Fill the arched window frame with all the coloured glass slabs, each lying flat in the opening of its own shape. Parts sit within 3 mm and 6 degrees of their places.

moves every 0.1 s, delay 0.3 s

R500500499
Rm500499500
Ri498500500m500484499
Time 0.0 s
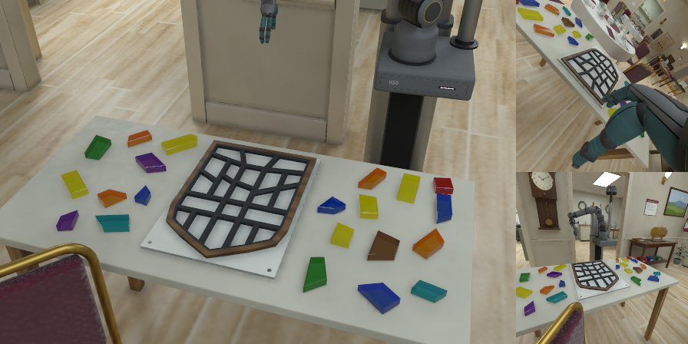C537 R504678645500600500474500403080t513490603i518589604m503590605e576611638

Ri496500500m500463488
Ri496500500m501452468
Ri497500500m502463463
Rm502483472
hold
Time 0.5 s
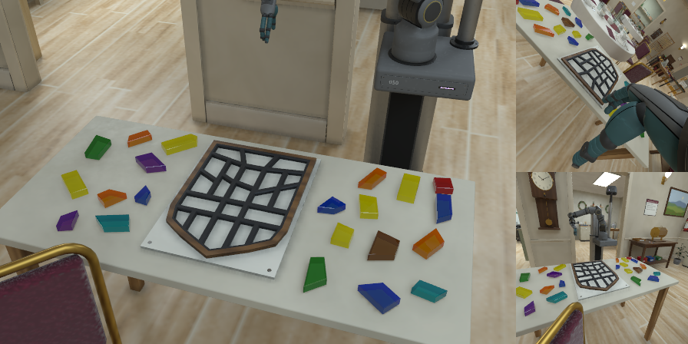C537 R504678645500600500474500403074t513490603i515589604m503563600e576611638

Rm500498494
Rm500500496
B503498500
B509494500
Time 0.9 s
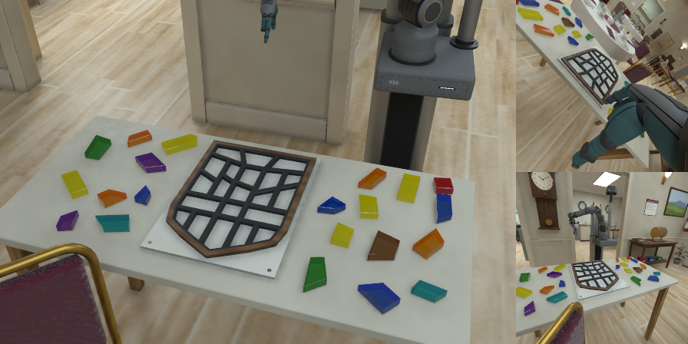C537 R504678645500600500474500403060t513490603i513589604m505537566e576611638

B519488500
B529482500
B538477500
B546472500
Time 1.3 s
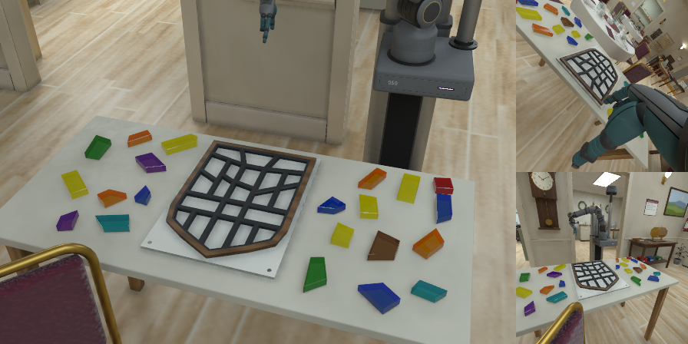C537 R502678643500600500474500403061t513489603i513589604m505537563e575611637

B552468500
B556465500
B559463500
B561462500
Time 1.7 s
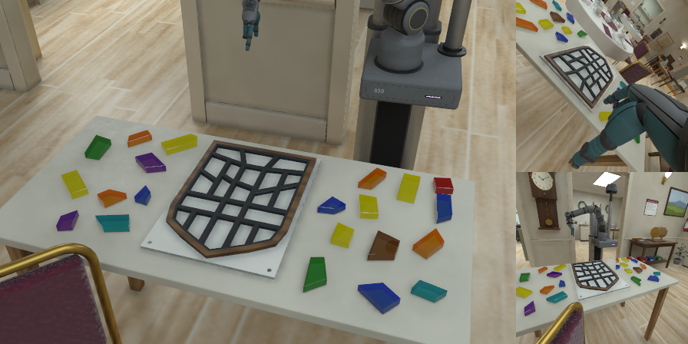C537 R489678630500600500474500403061t513489603i513589604m505537563e563611626

B560463501
B557464501
R501499500 B553467500
B547470500
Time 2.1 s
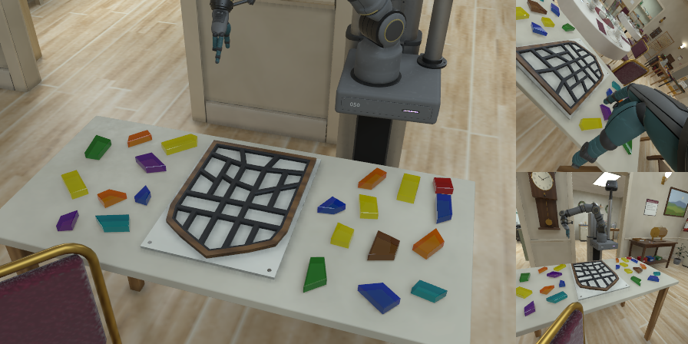C537 R467678611500600500474500403061t513489603i513589604m505537563e542611607

B540475500
B532480500
B523486500
B513492500
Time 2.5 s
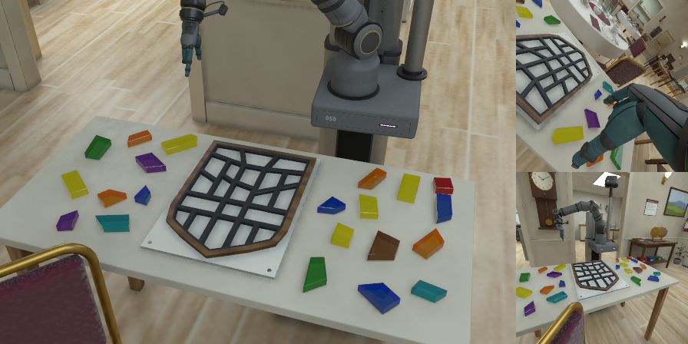C537 R449678594500600500474500403061t513489603i513589604m505537563e523611589

hold
hold
hold
hold
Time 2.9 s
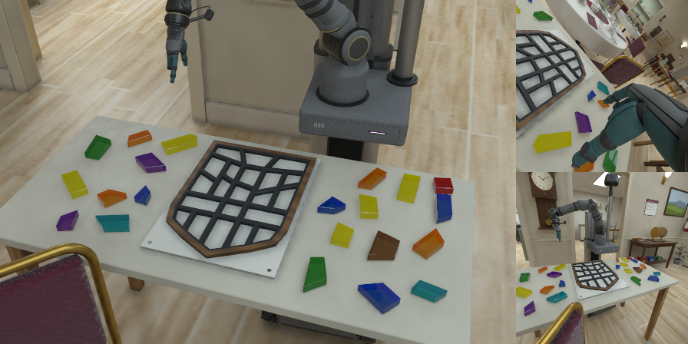C537 R442678587500600500474500403061t513489603i513589604m505537563e514611581

hold
R498501492500501500500t500505501i500495501
R496502483500502500500t500511501i500490501
R493504468500504500500t500512501i500488501
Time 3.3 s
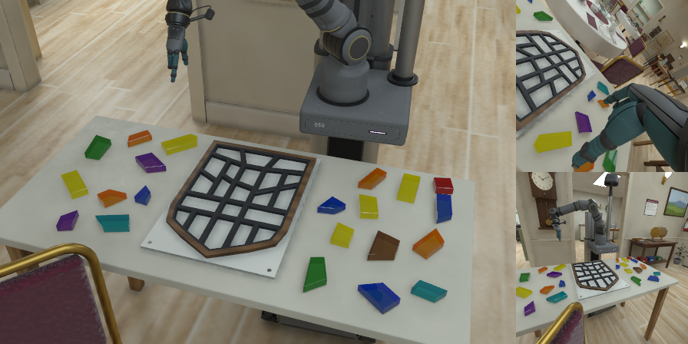C537 R442678587500600500474500403061t513489603i513589604m505537563e514611581

R491506455500506500500t500511501i500491501
R490507443500508500500t500509501i500491501m500500499
R491508435500509500500t500501500i500498500
R494509431500509500500t500500499
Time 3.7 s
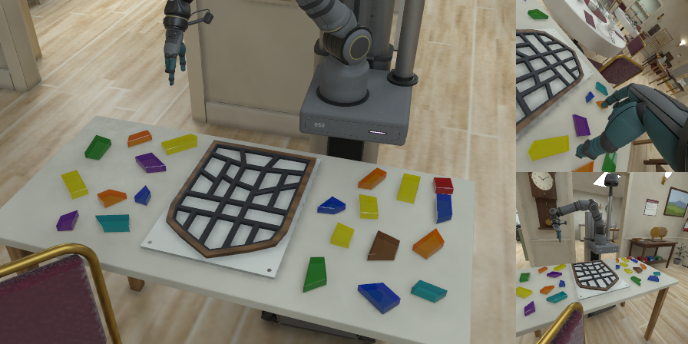C537 R441679581500600500471500404044t513500605i513578605m505537563e515611580

R498509430500510501500t500512499i500489499m500500499e514502474
R502510430500510501500t500499500i500499500m500500501
R506510430500510501500t500504500i500496500m500500501
R511510430500510500500t500496500i500505500
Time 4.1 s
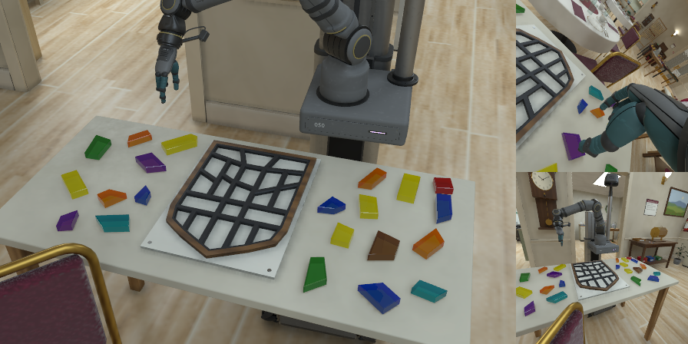C537 R438682561501600500462500407038t513504605i513574606m505537562e518611573

R515510432500510500500
R519510433500510500500
R523510434500510501500
R527510436499511501500e526503476
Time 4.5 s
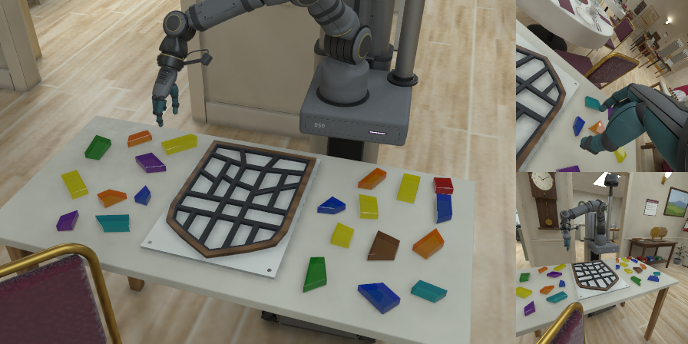C537 R440685538500600500452500413033t513508605i513570606m505537563e523612565

R532510438499511501500
R536510441499511500500
R540510443500510500500
R544510446500511500500
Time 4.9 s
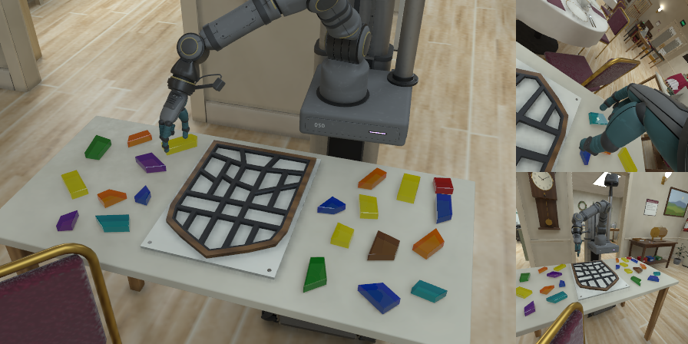C537 R448689516500600500441500419035t513506605i513572606m505537563e530613557

R548510449500511500500
R551510453500511501500e545513479
R554511457500510501500e549517480
R557511461500510500500
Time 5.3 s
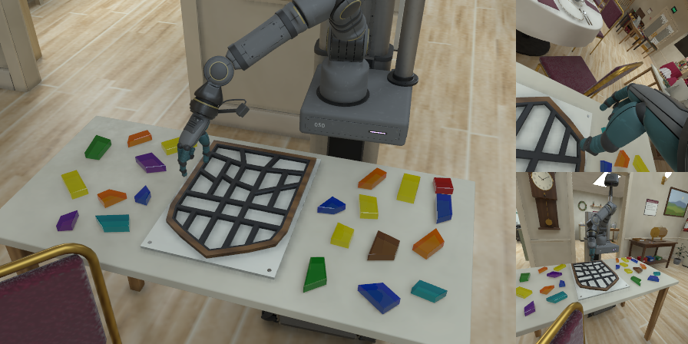C537 R461692497500600500432500427035t513506605i513572606m505537563e540615550

R560511466500511500500
R563510471500511500500
R565510475500511500500
R566510480500511500500e558528500
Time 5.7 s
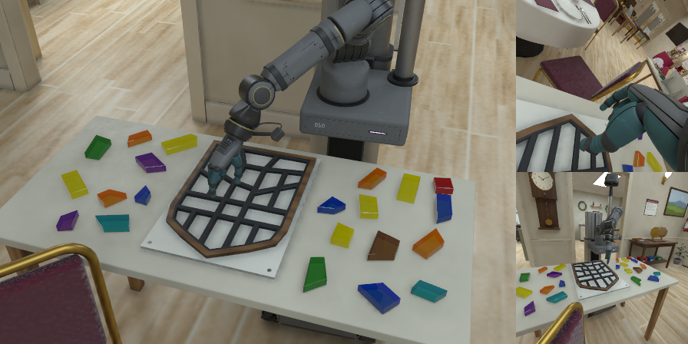C537 R479696483500600500424500436035t513506605i513572606m505537563e556620543

R567511484500511500500e557531505
R568511489500511500500e555531510
R568510493500511500500e551530515
R568510499500511500500e548527520
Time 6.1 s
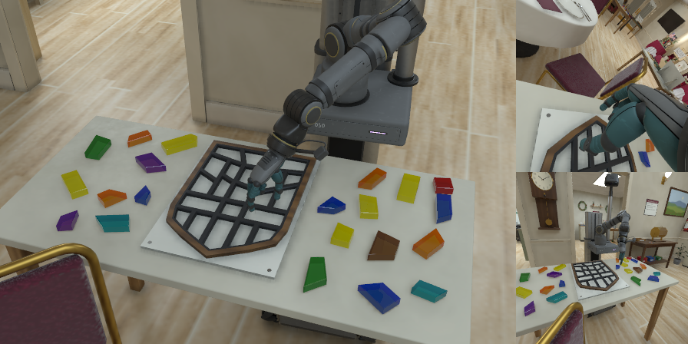C537 R500699475500600500416500446035t513506605i513572606m505537563e574627541

R568510503500510500500e545526524
R568510508500510500500
R568510511500510500500
R567510515500510500500
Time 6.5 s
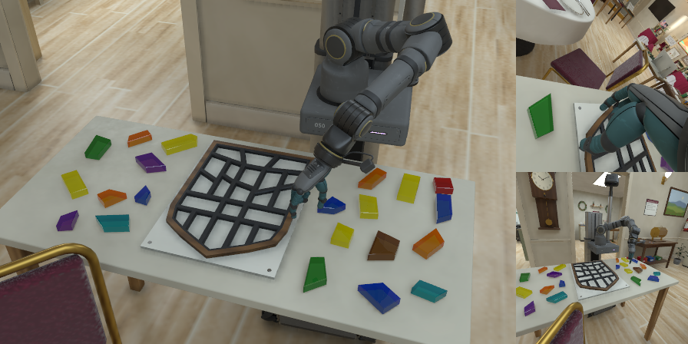C537 R523703473500600500410500457035t513506605i513572606m505537563e592637545

R566510519500510500500
R564510524500510499500
R563510527500510499500e524515536
R561510531501510499500e521515536
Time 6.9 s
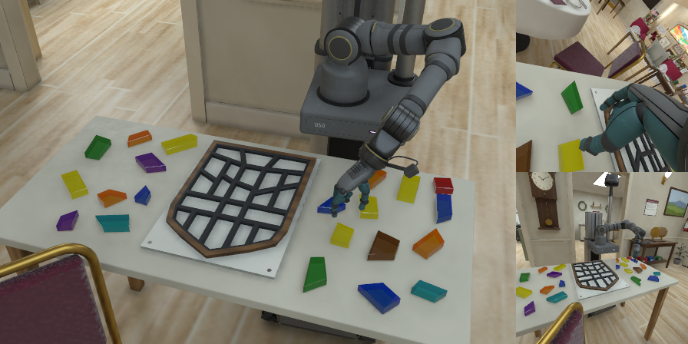C537 R546706477499600500406499467035t513506605i513572606m505537563e605645555

R560509534501510500500e519514539
R557509537501510500500e516511540
R553508537500509500500e513509538
R537507527501506499500
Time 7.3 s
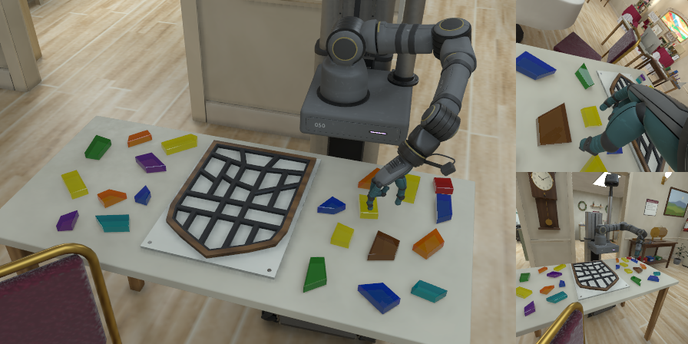C537 R567710486500600500402499478035t513506605i513572606m505537563e614650567

R520504515
R506502505501501499500
R500500501
hold
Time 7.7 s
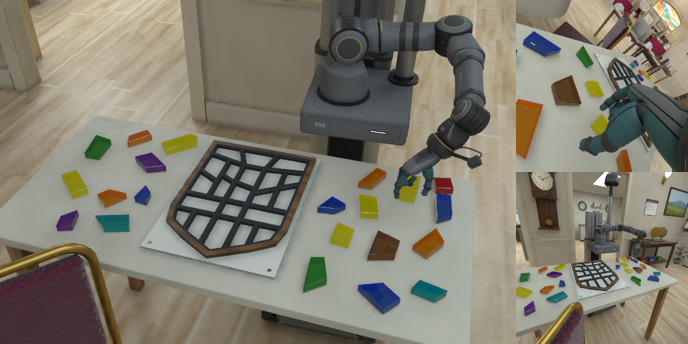C537 R583712497499600499401499487035t513506605i513572606m505537563e618654580

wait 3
R498499499
hold
hold
R499500499e498492497
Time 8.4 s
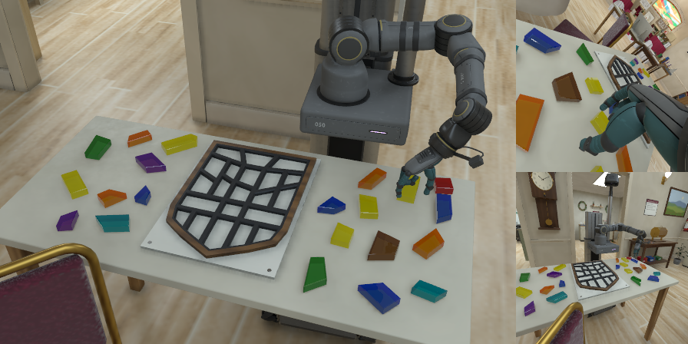C537 R584712497500600500401500487035t513506605i513572606m505537563e618653581

Re495479495
Re491466493
Re487459491
Re484458489
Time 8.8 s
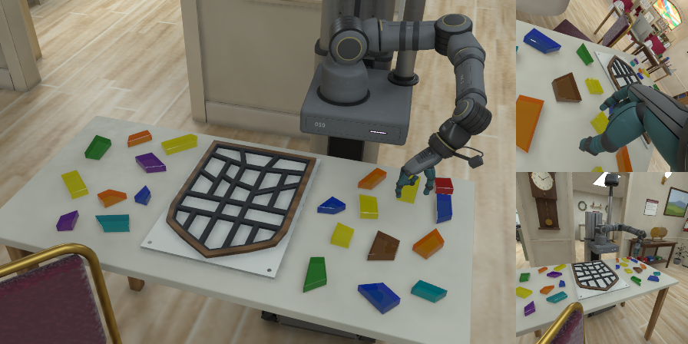C537 R584712497500600500401500487035t513506605i513572606m505537563e618653580

Re482461487
Re480464486
R508501508500502500500e485472494
R524503523500505500500
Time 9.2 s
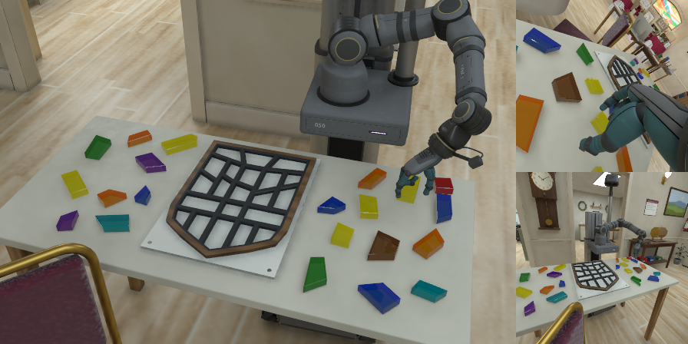C537 R584712497500600500401500487035t513506605i513572606m505537563e615641578

R539506537500507500500
R546508547500509500500
R546509551500509500500
R544509553500509500500
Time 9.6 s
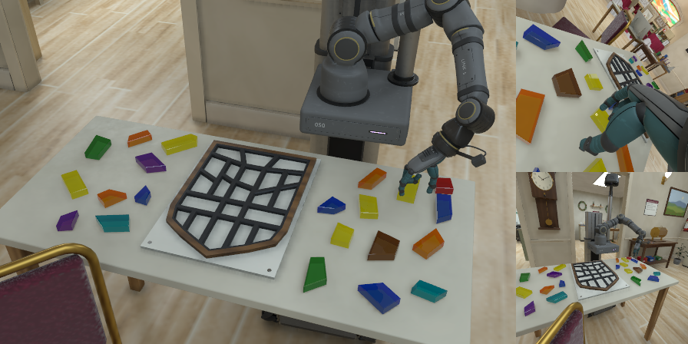C537 R588713501500600500400500490035t513506605i513572606m505537563e610631575

R540509553501509500500
R536508551501508500500
R529511544501507499500e500498517
R521517535501506499500e500500509
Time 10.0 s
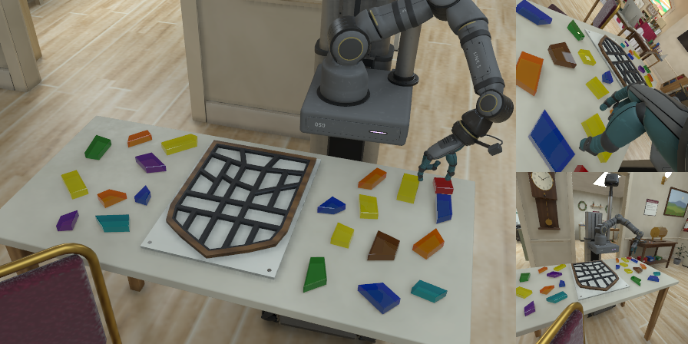C537 R603716518500600499400500500035t513506605i513572606m505537563e612631586

R513519523e501503502
R507513512
hold
R500501500500500500500
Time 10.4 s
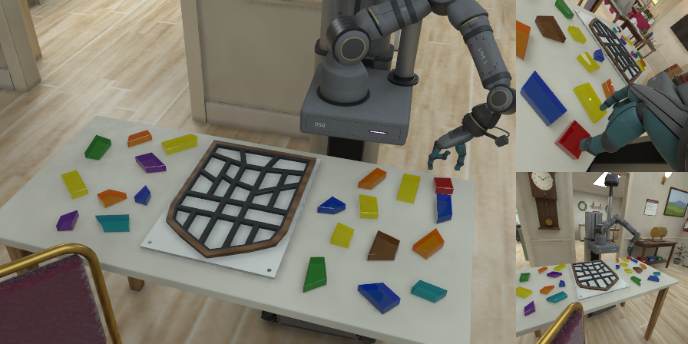C537 R613720532500600500400500508035t513506605i513572606m505537563e613631593

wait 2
R499503498
R500507496
R501510494
R501512494
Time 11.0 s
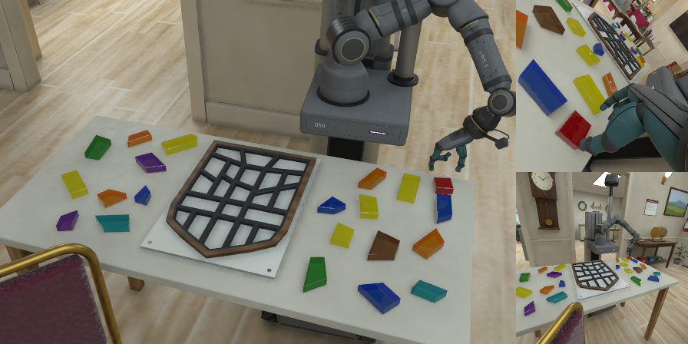C537 R614723534500600500400500509035t513506605i513572606m505537563e613632593

R501517496
R500522498
R499522499
R499517499
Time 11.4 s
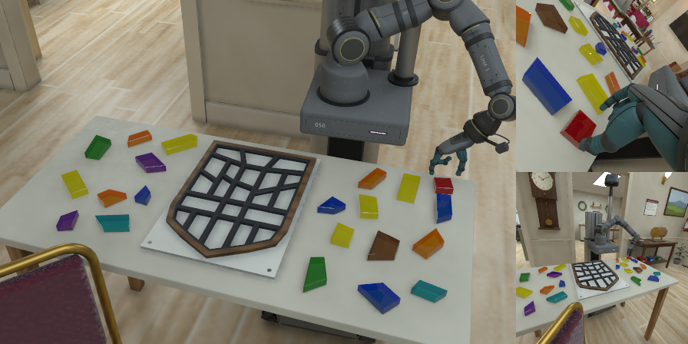C537 R615726532500600500400500509035t513506605i513572606m505537563e614634591

R499510500
hold
R499501500
hold
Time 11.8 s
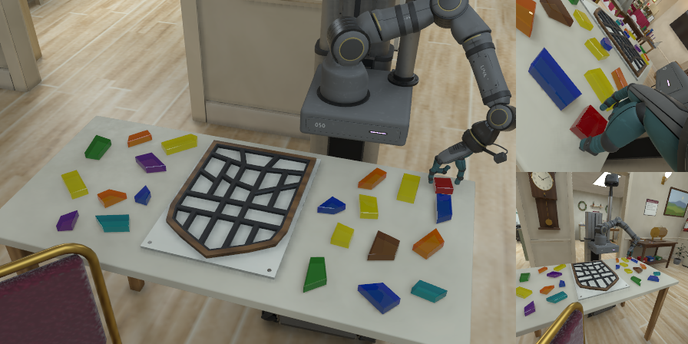C537 R615732532500600500400500509035t513506605i513572606m505537563e616639590

hold
Rt500505500i500496500
hold
Ri500496500
Rt500504500i500495500
Rt500504500i500495500
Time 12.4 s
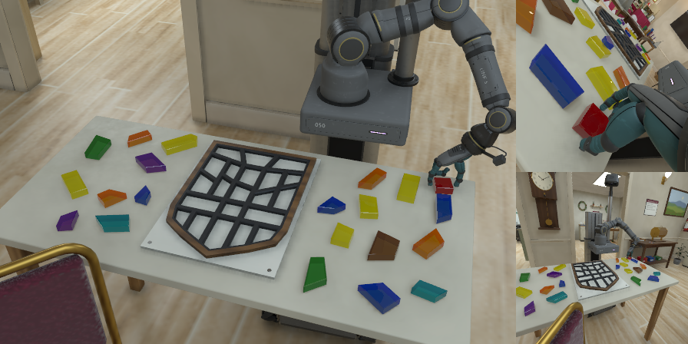C537 R615734532500600500400500509035t513507605i513572606m505537563e616639589

Ri500495500
Rt500500499i500499500
Rt500504499i500495499m500500499
Rt500509499i500491499m500500497
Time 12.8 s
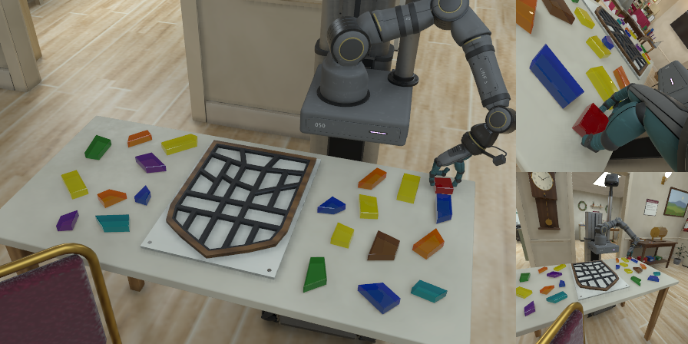C537 R615734532500600500400500509027t513512605i513566606m505537563e616639589

Rt501511499i501489498
R499495499m500500497
R499488500t500512498i501488498m500500497
R499479500i501489498
R499471500m500500497
R495469499
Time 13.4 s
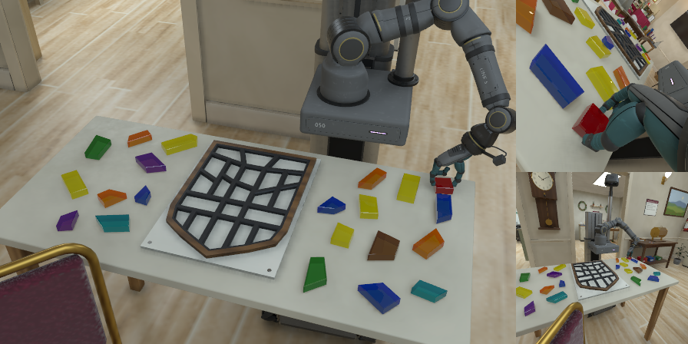C537 R615734532500600500400500509025t513512604i513564605m505537560e616639589

R488473498500501500500
R475481496m500500498
R463490494500502500500
R450496492500502500500
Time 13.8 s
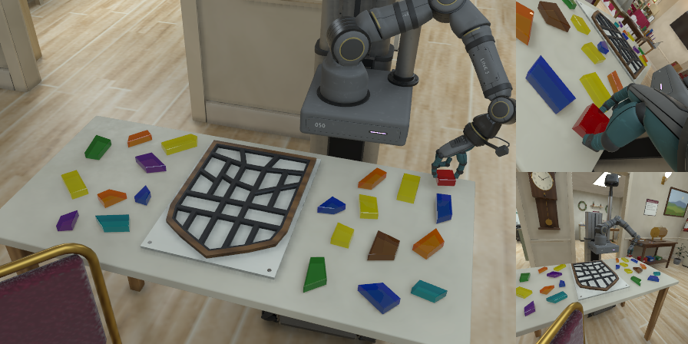C537 R615726532500600500400500509025t512513604i513564605m505537556e614634591

R440498490500503500500m500500498e494490494
R435499490500503500500e494491491
R432499489500503500500
R431499490500503500500
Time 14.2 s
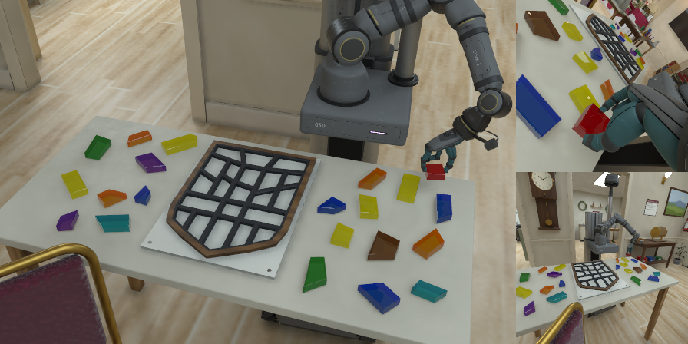C537 R605721530500600500401500511025t512513604i513564605m505537555e611629591

R431499490500503501500
R431499490500504501500
R431499490
R431499490500503500500t502512499m500501500
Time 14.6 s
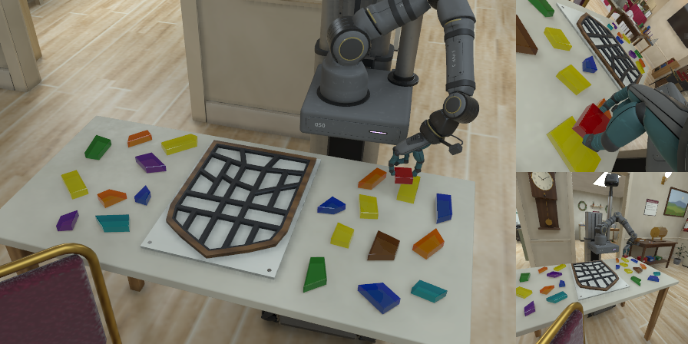C537 R583721527501600500401501514025t512513604i513564605m505537553e609625587

R431499490500503500500
R432499490500503500500
R432499489500504500500
R432499490
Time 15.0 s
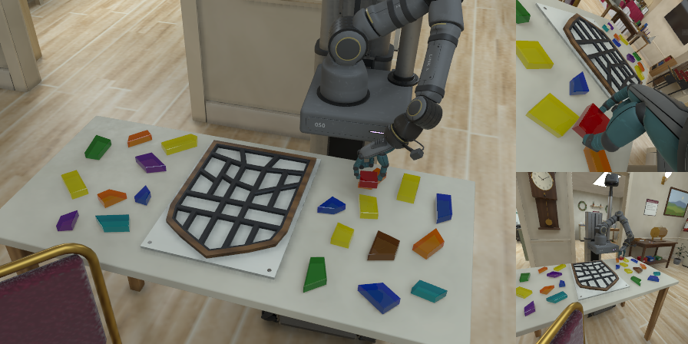C537 R561721524500600500402500518025t512513604i513564605m505537553e606624578

R431500489499503501500
R431500490499503501500
R431499490499503501500
R431499489500503500500
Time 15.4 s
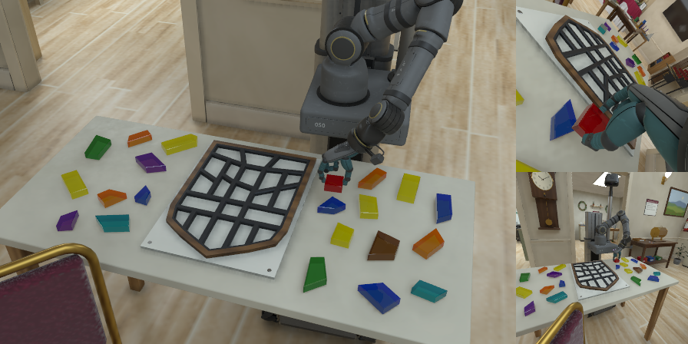C537 R539721520501600501402501522026t513513605i513564605m505538553e600623565

R431499489500503500500
R431499489500503500500
R432499490499503501500
R434499490499503501500
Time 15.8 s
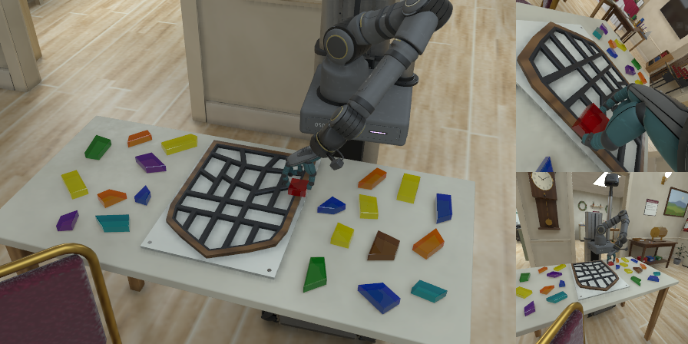C537 R516721517500600500403500525026t513513605i513564605m505538553e589625552

R438500491499503501500
R447503492
R459508493499502500500
R473514495t500512498
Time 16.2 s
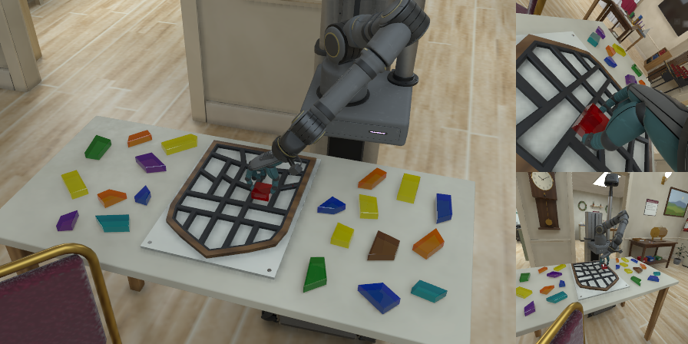C537 R494721514500600501404500529026t513513605i513564605m505538553e574628541

R486517497
R495515499
R499509500
R500504500500500500500
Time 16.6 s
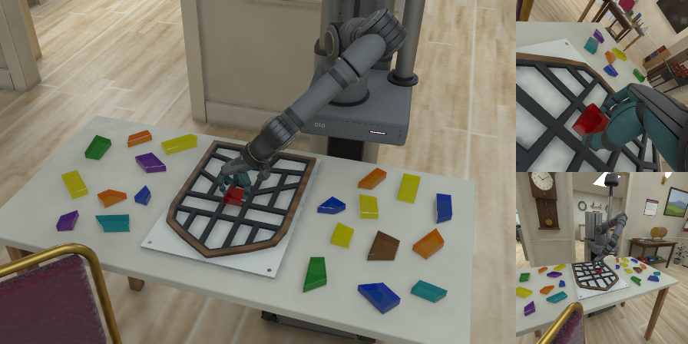C537 R479723511500600500405500531026t513513605i513564605m505538553e562632536

hold
hold
hold
hold
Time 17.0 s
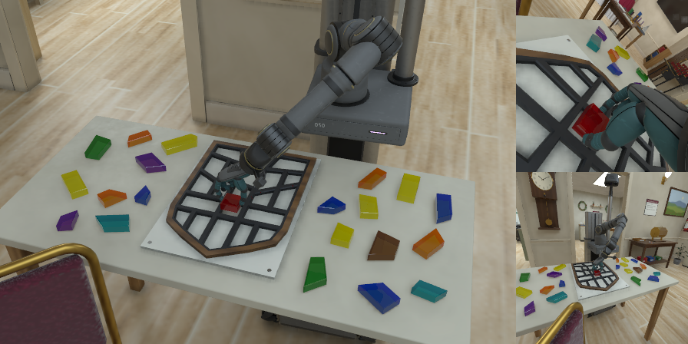C537 R477727511500600500405500532025t513513604i513564605m505538553e560635534

hold
hold
R500499501
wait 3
R499501500
R498504500
R498507500
R499509500
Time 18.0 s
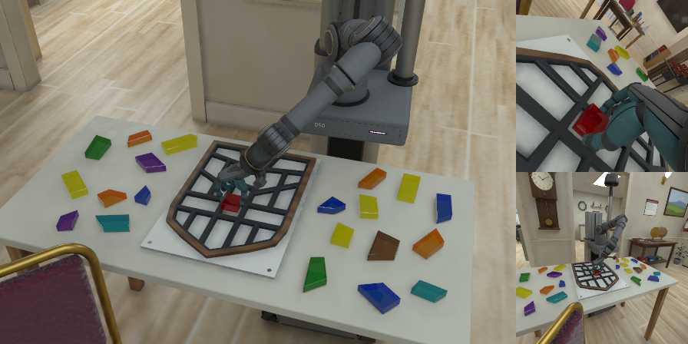C537 R478727511500600500405500531025t513513604i513564605m505538553e561635534

R500509500
R500508500
hold
hold
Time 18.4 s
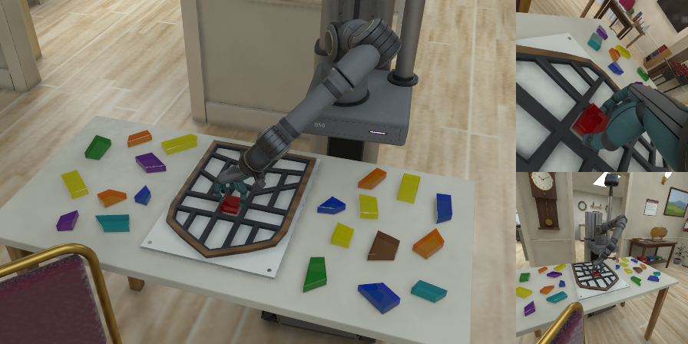C537 R477729511500600500405500532025t513513604i513564605m505538553e560636534

hold
hold
R499501501t500506499i501494499
Rt500501500i500499500
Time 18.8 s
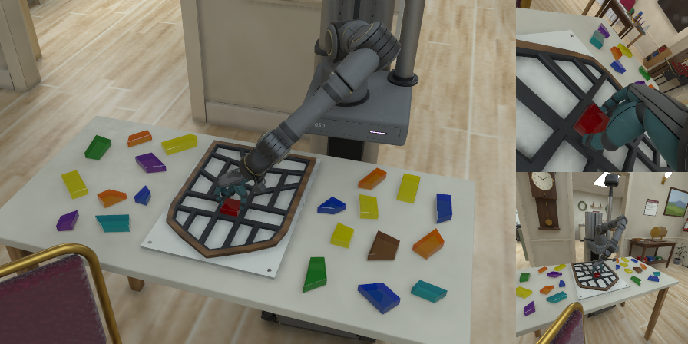C537 R477731511500600500405500531025t513513604i513564605m505538553e560638533

Rt500499500i500501500
R500500500t500498500i500502500
Rt500498500i500502500
R500498500t500497500i500503500
R500489500t500497500i500503500
R501479500t500498500m500499503
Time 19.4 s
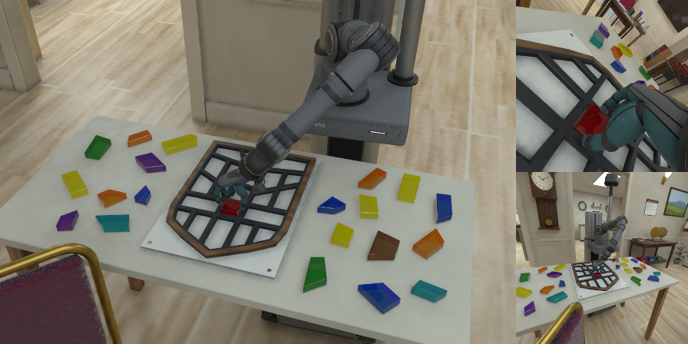C537 R477732511500600500405500531029t513511604i513566605m505538553e560638533

R508476500500499500500m500500505
R517478500m500500505
R531486500500497500500m500500505
R545493501500497500500m500499504
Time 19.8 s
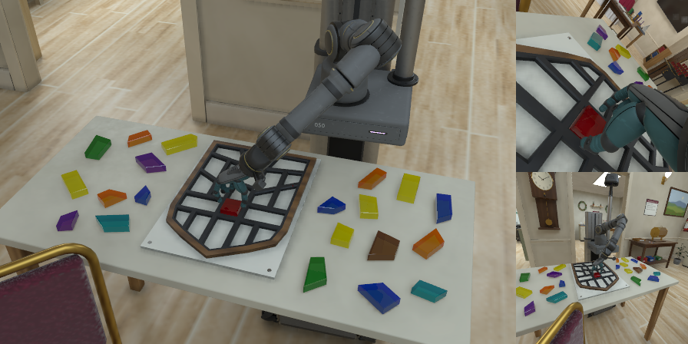C537 R477728511500600500405500532032t513508604i513569605m505537554e560636534

R557497501500496500500t500501500m500499504
R565499501500495500500
R569500501501495500500
R570500502501495500500
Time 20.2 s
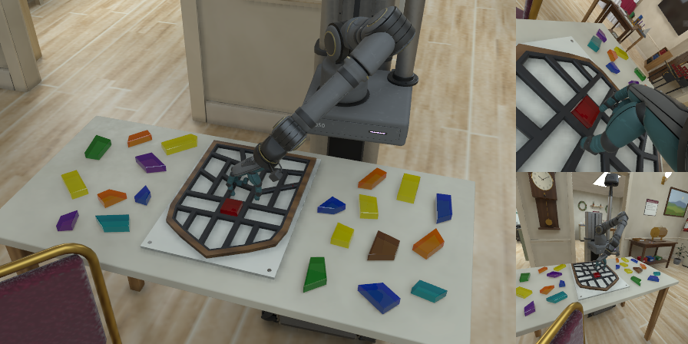C537 R488723511500600500404500529032t513508604i513569605m505537560e568631537

R571500502501495499500
R570500502500494499500
R570500502500494499500
R570500501500495500500
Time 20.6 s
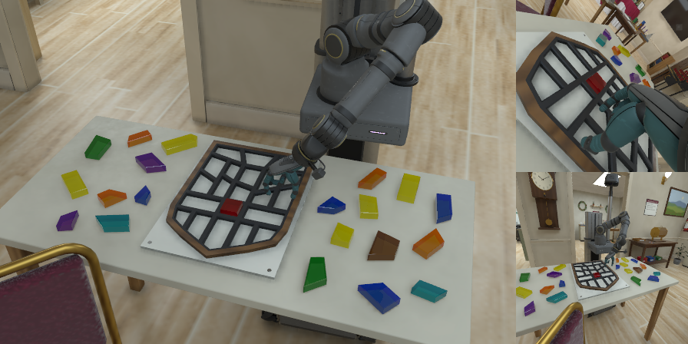C537 R511723512499600500403499523032t513508604i513569605m505536562e584628545

R571500501501495500500
R570500501501495500500
R566500501501495499500
R559502501500495499500
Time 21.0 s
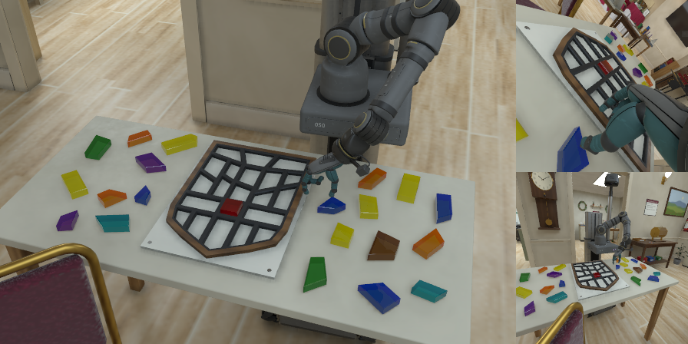C537 R534723512499600499401500517032t513509604i513569605m505536562e597627557

R547509501
R535515501
R520514500500499500500
hold
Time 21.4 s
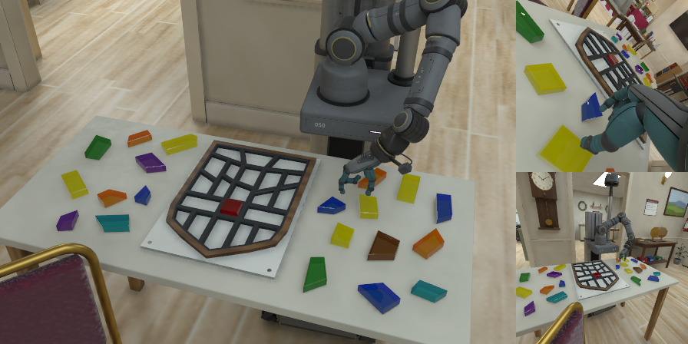C537 R556723512500600500401500511032t513509604i513569605m505536562e604627568

hold
hold
R499500500
hold
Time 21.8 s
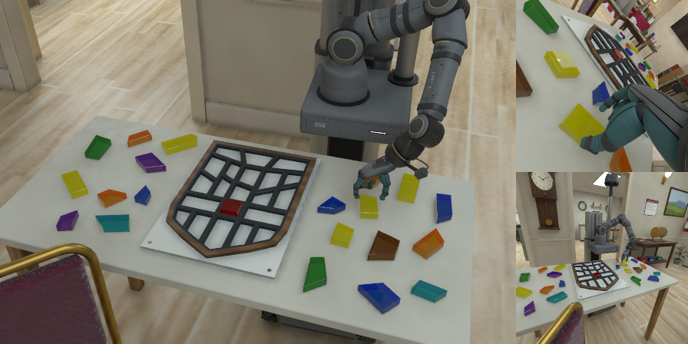C537 R563727513499600500400499510032t513509604i513569605m505536562e607630571

R499502500t500498500i500503500
R498506499501500499500
R498510498
R499514498
R499514499
R499512500
R499507500
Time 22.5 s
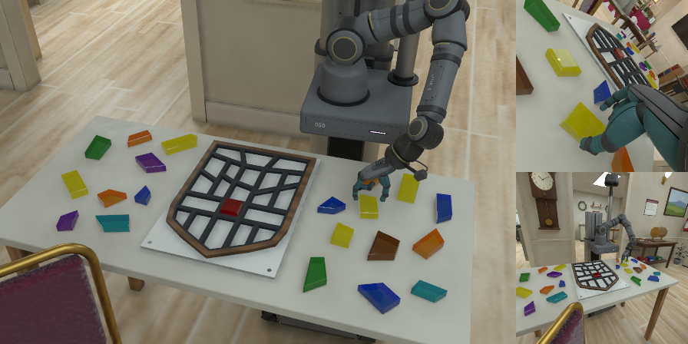C537 R563729513500600500400500510034t513507605i513572605m505536562e607631569

hold
R499501500
hold
hold
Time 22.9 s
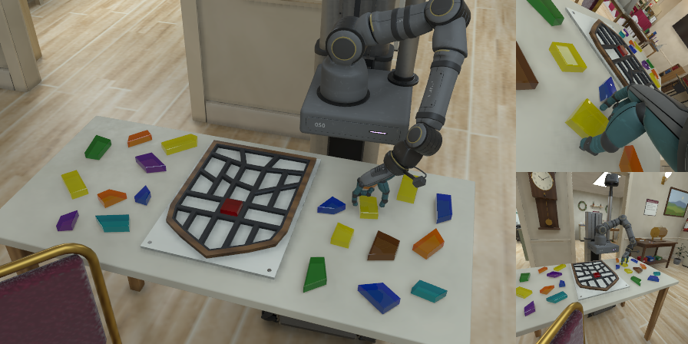C537 R563733512500600501400500510035t513507604i513572605m505536562e608634568

hold
Rt500503500i500497500
Rt500505500i500495500
hold
Rt500505500i500495500
Rt500504500i500495500
Ri500495500
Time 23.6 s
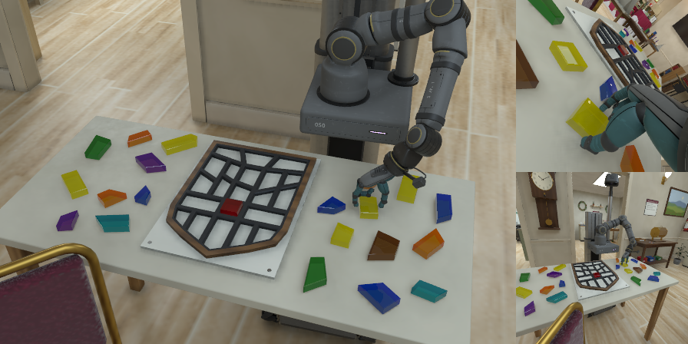C537 R563734512500600500400500510030t513510605i513569605m505536562e608634567

Rt500501500i500498500
Rt500505499i500494499m500500499
Rt500510499i500490499m500500497
Ri501490499
R499499500t500512498i501489498m500500497
R499493500i501488498m500500497
R499485500
R499475500m500500497
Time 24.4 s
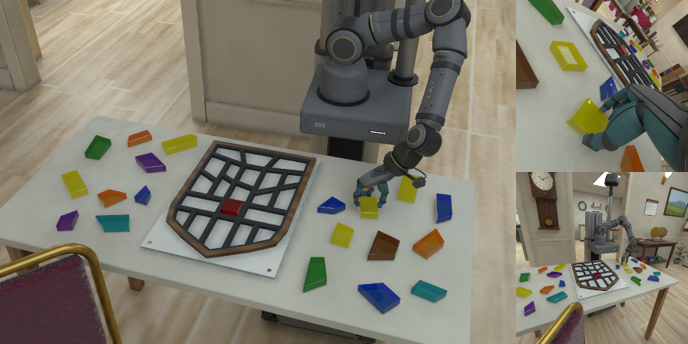C537 R563734512500600500400500510025t513513604i513565605m505537560e608634567

R498469499500499500500
R496470492500496500500
R492476484500492500500m500500498
R486486471500486500500
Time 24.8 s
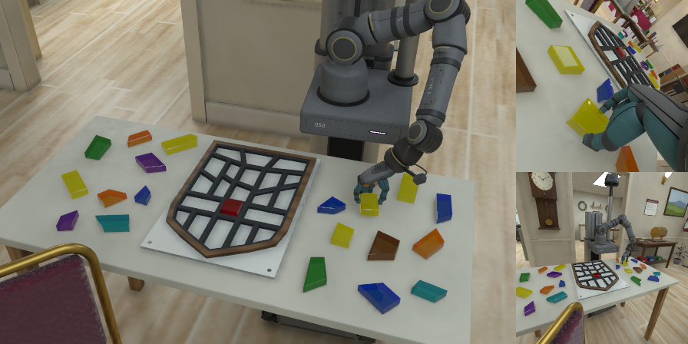C537 R563730512500600500400500510025t513513604i512564605m505537557e607632569

R479493459500480500500
R472497449500474500500m500501498
R467499443499470500500
R463500441499467500500
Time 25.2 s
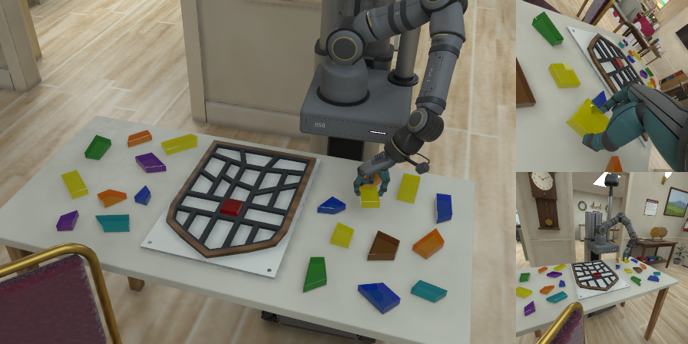C537 R561722508500600500400500502025t513513604i512564605m505537555e605627570

R459499441499466500500
R455499444499464500500
R451499448499462499500
R447500456499460499500
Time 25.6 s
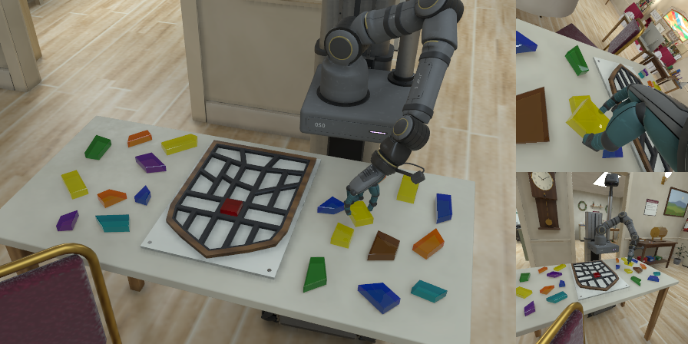C537 R552721491500600501404500471025t512513604i512564605m505538553e599627559

R445499463499459499500
R446498474499461499500
R449497483498463499500
R453496494498465499500
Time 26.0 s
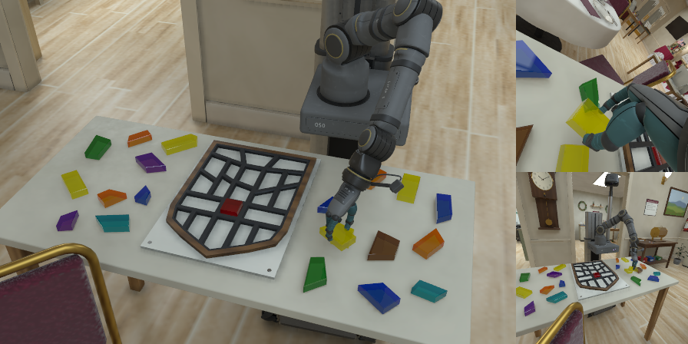C537 R537722473500600502424501435025t512513604i512564605m505538553e580624546

R456496502498466499500
R457495510498466499500
R458495520498464499500e395521552
R457494529498463499500
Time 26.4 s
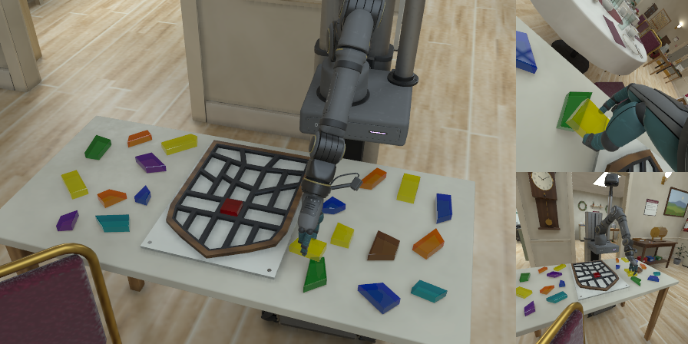C537 R520723467500600503458502409025t512513604i512564605m505538553e548620543

R459494541498461499500
R461494550498460499500
R466494559498461499500
R471495564498462498500
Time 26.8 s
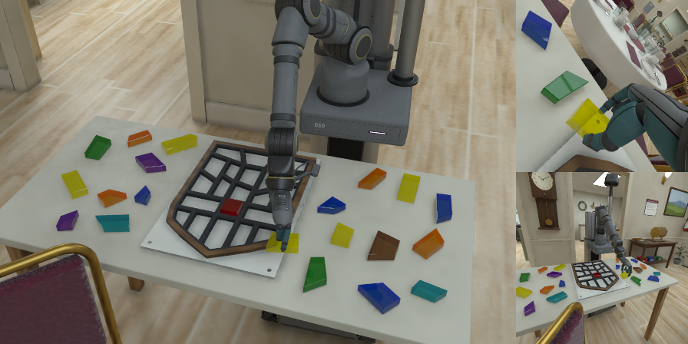C537 R507723472499600503497502400025t512513604i512564605m505538553e515625557

R478497567499464498500
R483498569499466498500
R488498570500467499500
R491499571500468499500
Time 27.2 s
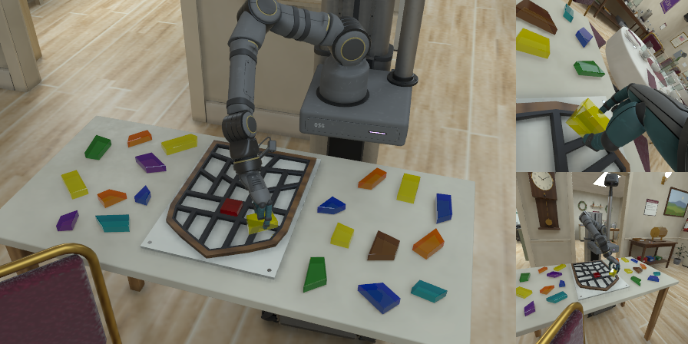C537 R495721490499600501540501408025t512513604i512564605m505538553e495638581

R494499571501469499500
R496499570501470499500
R499499566501471499500e506502535
R500500560501474499500e506503530
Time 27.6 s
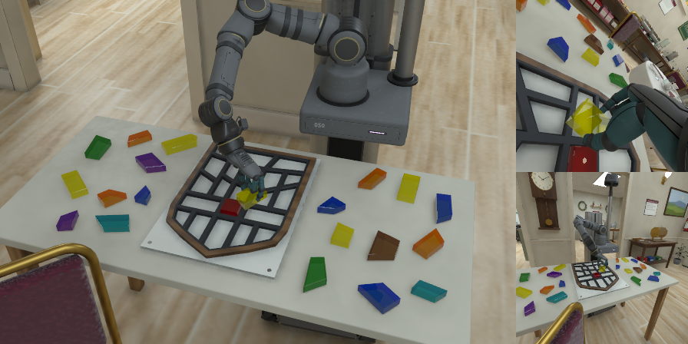C537 R490721513499600500571500429025t512513604i512564605m505538553e492644598

R501505548501479499500
R501511536501484499500
R501515521
R501517510
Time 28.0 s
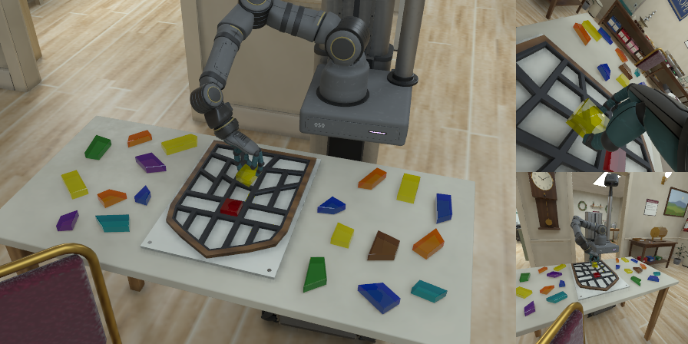C537 R488721535499600499589500455025t512513604i512564605m505538553e493644610

R501512503
hold
hold
hold
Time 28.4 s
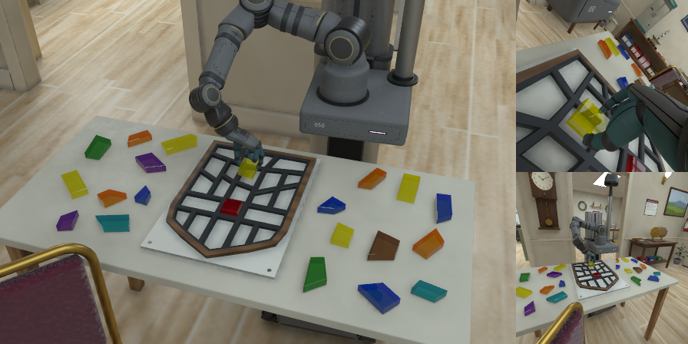C537 R488726545500600500595500468025t512513604i512564605m505538553e494646614

hold
hold
R500499499
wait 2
R501501498
R501504498500499500500
R501507498
R500508499
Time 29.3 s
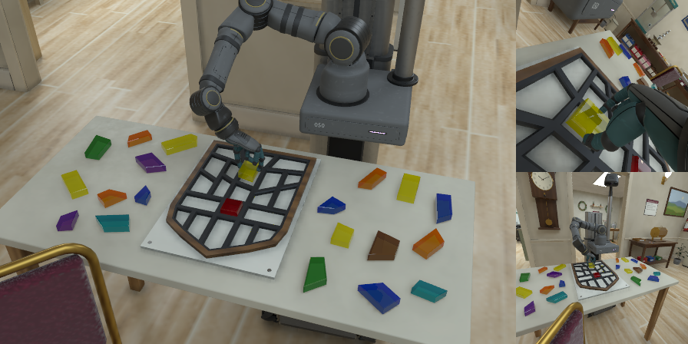C537 R489727545500600500595500468025t512513604i512564605m505538553e494647613

R500508499
R500507500
hold
hold
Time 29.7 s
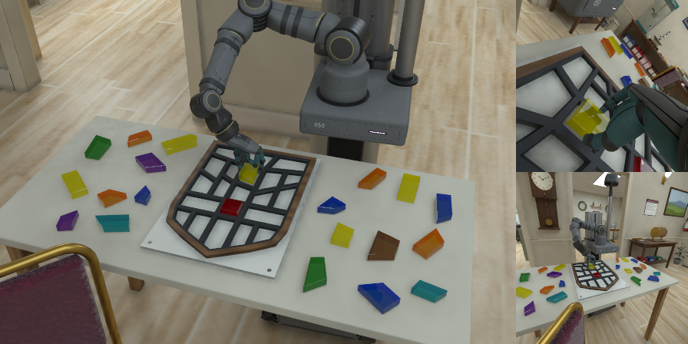C537 R489729544500600500595500469025t512513604i512564605m505538553e493648613

R500501499
hold
hold
R500496499
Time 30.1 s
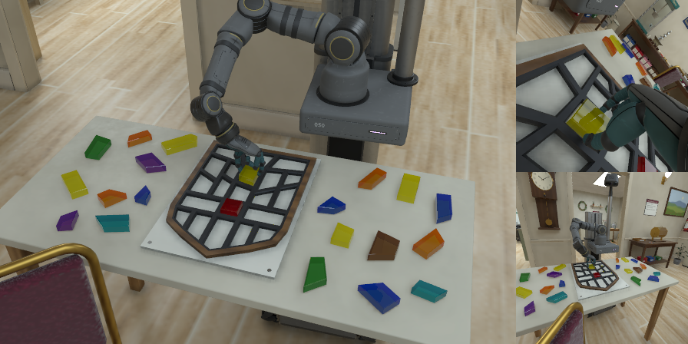C537 R489731544500600500595500469025t513513604i512564605m505538553e493649612

R500492500
R500489500
R500489500
R500492499
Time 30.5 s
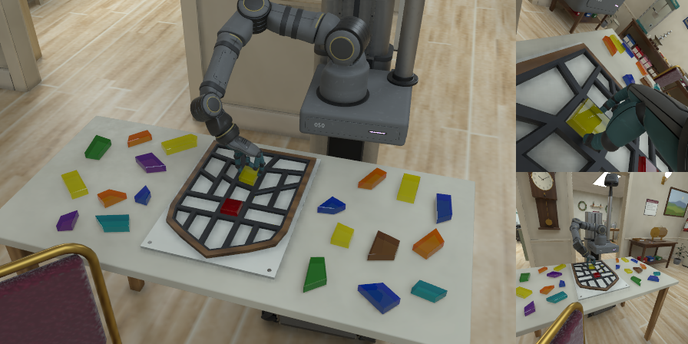C537 R489731544500600500595500469025t513513604i512564605m505538553e493649612

hold
hold
hold
R500501500t499512498i502488498
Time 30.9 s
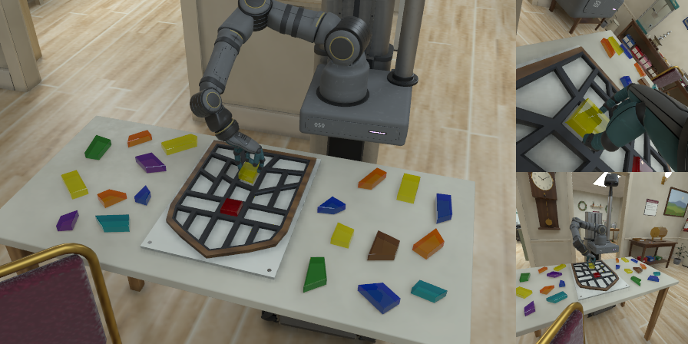C537 R489728544500600500595500469025t513513604i512564605m505538553e493647613

R500503501
R500506501
R500507500
R501507500
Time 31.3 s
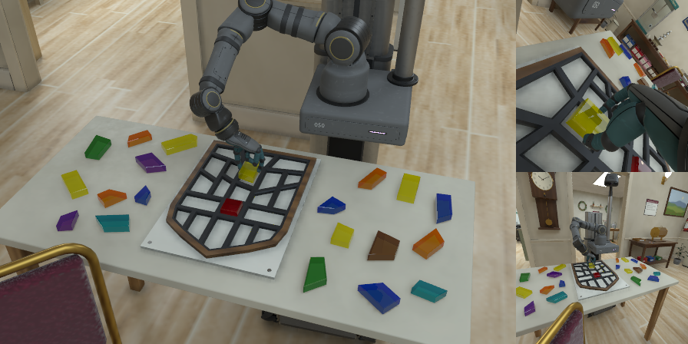C537 R489728544500600500595500469025t512513604i513565605m505538553e493647613

R501506499t502511499
R500504500
R500502499
hold
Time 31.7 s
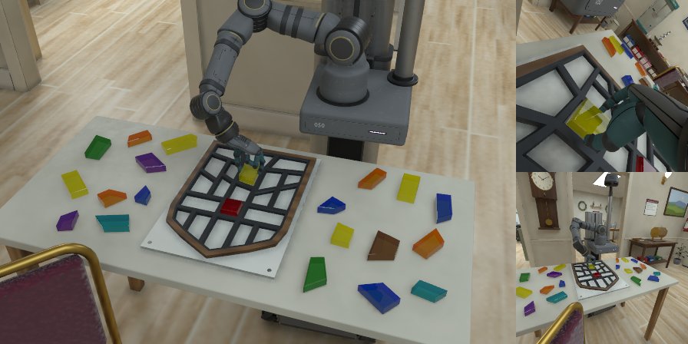C537 R489730545500600500595500469025t511513604i513565605m505538553e493648612

hold
R500501500t500509499i500492499
Rt500503500i500497500
Rt500499500i500501500
Rt500499500
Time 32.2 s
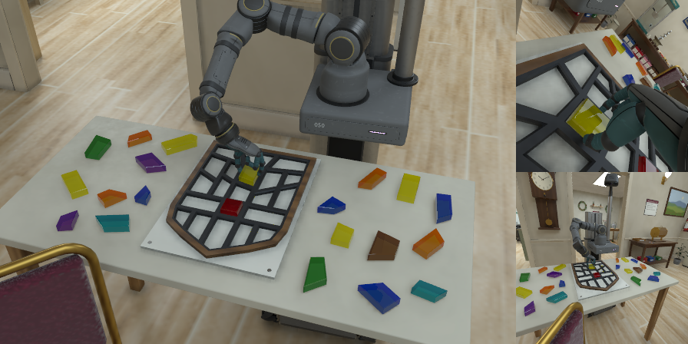C537 R489731545500600500595500469025t512513604i513564605m505538553e493649612

Rt500498500i500502500
R500498499t500498500i500502500
R500490499t500496500i500504500
R501480499t500497500m500500501
R507476495500502500500t500499500m500499505
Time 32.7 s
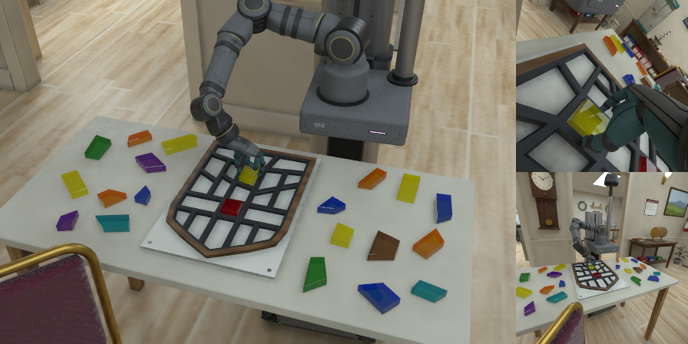C537 R489732545500600500595500469029t512511605i513567605m505538553e493649612

R516478490500503500500m500498506
R528486482500505500500m500499506e503490500
R539493475500506500500t501500500m500500505e501492495
R550498468500508500500m500501504e499493490
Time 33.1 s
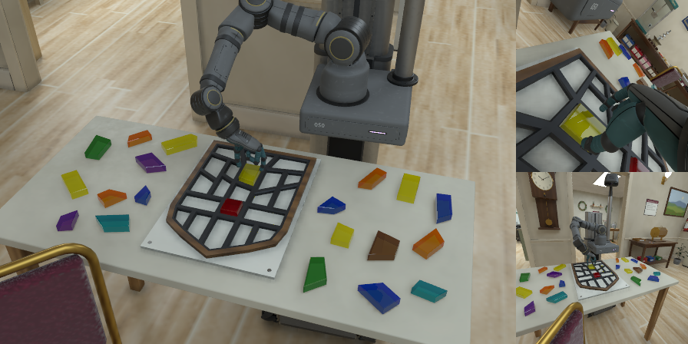C537 R490726544500600500595500468033t512508605i513570605m505537555e494646613

R557499464500509500500
R561500462500509500500
R562500461499509500500
R562500461499509499500
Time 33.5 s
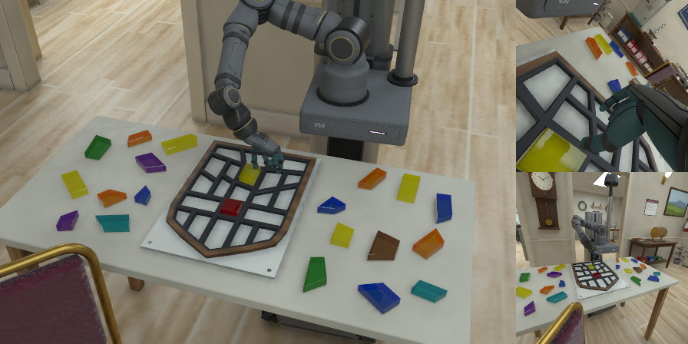C537 R503723536499600500592501461032t513508605i513570605m505536562e494643612

R562500461499510499500
R562500461499510499500
R562499461499510500500
R562499461499510500500
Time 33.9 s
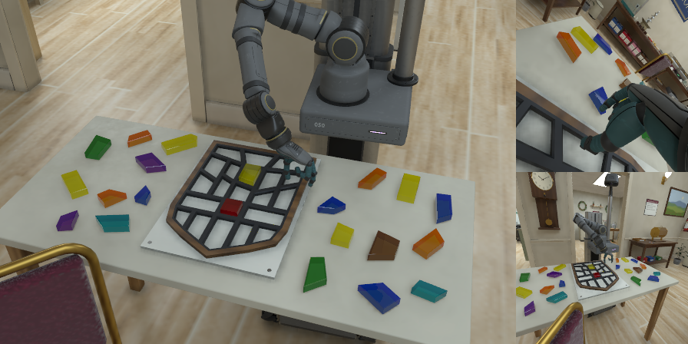C537 R523723523499600501588501452032t513508605i513570605m505537562e494638602

R562499461500510500500
R563500461499510499500
R563500460499510500500
R562500460499510500500
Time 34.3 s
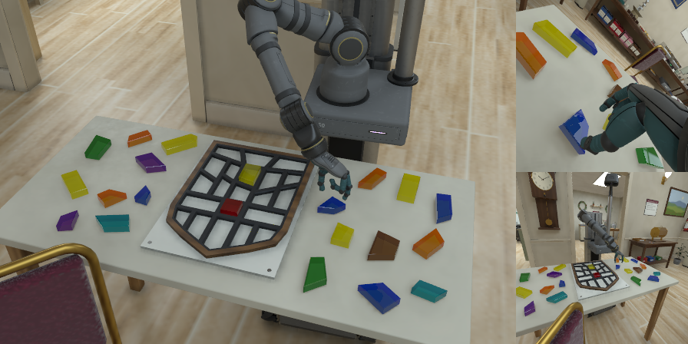C537 R543723510499600501582501442032t513508605i513570605m505537562e497632585

R562499460499510500500
R562498460499510500500
R561498461499510500500
R558498462499509500500
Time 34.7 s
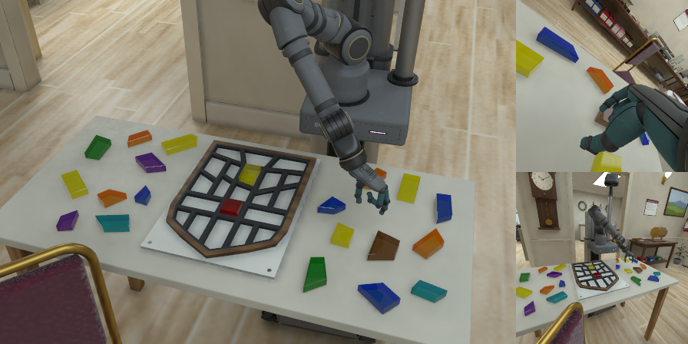C537 R564724498500600501575501434032t513508605i513570605m505537562e509625564

R553500466499508500500
R542507472499506500500
R531513480499505500500
R518513488
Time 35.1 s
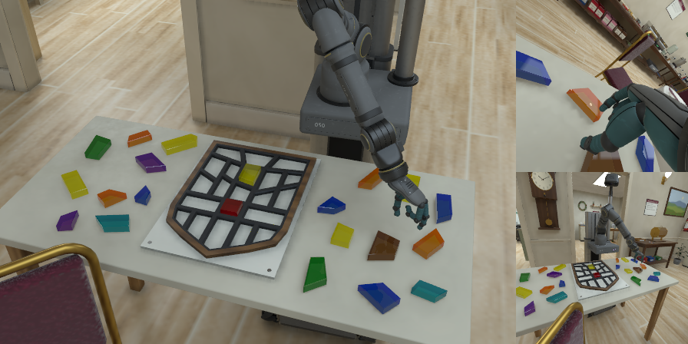C537 R583724485500600501567501426032t513508605i513570605m505537562e530620549

hold
hold
hold
hold
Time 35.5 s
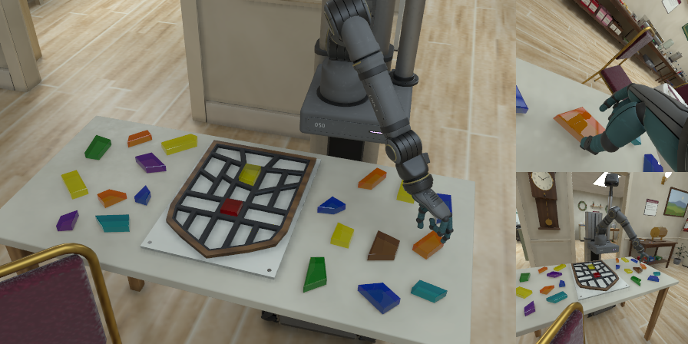C537 R594727479500600501563501423032t513508605i513570605m505537562e544623542

hold
hold
R498500500
hold
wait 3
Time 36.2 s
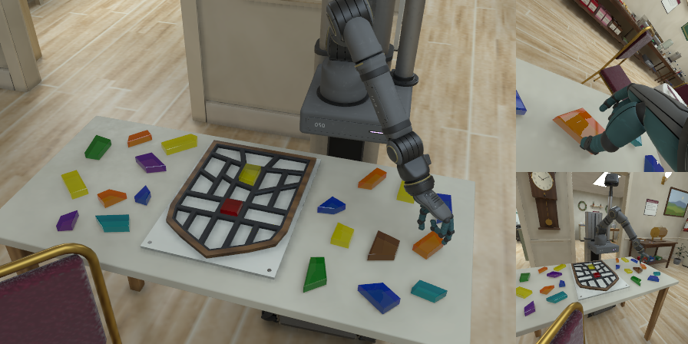C537 R594728479500600500563500422032t513508605i513570605m505537562e545623542

R499503500
R499507500
R499512500
R499514500
R499513501
R500510501
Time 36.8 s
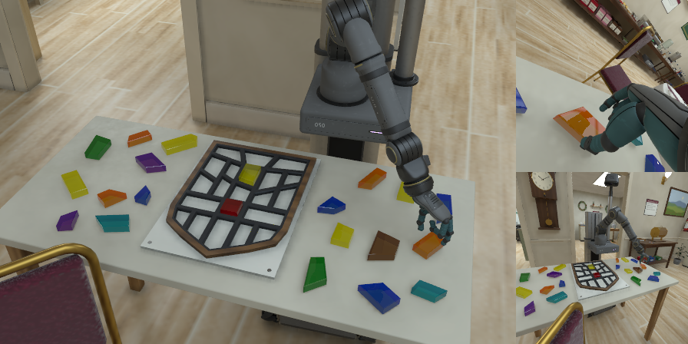C537 R594729479500600500563500422032t513508605i513570605m505537562e545624541

hold
R500502500
hold
hold
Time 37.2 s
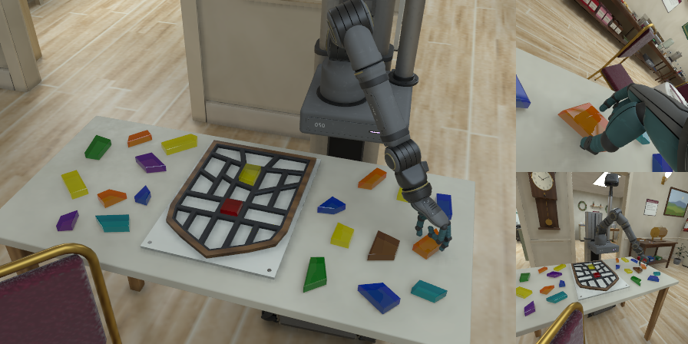C537 R593733479500600500563500422032t513508605i513570605m505537562e546626539

hold
Rt500505500i500495500
hold
Ri500495500
Rt500504500i500495500
Rt500504500i500495500
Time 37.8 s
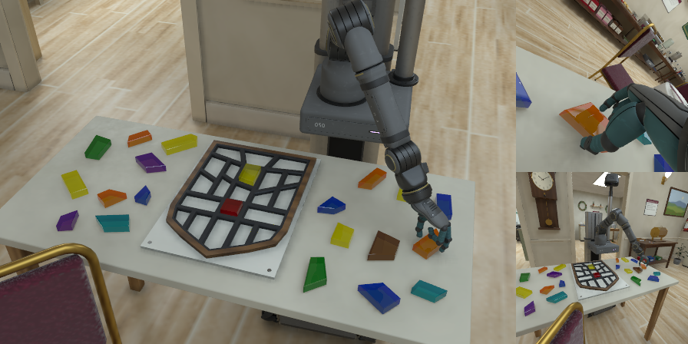C537 R594734479500600500563500422032t513509605i513569605m505537562e546627539

Rt500504500i500495500
Rt500502500i500498500
Rt500506499i500494499m500500499
Rt500510498i501490498m500500497
Rt500510498i501489498
R499496500t500512498i501488498m500500497
R499489500m500500497
R499479500
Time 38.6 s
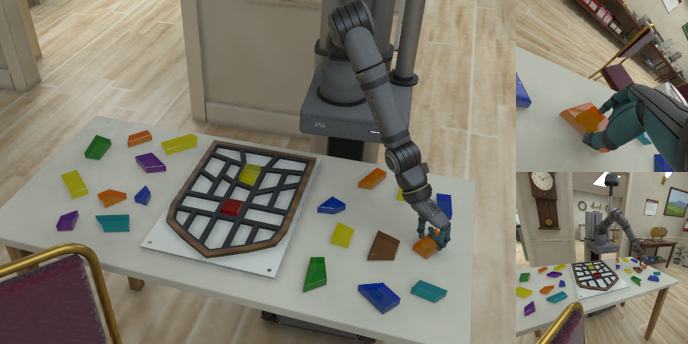C537 R594734479500600500563500422022t513515604i513563605m505537560e546627539

R499470500t501511498m500500497
R496468498500502500500
R490472493500506500500
R480481485500512500500m500500498
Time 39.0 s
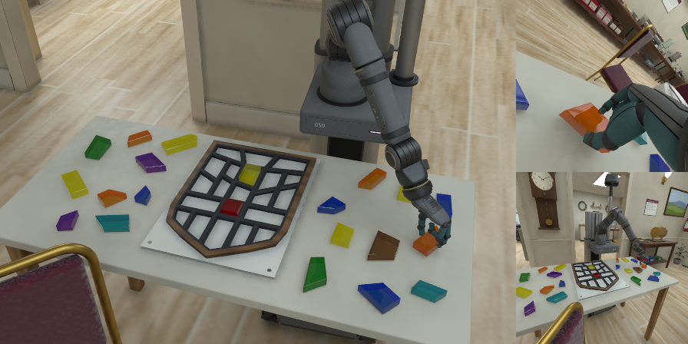C537 R593730479500600500563500422022t512515604i512562605m505537557e546625540

R468490477500518500500
R457496471500524500500
R447498468500529500500m500501498
R440498468500532500500
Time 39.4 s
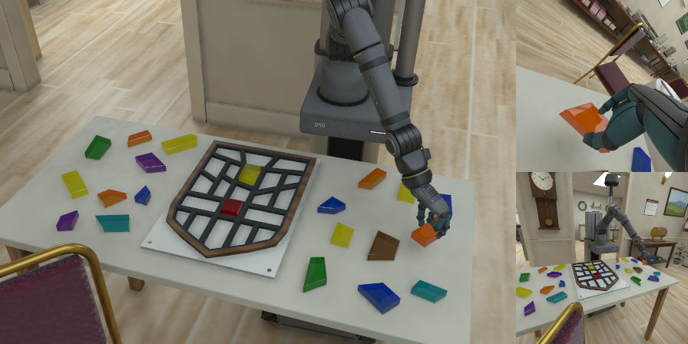C537 R590722476500600500557500418022t513515604i512562605m505537555e545620544

R436498469499533500500
R434498472499533501500
R432499476499533501500
R431498481500533501500
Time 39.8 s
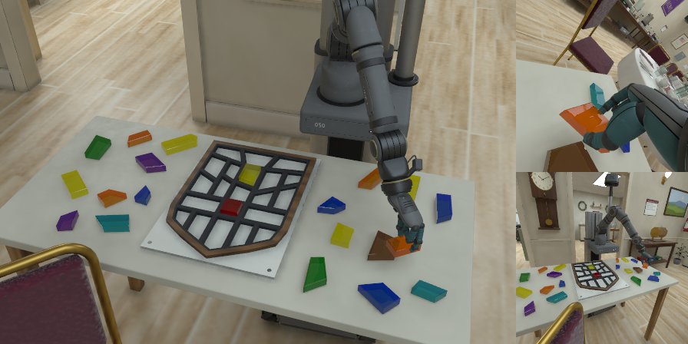C537 R573721466500600501528501404022t513515604i512562605m505538553e548619544

R429498486500532501500
R429499491500532501500
R428499495499532501500
R428499500499533501500
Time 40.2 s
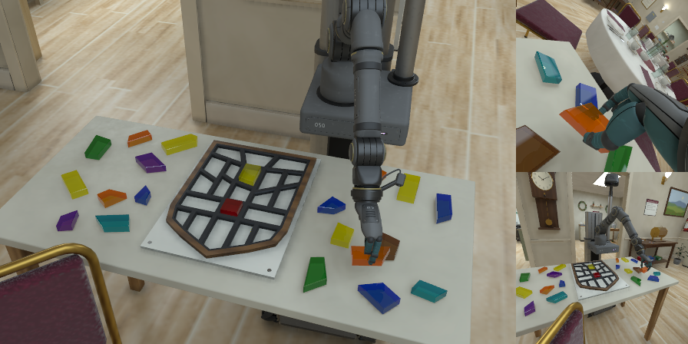C537 R551721458500600501491501400023t513515604i512562605m505538552e553621542

R428499504499533501500
R429499509500533500500
R430499514500533500500
R431499520500533501500
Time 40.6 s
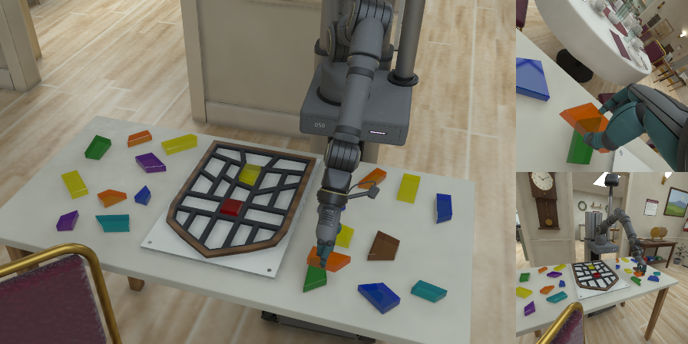C537 R527721456500600500455500411023t513515604i512562605m505538552e556625539

R432499524500533501500
R434499528500534501500
R436500532500534501500
R438499536500534501500
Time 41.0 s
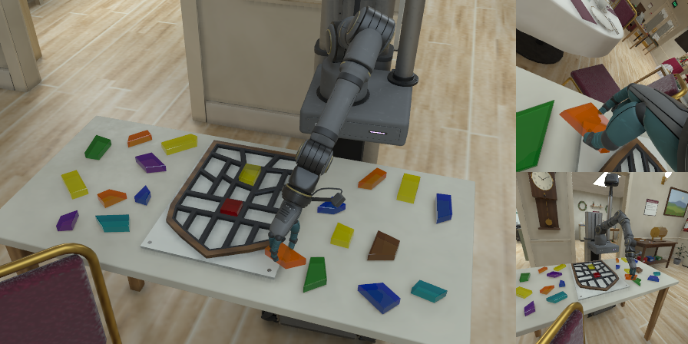C537 R505721461501600500426501433022t513515604i512562605m505538552e557630536

R441499540500534500500
R443499544500535500500
R446500548501536500500
R451500549501535501500
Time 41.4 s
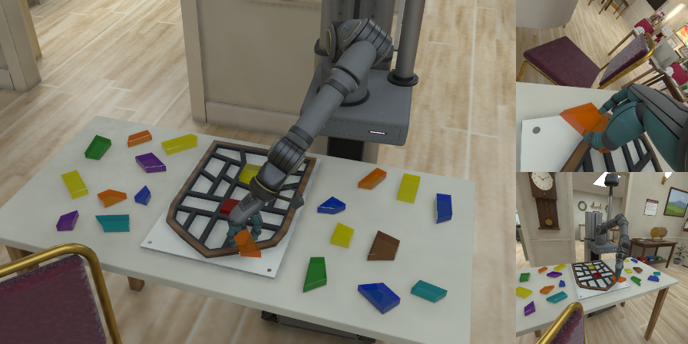C537 R484721471500600500406500466022t513515604i512562605m505538552e555636533

R457499548501533501500
R465502542500528501500
R474508533500522500500
R483514522500515500500
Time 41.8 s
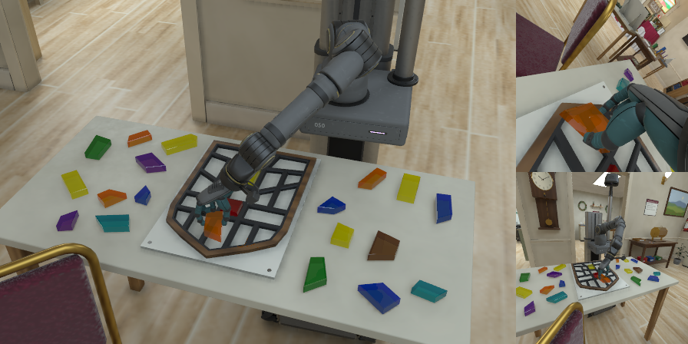C537 R466721487500600500400500506022t513515604i512562605m505538552e550641532

R491517512
R497515505
hold
hold
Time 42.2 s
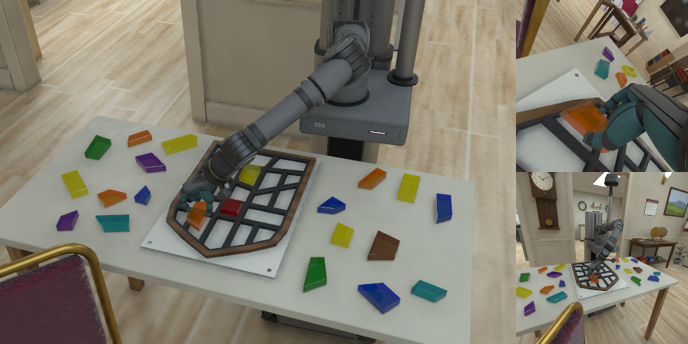C537 R458724497500600500405500531022t513515604i512562605m505538552e545646531

hold
hold
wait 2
R500499501
hold
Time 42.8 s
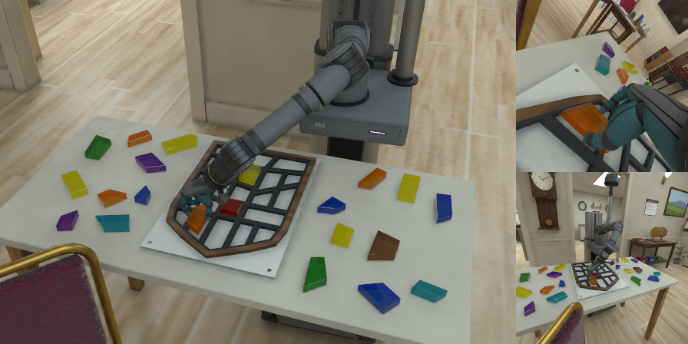C537 R457727498500600500405500532022t513515604i512562605m505538552e544648531

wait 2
R500501499
R500503497
R500506497t500511498
R500508499
R500508500
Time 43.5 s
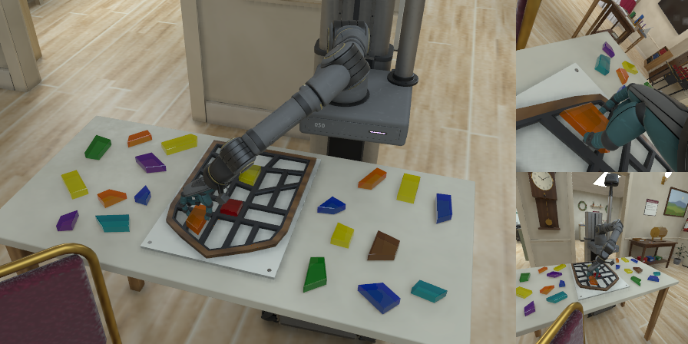C537 R457728498500600500405500532022t513515604i512562605m505538552e544648531

R500507500
R500504500
hold
hold
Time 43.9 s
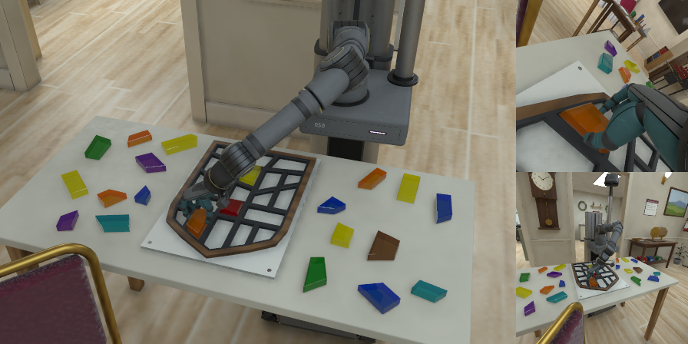C537 R457730497500600500405500532022t512515604i512562605m505538552e543650530

hold
R500500500t500508499i501491498
Rt500503500i501497500
R500501500t500499500i500501500
Rt500499500i500501500
Rt500498500i500502500
R500498500t500498500i500502500
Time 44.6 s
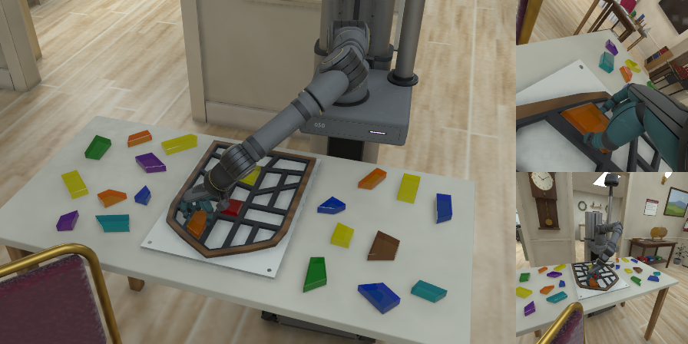C537 R457731497500600500405500532023t512515604i512563605m505538552e543651530

R500489500t500496500i500504500
R501480500t500498500m500500501
R508476500m500499505
R517478499
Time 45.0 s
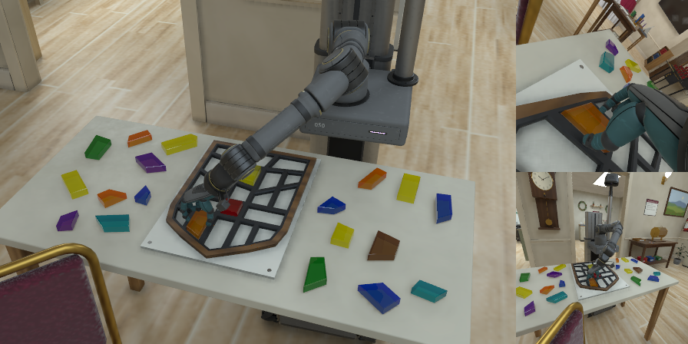C537 R458731497500600500405500532027t512512604i512566606m505538552e543651530

R532485497m500500505
R545492495500501500500m500500505
R558497493
R565499492500502500500m500499503
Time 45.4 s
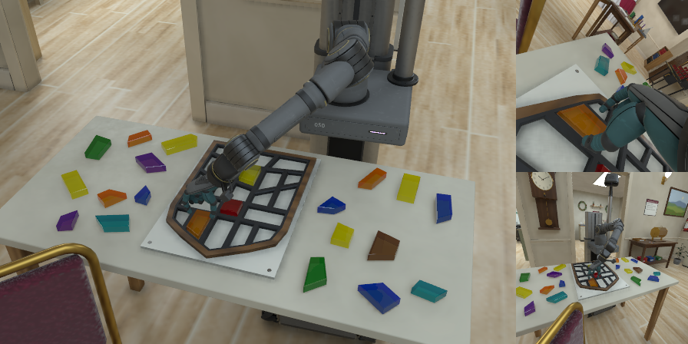C537 R461724497500600500405500532029t512511604i512568606m505537557e546646531

R570500492m500500502
R571500492501502499500
R571500492501502499500
R571500492
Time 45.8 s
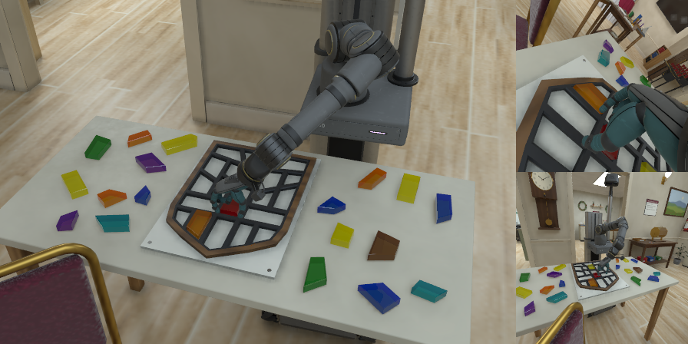C537 R479723495500600499405500533029t512510604i512568606m505537561e559642531

R571500492500502500500
R571500492500502500500
R571500492
R570500492501502499500
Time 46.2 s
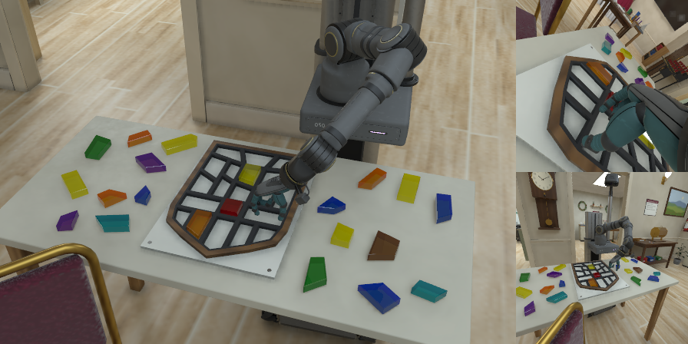C537 R503723492500600500406500534029t512510604i512568606m505537562e575640535

R567500492
R560501493501502499500
R548508495
R535515496500501500500
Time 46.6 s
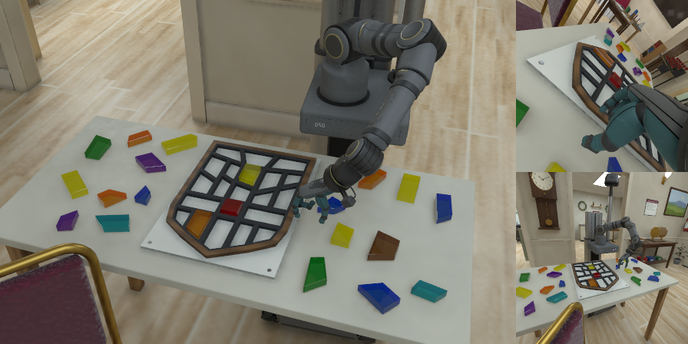C537 R527723489500600500407500536029t512510604i512568606m505537562e587640541

R520515498
hold
hold
hold
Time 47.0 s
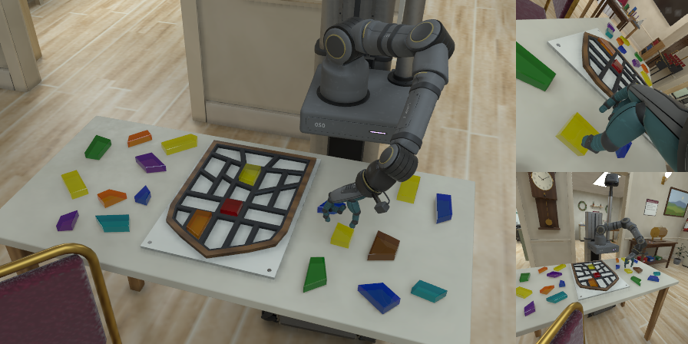C537 R542726487500600500407500538029t512510604i512568606m505537562e593642545

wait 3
R498499500
hold
hold
R498504499t500496500i500504500
R498509499
R498513499500501500500
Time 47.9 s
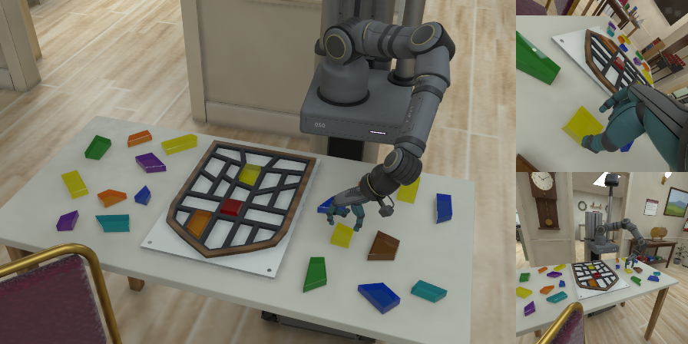C537 R544727487500600500407500538029t512510604i512568606m505537562e594643545

R499514500
R499513500
R499511500
hold
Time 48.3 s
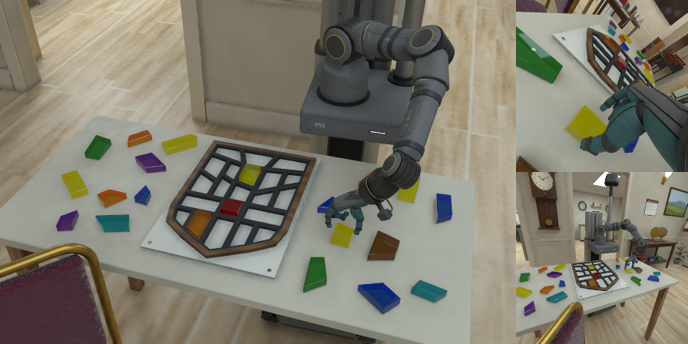C537 R543730487500600500408500538035t512507604i512572606m505537562e594645544

hold
hold
hold
Rt500506500i500496500
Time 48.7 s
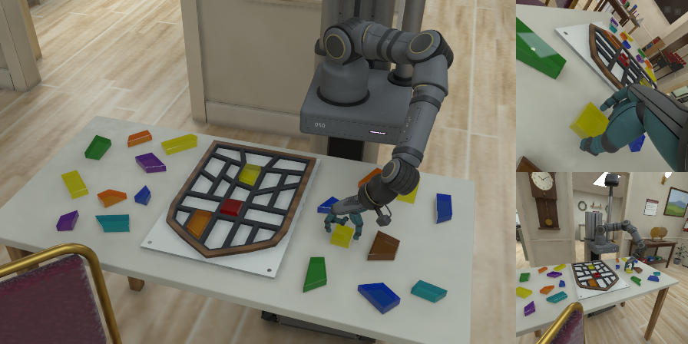C537 R543734487500600500408500539035t512507604i512572606m505537562e593647543

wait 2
Rt501500500i500496500
Rt500499500i500495500
Ri500495500
Rt500499500i500495500
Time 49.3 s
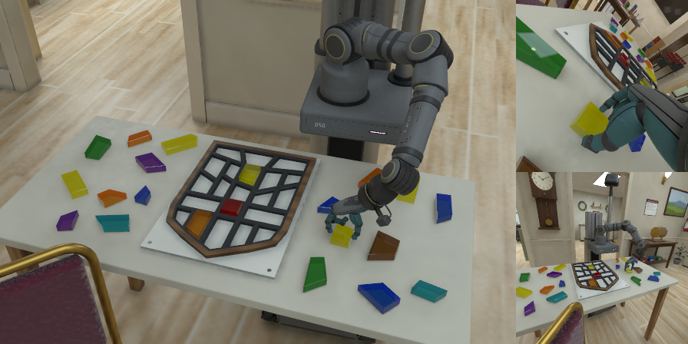C537 R543734487500600500408500539029t512511605i512569606m505537562e593647543

Rt501504500
Rt501509499i501493499m500500498
Rt501513499i502490498m500500497
R499496500
R499489500t500513499i501488498m500500497
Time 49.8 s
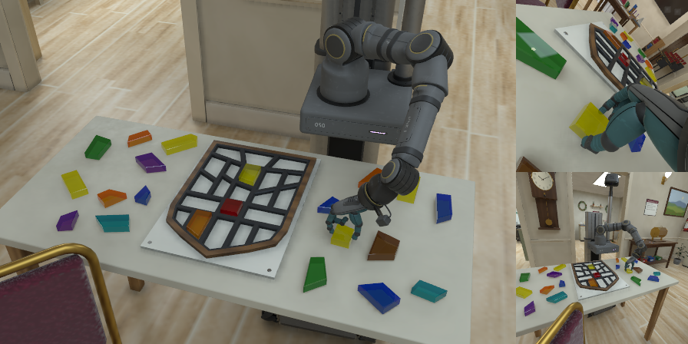C537 R543734487500600500408500539027t513510605i512564606m505537562e593647543

R499479500500500499500
R500471501m500500497
R496469503t501512498
R490473507e502484508
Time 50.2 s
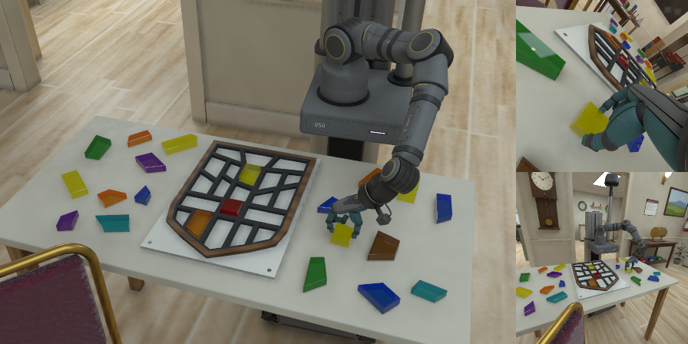C537 R543732487500600500408500539025t513512605i513564605m505537559e593647543

R479481514500499500500m500500498
R467490521
R456495528500498500500
R448498533m500500498
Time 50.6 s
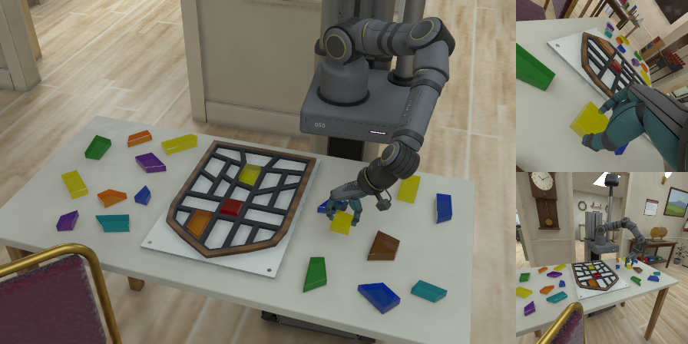C537 R542723488501600500408501538025t513512605i513564605m506537556e593641545

R443499536501498500500
R441500538501498500500
R441500539
R441499539500498501500
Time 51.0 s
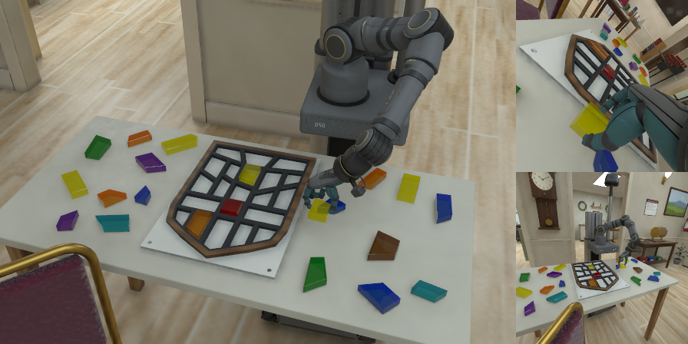C537 R528721497501600500407501537025t513512605i513564605m506537554e592636546

R441499539500498501500
R441499539500498500500
R443499538500498500500
R446499535500498500500
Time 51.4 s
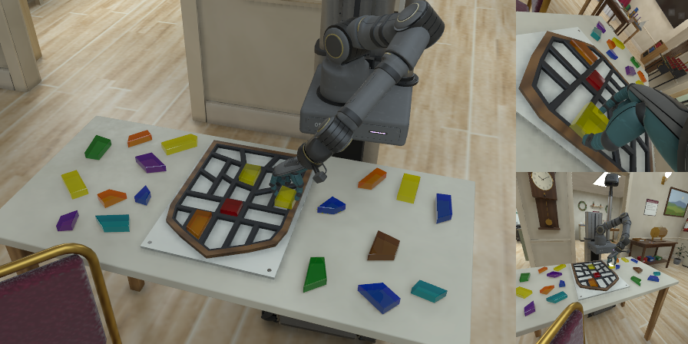C537 R509721509501600500406501535025t513512605i512564605m506537553e585631545

R454502530
R464508523
R477514515
R488517508
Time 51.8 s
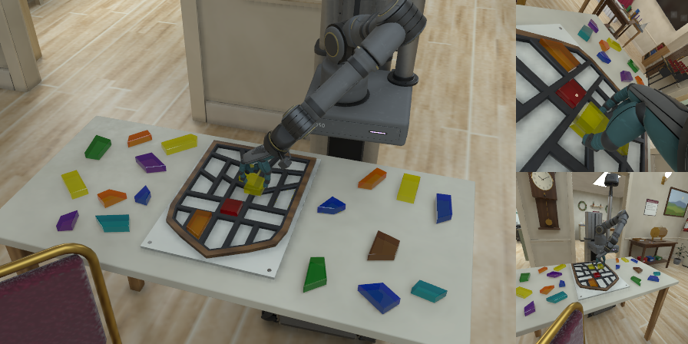C537 R490721522501600500405501532025t513512605i512564605m506537553e574627541

R495515503
hold
hold
hold
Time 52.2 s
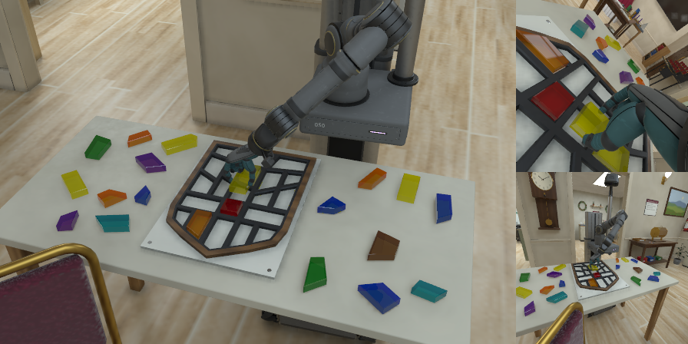C537 R482726527501600500405501532025t513512605i512564605m506537553e566628539

R500500500500499500500
hold
hold
R499501499
R499503498499501500500
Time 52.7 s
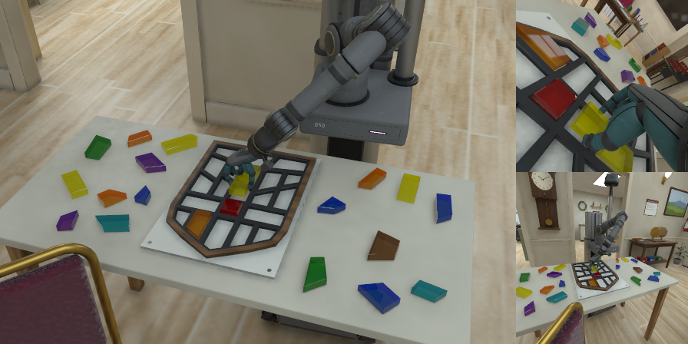C537 R482727527501600500405500532025t513512605i512564605m506537553e565629538

R499506498
R499508499
R500508500500500501500
R500507500
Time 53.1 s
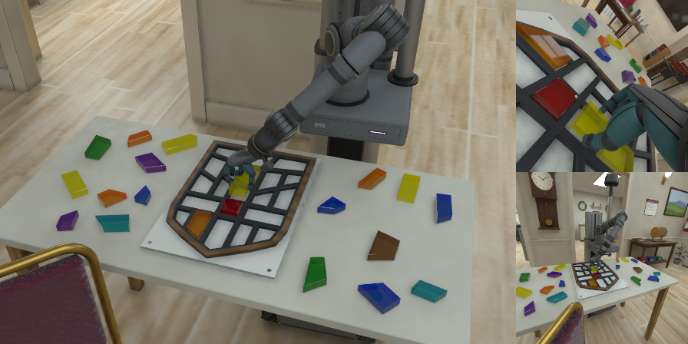C537 R482728527501600500405501531025t513512605i512564605m506537553e565630537

R500505500
hold
hold
hold
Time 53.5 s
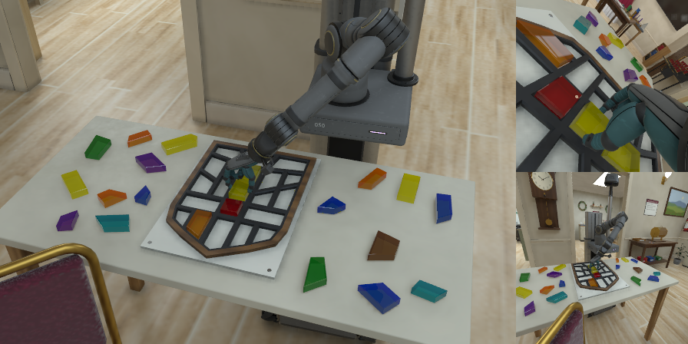C537 R482731526500600500405500532025t513512605i512564605m506537553e564632536

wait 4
R500499500
hold
hold
R500501500t500506499i501494499
Rt500501500i500499500
Rt500499500i500501500
Rt500498500i500501500
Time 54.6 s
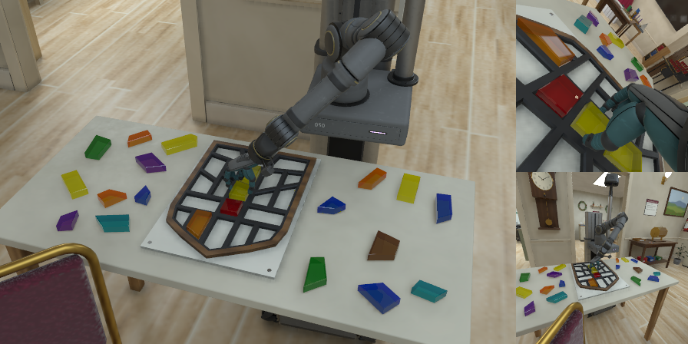C537 R482731526500600500405500532025t513512605i512564605m506537553e565632536

Rt500498500i500502500
R500498500t500497500i500503500
R500490500t500497500i500505500m500499503
R501480500t500499500i500504500m500500505
R507476499500502500500i500502500m500500506
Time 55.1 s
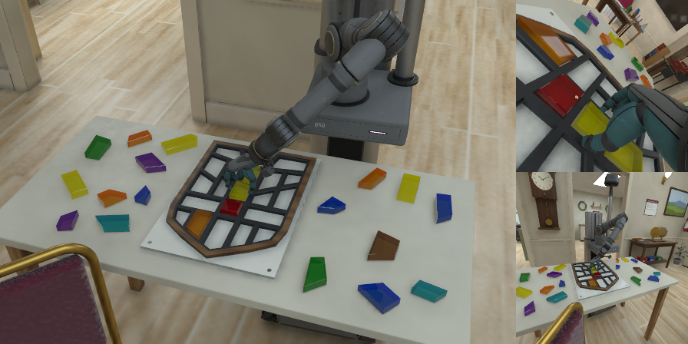C537 R482732526500600500405500532029t513510604i513566606m506537553e565632536

R516478497500505499500m500500505
R530486494500509499500m500500504
R542493490500513500500m500500503
R553497488501516500500
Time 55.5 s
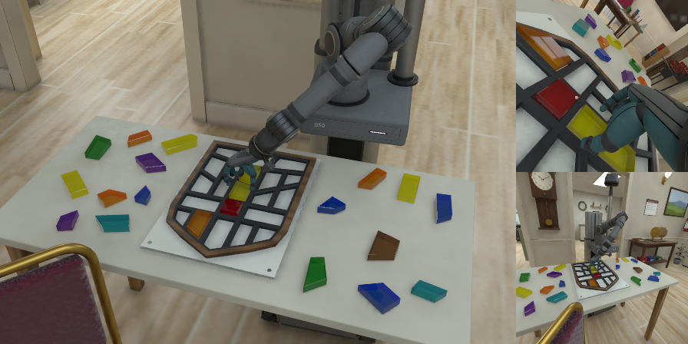C537 R483727526500600500405500532033t513508604i512570606m506537558e566629538

R560499486501518500500
R564500486501519500500
R566500485500520500500
R567500485500520499500
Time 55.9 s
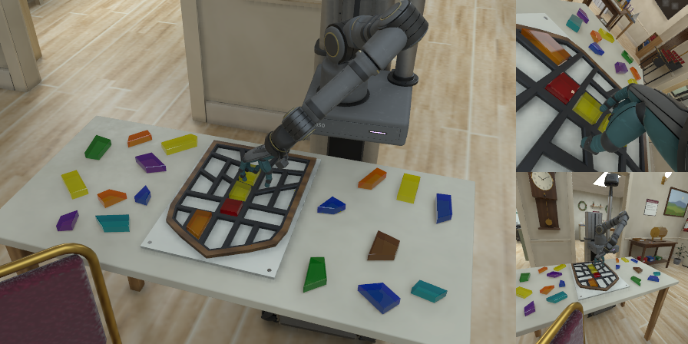C537 R495723524500600499410500544032t513508604i512570606m506537562e577630541

R566500486500520499500
R562500487500519499500
R556502488501517499500
R545509490501514499500
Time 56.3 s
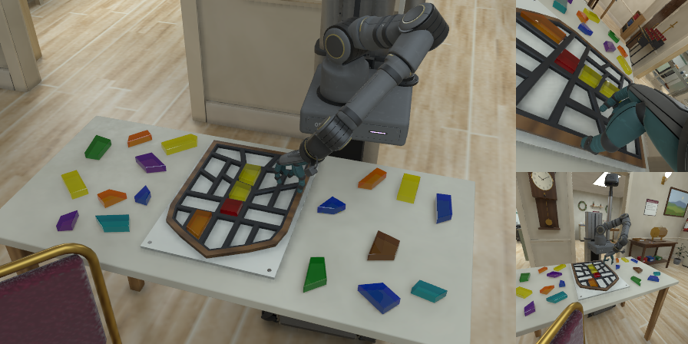C537 R516723519499600499422500562032t513508604i512570606m506537562e589633546

R533515492501510499500
R519515495500506499500
R509509498
hold
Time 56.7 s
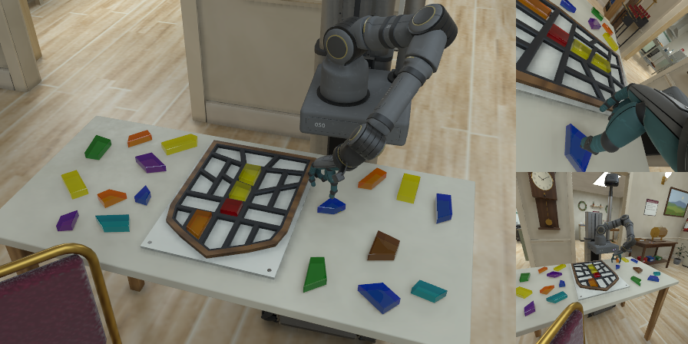C537 R536724515500600500436500577032t513508604i512570606m506537562e595635549

hold
hold
R499504499
R498508499t500505500i500496500
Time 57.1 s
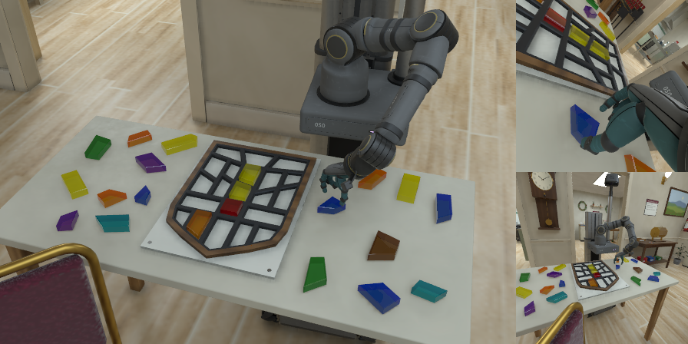C537 R541727514500600500440500580032t513508604i512570606m506537562e596638549

R498513499t500501500i500499500
R498514499t500504500i500497500
R499513500t500499500i500501500
R499510500
Rt500498500
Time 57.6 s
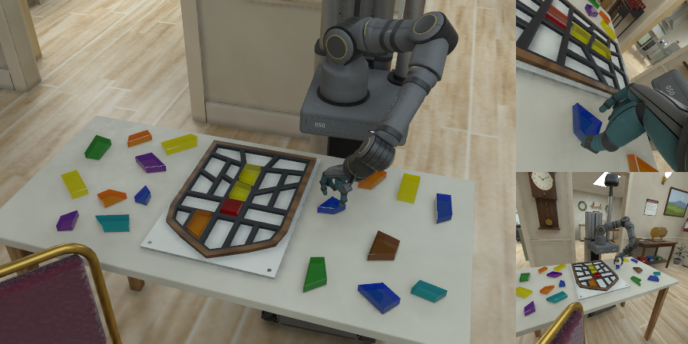C537 R541730513500600500440500580029t513511605i512568606m506537562e595639548

R499502500
hold
hold
Rt500505500i500495500
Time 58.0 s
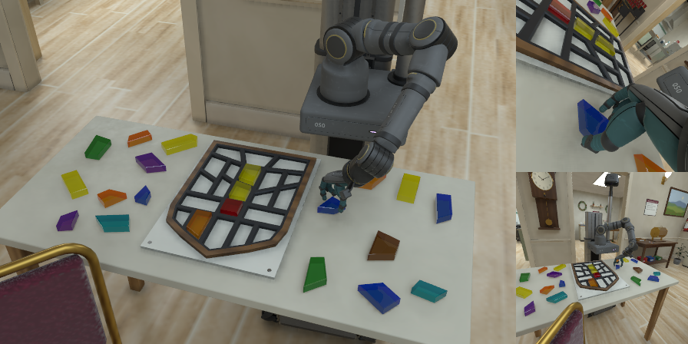C537 R540733513500600500440500580030t513510605i512569606m506537562e595641546

hold
Rt500505500i500495500
Rt500504500i500494500
Rt500504500i500494500
Rt500504500i500499500
Rt500503499i501496499
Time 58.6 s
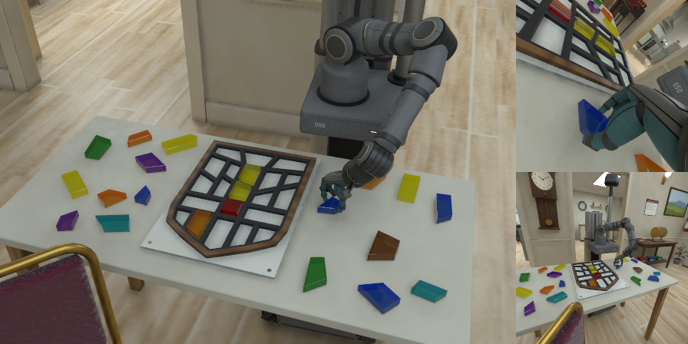C537 R540733513500600500440500580023t513514605i512564606m506537562e595641546

Rt500507499i501492498m500500498
R499500500t501511498i502487497m500500497
hold
R499496500i501489498m500500497
R499489500t501511498m500500497
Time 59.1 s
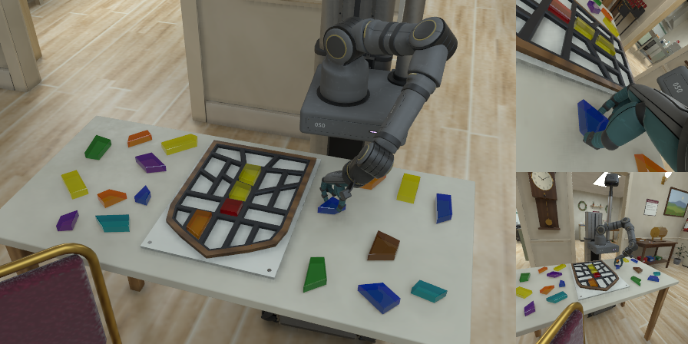C537 R540734513500600500440500580021t513515604i513561605m506537561e595641546

R499479500
R499471500
R496469498500499500500m500500497e502488508
R489474494501497501500e499492504
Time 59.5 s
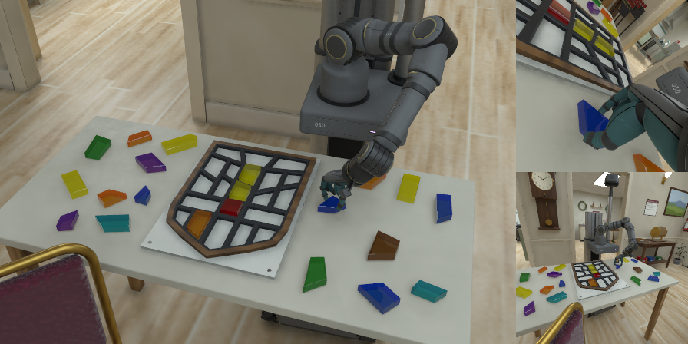C537 R540732513500600500440500580020t513516604i513561605m506537557e595641547

R478482488501493501500
R467491481500489500500m500501498
R455496474500486500500
R446499470500483500500
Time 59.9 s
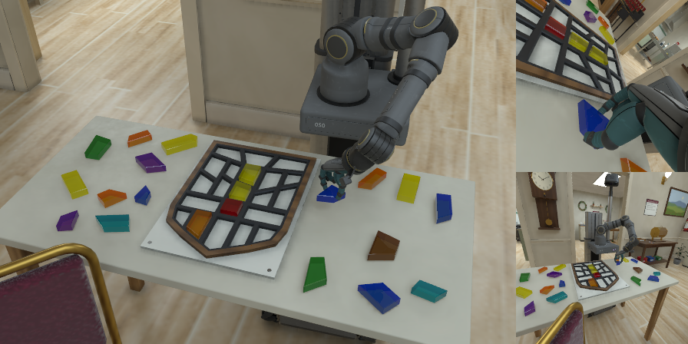C537 R539723512500600500438500579020t513516604i513561605m506537555e596636549

R441499467500482500500
R439499466500481500500
R440499467499481500500
R443500469499482501500
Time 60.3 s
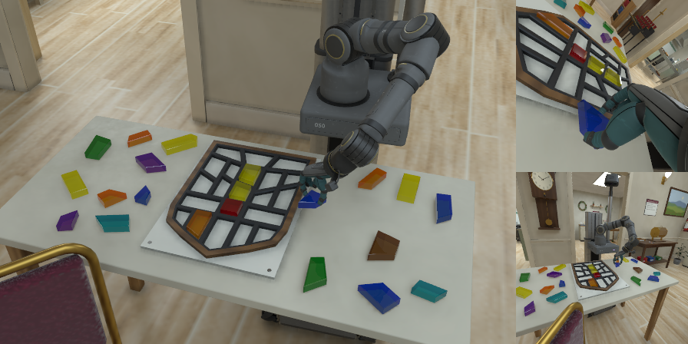C537 R524721504500600501427499568021t513516604i513561605m506538553e589638544

R452503473499484500500
R463509479499488500500
R475514486499492500500
R487517493
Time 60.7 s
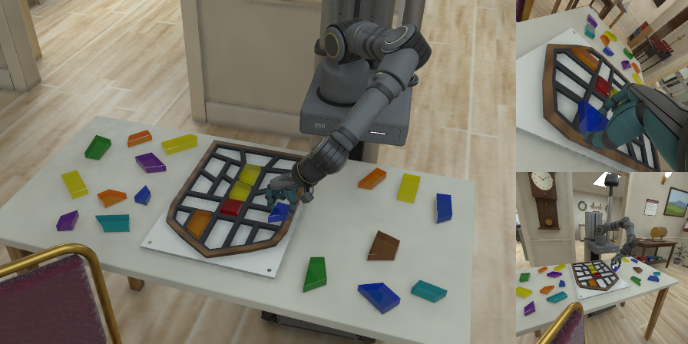C537 R505721493500600501414500551021t513516604i513561605m506538553e578641536

R495515497
R499510499
R499504500
hold
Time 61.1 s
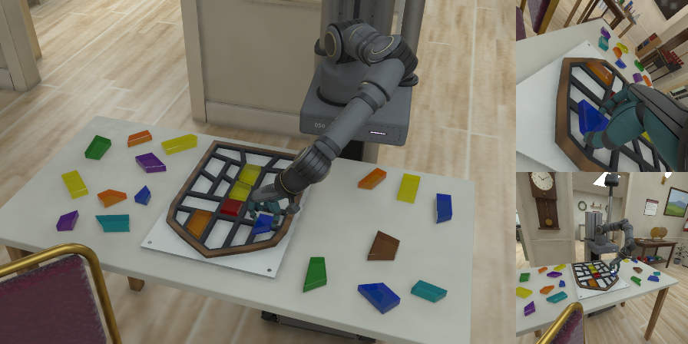C537 R497726489500600501410500544021t513516604i513561605m506538553e570645532

hold
R499501500
R499503500
R499506500
R500508500
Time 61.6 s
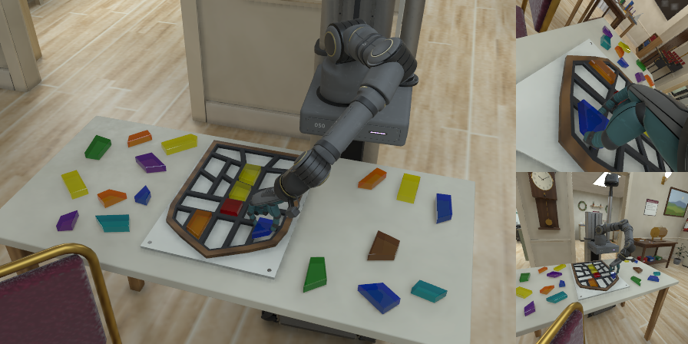C537 R497727489500600500410500543021t513516604i513561605m506538553e570646532

R500509501
R500508501
hold
hold
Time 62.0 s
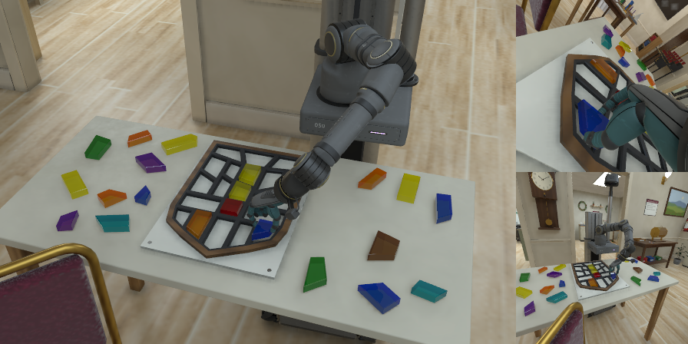C537 R497729488500600500410500543021t513516604i513561605m506538553e569647532

hold
hold
R499500500t501506499i501494499
R499501500t499500500i500499500
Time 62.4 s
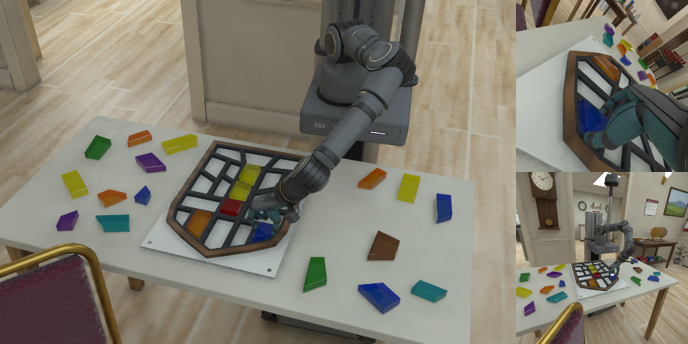C537 R497731489500600500410500543021t513516604i513561605m506538553e569649531

Rt500499500i500501500
Rt500498500i500502500
Rt500498500i500502500
R500498500t500497500i500503500
R500489500i500503500
R500479499i500503500m500499504
R504475495500498500500m500499506
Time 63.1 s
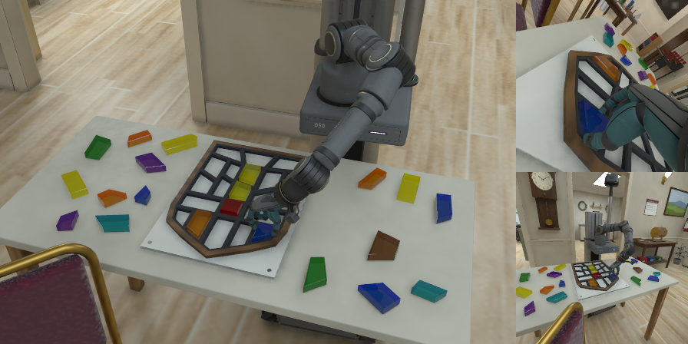C537 R497732489500600500410500543024t513514604i513563605m506538553e569649531

R509478490500497500500m500499506
R518486481500494500500m500500505
R525493473500492500500m500500504
R532498465500489500500
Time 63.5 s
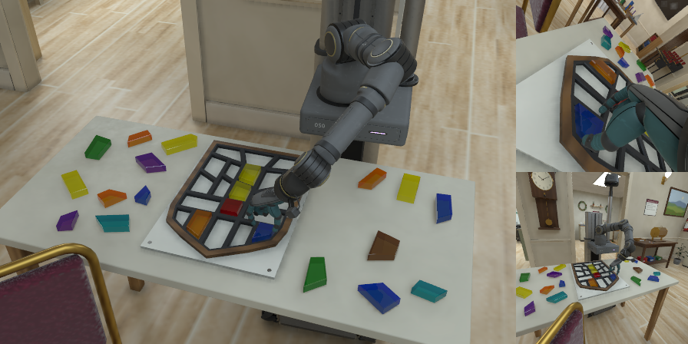C537 R497727488500600500410500543027t513511604i513567605m506537556e570646532

R536499461500488500500
R539500458500487500500
R539500457500487500500
R537500460500488500500
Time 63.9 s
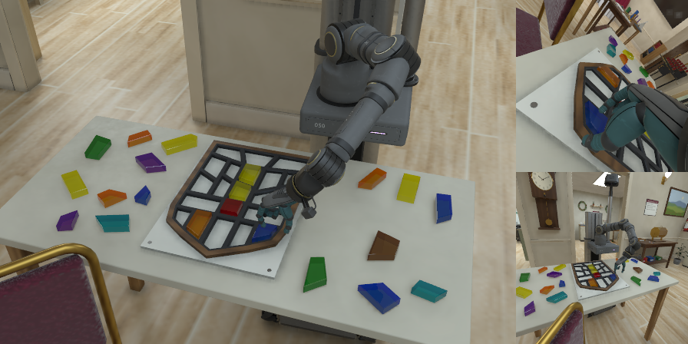C537 R505723480500600500407500535028t513511604i513567605m506536562e572646533

R533501463500489500500
R527508471499491499500
R520515479499494499500
R511514488499496499500
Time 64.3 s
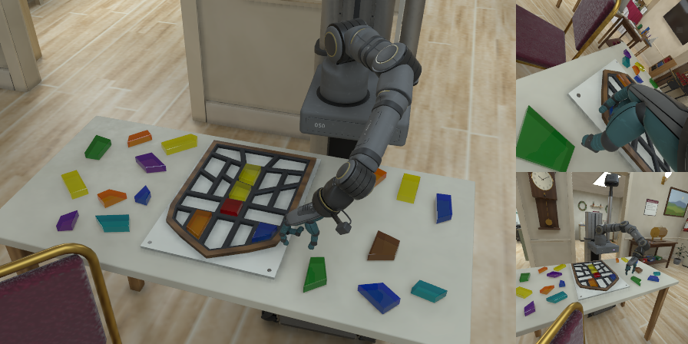C537 R517723466499600500402499522028t513511604i513567605m506537562e573651532

R505508494
hold
R500500500500500500500
hold
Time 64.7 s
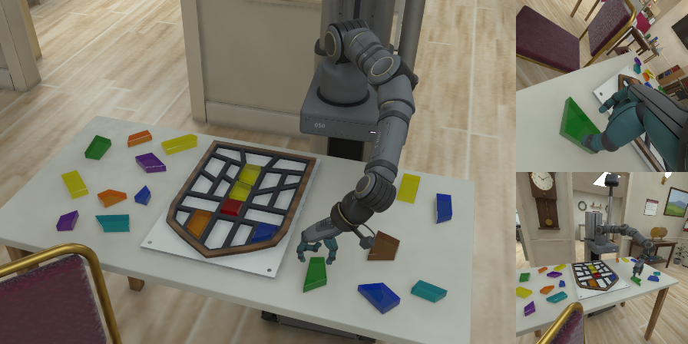C537 R525727458500600500401500513028t513511604i513567605m506537562e570657530

hold
hold
R498504500t500496500i500504500
R498508500
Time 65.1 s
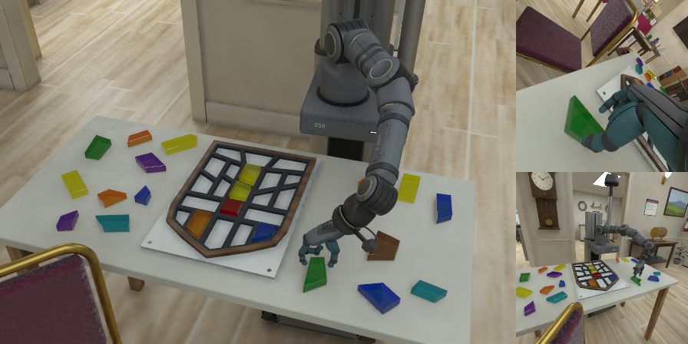C537 R526727458500600500401500513028t513511604i513567605m506537562e570657530

R498513500t500497500
R499515501
R500513500
R500510500
hold
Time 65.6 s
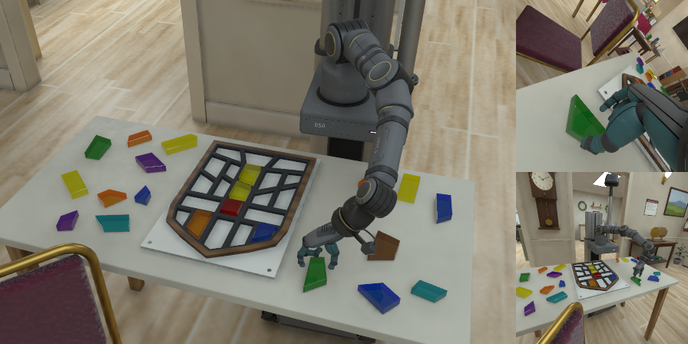C537 R525730458500600500401500513033t513508604i513570605m506537562e569659530

hold
hold
R499500501
hold
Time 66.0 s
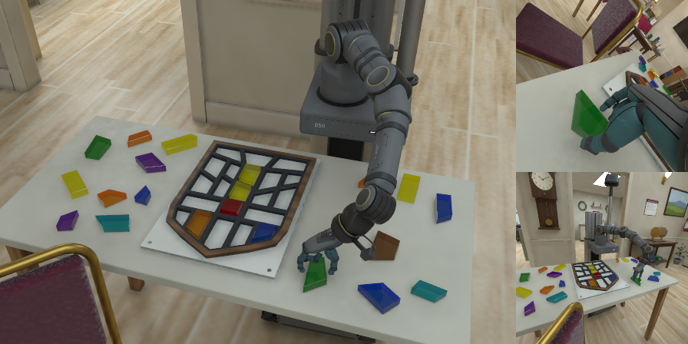C537 R526733458500600500401500513033t513508604i513571605m506537562e569661530

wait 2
Rt500506500i500495500
hold
Ri500495500
Rt500504500i500495500
Rt500499500i500495500
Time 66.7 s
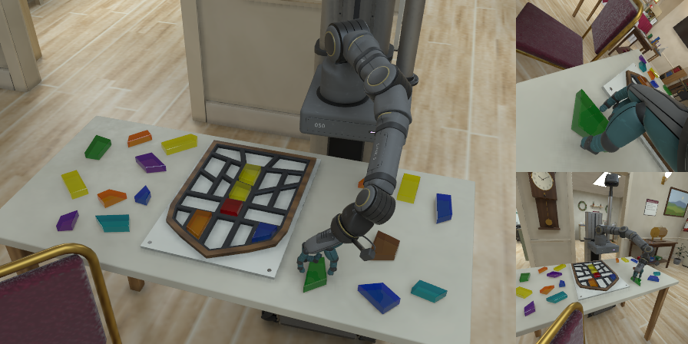C537 R525734458500600500401500513030t513510605i513568605m506537562e569661530

R499500500i500495500
Rt500503500i500497500
Rt501509499i501494499m500500498
Rt501508499i501496499m500500497
Rt501509499i501494499
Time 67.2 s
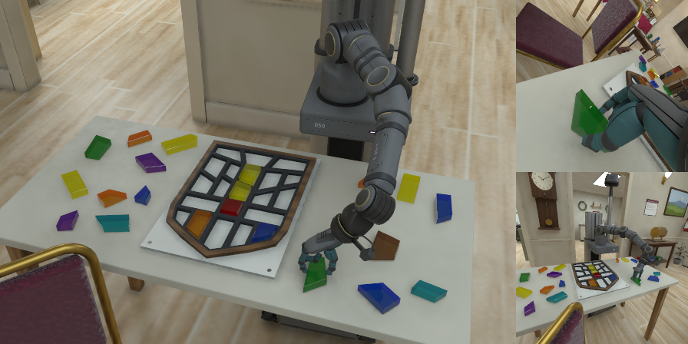C537 R525734458500600500401500513026t512511605i512563606m506537562e569661530

R499496500i501493499m500500497
R499488500500500499500m500500497
R499479500
R500470500i500492499m500500497
R496468501
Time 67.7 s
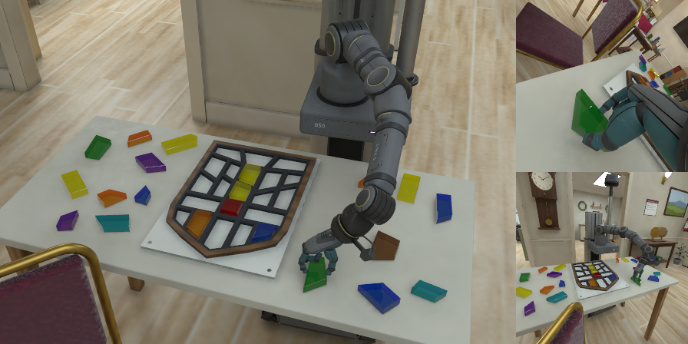C537 R525734458500600500401500513023t513514604i513563605m506537559e569661530

R488472501500499500500t501509499i501491499m500500498
R475481501500496500500t500511498i501490498m500501498e497490500
R461490502500494500500t500512498i501489498e490492499
R449495504500491500500i501488498e485493497
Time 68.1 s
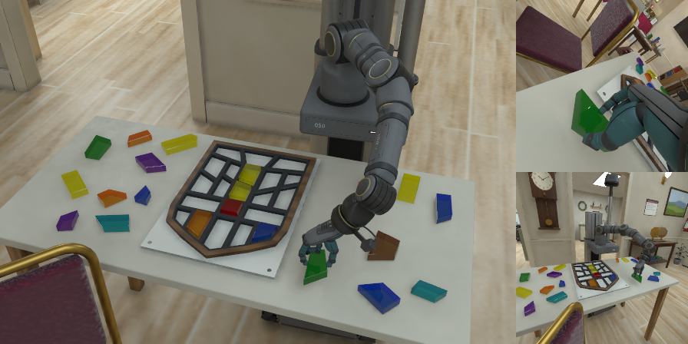C537 R525726458500600500401500513023t513514605i513563605m506537555e570656530

R439498507500490500500t501512498m500500499
R433499511500488500500
R432499514500488500500
R433499518500487500500
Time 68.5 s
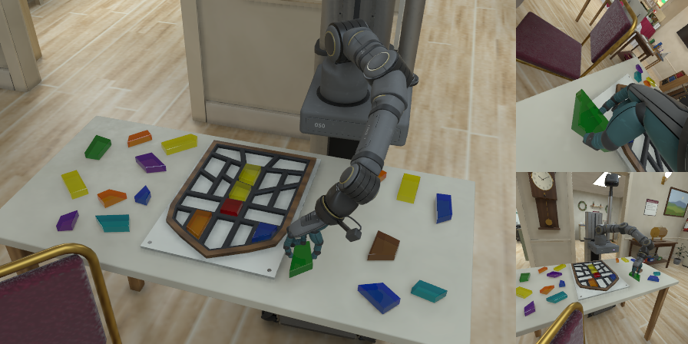C537 R515721458501600500400501507023t512514604i512563605m506538554e567653530

R434499522499487500500
R435499527499486500500
R437498531499486501500
R440498536500486501500
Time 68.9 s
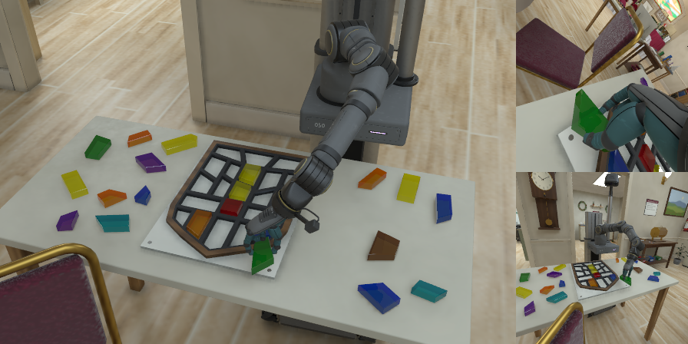C537 R493721462501600501400501493023t513514604i513563606m506537553e558649530

R443499540500486501500
R447499545500486500500
R451499549500486500500
R456499554500485500500
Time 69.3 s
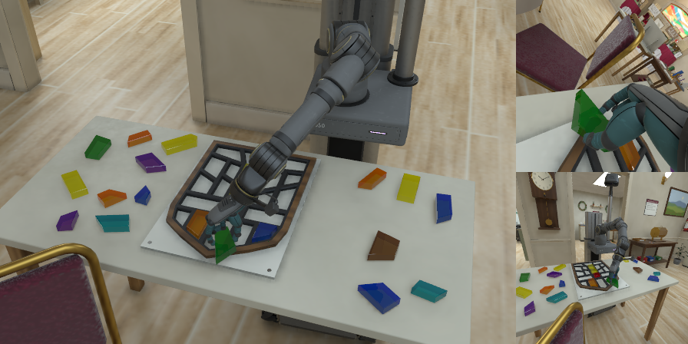C537 R472721472501600500403501477023t513514604i513563606m506537553e547643531

R462499558500485500500
R468499562500484500500
R475498564500484500500
R482498566500484500500
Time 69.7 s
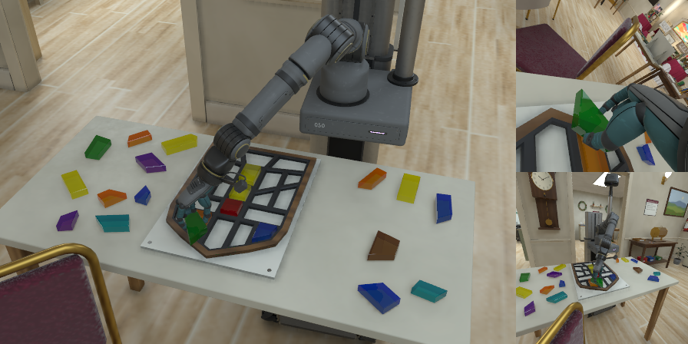C537 R456722487500600501407501462023t513514604i513563606m506537553e533634539

R489497567500484499500
R496498568500484499500
R503498569499484499500
R510498568499485500500
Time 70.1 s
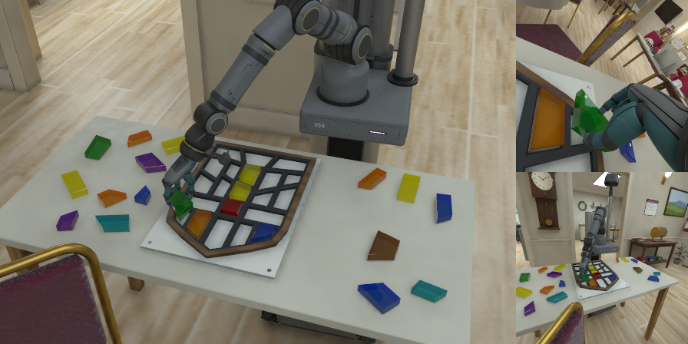C537 R446722508500600501416501446023t513514604i513563606m506537553e516623557

R517498567499485500500
R524499564500485499500
R529499562500484499500
R535500559500484499500
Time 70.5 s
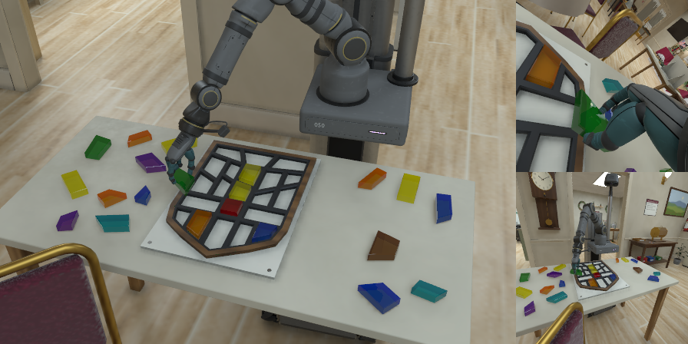C537 R446721531500600501426500432023t513514604i513563606m506537553e506618584

R540499557500485499500
R543500552500485499500
R543500546500486499500
R539504537500488498500
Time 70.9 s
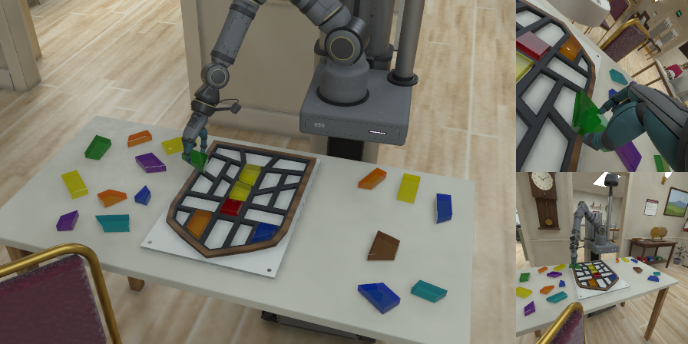C537 R454721551499600501439500420023t513514604i513563606m506537553e509618610

R532509527500491498500
R522515517500494498500
R512518508
R505516502
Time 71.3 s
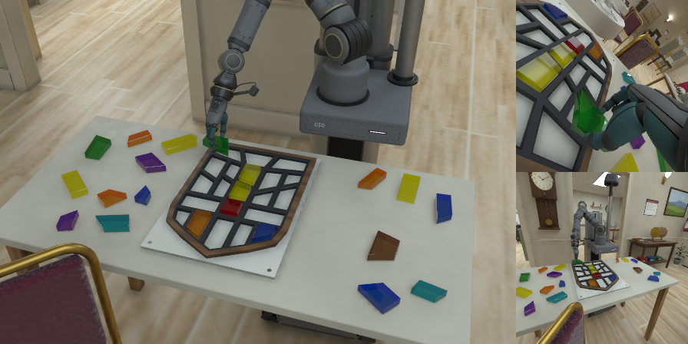C537 R468721568498600501453500412023t513514604i513563606m506537553e519619630

R502510500
hold
hold
R500500499
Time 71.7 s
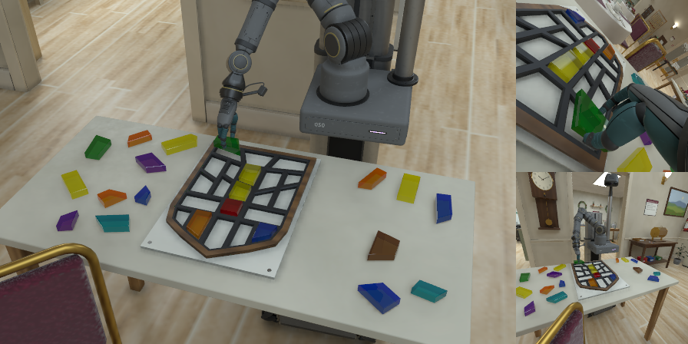C537 R473726572500600501458500409023t513514604i513563606m506537553e521623635

hold
hold
R499501499
R499503498
R499506498
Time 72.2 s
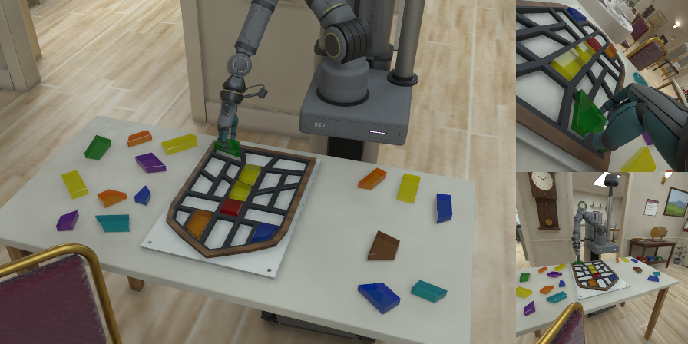C537 R474727572500600501458501409023t513514604i513563606m506537553e520624635

R499508498499500500500
R500508499t500511498
R500507500
R500505500
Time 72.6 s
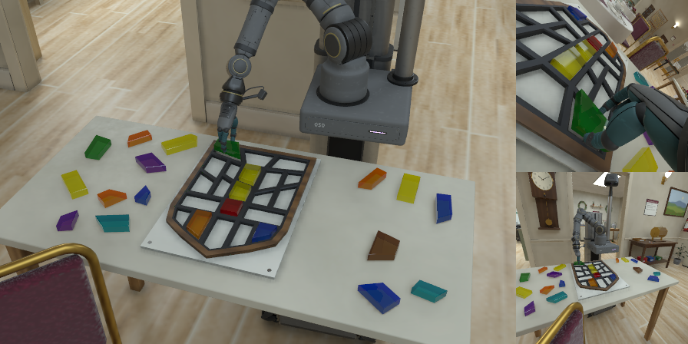C537 R473729572500600501458501409023t513514604i513563606m506537553e519624635

hold
hold
hold
R500499499
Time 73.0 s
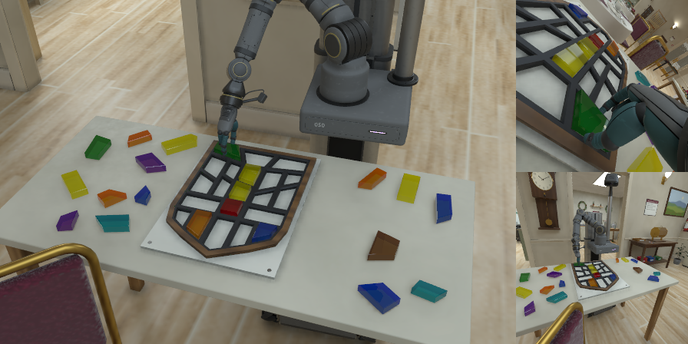C537 R473731572500600500457500410023t512514604i513563606m506537553e518627636

hold
R500499498
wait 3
R500500499t500509499i501491498
Rt500503500i500497500
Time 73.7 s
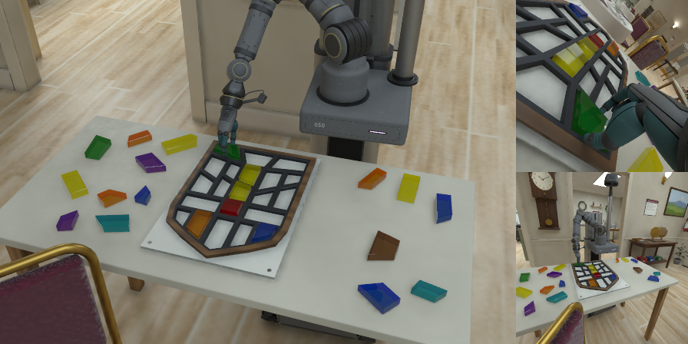C537 R473731572500600500457500409023t512514604i513563606m506537553e518627635

R500501499t500499500i500501500
Rt500499500
Rt500498500i500502500
R500498499t500498500i500503500
R500489499t500496500i500504500
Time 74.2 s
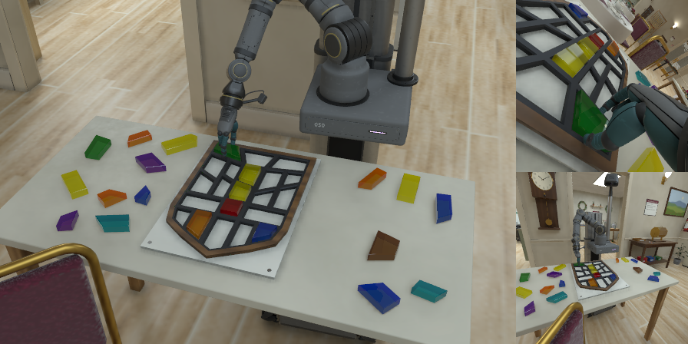C537 R473731571500600500457500409025t512513605i512563606m506537553e517627635

R500480500500499500500i500504500
R496475501500497500500t500499500m500499504
R491478503500494500500m500499506
R484486505500489500500m500499506
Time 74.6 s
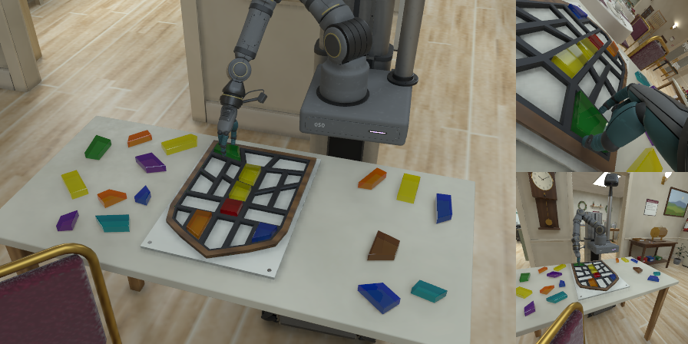C537 R473730571500600500458500409030t512510605i512567606m506537553e518626635

R478493507500484500500m500500505
R472498509500479500500m500500504
R468499510500477500500
R466500511500475500500
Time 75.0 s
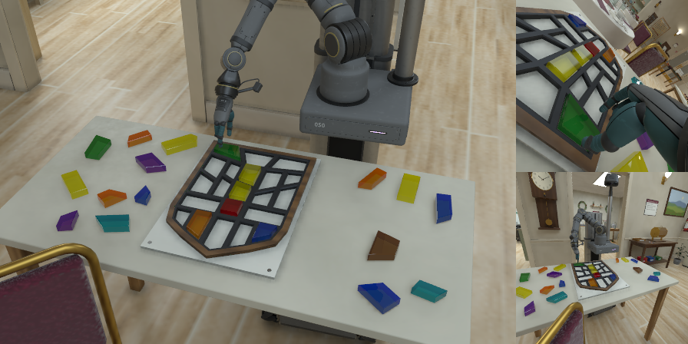C537 R470723573500600500465500406031t512509605i512569606m506536559e521625637

R465500512500475500500
R466500512500475500500
R466500512501475500500
R466500511501475500500
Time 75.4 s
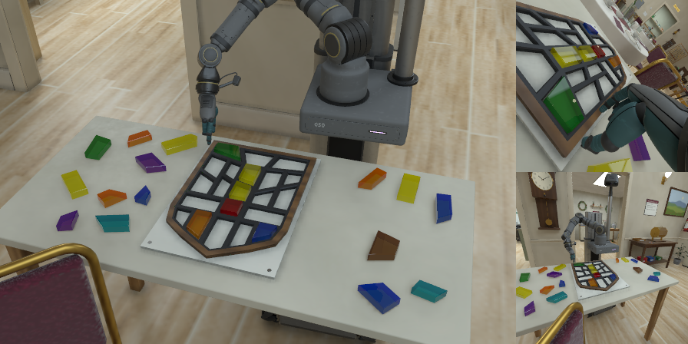C537 R460723576500600500491500400030t512509605i512569606m506536562e516635640

R466500511501475500500
R467500510500476500500
R470501510500478500500
R477508508501483500500
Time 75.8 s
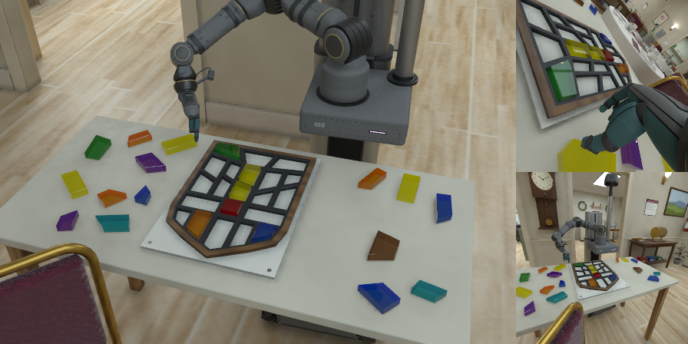C537 R449723580500600500520500402030t512509605i512569606m506536562e507645636

R483515505501488500500
R491514503501493501500
hold
R499502500
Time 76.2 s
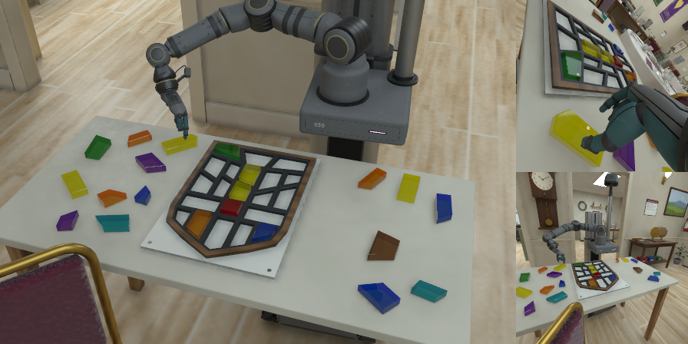C537 R439724584501600500543499410030t512509605i512569606m506536562e498654626

hold
hold
R499504499t500497500i500503500
R499508500500501500500
R499513500
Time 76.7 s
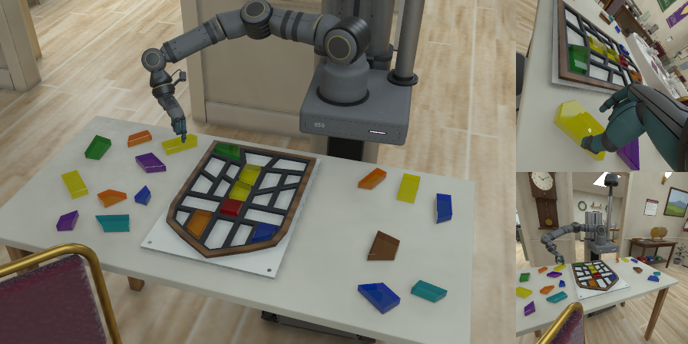C537 R438727584500600500547500412030t512509605i512569606m506536562e496658622

R499515500t501499500
R500514499
R500511499
hold
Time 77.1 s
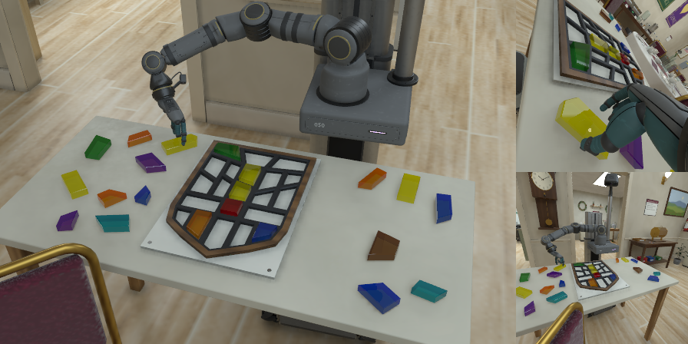C537 R437730585500600500546500411034t512507605i512572606m506536562e495659622

hold
hold
hold
Rt500505500i500496500
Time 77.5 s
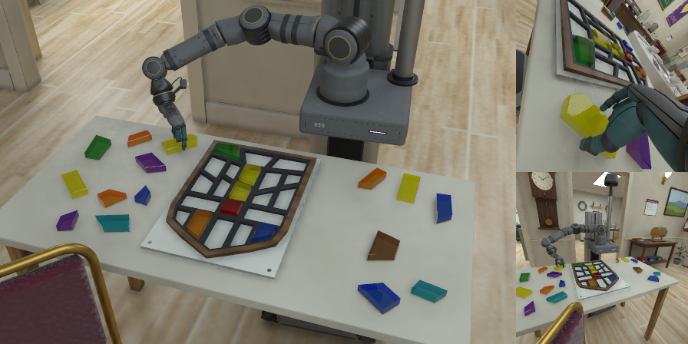C537 R437734584500600500546500411034t513507605i512572606m506536562e495662621

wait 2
Rt500504500i501496500
Rt500504500i501495500
Ri500495500
Rt500501500i500498500
Rt500505499i500494499m500500499
Rt500510498i501490498m500500497
Rt500511498i501489498
R500496499t500512498i501488498m500500497
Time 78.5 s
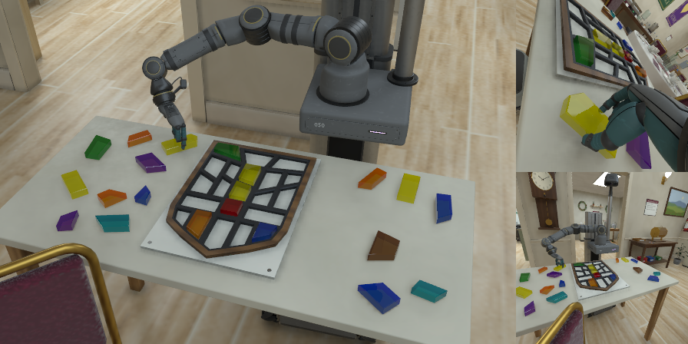C537 R437734585500600500546500411025t513513604i513565605m506536561e495662621

R500488499m500500497
R500479499
R501470499m500500497
R500468495500502500500
R499472487500506500500
R498481474500512500500m500500498
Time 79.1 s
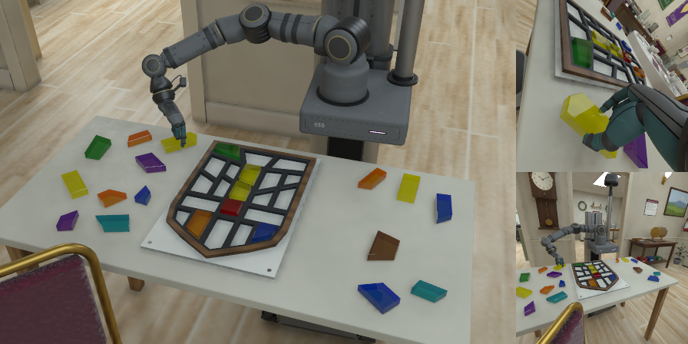C537 R437731585500600500546500411024t513513604i513565605m506536557e495660621

R498489460500519500500e502488502
R498495447500526500500e501488500
R498497437500531500500
R499499431499535500500t501511499m500501499
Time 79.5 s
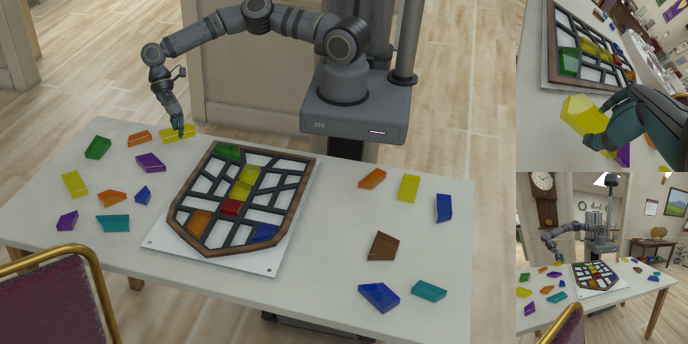C537 R437722581500600500541500409024t513513604i513565605m506536555e496654623

R501499428499538500500
R503499427499540500500
R506499428500541500500
R509500430500542501500
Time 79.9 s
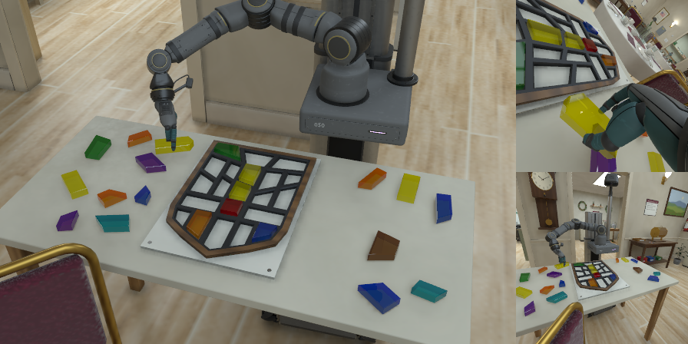C537 R436721563500600501510501401025t512513604i513565605m506537554e496649621

R512500433500542501500
R514499438500541501500
R515498444499539501500
R516496450499538502500
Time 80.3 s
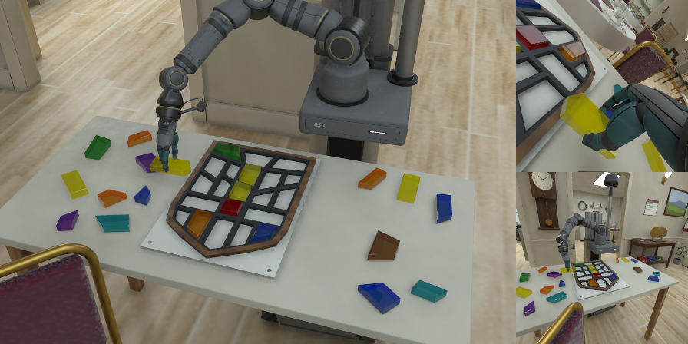C537 R437722539502600501465502406025t513513605i513565605m506537553e496638609

R518495454500537502500e554481401
R519493457500536502500
R524493458500537502500
R528494458500539502500
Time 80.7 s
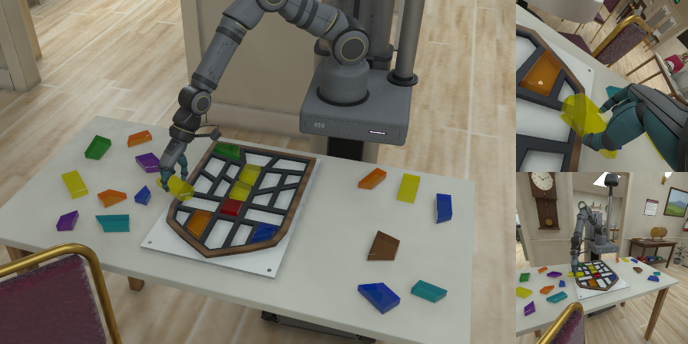C537 R443723521503600501428502431025t513513605i513565605m506537553e503624579

R534494457501541503500
R538494458501541503500
R541495463501539503500
R541496468500536502500
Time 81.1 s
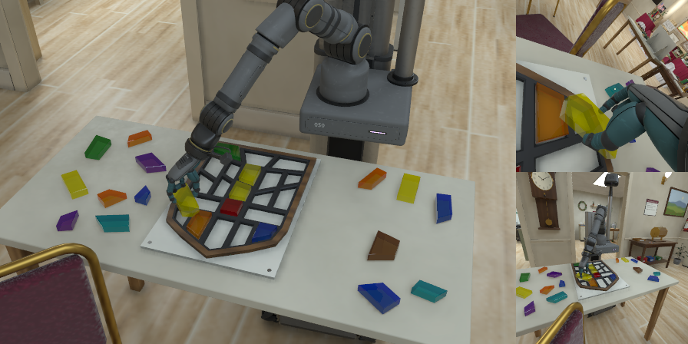C537 R450723507503600500406503467025t513513605i513565605m506537553e523624551

R536502476501530501500
R528509483501523501500
R517515490501514500500
R509517495500507500500
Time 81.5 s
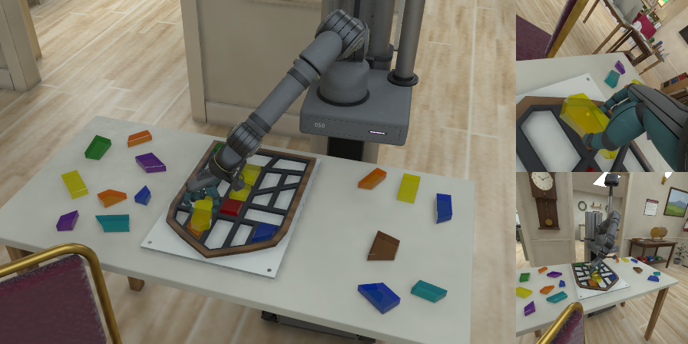C537 R463721495501600499401501511025t513513605i513565605m506537553e542633536

R503513498
hold
hold
hold
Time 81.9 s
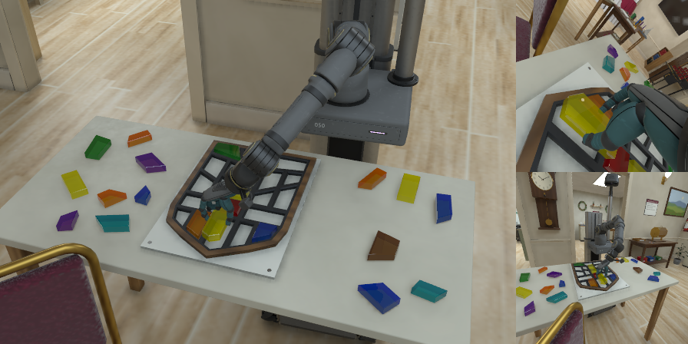C537 R470725490500600500405500531025t513513605i513565605m506537553e546641532

hold
hold
R499499501
R499499502
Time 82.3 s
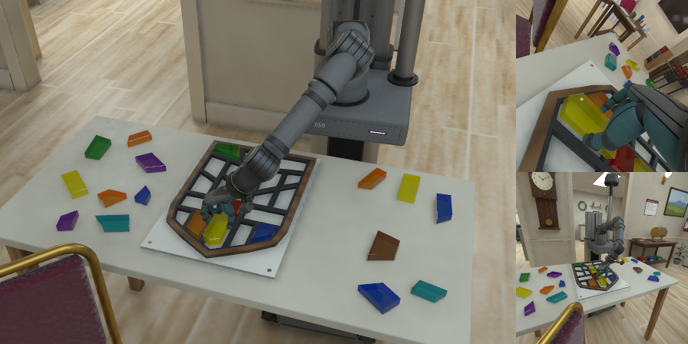C537 R470727490500600500405500532025t513513605i513565605m506537553e546642532

hold
hold
hold
R500501500
R500503500
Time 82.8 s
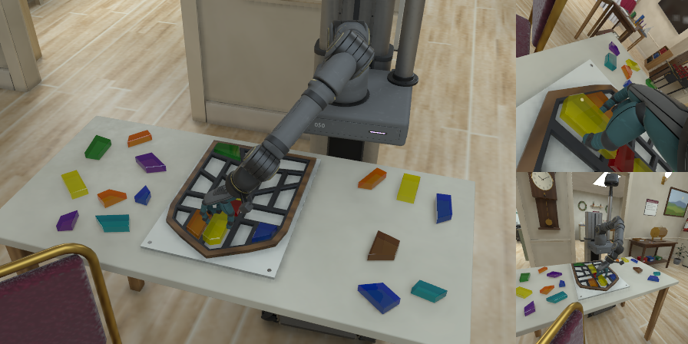C537 R470727490500600500405500532025t513513605i513565605m506537553e546642532

R500506500
R500507500
R500508500
R500507500501500501500
hold
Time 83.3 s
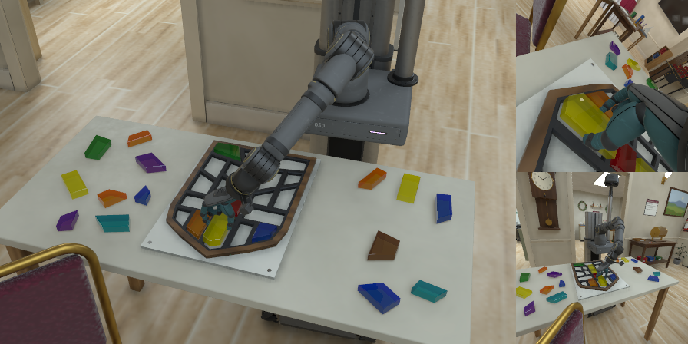C537 R470729490500600500405500532025t513513605i513565605m506537553e546642532

hold
hold
hold
R500501500t501506499i501494499
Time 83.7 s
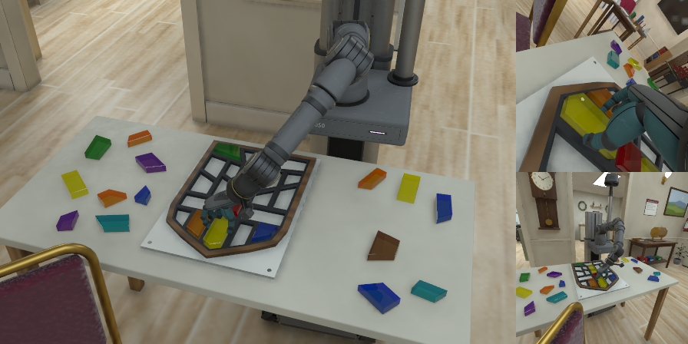C537 R470731490499600500405499532025t513513605i513565605m506537553e545645531

Rt499500500i500499500
Rt500499500i500501500
Rt500498500i500502500
Rt500498500i500502500
R500498500t500497500i500503500
R500490501t500497500i500503500
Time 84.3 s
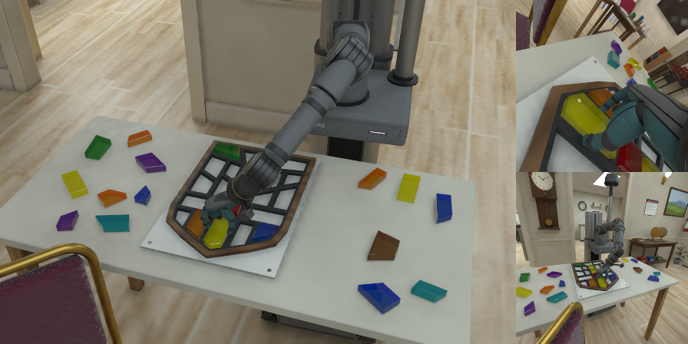C537 R470732490499600500405499532028t513511605i513566605m506537553e546645531

R501480500500500499500m500499504
R506476497500498499500t500499500m500500505
R515477491499496499500m500500506
R529486484500492499500m500500505
R541493478500488500500m500500504
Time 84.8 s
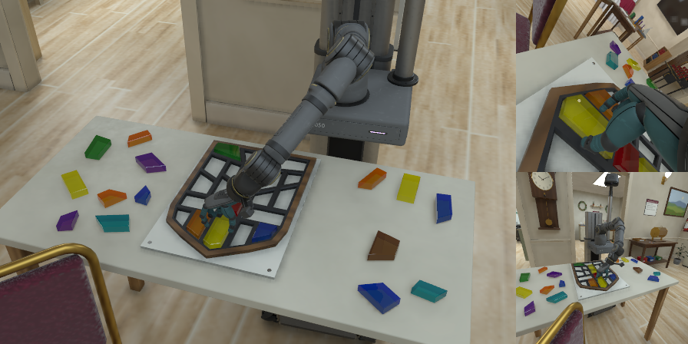C537 R470729490499600500405499532032t513509605i513570605m506537554e546643531

R552497471500484500500
R558499467500482500500m500500502
R562499465500482500500
R563500465500481500500
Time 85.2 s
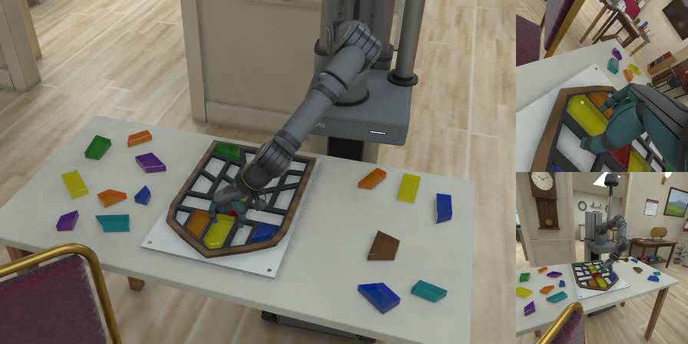C537 R478723486500600500403500525032t513508605i513570605m506537560e551638533

R564500465500481499500
R564500465500481499500
R564500465500481499500
R563500465500481500500
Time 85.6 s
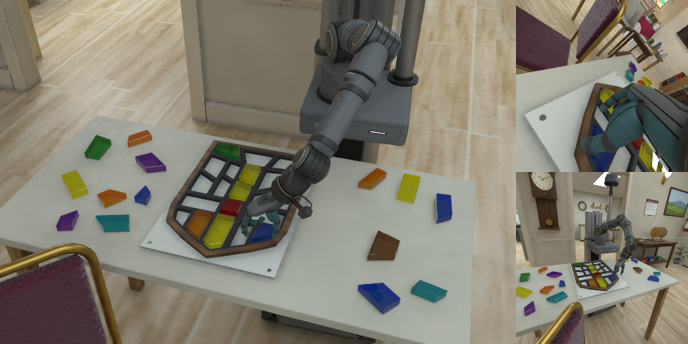C537 R498723475500600500400500504032t513508605i513570605m506537562e561637533

R563500464500481500500
R563499464500481500500
R564499464500481500500
R563500465499481499500
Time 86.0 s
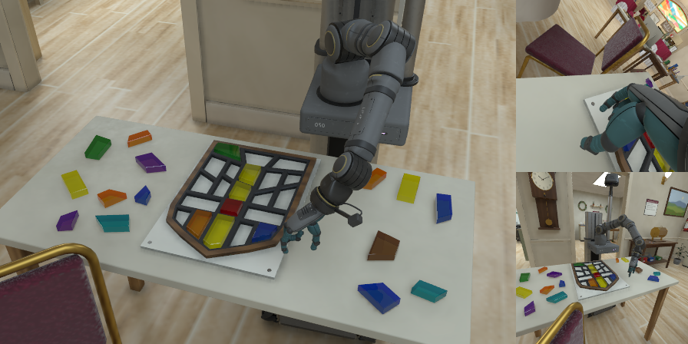C537 R519723463500600500402500482032t513508605i513570605m506537562e569638534

R559500467499482499500
R554501470499484499500
R543508477500487500500
R532515483500490500500
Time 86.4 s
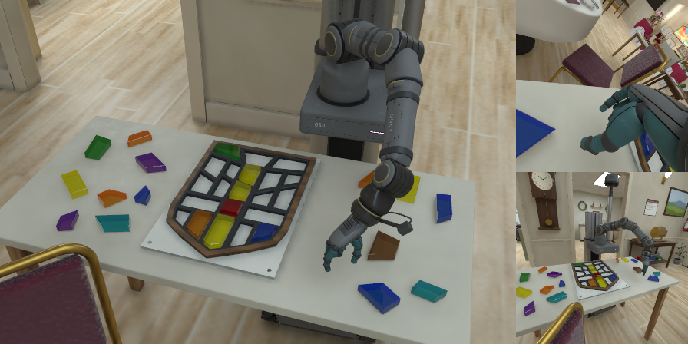C537 R540723451500600501408500462032t513508605i513570605m506537562e574643534

R518514490
hold
hold
hold
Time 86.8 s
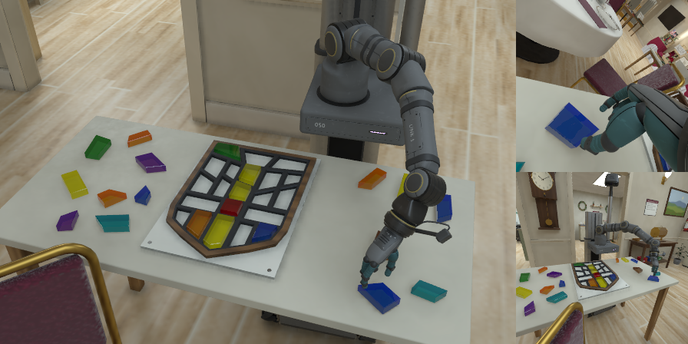C537 R556725443500600501415500447032t513508605i513570605m506537562e575651532

hold
R498504500t500496500i500505500
R498508500499499500500
R498513500
R498514500i500501500
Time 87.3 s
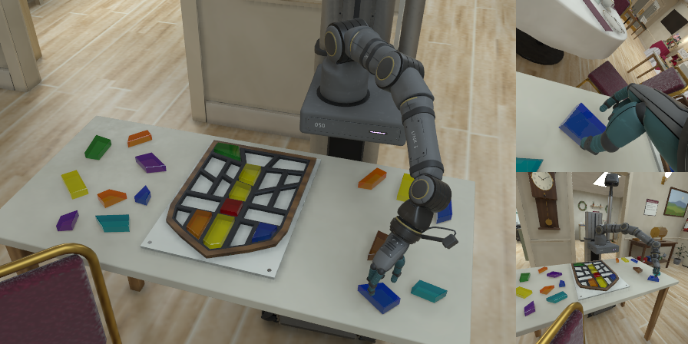C537 R558728441500600500416500445032t513508605i513570605m506537562e575654532

R499513500
R499510501
hold
hold
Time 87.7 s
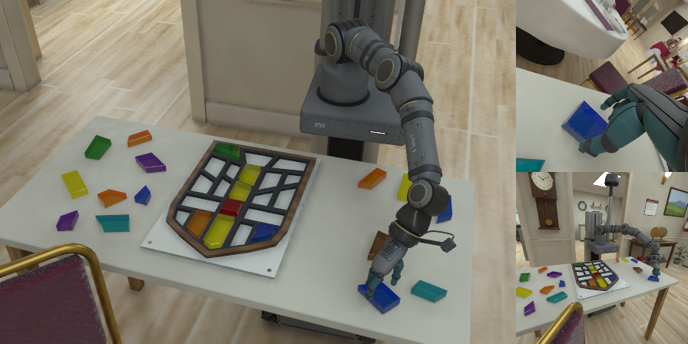C537 R558731441500600500417500445038t513505605i513574605m506537562e575656532

hold
R499500500
hold
hold
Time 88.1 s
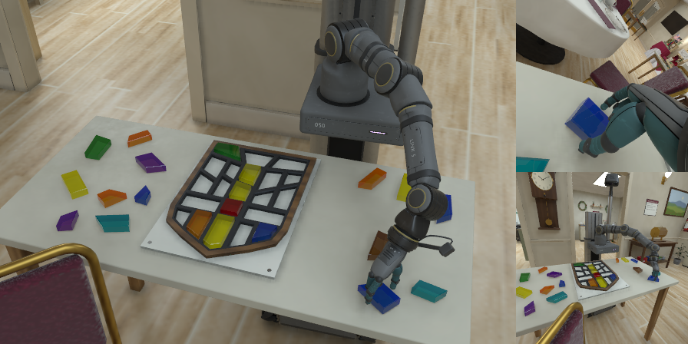C537 R558734441500600500417500444039t513504605i513574605m506537562e575658531

hold
Rt500505500i500495500
hold
Ri500495500
Rt500504500i500495500
Ri500495500
Rt500504500i500495500
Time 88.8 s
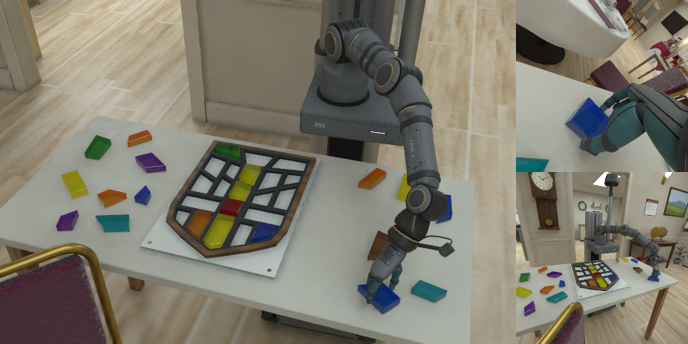C537 R558734441500600500417500444032t513508605i513570605m506537562e574658531

Rt500501500i500498500
Rt501506500i501494500m500500499
Rt501510499i501490499m500500497
Rt501511499i501489499
R499495500t501512498i501488498m500500497
R499488500m500500497
R499479500
R500470501t500512499m500500497
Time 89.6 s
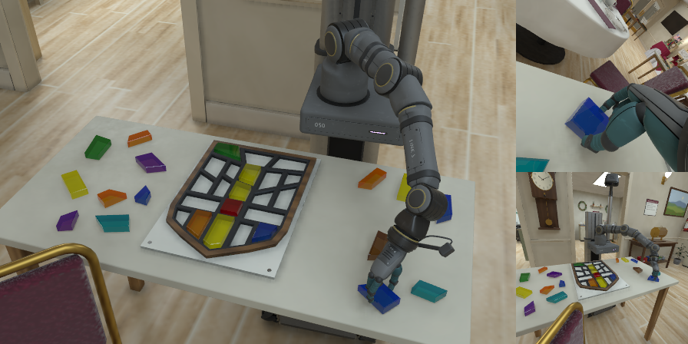C537 R558734441500600500417500444028t513511605i513566606m506537560e574658531

R497468504500501500500
R491472508500502500500
R482480517501504500500m500500498
R472489526501507500500
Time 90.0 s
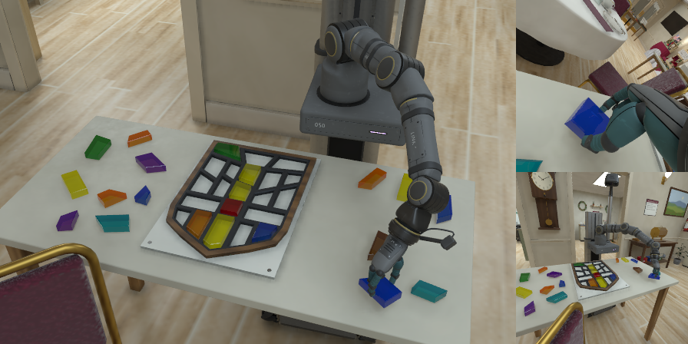C537 R558727441500600500417500444028t513510604i513566605m506537556e575654532

R463495534500510500500
R456498541500512500500m500501498
R452499545500512500500
R450498547500513500500
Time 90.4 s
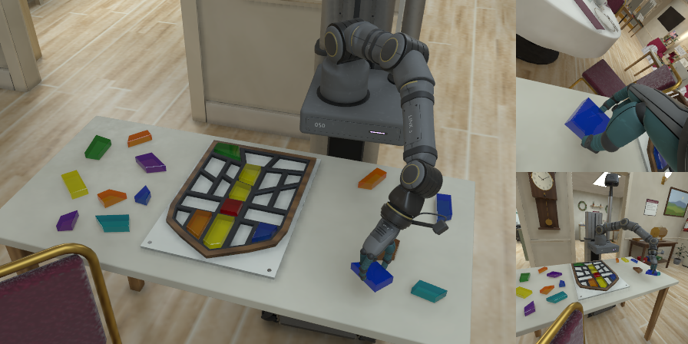C537 R552721447500600500414500449028t513510604i513566605m506537554e576644534

R450499548501513500500
R450499548501513500500
R449499548501513500500
R449499547500513500500
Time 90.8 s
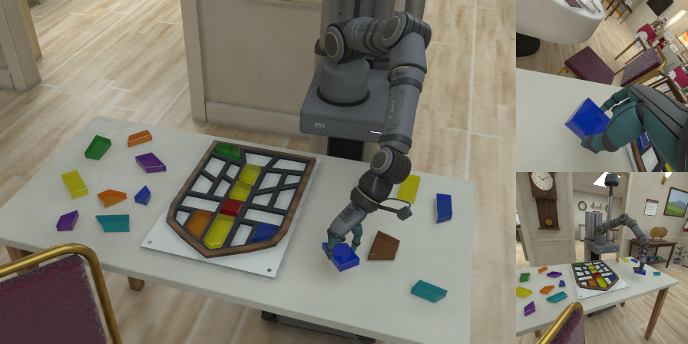C537 R537721461500600499408500461029t512510604i513566605m506538553e577634539

R450499547500513500500
R450499547500513500500
R450499547501513500500
R450499547501513500500
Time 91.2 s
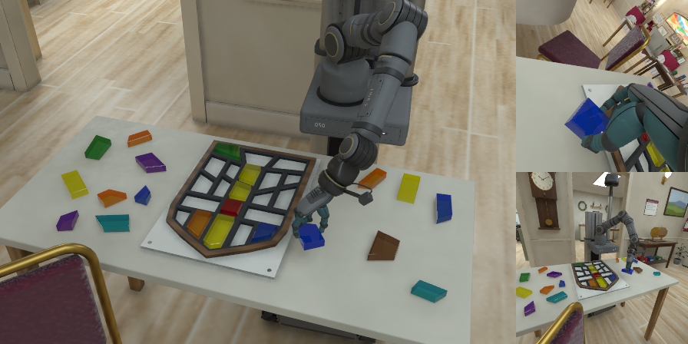C537 R520721477500600499403500475029t512510604i513566605m506538553e575628541

R450499547501513500500
R450499548500513500500
R450499547500513500500
R450499547500513500500
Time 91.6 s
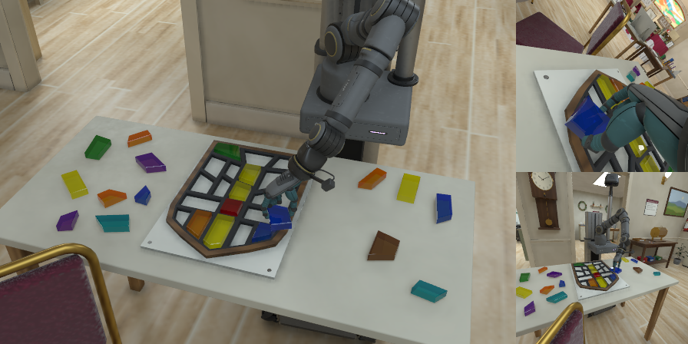C537 R504721492500600500401500490029t512510604i513566605m506538553e570624543

R450500547501513500500
R450499547500513500500
R450499547500513500500
R450499547500513500500
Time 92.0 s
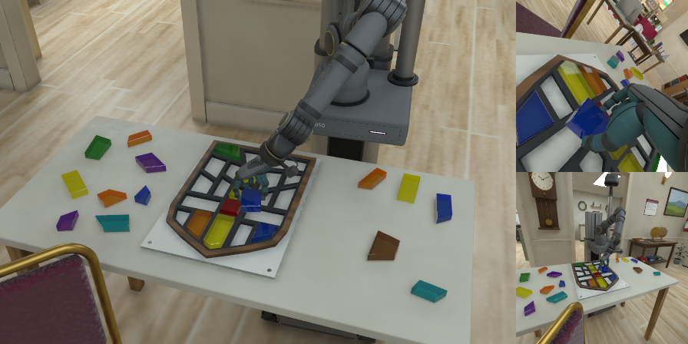C537 R487721508501600500400501504029t512510604i513566605m506538553e563622542

R452499546500513501500
R455499543500512501500
R462502536500510501500
R470508528500508500500
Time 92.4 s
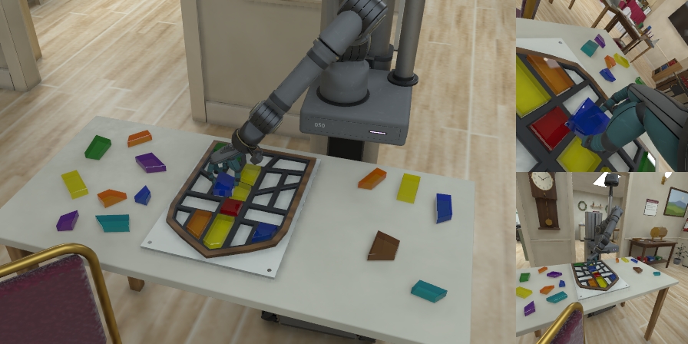C537 R471721523501600500402501519029t512510604i513566605m506538553e552621542

R480514518
R490517510
R496515504500501500500
hold
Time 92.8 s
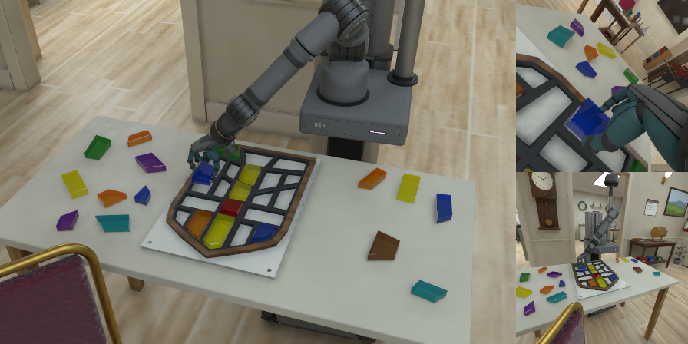C537 R459723535500600500405500530029t512510604i513566605m506538553e542622543

R500504500
hold
hold
Rt502512499
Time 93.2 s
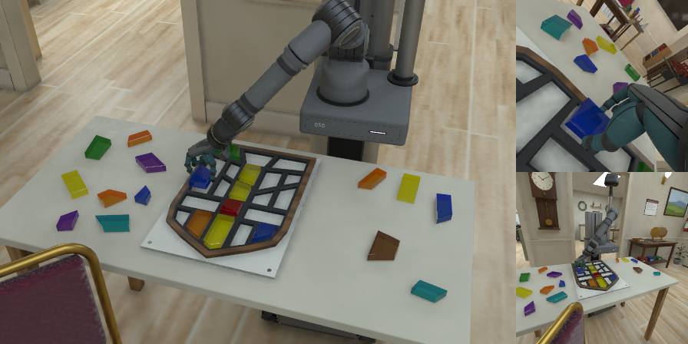C537 R457727537500600500405501532029t512510604i513566605m506538553e539626541

hold
R500501500
R500503499
R499506499500501500500
R499508499
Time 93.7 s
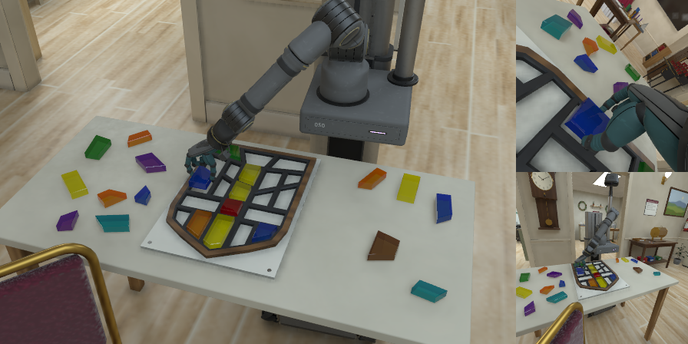C537 R457727537500600500405501532029t513510605i513566605m506538553e539626541

R499508500501501501500
R500507500
R500504500
hold
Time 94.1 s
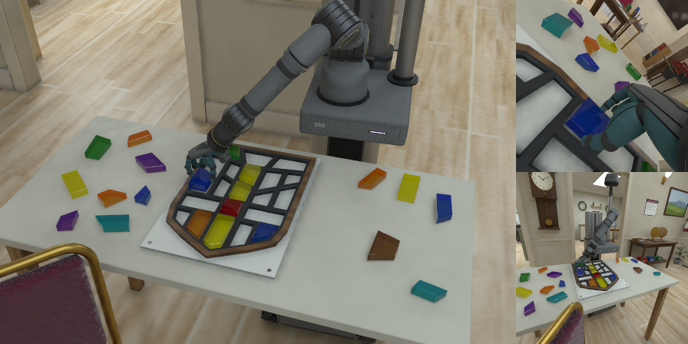C537 R457729536500600500405501532029t514510605i513566605m506538553e538628540

R500501500
hold
hold
hold
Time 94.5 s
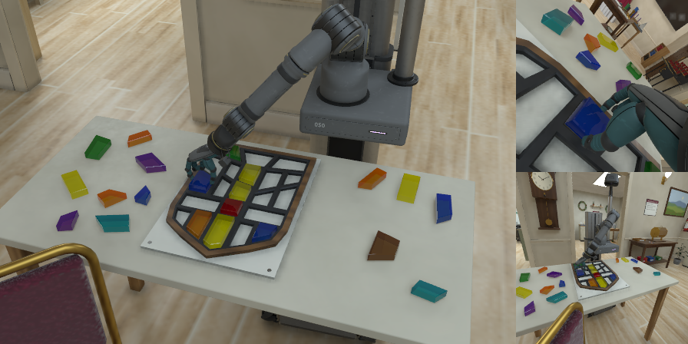C537 R457731537500600500405499533029t513510605i513566605m506538553e538630539

R500500500t500506500i500494500
R500501500t499500500i500500501
Rt500499500i500501500
Rt500498500i500501500
Rt500498500i500502499
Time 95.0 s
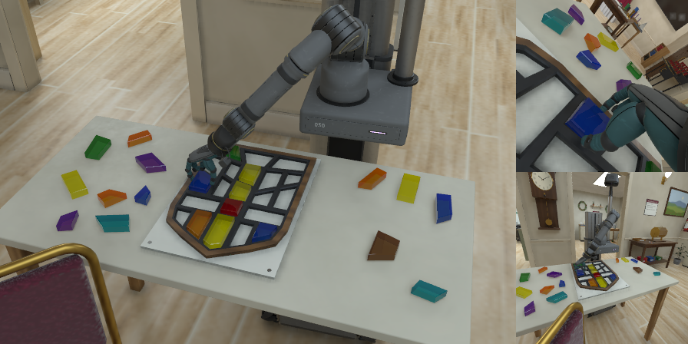C537 R457731537500600500405499533029t513510605i513566605m506538553e538630539

R500498500t500497500i500503500
R500489500t500497500i500504500
R499479501t500498500m500499503
R494475504500504499500t500500499m500499506e497482513
R487478509500509499500t500501500m500498506
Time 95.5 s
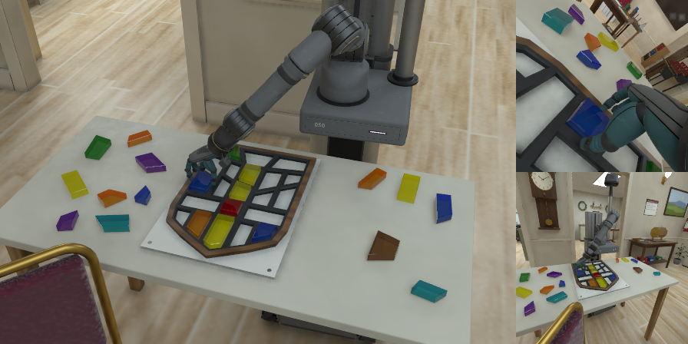C537 R457731537500600500405499533034t513507605i512569605m506538553e538630539

R475486516500518499500m500500506
R465493523500525500500
R456497529500532500500m500501503
R450499534500535500500
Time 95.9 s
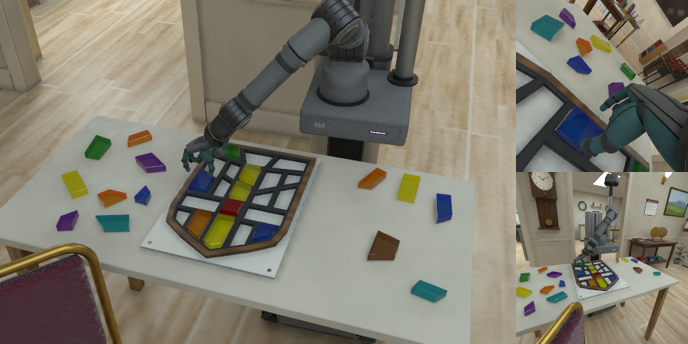C537 R455724538500600500407500538035t513506604i512572606m506536558e538625542

R447500536500538500500
R447500536500538500500
R450500534500537501500
R455501531500533501500
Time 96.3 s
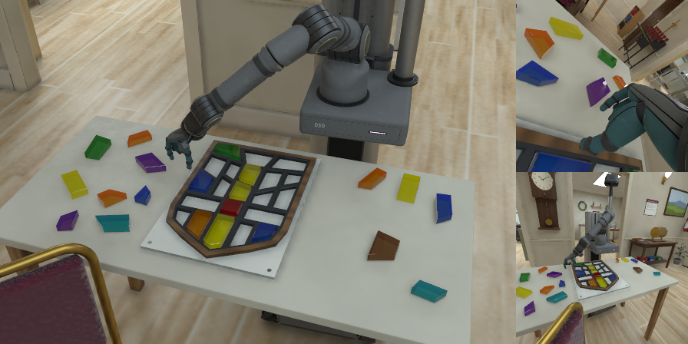C537 R440723548501600500427500568035t513507605i512572606m506537562e528631543

R464508525500526501500
R473515518500519500500
R485514510499511500500
R493509505
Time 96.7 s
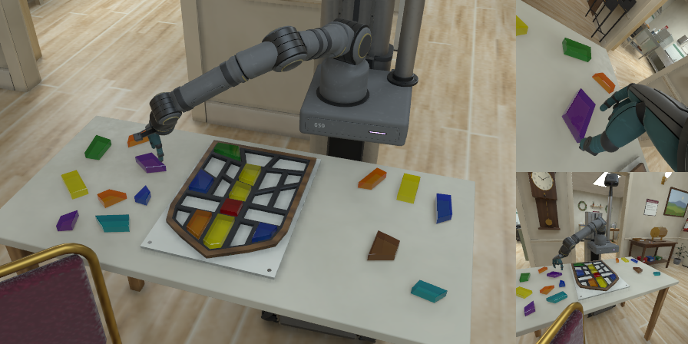C537 R424723559500600500460500592035t513507605i512572606m506537562e511645548

R498502501
hold
hold
hold
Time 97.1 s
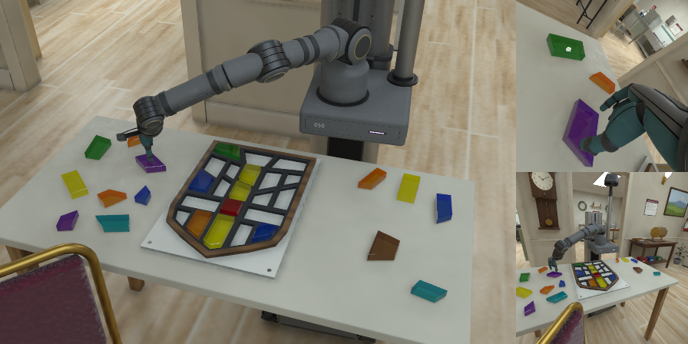C537 R419727563501600500473501596035t513507605i512572606m506537562e501657556

hold
hold
R501500499
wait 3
R500501500t499496500i500504500
R500502500501500500500t499491500i500510500
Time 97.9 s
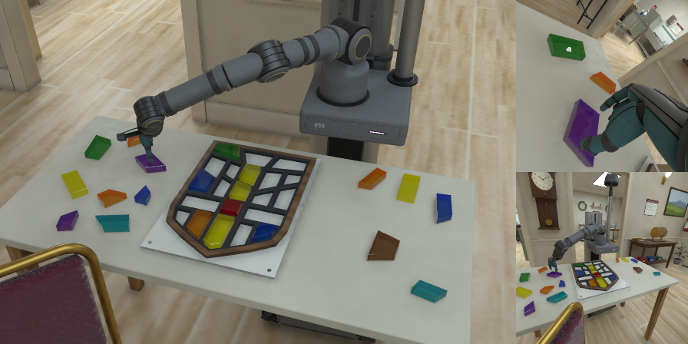C537 R419727562500600499473501596035t513507605i512572606m506537562e501657556

R499503500t500488500i500512500
R499504500
R499504500
R500505500
R500508499
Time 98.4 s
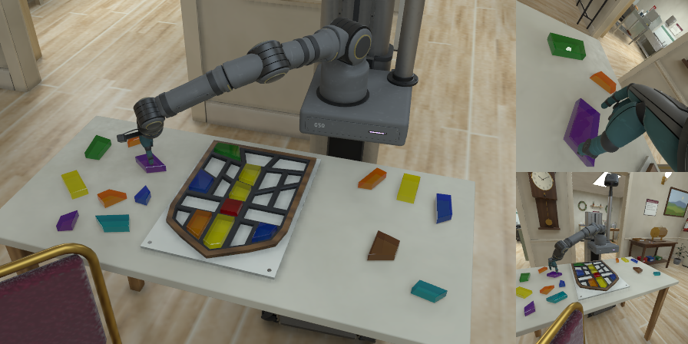C537 R419728562500600500473500596047t512499605i512581606m506537562e501657556

R501511499
R500512499500501500500
R500509500
R500506500
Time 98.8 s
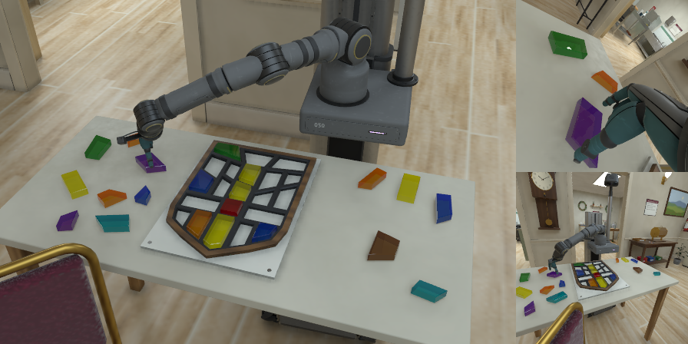C537 R419730562500600500473500596054t513494605i512584605m506537562e501659556

hold
hold
hold
Rt500502500i500498500
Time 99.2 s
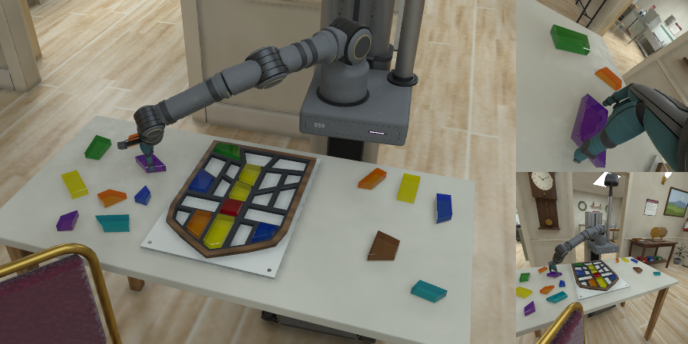C537 R419733562500600500473500596054t513494605i512584605m506537562e500662557

Rt500504500i500496500
Rt500504500i500496500
Rt500504500i500496500
Rt500504500i500496500
Ri500496500
Rt500503500i500501500
Ri500497500
Rt500506501i501492501m500500499
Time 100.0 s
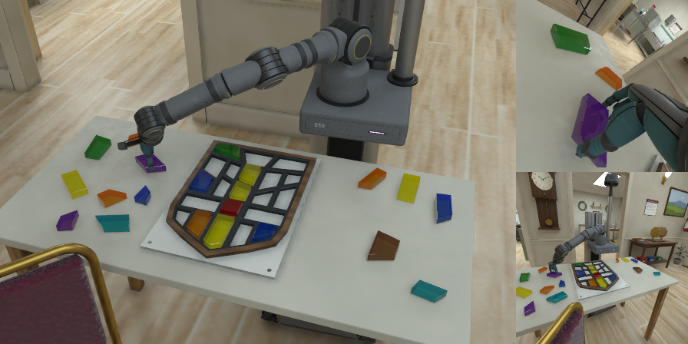C537 R419734562500600500474500596044t513501605i513579605m506537562e500662557

Rt500510501i501487501m500500497
R500498500
R500492500t500510500m500500497
R500484500m500500497
R500474500
R502469500i500490500m500500497
R508470499500504501500
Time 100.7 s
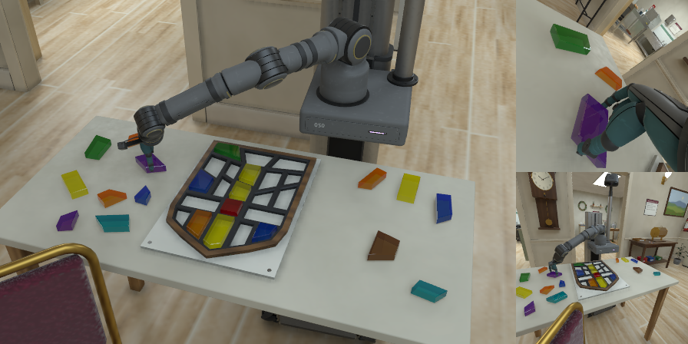C537 R419733562500600500474500596043t513501605i513576606m506537559e500662557

R517476498500509501500
R530485497500517500500m500500498
R542492495500524500500
R552497494500531499500
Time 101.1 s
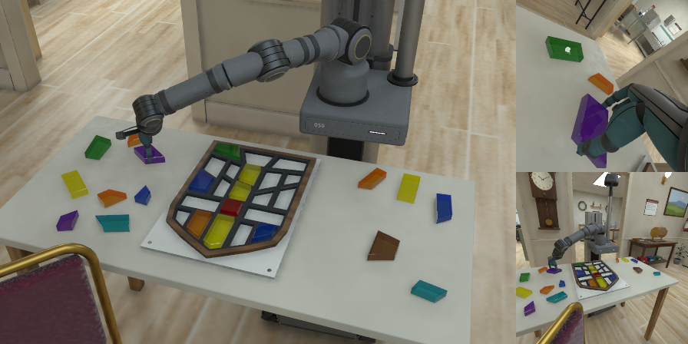C537 R419725562500600500474500597043t513501605i513576606m506537556e502655555

R560499493501536499500t500511501m500501498
R564499493501538499500
R565499492501539499500
R562499493500537499500
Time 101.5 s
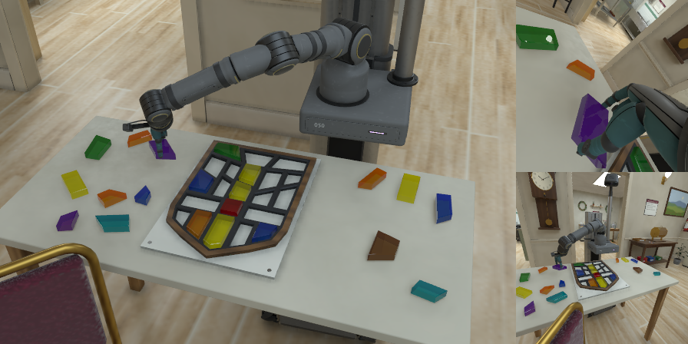C537 R431721561499600500497500600043t513501605i513576606m506537554e507649550

R556500494500534499500
R545505495500527499500
R533511496500520499500
R520516497
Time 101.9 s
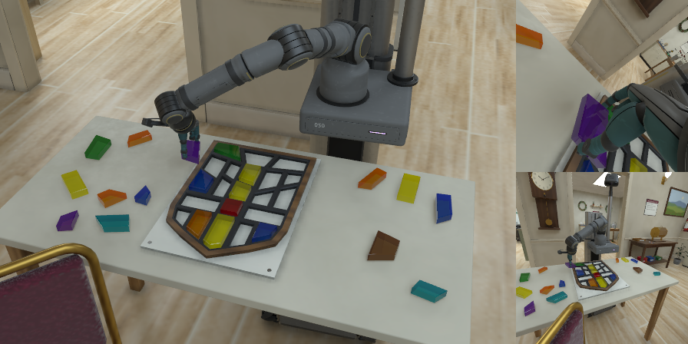C537 R451721559499600500539500592043t513501605i513576606m506538552e515642546

R510517499500506499500
R503512500
hold
hold
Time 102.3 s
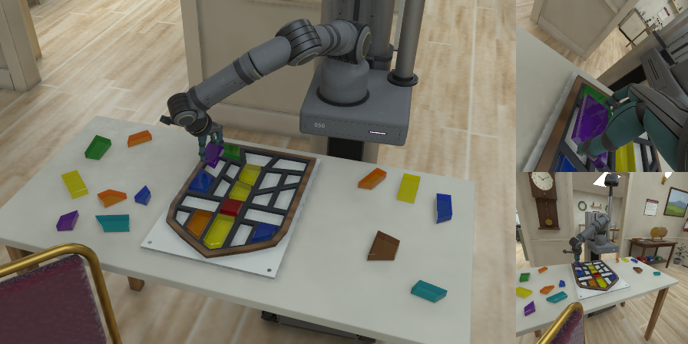C537 R464724557500600500561500579043t513501605i513576606m506538552e518640544

R500500500
hold
hold
hold
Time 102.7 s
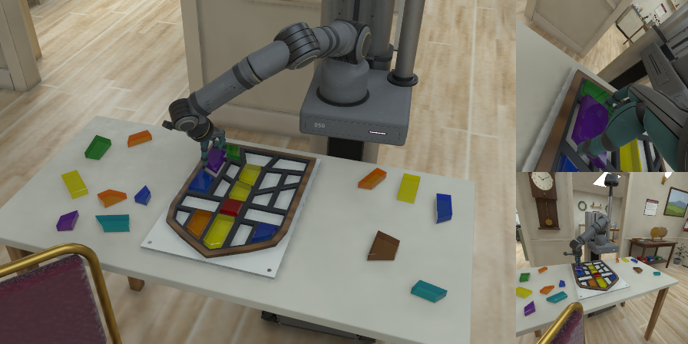C537 R465727557500600500563500578043t513501605i513576606m506538552e518641544

R499501500
R499503499
R499505499500500501500
R500507499
R500508500
R500507500
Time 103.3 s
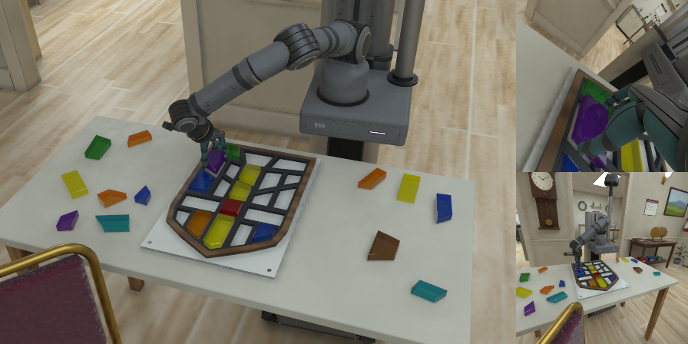C537 R465728557500600500563500578043t513501605i513576606m506538552e517642544

R500504500
hold
hold
hold
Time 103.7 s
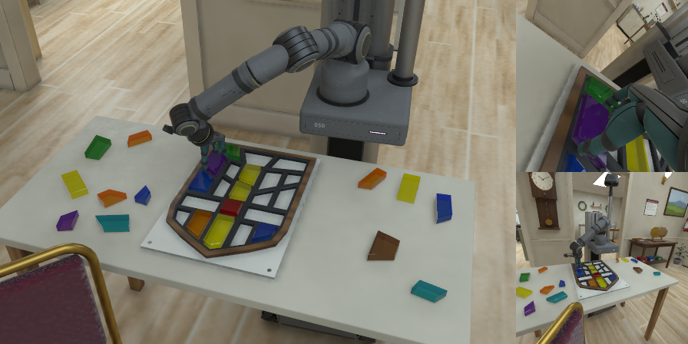C537 R464731557499600500563500578043t513501605i513576606m506538552e517643543

R500501500t501505500i500495500
Rt500499500i500499500
Ri500501500
Rt500499500i500502500
Rt500499500i500502500
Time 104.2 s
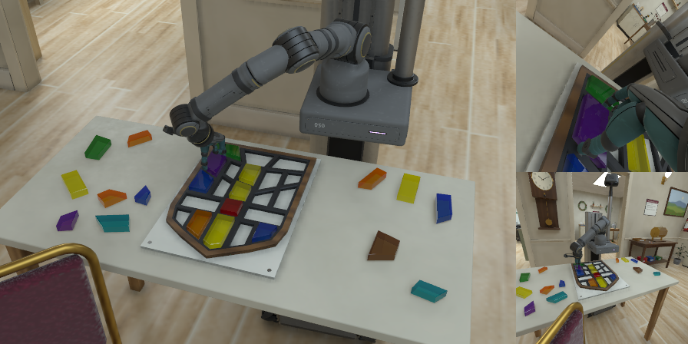C537 R465731557499600500563500578044t513501605i513577605m506538552e517644543

R500498500
R500490500
R501480499i500502500m500500502
R505476496500498500500m500499505
R512478491500495499500t500499500i500502500m500498506
R521486484500489499500m500499506
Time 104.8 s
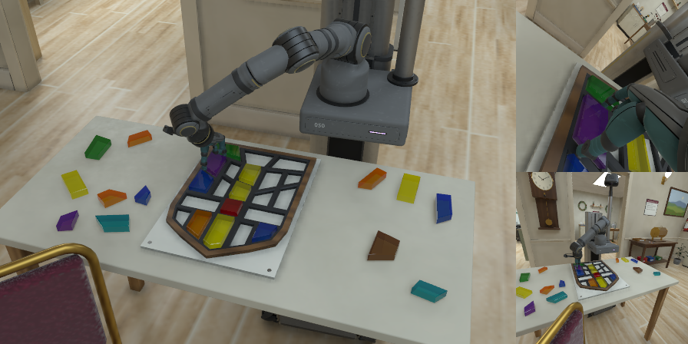C537 R464731557499600500563500578047t513498605i513579605m506538552e517643543

R530493476500485499500t500499500m499500505
R538498470500481500500t500499500
R543499467500478500500m500500503
R545499465500477500500
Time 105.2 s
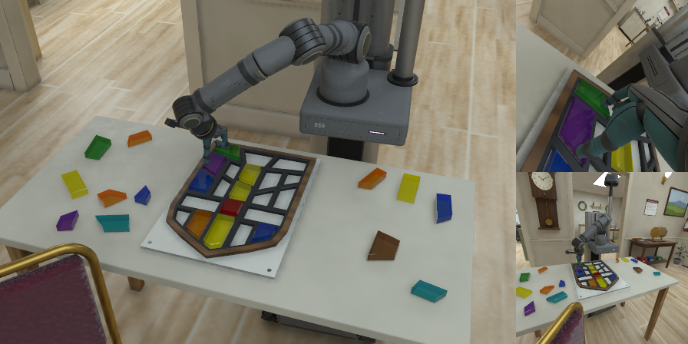C537 R468724555500600500559500581049t513498605i512582605m506536558e521638543

R546499464500476500500
R547500463501476500500
R547500463501476499500
R547500463501476499500
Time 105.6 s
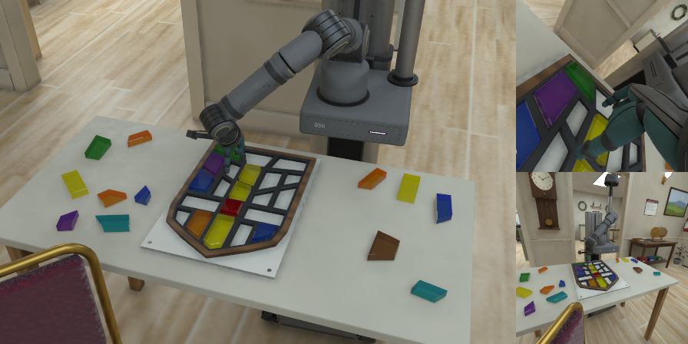C537 R481723544500600500539501592050t513497605i513582605m505536562e535632539

R546500464500477499500
R546500464500476500500
R546500464500476500500
R547500464500476500500
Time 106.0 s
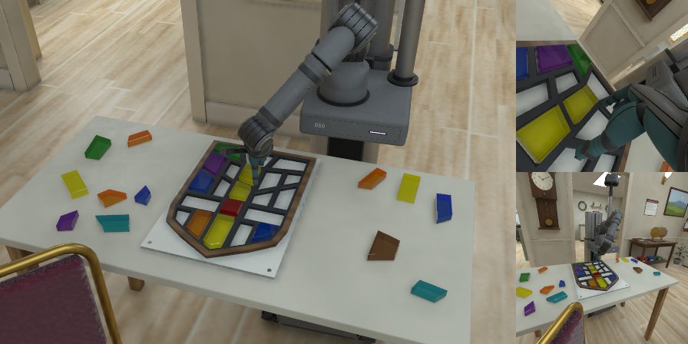C537 R496723532500600500512500599050t513497605i513582605m506536563e549628538

R547500463500477500500
R546500463500477500500
R546500464500476500500
R546500464500476499500
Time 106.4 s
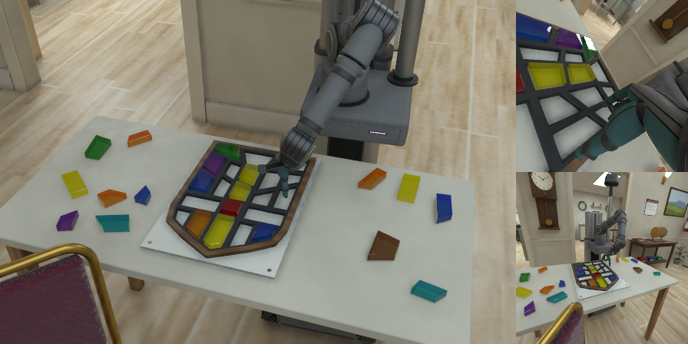C537 R512723520500600500485500599050t513497605i513582605m506536563e560627538

R546500464500476499500
R546500464500476499500
R546500464499476500500
R546499464499476500500
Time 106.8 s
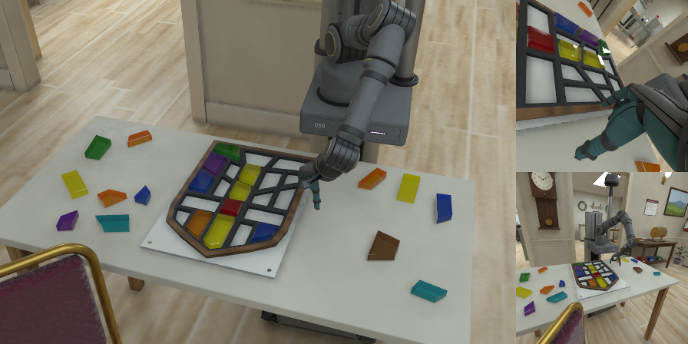C537 R527723508500600500459499591050t513497605i513582605m506536563e569628540

R546499464499477500500
R546499463500477500500
R546500464500476500500
R543500466500478500500
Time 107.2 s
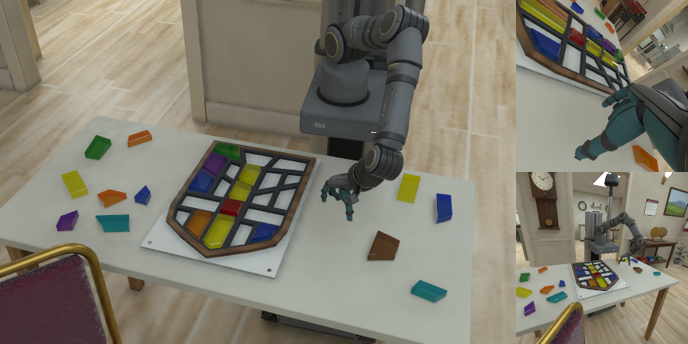C537 R542723496500600500435500576050t513497605i513582605m506536563e577631540

R539501470499479499500
R531508476499484499500
R522515482499488499500
R513515490500493500500
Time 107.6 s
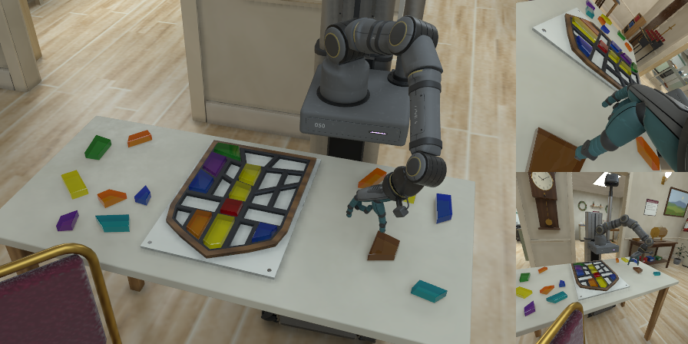C537 R558723484499600501418499557050t513497605i513582605m506536563e582637539

hold
hold
hold
hold
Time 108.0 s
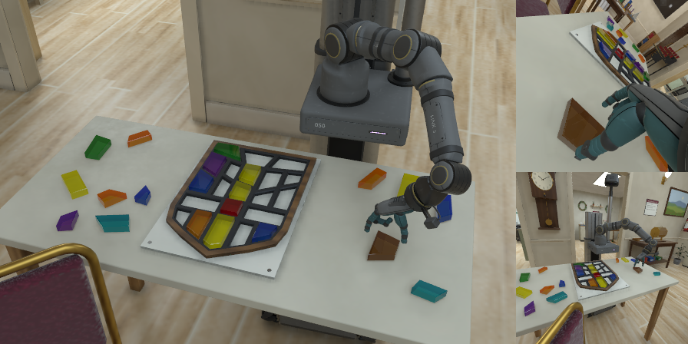C537 R567727477500600500410500543050t513497605i513582605m506536563e584644538

hold
hold
R498499500
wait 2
R498503499t500502500i500498500
R498508499t500504501i500495501m500500499
R498512499t500501500i500498500m499500500
R499514500500500499500i500499500
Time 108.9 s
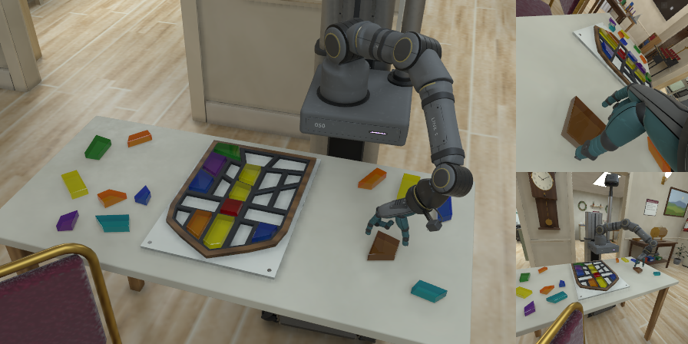C537 R567728477500600500409500542050t513497605i513582605m506536563e584645538

R499513500t500504500i500496500m500500499
R499510500t500501500i500500499m501500500
R499506500t500502500i500497500
Rt500499500i500502500m500500501
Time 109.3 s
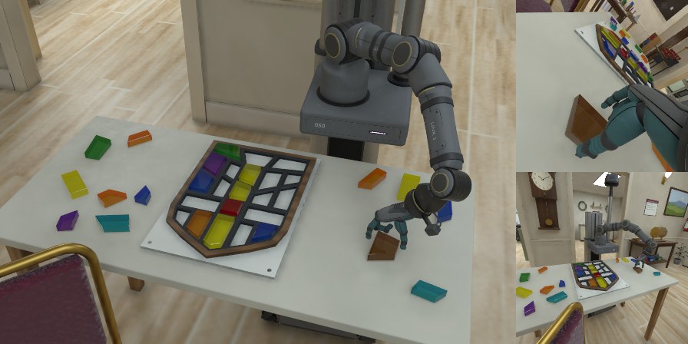C537 R567731477500600500409500542046t513499605i513579606m505536562e584647537

Rt500500499
hold
hold
Rt499503500i500496500
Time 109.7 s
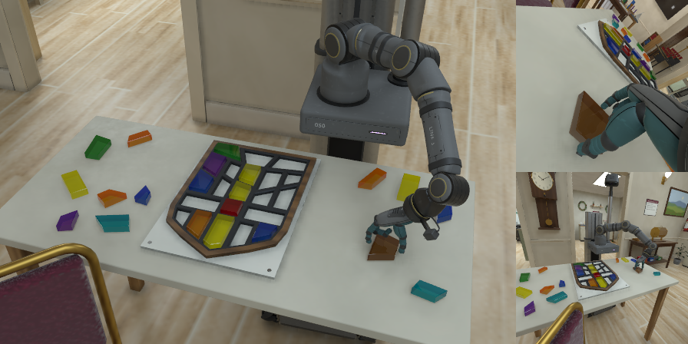C537 R567734477500600500409500542044t513500605i513578606m505536563e584649536

Rt499505500
Rt500506500i500496500
Ri500496500
Rt500504500i500496500
Rt500499500i500496500
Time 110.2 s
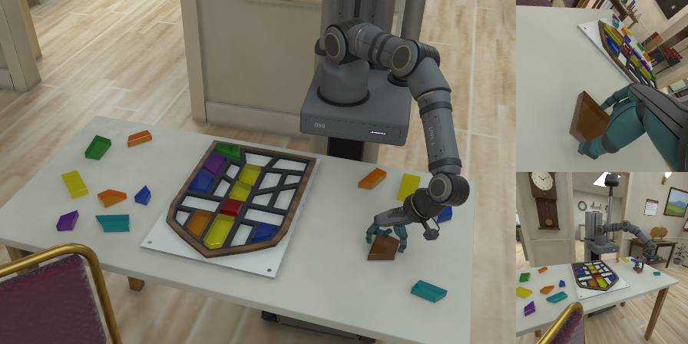C537 R567734477500600500409500542039t512504604i513575606m505536563e584649536

Rt500500501i500500499
Rt500505500i500496500m500500499
Rt501510500i501492500m500500497
Rt501512499i501489500
R499496500m500500497
R499489500t501512499i501489499m500500497
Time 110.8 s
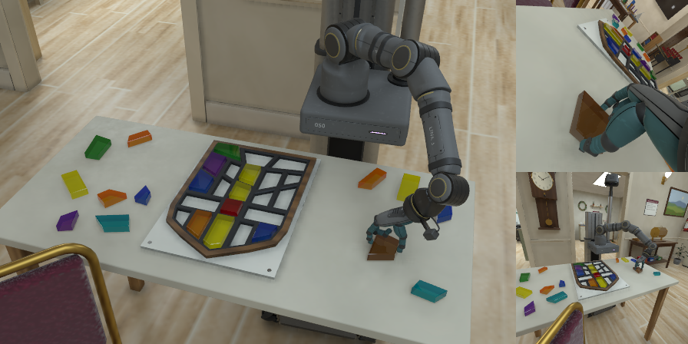C537 R567734477500600500409500542035t512506605i513571605m505537562e584649536

R499479500
R499470500m500500497
R496468503499501501500t500511499
R492472509500504501500
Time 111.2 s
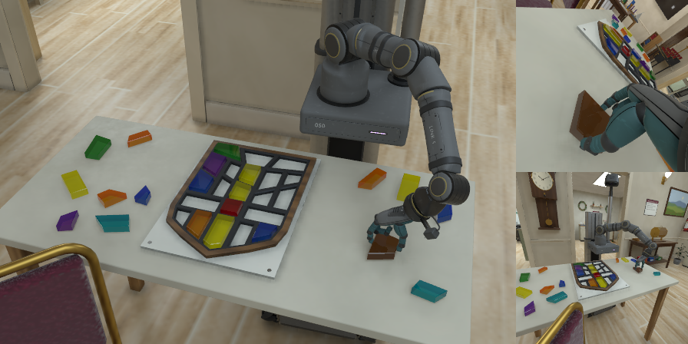C537 R567732477500600500409500542034t513507604i513571605m505537558e584648537

R484481518500508501500m500500498
R476489528500513500500
R468495538500518500500
R462498545500522500500m500501498
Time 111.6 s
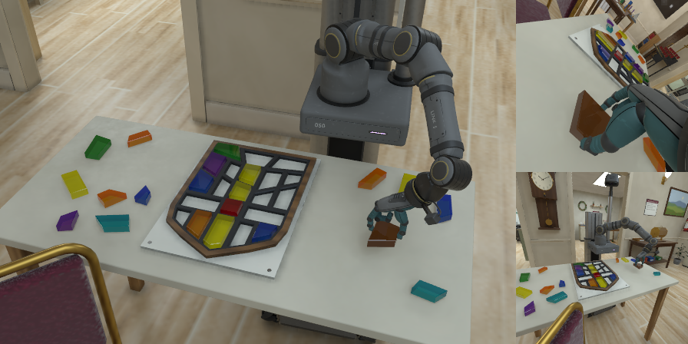C537 R565723478500600499410500544034t513507604i513571605m505537556e584642539

R458499549501524500500
R457499551501525500500
R456499551500525500500
R457499552500525500500
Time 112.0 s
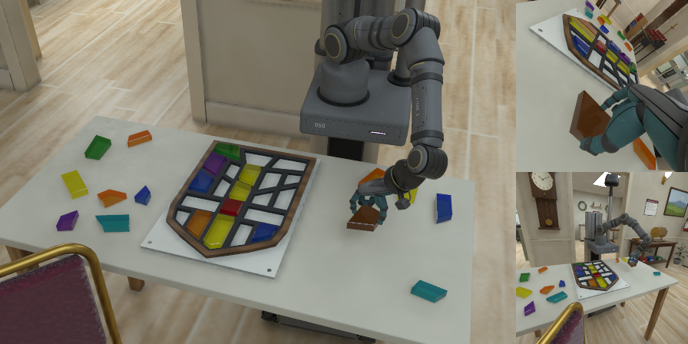C537 R555721490500600499421500561034t513507604i513571605m505537554e582633542

R456499552500525500500
R457499552501525500500
R457499551501524500500
R457499551501524500500
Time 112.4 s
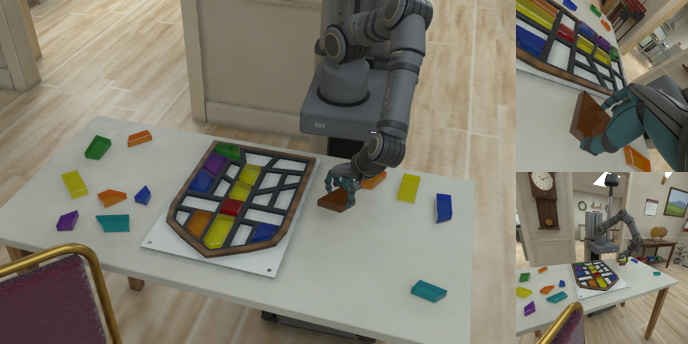C537 R541721507500600499441501581034t513507604i513571605m505538553e578625545

R457499551501524500500
R456499551501525500500
R457499551500525500500
R457499551500525500500
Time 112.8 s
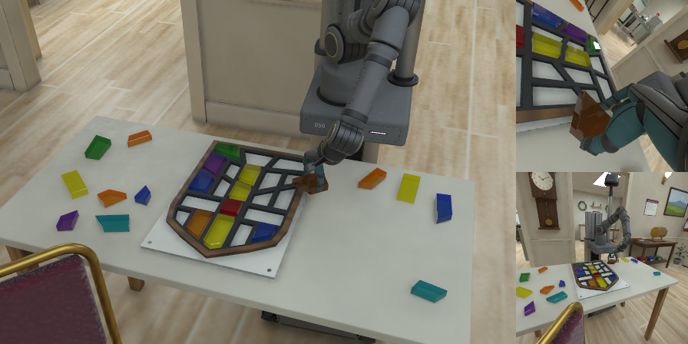C537 R527721524500600499466500594034t513507604i513571605m505538553e571620546

R457499552500525500500
R457499552501524500500
R459499550501523500500
R461499546500522500500
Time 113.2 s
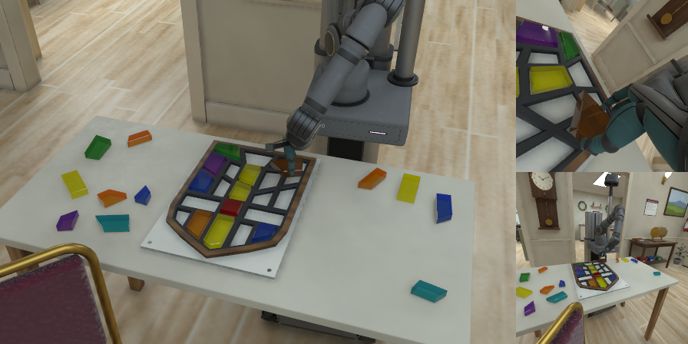C537 R513721541500600499494501600034t513507604i513571605m505538553e563618546

R467502539500519501500
R474507530500515501500
R483513520501509500500
R491516510500505500500
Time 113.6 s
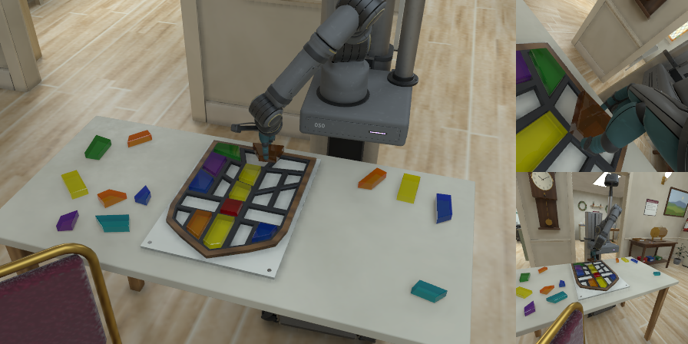C537 R499721557500600500520500598034t513507604i513571605m505538553e552619545

R496515504t502511499i500489499
R499509501
hold
hold
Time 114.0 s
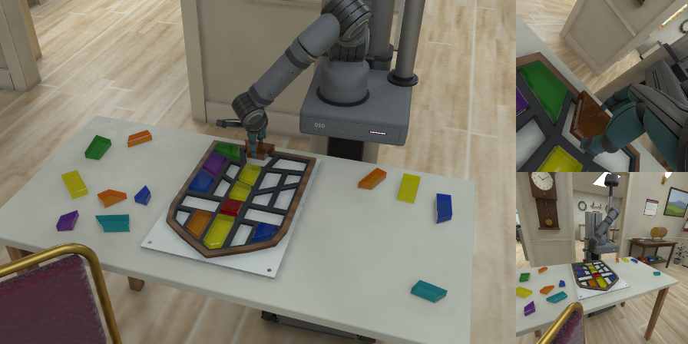C537 R494726563500600500531500595034t513507604i513571605m505538553e544622542

hold
Rt499511500
hold
hold
hold
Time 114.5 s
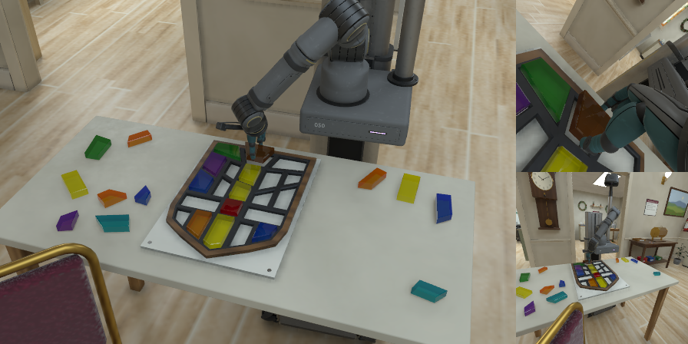C537 R494727564500600500531500595034t514507604i512571605m505538553e543624542

hold
R501499500
hold
hold
hold
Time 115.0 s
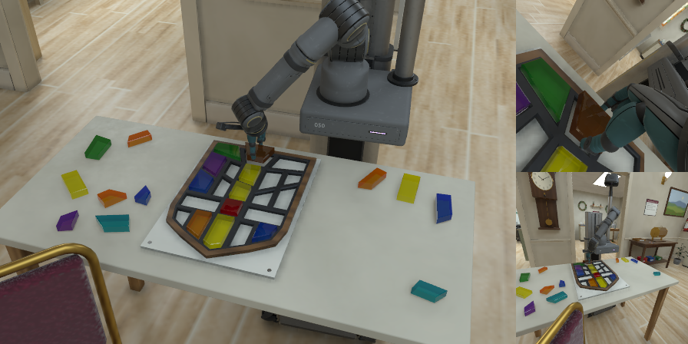C537 R494727564500600500531500595034t513507605i512570605m505538553e543624542

R499501500
R498504500
R498507500
R499508499
R500508499
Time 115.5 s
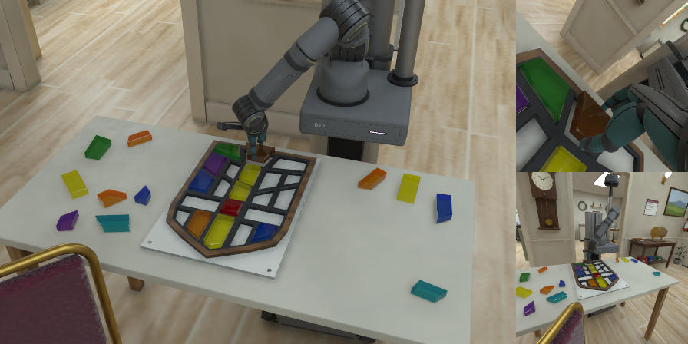C537 R494727564500600500531500595034t513507605i512570605m505538553e543624542

R500507500
hold
hold
hold
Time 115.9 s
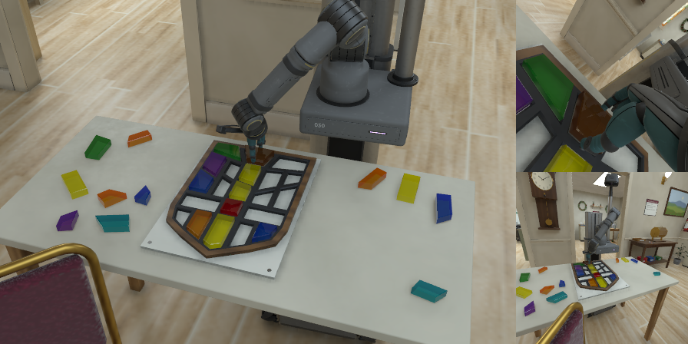C537 R494730563500600500531500595034t513507605i512570605m505538553e542626541

hold
R500501500t500506500i501495500
Rt500499500i500499500
Ri500501500
Rt500498500i500502500
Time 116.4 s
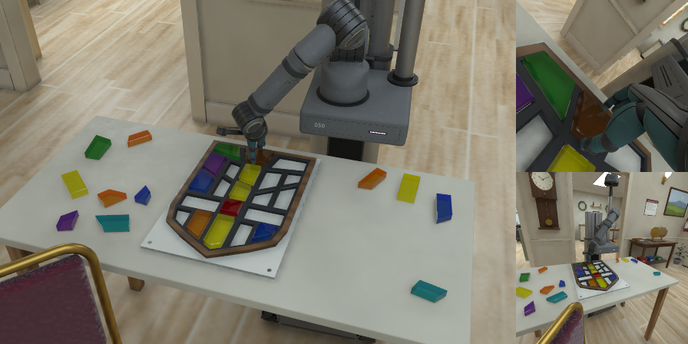C537 R494731564500600500531500595034t513507605i512570605m505538553e541627540

Rt500498500i500502500
R500498499t500497500i500503500
R500490500i500503500
R501480499501499500500t500499500i500503500m500499504
R505476497501497499500m500500505
R512478492501494499500m500500505
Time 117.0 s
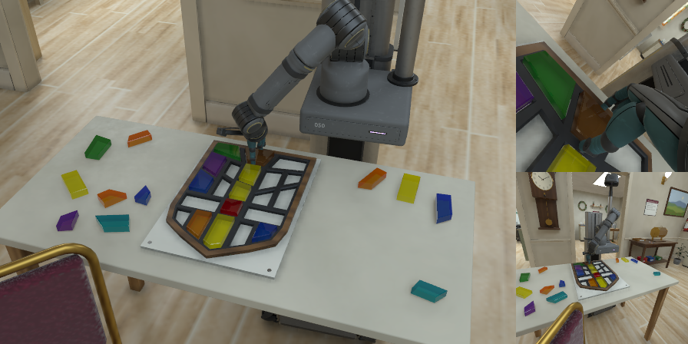C537 R494732564500600500531500595039t513504605i513573605m505538553e541627540

R523486485500490499500m500500505
R533493479500485500500m500500504
R543497474500481500500m500499504
R549499470500479500500
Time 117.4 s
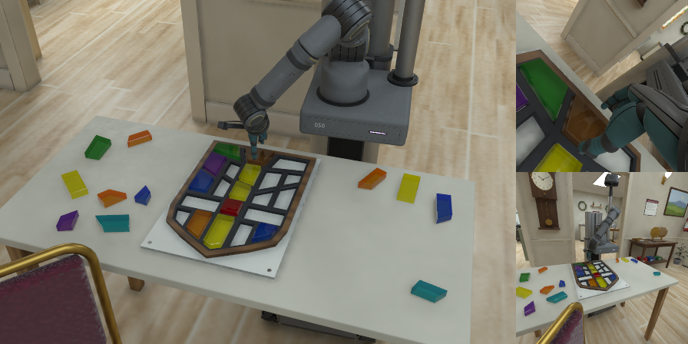C537 R495725563500600500529500596041t513503605i513576605m505537557e545622542

R553500469501477500500m500500501
R555500468500477500500
R556500468500476500500
R558500468500477499500
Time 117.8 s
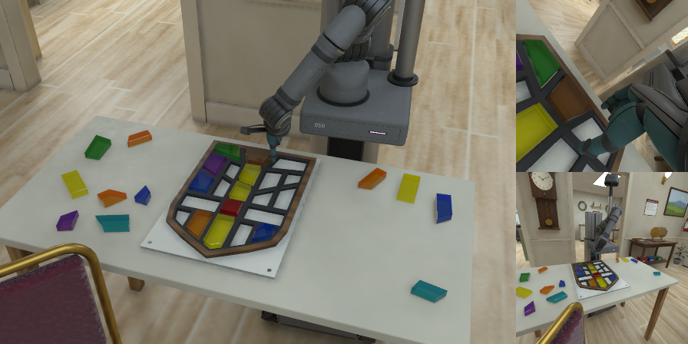C537 R508723555500600500510500600041t513503605i513576605m505536562e557617546

R559500469500477499500e528495515
R559500470500477499500
R560500471500476499500
R560500472500476500500
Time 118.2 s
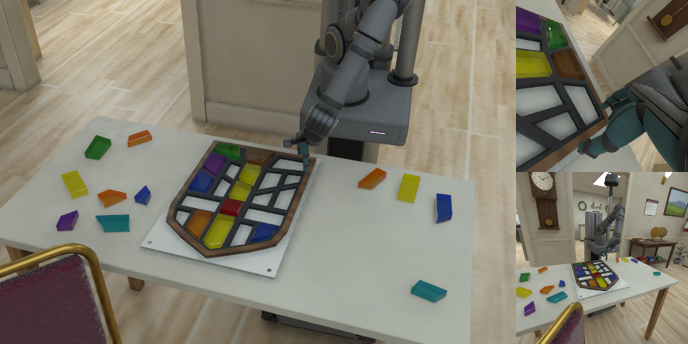C537 R526723544499600500483499599041t513503605i513576605m505537562e570615551

R560500473500477500500
R560500474500477500500
R560500475500477499500
R560500477500476499500
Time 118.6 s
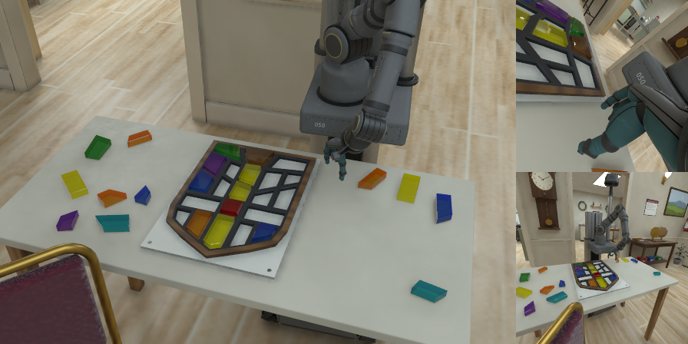C537 R546723534499600501457499590041t513503605i513576605m505537562e579614555

R560499478500477499500
R559500479500477499500
R557500480500477499500
R556500480500476500500
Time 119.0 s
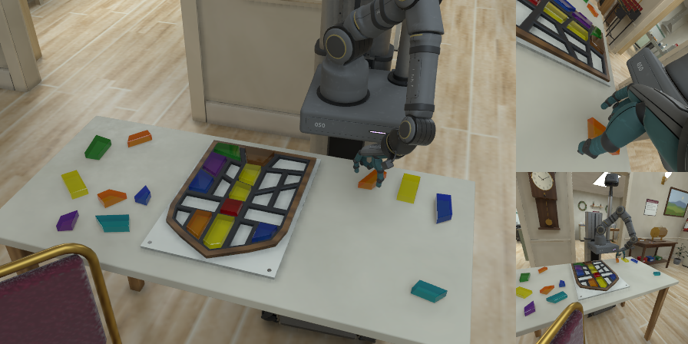C537 R566723526499600501435499576041t513503605i513576605m505537562e587617558

R556500481500476500500
R555499481499477500500
R551500482500478499500
R545501483499480499500
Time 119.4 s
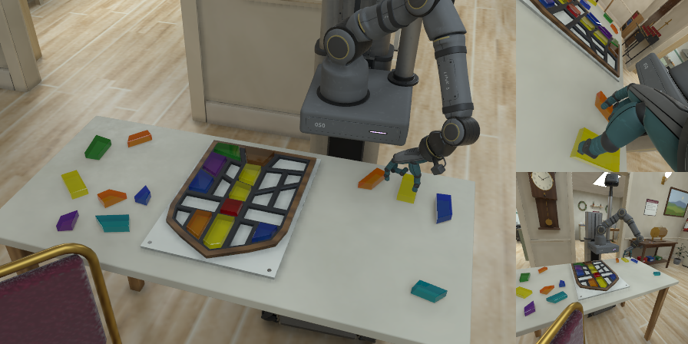C537 R586723519499600501417499556041t513503605i513576605m505537562e594621560

R535508487500484499500
R525514490500488499500
R514514494
hold
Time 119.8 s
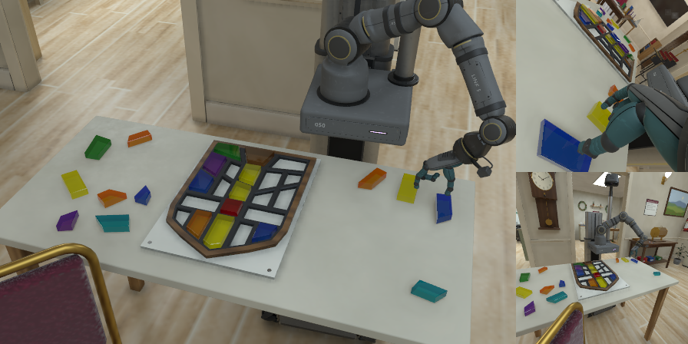C537 R603723513499600501405499533041t513503605i513576605m505537562e600628560

hold
R499500500
hold
hold
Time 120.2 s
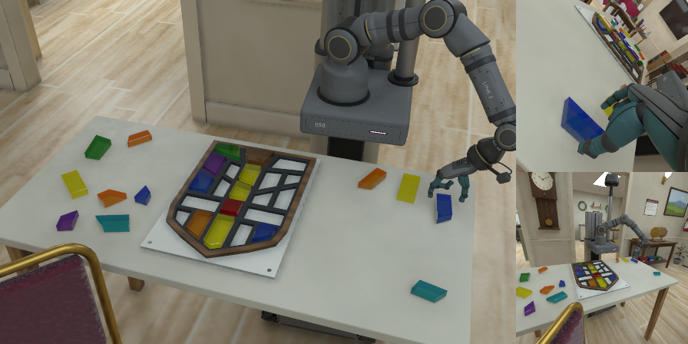C537 R610727511499600501403499523041t513503605i513576605m505537562e603633560

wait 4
R498503499t500503500i500494500
R498508499499499500500
R498512499t500503500i500494500
R499514500t500503500i500496500
R499513500t500503500
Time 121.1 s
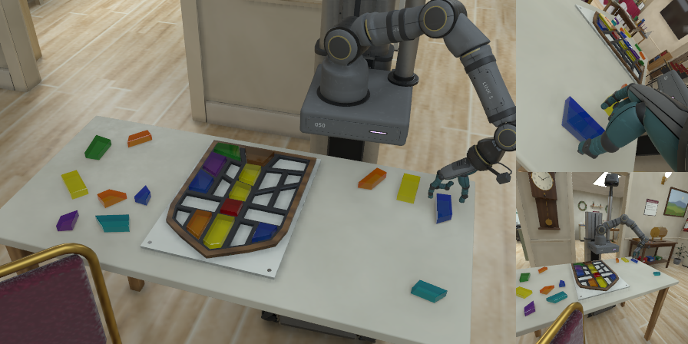C537 R610728511500600501403499523040t513503605i513575605m505537562e603633560

R499510500t500503500
Rt500503500
R499502500i500496500
Rt500501500i500500501
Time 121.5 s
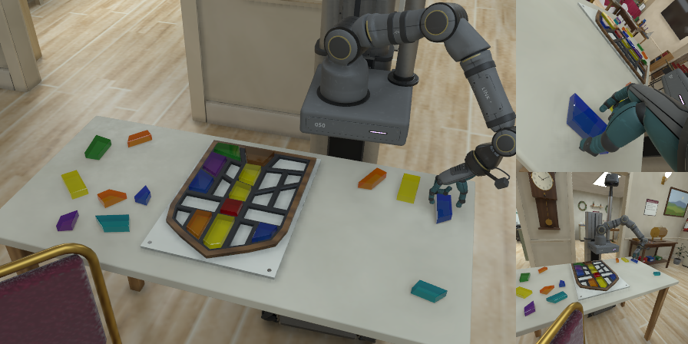C537 R610732510499600500402499522033t513507605i513569605m505537562e604636559

Rt500501500i500501500
hold
hold
Rt500505500i500495500
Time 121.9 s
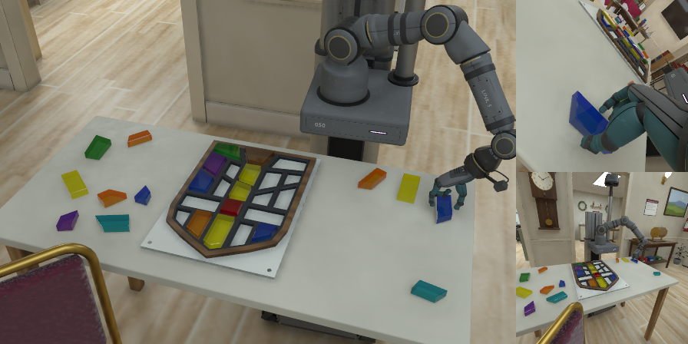C537 R610733510499600500402499522030t513509605i513567606m505537562e604637559

hold
Ri500495500
Rt500504500i500495500
Rt500504500i500495500
Rt500504500i500495500
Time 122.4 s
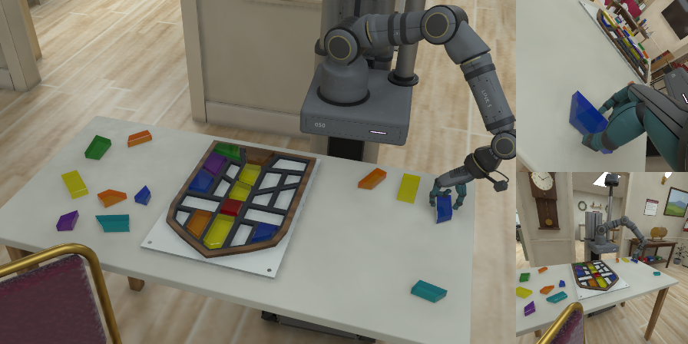C537 R610733510499600500402500522024t513513605i513564605m505537562e604637559

Rt500502500i500498500
Rt500506499i501494499m500500499
Rt500510498i501490498m500500497
Rt500511498i501489498
R499496500t501512497i502487497m500500497
R499489500t501512498m500500497
R499479500500500499500i501488497
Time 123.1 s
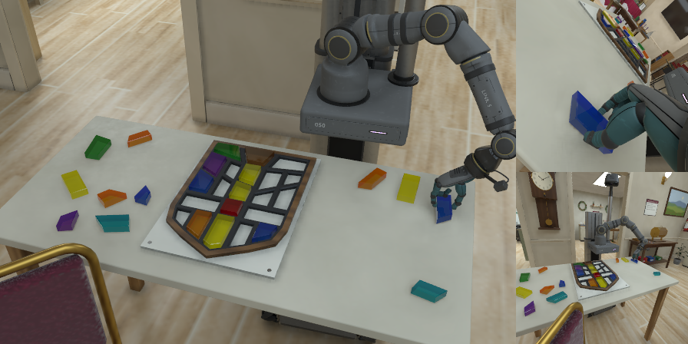C537 R610733510499600500402500522019t513517605i513560605m505537560e604637559

R499471500m500500497
R496468497500499499500
R492473491500496500500
R484481481500492500500m500500498
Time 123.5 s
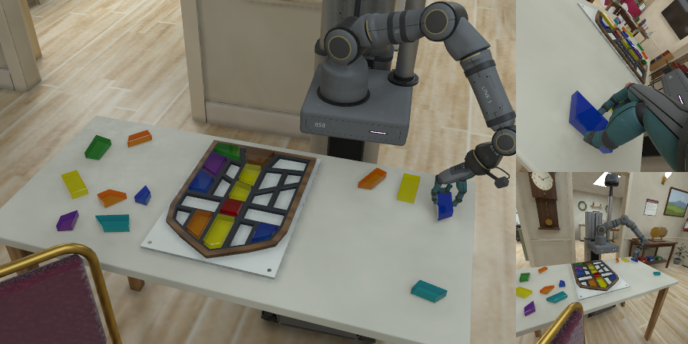C537 R610730510500600500402500522019t513517605i513560605m505537557e604635559

R475490470500487500500
R466495461500482500500
R460498454500477500500m500501498
R456499450500474500500
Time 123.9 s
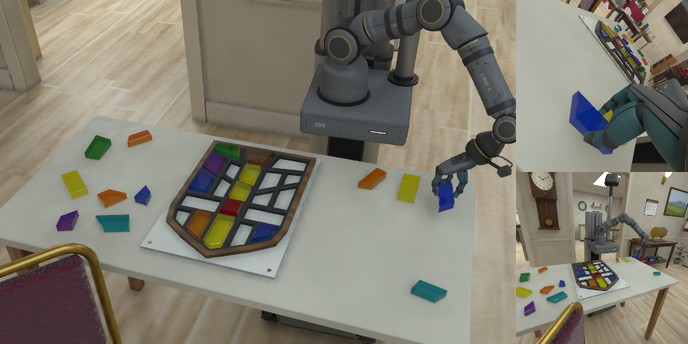C537 R607722507500600500401500517019t513516605i512560605m505537555e601629561

R454499449500472500500
R452499449500471500500
R451499450499469500500
R450499451499467500500
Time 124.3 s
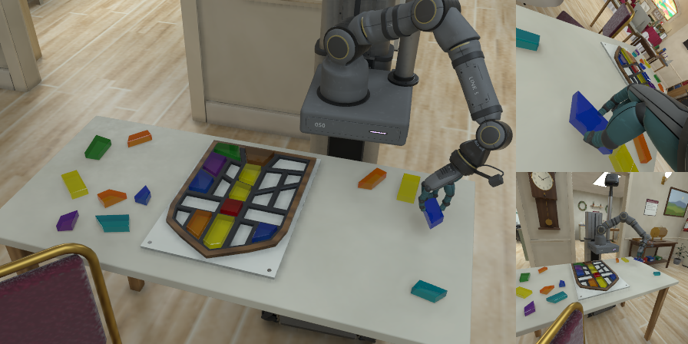C537 R594721492500600500400501491020t513516605i512560605m505538553e597628557

R448499453499464500500
R447498456499463500500
R447498461500461499500
R449498468499460499500
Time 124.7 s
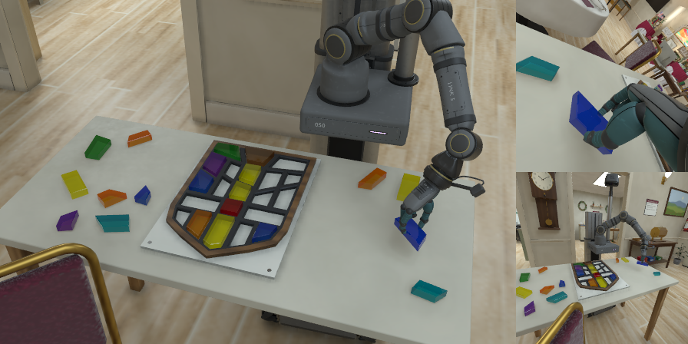C537 R578721475500600501410500457020t513516605i512560605m505538552e590627551

R451499475499460499500
R454499484499460500500
R456500492500460500500
R458499501500460499500
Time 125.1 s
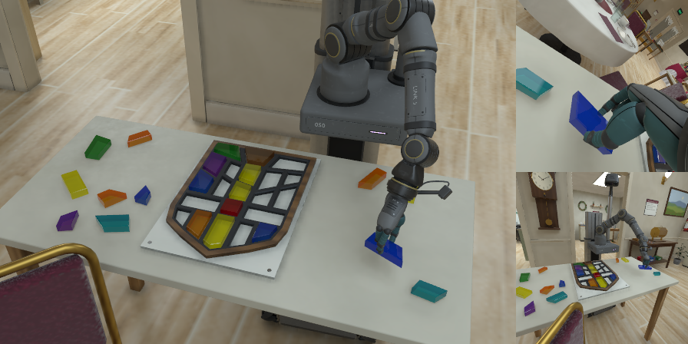C537 R561721463500600501436501423020t513516605i512560605m505538552e579624546

R462499508499462499500
R465497514499463499500
R468497521499464499500e394510528
R468496527499463499500e389522541
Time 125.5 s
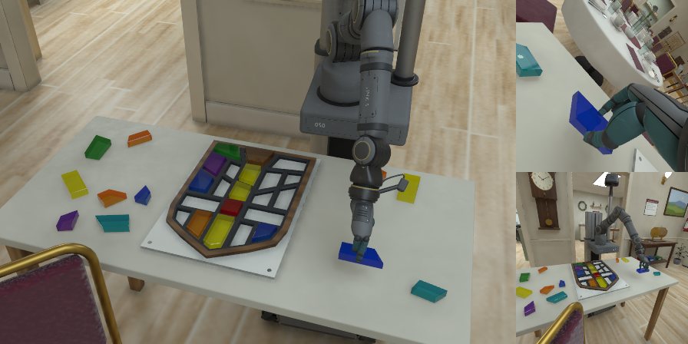C537 R547722461500600502476502403020t513516605i512560605m505538552e559621542

R467495535499462498500e392536554
R467494543499461498500
R466493550499461498500
R467493556498461498500
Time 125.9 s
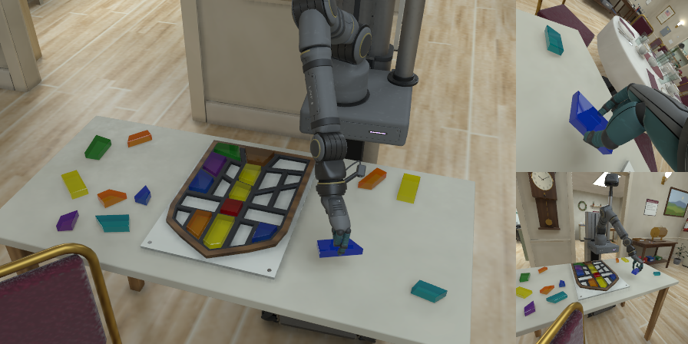C537 R537723468498600503517503402020t513516605i512560605m505538552e527622549

R469494560499462498500
R471496562499464498500
R473497564500466498500
R475498564500468499500t499512498
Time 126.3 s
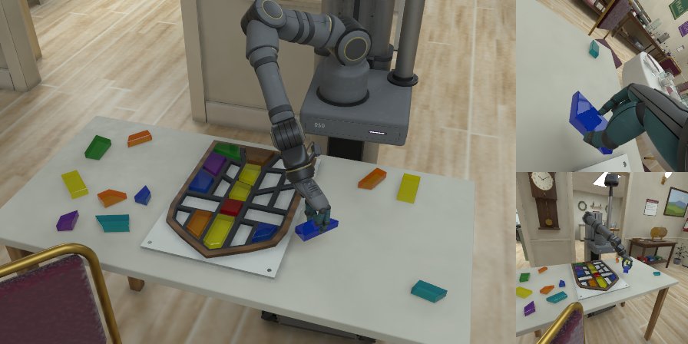C537 R526722485498600501557502418020t513516605i512560605m505538552e499637570

R477499561501470499500
R480500556501474499500e497514537
R484505544501479499500
R489511533501485499500
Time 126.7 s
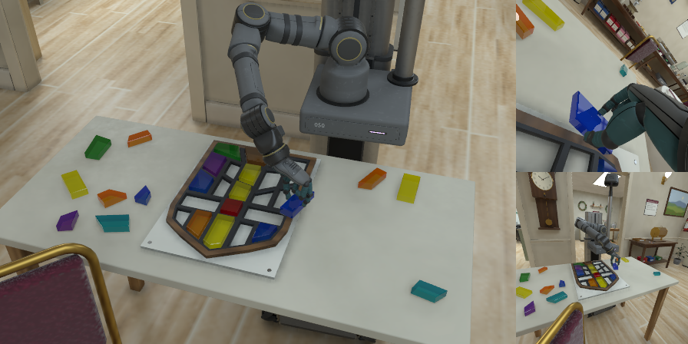C537 R516721505499600500584501445020t512516605i512560605m505538552e491647589

R494515519501491500500
R497516509t502513498
R499512503
hold
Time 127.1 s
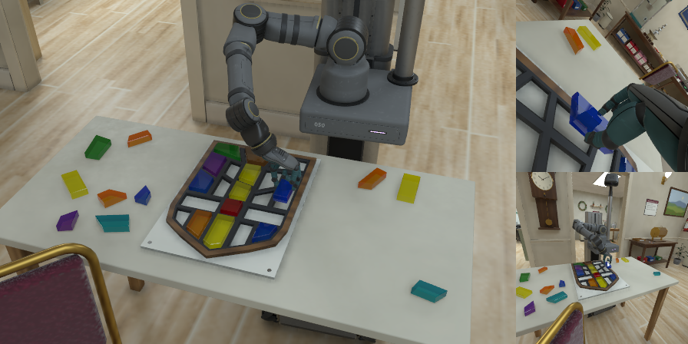C537 R511723520500600500594500466020t511516605i512560605m505538552e490652600

hold
hold
hold
hold
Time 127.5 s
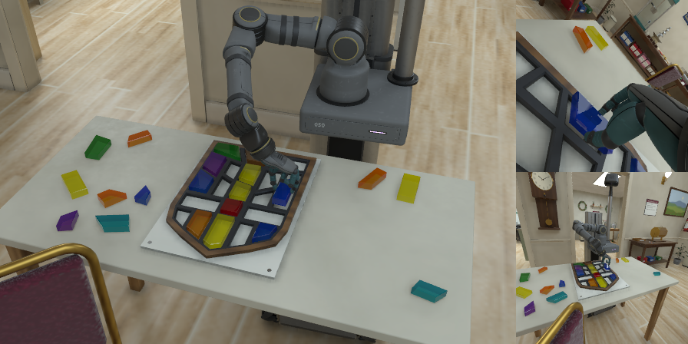C537 R511727521499600500595501468020t512516605i512560605m505538552e490654600

hold
R501499500
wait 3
R501502499500499499500
R501504499
R501507499
R500508500499499500500
R500508500
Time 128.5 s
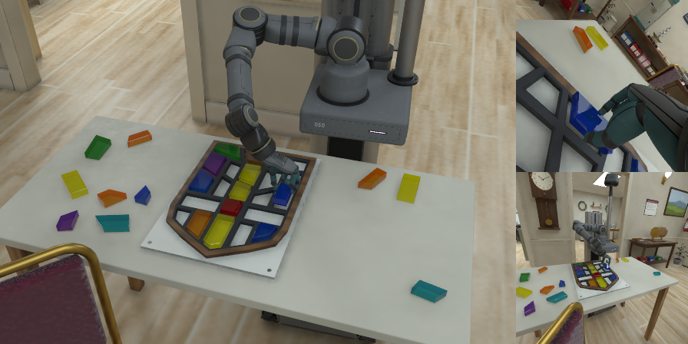C537 R511728521500600500595501468020t512516605i512560605m505538552e490654600

R500507500
R500504500500500499500
hold
hold
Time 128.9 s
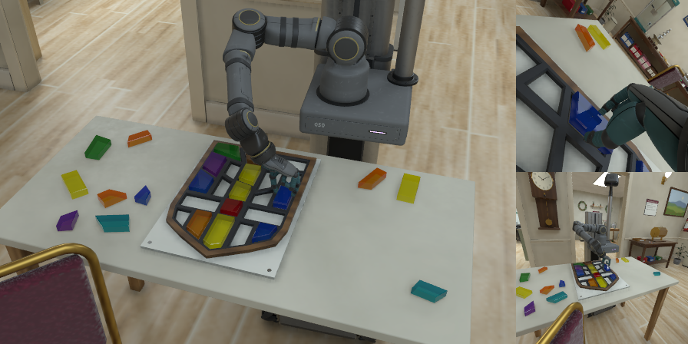C537 R511730521500600500595500469020t512516605i512560605m505538552e490655599

hold
R500501499t500506499i501494499
Rt501500500i500499500
Rt500499500i500501500
Rt500498500i500502500
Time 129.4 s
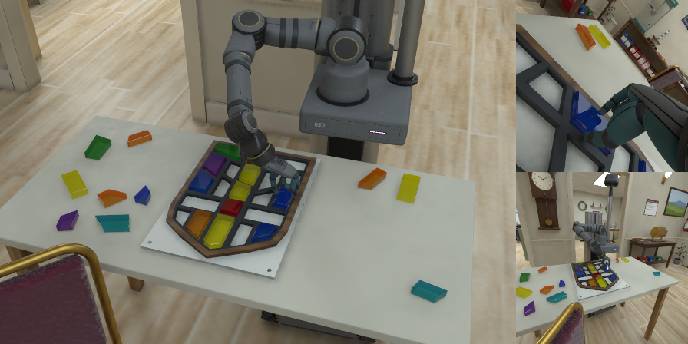C537 R511731521501600500595499469020t512516605i512560605m505538552e489656599

Rt500498500i500502500
R500499500t500497500i500503500
R500490500t500497500i500504500m500499504
R501480499t500498500m500498506
R504475493500503501500m500499507
R508478484500508501500t500501500m500500505
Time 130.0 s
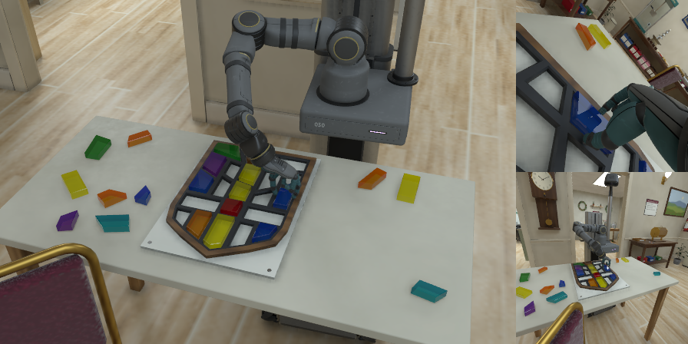C537 R511732521501600500595499469024t512513605i512563605m505538552e489656599

R514486470500515501500m500500504
R520493458500520500500i501500500m500500503e501491475
R527497448500525500500e502491466
R532499442500528500500
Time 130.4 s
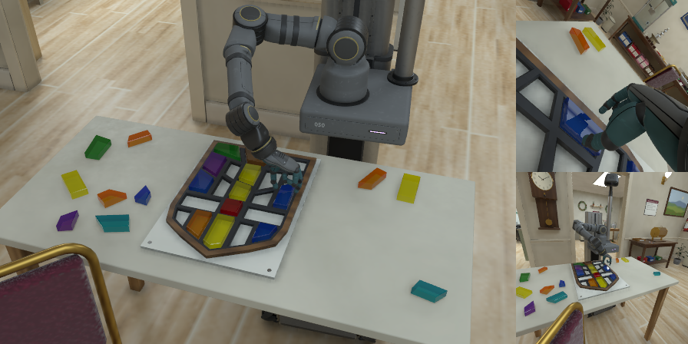C537 R512725519500600500594500466027t512512605i512566605m505536559e490652599

R536499440500530500500
R539500440499530500500
R541500441499531500500
R543500442499531500500
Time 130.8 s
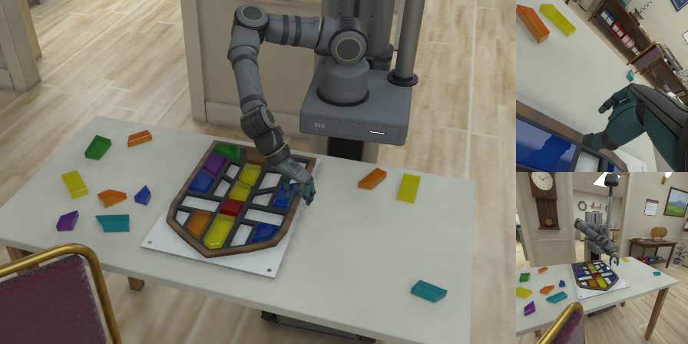C537 R520723504499600501583501444026t512513605i513566605m505536562e490649589

R546500445499531500500
R548500447499531500500
R549499451498530501500
R548497454498530501500
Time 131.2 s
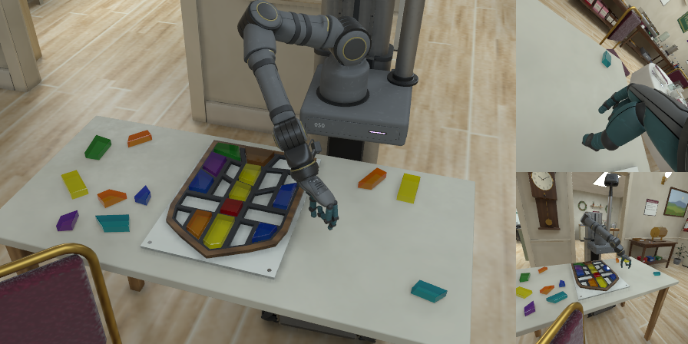C537 R533724485500600502558502419026t512513605i513566605m505536562e498638570

R547495457498530501500
R546493459498530501500
R548494460498532501500
R552494460498534501500e599519488
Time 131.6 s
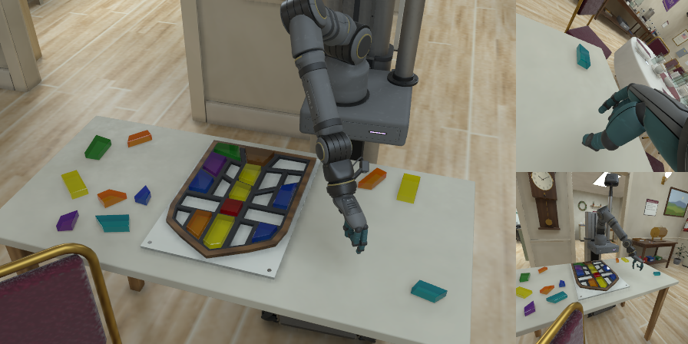C537 R549725469500600503528503404026t512513605i513566605m505536562e526624548

R555495461498536501500e588531492
R554496464498536502500e571540494
R547500470498533502500
R536509478499527502500
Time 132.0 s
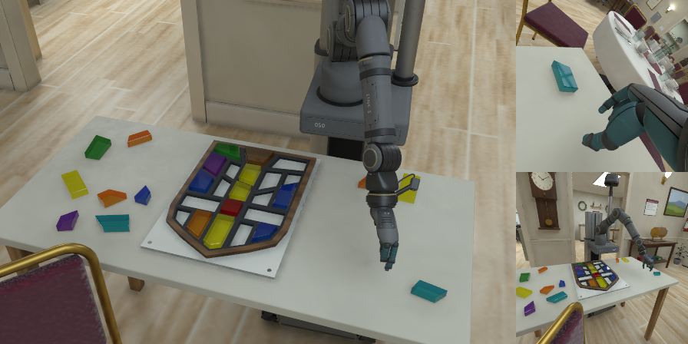C537 R564724456501600502493502400026t512513605i513566605m505536562e559624540

R524515486499519501500
R513513493
hold
R501501499
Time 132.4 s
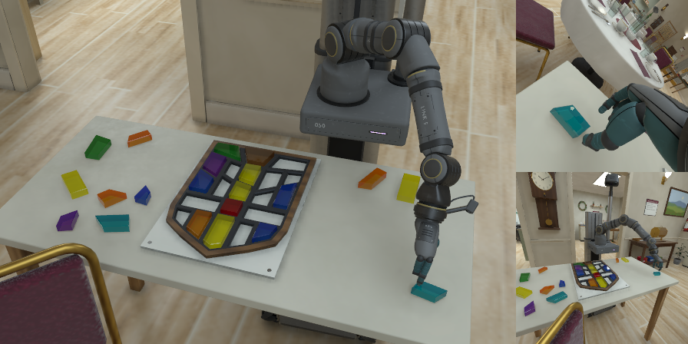C537 R580724446501600501456501410026t512513605i513566605m505536562e578638537

hold
hold
hold
hold
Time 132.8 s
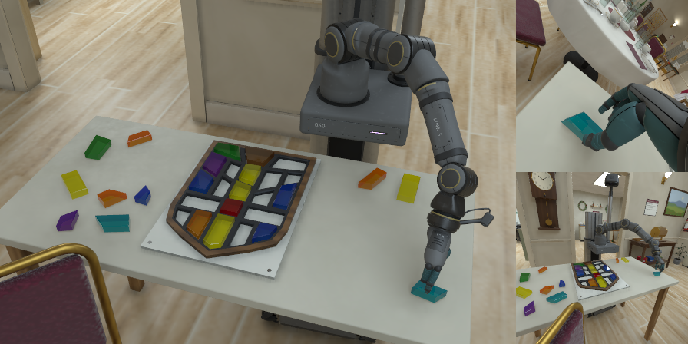C537 R584727444500600501449501414026t512513605i513566605m505536562e581645536

hold
R498499501
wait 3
R499504500500501500500
R499508500
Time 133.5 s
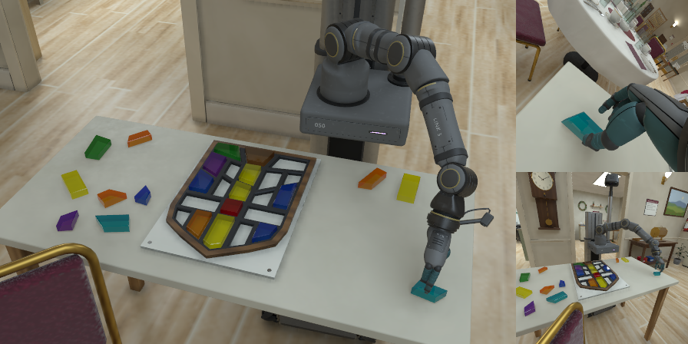C537 R584727444500600500449500414026t512513605i513566605m505536562e581644536

R499513500
R499514500
R499513500
R499510500499500500500
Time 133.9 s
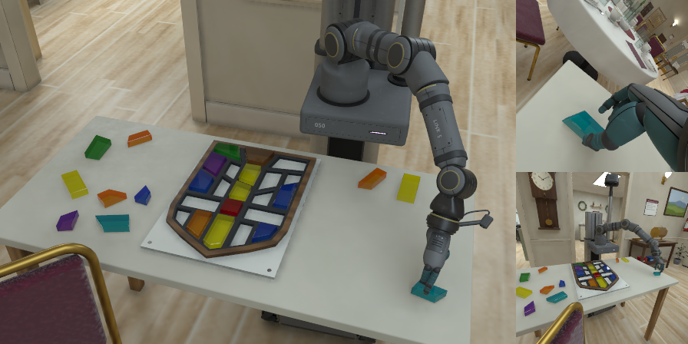C537 R584729444500600501448500415026t512513605i513566605m505536562e581645536

hold
R499502501
hold
hold
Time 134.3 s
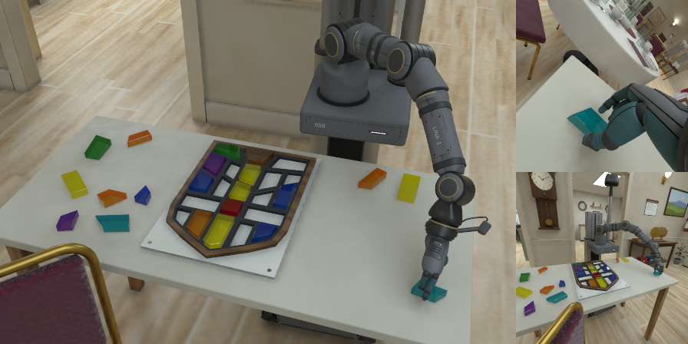C537 R584733444500600500448500415026t512513605i513566605m505536562e581649535

hold
Rt500506500i499495500
hold
Ri500495500
Rt500505500i500494500
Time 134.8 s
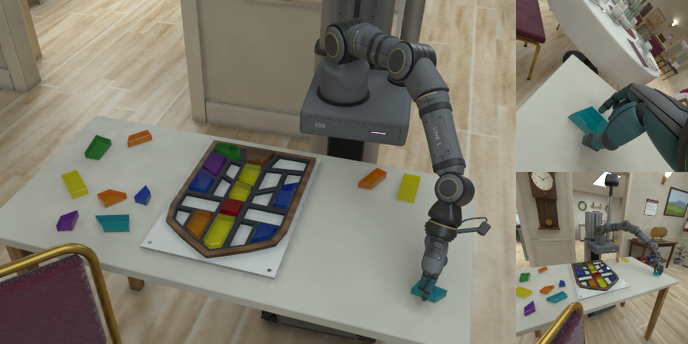C537 R584734444500600500448500415026t512513605i513566605m505536562e582649535

Rt500505500i500494500
Rt500505500i500494500
Rt501504499i501497499
Rt501508498i502493498m500500498
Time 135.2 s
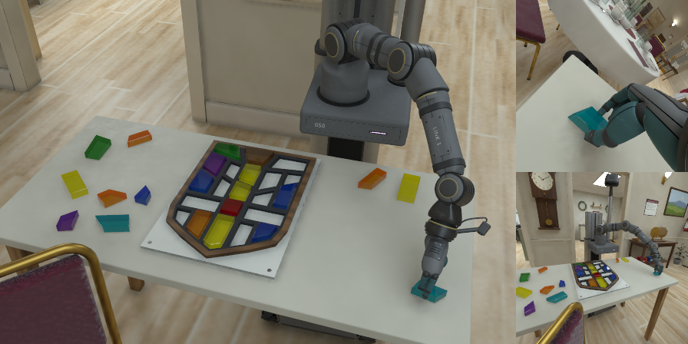C537 R584734444500600500448500415016t512519605i512559606m505536562e582649535

Rt501512497i502489497m500500497
hold
R499493500t501512497i501488497m500500497
R499481500m500500497
R499470500
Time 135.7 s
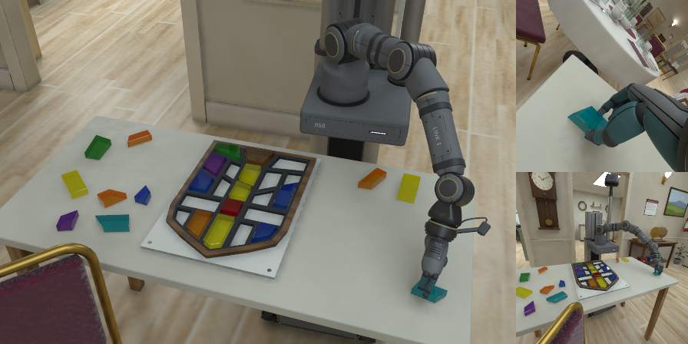C537 R584734444500600500448500415014t513520605i513558605m505536561e582649535

R499463500m500500497
R499468501
R499479500
Rm500500498
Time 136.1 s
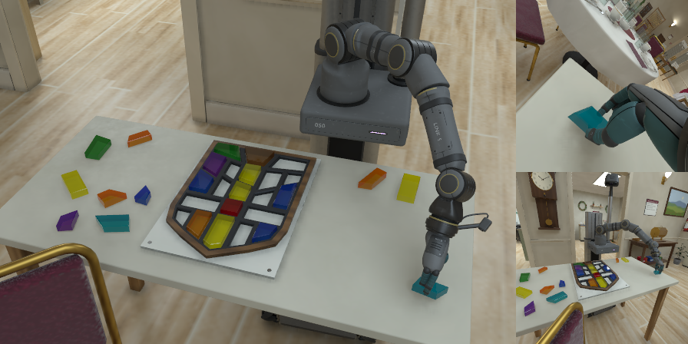C537 R584729444500600499448500415014t513521605i513558605m505536557e581646536

hold
hold
Rm500501499
R499499501
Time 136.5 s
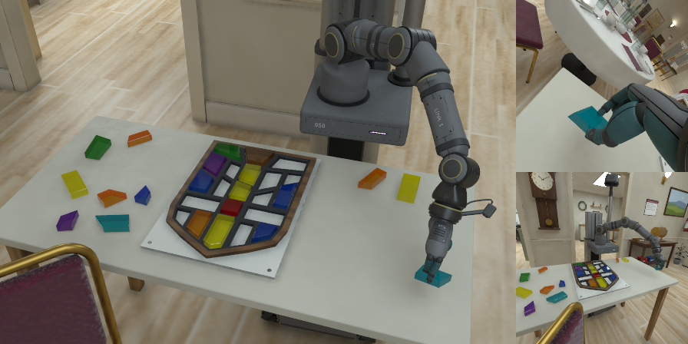C537 R584721444500600500448500415014t513521605i513558605m506536555e581641537

B500495500
B499486500
B498476500
B498466500
B497457500
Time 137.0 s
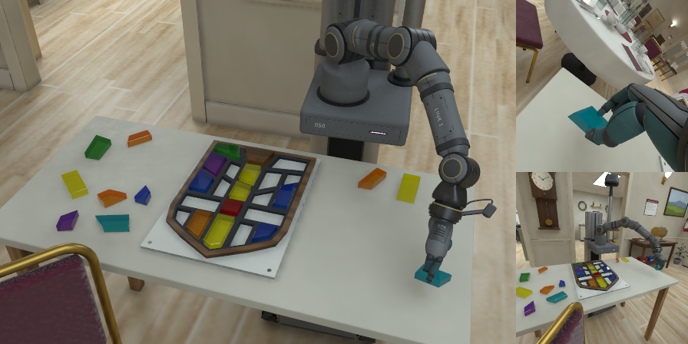C537 R583721444500600500448500415014t513521605i513558605m505537553e580640538

R499499500 B497448500
B496441500
B496435500
B495431500
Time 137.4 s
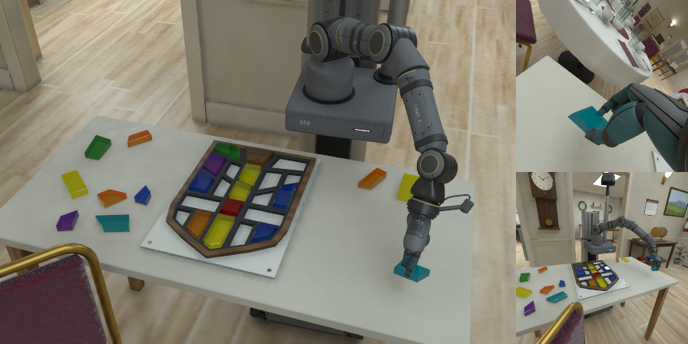C537 R571721448500600500448500415014t513521605i513558605m505537553e568640542

B495429500
B495427500
B495427501
B495429501
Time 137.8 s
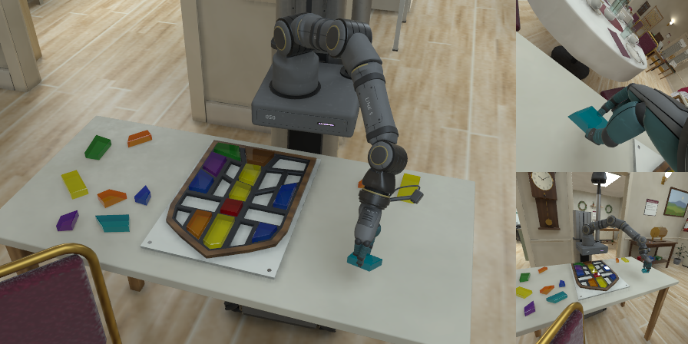C537 R547721456500600500448500415014t513521605i513558605m505537553e544640550

B495432500
B496437500
B497443500
B497450500
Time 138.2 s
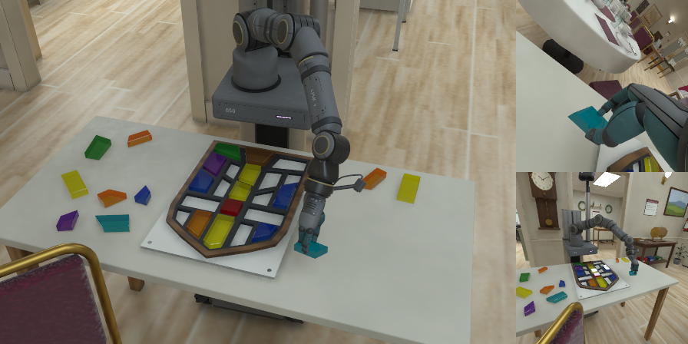C537 R519721466500600500448500415014t513521605i513558605m505537553e516641560

B497458500
B498468500
B498478500
B499489500
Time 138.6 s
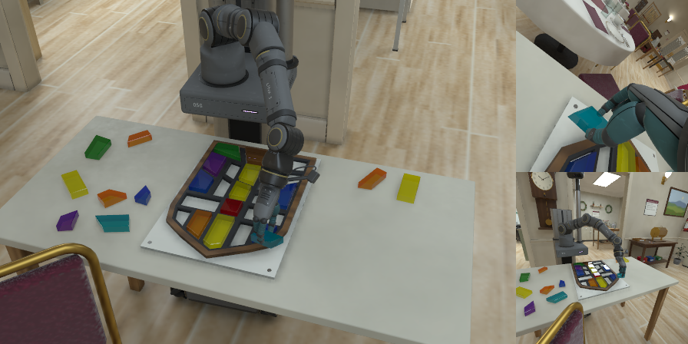C537 R496721474500600500448500415014t513521605i513558605m505537553e493641568

hold
hold
hold
hold
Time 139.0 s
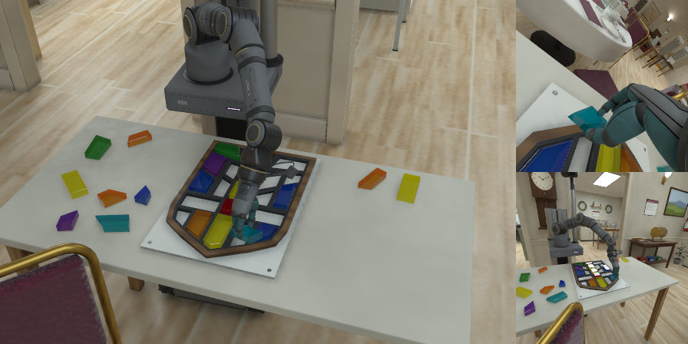C537 R486721477500600500448500415014t513521605i513558605m505537553e484641571

R499499502500501500500
R498499508500504500500
R497499518500509500500
R495498532500516500500
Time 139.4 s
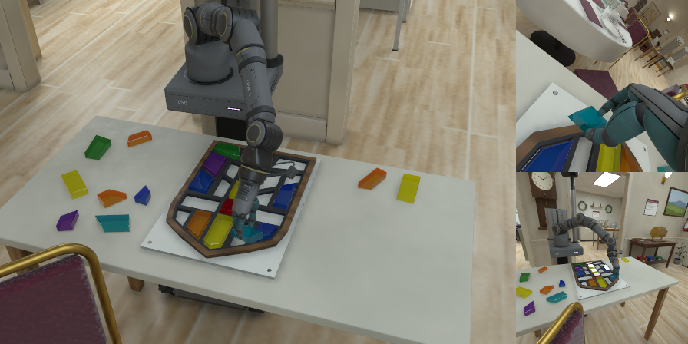C537 R487721477500600500448500415014t513521605i513558605m505537553e484641571

R493498546500524500500
R491499558500530500500
R490499566500534500500
R490499570500537500500
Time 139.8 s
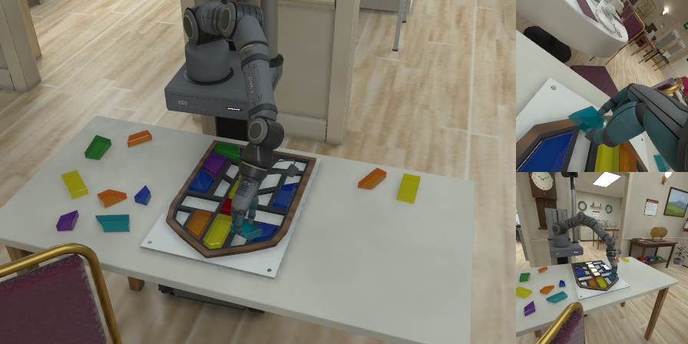C537 R486721482500600500441500419014t513521605i513558605m505537553e487638573

R490499572501538500500
R490499573501538501500
R490499573501538501500
R489499573501538501500
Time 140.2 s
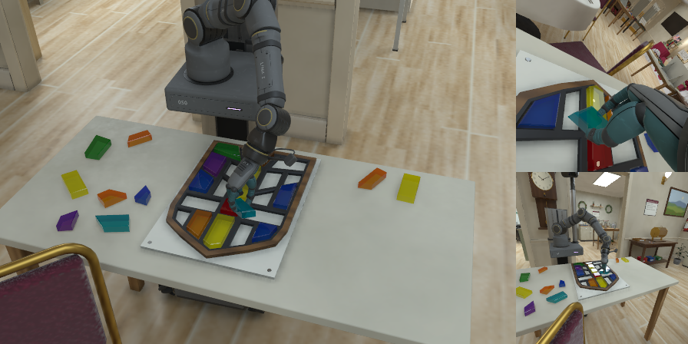C537 R484721502500600499417500445014t513521605i513558605m505537553e494630583

R489499571501538500500
R490500568501536500500
R491501562501532500500
R493505550501526500500
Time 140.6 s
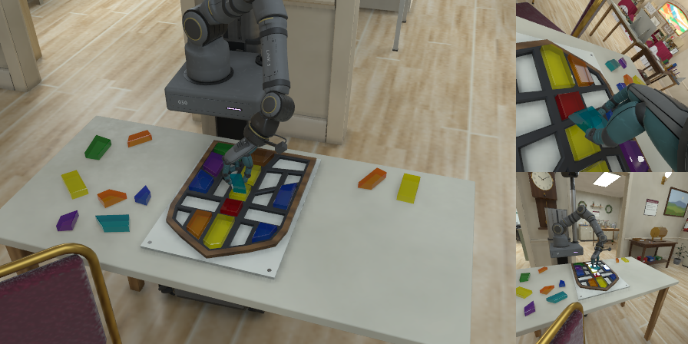C537 R481721525500600499401500484014t513521605i513558605m505537553e498623592

R495511536501519500500
R496516521501512500500
R498517510
R499512503
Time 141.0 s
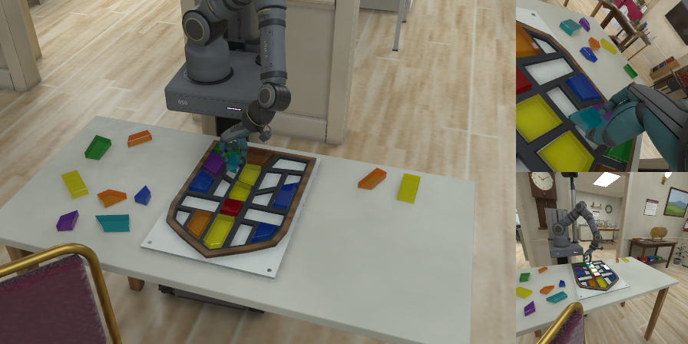C537 R478721546500600499402500521014t513521605i513558605m505537553e498619598

R499506501
R499502500
hold
hold
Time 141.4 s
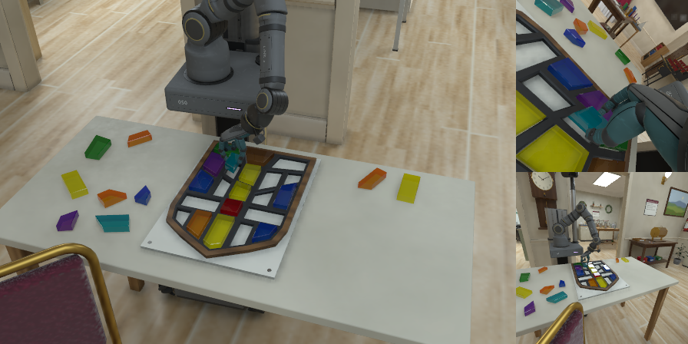C537 R477727552499600499405500532014t513521605i513558605m505537553e499621597

hold
R498501500
R498504499
R498507499
R498509499501500499500
R499509500
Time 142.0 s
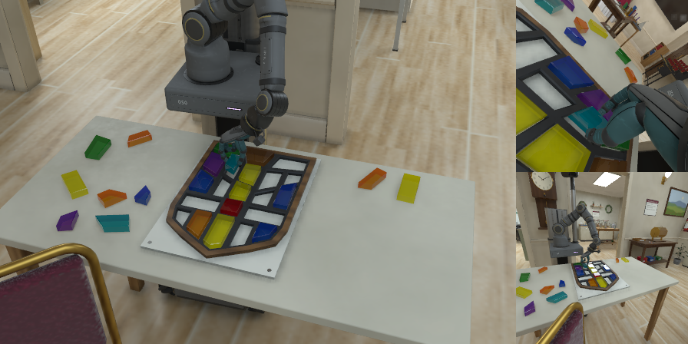C537 R477727552500600500405500532014t513521605i513558605m505537553e499621597

R499507500
R499504500
hold
hold
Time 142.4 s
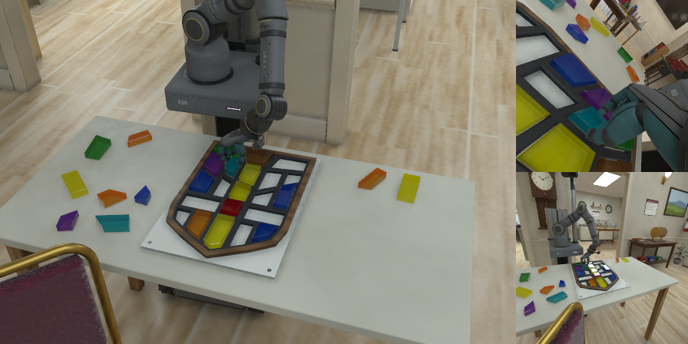C537 R477730551500600500405500532014t513521605i513558605m505537553e500623595

R499500500
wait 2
R499500500t500506499i501494499
R499501500t500499500i500499500
Ri500501500
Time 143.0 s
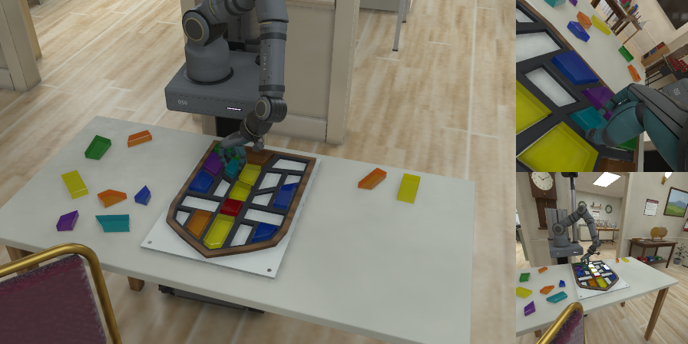C537 R477732551500600500405500532014t513521605i513558605m505537553e500624595

Rt500499500i500502500
Rt500499500i500503500
R499498500t500497500i500503500
R499489500t500496500i500504500
R498479499t500496500
R492475497t500498500i500501500m500499504
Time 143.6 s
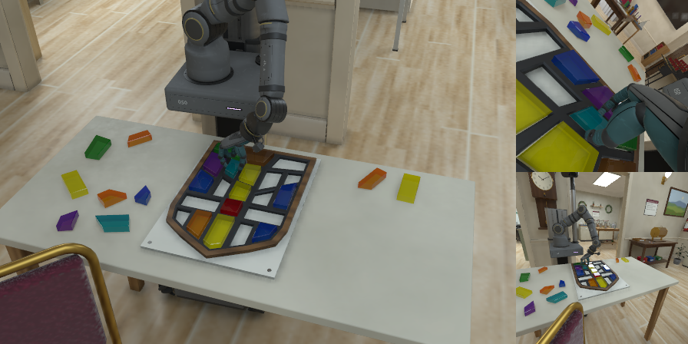C537 R477732551500600500405500532017t513519605i513560605m505537553e500624595

R483478493m500499506
R470486487m500499506
R457493481500500501500m500500505
R446497477m500500504
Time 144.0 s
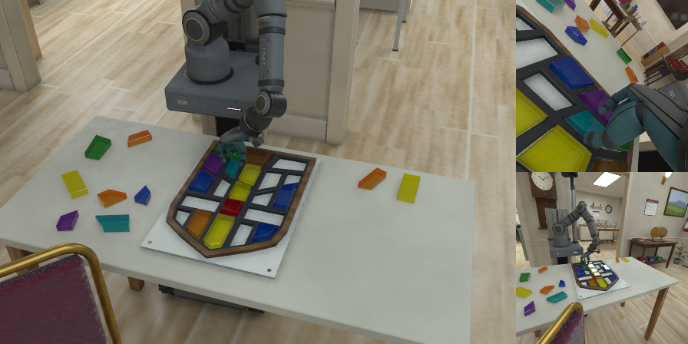C537 R476727551500600500405500532023t513515605i513564605m506537554e499620597

R439499474
R435499472
R434500472499500500500
R434500472
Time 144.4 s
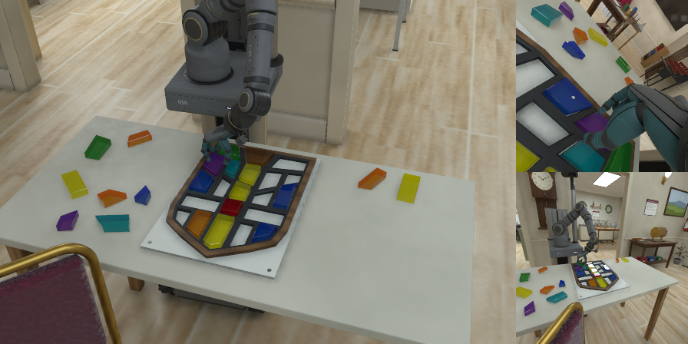C537 R465723546500600501405500532022t513515605i513563605m505536561e495619593

R434500473t500501500
R438499474
R443501476
R455507481
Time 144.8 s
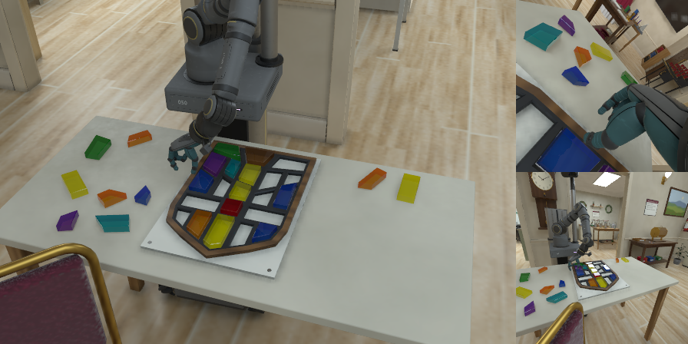C537 R444723537500600500405500532022t513515605i513563605m505536562e488622584

R467515486
R480514492
hold
hold
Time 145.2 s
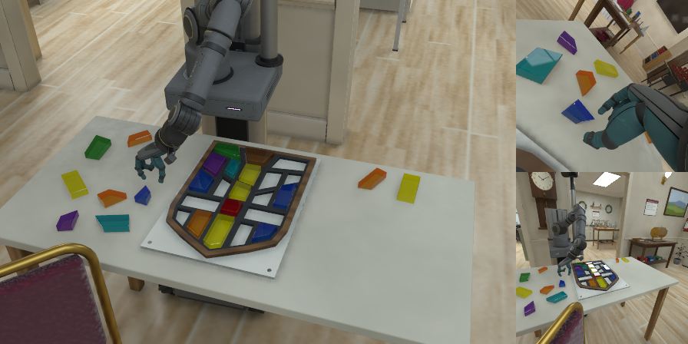C537 R425724529500600500405500532021t513516605i513563605m505536562e479627576

hold
R500500500
hold
hold
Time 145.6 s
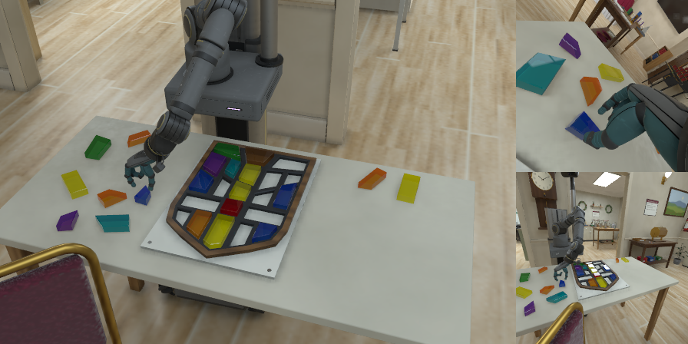C537 R420727527500600500405500532021t513516605i513563605m505536562e476630573

hold
R500500500
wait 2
R500504499t500497500i500502500
R500508499
R500513500t500498500
R499514500
R499513501
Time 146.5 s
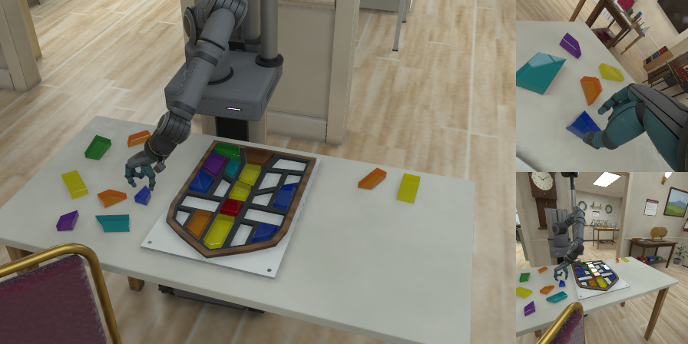C537 R420728526500600500405500532022t513515605i513563605m505536562e476630573

R499510500
hold
hold
hold
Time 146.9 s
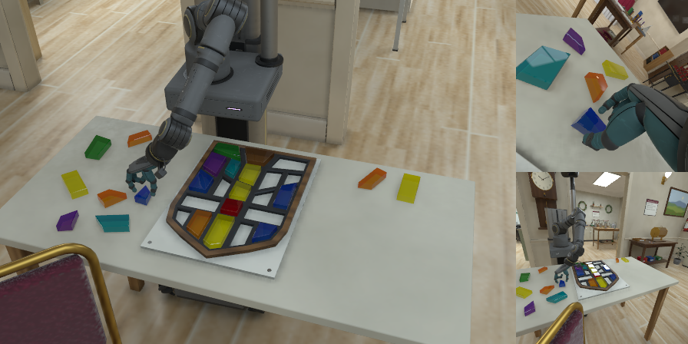C537 R420732526500600500405500531024t512513605i513565605m505536562e476633571

hold
Rt500506500i500495500
hold
Rt500506500i500495500
Rt500505500i500495500
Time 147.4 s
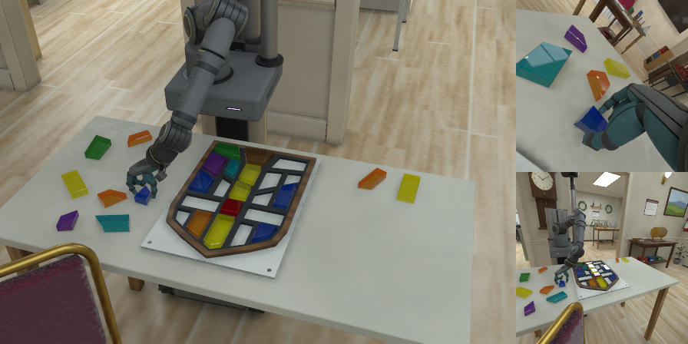C537 R420734526500600500405500532024t512513605i513565605m505536562e476634571

Rt500505500i500495500
Rt500501500i500498500
Rt501505499i501495499m500500499
Rt501509497i501491497m500500497
Rt501512497i501489497
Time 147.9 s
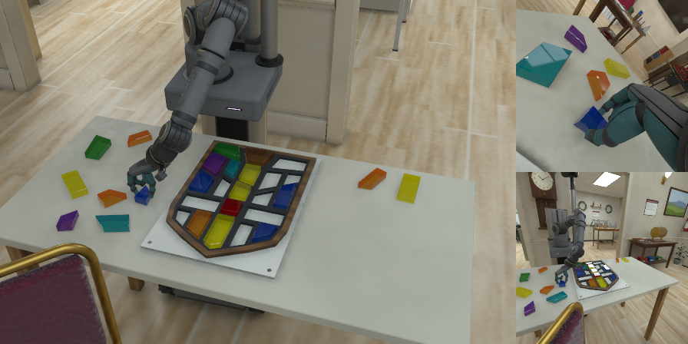C537 R420734526500600500405500532015t513520605i513559606m506536562e476634571

Rm500500497
R499496500i501489498m500500497
R499489500
R499479500m500500497
R499471501
R499469499501497500500
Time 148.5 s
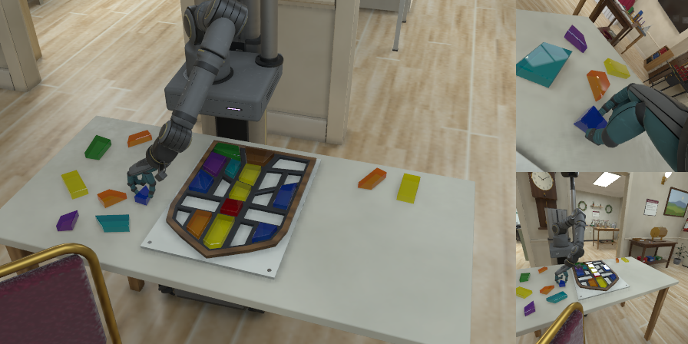C537 R420733526500600500405500531014t513521604i513559605m506536558e476634571

R499473495501493500500m500500498
R499482489501486500500
R499490482500479500500
R499496477500471500500t500512497m500501499
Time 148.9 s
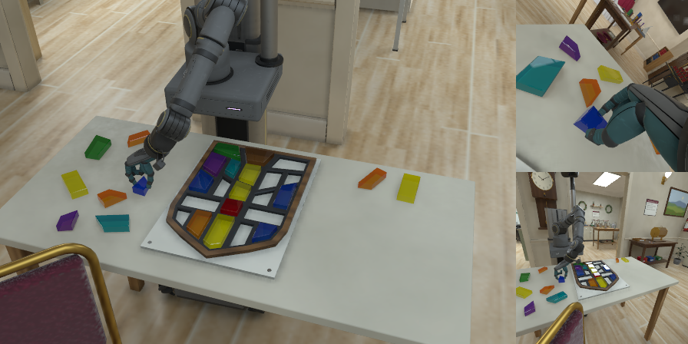C537 R420725526500600500405500530014t513521605i512558605m506536556e476629573

R501499472500466500500
R502500470500462500500
R505500469500461500500
R506499470500460500500
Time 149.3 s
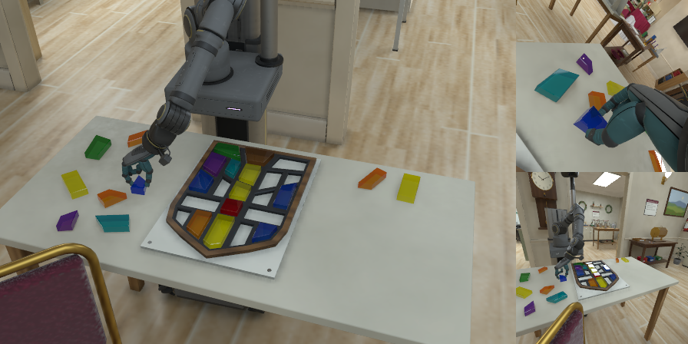C537 R420721520500600500400500506014t513521604i512559605m506537554e476626575

R508499472499460499500
R510499473499460499500
R511499475499460499500
R513499477499460500500
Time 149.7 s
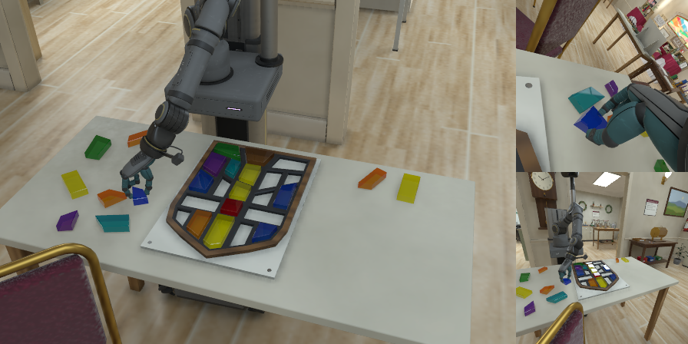C537 R421721510499600501407500462014t512521604i512559605m506537553e473624576

R514499480500460500500
R515500483500460500500
R516500485500460499500
R517500487500459499500
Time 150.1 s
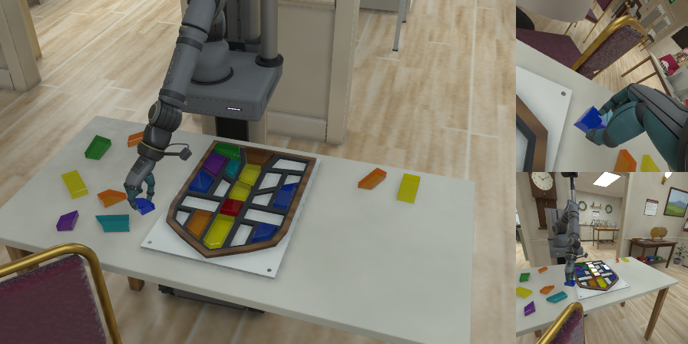C537 R425721502499600501433500426014t512521604i512559605m506537553e466622576

R518499490499459499500
R518498492499459499500
R518497495499460498500
R517495497499460498500
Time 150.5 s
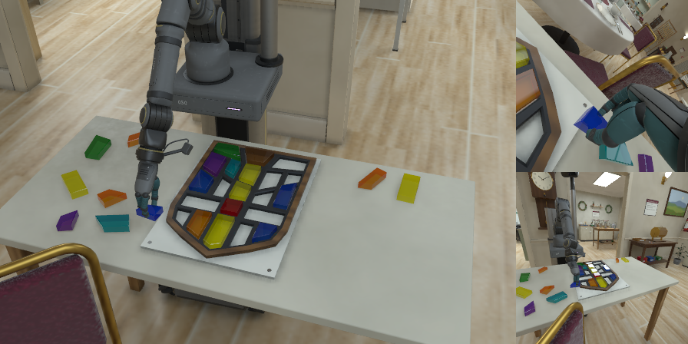C537 R431722497499600502473502404014t512521604i512559605m506537553e450620577

R516494499499460498500
R515494502499460498500
R514495505499460498500
R513497508499460498500e468553511
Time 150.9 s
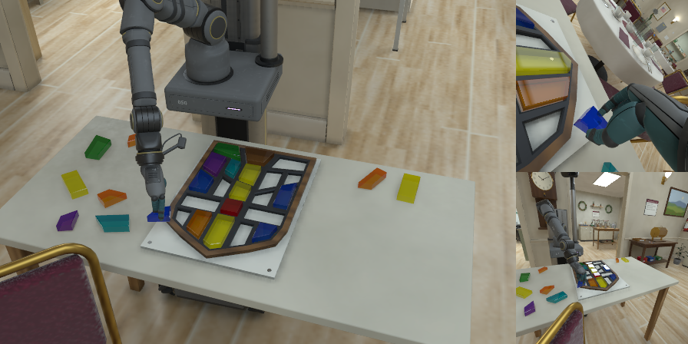C537 R437722496499600502519502402014t512521604i512559605m506537553e425627582

R513498510499460499500e480547505
R512499512499460499500e489541500
R511499514500460499500e497533496
R509500515500462499500e502526492
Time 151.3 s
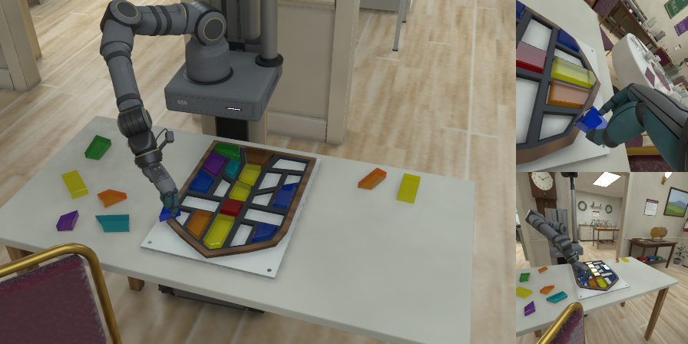C537 R442721498499600500560501420014t512521604i512559605m506537553e409643587

R507500515500464499500e505519492
R505503514500469500500e507515489
R504508511500476500500e506514492
R502513507500484500500
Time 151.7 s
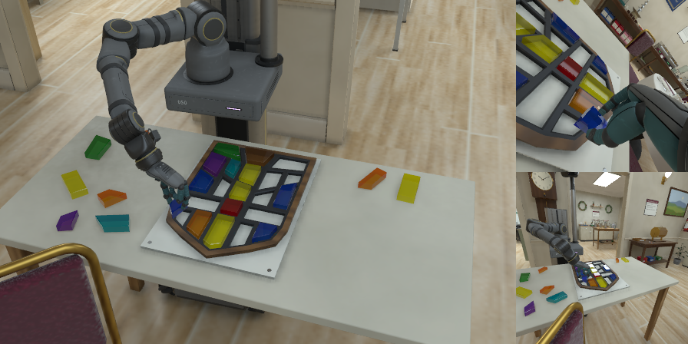C537 R446721502500600500589500454014t512521604i512559605m506537553e406655587

R501517504
R500516502
hold
R500504500
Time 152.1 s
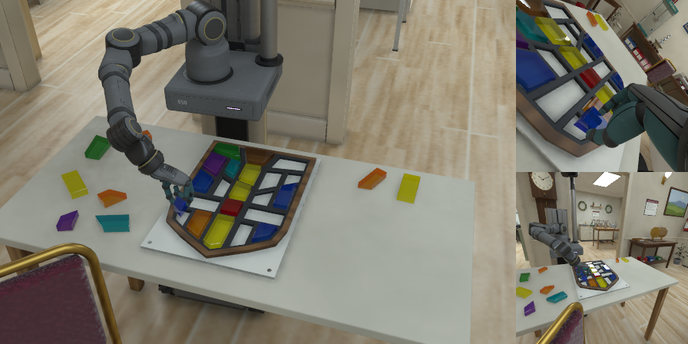C537 R447724505500600499598500479014t512521604i512559605m506537553e408660584

hold
hold
R499501500
R499503500501499500500
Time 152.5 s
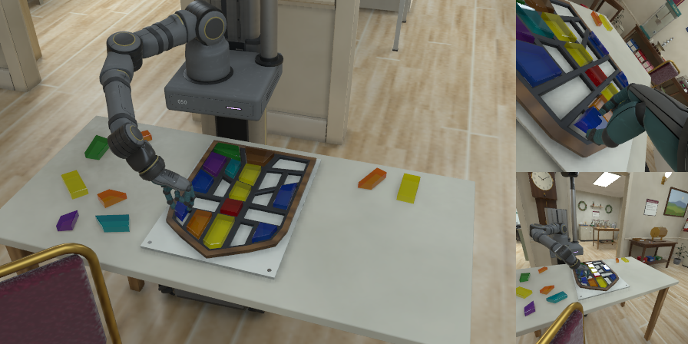C537 R447727506500600499598500480014t512521604i512559605m506537553e409663583

R499506500
R500508500
R500508500
R500507500
hold
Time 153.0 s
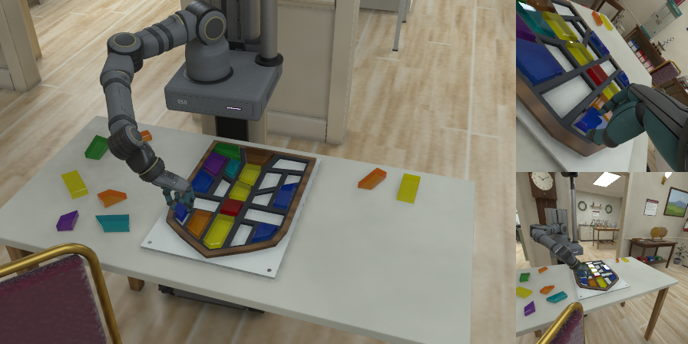C537 R447729506500600500598500481014t512521604i512559605m506537553e409663583

R500502500
hold
hold
hold
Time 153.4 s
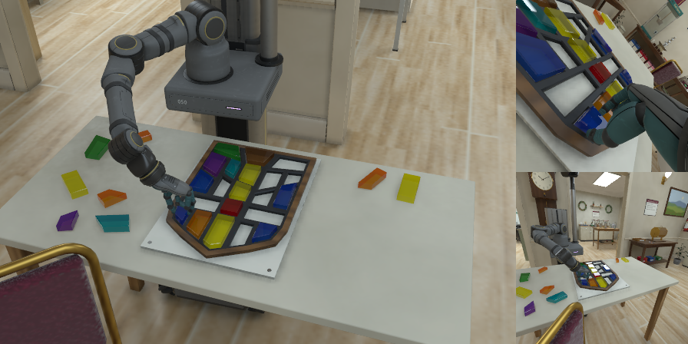C537 R447731506500600500598500481014t512521604i512559605m506537553e410665582

R500500501t501505499i501494499
R500501501t499500500i500499500
Rt500499500i500501500
Rt500499500i500502500
Rt500498500i500502500
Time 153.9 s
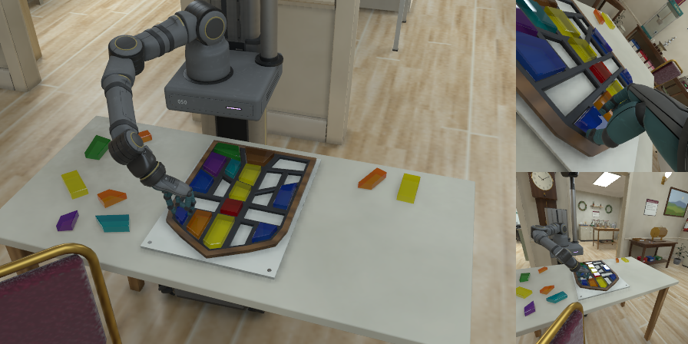C537 R447731506500600500598500481015t512521604i512559606m506537553e410665582

R499498500t500498500i500503500
R500489500t500496500i500504500
R499480500500501500500m500500501
R494475502500503500500i500501500m500499504
R486477505500506500500t501499500m500500505
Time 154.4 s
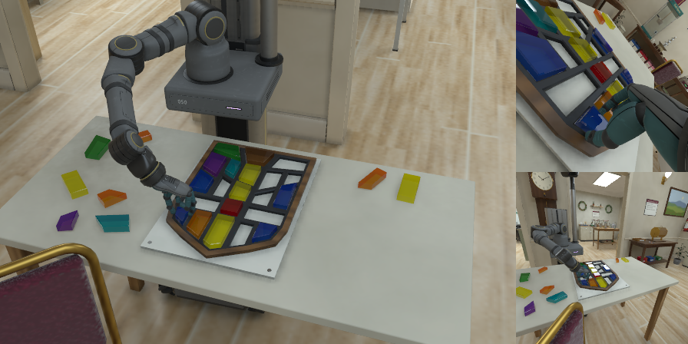C537 R447731506500600500598500481019t512518605i512562606m506537553e410665583

R474485510500511500500t501500500m500500505
R464492515500515500500m500500505
R454498519500520500500i500499500e475494538
R449499521500522500500
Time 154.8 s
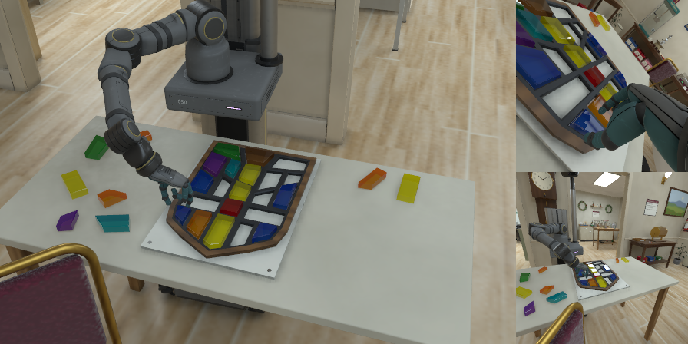C537 R444724507500600500597500477022t512515605i512564606m506537557e408661584

R445500522500524500500m500500501
R444499523500524500500
R444500523500524500500
R445500523500524500500
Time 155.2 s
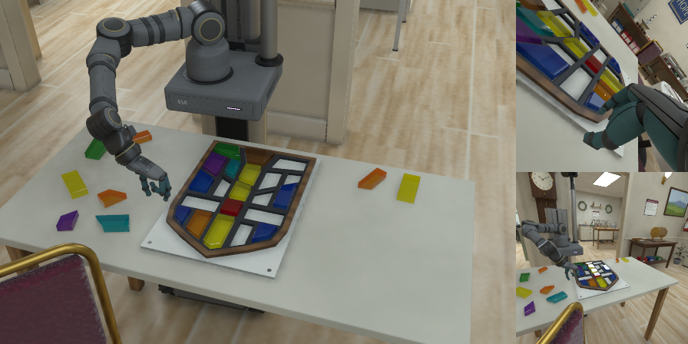C537 R430723513500600500590500456022t513515605i512563606m506536561e401658595

R448500521500523500500
R453501519500521500500e494495531
R462508515500517500500e495503522
R472515512501512500500
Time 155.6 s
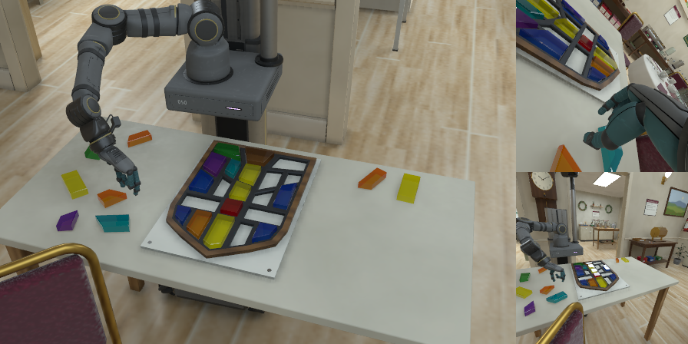C537 R411723520500600500574500433022t513515605i512563606m506536562e395654609

R484514507
R492509503
R498503501500501501500
hold
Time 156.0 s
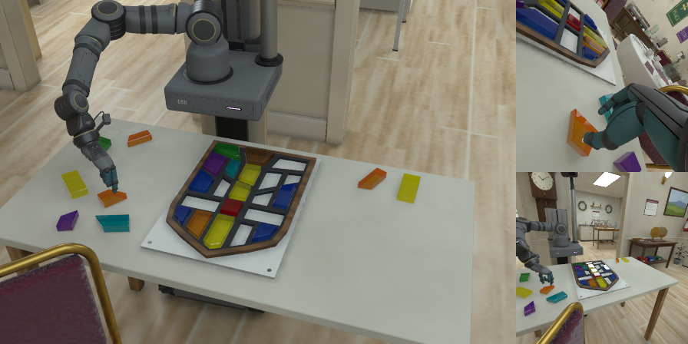C537 R399726525500600500561500420022t513515605i512563606m506536562e393654617

R500500500
hold
R500501499t500495500i500505500
R500503499t500492500i500508500
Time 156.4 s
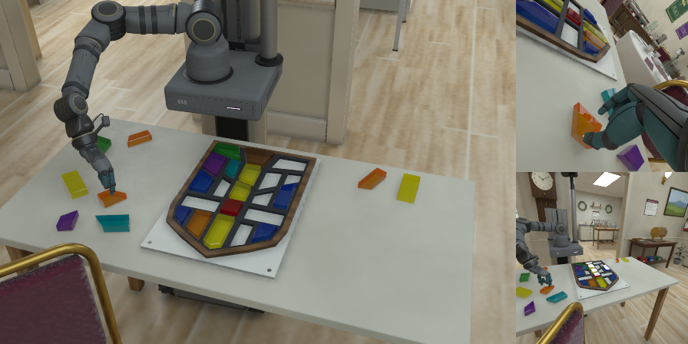C537 R398727526500600500559501420022t513515605i512563606m506536562e393655618

R500505499
R500506499
R500507499
R500510500
R500512500
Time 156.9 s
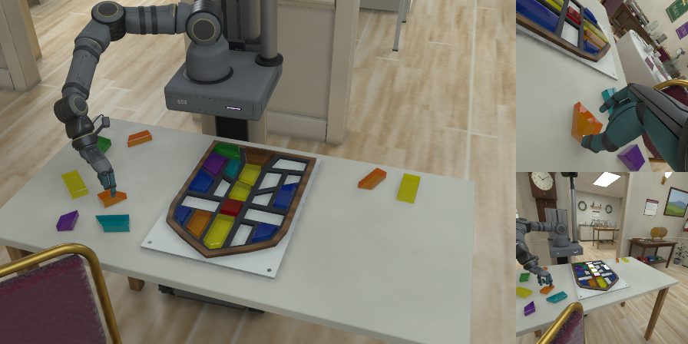C537 R398728526500600500559501420031t512509605i512570606m506537562e393656617

R500512500
R500508500
hold
R500501499
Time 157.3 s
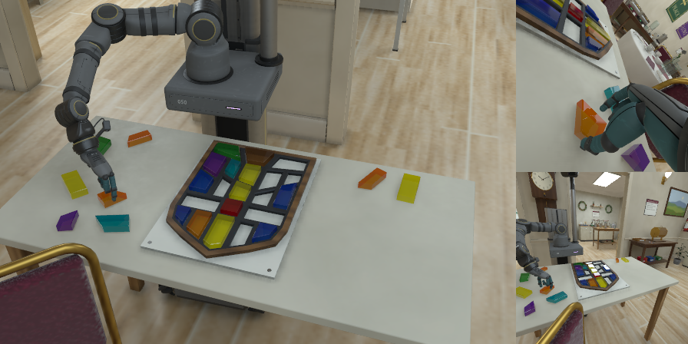C537 R398731526499600500559501420033t512508605i512571606m506537562e393657617

hold
hold
hold
Rt500503500i500499500
Rt500506500i500496500
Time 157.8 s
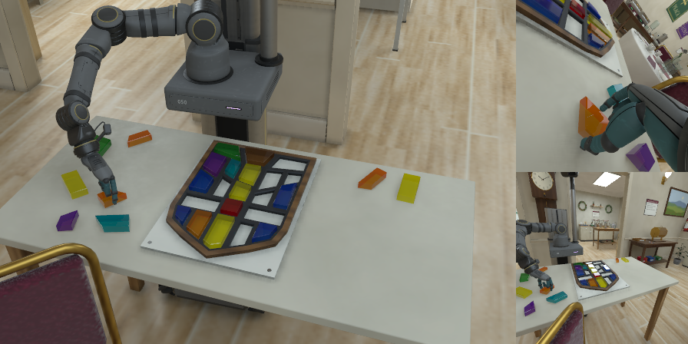C537 R398734525499600500559501420033t512508605i512571606m506537562e393658616

hold
Rt500505500i500496500
Rt500504500i500495500
R500500500499500499500t500499500i500495500
Ri500494500
Rt501503499i501496499
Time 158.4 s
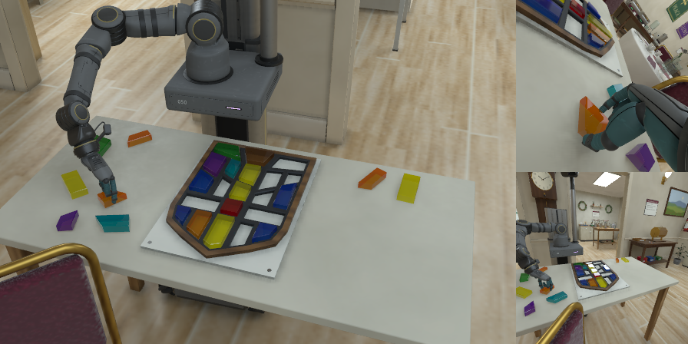C537 R398734525499600500559501420026t513513605i512567606m506537562e393658616

R500500500500500500500t501510499i501494499m500500498
Rt501514498i501491498m500500497
R500498500
R500492500i501489498m500500497
R500484500m500500497
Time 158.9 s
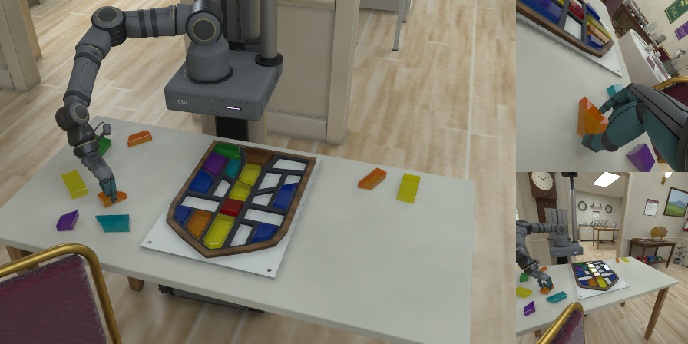C537 R398734525500600499559499420025t513513604i513563605m506537562e393659617

R500475500
R502469500m500500497
R508471500500499500500
R518477499500497499500
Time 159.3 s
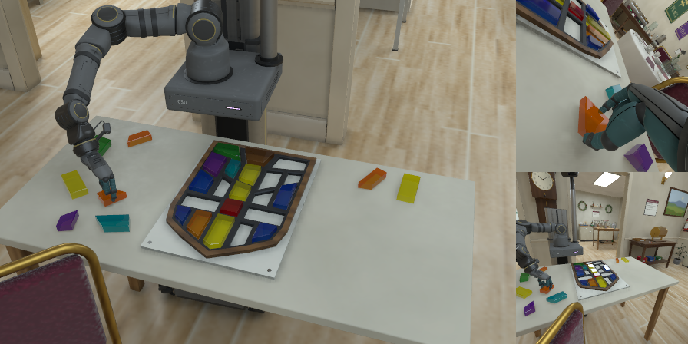C537 R398732525500600500559500420023t513514604i512564605m506537558e393658617

R532486498500494499500m500500498
R546493497500492500500e502493496
R558497497500489500500e503493491
R566499497500488500500m500501499
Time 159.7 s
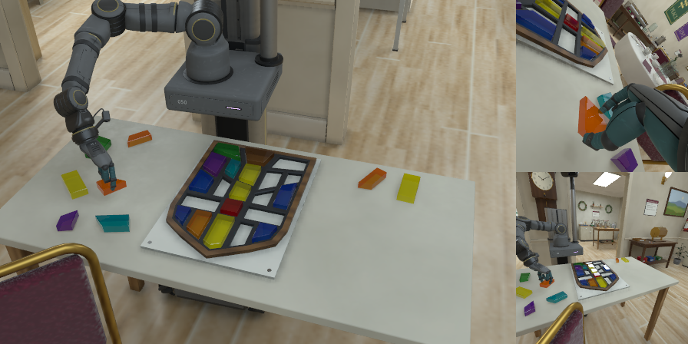C537 R400723525500600499560500420023t513514604i512564605m506537555e393652618

R570499497500487499500
R572500498500487499500
R572500498500487500500
R572500498500487500500
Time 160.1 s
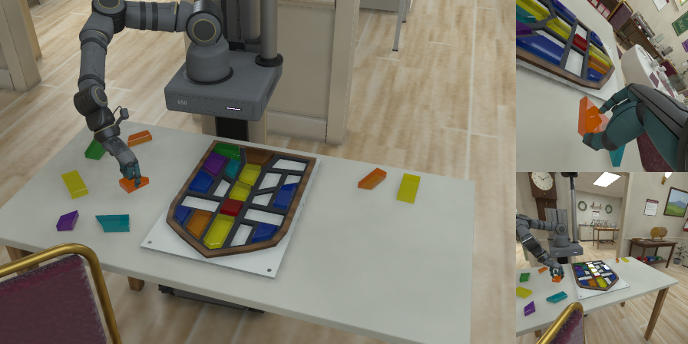C537 R417721524500600499568499427023t513514604i512564605m506537553e394649616

R572499497500487500500e513494468
R572499497500487499500
R572499497500487499500
R572499497500488499500
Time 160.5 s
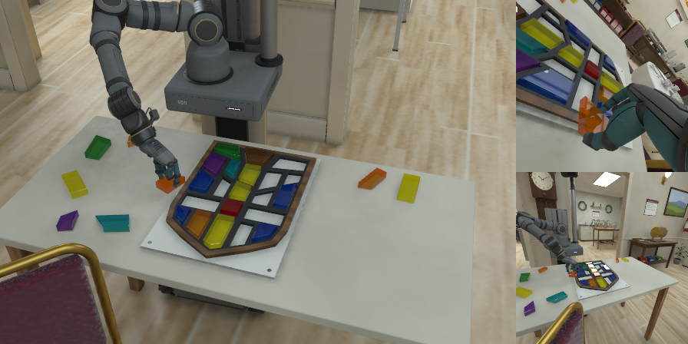C537 R441721524500600500578500438024t513514604i512564605m506538553e398645607

R572499497500488500500
R571500497500488500500
R567499497500488500500e530502463
R561500498500489499500e529506467
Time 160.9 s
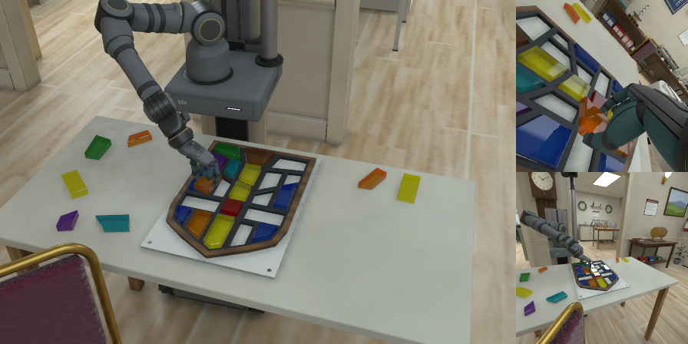C537 R465721523501600500587499450024t513514604i512564605m506538553e403644595

R548505499499491499500e525508473
R535511499499493499500e520510479
R520515499e513512485
R510517500
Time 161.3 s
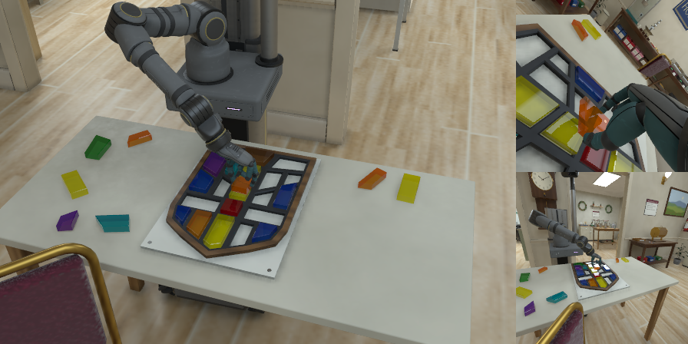C537 R487721522500600500593500462024t513514604i512564605m506538553e414644582

R503512500
hold
hold
hold
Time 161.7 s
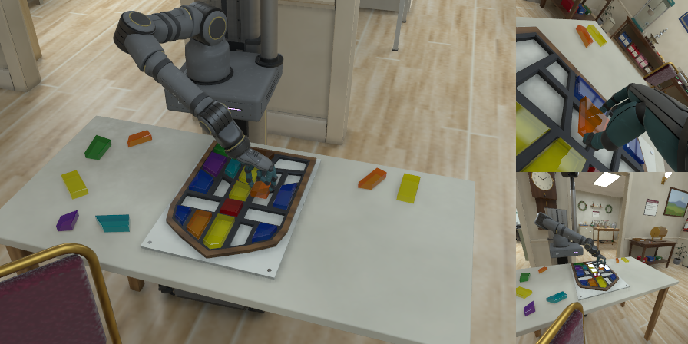C537 R497726521501600500595499468024t513514604i512564605m506538553e419647577

hold
R499501500500500501500
R498503500500499501500
R498506500
R499508500
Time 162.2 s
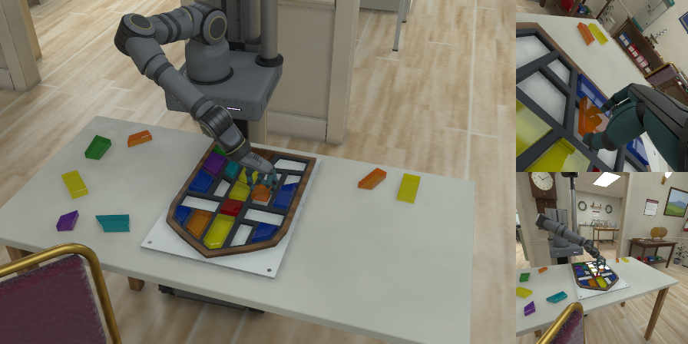C537 R497727521501600500595499468024t513514604i512564605m506538553e419648576

R499508500
R499507500500500501500
R499504500
hold
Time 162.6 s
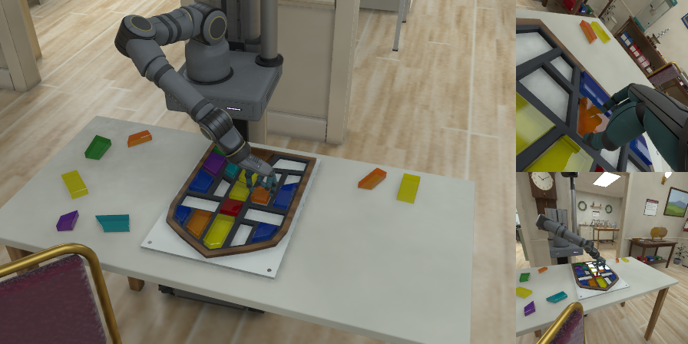C537 R496730521500600500595500469024t513514604i512564605m506538553e419649576

hold
hold
R500500500t500506499i501494499
R500501500t501500500i500499500
Rt500499500i500501500
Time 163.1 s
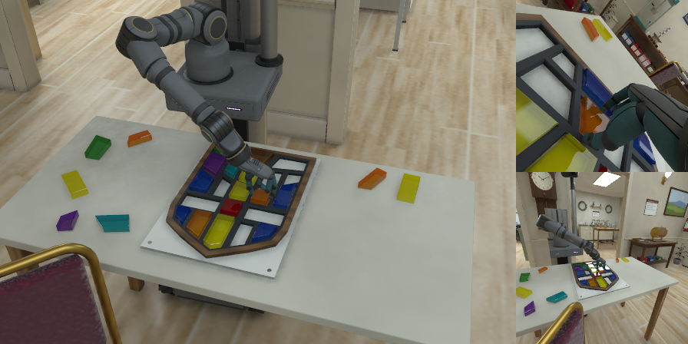C537 R496731521499600500595501469024t513514604i512564605m506538553e420649575

Rt500498500i500502500
Rt500498500i500502500
R499498500t500497500i500503500
R499489500i500503500
R498479501m500500501
R492475504m500500502
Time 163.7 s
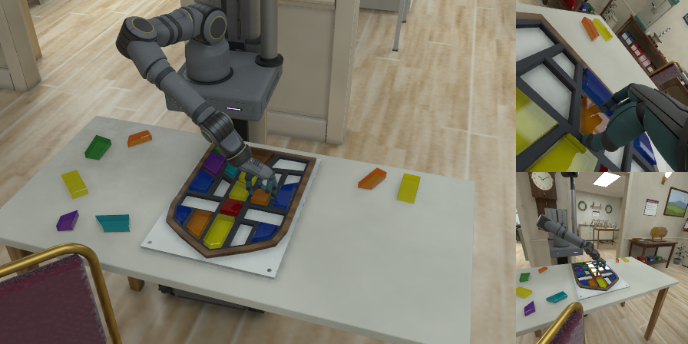C537 R496732521499600500595501469027t513512604i513566605m506538553e420649575

R484478508m500499505
R471486515501499499500m500499506
R459493521m500499506
R448497526m500500505e462504540
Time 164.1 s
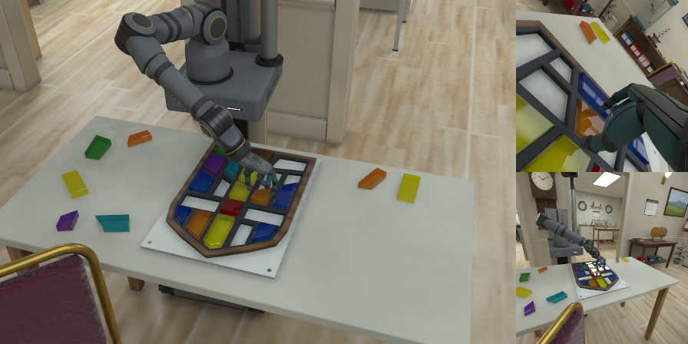C537 R496727521499600500595501469031t513510604i513569605m506538554e419647576

R442499530500498500500
R439499532
R437500533500498500500
R436500533501498500500
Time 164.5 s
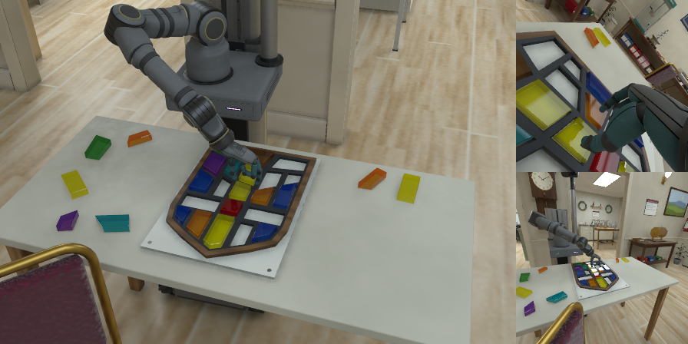C537 R484723527500600500595500469030t513509604i513569605m506536560e410645586

R436500533501498500500
R436500533501498500500e483510556
R437500533e487511557
R437500532501498500500
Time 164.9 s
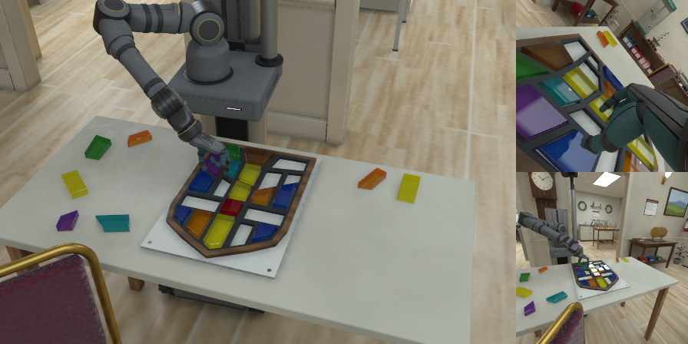C537 R464723538500600499596500471031t513509604i513569605m506537562e399646604

R436500532
R436500532501498500500
R436500533501498500500
R436500533
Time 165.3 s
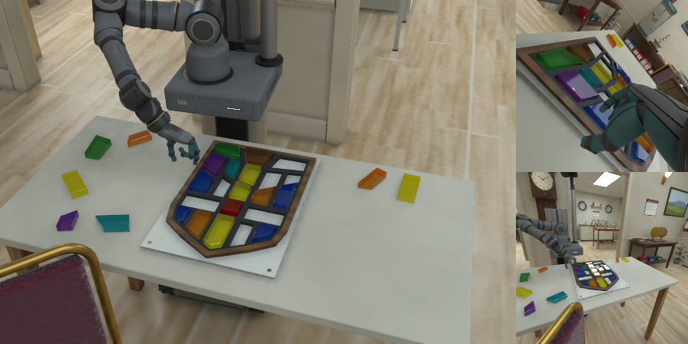C537 R443723549501600500596499473031t513509604i513569605m506537562e393650623

R436500532500498501500e504507530
R436501532
R436501532501498501500
R436500533501498500500
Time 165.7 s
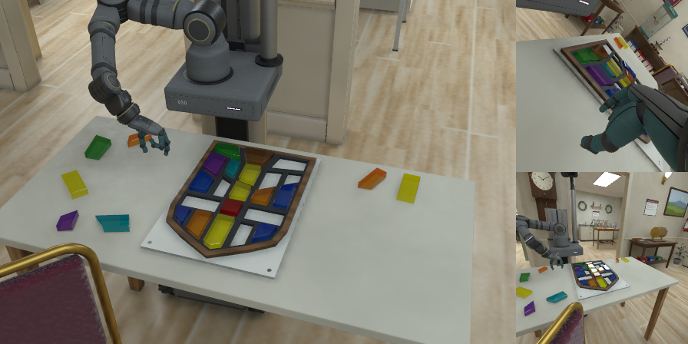C537 R422723559501600500597499475031t513509604i513569605m506537562e394651637

R436500532501498500500
R440500530e501506506
R445502527e499509501
R457509522501499501500
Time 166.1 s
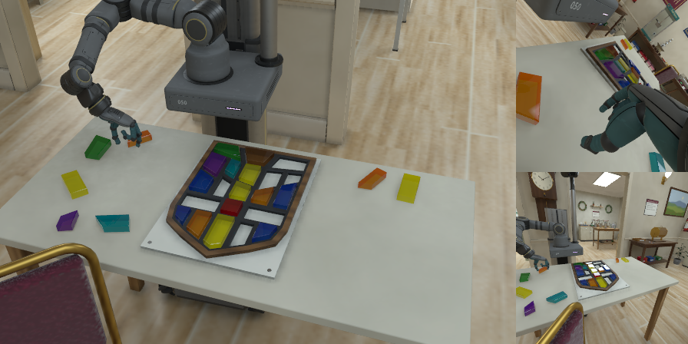C537 R401723570500600500597500477031t513509604i513569605m506537562e395653645

R468515516
R481515509
hold
hold
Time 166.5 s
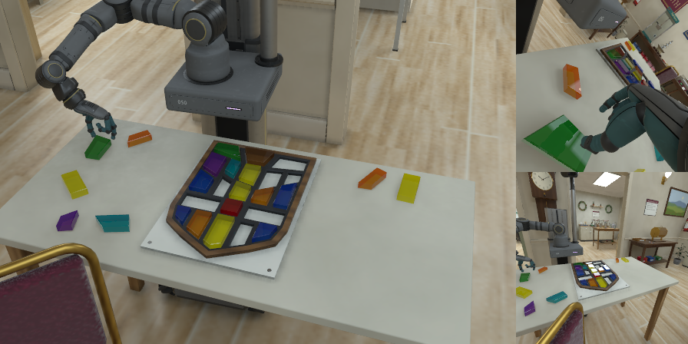C537 R383724580501600500598499478031t513509604i513569605m506537562e395655646

hold
hold
R500504499500499500500t500498500i500503500
R500508499t500495500i500506500
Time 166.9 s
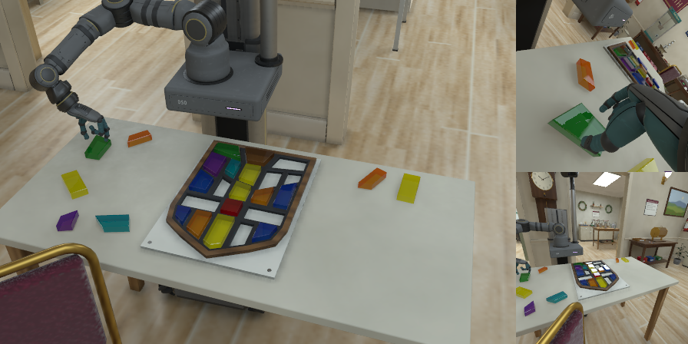C537 R378727582500600500598500479031t513509604i513569605m506537562e395657645

R500513499
R500514499
R500513499t500498500
R500510500
R500506500
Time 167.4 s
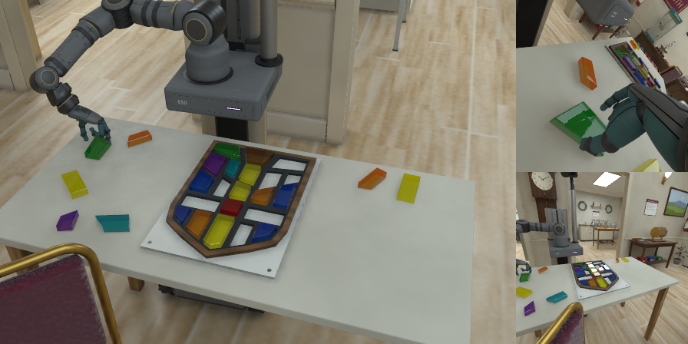C537 R378730582500600500598500479036t513506604i512573605m506537562e395658645

hold
hold
R500500499
hold
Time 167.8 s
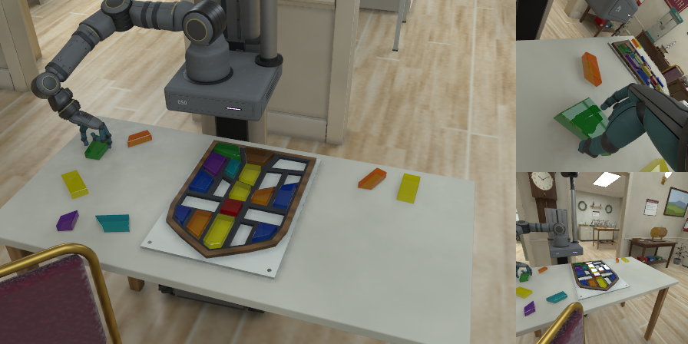C537 R378733582500600500598500480039t513504604i512574605m506537562e394660644

hold
Rt500505500i500495500
hold
Rt500505500i500495500
Rt500504500i500495500
Rt500504500i500495500
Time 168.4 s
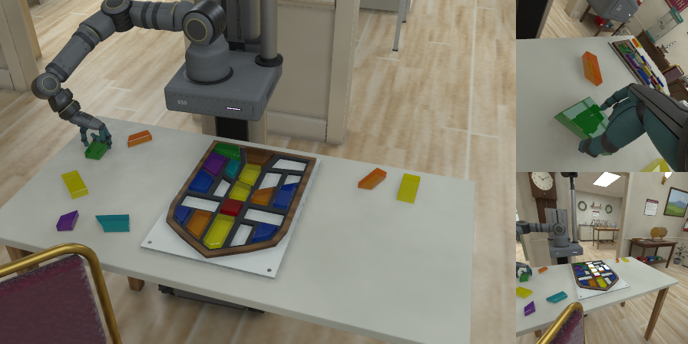C537 R378734582500600500598500479036t513506604i512572605m506537562e394660644

Rt500504500i500495500
Rt500502500i500497500
Rt500506500i501494500m500500499
Rt500510499i501489499m500500497
Rt500511499
R500496500t501512499i501488498m500500497
R500489500m500500497
R500479500
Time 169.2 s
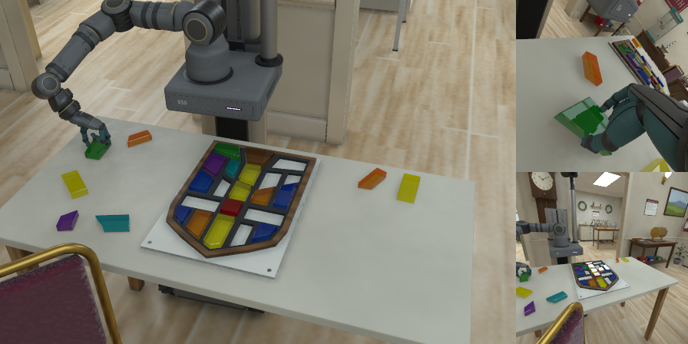C537 R378734582500600500598500479029t513510605i513567606m506537561e394660644

R501471499m500500497
R505468499500498500500
R512473497500496500500e502488504
R524481495500492500500m500500498e502491504
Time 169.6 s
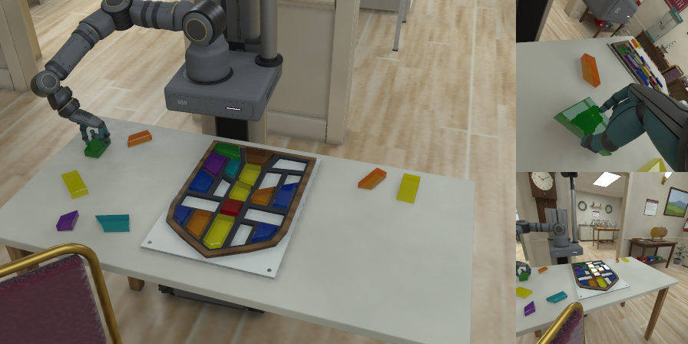C537 R378731582500600500598500479028t513510605i513566605m506537557e394659644

R537490493500488499500e502494504
R549495491500484500500e501493500
R559498489500482500500m500501498e500494497
R565499488500480500500
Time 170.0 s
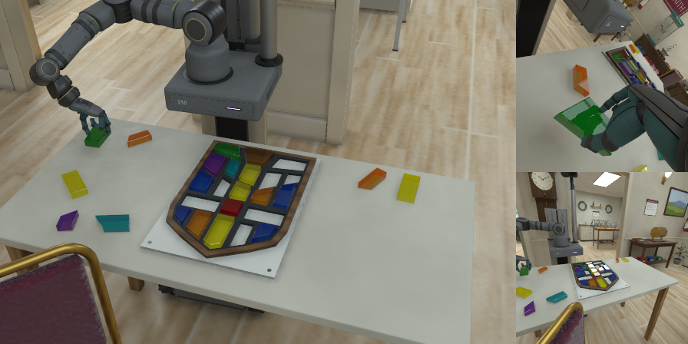C537 R381722581500600500599500483028t513510605i513566605m506537555e395654646

R568499487500479499500
R568499487500479499500
R568499488500478499500e495499475
R568499488500478499500e494502471
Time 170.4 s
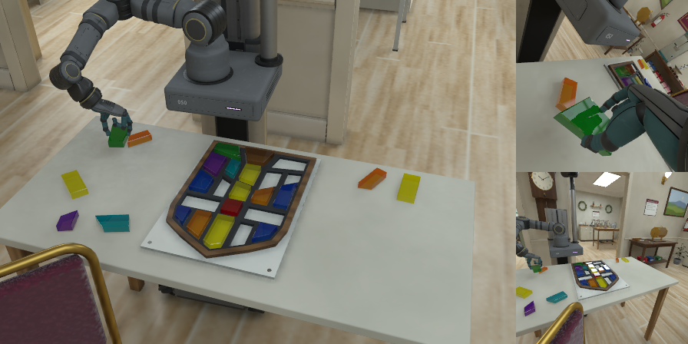C537 R399721578499600500600501502029t513510605i513566605m506538553e396652646

R568499488500478499500
R568499487500479500500
R567499488500479500500
R567499488500479500500e502505445
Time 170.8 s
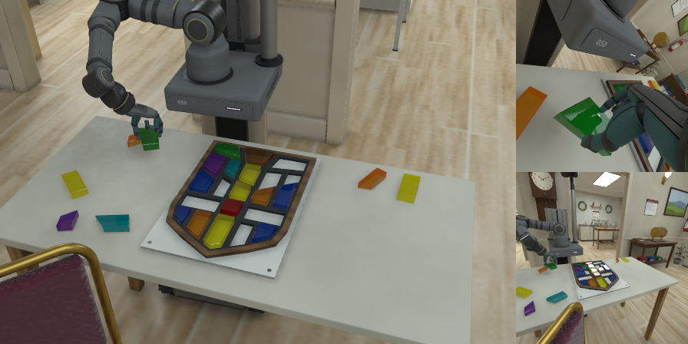C537 R421721574500600500596500527029t513510605i513566605m506538552e394651638

R568499488500479499500
R568499488500479499500
R568499488500479499500
R568499488500479499500e526508432
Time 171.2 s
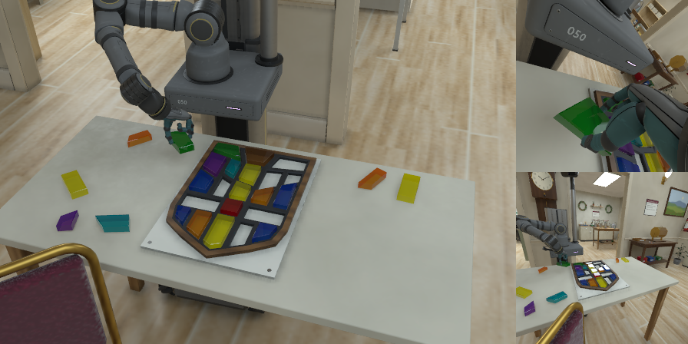C537 R444721570499600500587501550029t513510605i513566605m506538552e393651622

R568499488500479499500e534510432
R568499488500479500500e541511434
R568499488500479500500
R568499488499478500500
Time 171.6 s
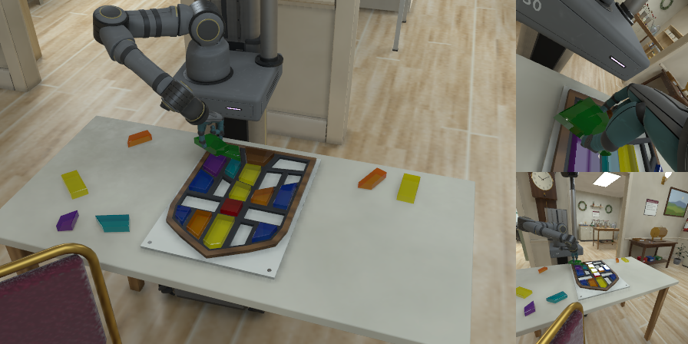C537 R466721566500600501572500569029t513510605i513566605m506538552e398653600

R567499488499478499500
R565499489499479499500
R561499489500481499500e564511465
R552502491500484499500
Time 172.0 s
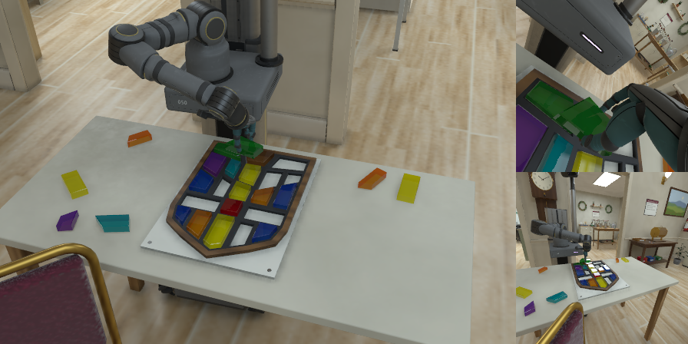C537 R489721562499600501553500585029t513510605i513566605m506538552e414656579

R540507493499488499500
R526513495499492499500
R513516498
R504514499
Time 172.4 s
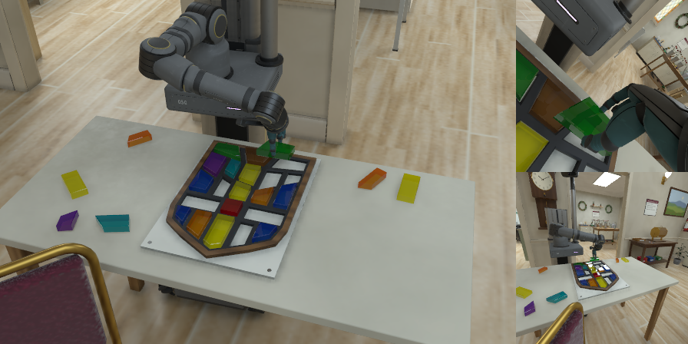C537 R509721558499600501532499595029t513510605i513566605m506538552e435660566

R500509500
hold
hold
hold
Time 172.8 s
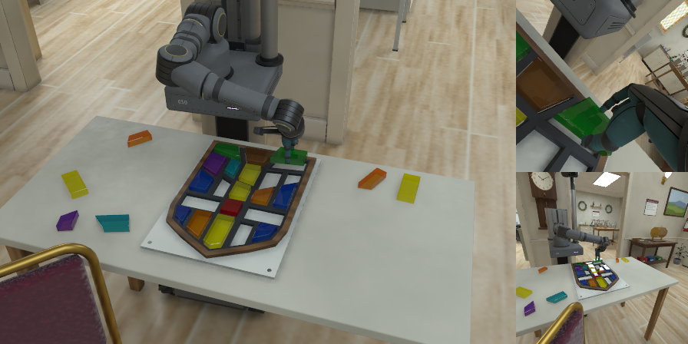C537 R516726557500600500525500597029t513510605i513566605m506538552e443662563

hold
hold
hold
R498498500
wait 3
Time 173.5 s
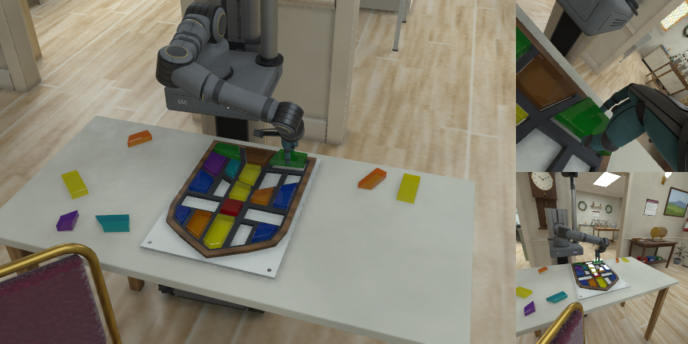C537 R516728557500600500526500597029t513510605i513566605m506538552e443663563

hold
R500500501500499500500
R500502502
R500505502
R499507501
R499508500
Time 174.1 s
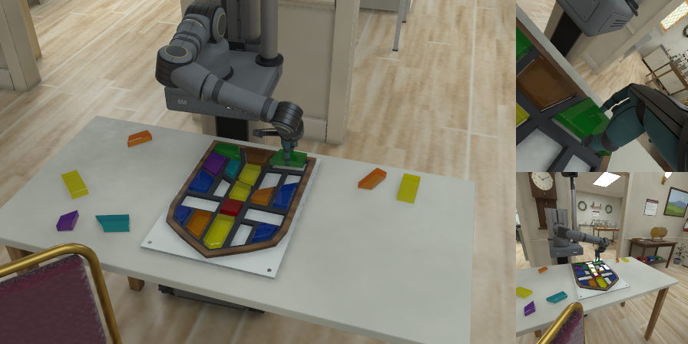C537 R516727557500600500526500597029t513510605i513566605m506538552e443663563

R499507500
hold
hold
hold
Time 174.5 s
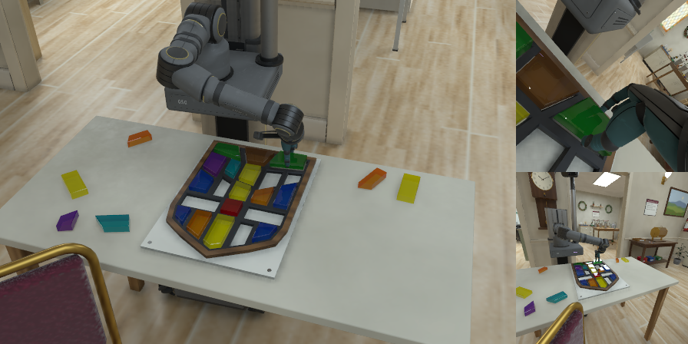C537 R516730557500600500525500597029t513510605i513566605m506538552e444664563

hold
R499500500t500506500i501494500
R500501500t500499500i500499500
Ri500501500
Rt500499500i500502500
Rt500498500i500502500
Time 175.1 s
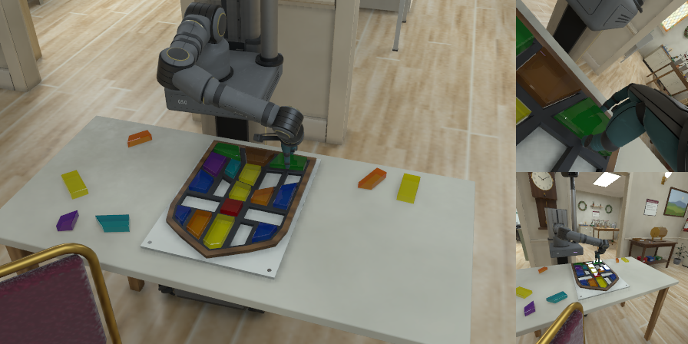C537 R516731557500600500525500597029t513510605i513566605m506538552e444664563

R499498500t500497500i500503500
R499489500t500496500i500503500
R498480500500501500500t500498500i500503500m500499503
R492475501500505500500m500499506e487491502
R484478501500510500500t500501500m500499507
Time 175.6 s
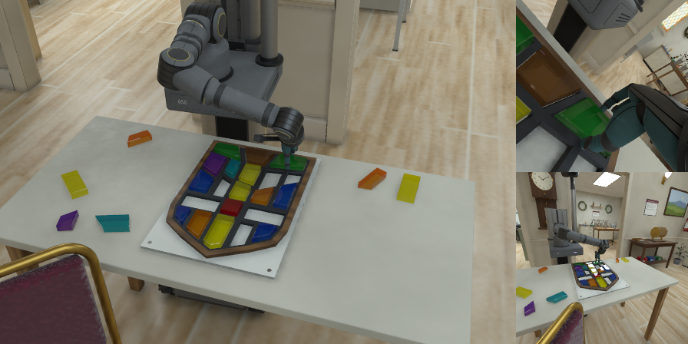C537 R516732557500600500525500597034t513507605i513569605m506538552e444664563

R471485501500519500500i500501500m500499506
R459492501500526500500m500500504
R446497501500534500500
R436499503501538500500m500501502e426491548
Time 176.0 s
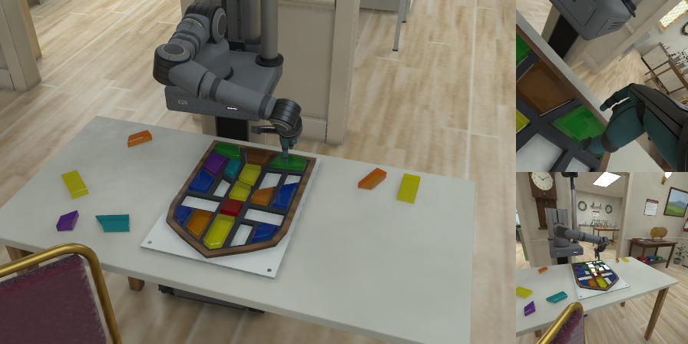C537 R514725557500600500529500596036t513505605i513572605m506537557e440662564

R430500504501540500500
R428500507501540500500
R427500509500539500500
R427499512501538500500e454487582
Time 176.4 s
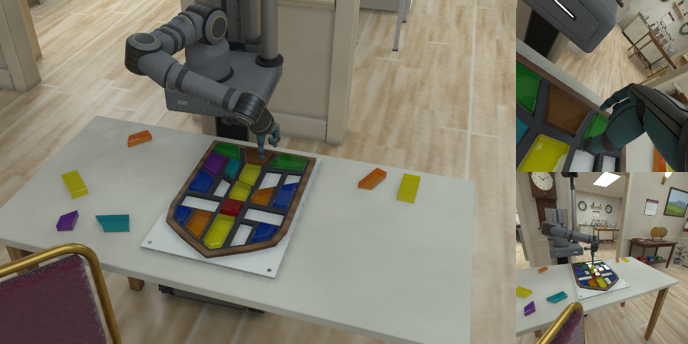C537 R499723558500600500560500580036t513506605i513572605m506537561e420658574

R428499515501537500500e463488589
R429500518501536500500e475490590
R430500522500536500500e487487593
R431500525500536501500e498488593
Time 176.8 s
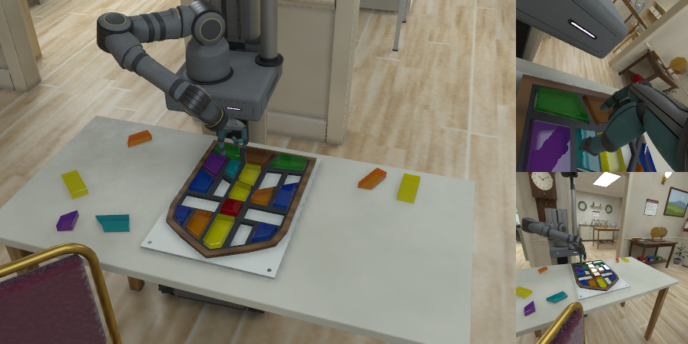C537 R475723560500600500589500546036t513506605i513572605m506537562e400653598

R432500528501537501500
R433500531501538500500
R435500534501539500500
R437500536500540500500
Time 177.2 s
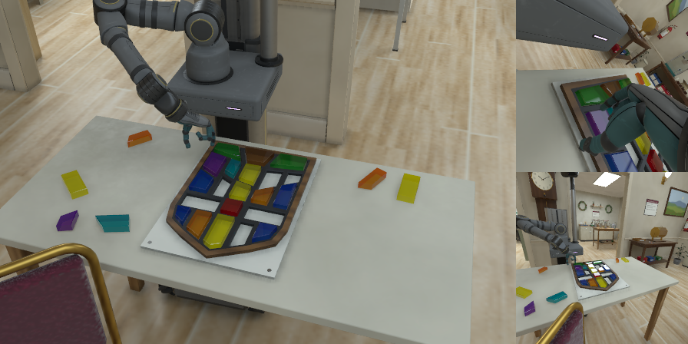C537 R452723567501600499600499506036t513506605i513572605m506537562e393650628

R440500537501541500500
R443500537501541500500e544492557
R449500534501539501500e543492547
R456501529500535501500
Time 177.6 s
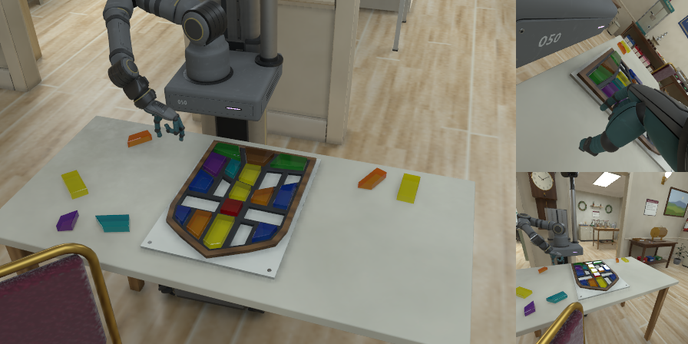C537 R430723578501600500593499463036t513506605i513572605m506537562e401646657

R466508522500528501500
R475515515500521500500
R485515508501513500500
hold
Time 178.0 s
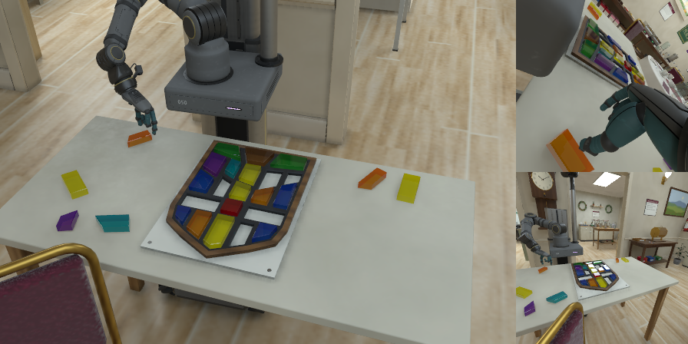C537 R413723589500600500567499426036t513506605i513572605m506537562e415644674

hold
hold
hold
hold
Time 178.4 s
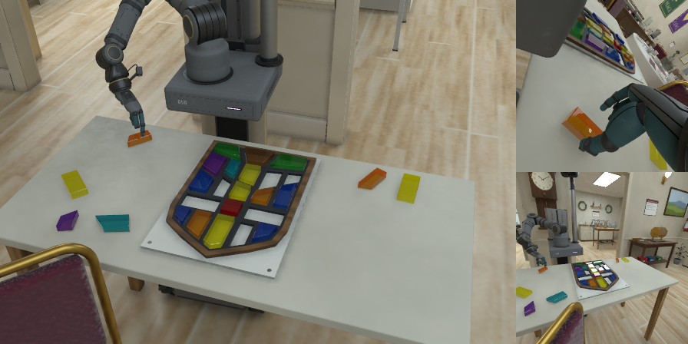C537 R406727593501600500552500414036t513506605i513572605m506537562e419644677

hold
R501500498
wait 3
R500504499t500501500i500498500
R499509499t500504500i500496500
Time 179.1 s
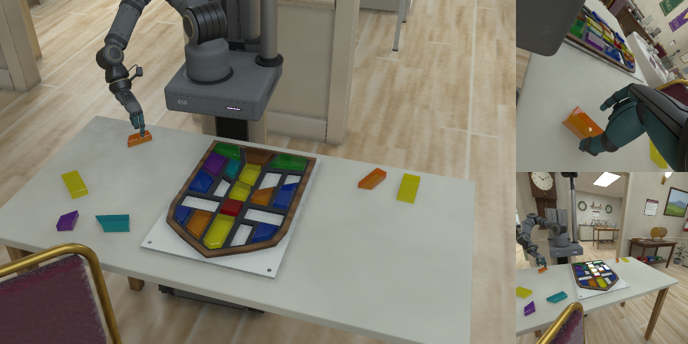C537 R406727593500600500551500414036t513506605i513572605m506537562e418644677

R499513499i500496500
R499515499t500504500i500495500
R500513499t500503500i500496500
R500510499t500504500
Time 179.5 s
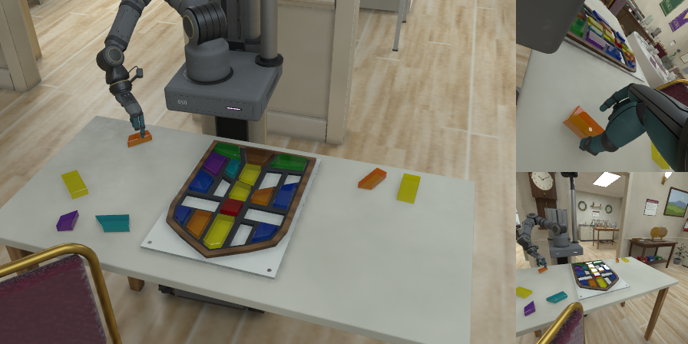C537 R406729593500600500551500414033t513508605i513570605m506537562e418644676

Rt500503500i501497500
Rt500507499i501492499m500500498
Rt500501500i500499500m499500500
Ri499502500
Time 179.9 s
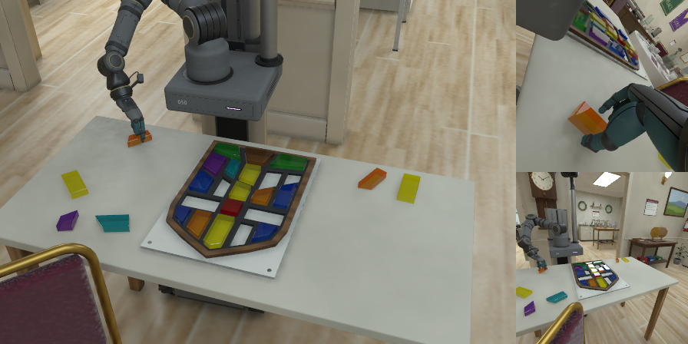C537 R406733593500600500551500414027t513512605i513566605m506537562e416646675

hold
hold
Rt500505500i500495500
Ri500495500
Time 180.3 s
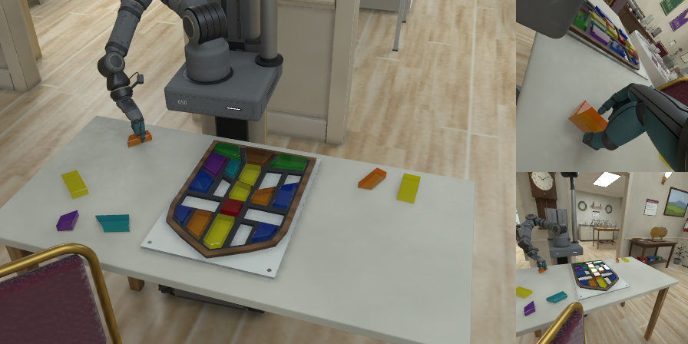C537 R406734593500600500551500414024t513514605i513564605m505537562e416646675

Rt500505500i500495500
Rt500505500i500495500
Rt499500500i500495500
Ri500495500
Rt500504499i500496499
Rt501510498i501494498m501500498
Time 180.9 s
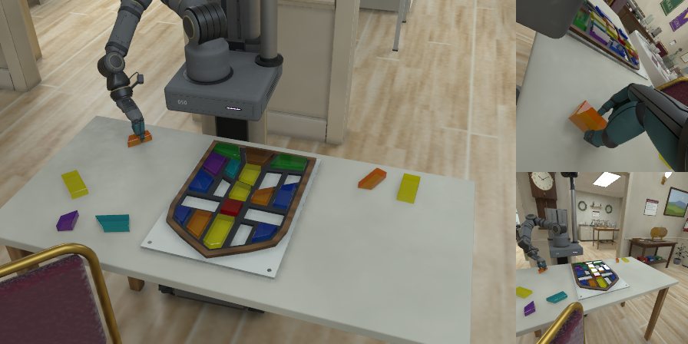C537 R406734593500600500551500414016t513519605i513559606m505537562e416646675

Rt501514497i501490497m501500497
hold
R500496499m500500497
R500489499m500500497
R500480499500500501500
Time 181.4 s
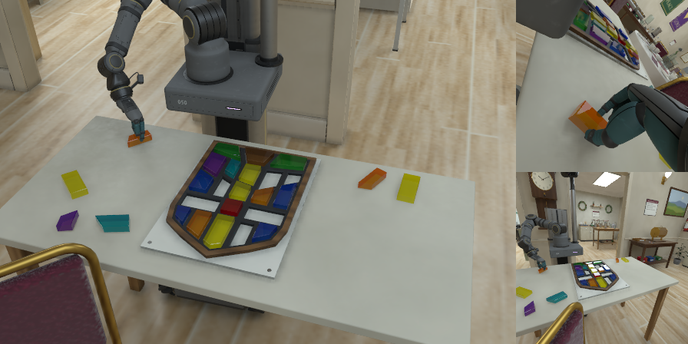C537 R406734593500600500551500414015t513520604i513558605m505537561e416646675

R500472500
R498470496500501501500m500500497
R493474490499504500500
R486482480499507500500e493495492
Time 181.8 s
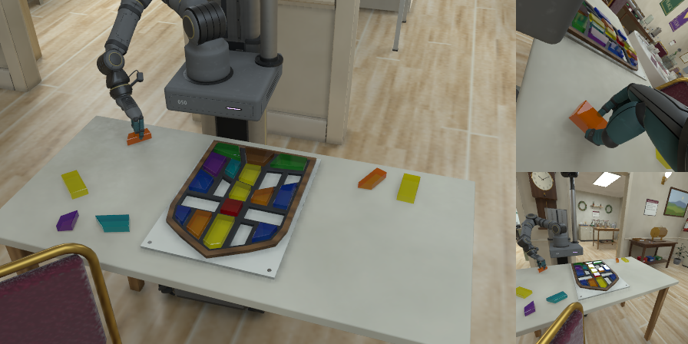C537 R406731593500600500551500414014t513520604i512558605m506537557e417645676

R477490468500511500500m500500498e480499482
R470496457500515500500e471497471
R466499448500519500500e467494462
R466500442500521500500e467490453
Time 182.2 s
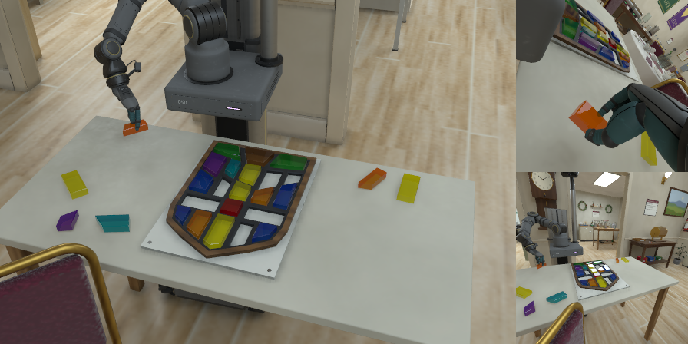C537 R404722591499600500548500412014t513520604i512558605m506537554e419641676

R466499439499522500500e470487447
R469499436499522500500e474483441
R471499435499522501500e480480435
R475500434500523501500e487478429
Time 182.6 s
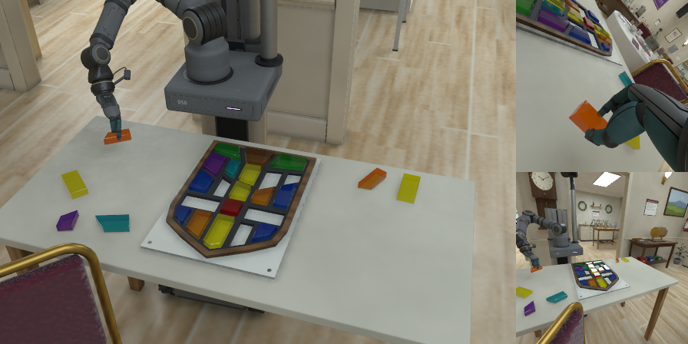C537 R394721575500600500531500405014t513520604i512558605m506537553e409639664

R479500433500524501500
R484499433500525501500
R489498433499525501500
R494498435499525502500
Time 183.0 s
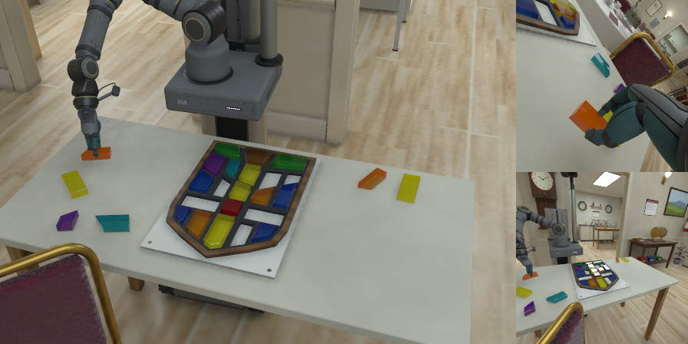C537 R384722555500600500507500400014t513520604i512558605m506537553e401634644

R499498437499524502500
R505497440500525502500
R511496444499525502500
R517496449499525502500
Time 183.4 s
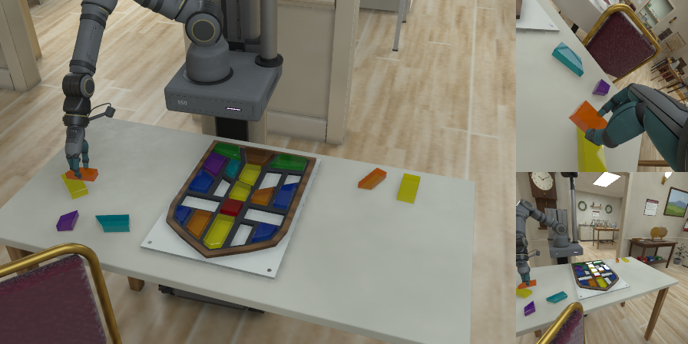C537 R380722533501600501479501402014t513520604i512558605m506537553e404626617

R522496454499525502500
R527496459500525502500
R532496465500525501500
R537496471500525501500
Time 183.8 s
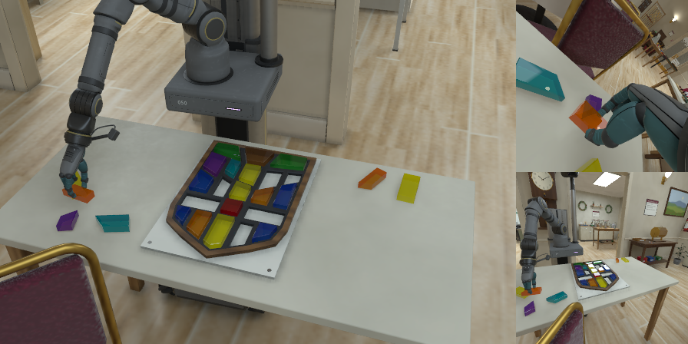C537 R383722515501600501453501412014t513520604i512558605m506537553e420623591

R542497477500525501500
R546497484500525502500
R550498491500524502500
R553498498500524502500e554508495
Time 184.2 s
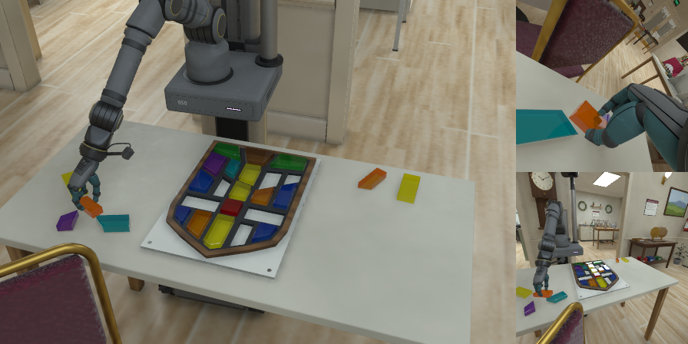C537 R393722503501600501430502428014t513520604i512558605m506537553e441625575

R555498504500524501500
R557499511500525501500
R559499517500525500500
R561499523500525500500
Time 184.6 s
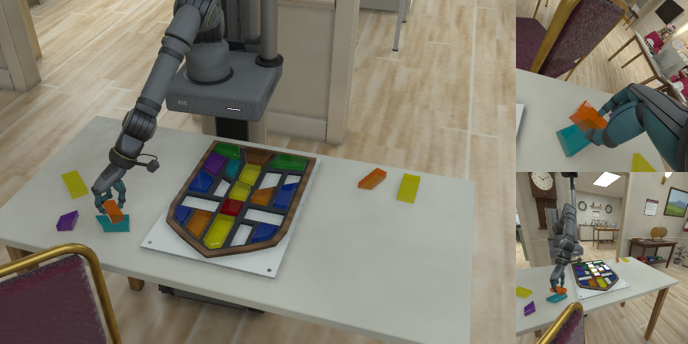C537 R410721498500600501413501450014t513520604i512558605m506537553e460629570

R561499528500524500500
R560500533501524500500
R558499537501523500500
R557500540501523500500
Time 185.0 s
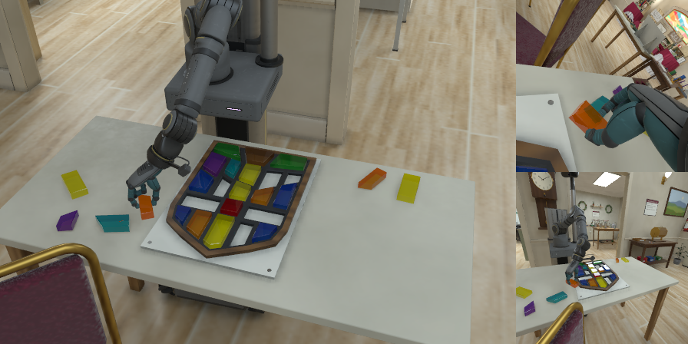C537 R429721503500600500403500476014t513520604i512558605m506537553e475630573

R555499542501522500500
R552500543501521500500
R547500542501519500500
R539503536501516500500
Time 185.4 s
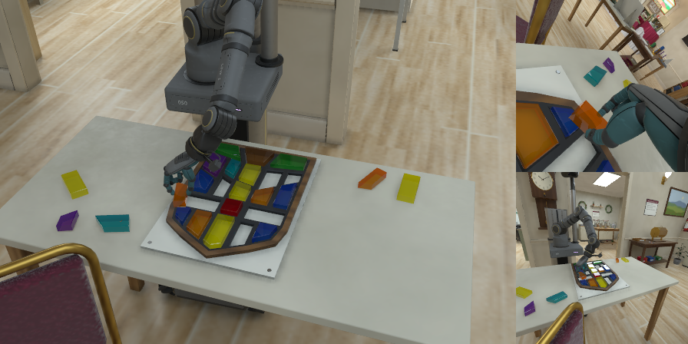C537 R449721514500600500400500503014t513520604i512558605m506537553e487628579

R530508529501512499500
R519514519501508499500
R510517511
R503515505501502500500
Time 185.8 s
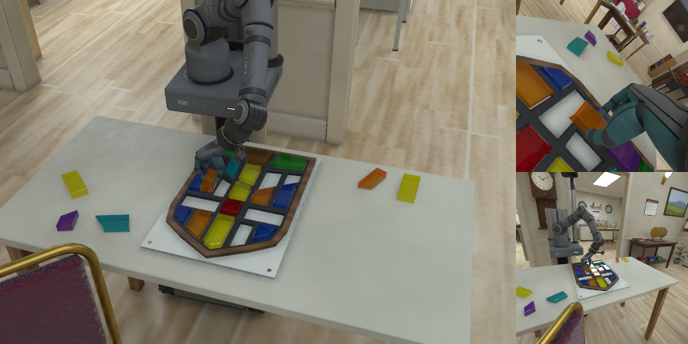C537 R465721527499600500403500525014t513520604i512558605m506537553e494626585

R500509501
hold
hold
Rt499511497i502489497m500501500
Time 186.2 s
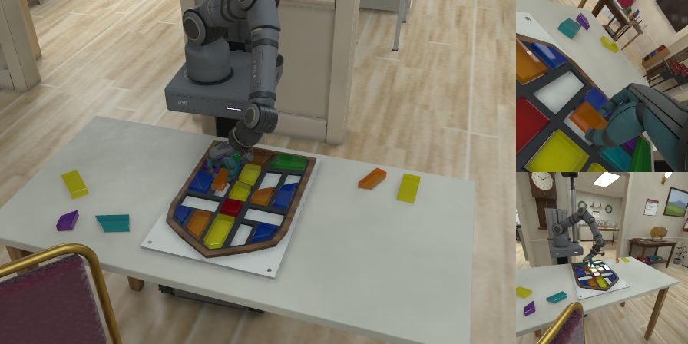C537 R470726532500600500405500531014t513520604i512558605m506537553e496628586

hold
hold
hold
R499499501
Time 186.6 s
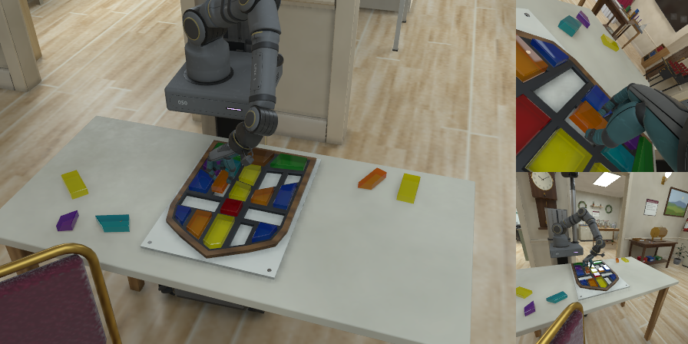C537 R470728532500600501405500532014t513520604i512558605m506537553e496629585

Rt502511498
R498499501
hold
hold
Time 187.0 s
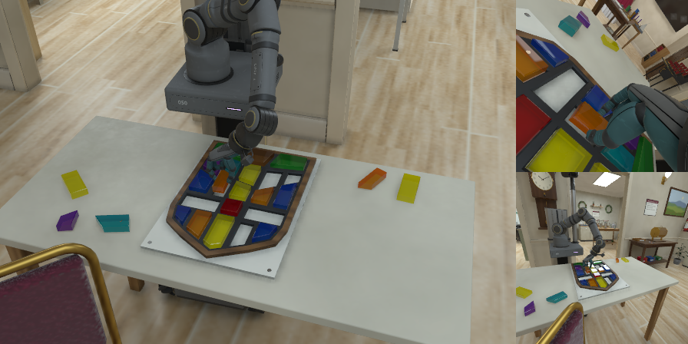C537 R470727532500600501405500532015t511520604i513557605m506538553e496629585

hold
hold
R499501500500501500500
R499504500500502500500
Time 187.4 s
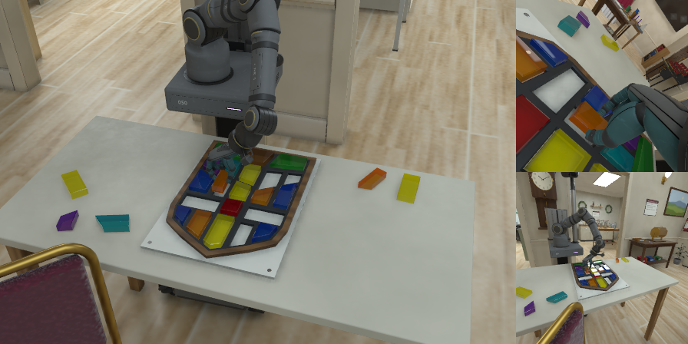C537 R470727532500600501405500532015t512520604i513557605m506538553e496629586

R499507500
R500508500
R499508500499500499500
R499507500
hold
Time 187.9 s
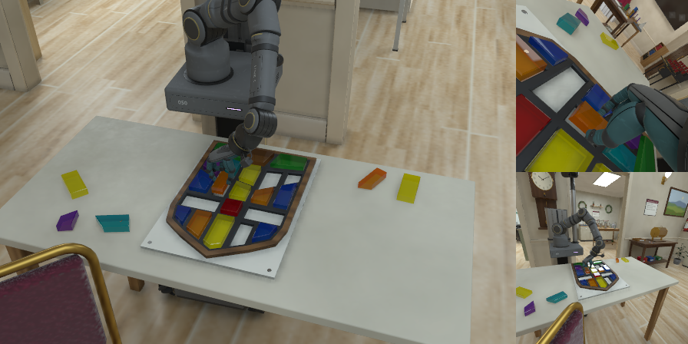C537 R470729533500600501406500533015t512520604i513557605m506538553e496630585

R499502500
hold
hold
hold
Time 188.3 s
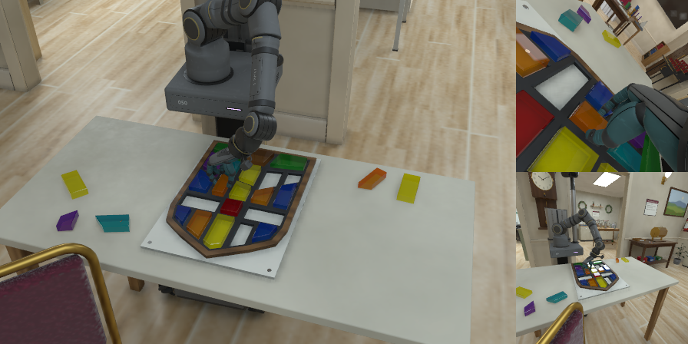C537 R470731533500600500406500533015t512520604i513557605m506538553e497631584

R499500500t501506499i501495499
R499501500t501500500i500499500
Rt500499500i500501500
Rt500498500i500502500
Rt500498500i500502500
R499498500t500497500i500503500
R499489500i500503500
R498479500
R492474498m500499504
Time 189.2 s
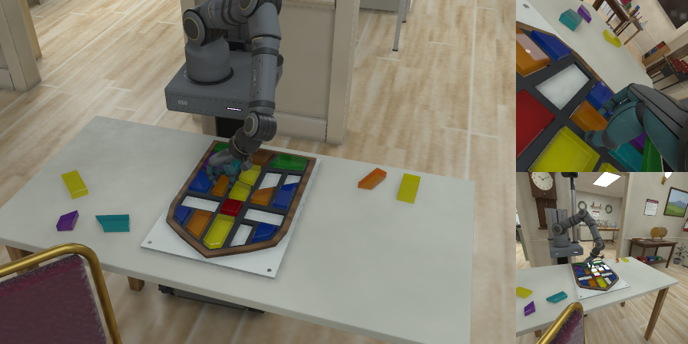C537 R470732532500600500406500533019t513517605i513560605m506538553e497632584

R483477495500499501500m500498506
R468485490501497501500i500501500m500499506
R455493486500496501500m499500505
R443498483500495500500m499500504
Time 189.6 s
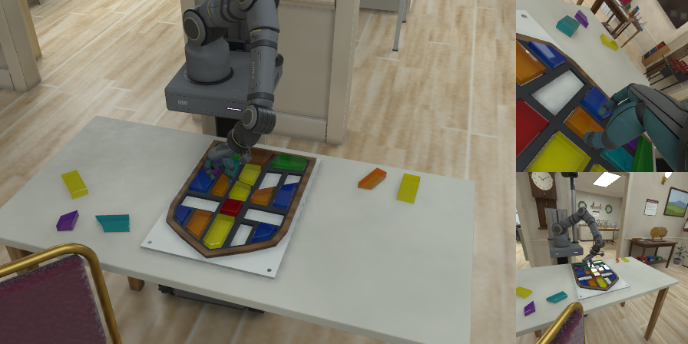C537 R469726532501600500406501533022t512515605i513562605m506537555e496628586

R436500481500495500500
R432499480500494500500
R430499479500494500500
R430499479499493500500
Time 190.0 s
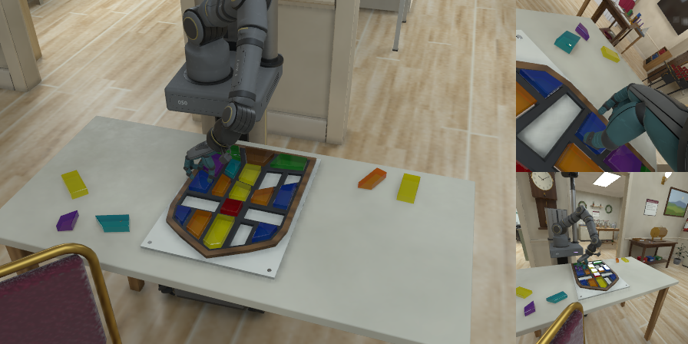C537 R455723528500600500404500529022t512515605i513563605m505536561e492627583

R430500479499494500500
R430500479499494500500
R430499479500494500500
R430499479500493501500
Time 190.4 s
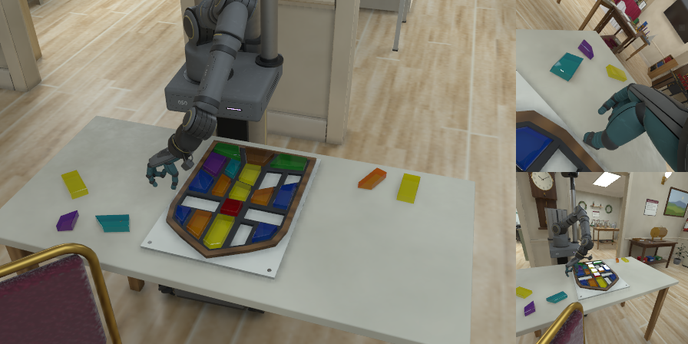C537 R432723521500600500402500522022t512515605i513563605m505536562e482628576

R431499479499493501500
R431500479499493500500
R432500479499494500500
R435500480499494500500
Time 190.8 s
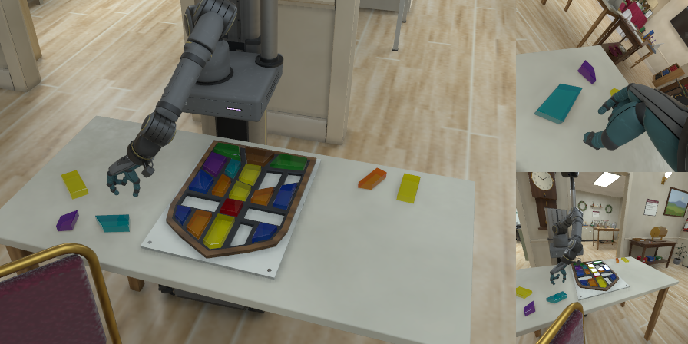C537 R409723514500600501401500515022t512515605i513563605m505536562e470633570

R441501482499495500500
R453508485499496500500
R465515489499497500500
R480515494
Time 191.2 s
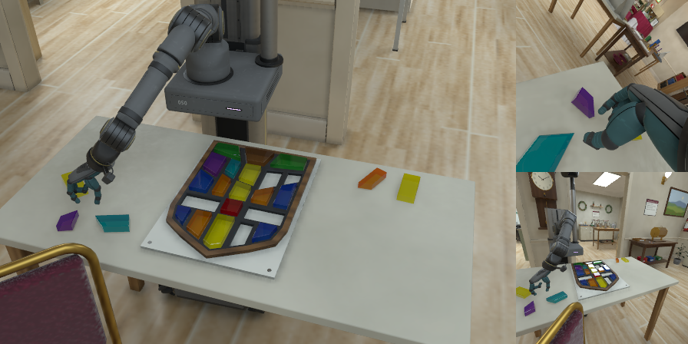C537 R387723507500600501400500508022t512515605i513563605m505536562e455640566

R491509497
hold
hold
hold
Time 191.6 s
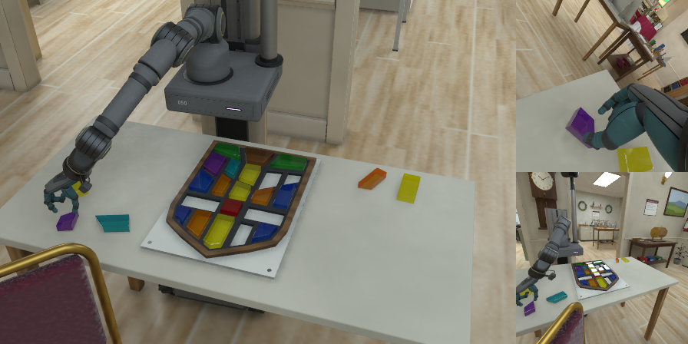C537 R376727503500600500400500505022t512515605i513563605m505536562e444649564

hold
R500503500500499500500t500497500i500503500
R500508499t500495500i500505500
R500513499
R500515499
R500513500
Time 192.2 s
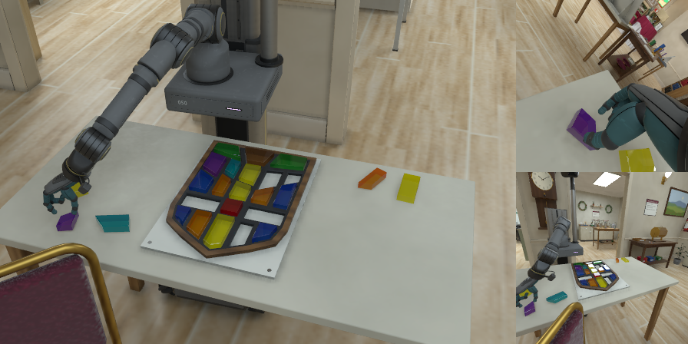C537 R376728503500600500400500505022t512515605i513564605m505536562e443650564

R500510500
R500505500
hold
hold
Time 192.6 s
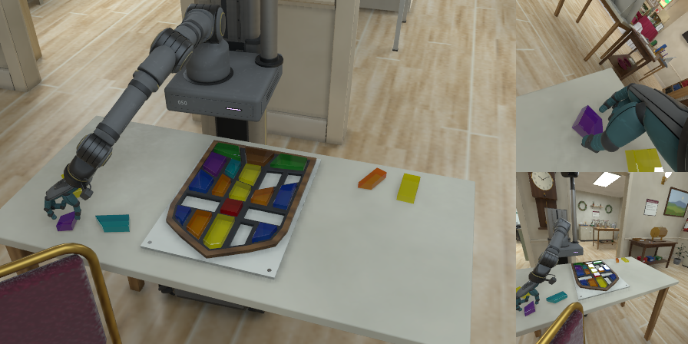C537 R376732503500600500400500504029t512511605i513568605m505536562e442653564

hold
hold
hold
Rt500506500i500495500
hold
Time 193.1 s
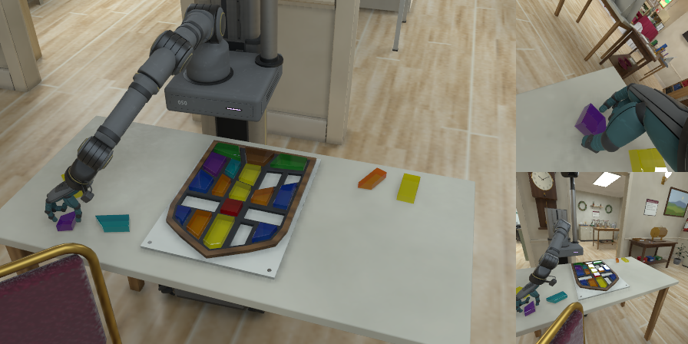C537 R376734503500600500400500504029t512511605i513568605m505536562e442654564

Rt500506500i500495500
Rt500505500i500495500
Rt500504500
Rt501500500i499500500
Rt500504499i500496499
Rt501508498i501492498m501500498
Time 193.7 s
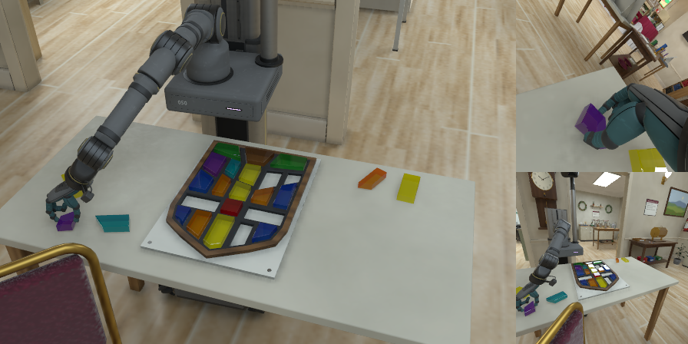C537 R376733503500600500400500504020t512517605i513563605m505536562e442654564

Rt501511498i502489498m501500497
hold
R499496500t501511498m500500497
R499489500m500500497
R499479500i500490498
R500471500m500500497
R503468499500498500500
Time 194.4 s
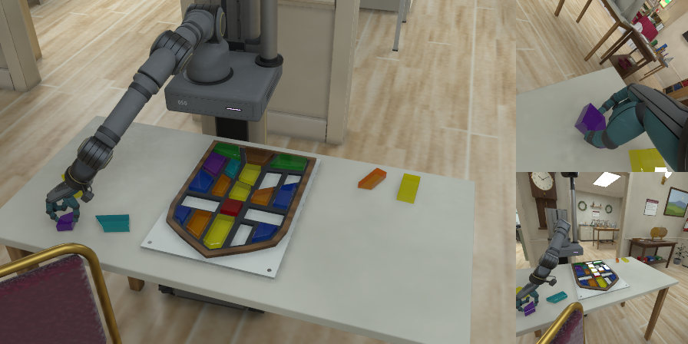C537 R376733503500600500400500504018t513518604i514561605m506536558e442654564

R508473496500493500500
R518481491500486500500m500500498
R529490485500478500500
R540496480500471500500
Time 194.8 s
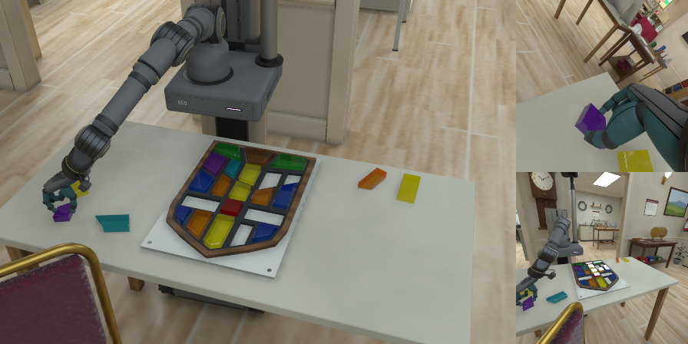C537 R376725503500600500400500503018t513518604i512561605m506536555e443649565

R549499477500465500500
R557499476500462500500t500510498m500501499
R562499477500460500500
R566499480500461500500
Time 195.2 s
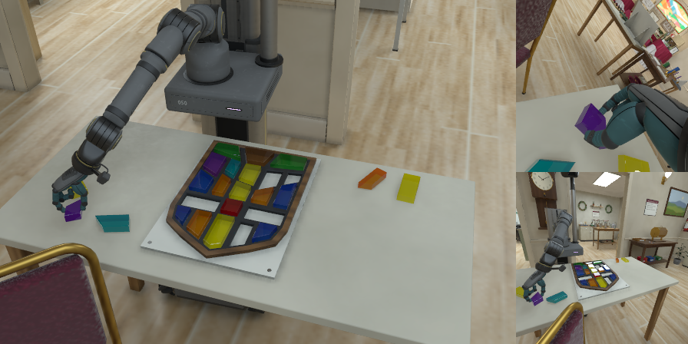C537 R386721498500600500402500478018t513518604i512561605m506536554e448641566

R567499483500461500500
R569499488500462499500
R569499492500463499500
R569499497500464499500
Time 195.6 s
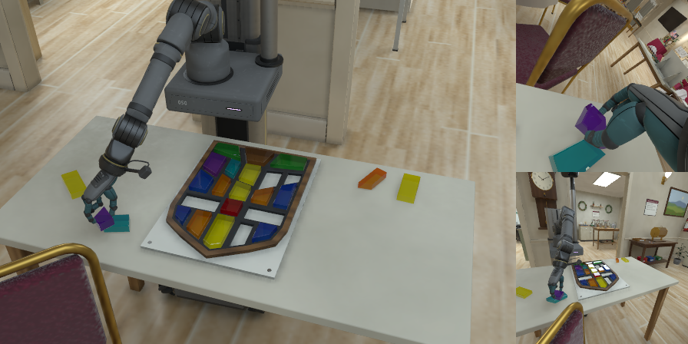C537 R406721490499600500422500438019t512518604i512561605m506537553e454633568

R569499502500465499500
R569500507500465500500
R569499511500466500500
R568499516500466499500
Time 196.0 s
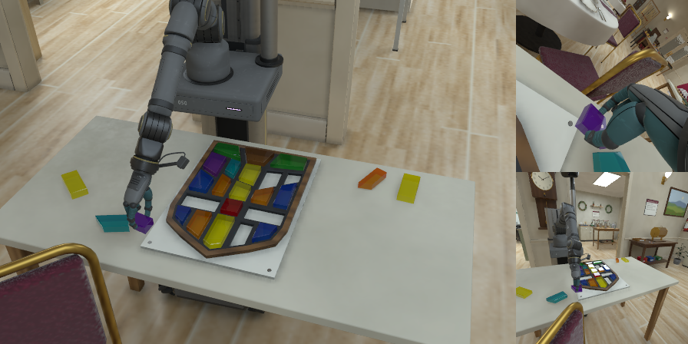C537 R429721487500600500454500411019t512518604i512561605m506537553e455627572

R566499520500467499500
R565500524501467499500
R564499528501468499500
R562499531501468499500
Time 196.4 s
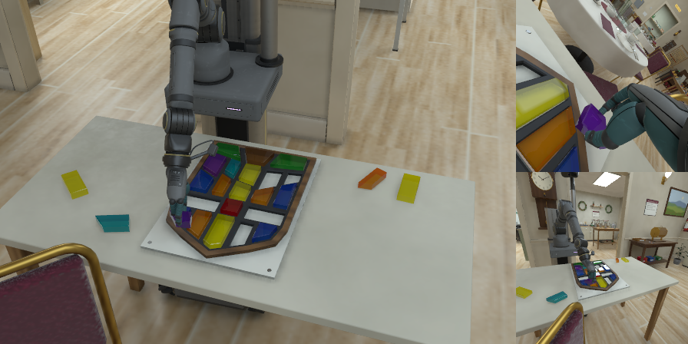C537 R452721491499600500492500400019t512518604i512561605m506537553e454622575

R560499535500468499500
R558500538500468499500
R556500541500469499500
R554500544501469499500
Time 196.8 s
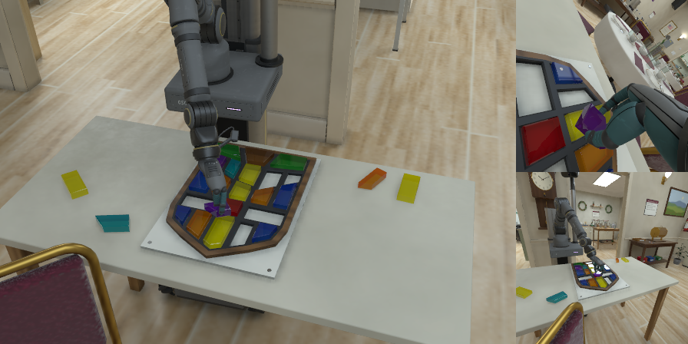C537 R474721500499600500529500404019t512518604i512561605m506537553e450619578

R552500546501469499500
R550499548501468500500
R548499550501468500500
R545499550501469500500
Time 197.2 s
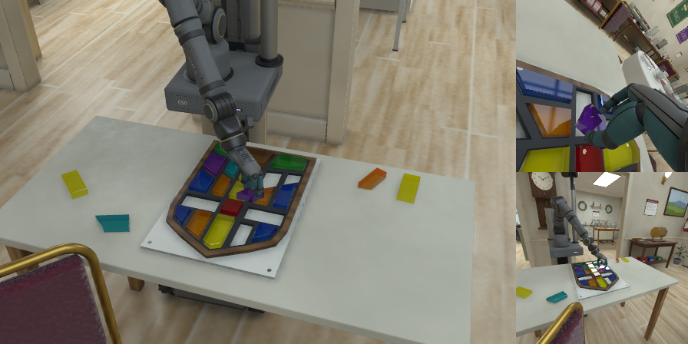C537 R492721514500600499561499421019t512518604i512561605m506537553e446618580

R541500548501471499500e483517491
R534503541501475499500
R525508532501480499500
R516514522501487499500
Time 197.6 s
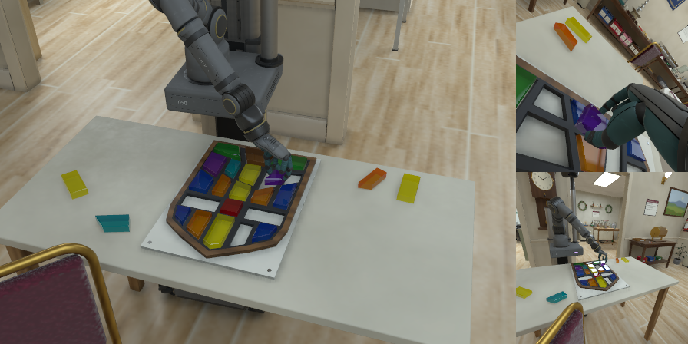C537 R508721530499600499585500447019t512518604i512561605m506537553e441621579

R509517512500493499500
R503515505500497500500
R500509501
R499504500
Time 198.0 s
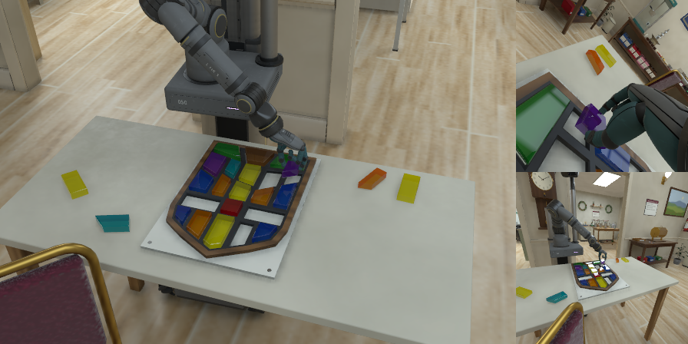C537 R517724540500600500594500467019t512518604i512561605m506537553e438626575

hold
hold
hold
R499501501
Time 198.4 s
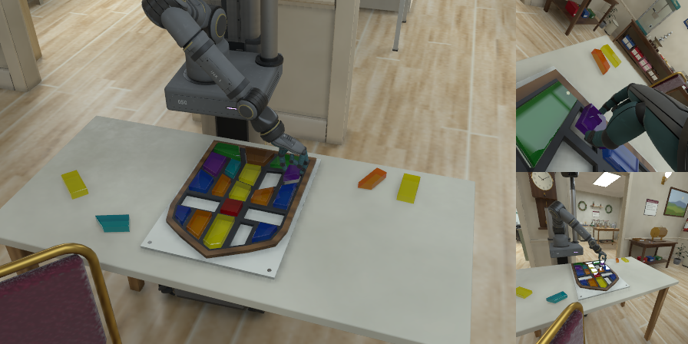C537 R517727541500600500595500469019t512518604i512561605m506537553e440628574

R499503501
R499506501
R499508500
R499508500
R499507500
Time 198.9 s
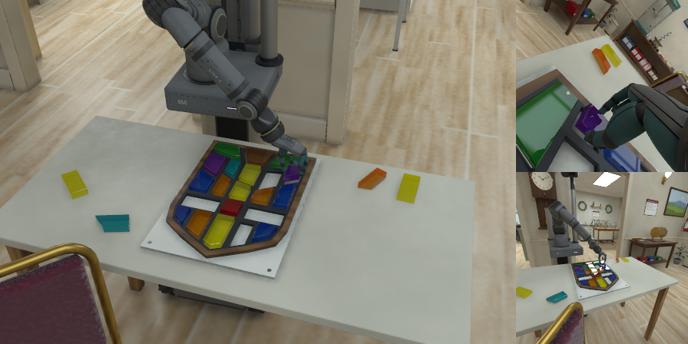C537 R517728541500600500595500469019t512518604i512561605m506537553e440628574

hold
hold
hold
hold
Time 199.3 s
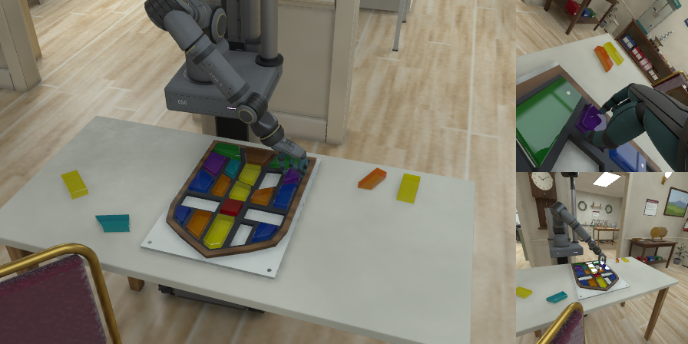C537 R517731541500600500595500469019t512518604i512561605m506537553e442629573

R499500500t500505499i501495499
R499501500t501500500i500499500
Rt500499500i500501500
Rt500498500i500502500
Rt500498500i500502500
R500498500t500498500i500503500
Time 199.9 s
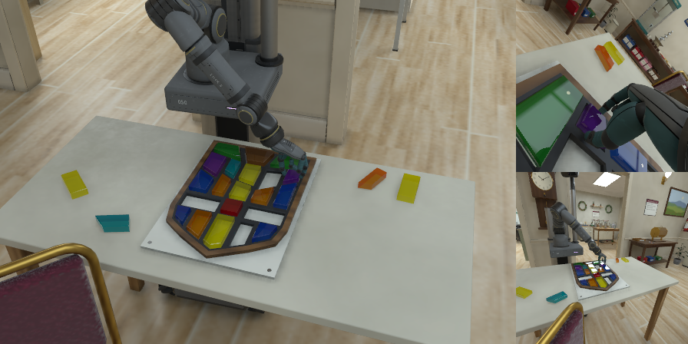C537 R517732541500600500595500469020t513517604i512562605m506537553e442629572

R500489500t500498500i500502500
R501479500t500498500m500499504
R506475499500502500500t500498500m500499506
R514478498500504500500m500499507
R527486496500507500500m500500505
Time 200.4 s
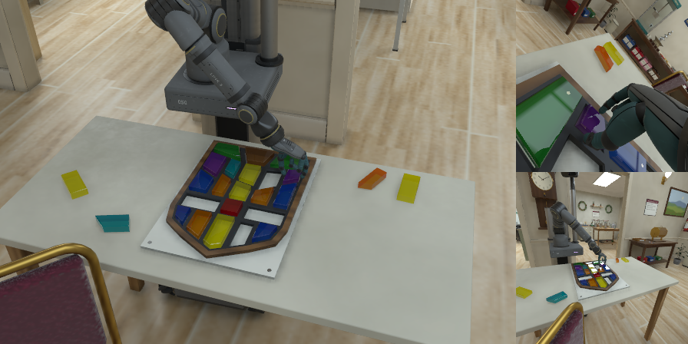C537 R517730541500600500595500469024t512514604i512565605m506537553e442629572

R539493494500509500500m500500504
R549498493500512500500
R556498494500514500500
R560498495500514499500
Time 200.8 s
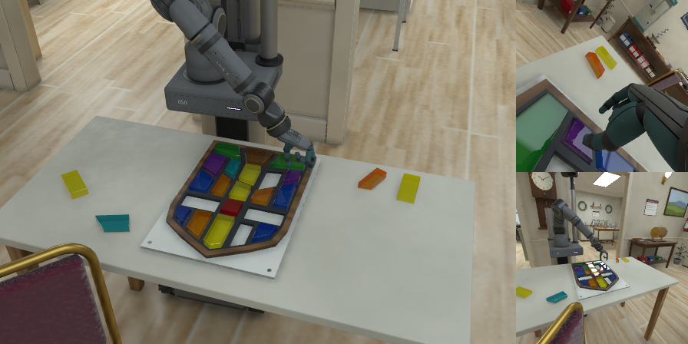C537 R523724540500600500593500464025t512513604i512565605m506536560e445624575

R561497497499515499500
R562497499499515499500
R561497501499515500500
R558498504499514500500
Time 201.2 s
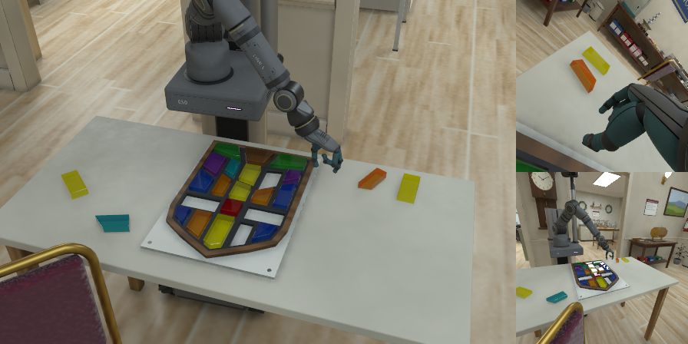C537 R541724538500600501587501451025t512513604i512566605m506536562e468620577

R552500505499512500500
R541507506499510500500
R530514504499507500500
R517514503
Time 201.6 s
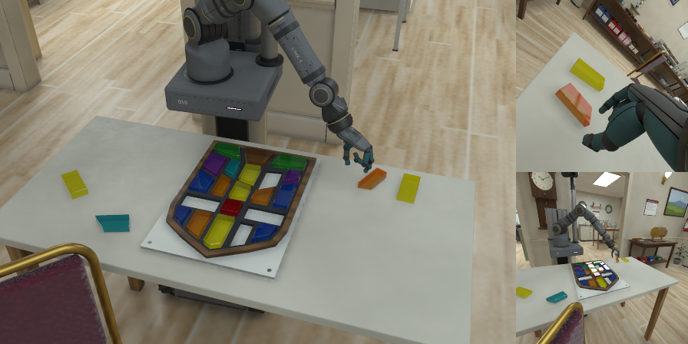C537 R561723539500600501578501437025t512513604i512566605m506536562e490622586

R508508501499502500500
hold
hold
R499500500
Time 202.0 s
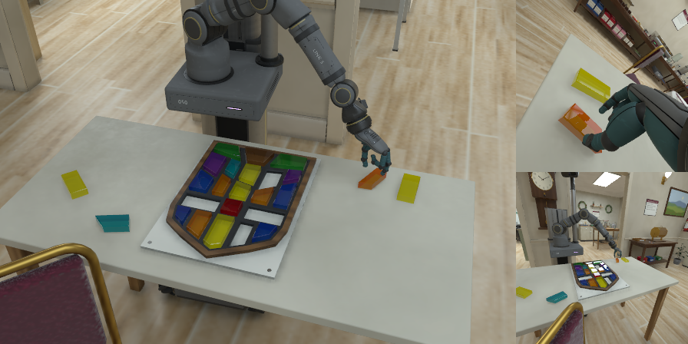C537 R571727540500600500573500431025t512513604i512566605m506536562e502628592

hold
hold
R498504500
R497508499
R497513499
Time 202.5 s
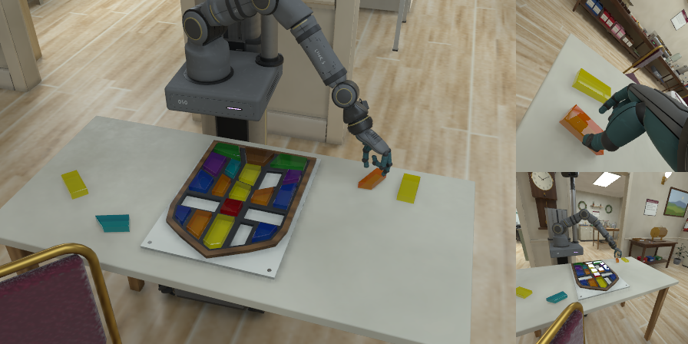C537 R571727540500600500572500431025t512513604i512566605m506536562e503629593

R498514499
R499512500
R499510500
hold
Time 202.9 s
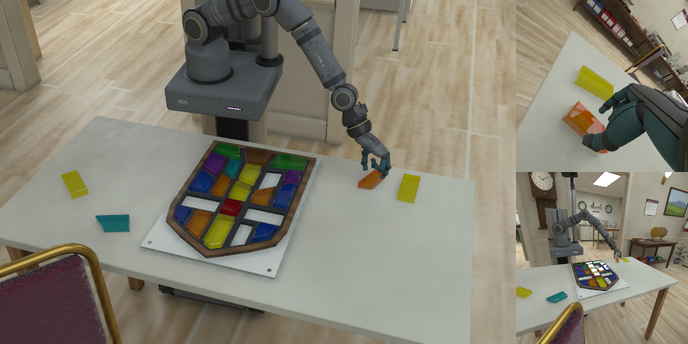C537 R571730540500600500572500431025t512513604i512566605m506536562e504630593

hold
hold
hold
Rt500505500i500495500
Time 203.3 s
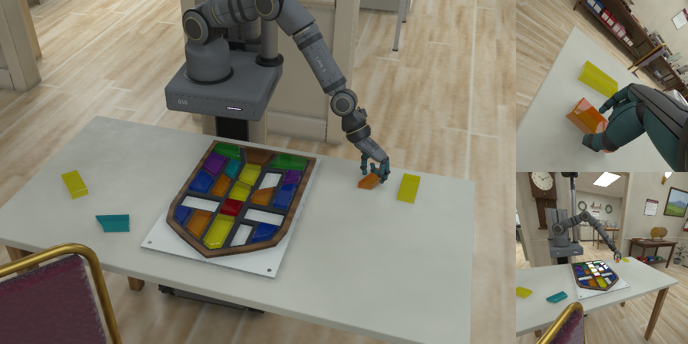C537 R571734540500600500572500431025t512513604i512566605m506536562e506633593

hold
Rt500505500
Rt500504500i500496500
Rt500504500i500496500
Rt500504500i500501500
Rt500501500i500499500
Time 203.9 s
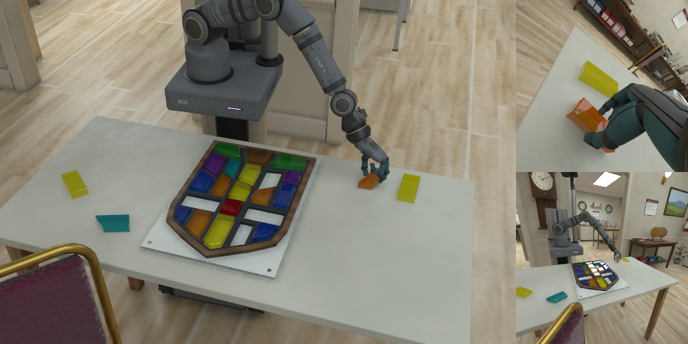C537 R571734540500600500572500431019t512517604i512561605m506536562e506633593

Rt501505499i501494499m500500499
Rt501509498i502489498m500500497
Rt501510498i502489498
R499496500t501511498i501489498m500500497
R499489500m500500497
R499479500
R500469500m500500497
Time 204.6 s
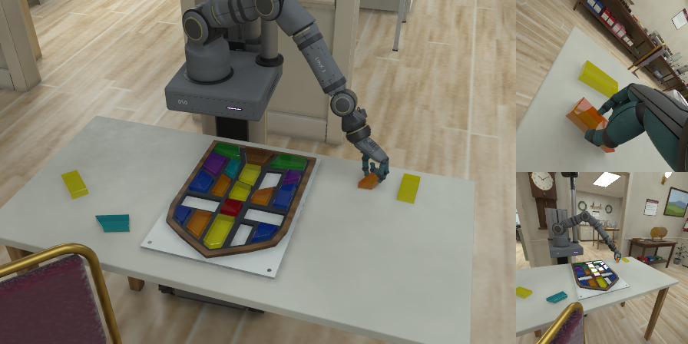C537 R571734540500600500572500431015t513520604i513559605m506536559e506633593

R496467498
R490472494500499500500
R480481488500497500500m500500498
R468490481500495500500
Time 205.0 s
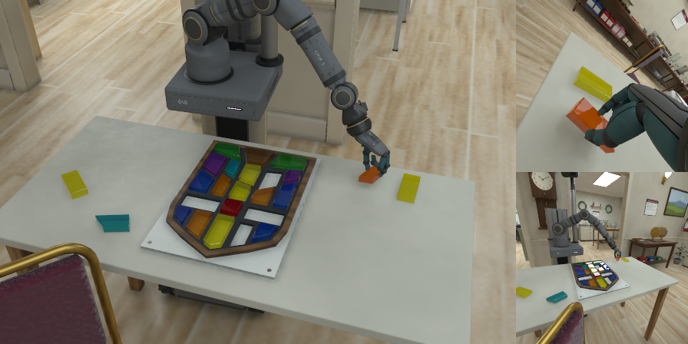C537 R571727540500600500572500431015t513520605i512559605m506536556e504630593

R457495475500494500500
R449498470500493500500m500501499
R446499468501492500500
R444499466501491500500
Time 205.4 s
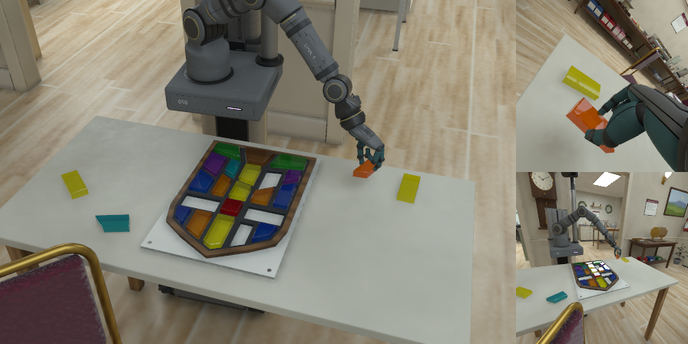C537 R564721536500600499574500433015t513520605i512559605m506536554e497624590

R443499466501491500500
R442498466500492499500
R442498466500492499500
R442498466500492499500e431529481
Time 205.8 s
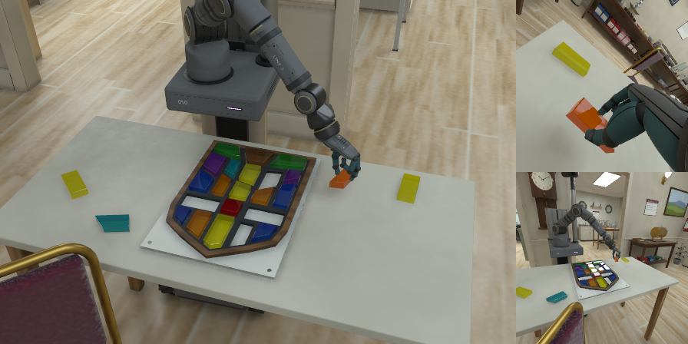C537 R547722526499600500580501440016t513520605i512559605m506537553e480624578

R442498465500492499500e435534486
R442498465500492499500e441536491
R442499466500492500500e449536496
R442499467500492500500e459536497
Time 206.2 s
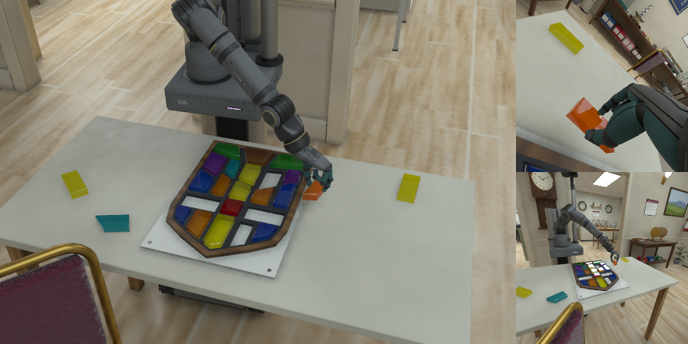C537 R528721515500600500586500448016t513520605i512559605m506537553e458630570

R442500467500492500500e466535500
R443499467500492500500e476531500
R444500468500492500500
R448500470500492500500
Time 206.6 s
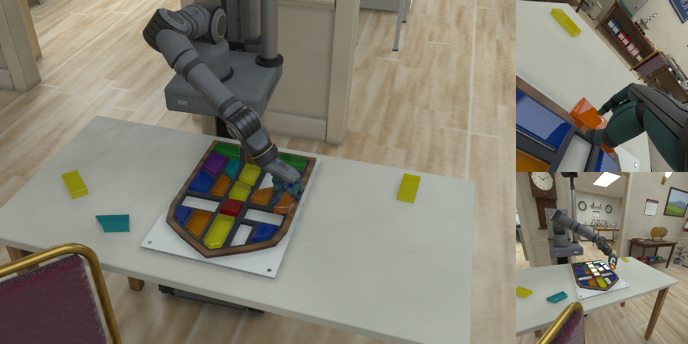C537 R509721503500600500590500456016t513520605i512559605m506537553e440642567

R456503475500494500500
R466508481500495500500
R478513488500497500500
R488517493
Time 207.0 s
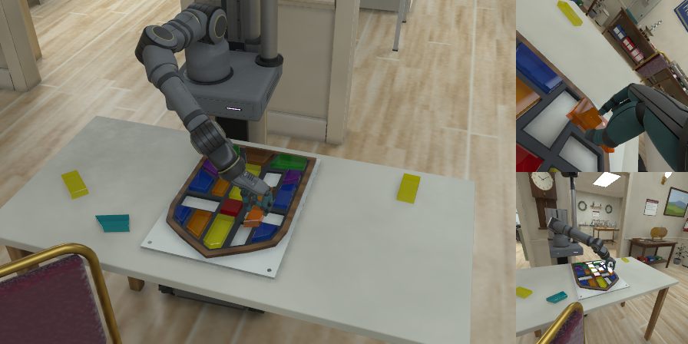C537 R491721493500600500594500465016t513520605i512559605m506537553e433652567

R495515497
hold
hold
hold
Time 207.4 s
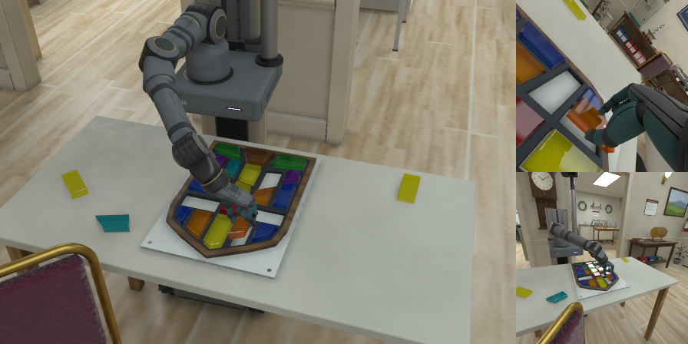C537 R484726489500600500595500468016t513520605i512559605m506537553e434659566

hold
R499501500
R499503500
R499506500
R500507500
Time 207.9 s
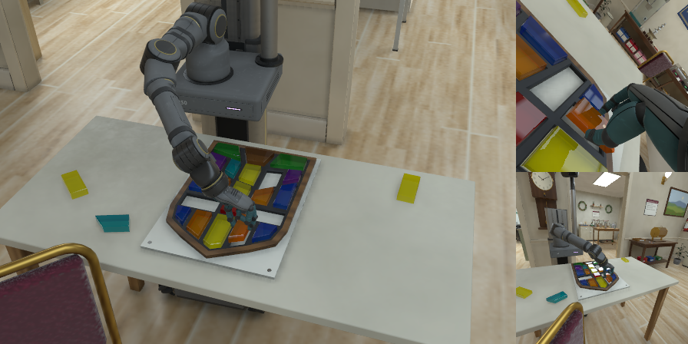C537 R484727489500600500595500468016t513520605i512559605m506537553e435660566

R500508500
R500507500
hold
hold
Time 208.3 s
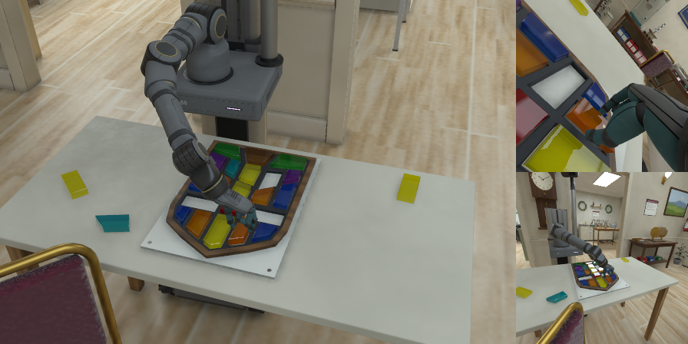C537 R484730488500600500595500468016t513520605i512559605m506537553e435661566

hold
hold
R499500501t500505499i501494499
Rt499500500i500499500
Rt500499500i500501500
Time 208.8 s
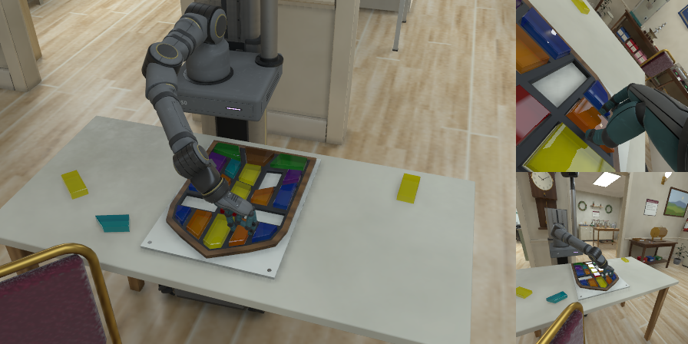C537 R484731488500600500595500468016t513520605i512559605m506537553e436662565

R499500500t500499500i500502500
Rt500498500i500502500
R500498500t500497500i500503500
R500489500t500496500i500503500
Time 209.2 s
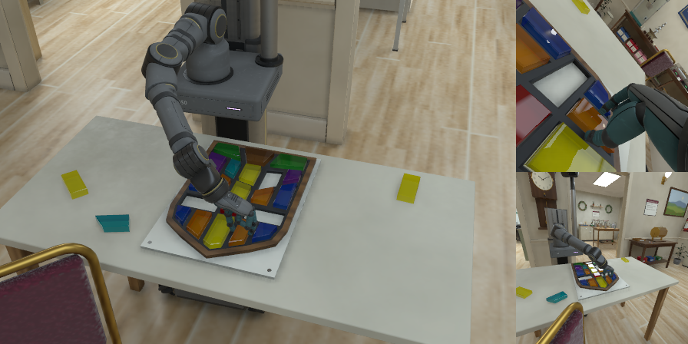C537 R484732488500600500595500468019t512518605i512561605m506537553e435662566

R499479501i500502500m500499503
R494475502500502500500m500500505
R487477503500506500500m500500505
R476485504500510500500m500500505
R466492505500515500500t500501500m500500504
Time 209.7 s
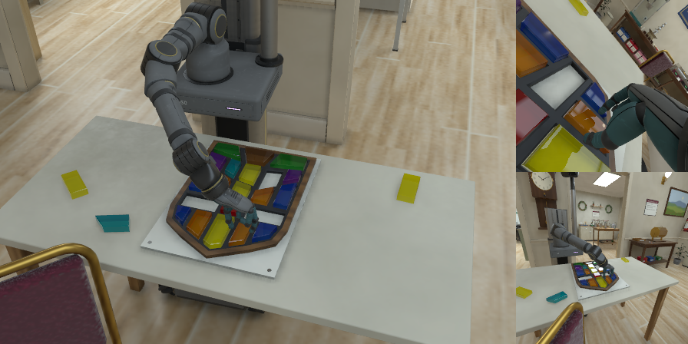C537 R484728488500600500595500468023t512514605i512564605m506537555e435661566

R458497507500518500500m500500503
R453499508500521500500e467483523
R450500508500522500500m500500501
R448500508500523499500
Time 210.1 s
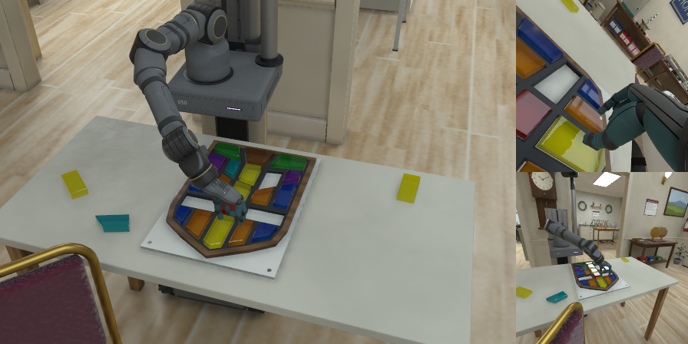C537 R476723490500600500590500457023t512514605i512564605m506537561e429655569

R448499508500523499500
R448499509500523500500
R449499509500523500500
R449500509501523500500
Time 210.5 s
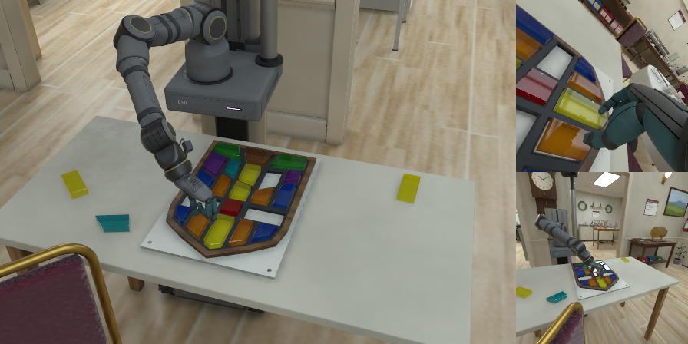C537 R460723492500600499577500436023t512515605i512564605m506537562e418649576

R449500508501523500500
R449500508500523500500
R449500508500522500500
R448500508500522500500
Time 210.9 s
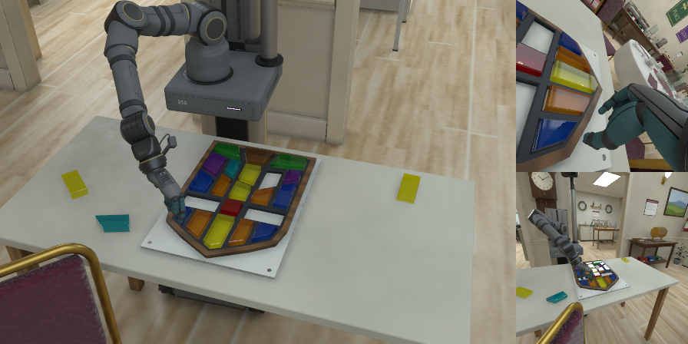C537 R443723495500600500557500418023t512515605i512564605m506537562e413643583

R448499508500523500500
R449499508500523500500
R452499508500522501500
R456501507500519501500
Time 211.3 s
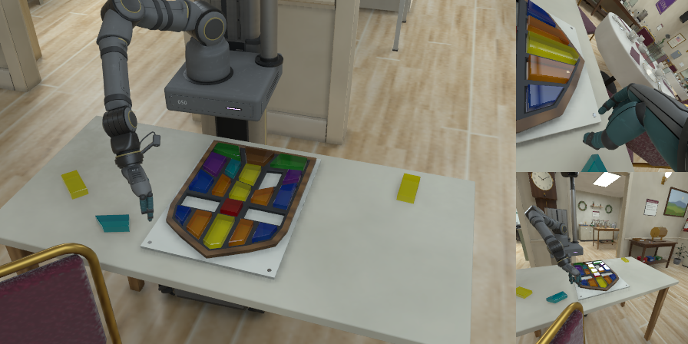C537 R426723498501600500534500406023t512515605i512564605m506537562e411637588

R465508506500515501500
R474515504500511500500
R485514502500507500500
hold
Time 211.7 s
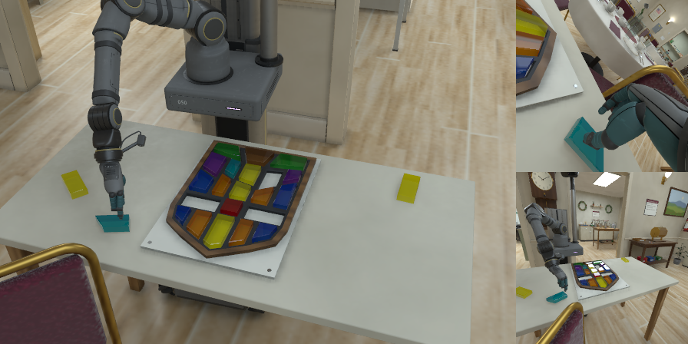C537 R411723500500600500511500401023t512515605i512564605m506537562e411633591

hold
hold
hold
hold
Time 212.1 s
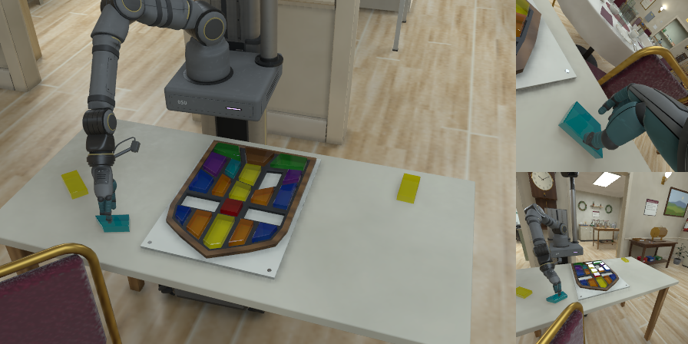C537 R405727501500600500503500400023t512515605i512564605m506537562e411635590

hold
R501500501
hold
hold
R500500500
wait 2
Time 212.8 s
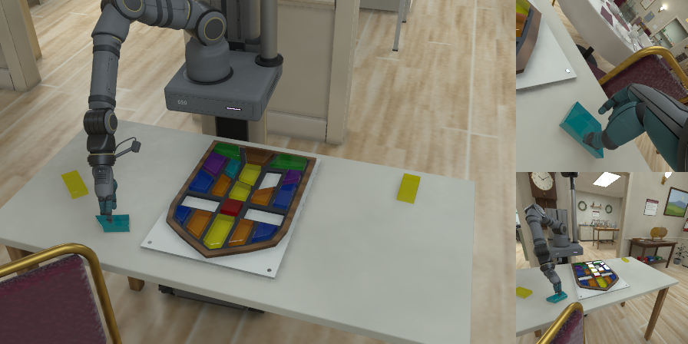C537 R406727501500600500503500400023t512515605i512564605m506537562e411634590

R500502499t500495500i500505500
R500504499t500492500i500507500
R499506499500501500500
R499507500
R499510500
R500512500
R500512500
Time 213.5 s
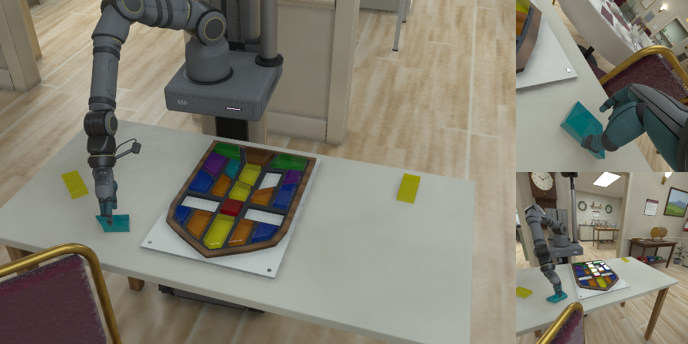C537 R406728501500600500502500400032t512509605i512570606m506537562e411635589

R500510500
hold
R500503500
hold
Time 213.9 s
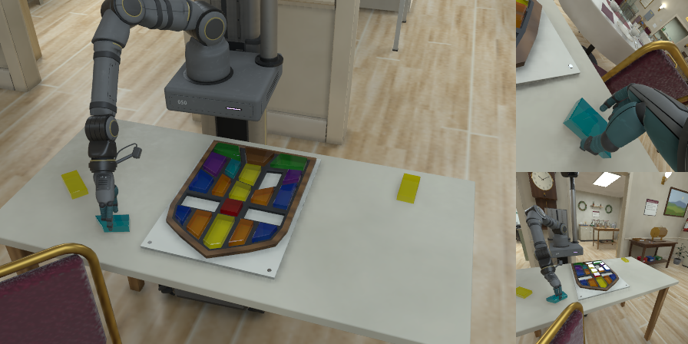C537 R406732501500600500502500400034t512507605i512571605m506537562e411637588

hold
Rt500502500i500498500
Rt500504500i500496500
Rt500504500i500496500
Rt500504500i500496500
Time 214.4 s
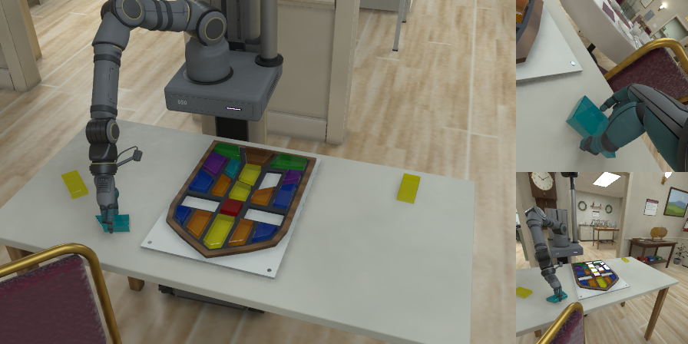C537 R406734501500600500502500400034t512507605i512571605m506537562e411638588

Rt500504500i500495500
Rt500504500i500495500
Rt500504500i500494500
Rt500501500i500497500
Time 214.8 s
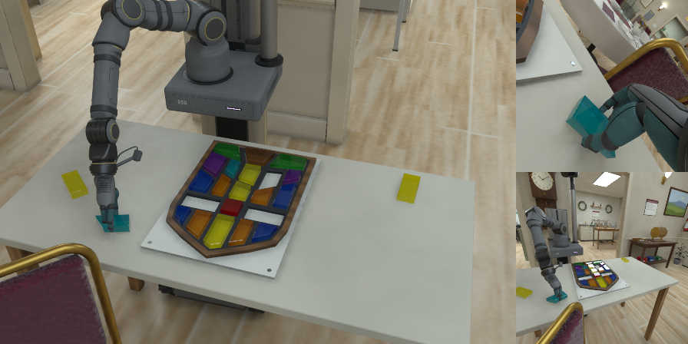C537 R406734501500600500502500400028t513511605i512566606m506537562e411638588

Rt500506499i501494499m500500499
Rt501510498i502490498m500500497
R500499500t501511498i502489498
R500492500t501512498i501488498m500500497
R500484500m500500497
R500473500
R501468501i501488498m500500497
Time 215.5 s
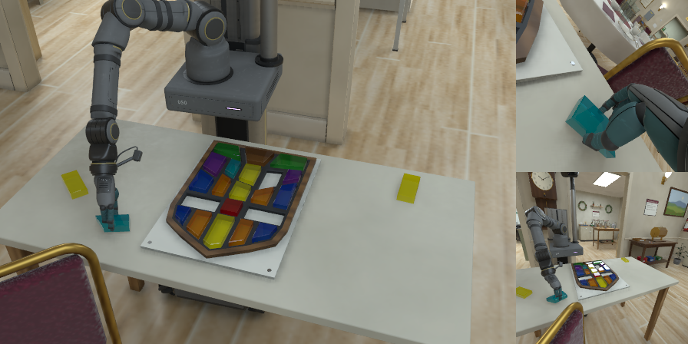C537 R406734501500600500502500400024t513514604i513563605m506537559e411638588

R507469503500497500500
R515476506500494500500
R528486512500489500500m500500498
R540493516500485500500
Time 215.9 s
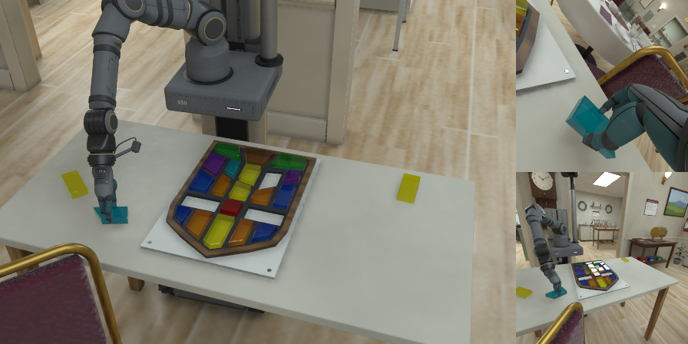C537 R406726501500600499502499400023t513514604i512563605m506537556e412634590

R551498521500481500500
R558499523501479500500m500501499
R562499525501478500500
R563499526501477499500
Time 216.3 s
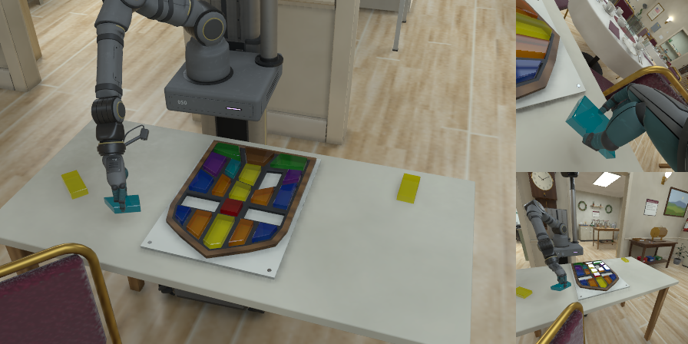C537 R415721505500600499514499401023t513514604i512563605m506537554e412629593

R563499526500477499500
R563500526500477499500
R563500525500477500500
R563499525500476500500e502501496
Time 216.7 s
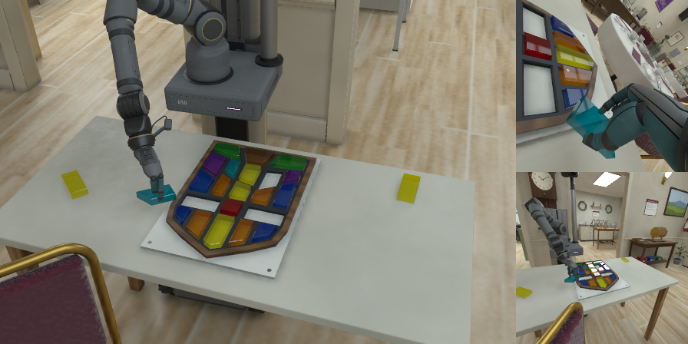C537 R435721513499600500538500408024t513514604i512563605m506538553e413625596

R563499526501476500500
R563499526501477499500
R563499526501477499500
R563499526500477499500
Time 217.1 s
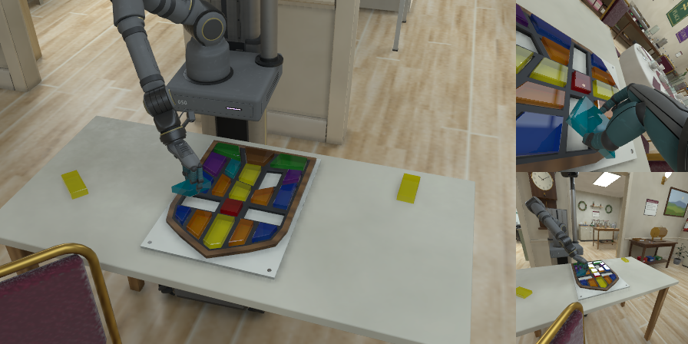C537 R456721521499600499561500421024t513514604i512563605m506538553e414624596

R563499526500477500500
R562500526500477500500
R559500524500478500500
R553500522500480499500
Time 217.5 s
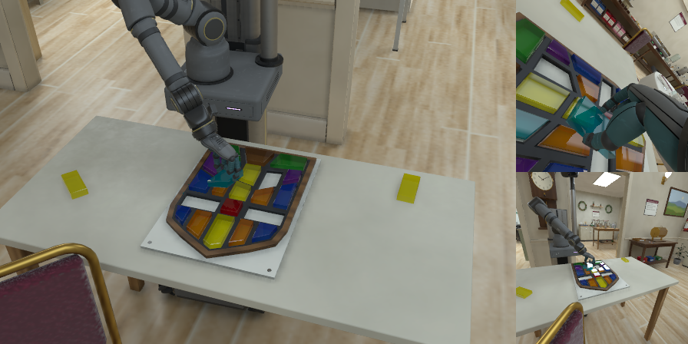C537 R477721530500600500580500440024t513514604i512563605m506538553e417625592

R543504518500484499500
R531510513500488499500
R518516508
R508517503
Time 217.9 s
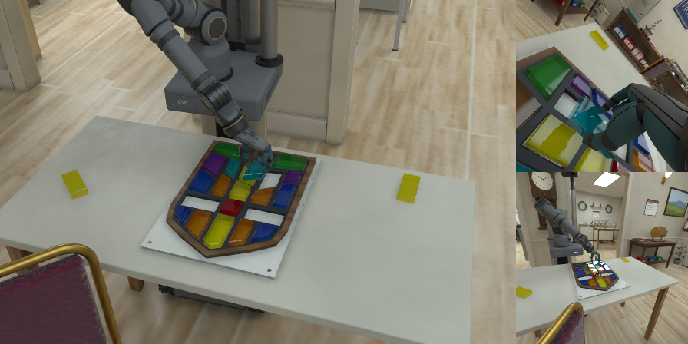C537 R496721537500600500592500461024t513514604i512563605m506538553e423625585

R502513501
hold
hold
hold
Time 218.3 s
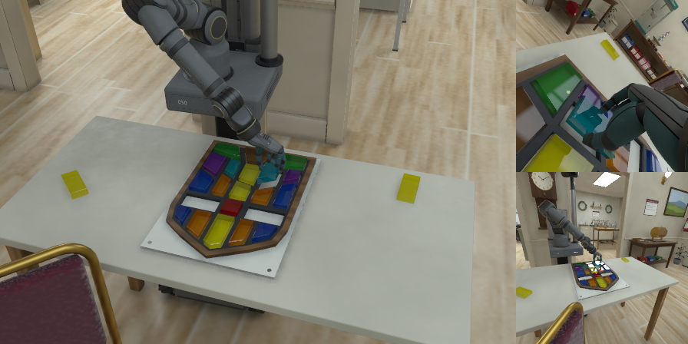C537 R503726540500600500595500469024t513514604i512563605m506538553e427629580

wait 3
R499498500
hold
hold
R499499500
hold
hold
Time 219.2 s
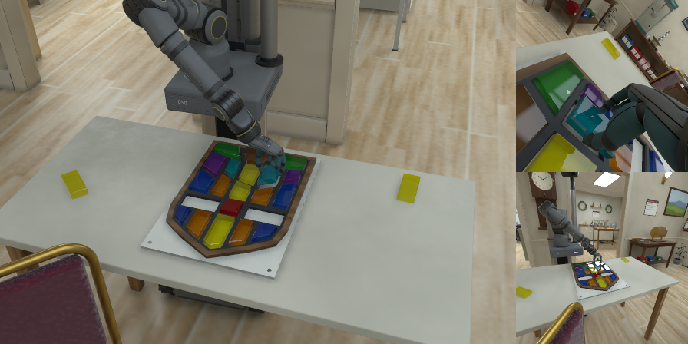C537 R503727540500600500595499469024t513514604i512563605m506538553e427629579

R499501500
R500503500
R500506500
R500508500501499501500
R499509500
R499508500
hold
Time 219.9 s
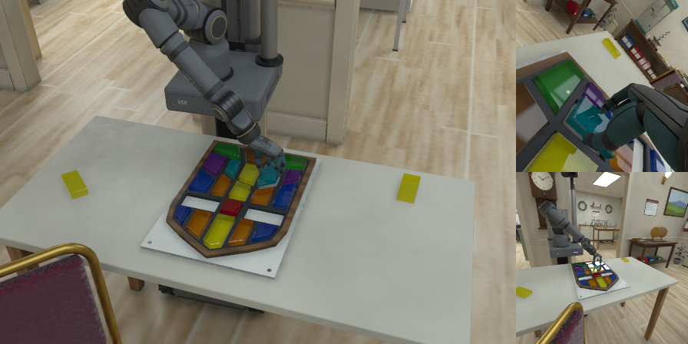C537 R503728540500600500595499469024t513514604i512563605m506538553e428630578

hold
hold
R500499500
hold
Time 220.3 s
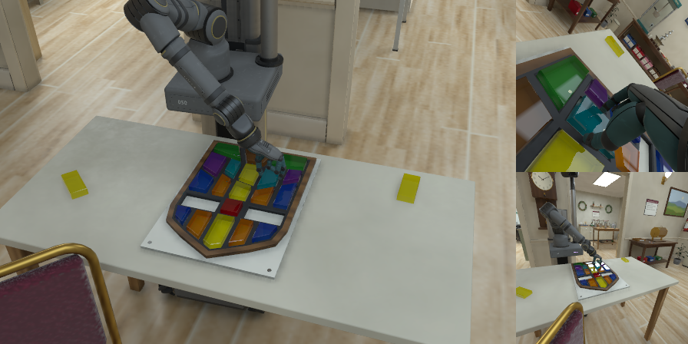C537 R503731540500600501595501469024t513514604i512563605m506538553e428632577

hold
R499500500t500506499i501494499
Rt501500500i500500501
R499501500t500499500i500501500
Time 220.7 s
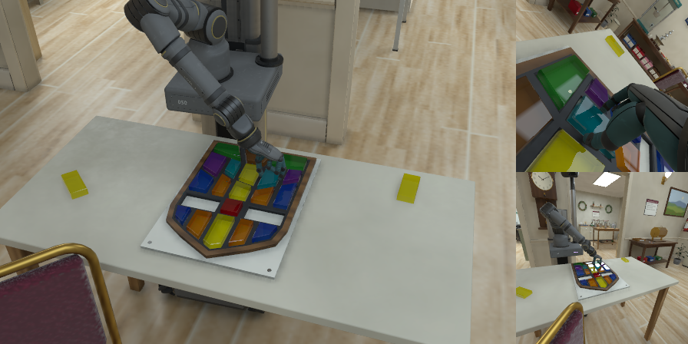C537 R503732540500600501595501469024t513514604i512563605m506538553e428632577

Rt500499500i500502500
Rt500498500i500502499
R500497500t500497500i500503500
R500483500t500496500i500505500
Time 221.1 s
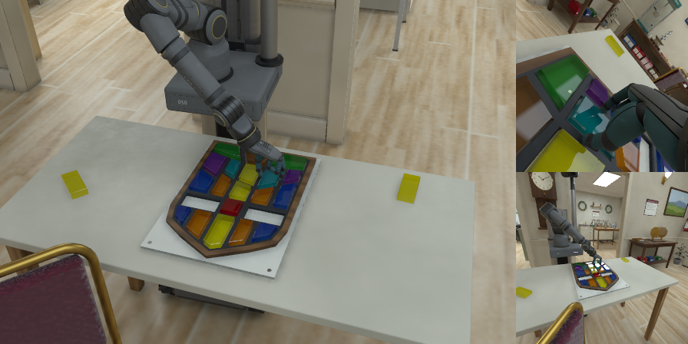C537 R503732540500600500595500469026t513512604i512564606m506538553e428632577

R500469500499500500500t500498500i500505500m500500501
R499470500i500502500m500499504
Rt500501500m500498506
Rm500499506
Rm500500505
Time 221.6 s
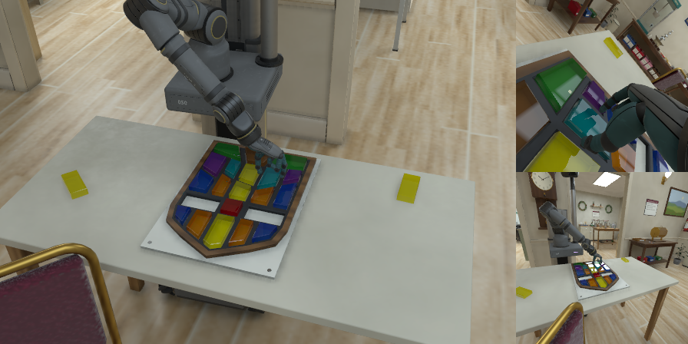C537 R503728540500600500595500469032t513509604i512569605m506538553e428630579

hold
Rm499500502
B497502500
B490510500
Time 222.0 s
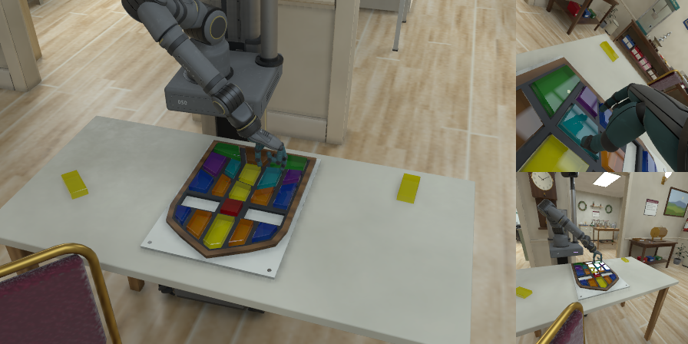C537 R503723540500600500595500469030t513509604i512569605m506536560e427627581

B479521500
B469531500
R502499502 B461538500
B457542500
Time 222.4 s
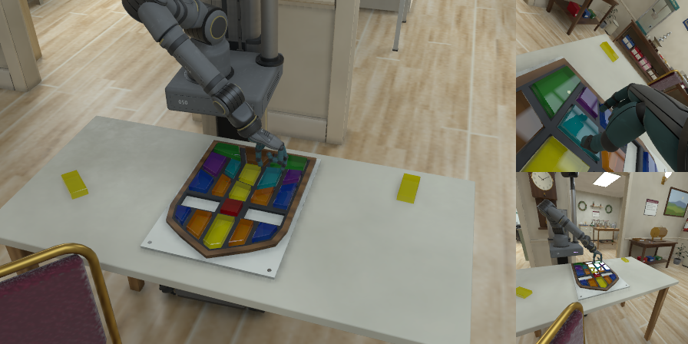C537 R504723541500600500595500469030t513510604i512569605m505536562e428627582

B456542500
B460539500
B466533500
B475524500
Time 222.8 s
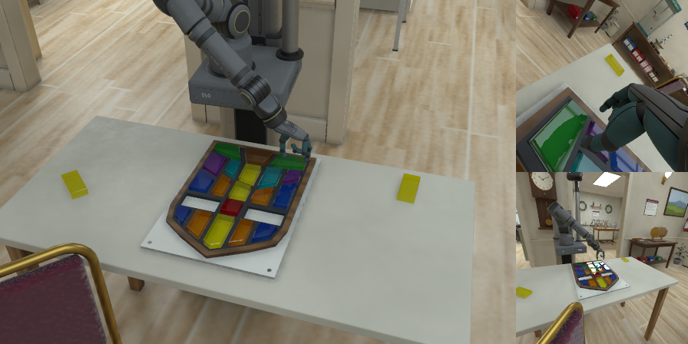C537 R522723551500600500595500469030t513510604i512569605m505536562e446627592

B486513500
hold
hold
hold
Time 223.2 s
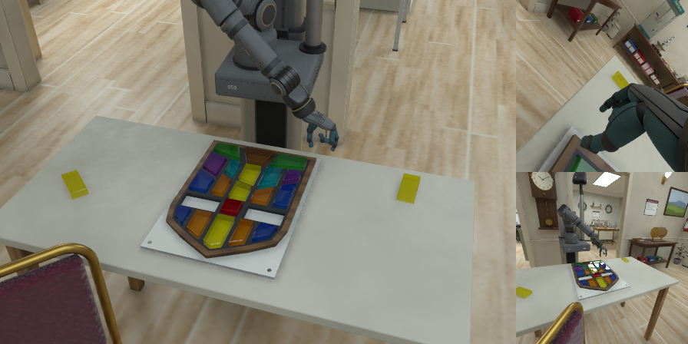C537 R539723562499600499595500469030t513510604i512569605m505536562e463627602

hold
hold
hold
R506500496t499497500i500503500
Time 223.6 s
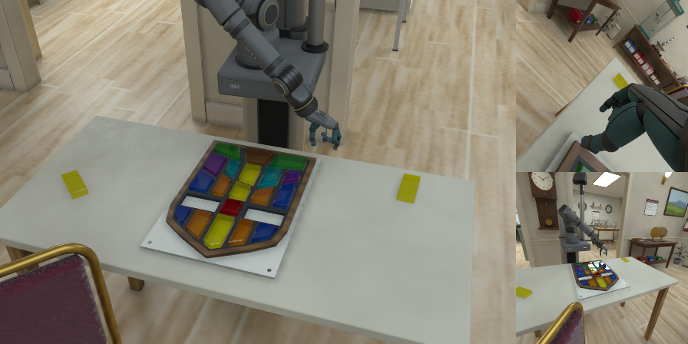C537 R540723562500600500595500469030t513510604i512569605m505536562e464627603

R514500491
R527500483500501500500t500497500
R538499477500502500500
R549499471500502499500
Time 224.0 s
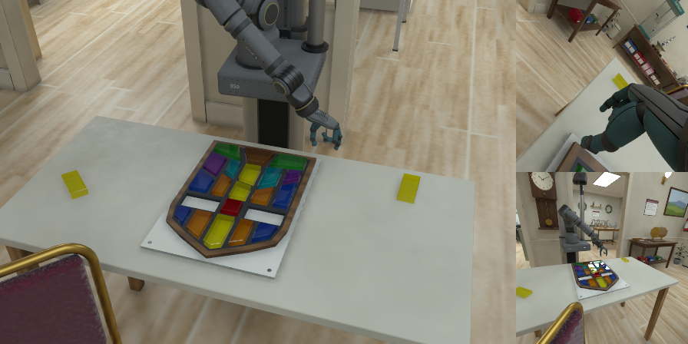C537 R541723562500600500595500469032t513509604i512571605m505536562e465627603

R555499467500503499500
R558499464
R559499464500503500500
R560499464
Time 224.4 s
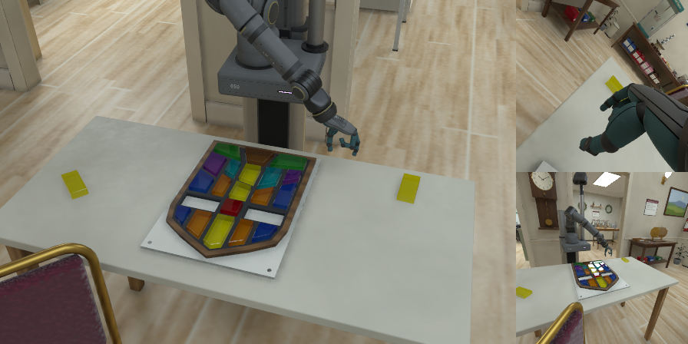C537 R554723554500600500595500468035t513507604i512572605m505536562e474629597

R560499464499503500500
R556499466
R551500469499503499500
R540507475
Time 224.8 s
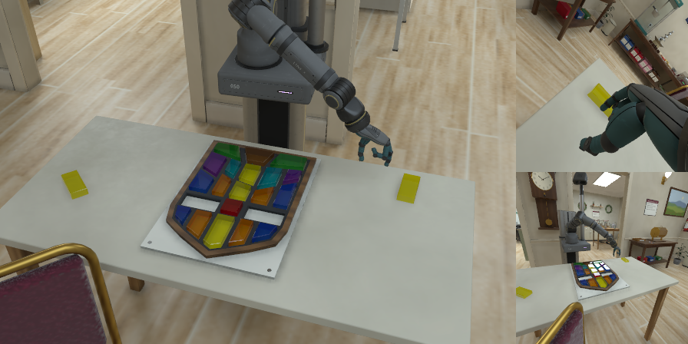C537 R573723542500600501594501465035t513507604i512572605m505536562e490636589

R529514482
R516514489
hold
R502503498
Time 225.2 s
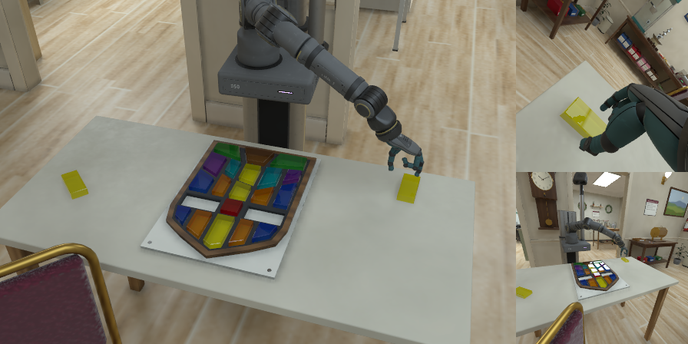C537 R590724532500600501593500463035t513507604i512572605m505536562e507648587

hold
hold
hold
R498503500
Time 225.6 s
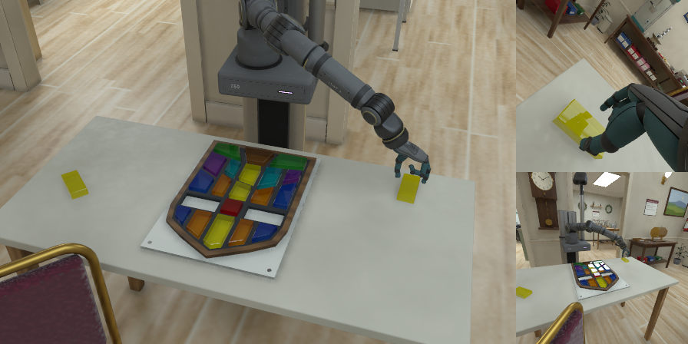C537 R593727530500600500593500463035t513507604i512572605m505536562e512654587

R498508500
R498512500
R499514500499501500500
R499512500
R499510500
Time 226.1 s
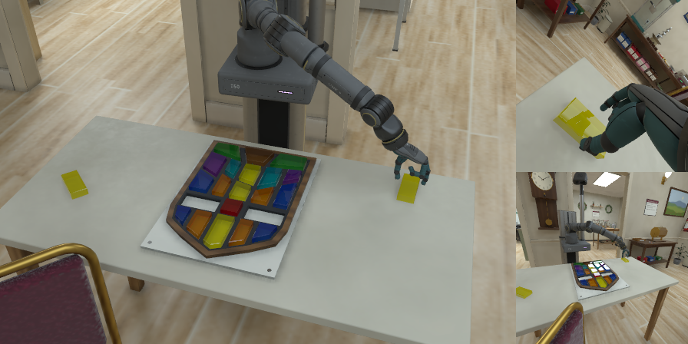C537 R593729530500600500593500463035t513507604i512572605m505536562e512654587

R499505500500500500500
R499502500
hold
hold
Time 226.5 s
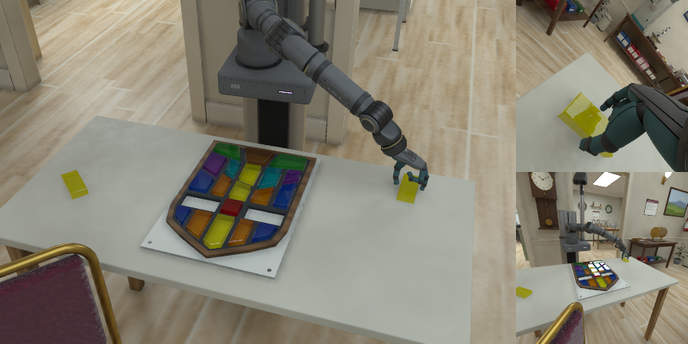C537 R592733530500600499592500462035t513507604i512572605m505536562e513656587

Rt500505500i501496500
hold
Rt500505500i500496500
Rt500504500i500495500
Rt500504500i500495500
Ri500495500
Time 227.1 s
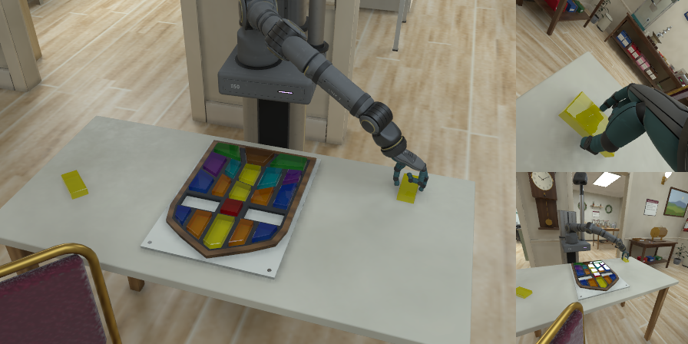C537 R592734530500600500592500462031t513509604i513569605m505536562e513657587

Rt500501500i500498500
Rt500506499i500494499m501500499
Rt500510499i501490499m501500497
Ri501489498
R500495500t500512498i501488498m500500497
R500488500m500500497
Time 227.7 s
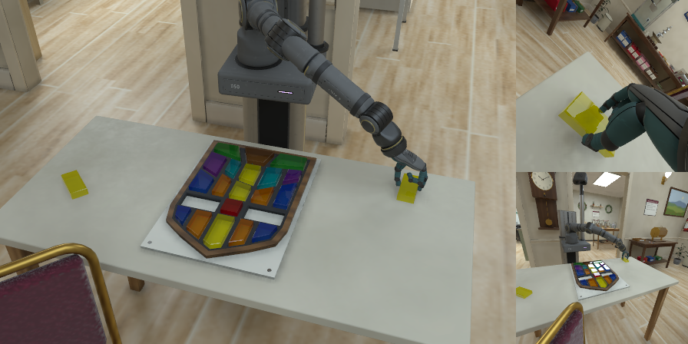C537 R592734530500600500592500462025t513513604i513565605m505536561e513657587

R500479500
R499470500500500500500m500500497
R495468499500501500500
R489471498500504500500
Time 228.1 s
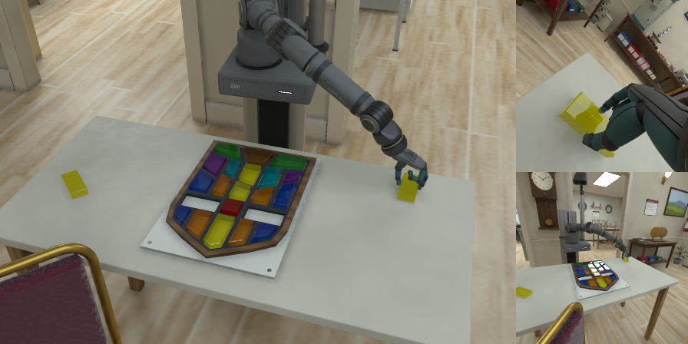C537 R593732530500600500592500462024t513513604i513565605m506536557e513657587

R479480495500509500500t501512498m500500498
R469489492500514500500
R459495489501518500500e479474503
R451498487501522500500e480472506
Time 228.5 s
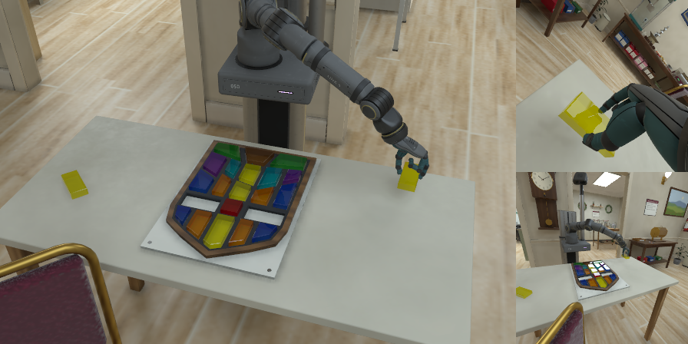C537 R591723530500600499592500460024t513513604i513565605m506536555e511650587

R446498486501524500500m500501499e483470508
R443499485500525500500e489469511
R443498485500525501500e494471512
R443499485500525501500
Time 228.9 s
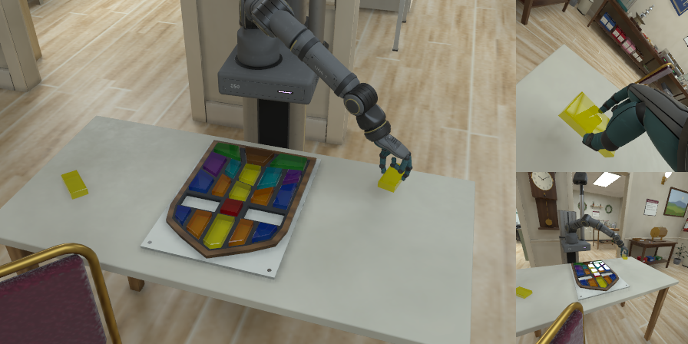C537 R578721526500600500581500442024t513513604i513565605m506536554e505641588

R443498485500526500500
R443498485500526500500
R443498485500526500500
R444498485500525501500
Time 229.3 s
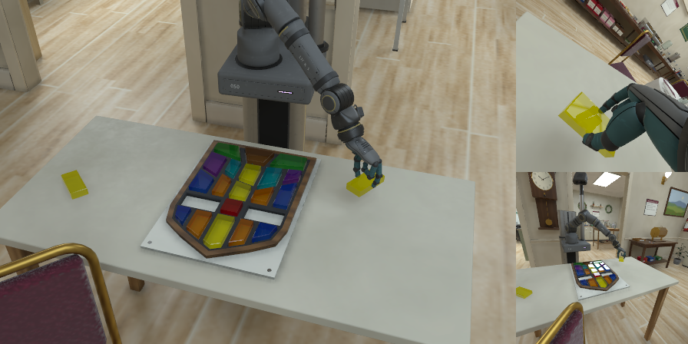C537 R559721521500600500561500421025t513513604i513565605m506537553e502632592

R444498485500525501500
R444498485500525501500
R444498485500525500500
R443498485500526500500
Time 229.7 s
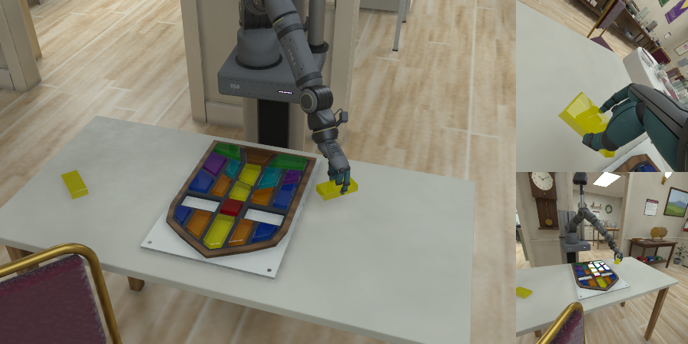C537 R541721516500600501536500407025t513513604i513565605m506537553e503626595

R443498485499526500500
R443499485499526501500
R446499486500524501500
R449499487500523501500
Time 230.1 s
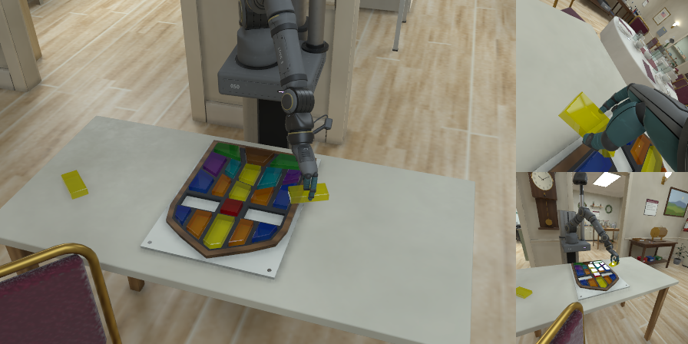C537 R522721511500600501507501400025t513513604i513565605m506537553e505624596

R456501489500519500500
R466507491500515500500
R477512494500510500500
R488517497
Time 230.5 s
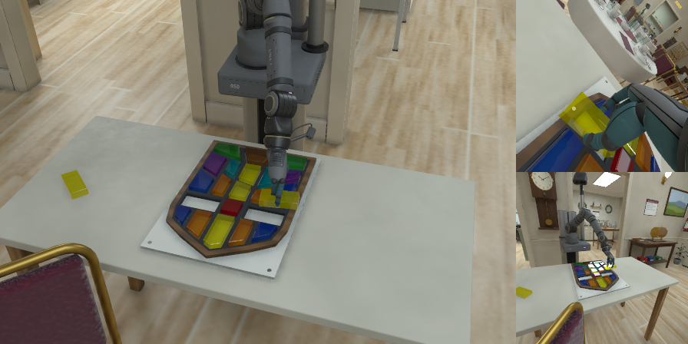C537 R505721506500600501480501402025t513513604i513565605m506537553e506626595

R495515499
R499509500
hold
hold
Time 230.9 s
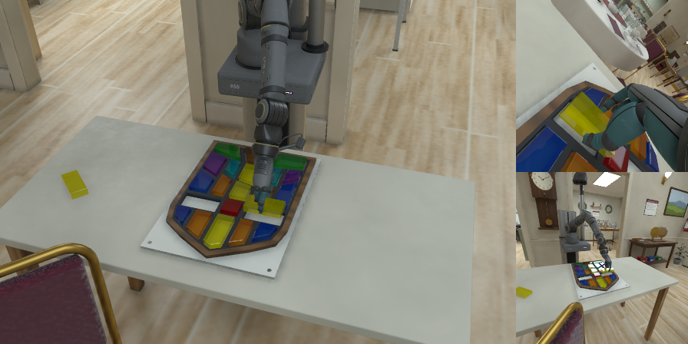C537 R498726504500600501469501405025t513513604i513565605m506537553e505630593

hold
R498501500499500500500
R498503500499501500500
R498506500
R499507501
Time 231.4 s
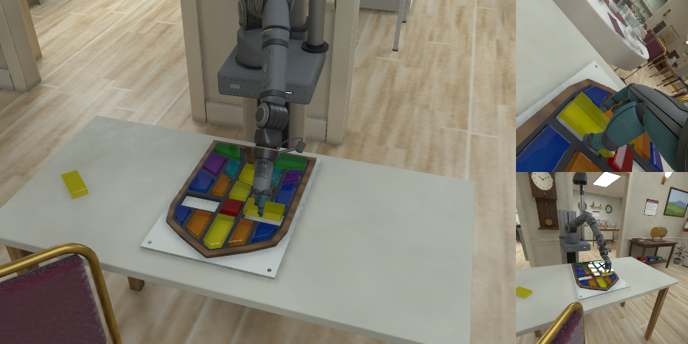C537 R498727504500600501469501405025t513513604i513565605m506537553e506632592

R500508501
R500507501
hold
hold
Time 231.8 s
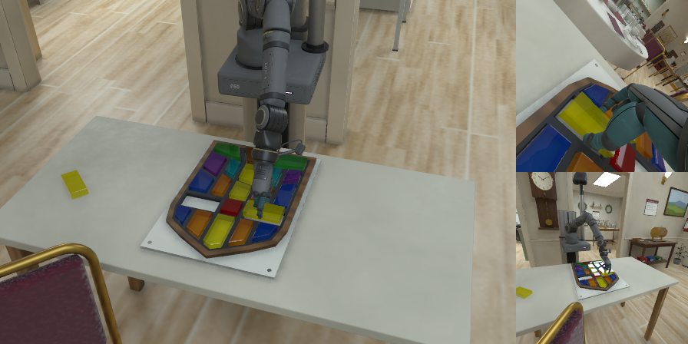C537 R497729504500600500468500405025t513513604i513565605m506537553e507634591

hold
R499499500
hold
hold
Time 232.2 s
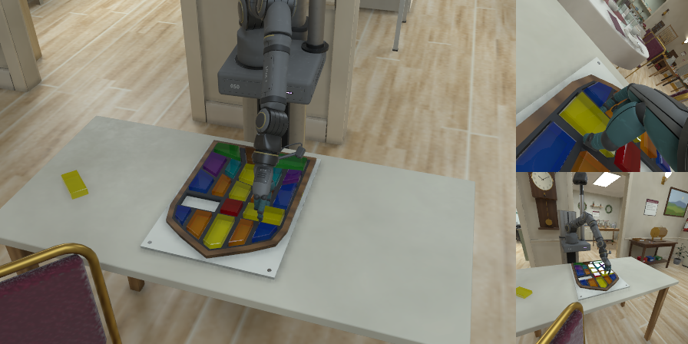C537 R497731504500600500468500405025t513513604i513565605m506537553e508635591

R499500500t501506499i501494499
Rt500499500i500499500
Ri500501500
Rt500499500i500502500
Rt500498500i500502500
R499498501t500498500i500503500
R499489501t500497500i500503500
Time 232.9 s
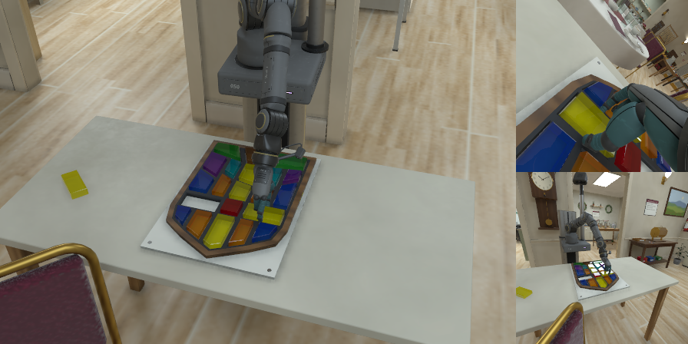C537 R497732504500600500468500405028t513511604i513567605m506537553e507635591

R498480501m500499503
R492475502500501501500m500499506
R483477505500503501500m500499507
R469485509500505500500
R456493513500507500500m500501504
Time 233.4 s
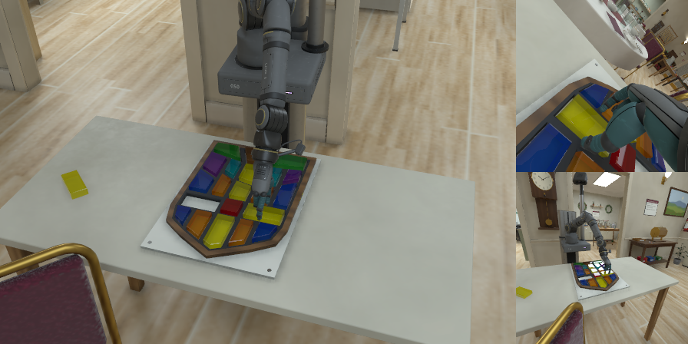C537 R497728504500600500468500405032t513509604i513570605m506537554e507633592

R444497515500509500500
R438499517500510500500
R434500519500511500500
R432500520500511500500
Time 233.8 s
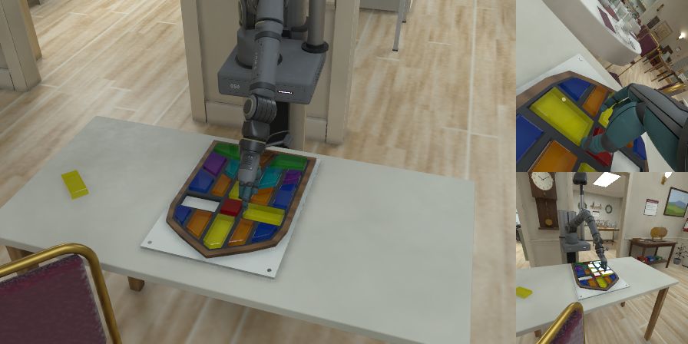C537 R487723507499600500462499407032t513508604i513570605m506536561e504628594

R432499519500511500500
R431499519500511500500
R432499519500511500500
R431500519500511500500
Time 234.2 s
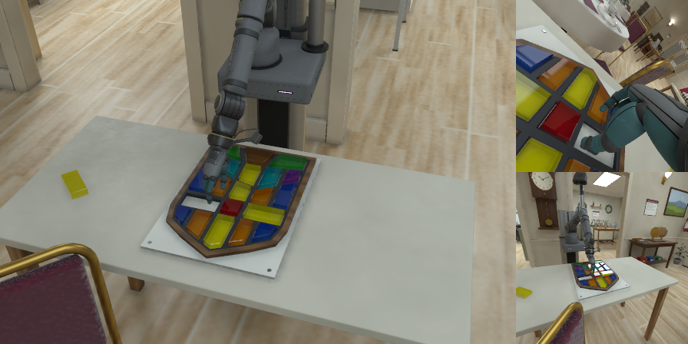C537 R465723513499600499451499413032t513508604i513570605m506537562e496626595

R432500519500511500500
R432500519500511500500
R432500520500511500500
R432499520500511500500
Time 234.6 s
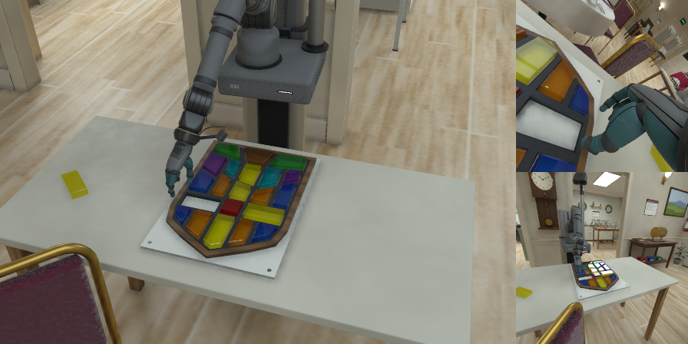C537 R443723519500600500441499419032t513508604i513570605m506537562e485626596

R432499519500511500500
R432499519500511500500
R432500519500511500500e462518513
R432500520500511500500
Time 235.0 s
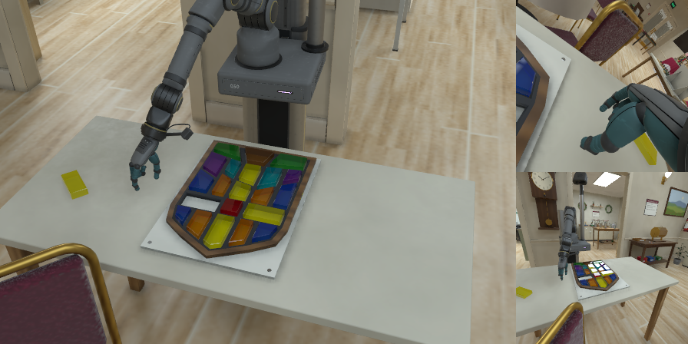C537 R421723526500600500431500427032t513508604i513570605m506537562e473628598

R432500520500511501500
R433499519500511501500
R437500518500510501500
R443501516499509500500
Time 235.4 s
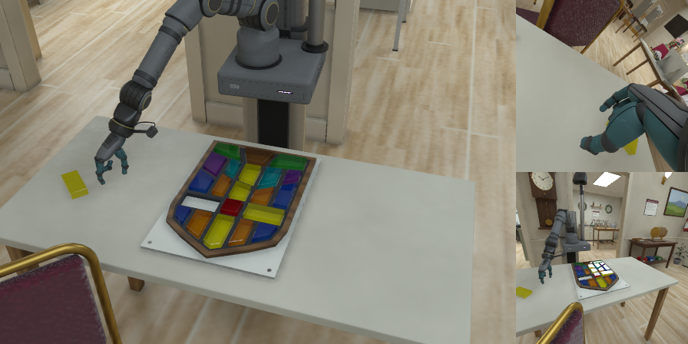C537 R398723532500600500423500437032t513508604i513570605m506537562e460634602

R454508513499508500500
R466514510
R480514506500503501500
hold
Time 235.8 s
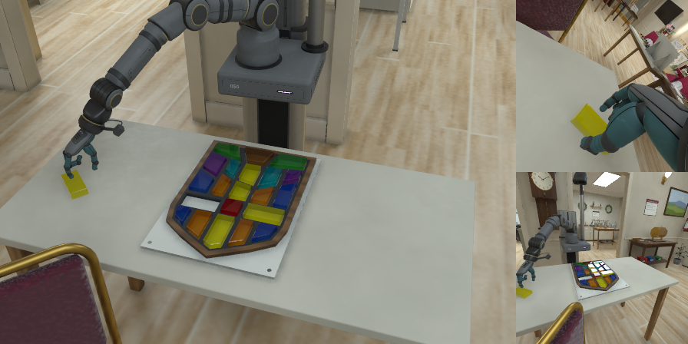C537 R378723538500600500416500446032t513508604i513570605m506537562e450644605

R497503501500501501500
hold
hold
hold
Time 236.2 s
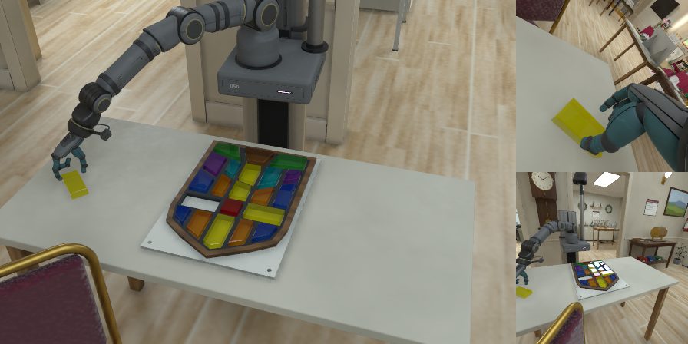C537 R371727540500600500414500449032t513508604i513570605m506537562e447655606

hold
hold
R501499500
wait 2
R501500500
hold
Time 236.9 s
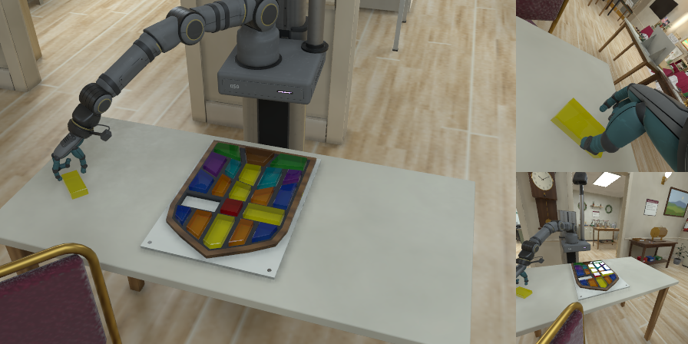C537 R371727540499600500414499449032t513508604i513570605m506537562e447655606

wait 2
R500504499t500498500i500503500
R500508499
R500513499500500499500i500502500
R500514500
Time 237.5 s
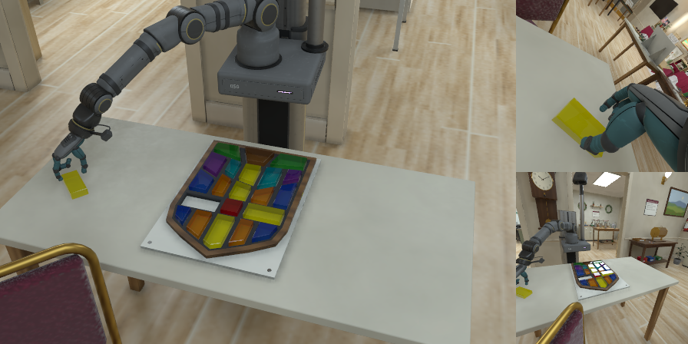C537 R371727540499600500414499449032t513508604i513570605m506537562e447654606

R500513500
R500510500
R500506500
hold
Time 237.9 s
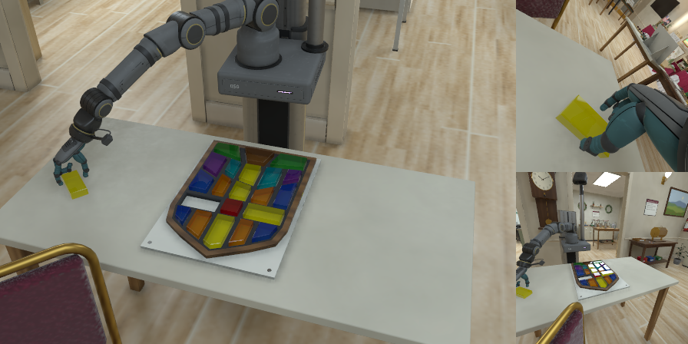C537 R371731540500600500414500449035t513507604i513572605m506537562e447658606

hold
R500500500
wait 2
Rt500505500i500495500
hold
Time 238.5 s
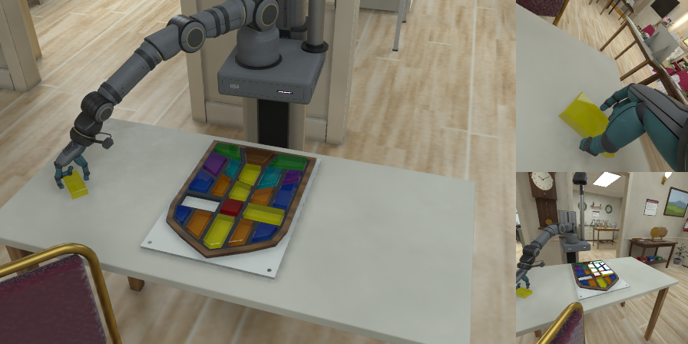C537 R371734540500600500414500449035t513507604i513572605m506537562e447660606

Rt500505500i500495500
Rt500505500i500495500
Ri500495500
Rt500499500i500495500
Rt500502500i500497500
Rt500507499i501493499m500500498
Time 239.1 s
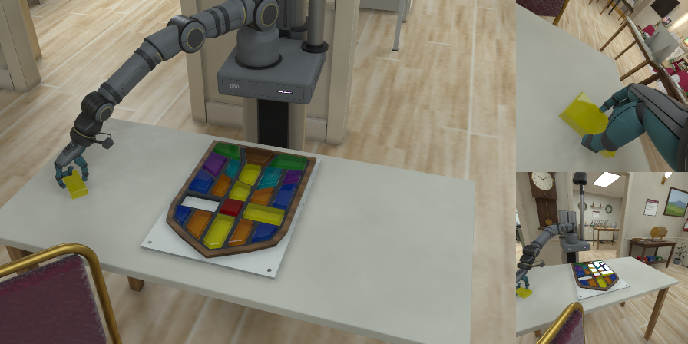C537 R371734540500600500414500449027t513512604i512566605m506537562e447660606

Rt500512498i501490498m500500497
hold
R500496500t501512498i501489498m500500497
R500488500t501512499
R500479500m500500497
R500469500
R505468499500499500500
R512472497500497500500m500500498
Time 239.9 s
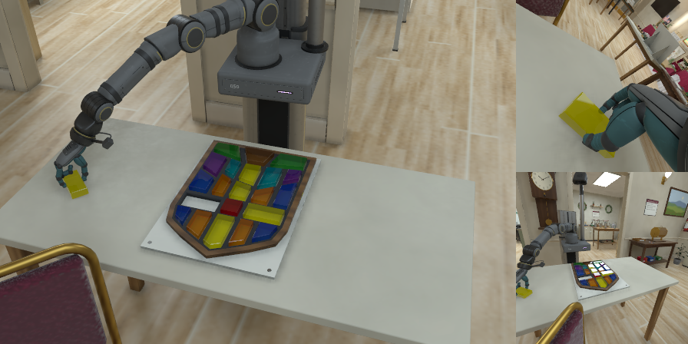C537 R371733540500600500414500449025t513513604i512564605m506537558e447660606

R525480494500494500500
R539489490500490500500
R552495487500487500500m500501498
R562498484500485499500
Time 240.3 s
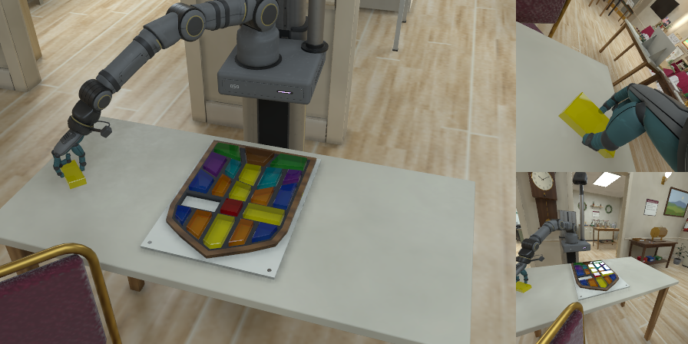C537 R373724539500600500414500449025t513513605i512564605m506537556e447651606

R568499483500484499500
R571499483500483499500
R572499483501483500500
R572499483501483500500
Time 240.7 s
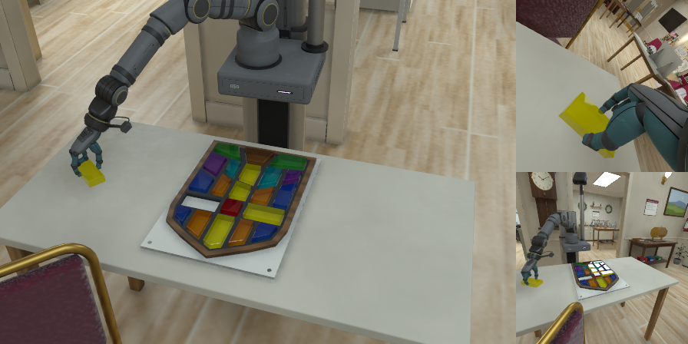C537 R387721535500600500422499438025t513513605i512564605m506538553e453638606

R572499482501483500500
R571499482500483499500
R571499482500483499500
R571499482500483499500
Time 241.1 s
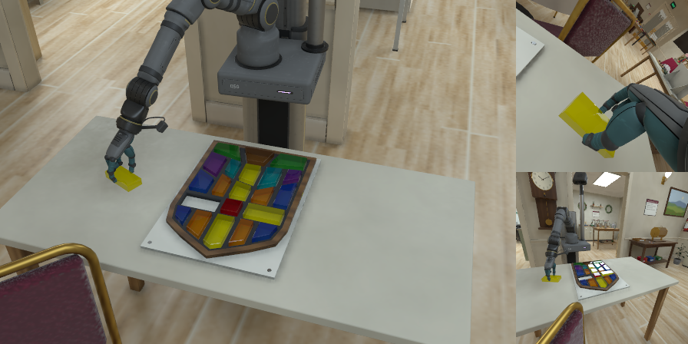C537 R411721530499600500435500424025t513513605i512564605m506538553e462629604

R569499483500483500500
R564499485500484500500
R554502487500486500500
R542507490500490499500
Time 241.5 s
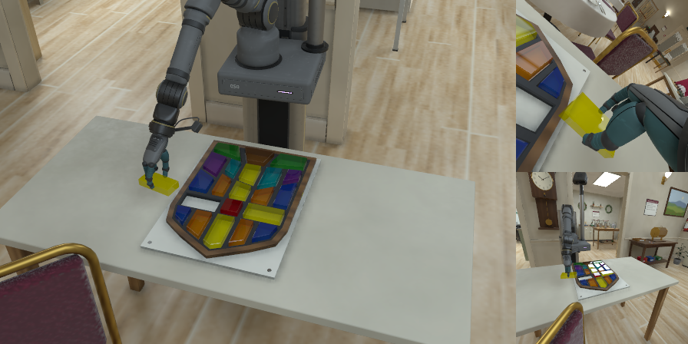C537 R434721523500600500451500413025t513513605i512564605m506538553e470624602

R528514493501493499500
R515517496
R505514498
R501509500
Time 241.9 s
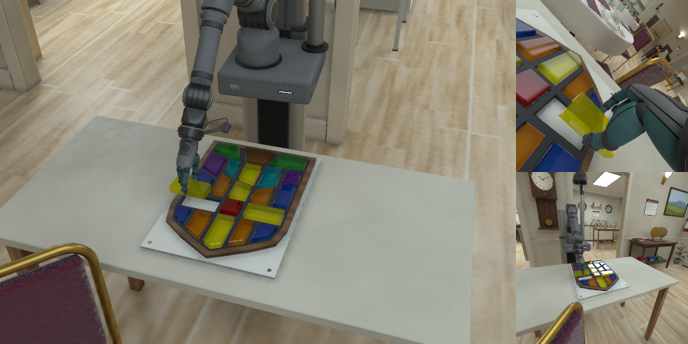C537 R453722519500600500466500406025t513513605i512564605m506538553e477623600

R500503500499500500500
hold
hold
hold
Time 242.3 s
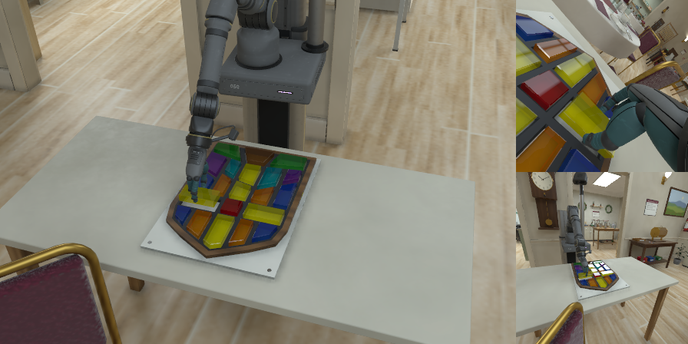C537 R457727518500600501469501405025t513513605i512564605m506538553e478626598

hold
hold
R499499501
hold
hold
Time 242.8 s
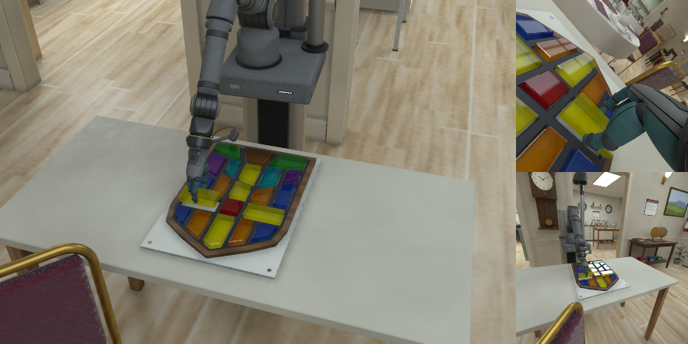C537 R457728518500600500469500405025t513513605i512564605m506538553e478626597

R499498500
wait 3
R500501500
R500503500
R500506500
R500508500
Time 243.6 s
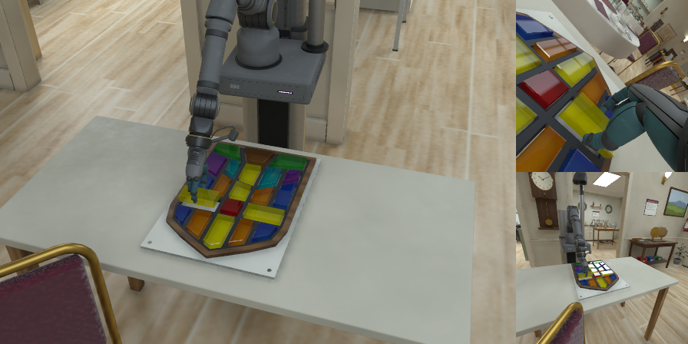C537 R457727518500600500469500405025t513513605i512564605m506538553e478626597

R500508500
R500507500
hold
hold
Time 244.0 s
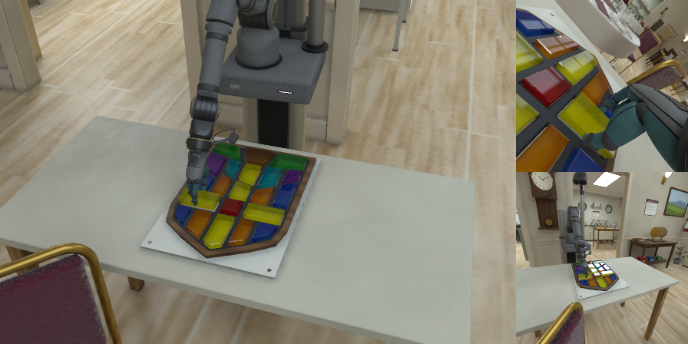C537 R457730518500600500469500405025t513513605i512564605m506538553e478627597

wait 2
R500500500t500506499i501494499
R500501500t500501500i500499500
Rt500499500i500501500
Rt500498500i500502500
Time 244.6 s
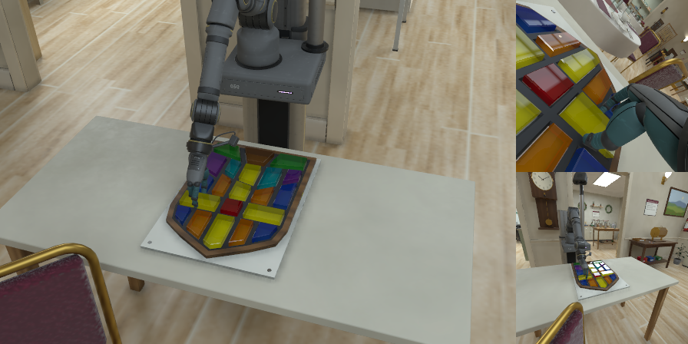C537 R457731518500600500469500405025t513513605i512564605m506538553e479628596

Rt500498500i500502500
R499498501t500497500i500503500
R499490501t500497500i500503500
R500479501m500499504
R500468500t500499500m500498506
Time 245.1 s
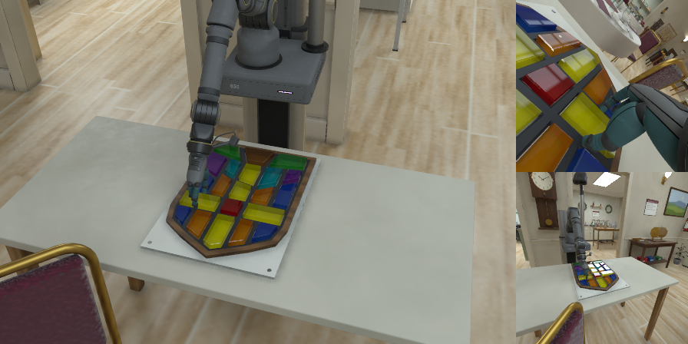C537 R457732518500600500469500405029t513511605i512567605m506538553e479628596

R500459500m500498506
R499455500m500500505
R500453500m500500504
R499452500e493479522
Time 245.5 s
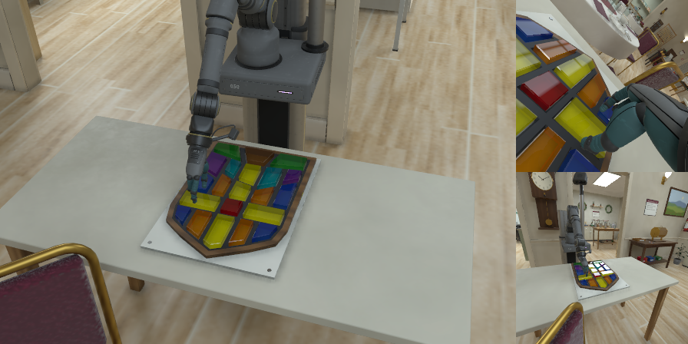C537 R457725518500600500469500405032t513508605i512570605m506536557e478625598

R500453500
R499458500
R500466500
R500478500
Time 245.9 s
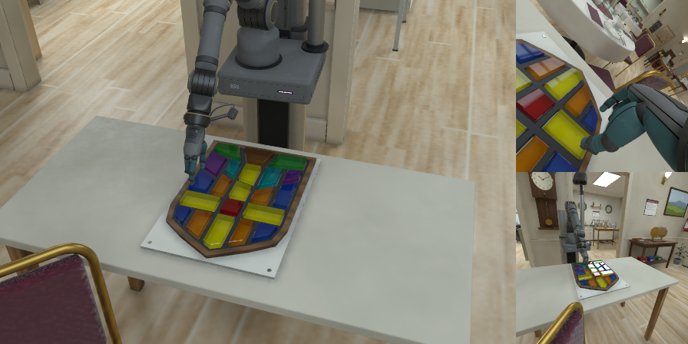C537 R457710518500600500469500405032t513508605i512570605m506536562e477617605

hold
hold
hold
hold
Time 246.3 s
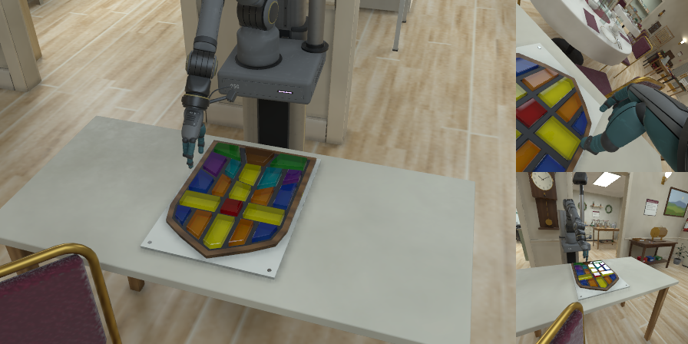C537 R457699518500600500469500405032t513508605i512570605m506536562e476613610

hold
hold
hold
hold
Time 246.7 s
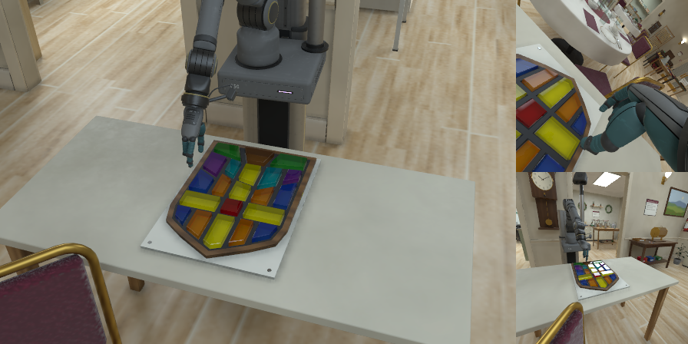C537 R457699518500600500469500405032t513508605i512570605m506536562e476613610

hold
hold
hold
hold
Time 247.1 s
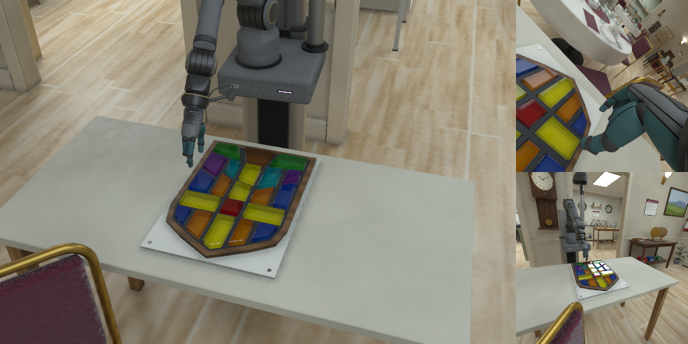C537 R457699518500600500469500405032t513508605i512570605m506536562e476613610

done
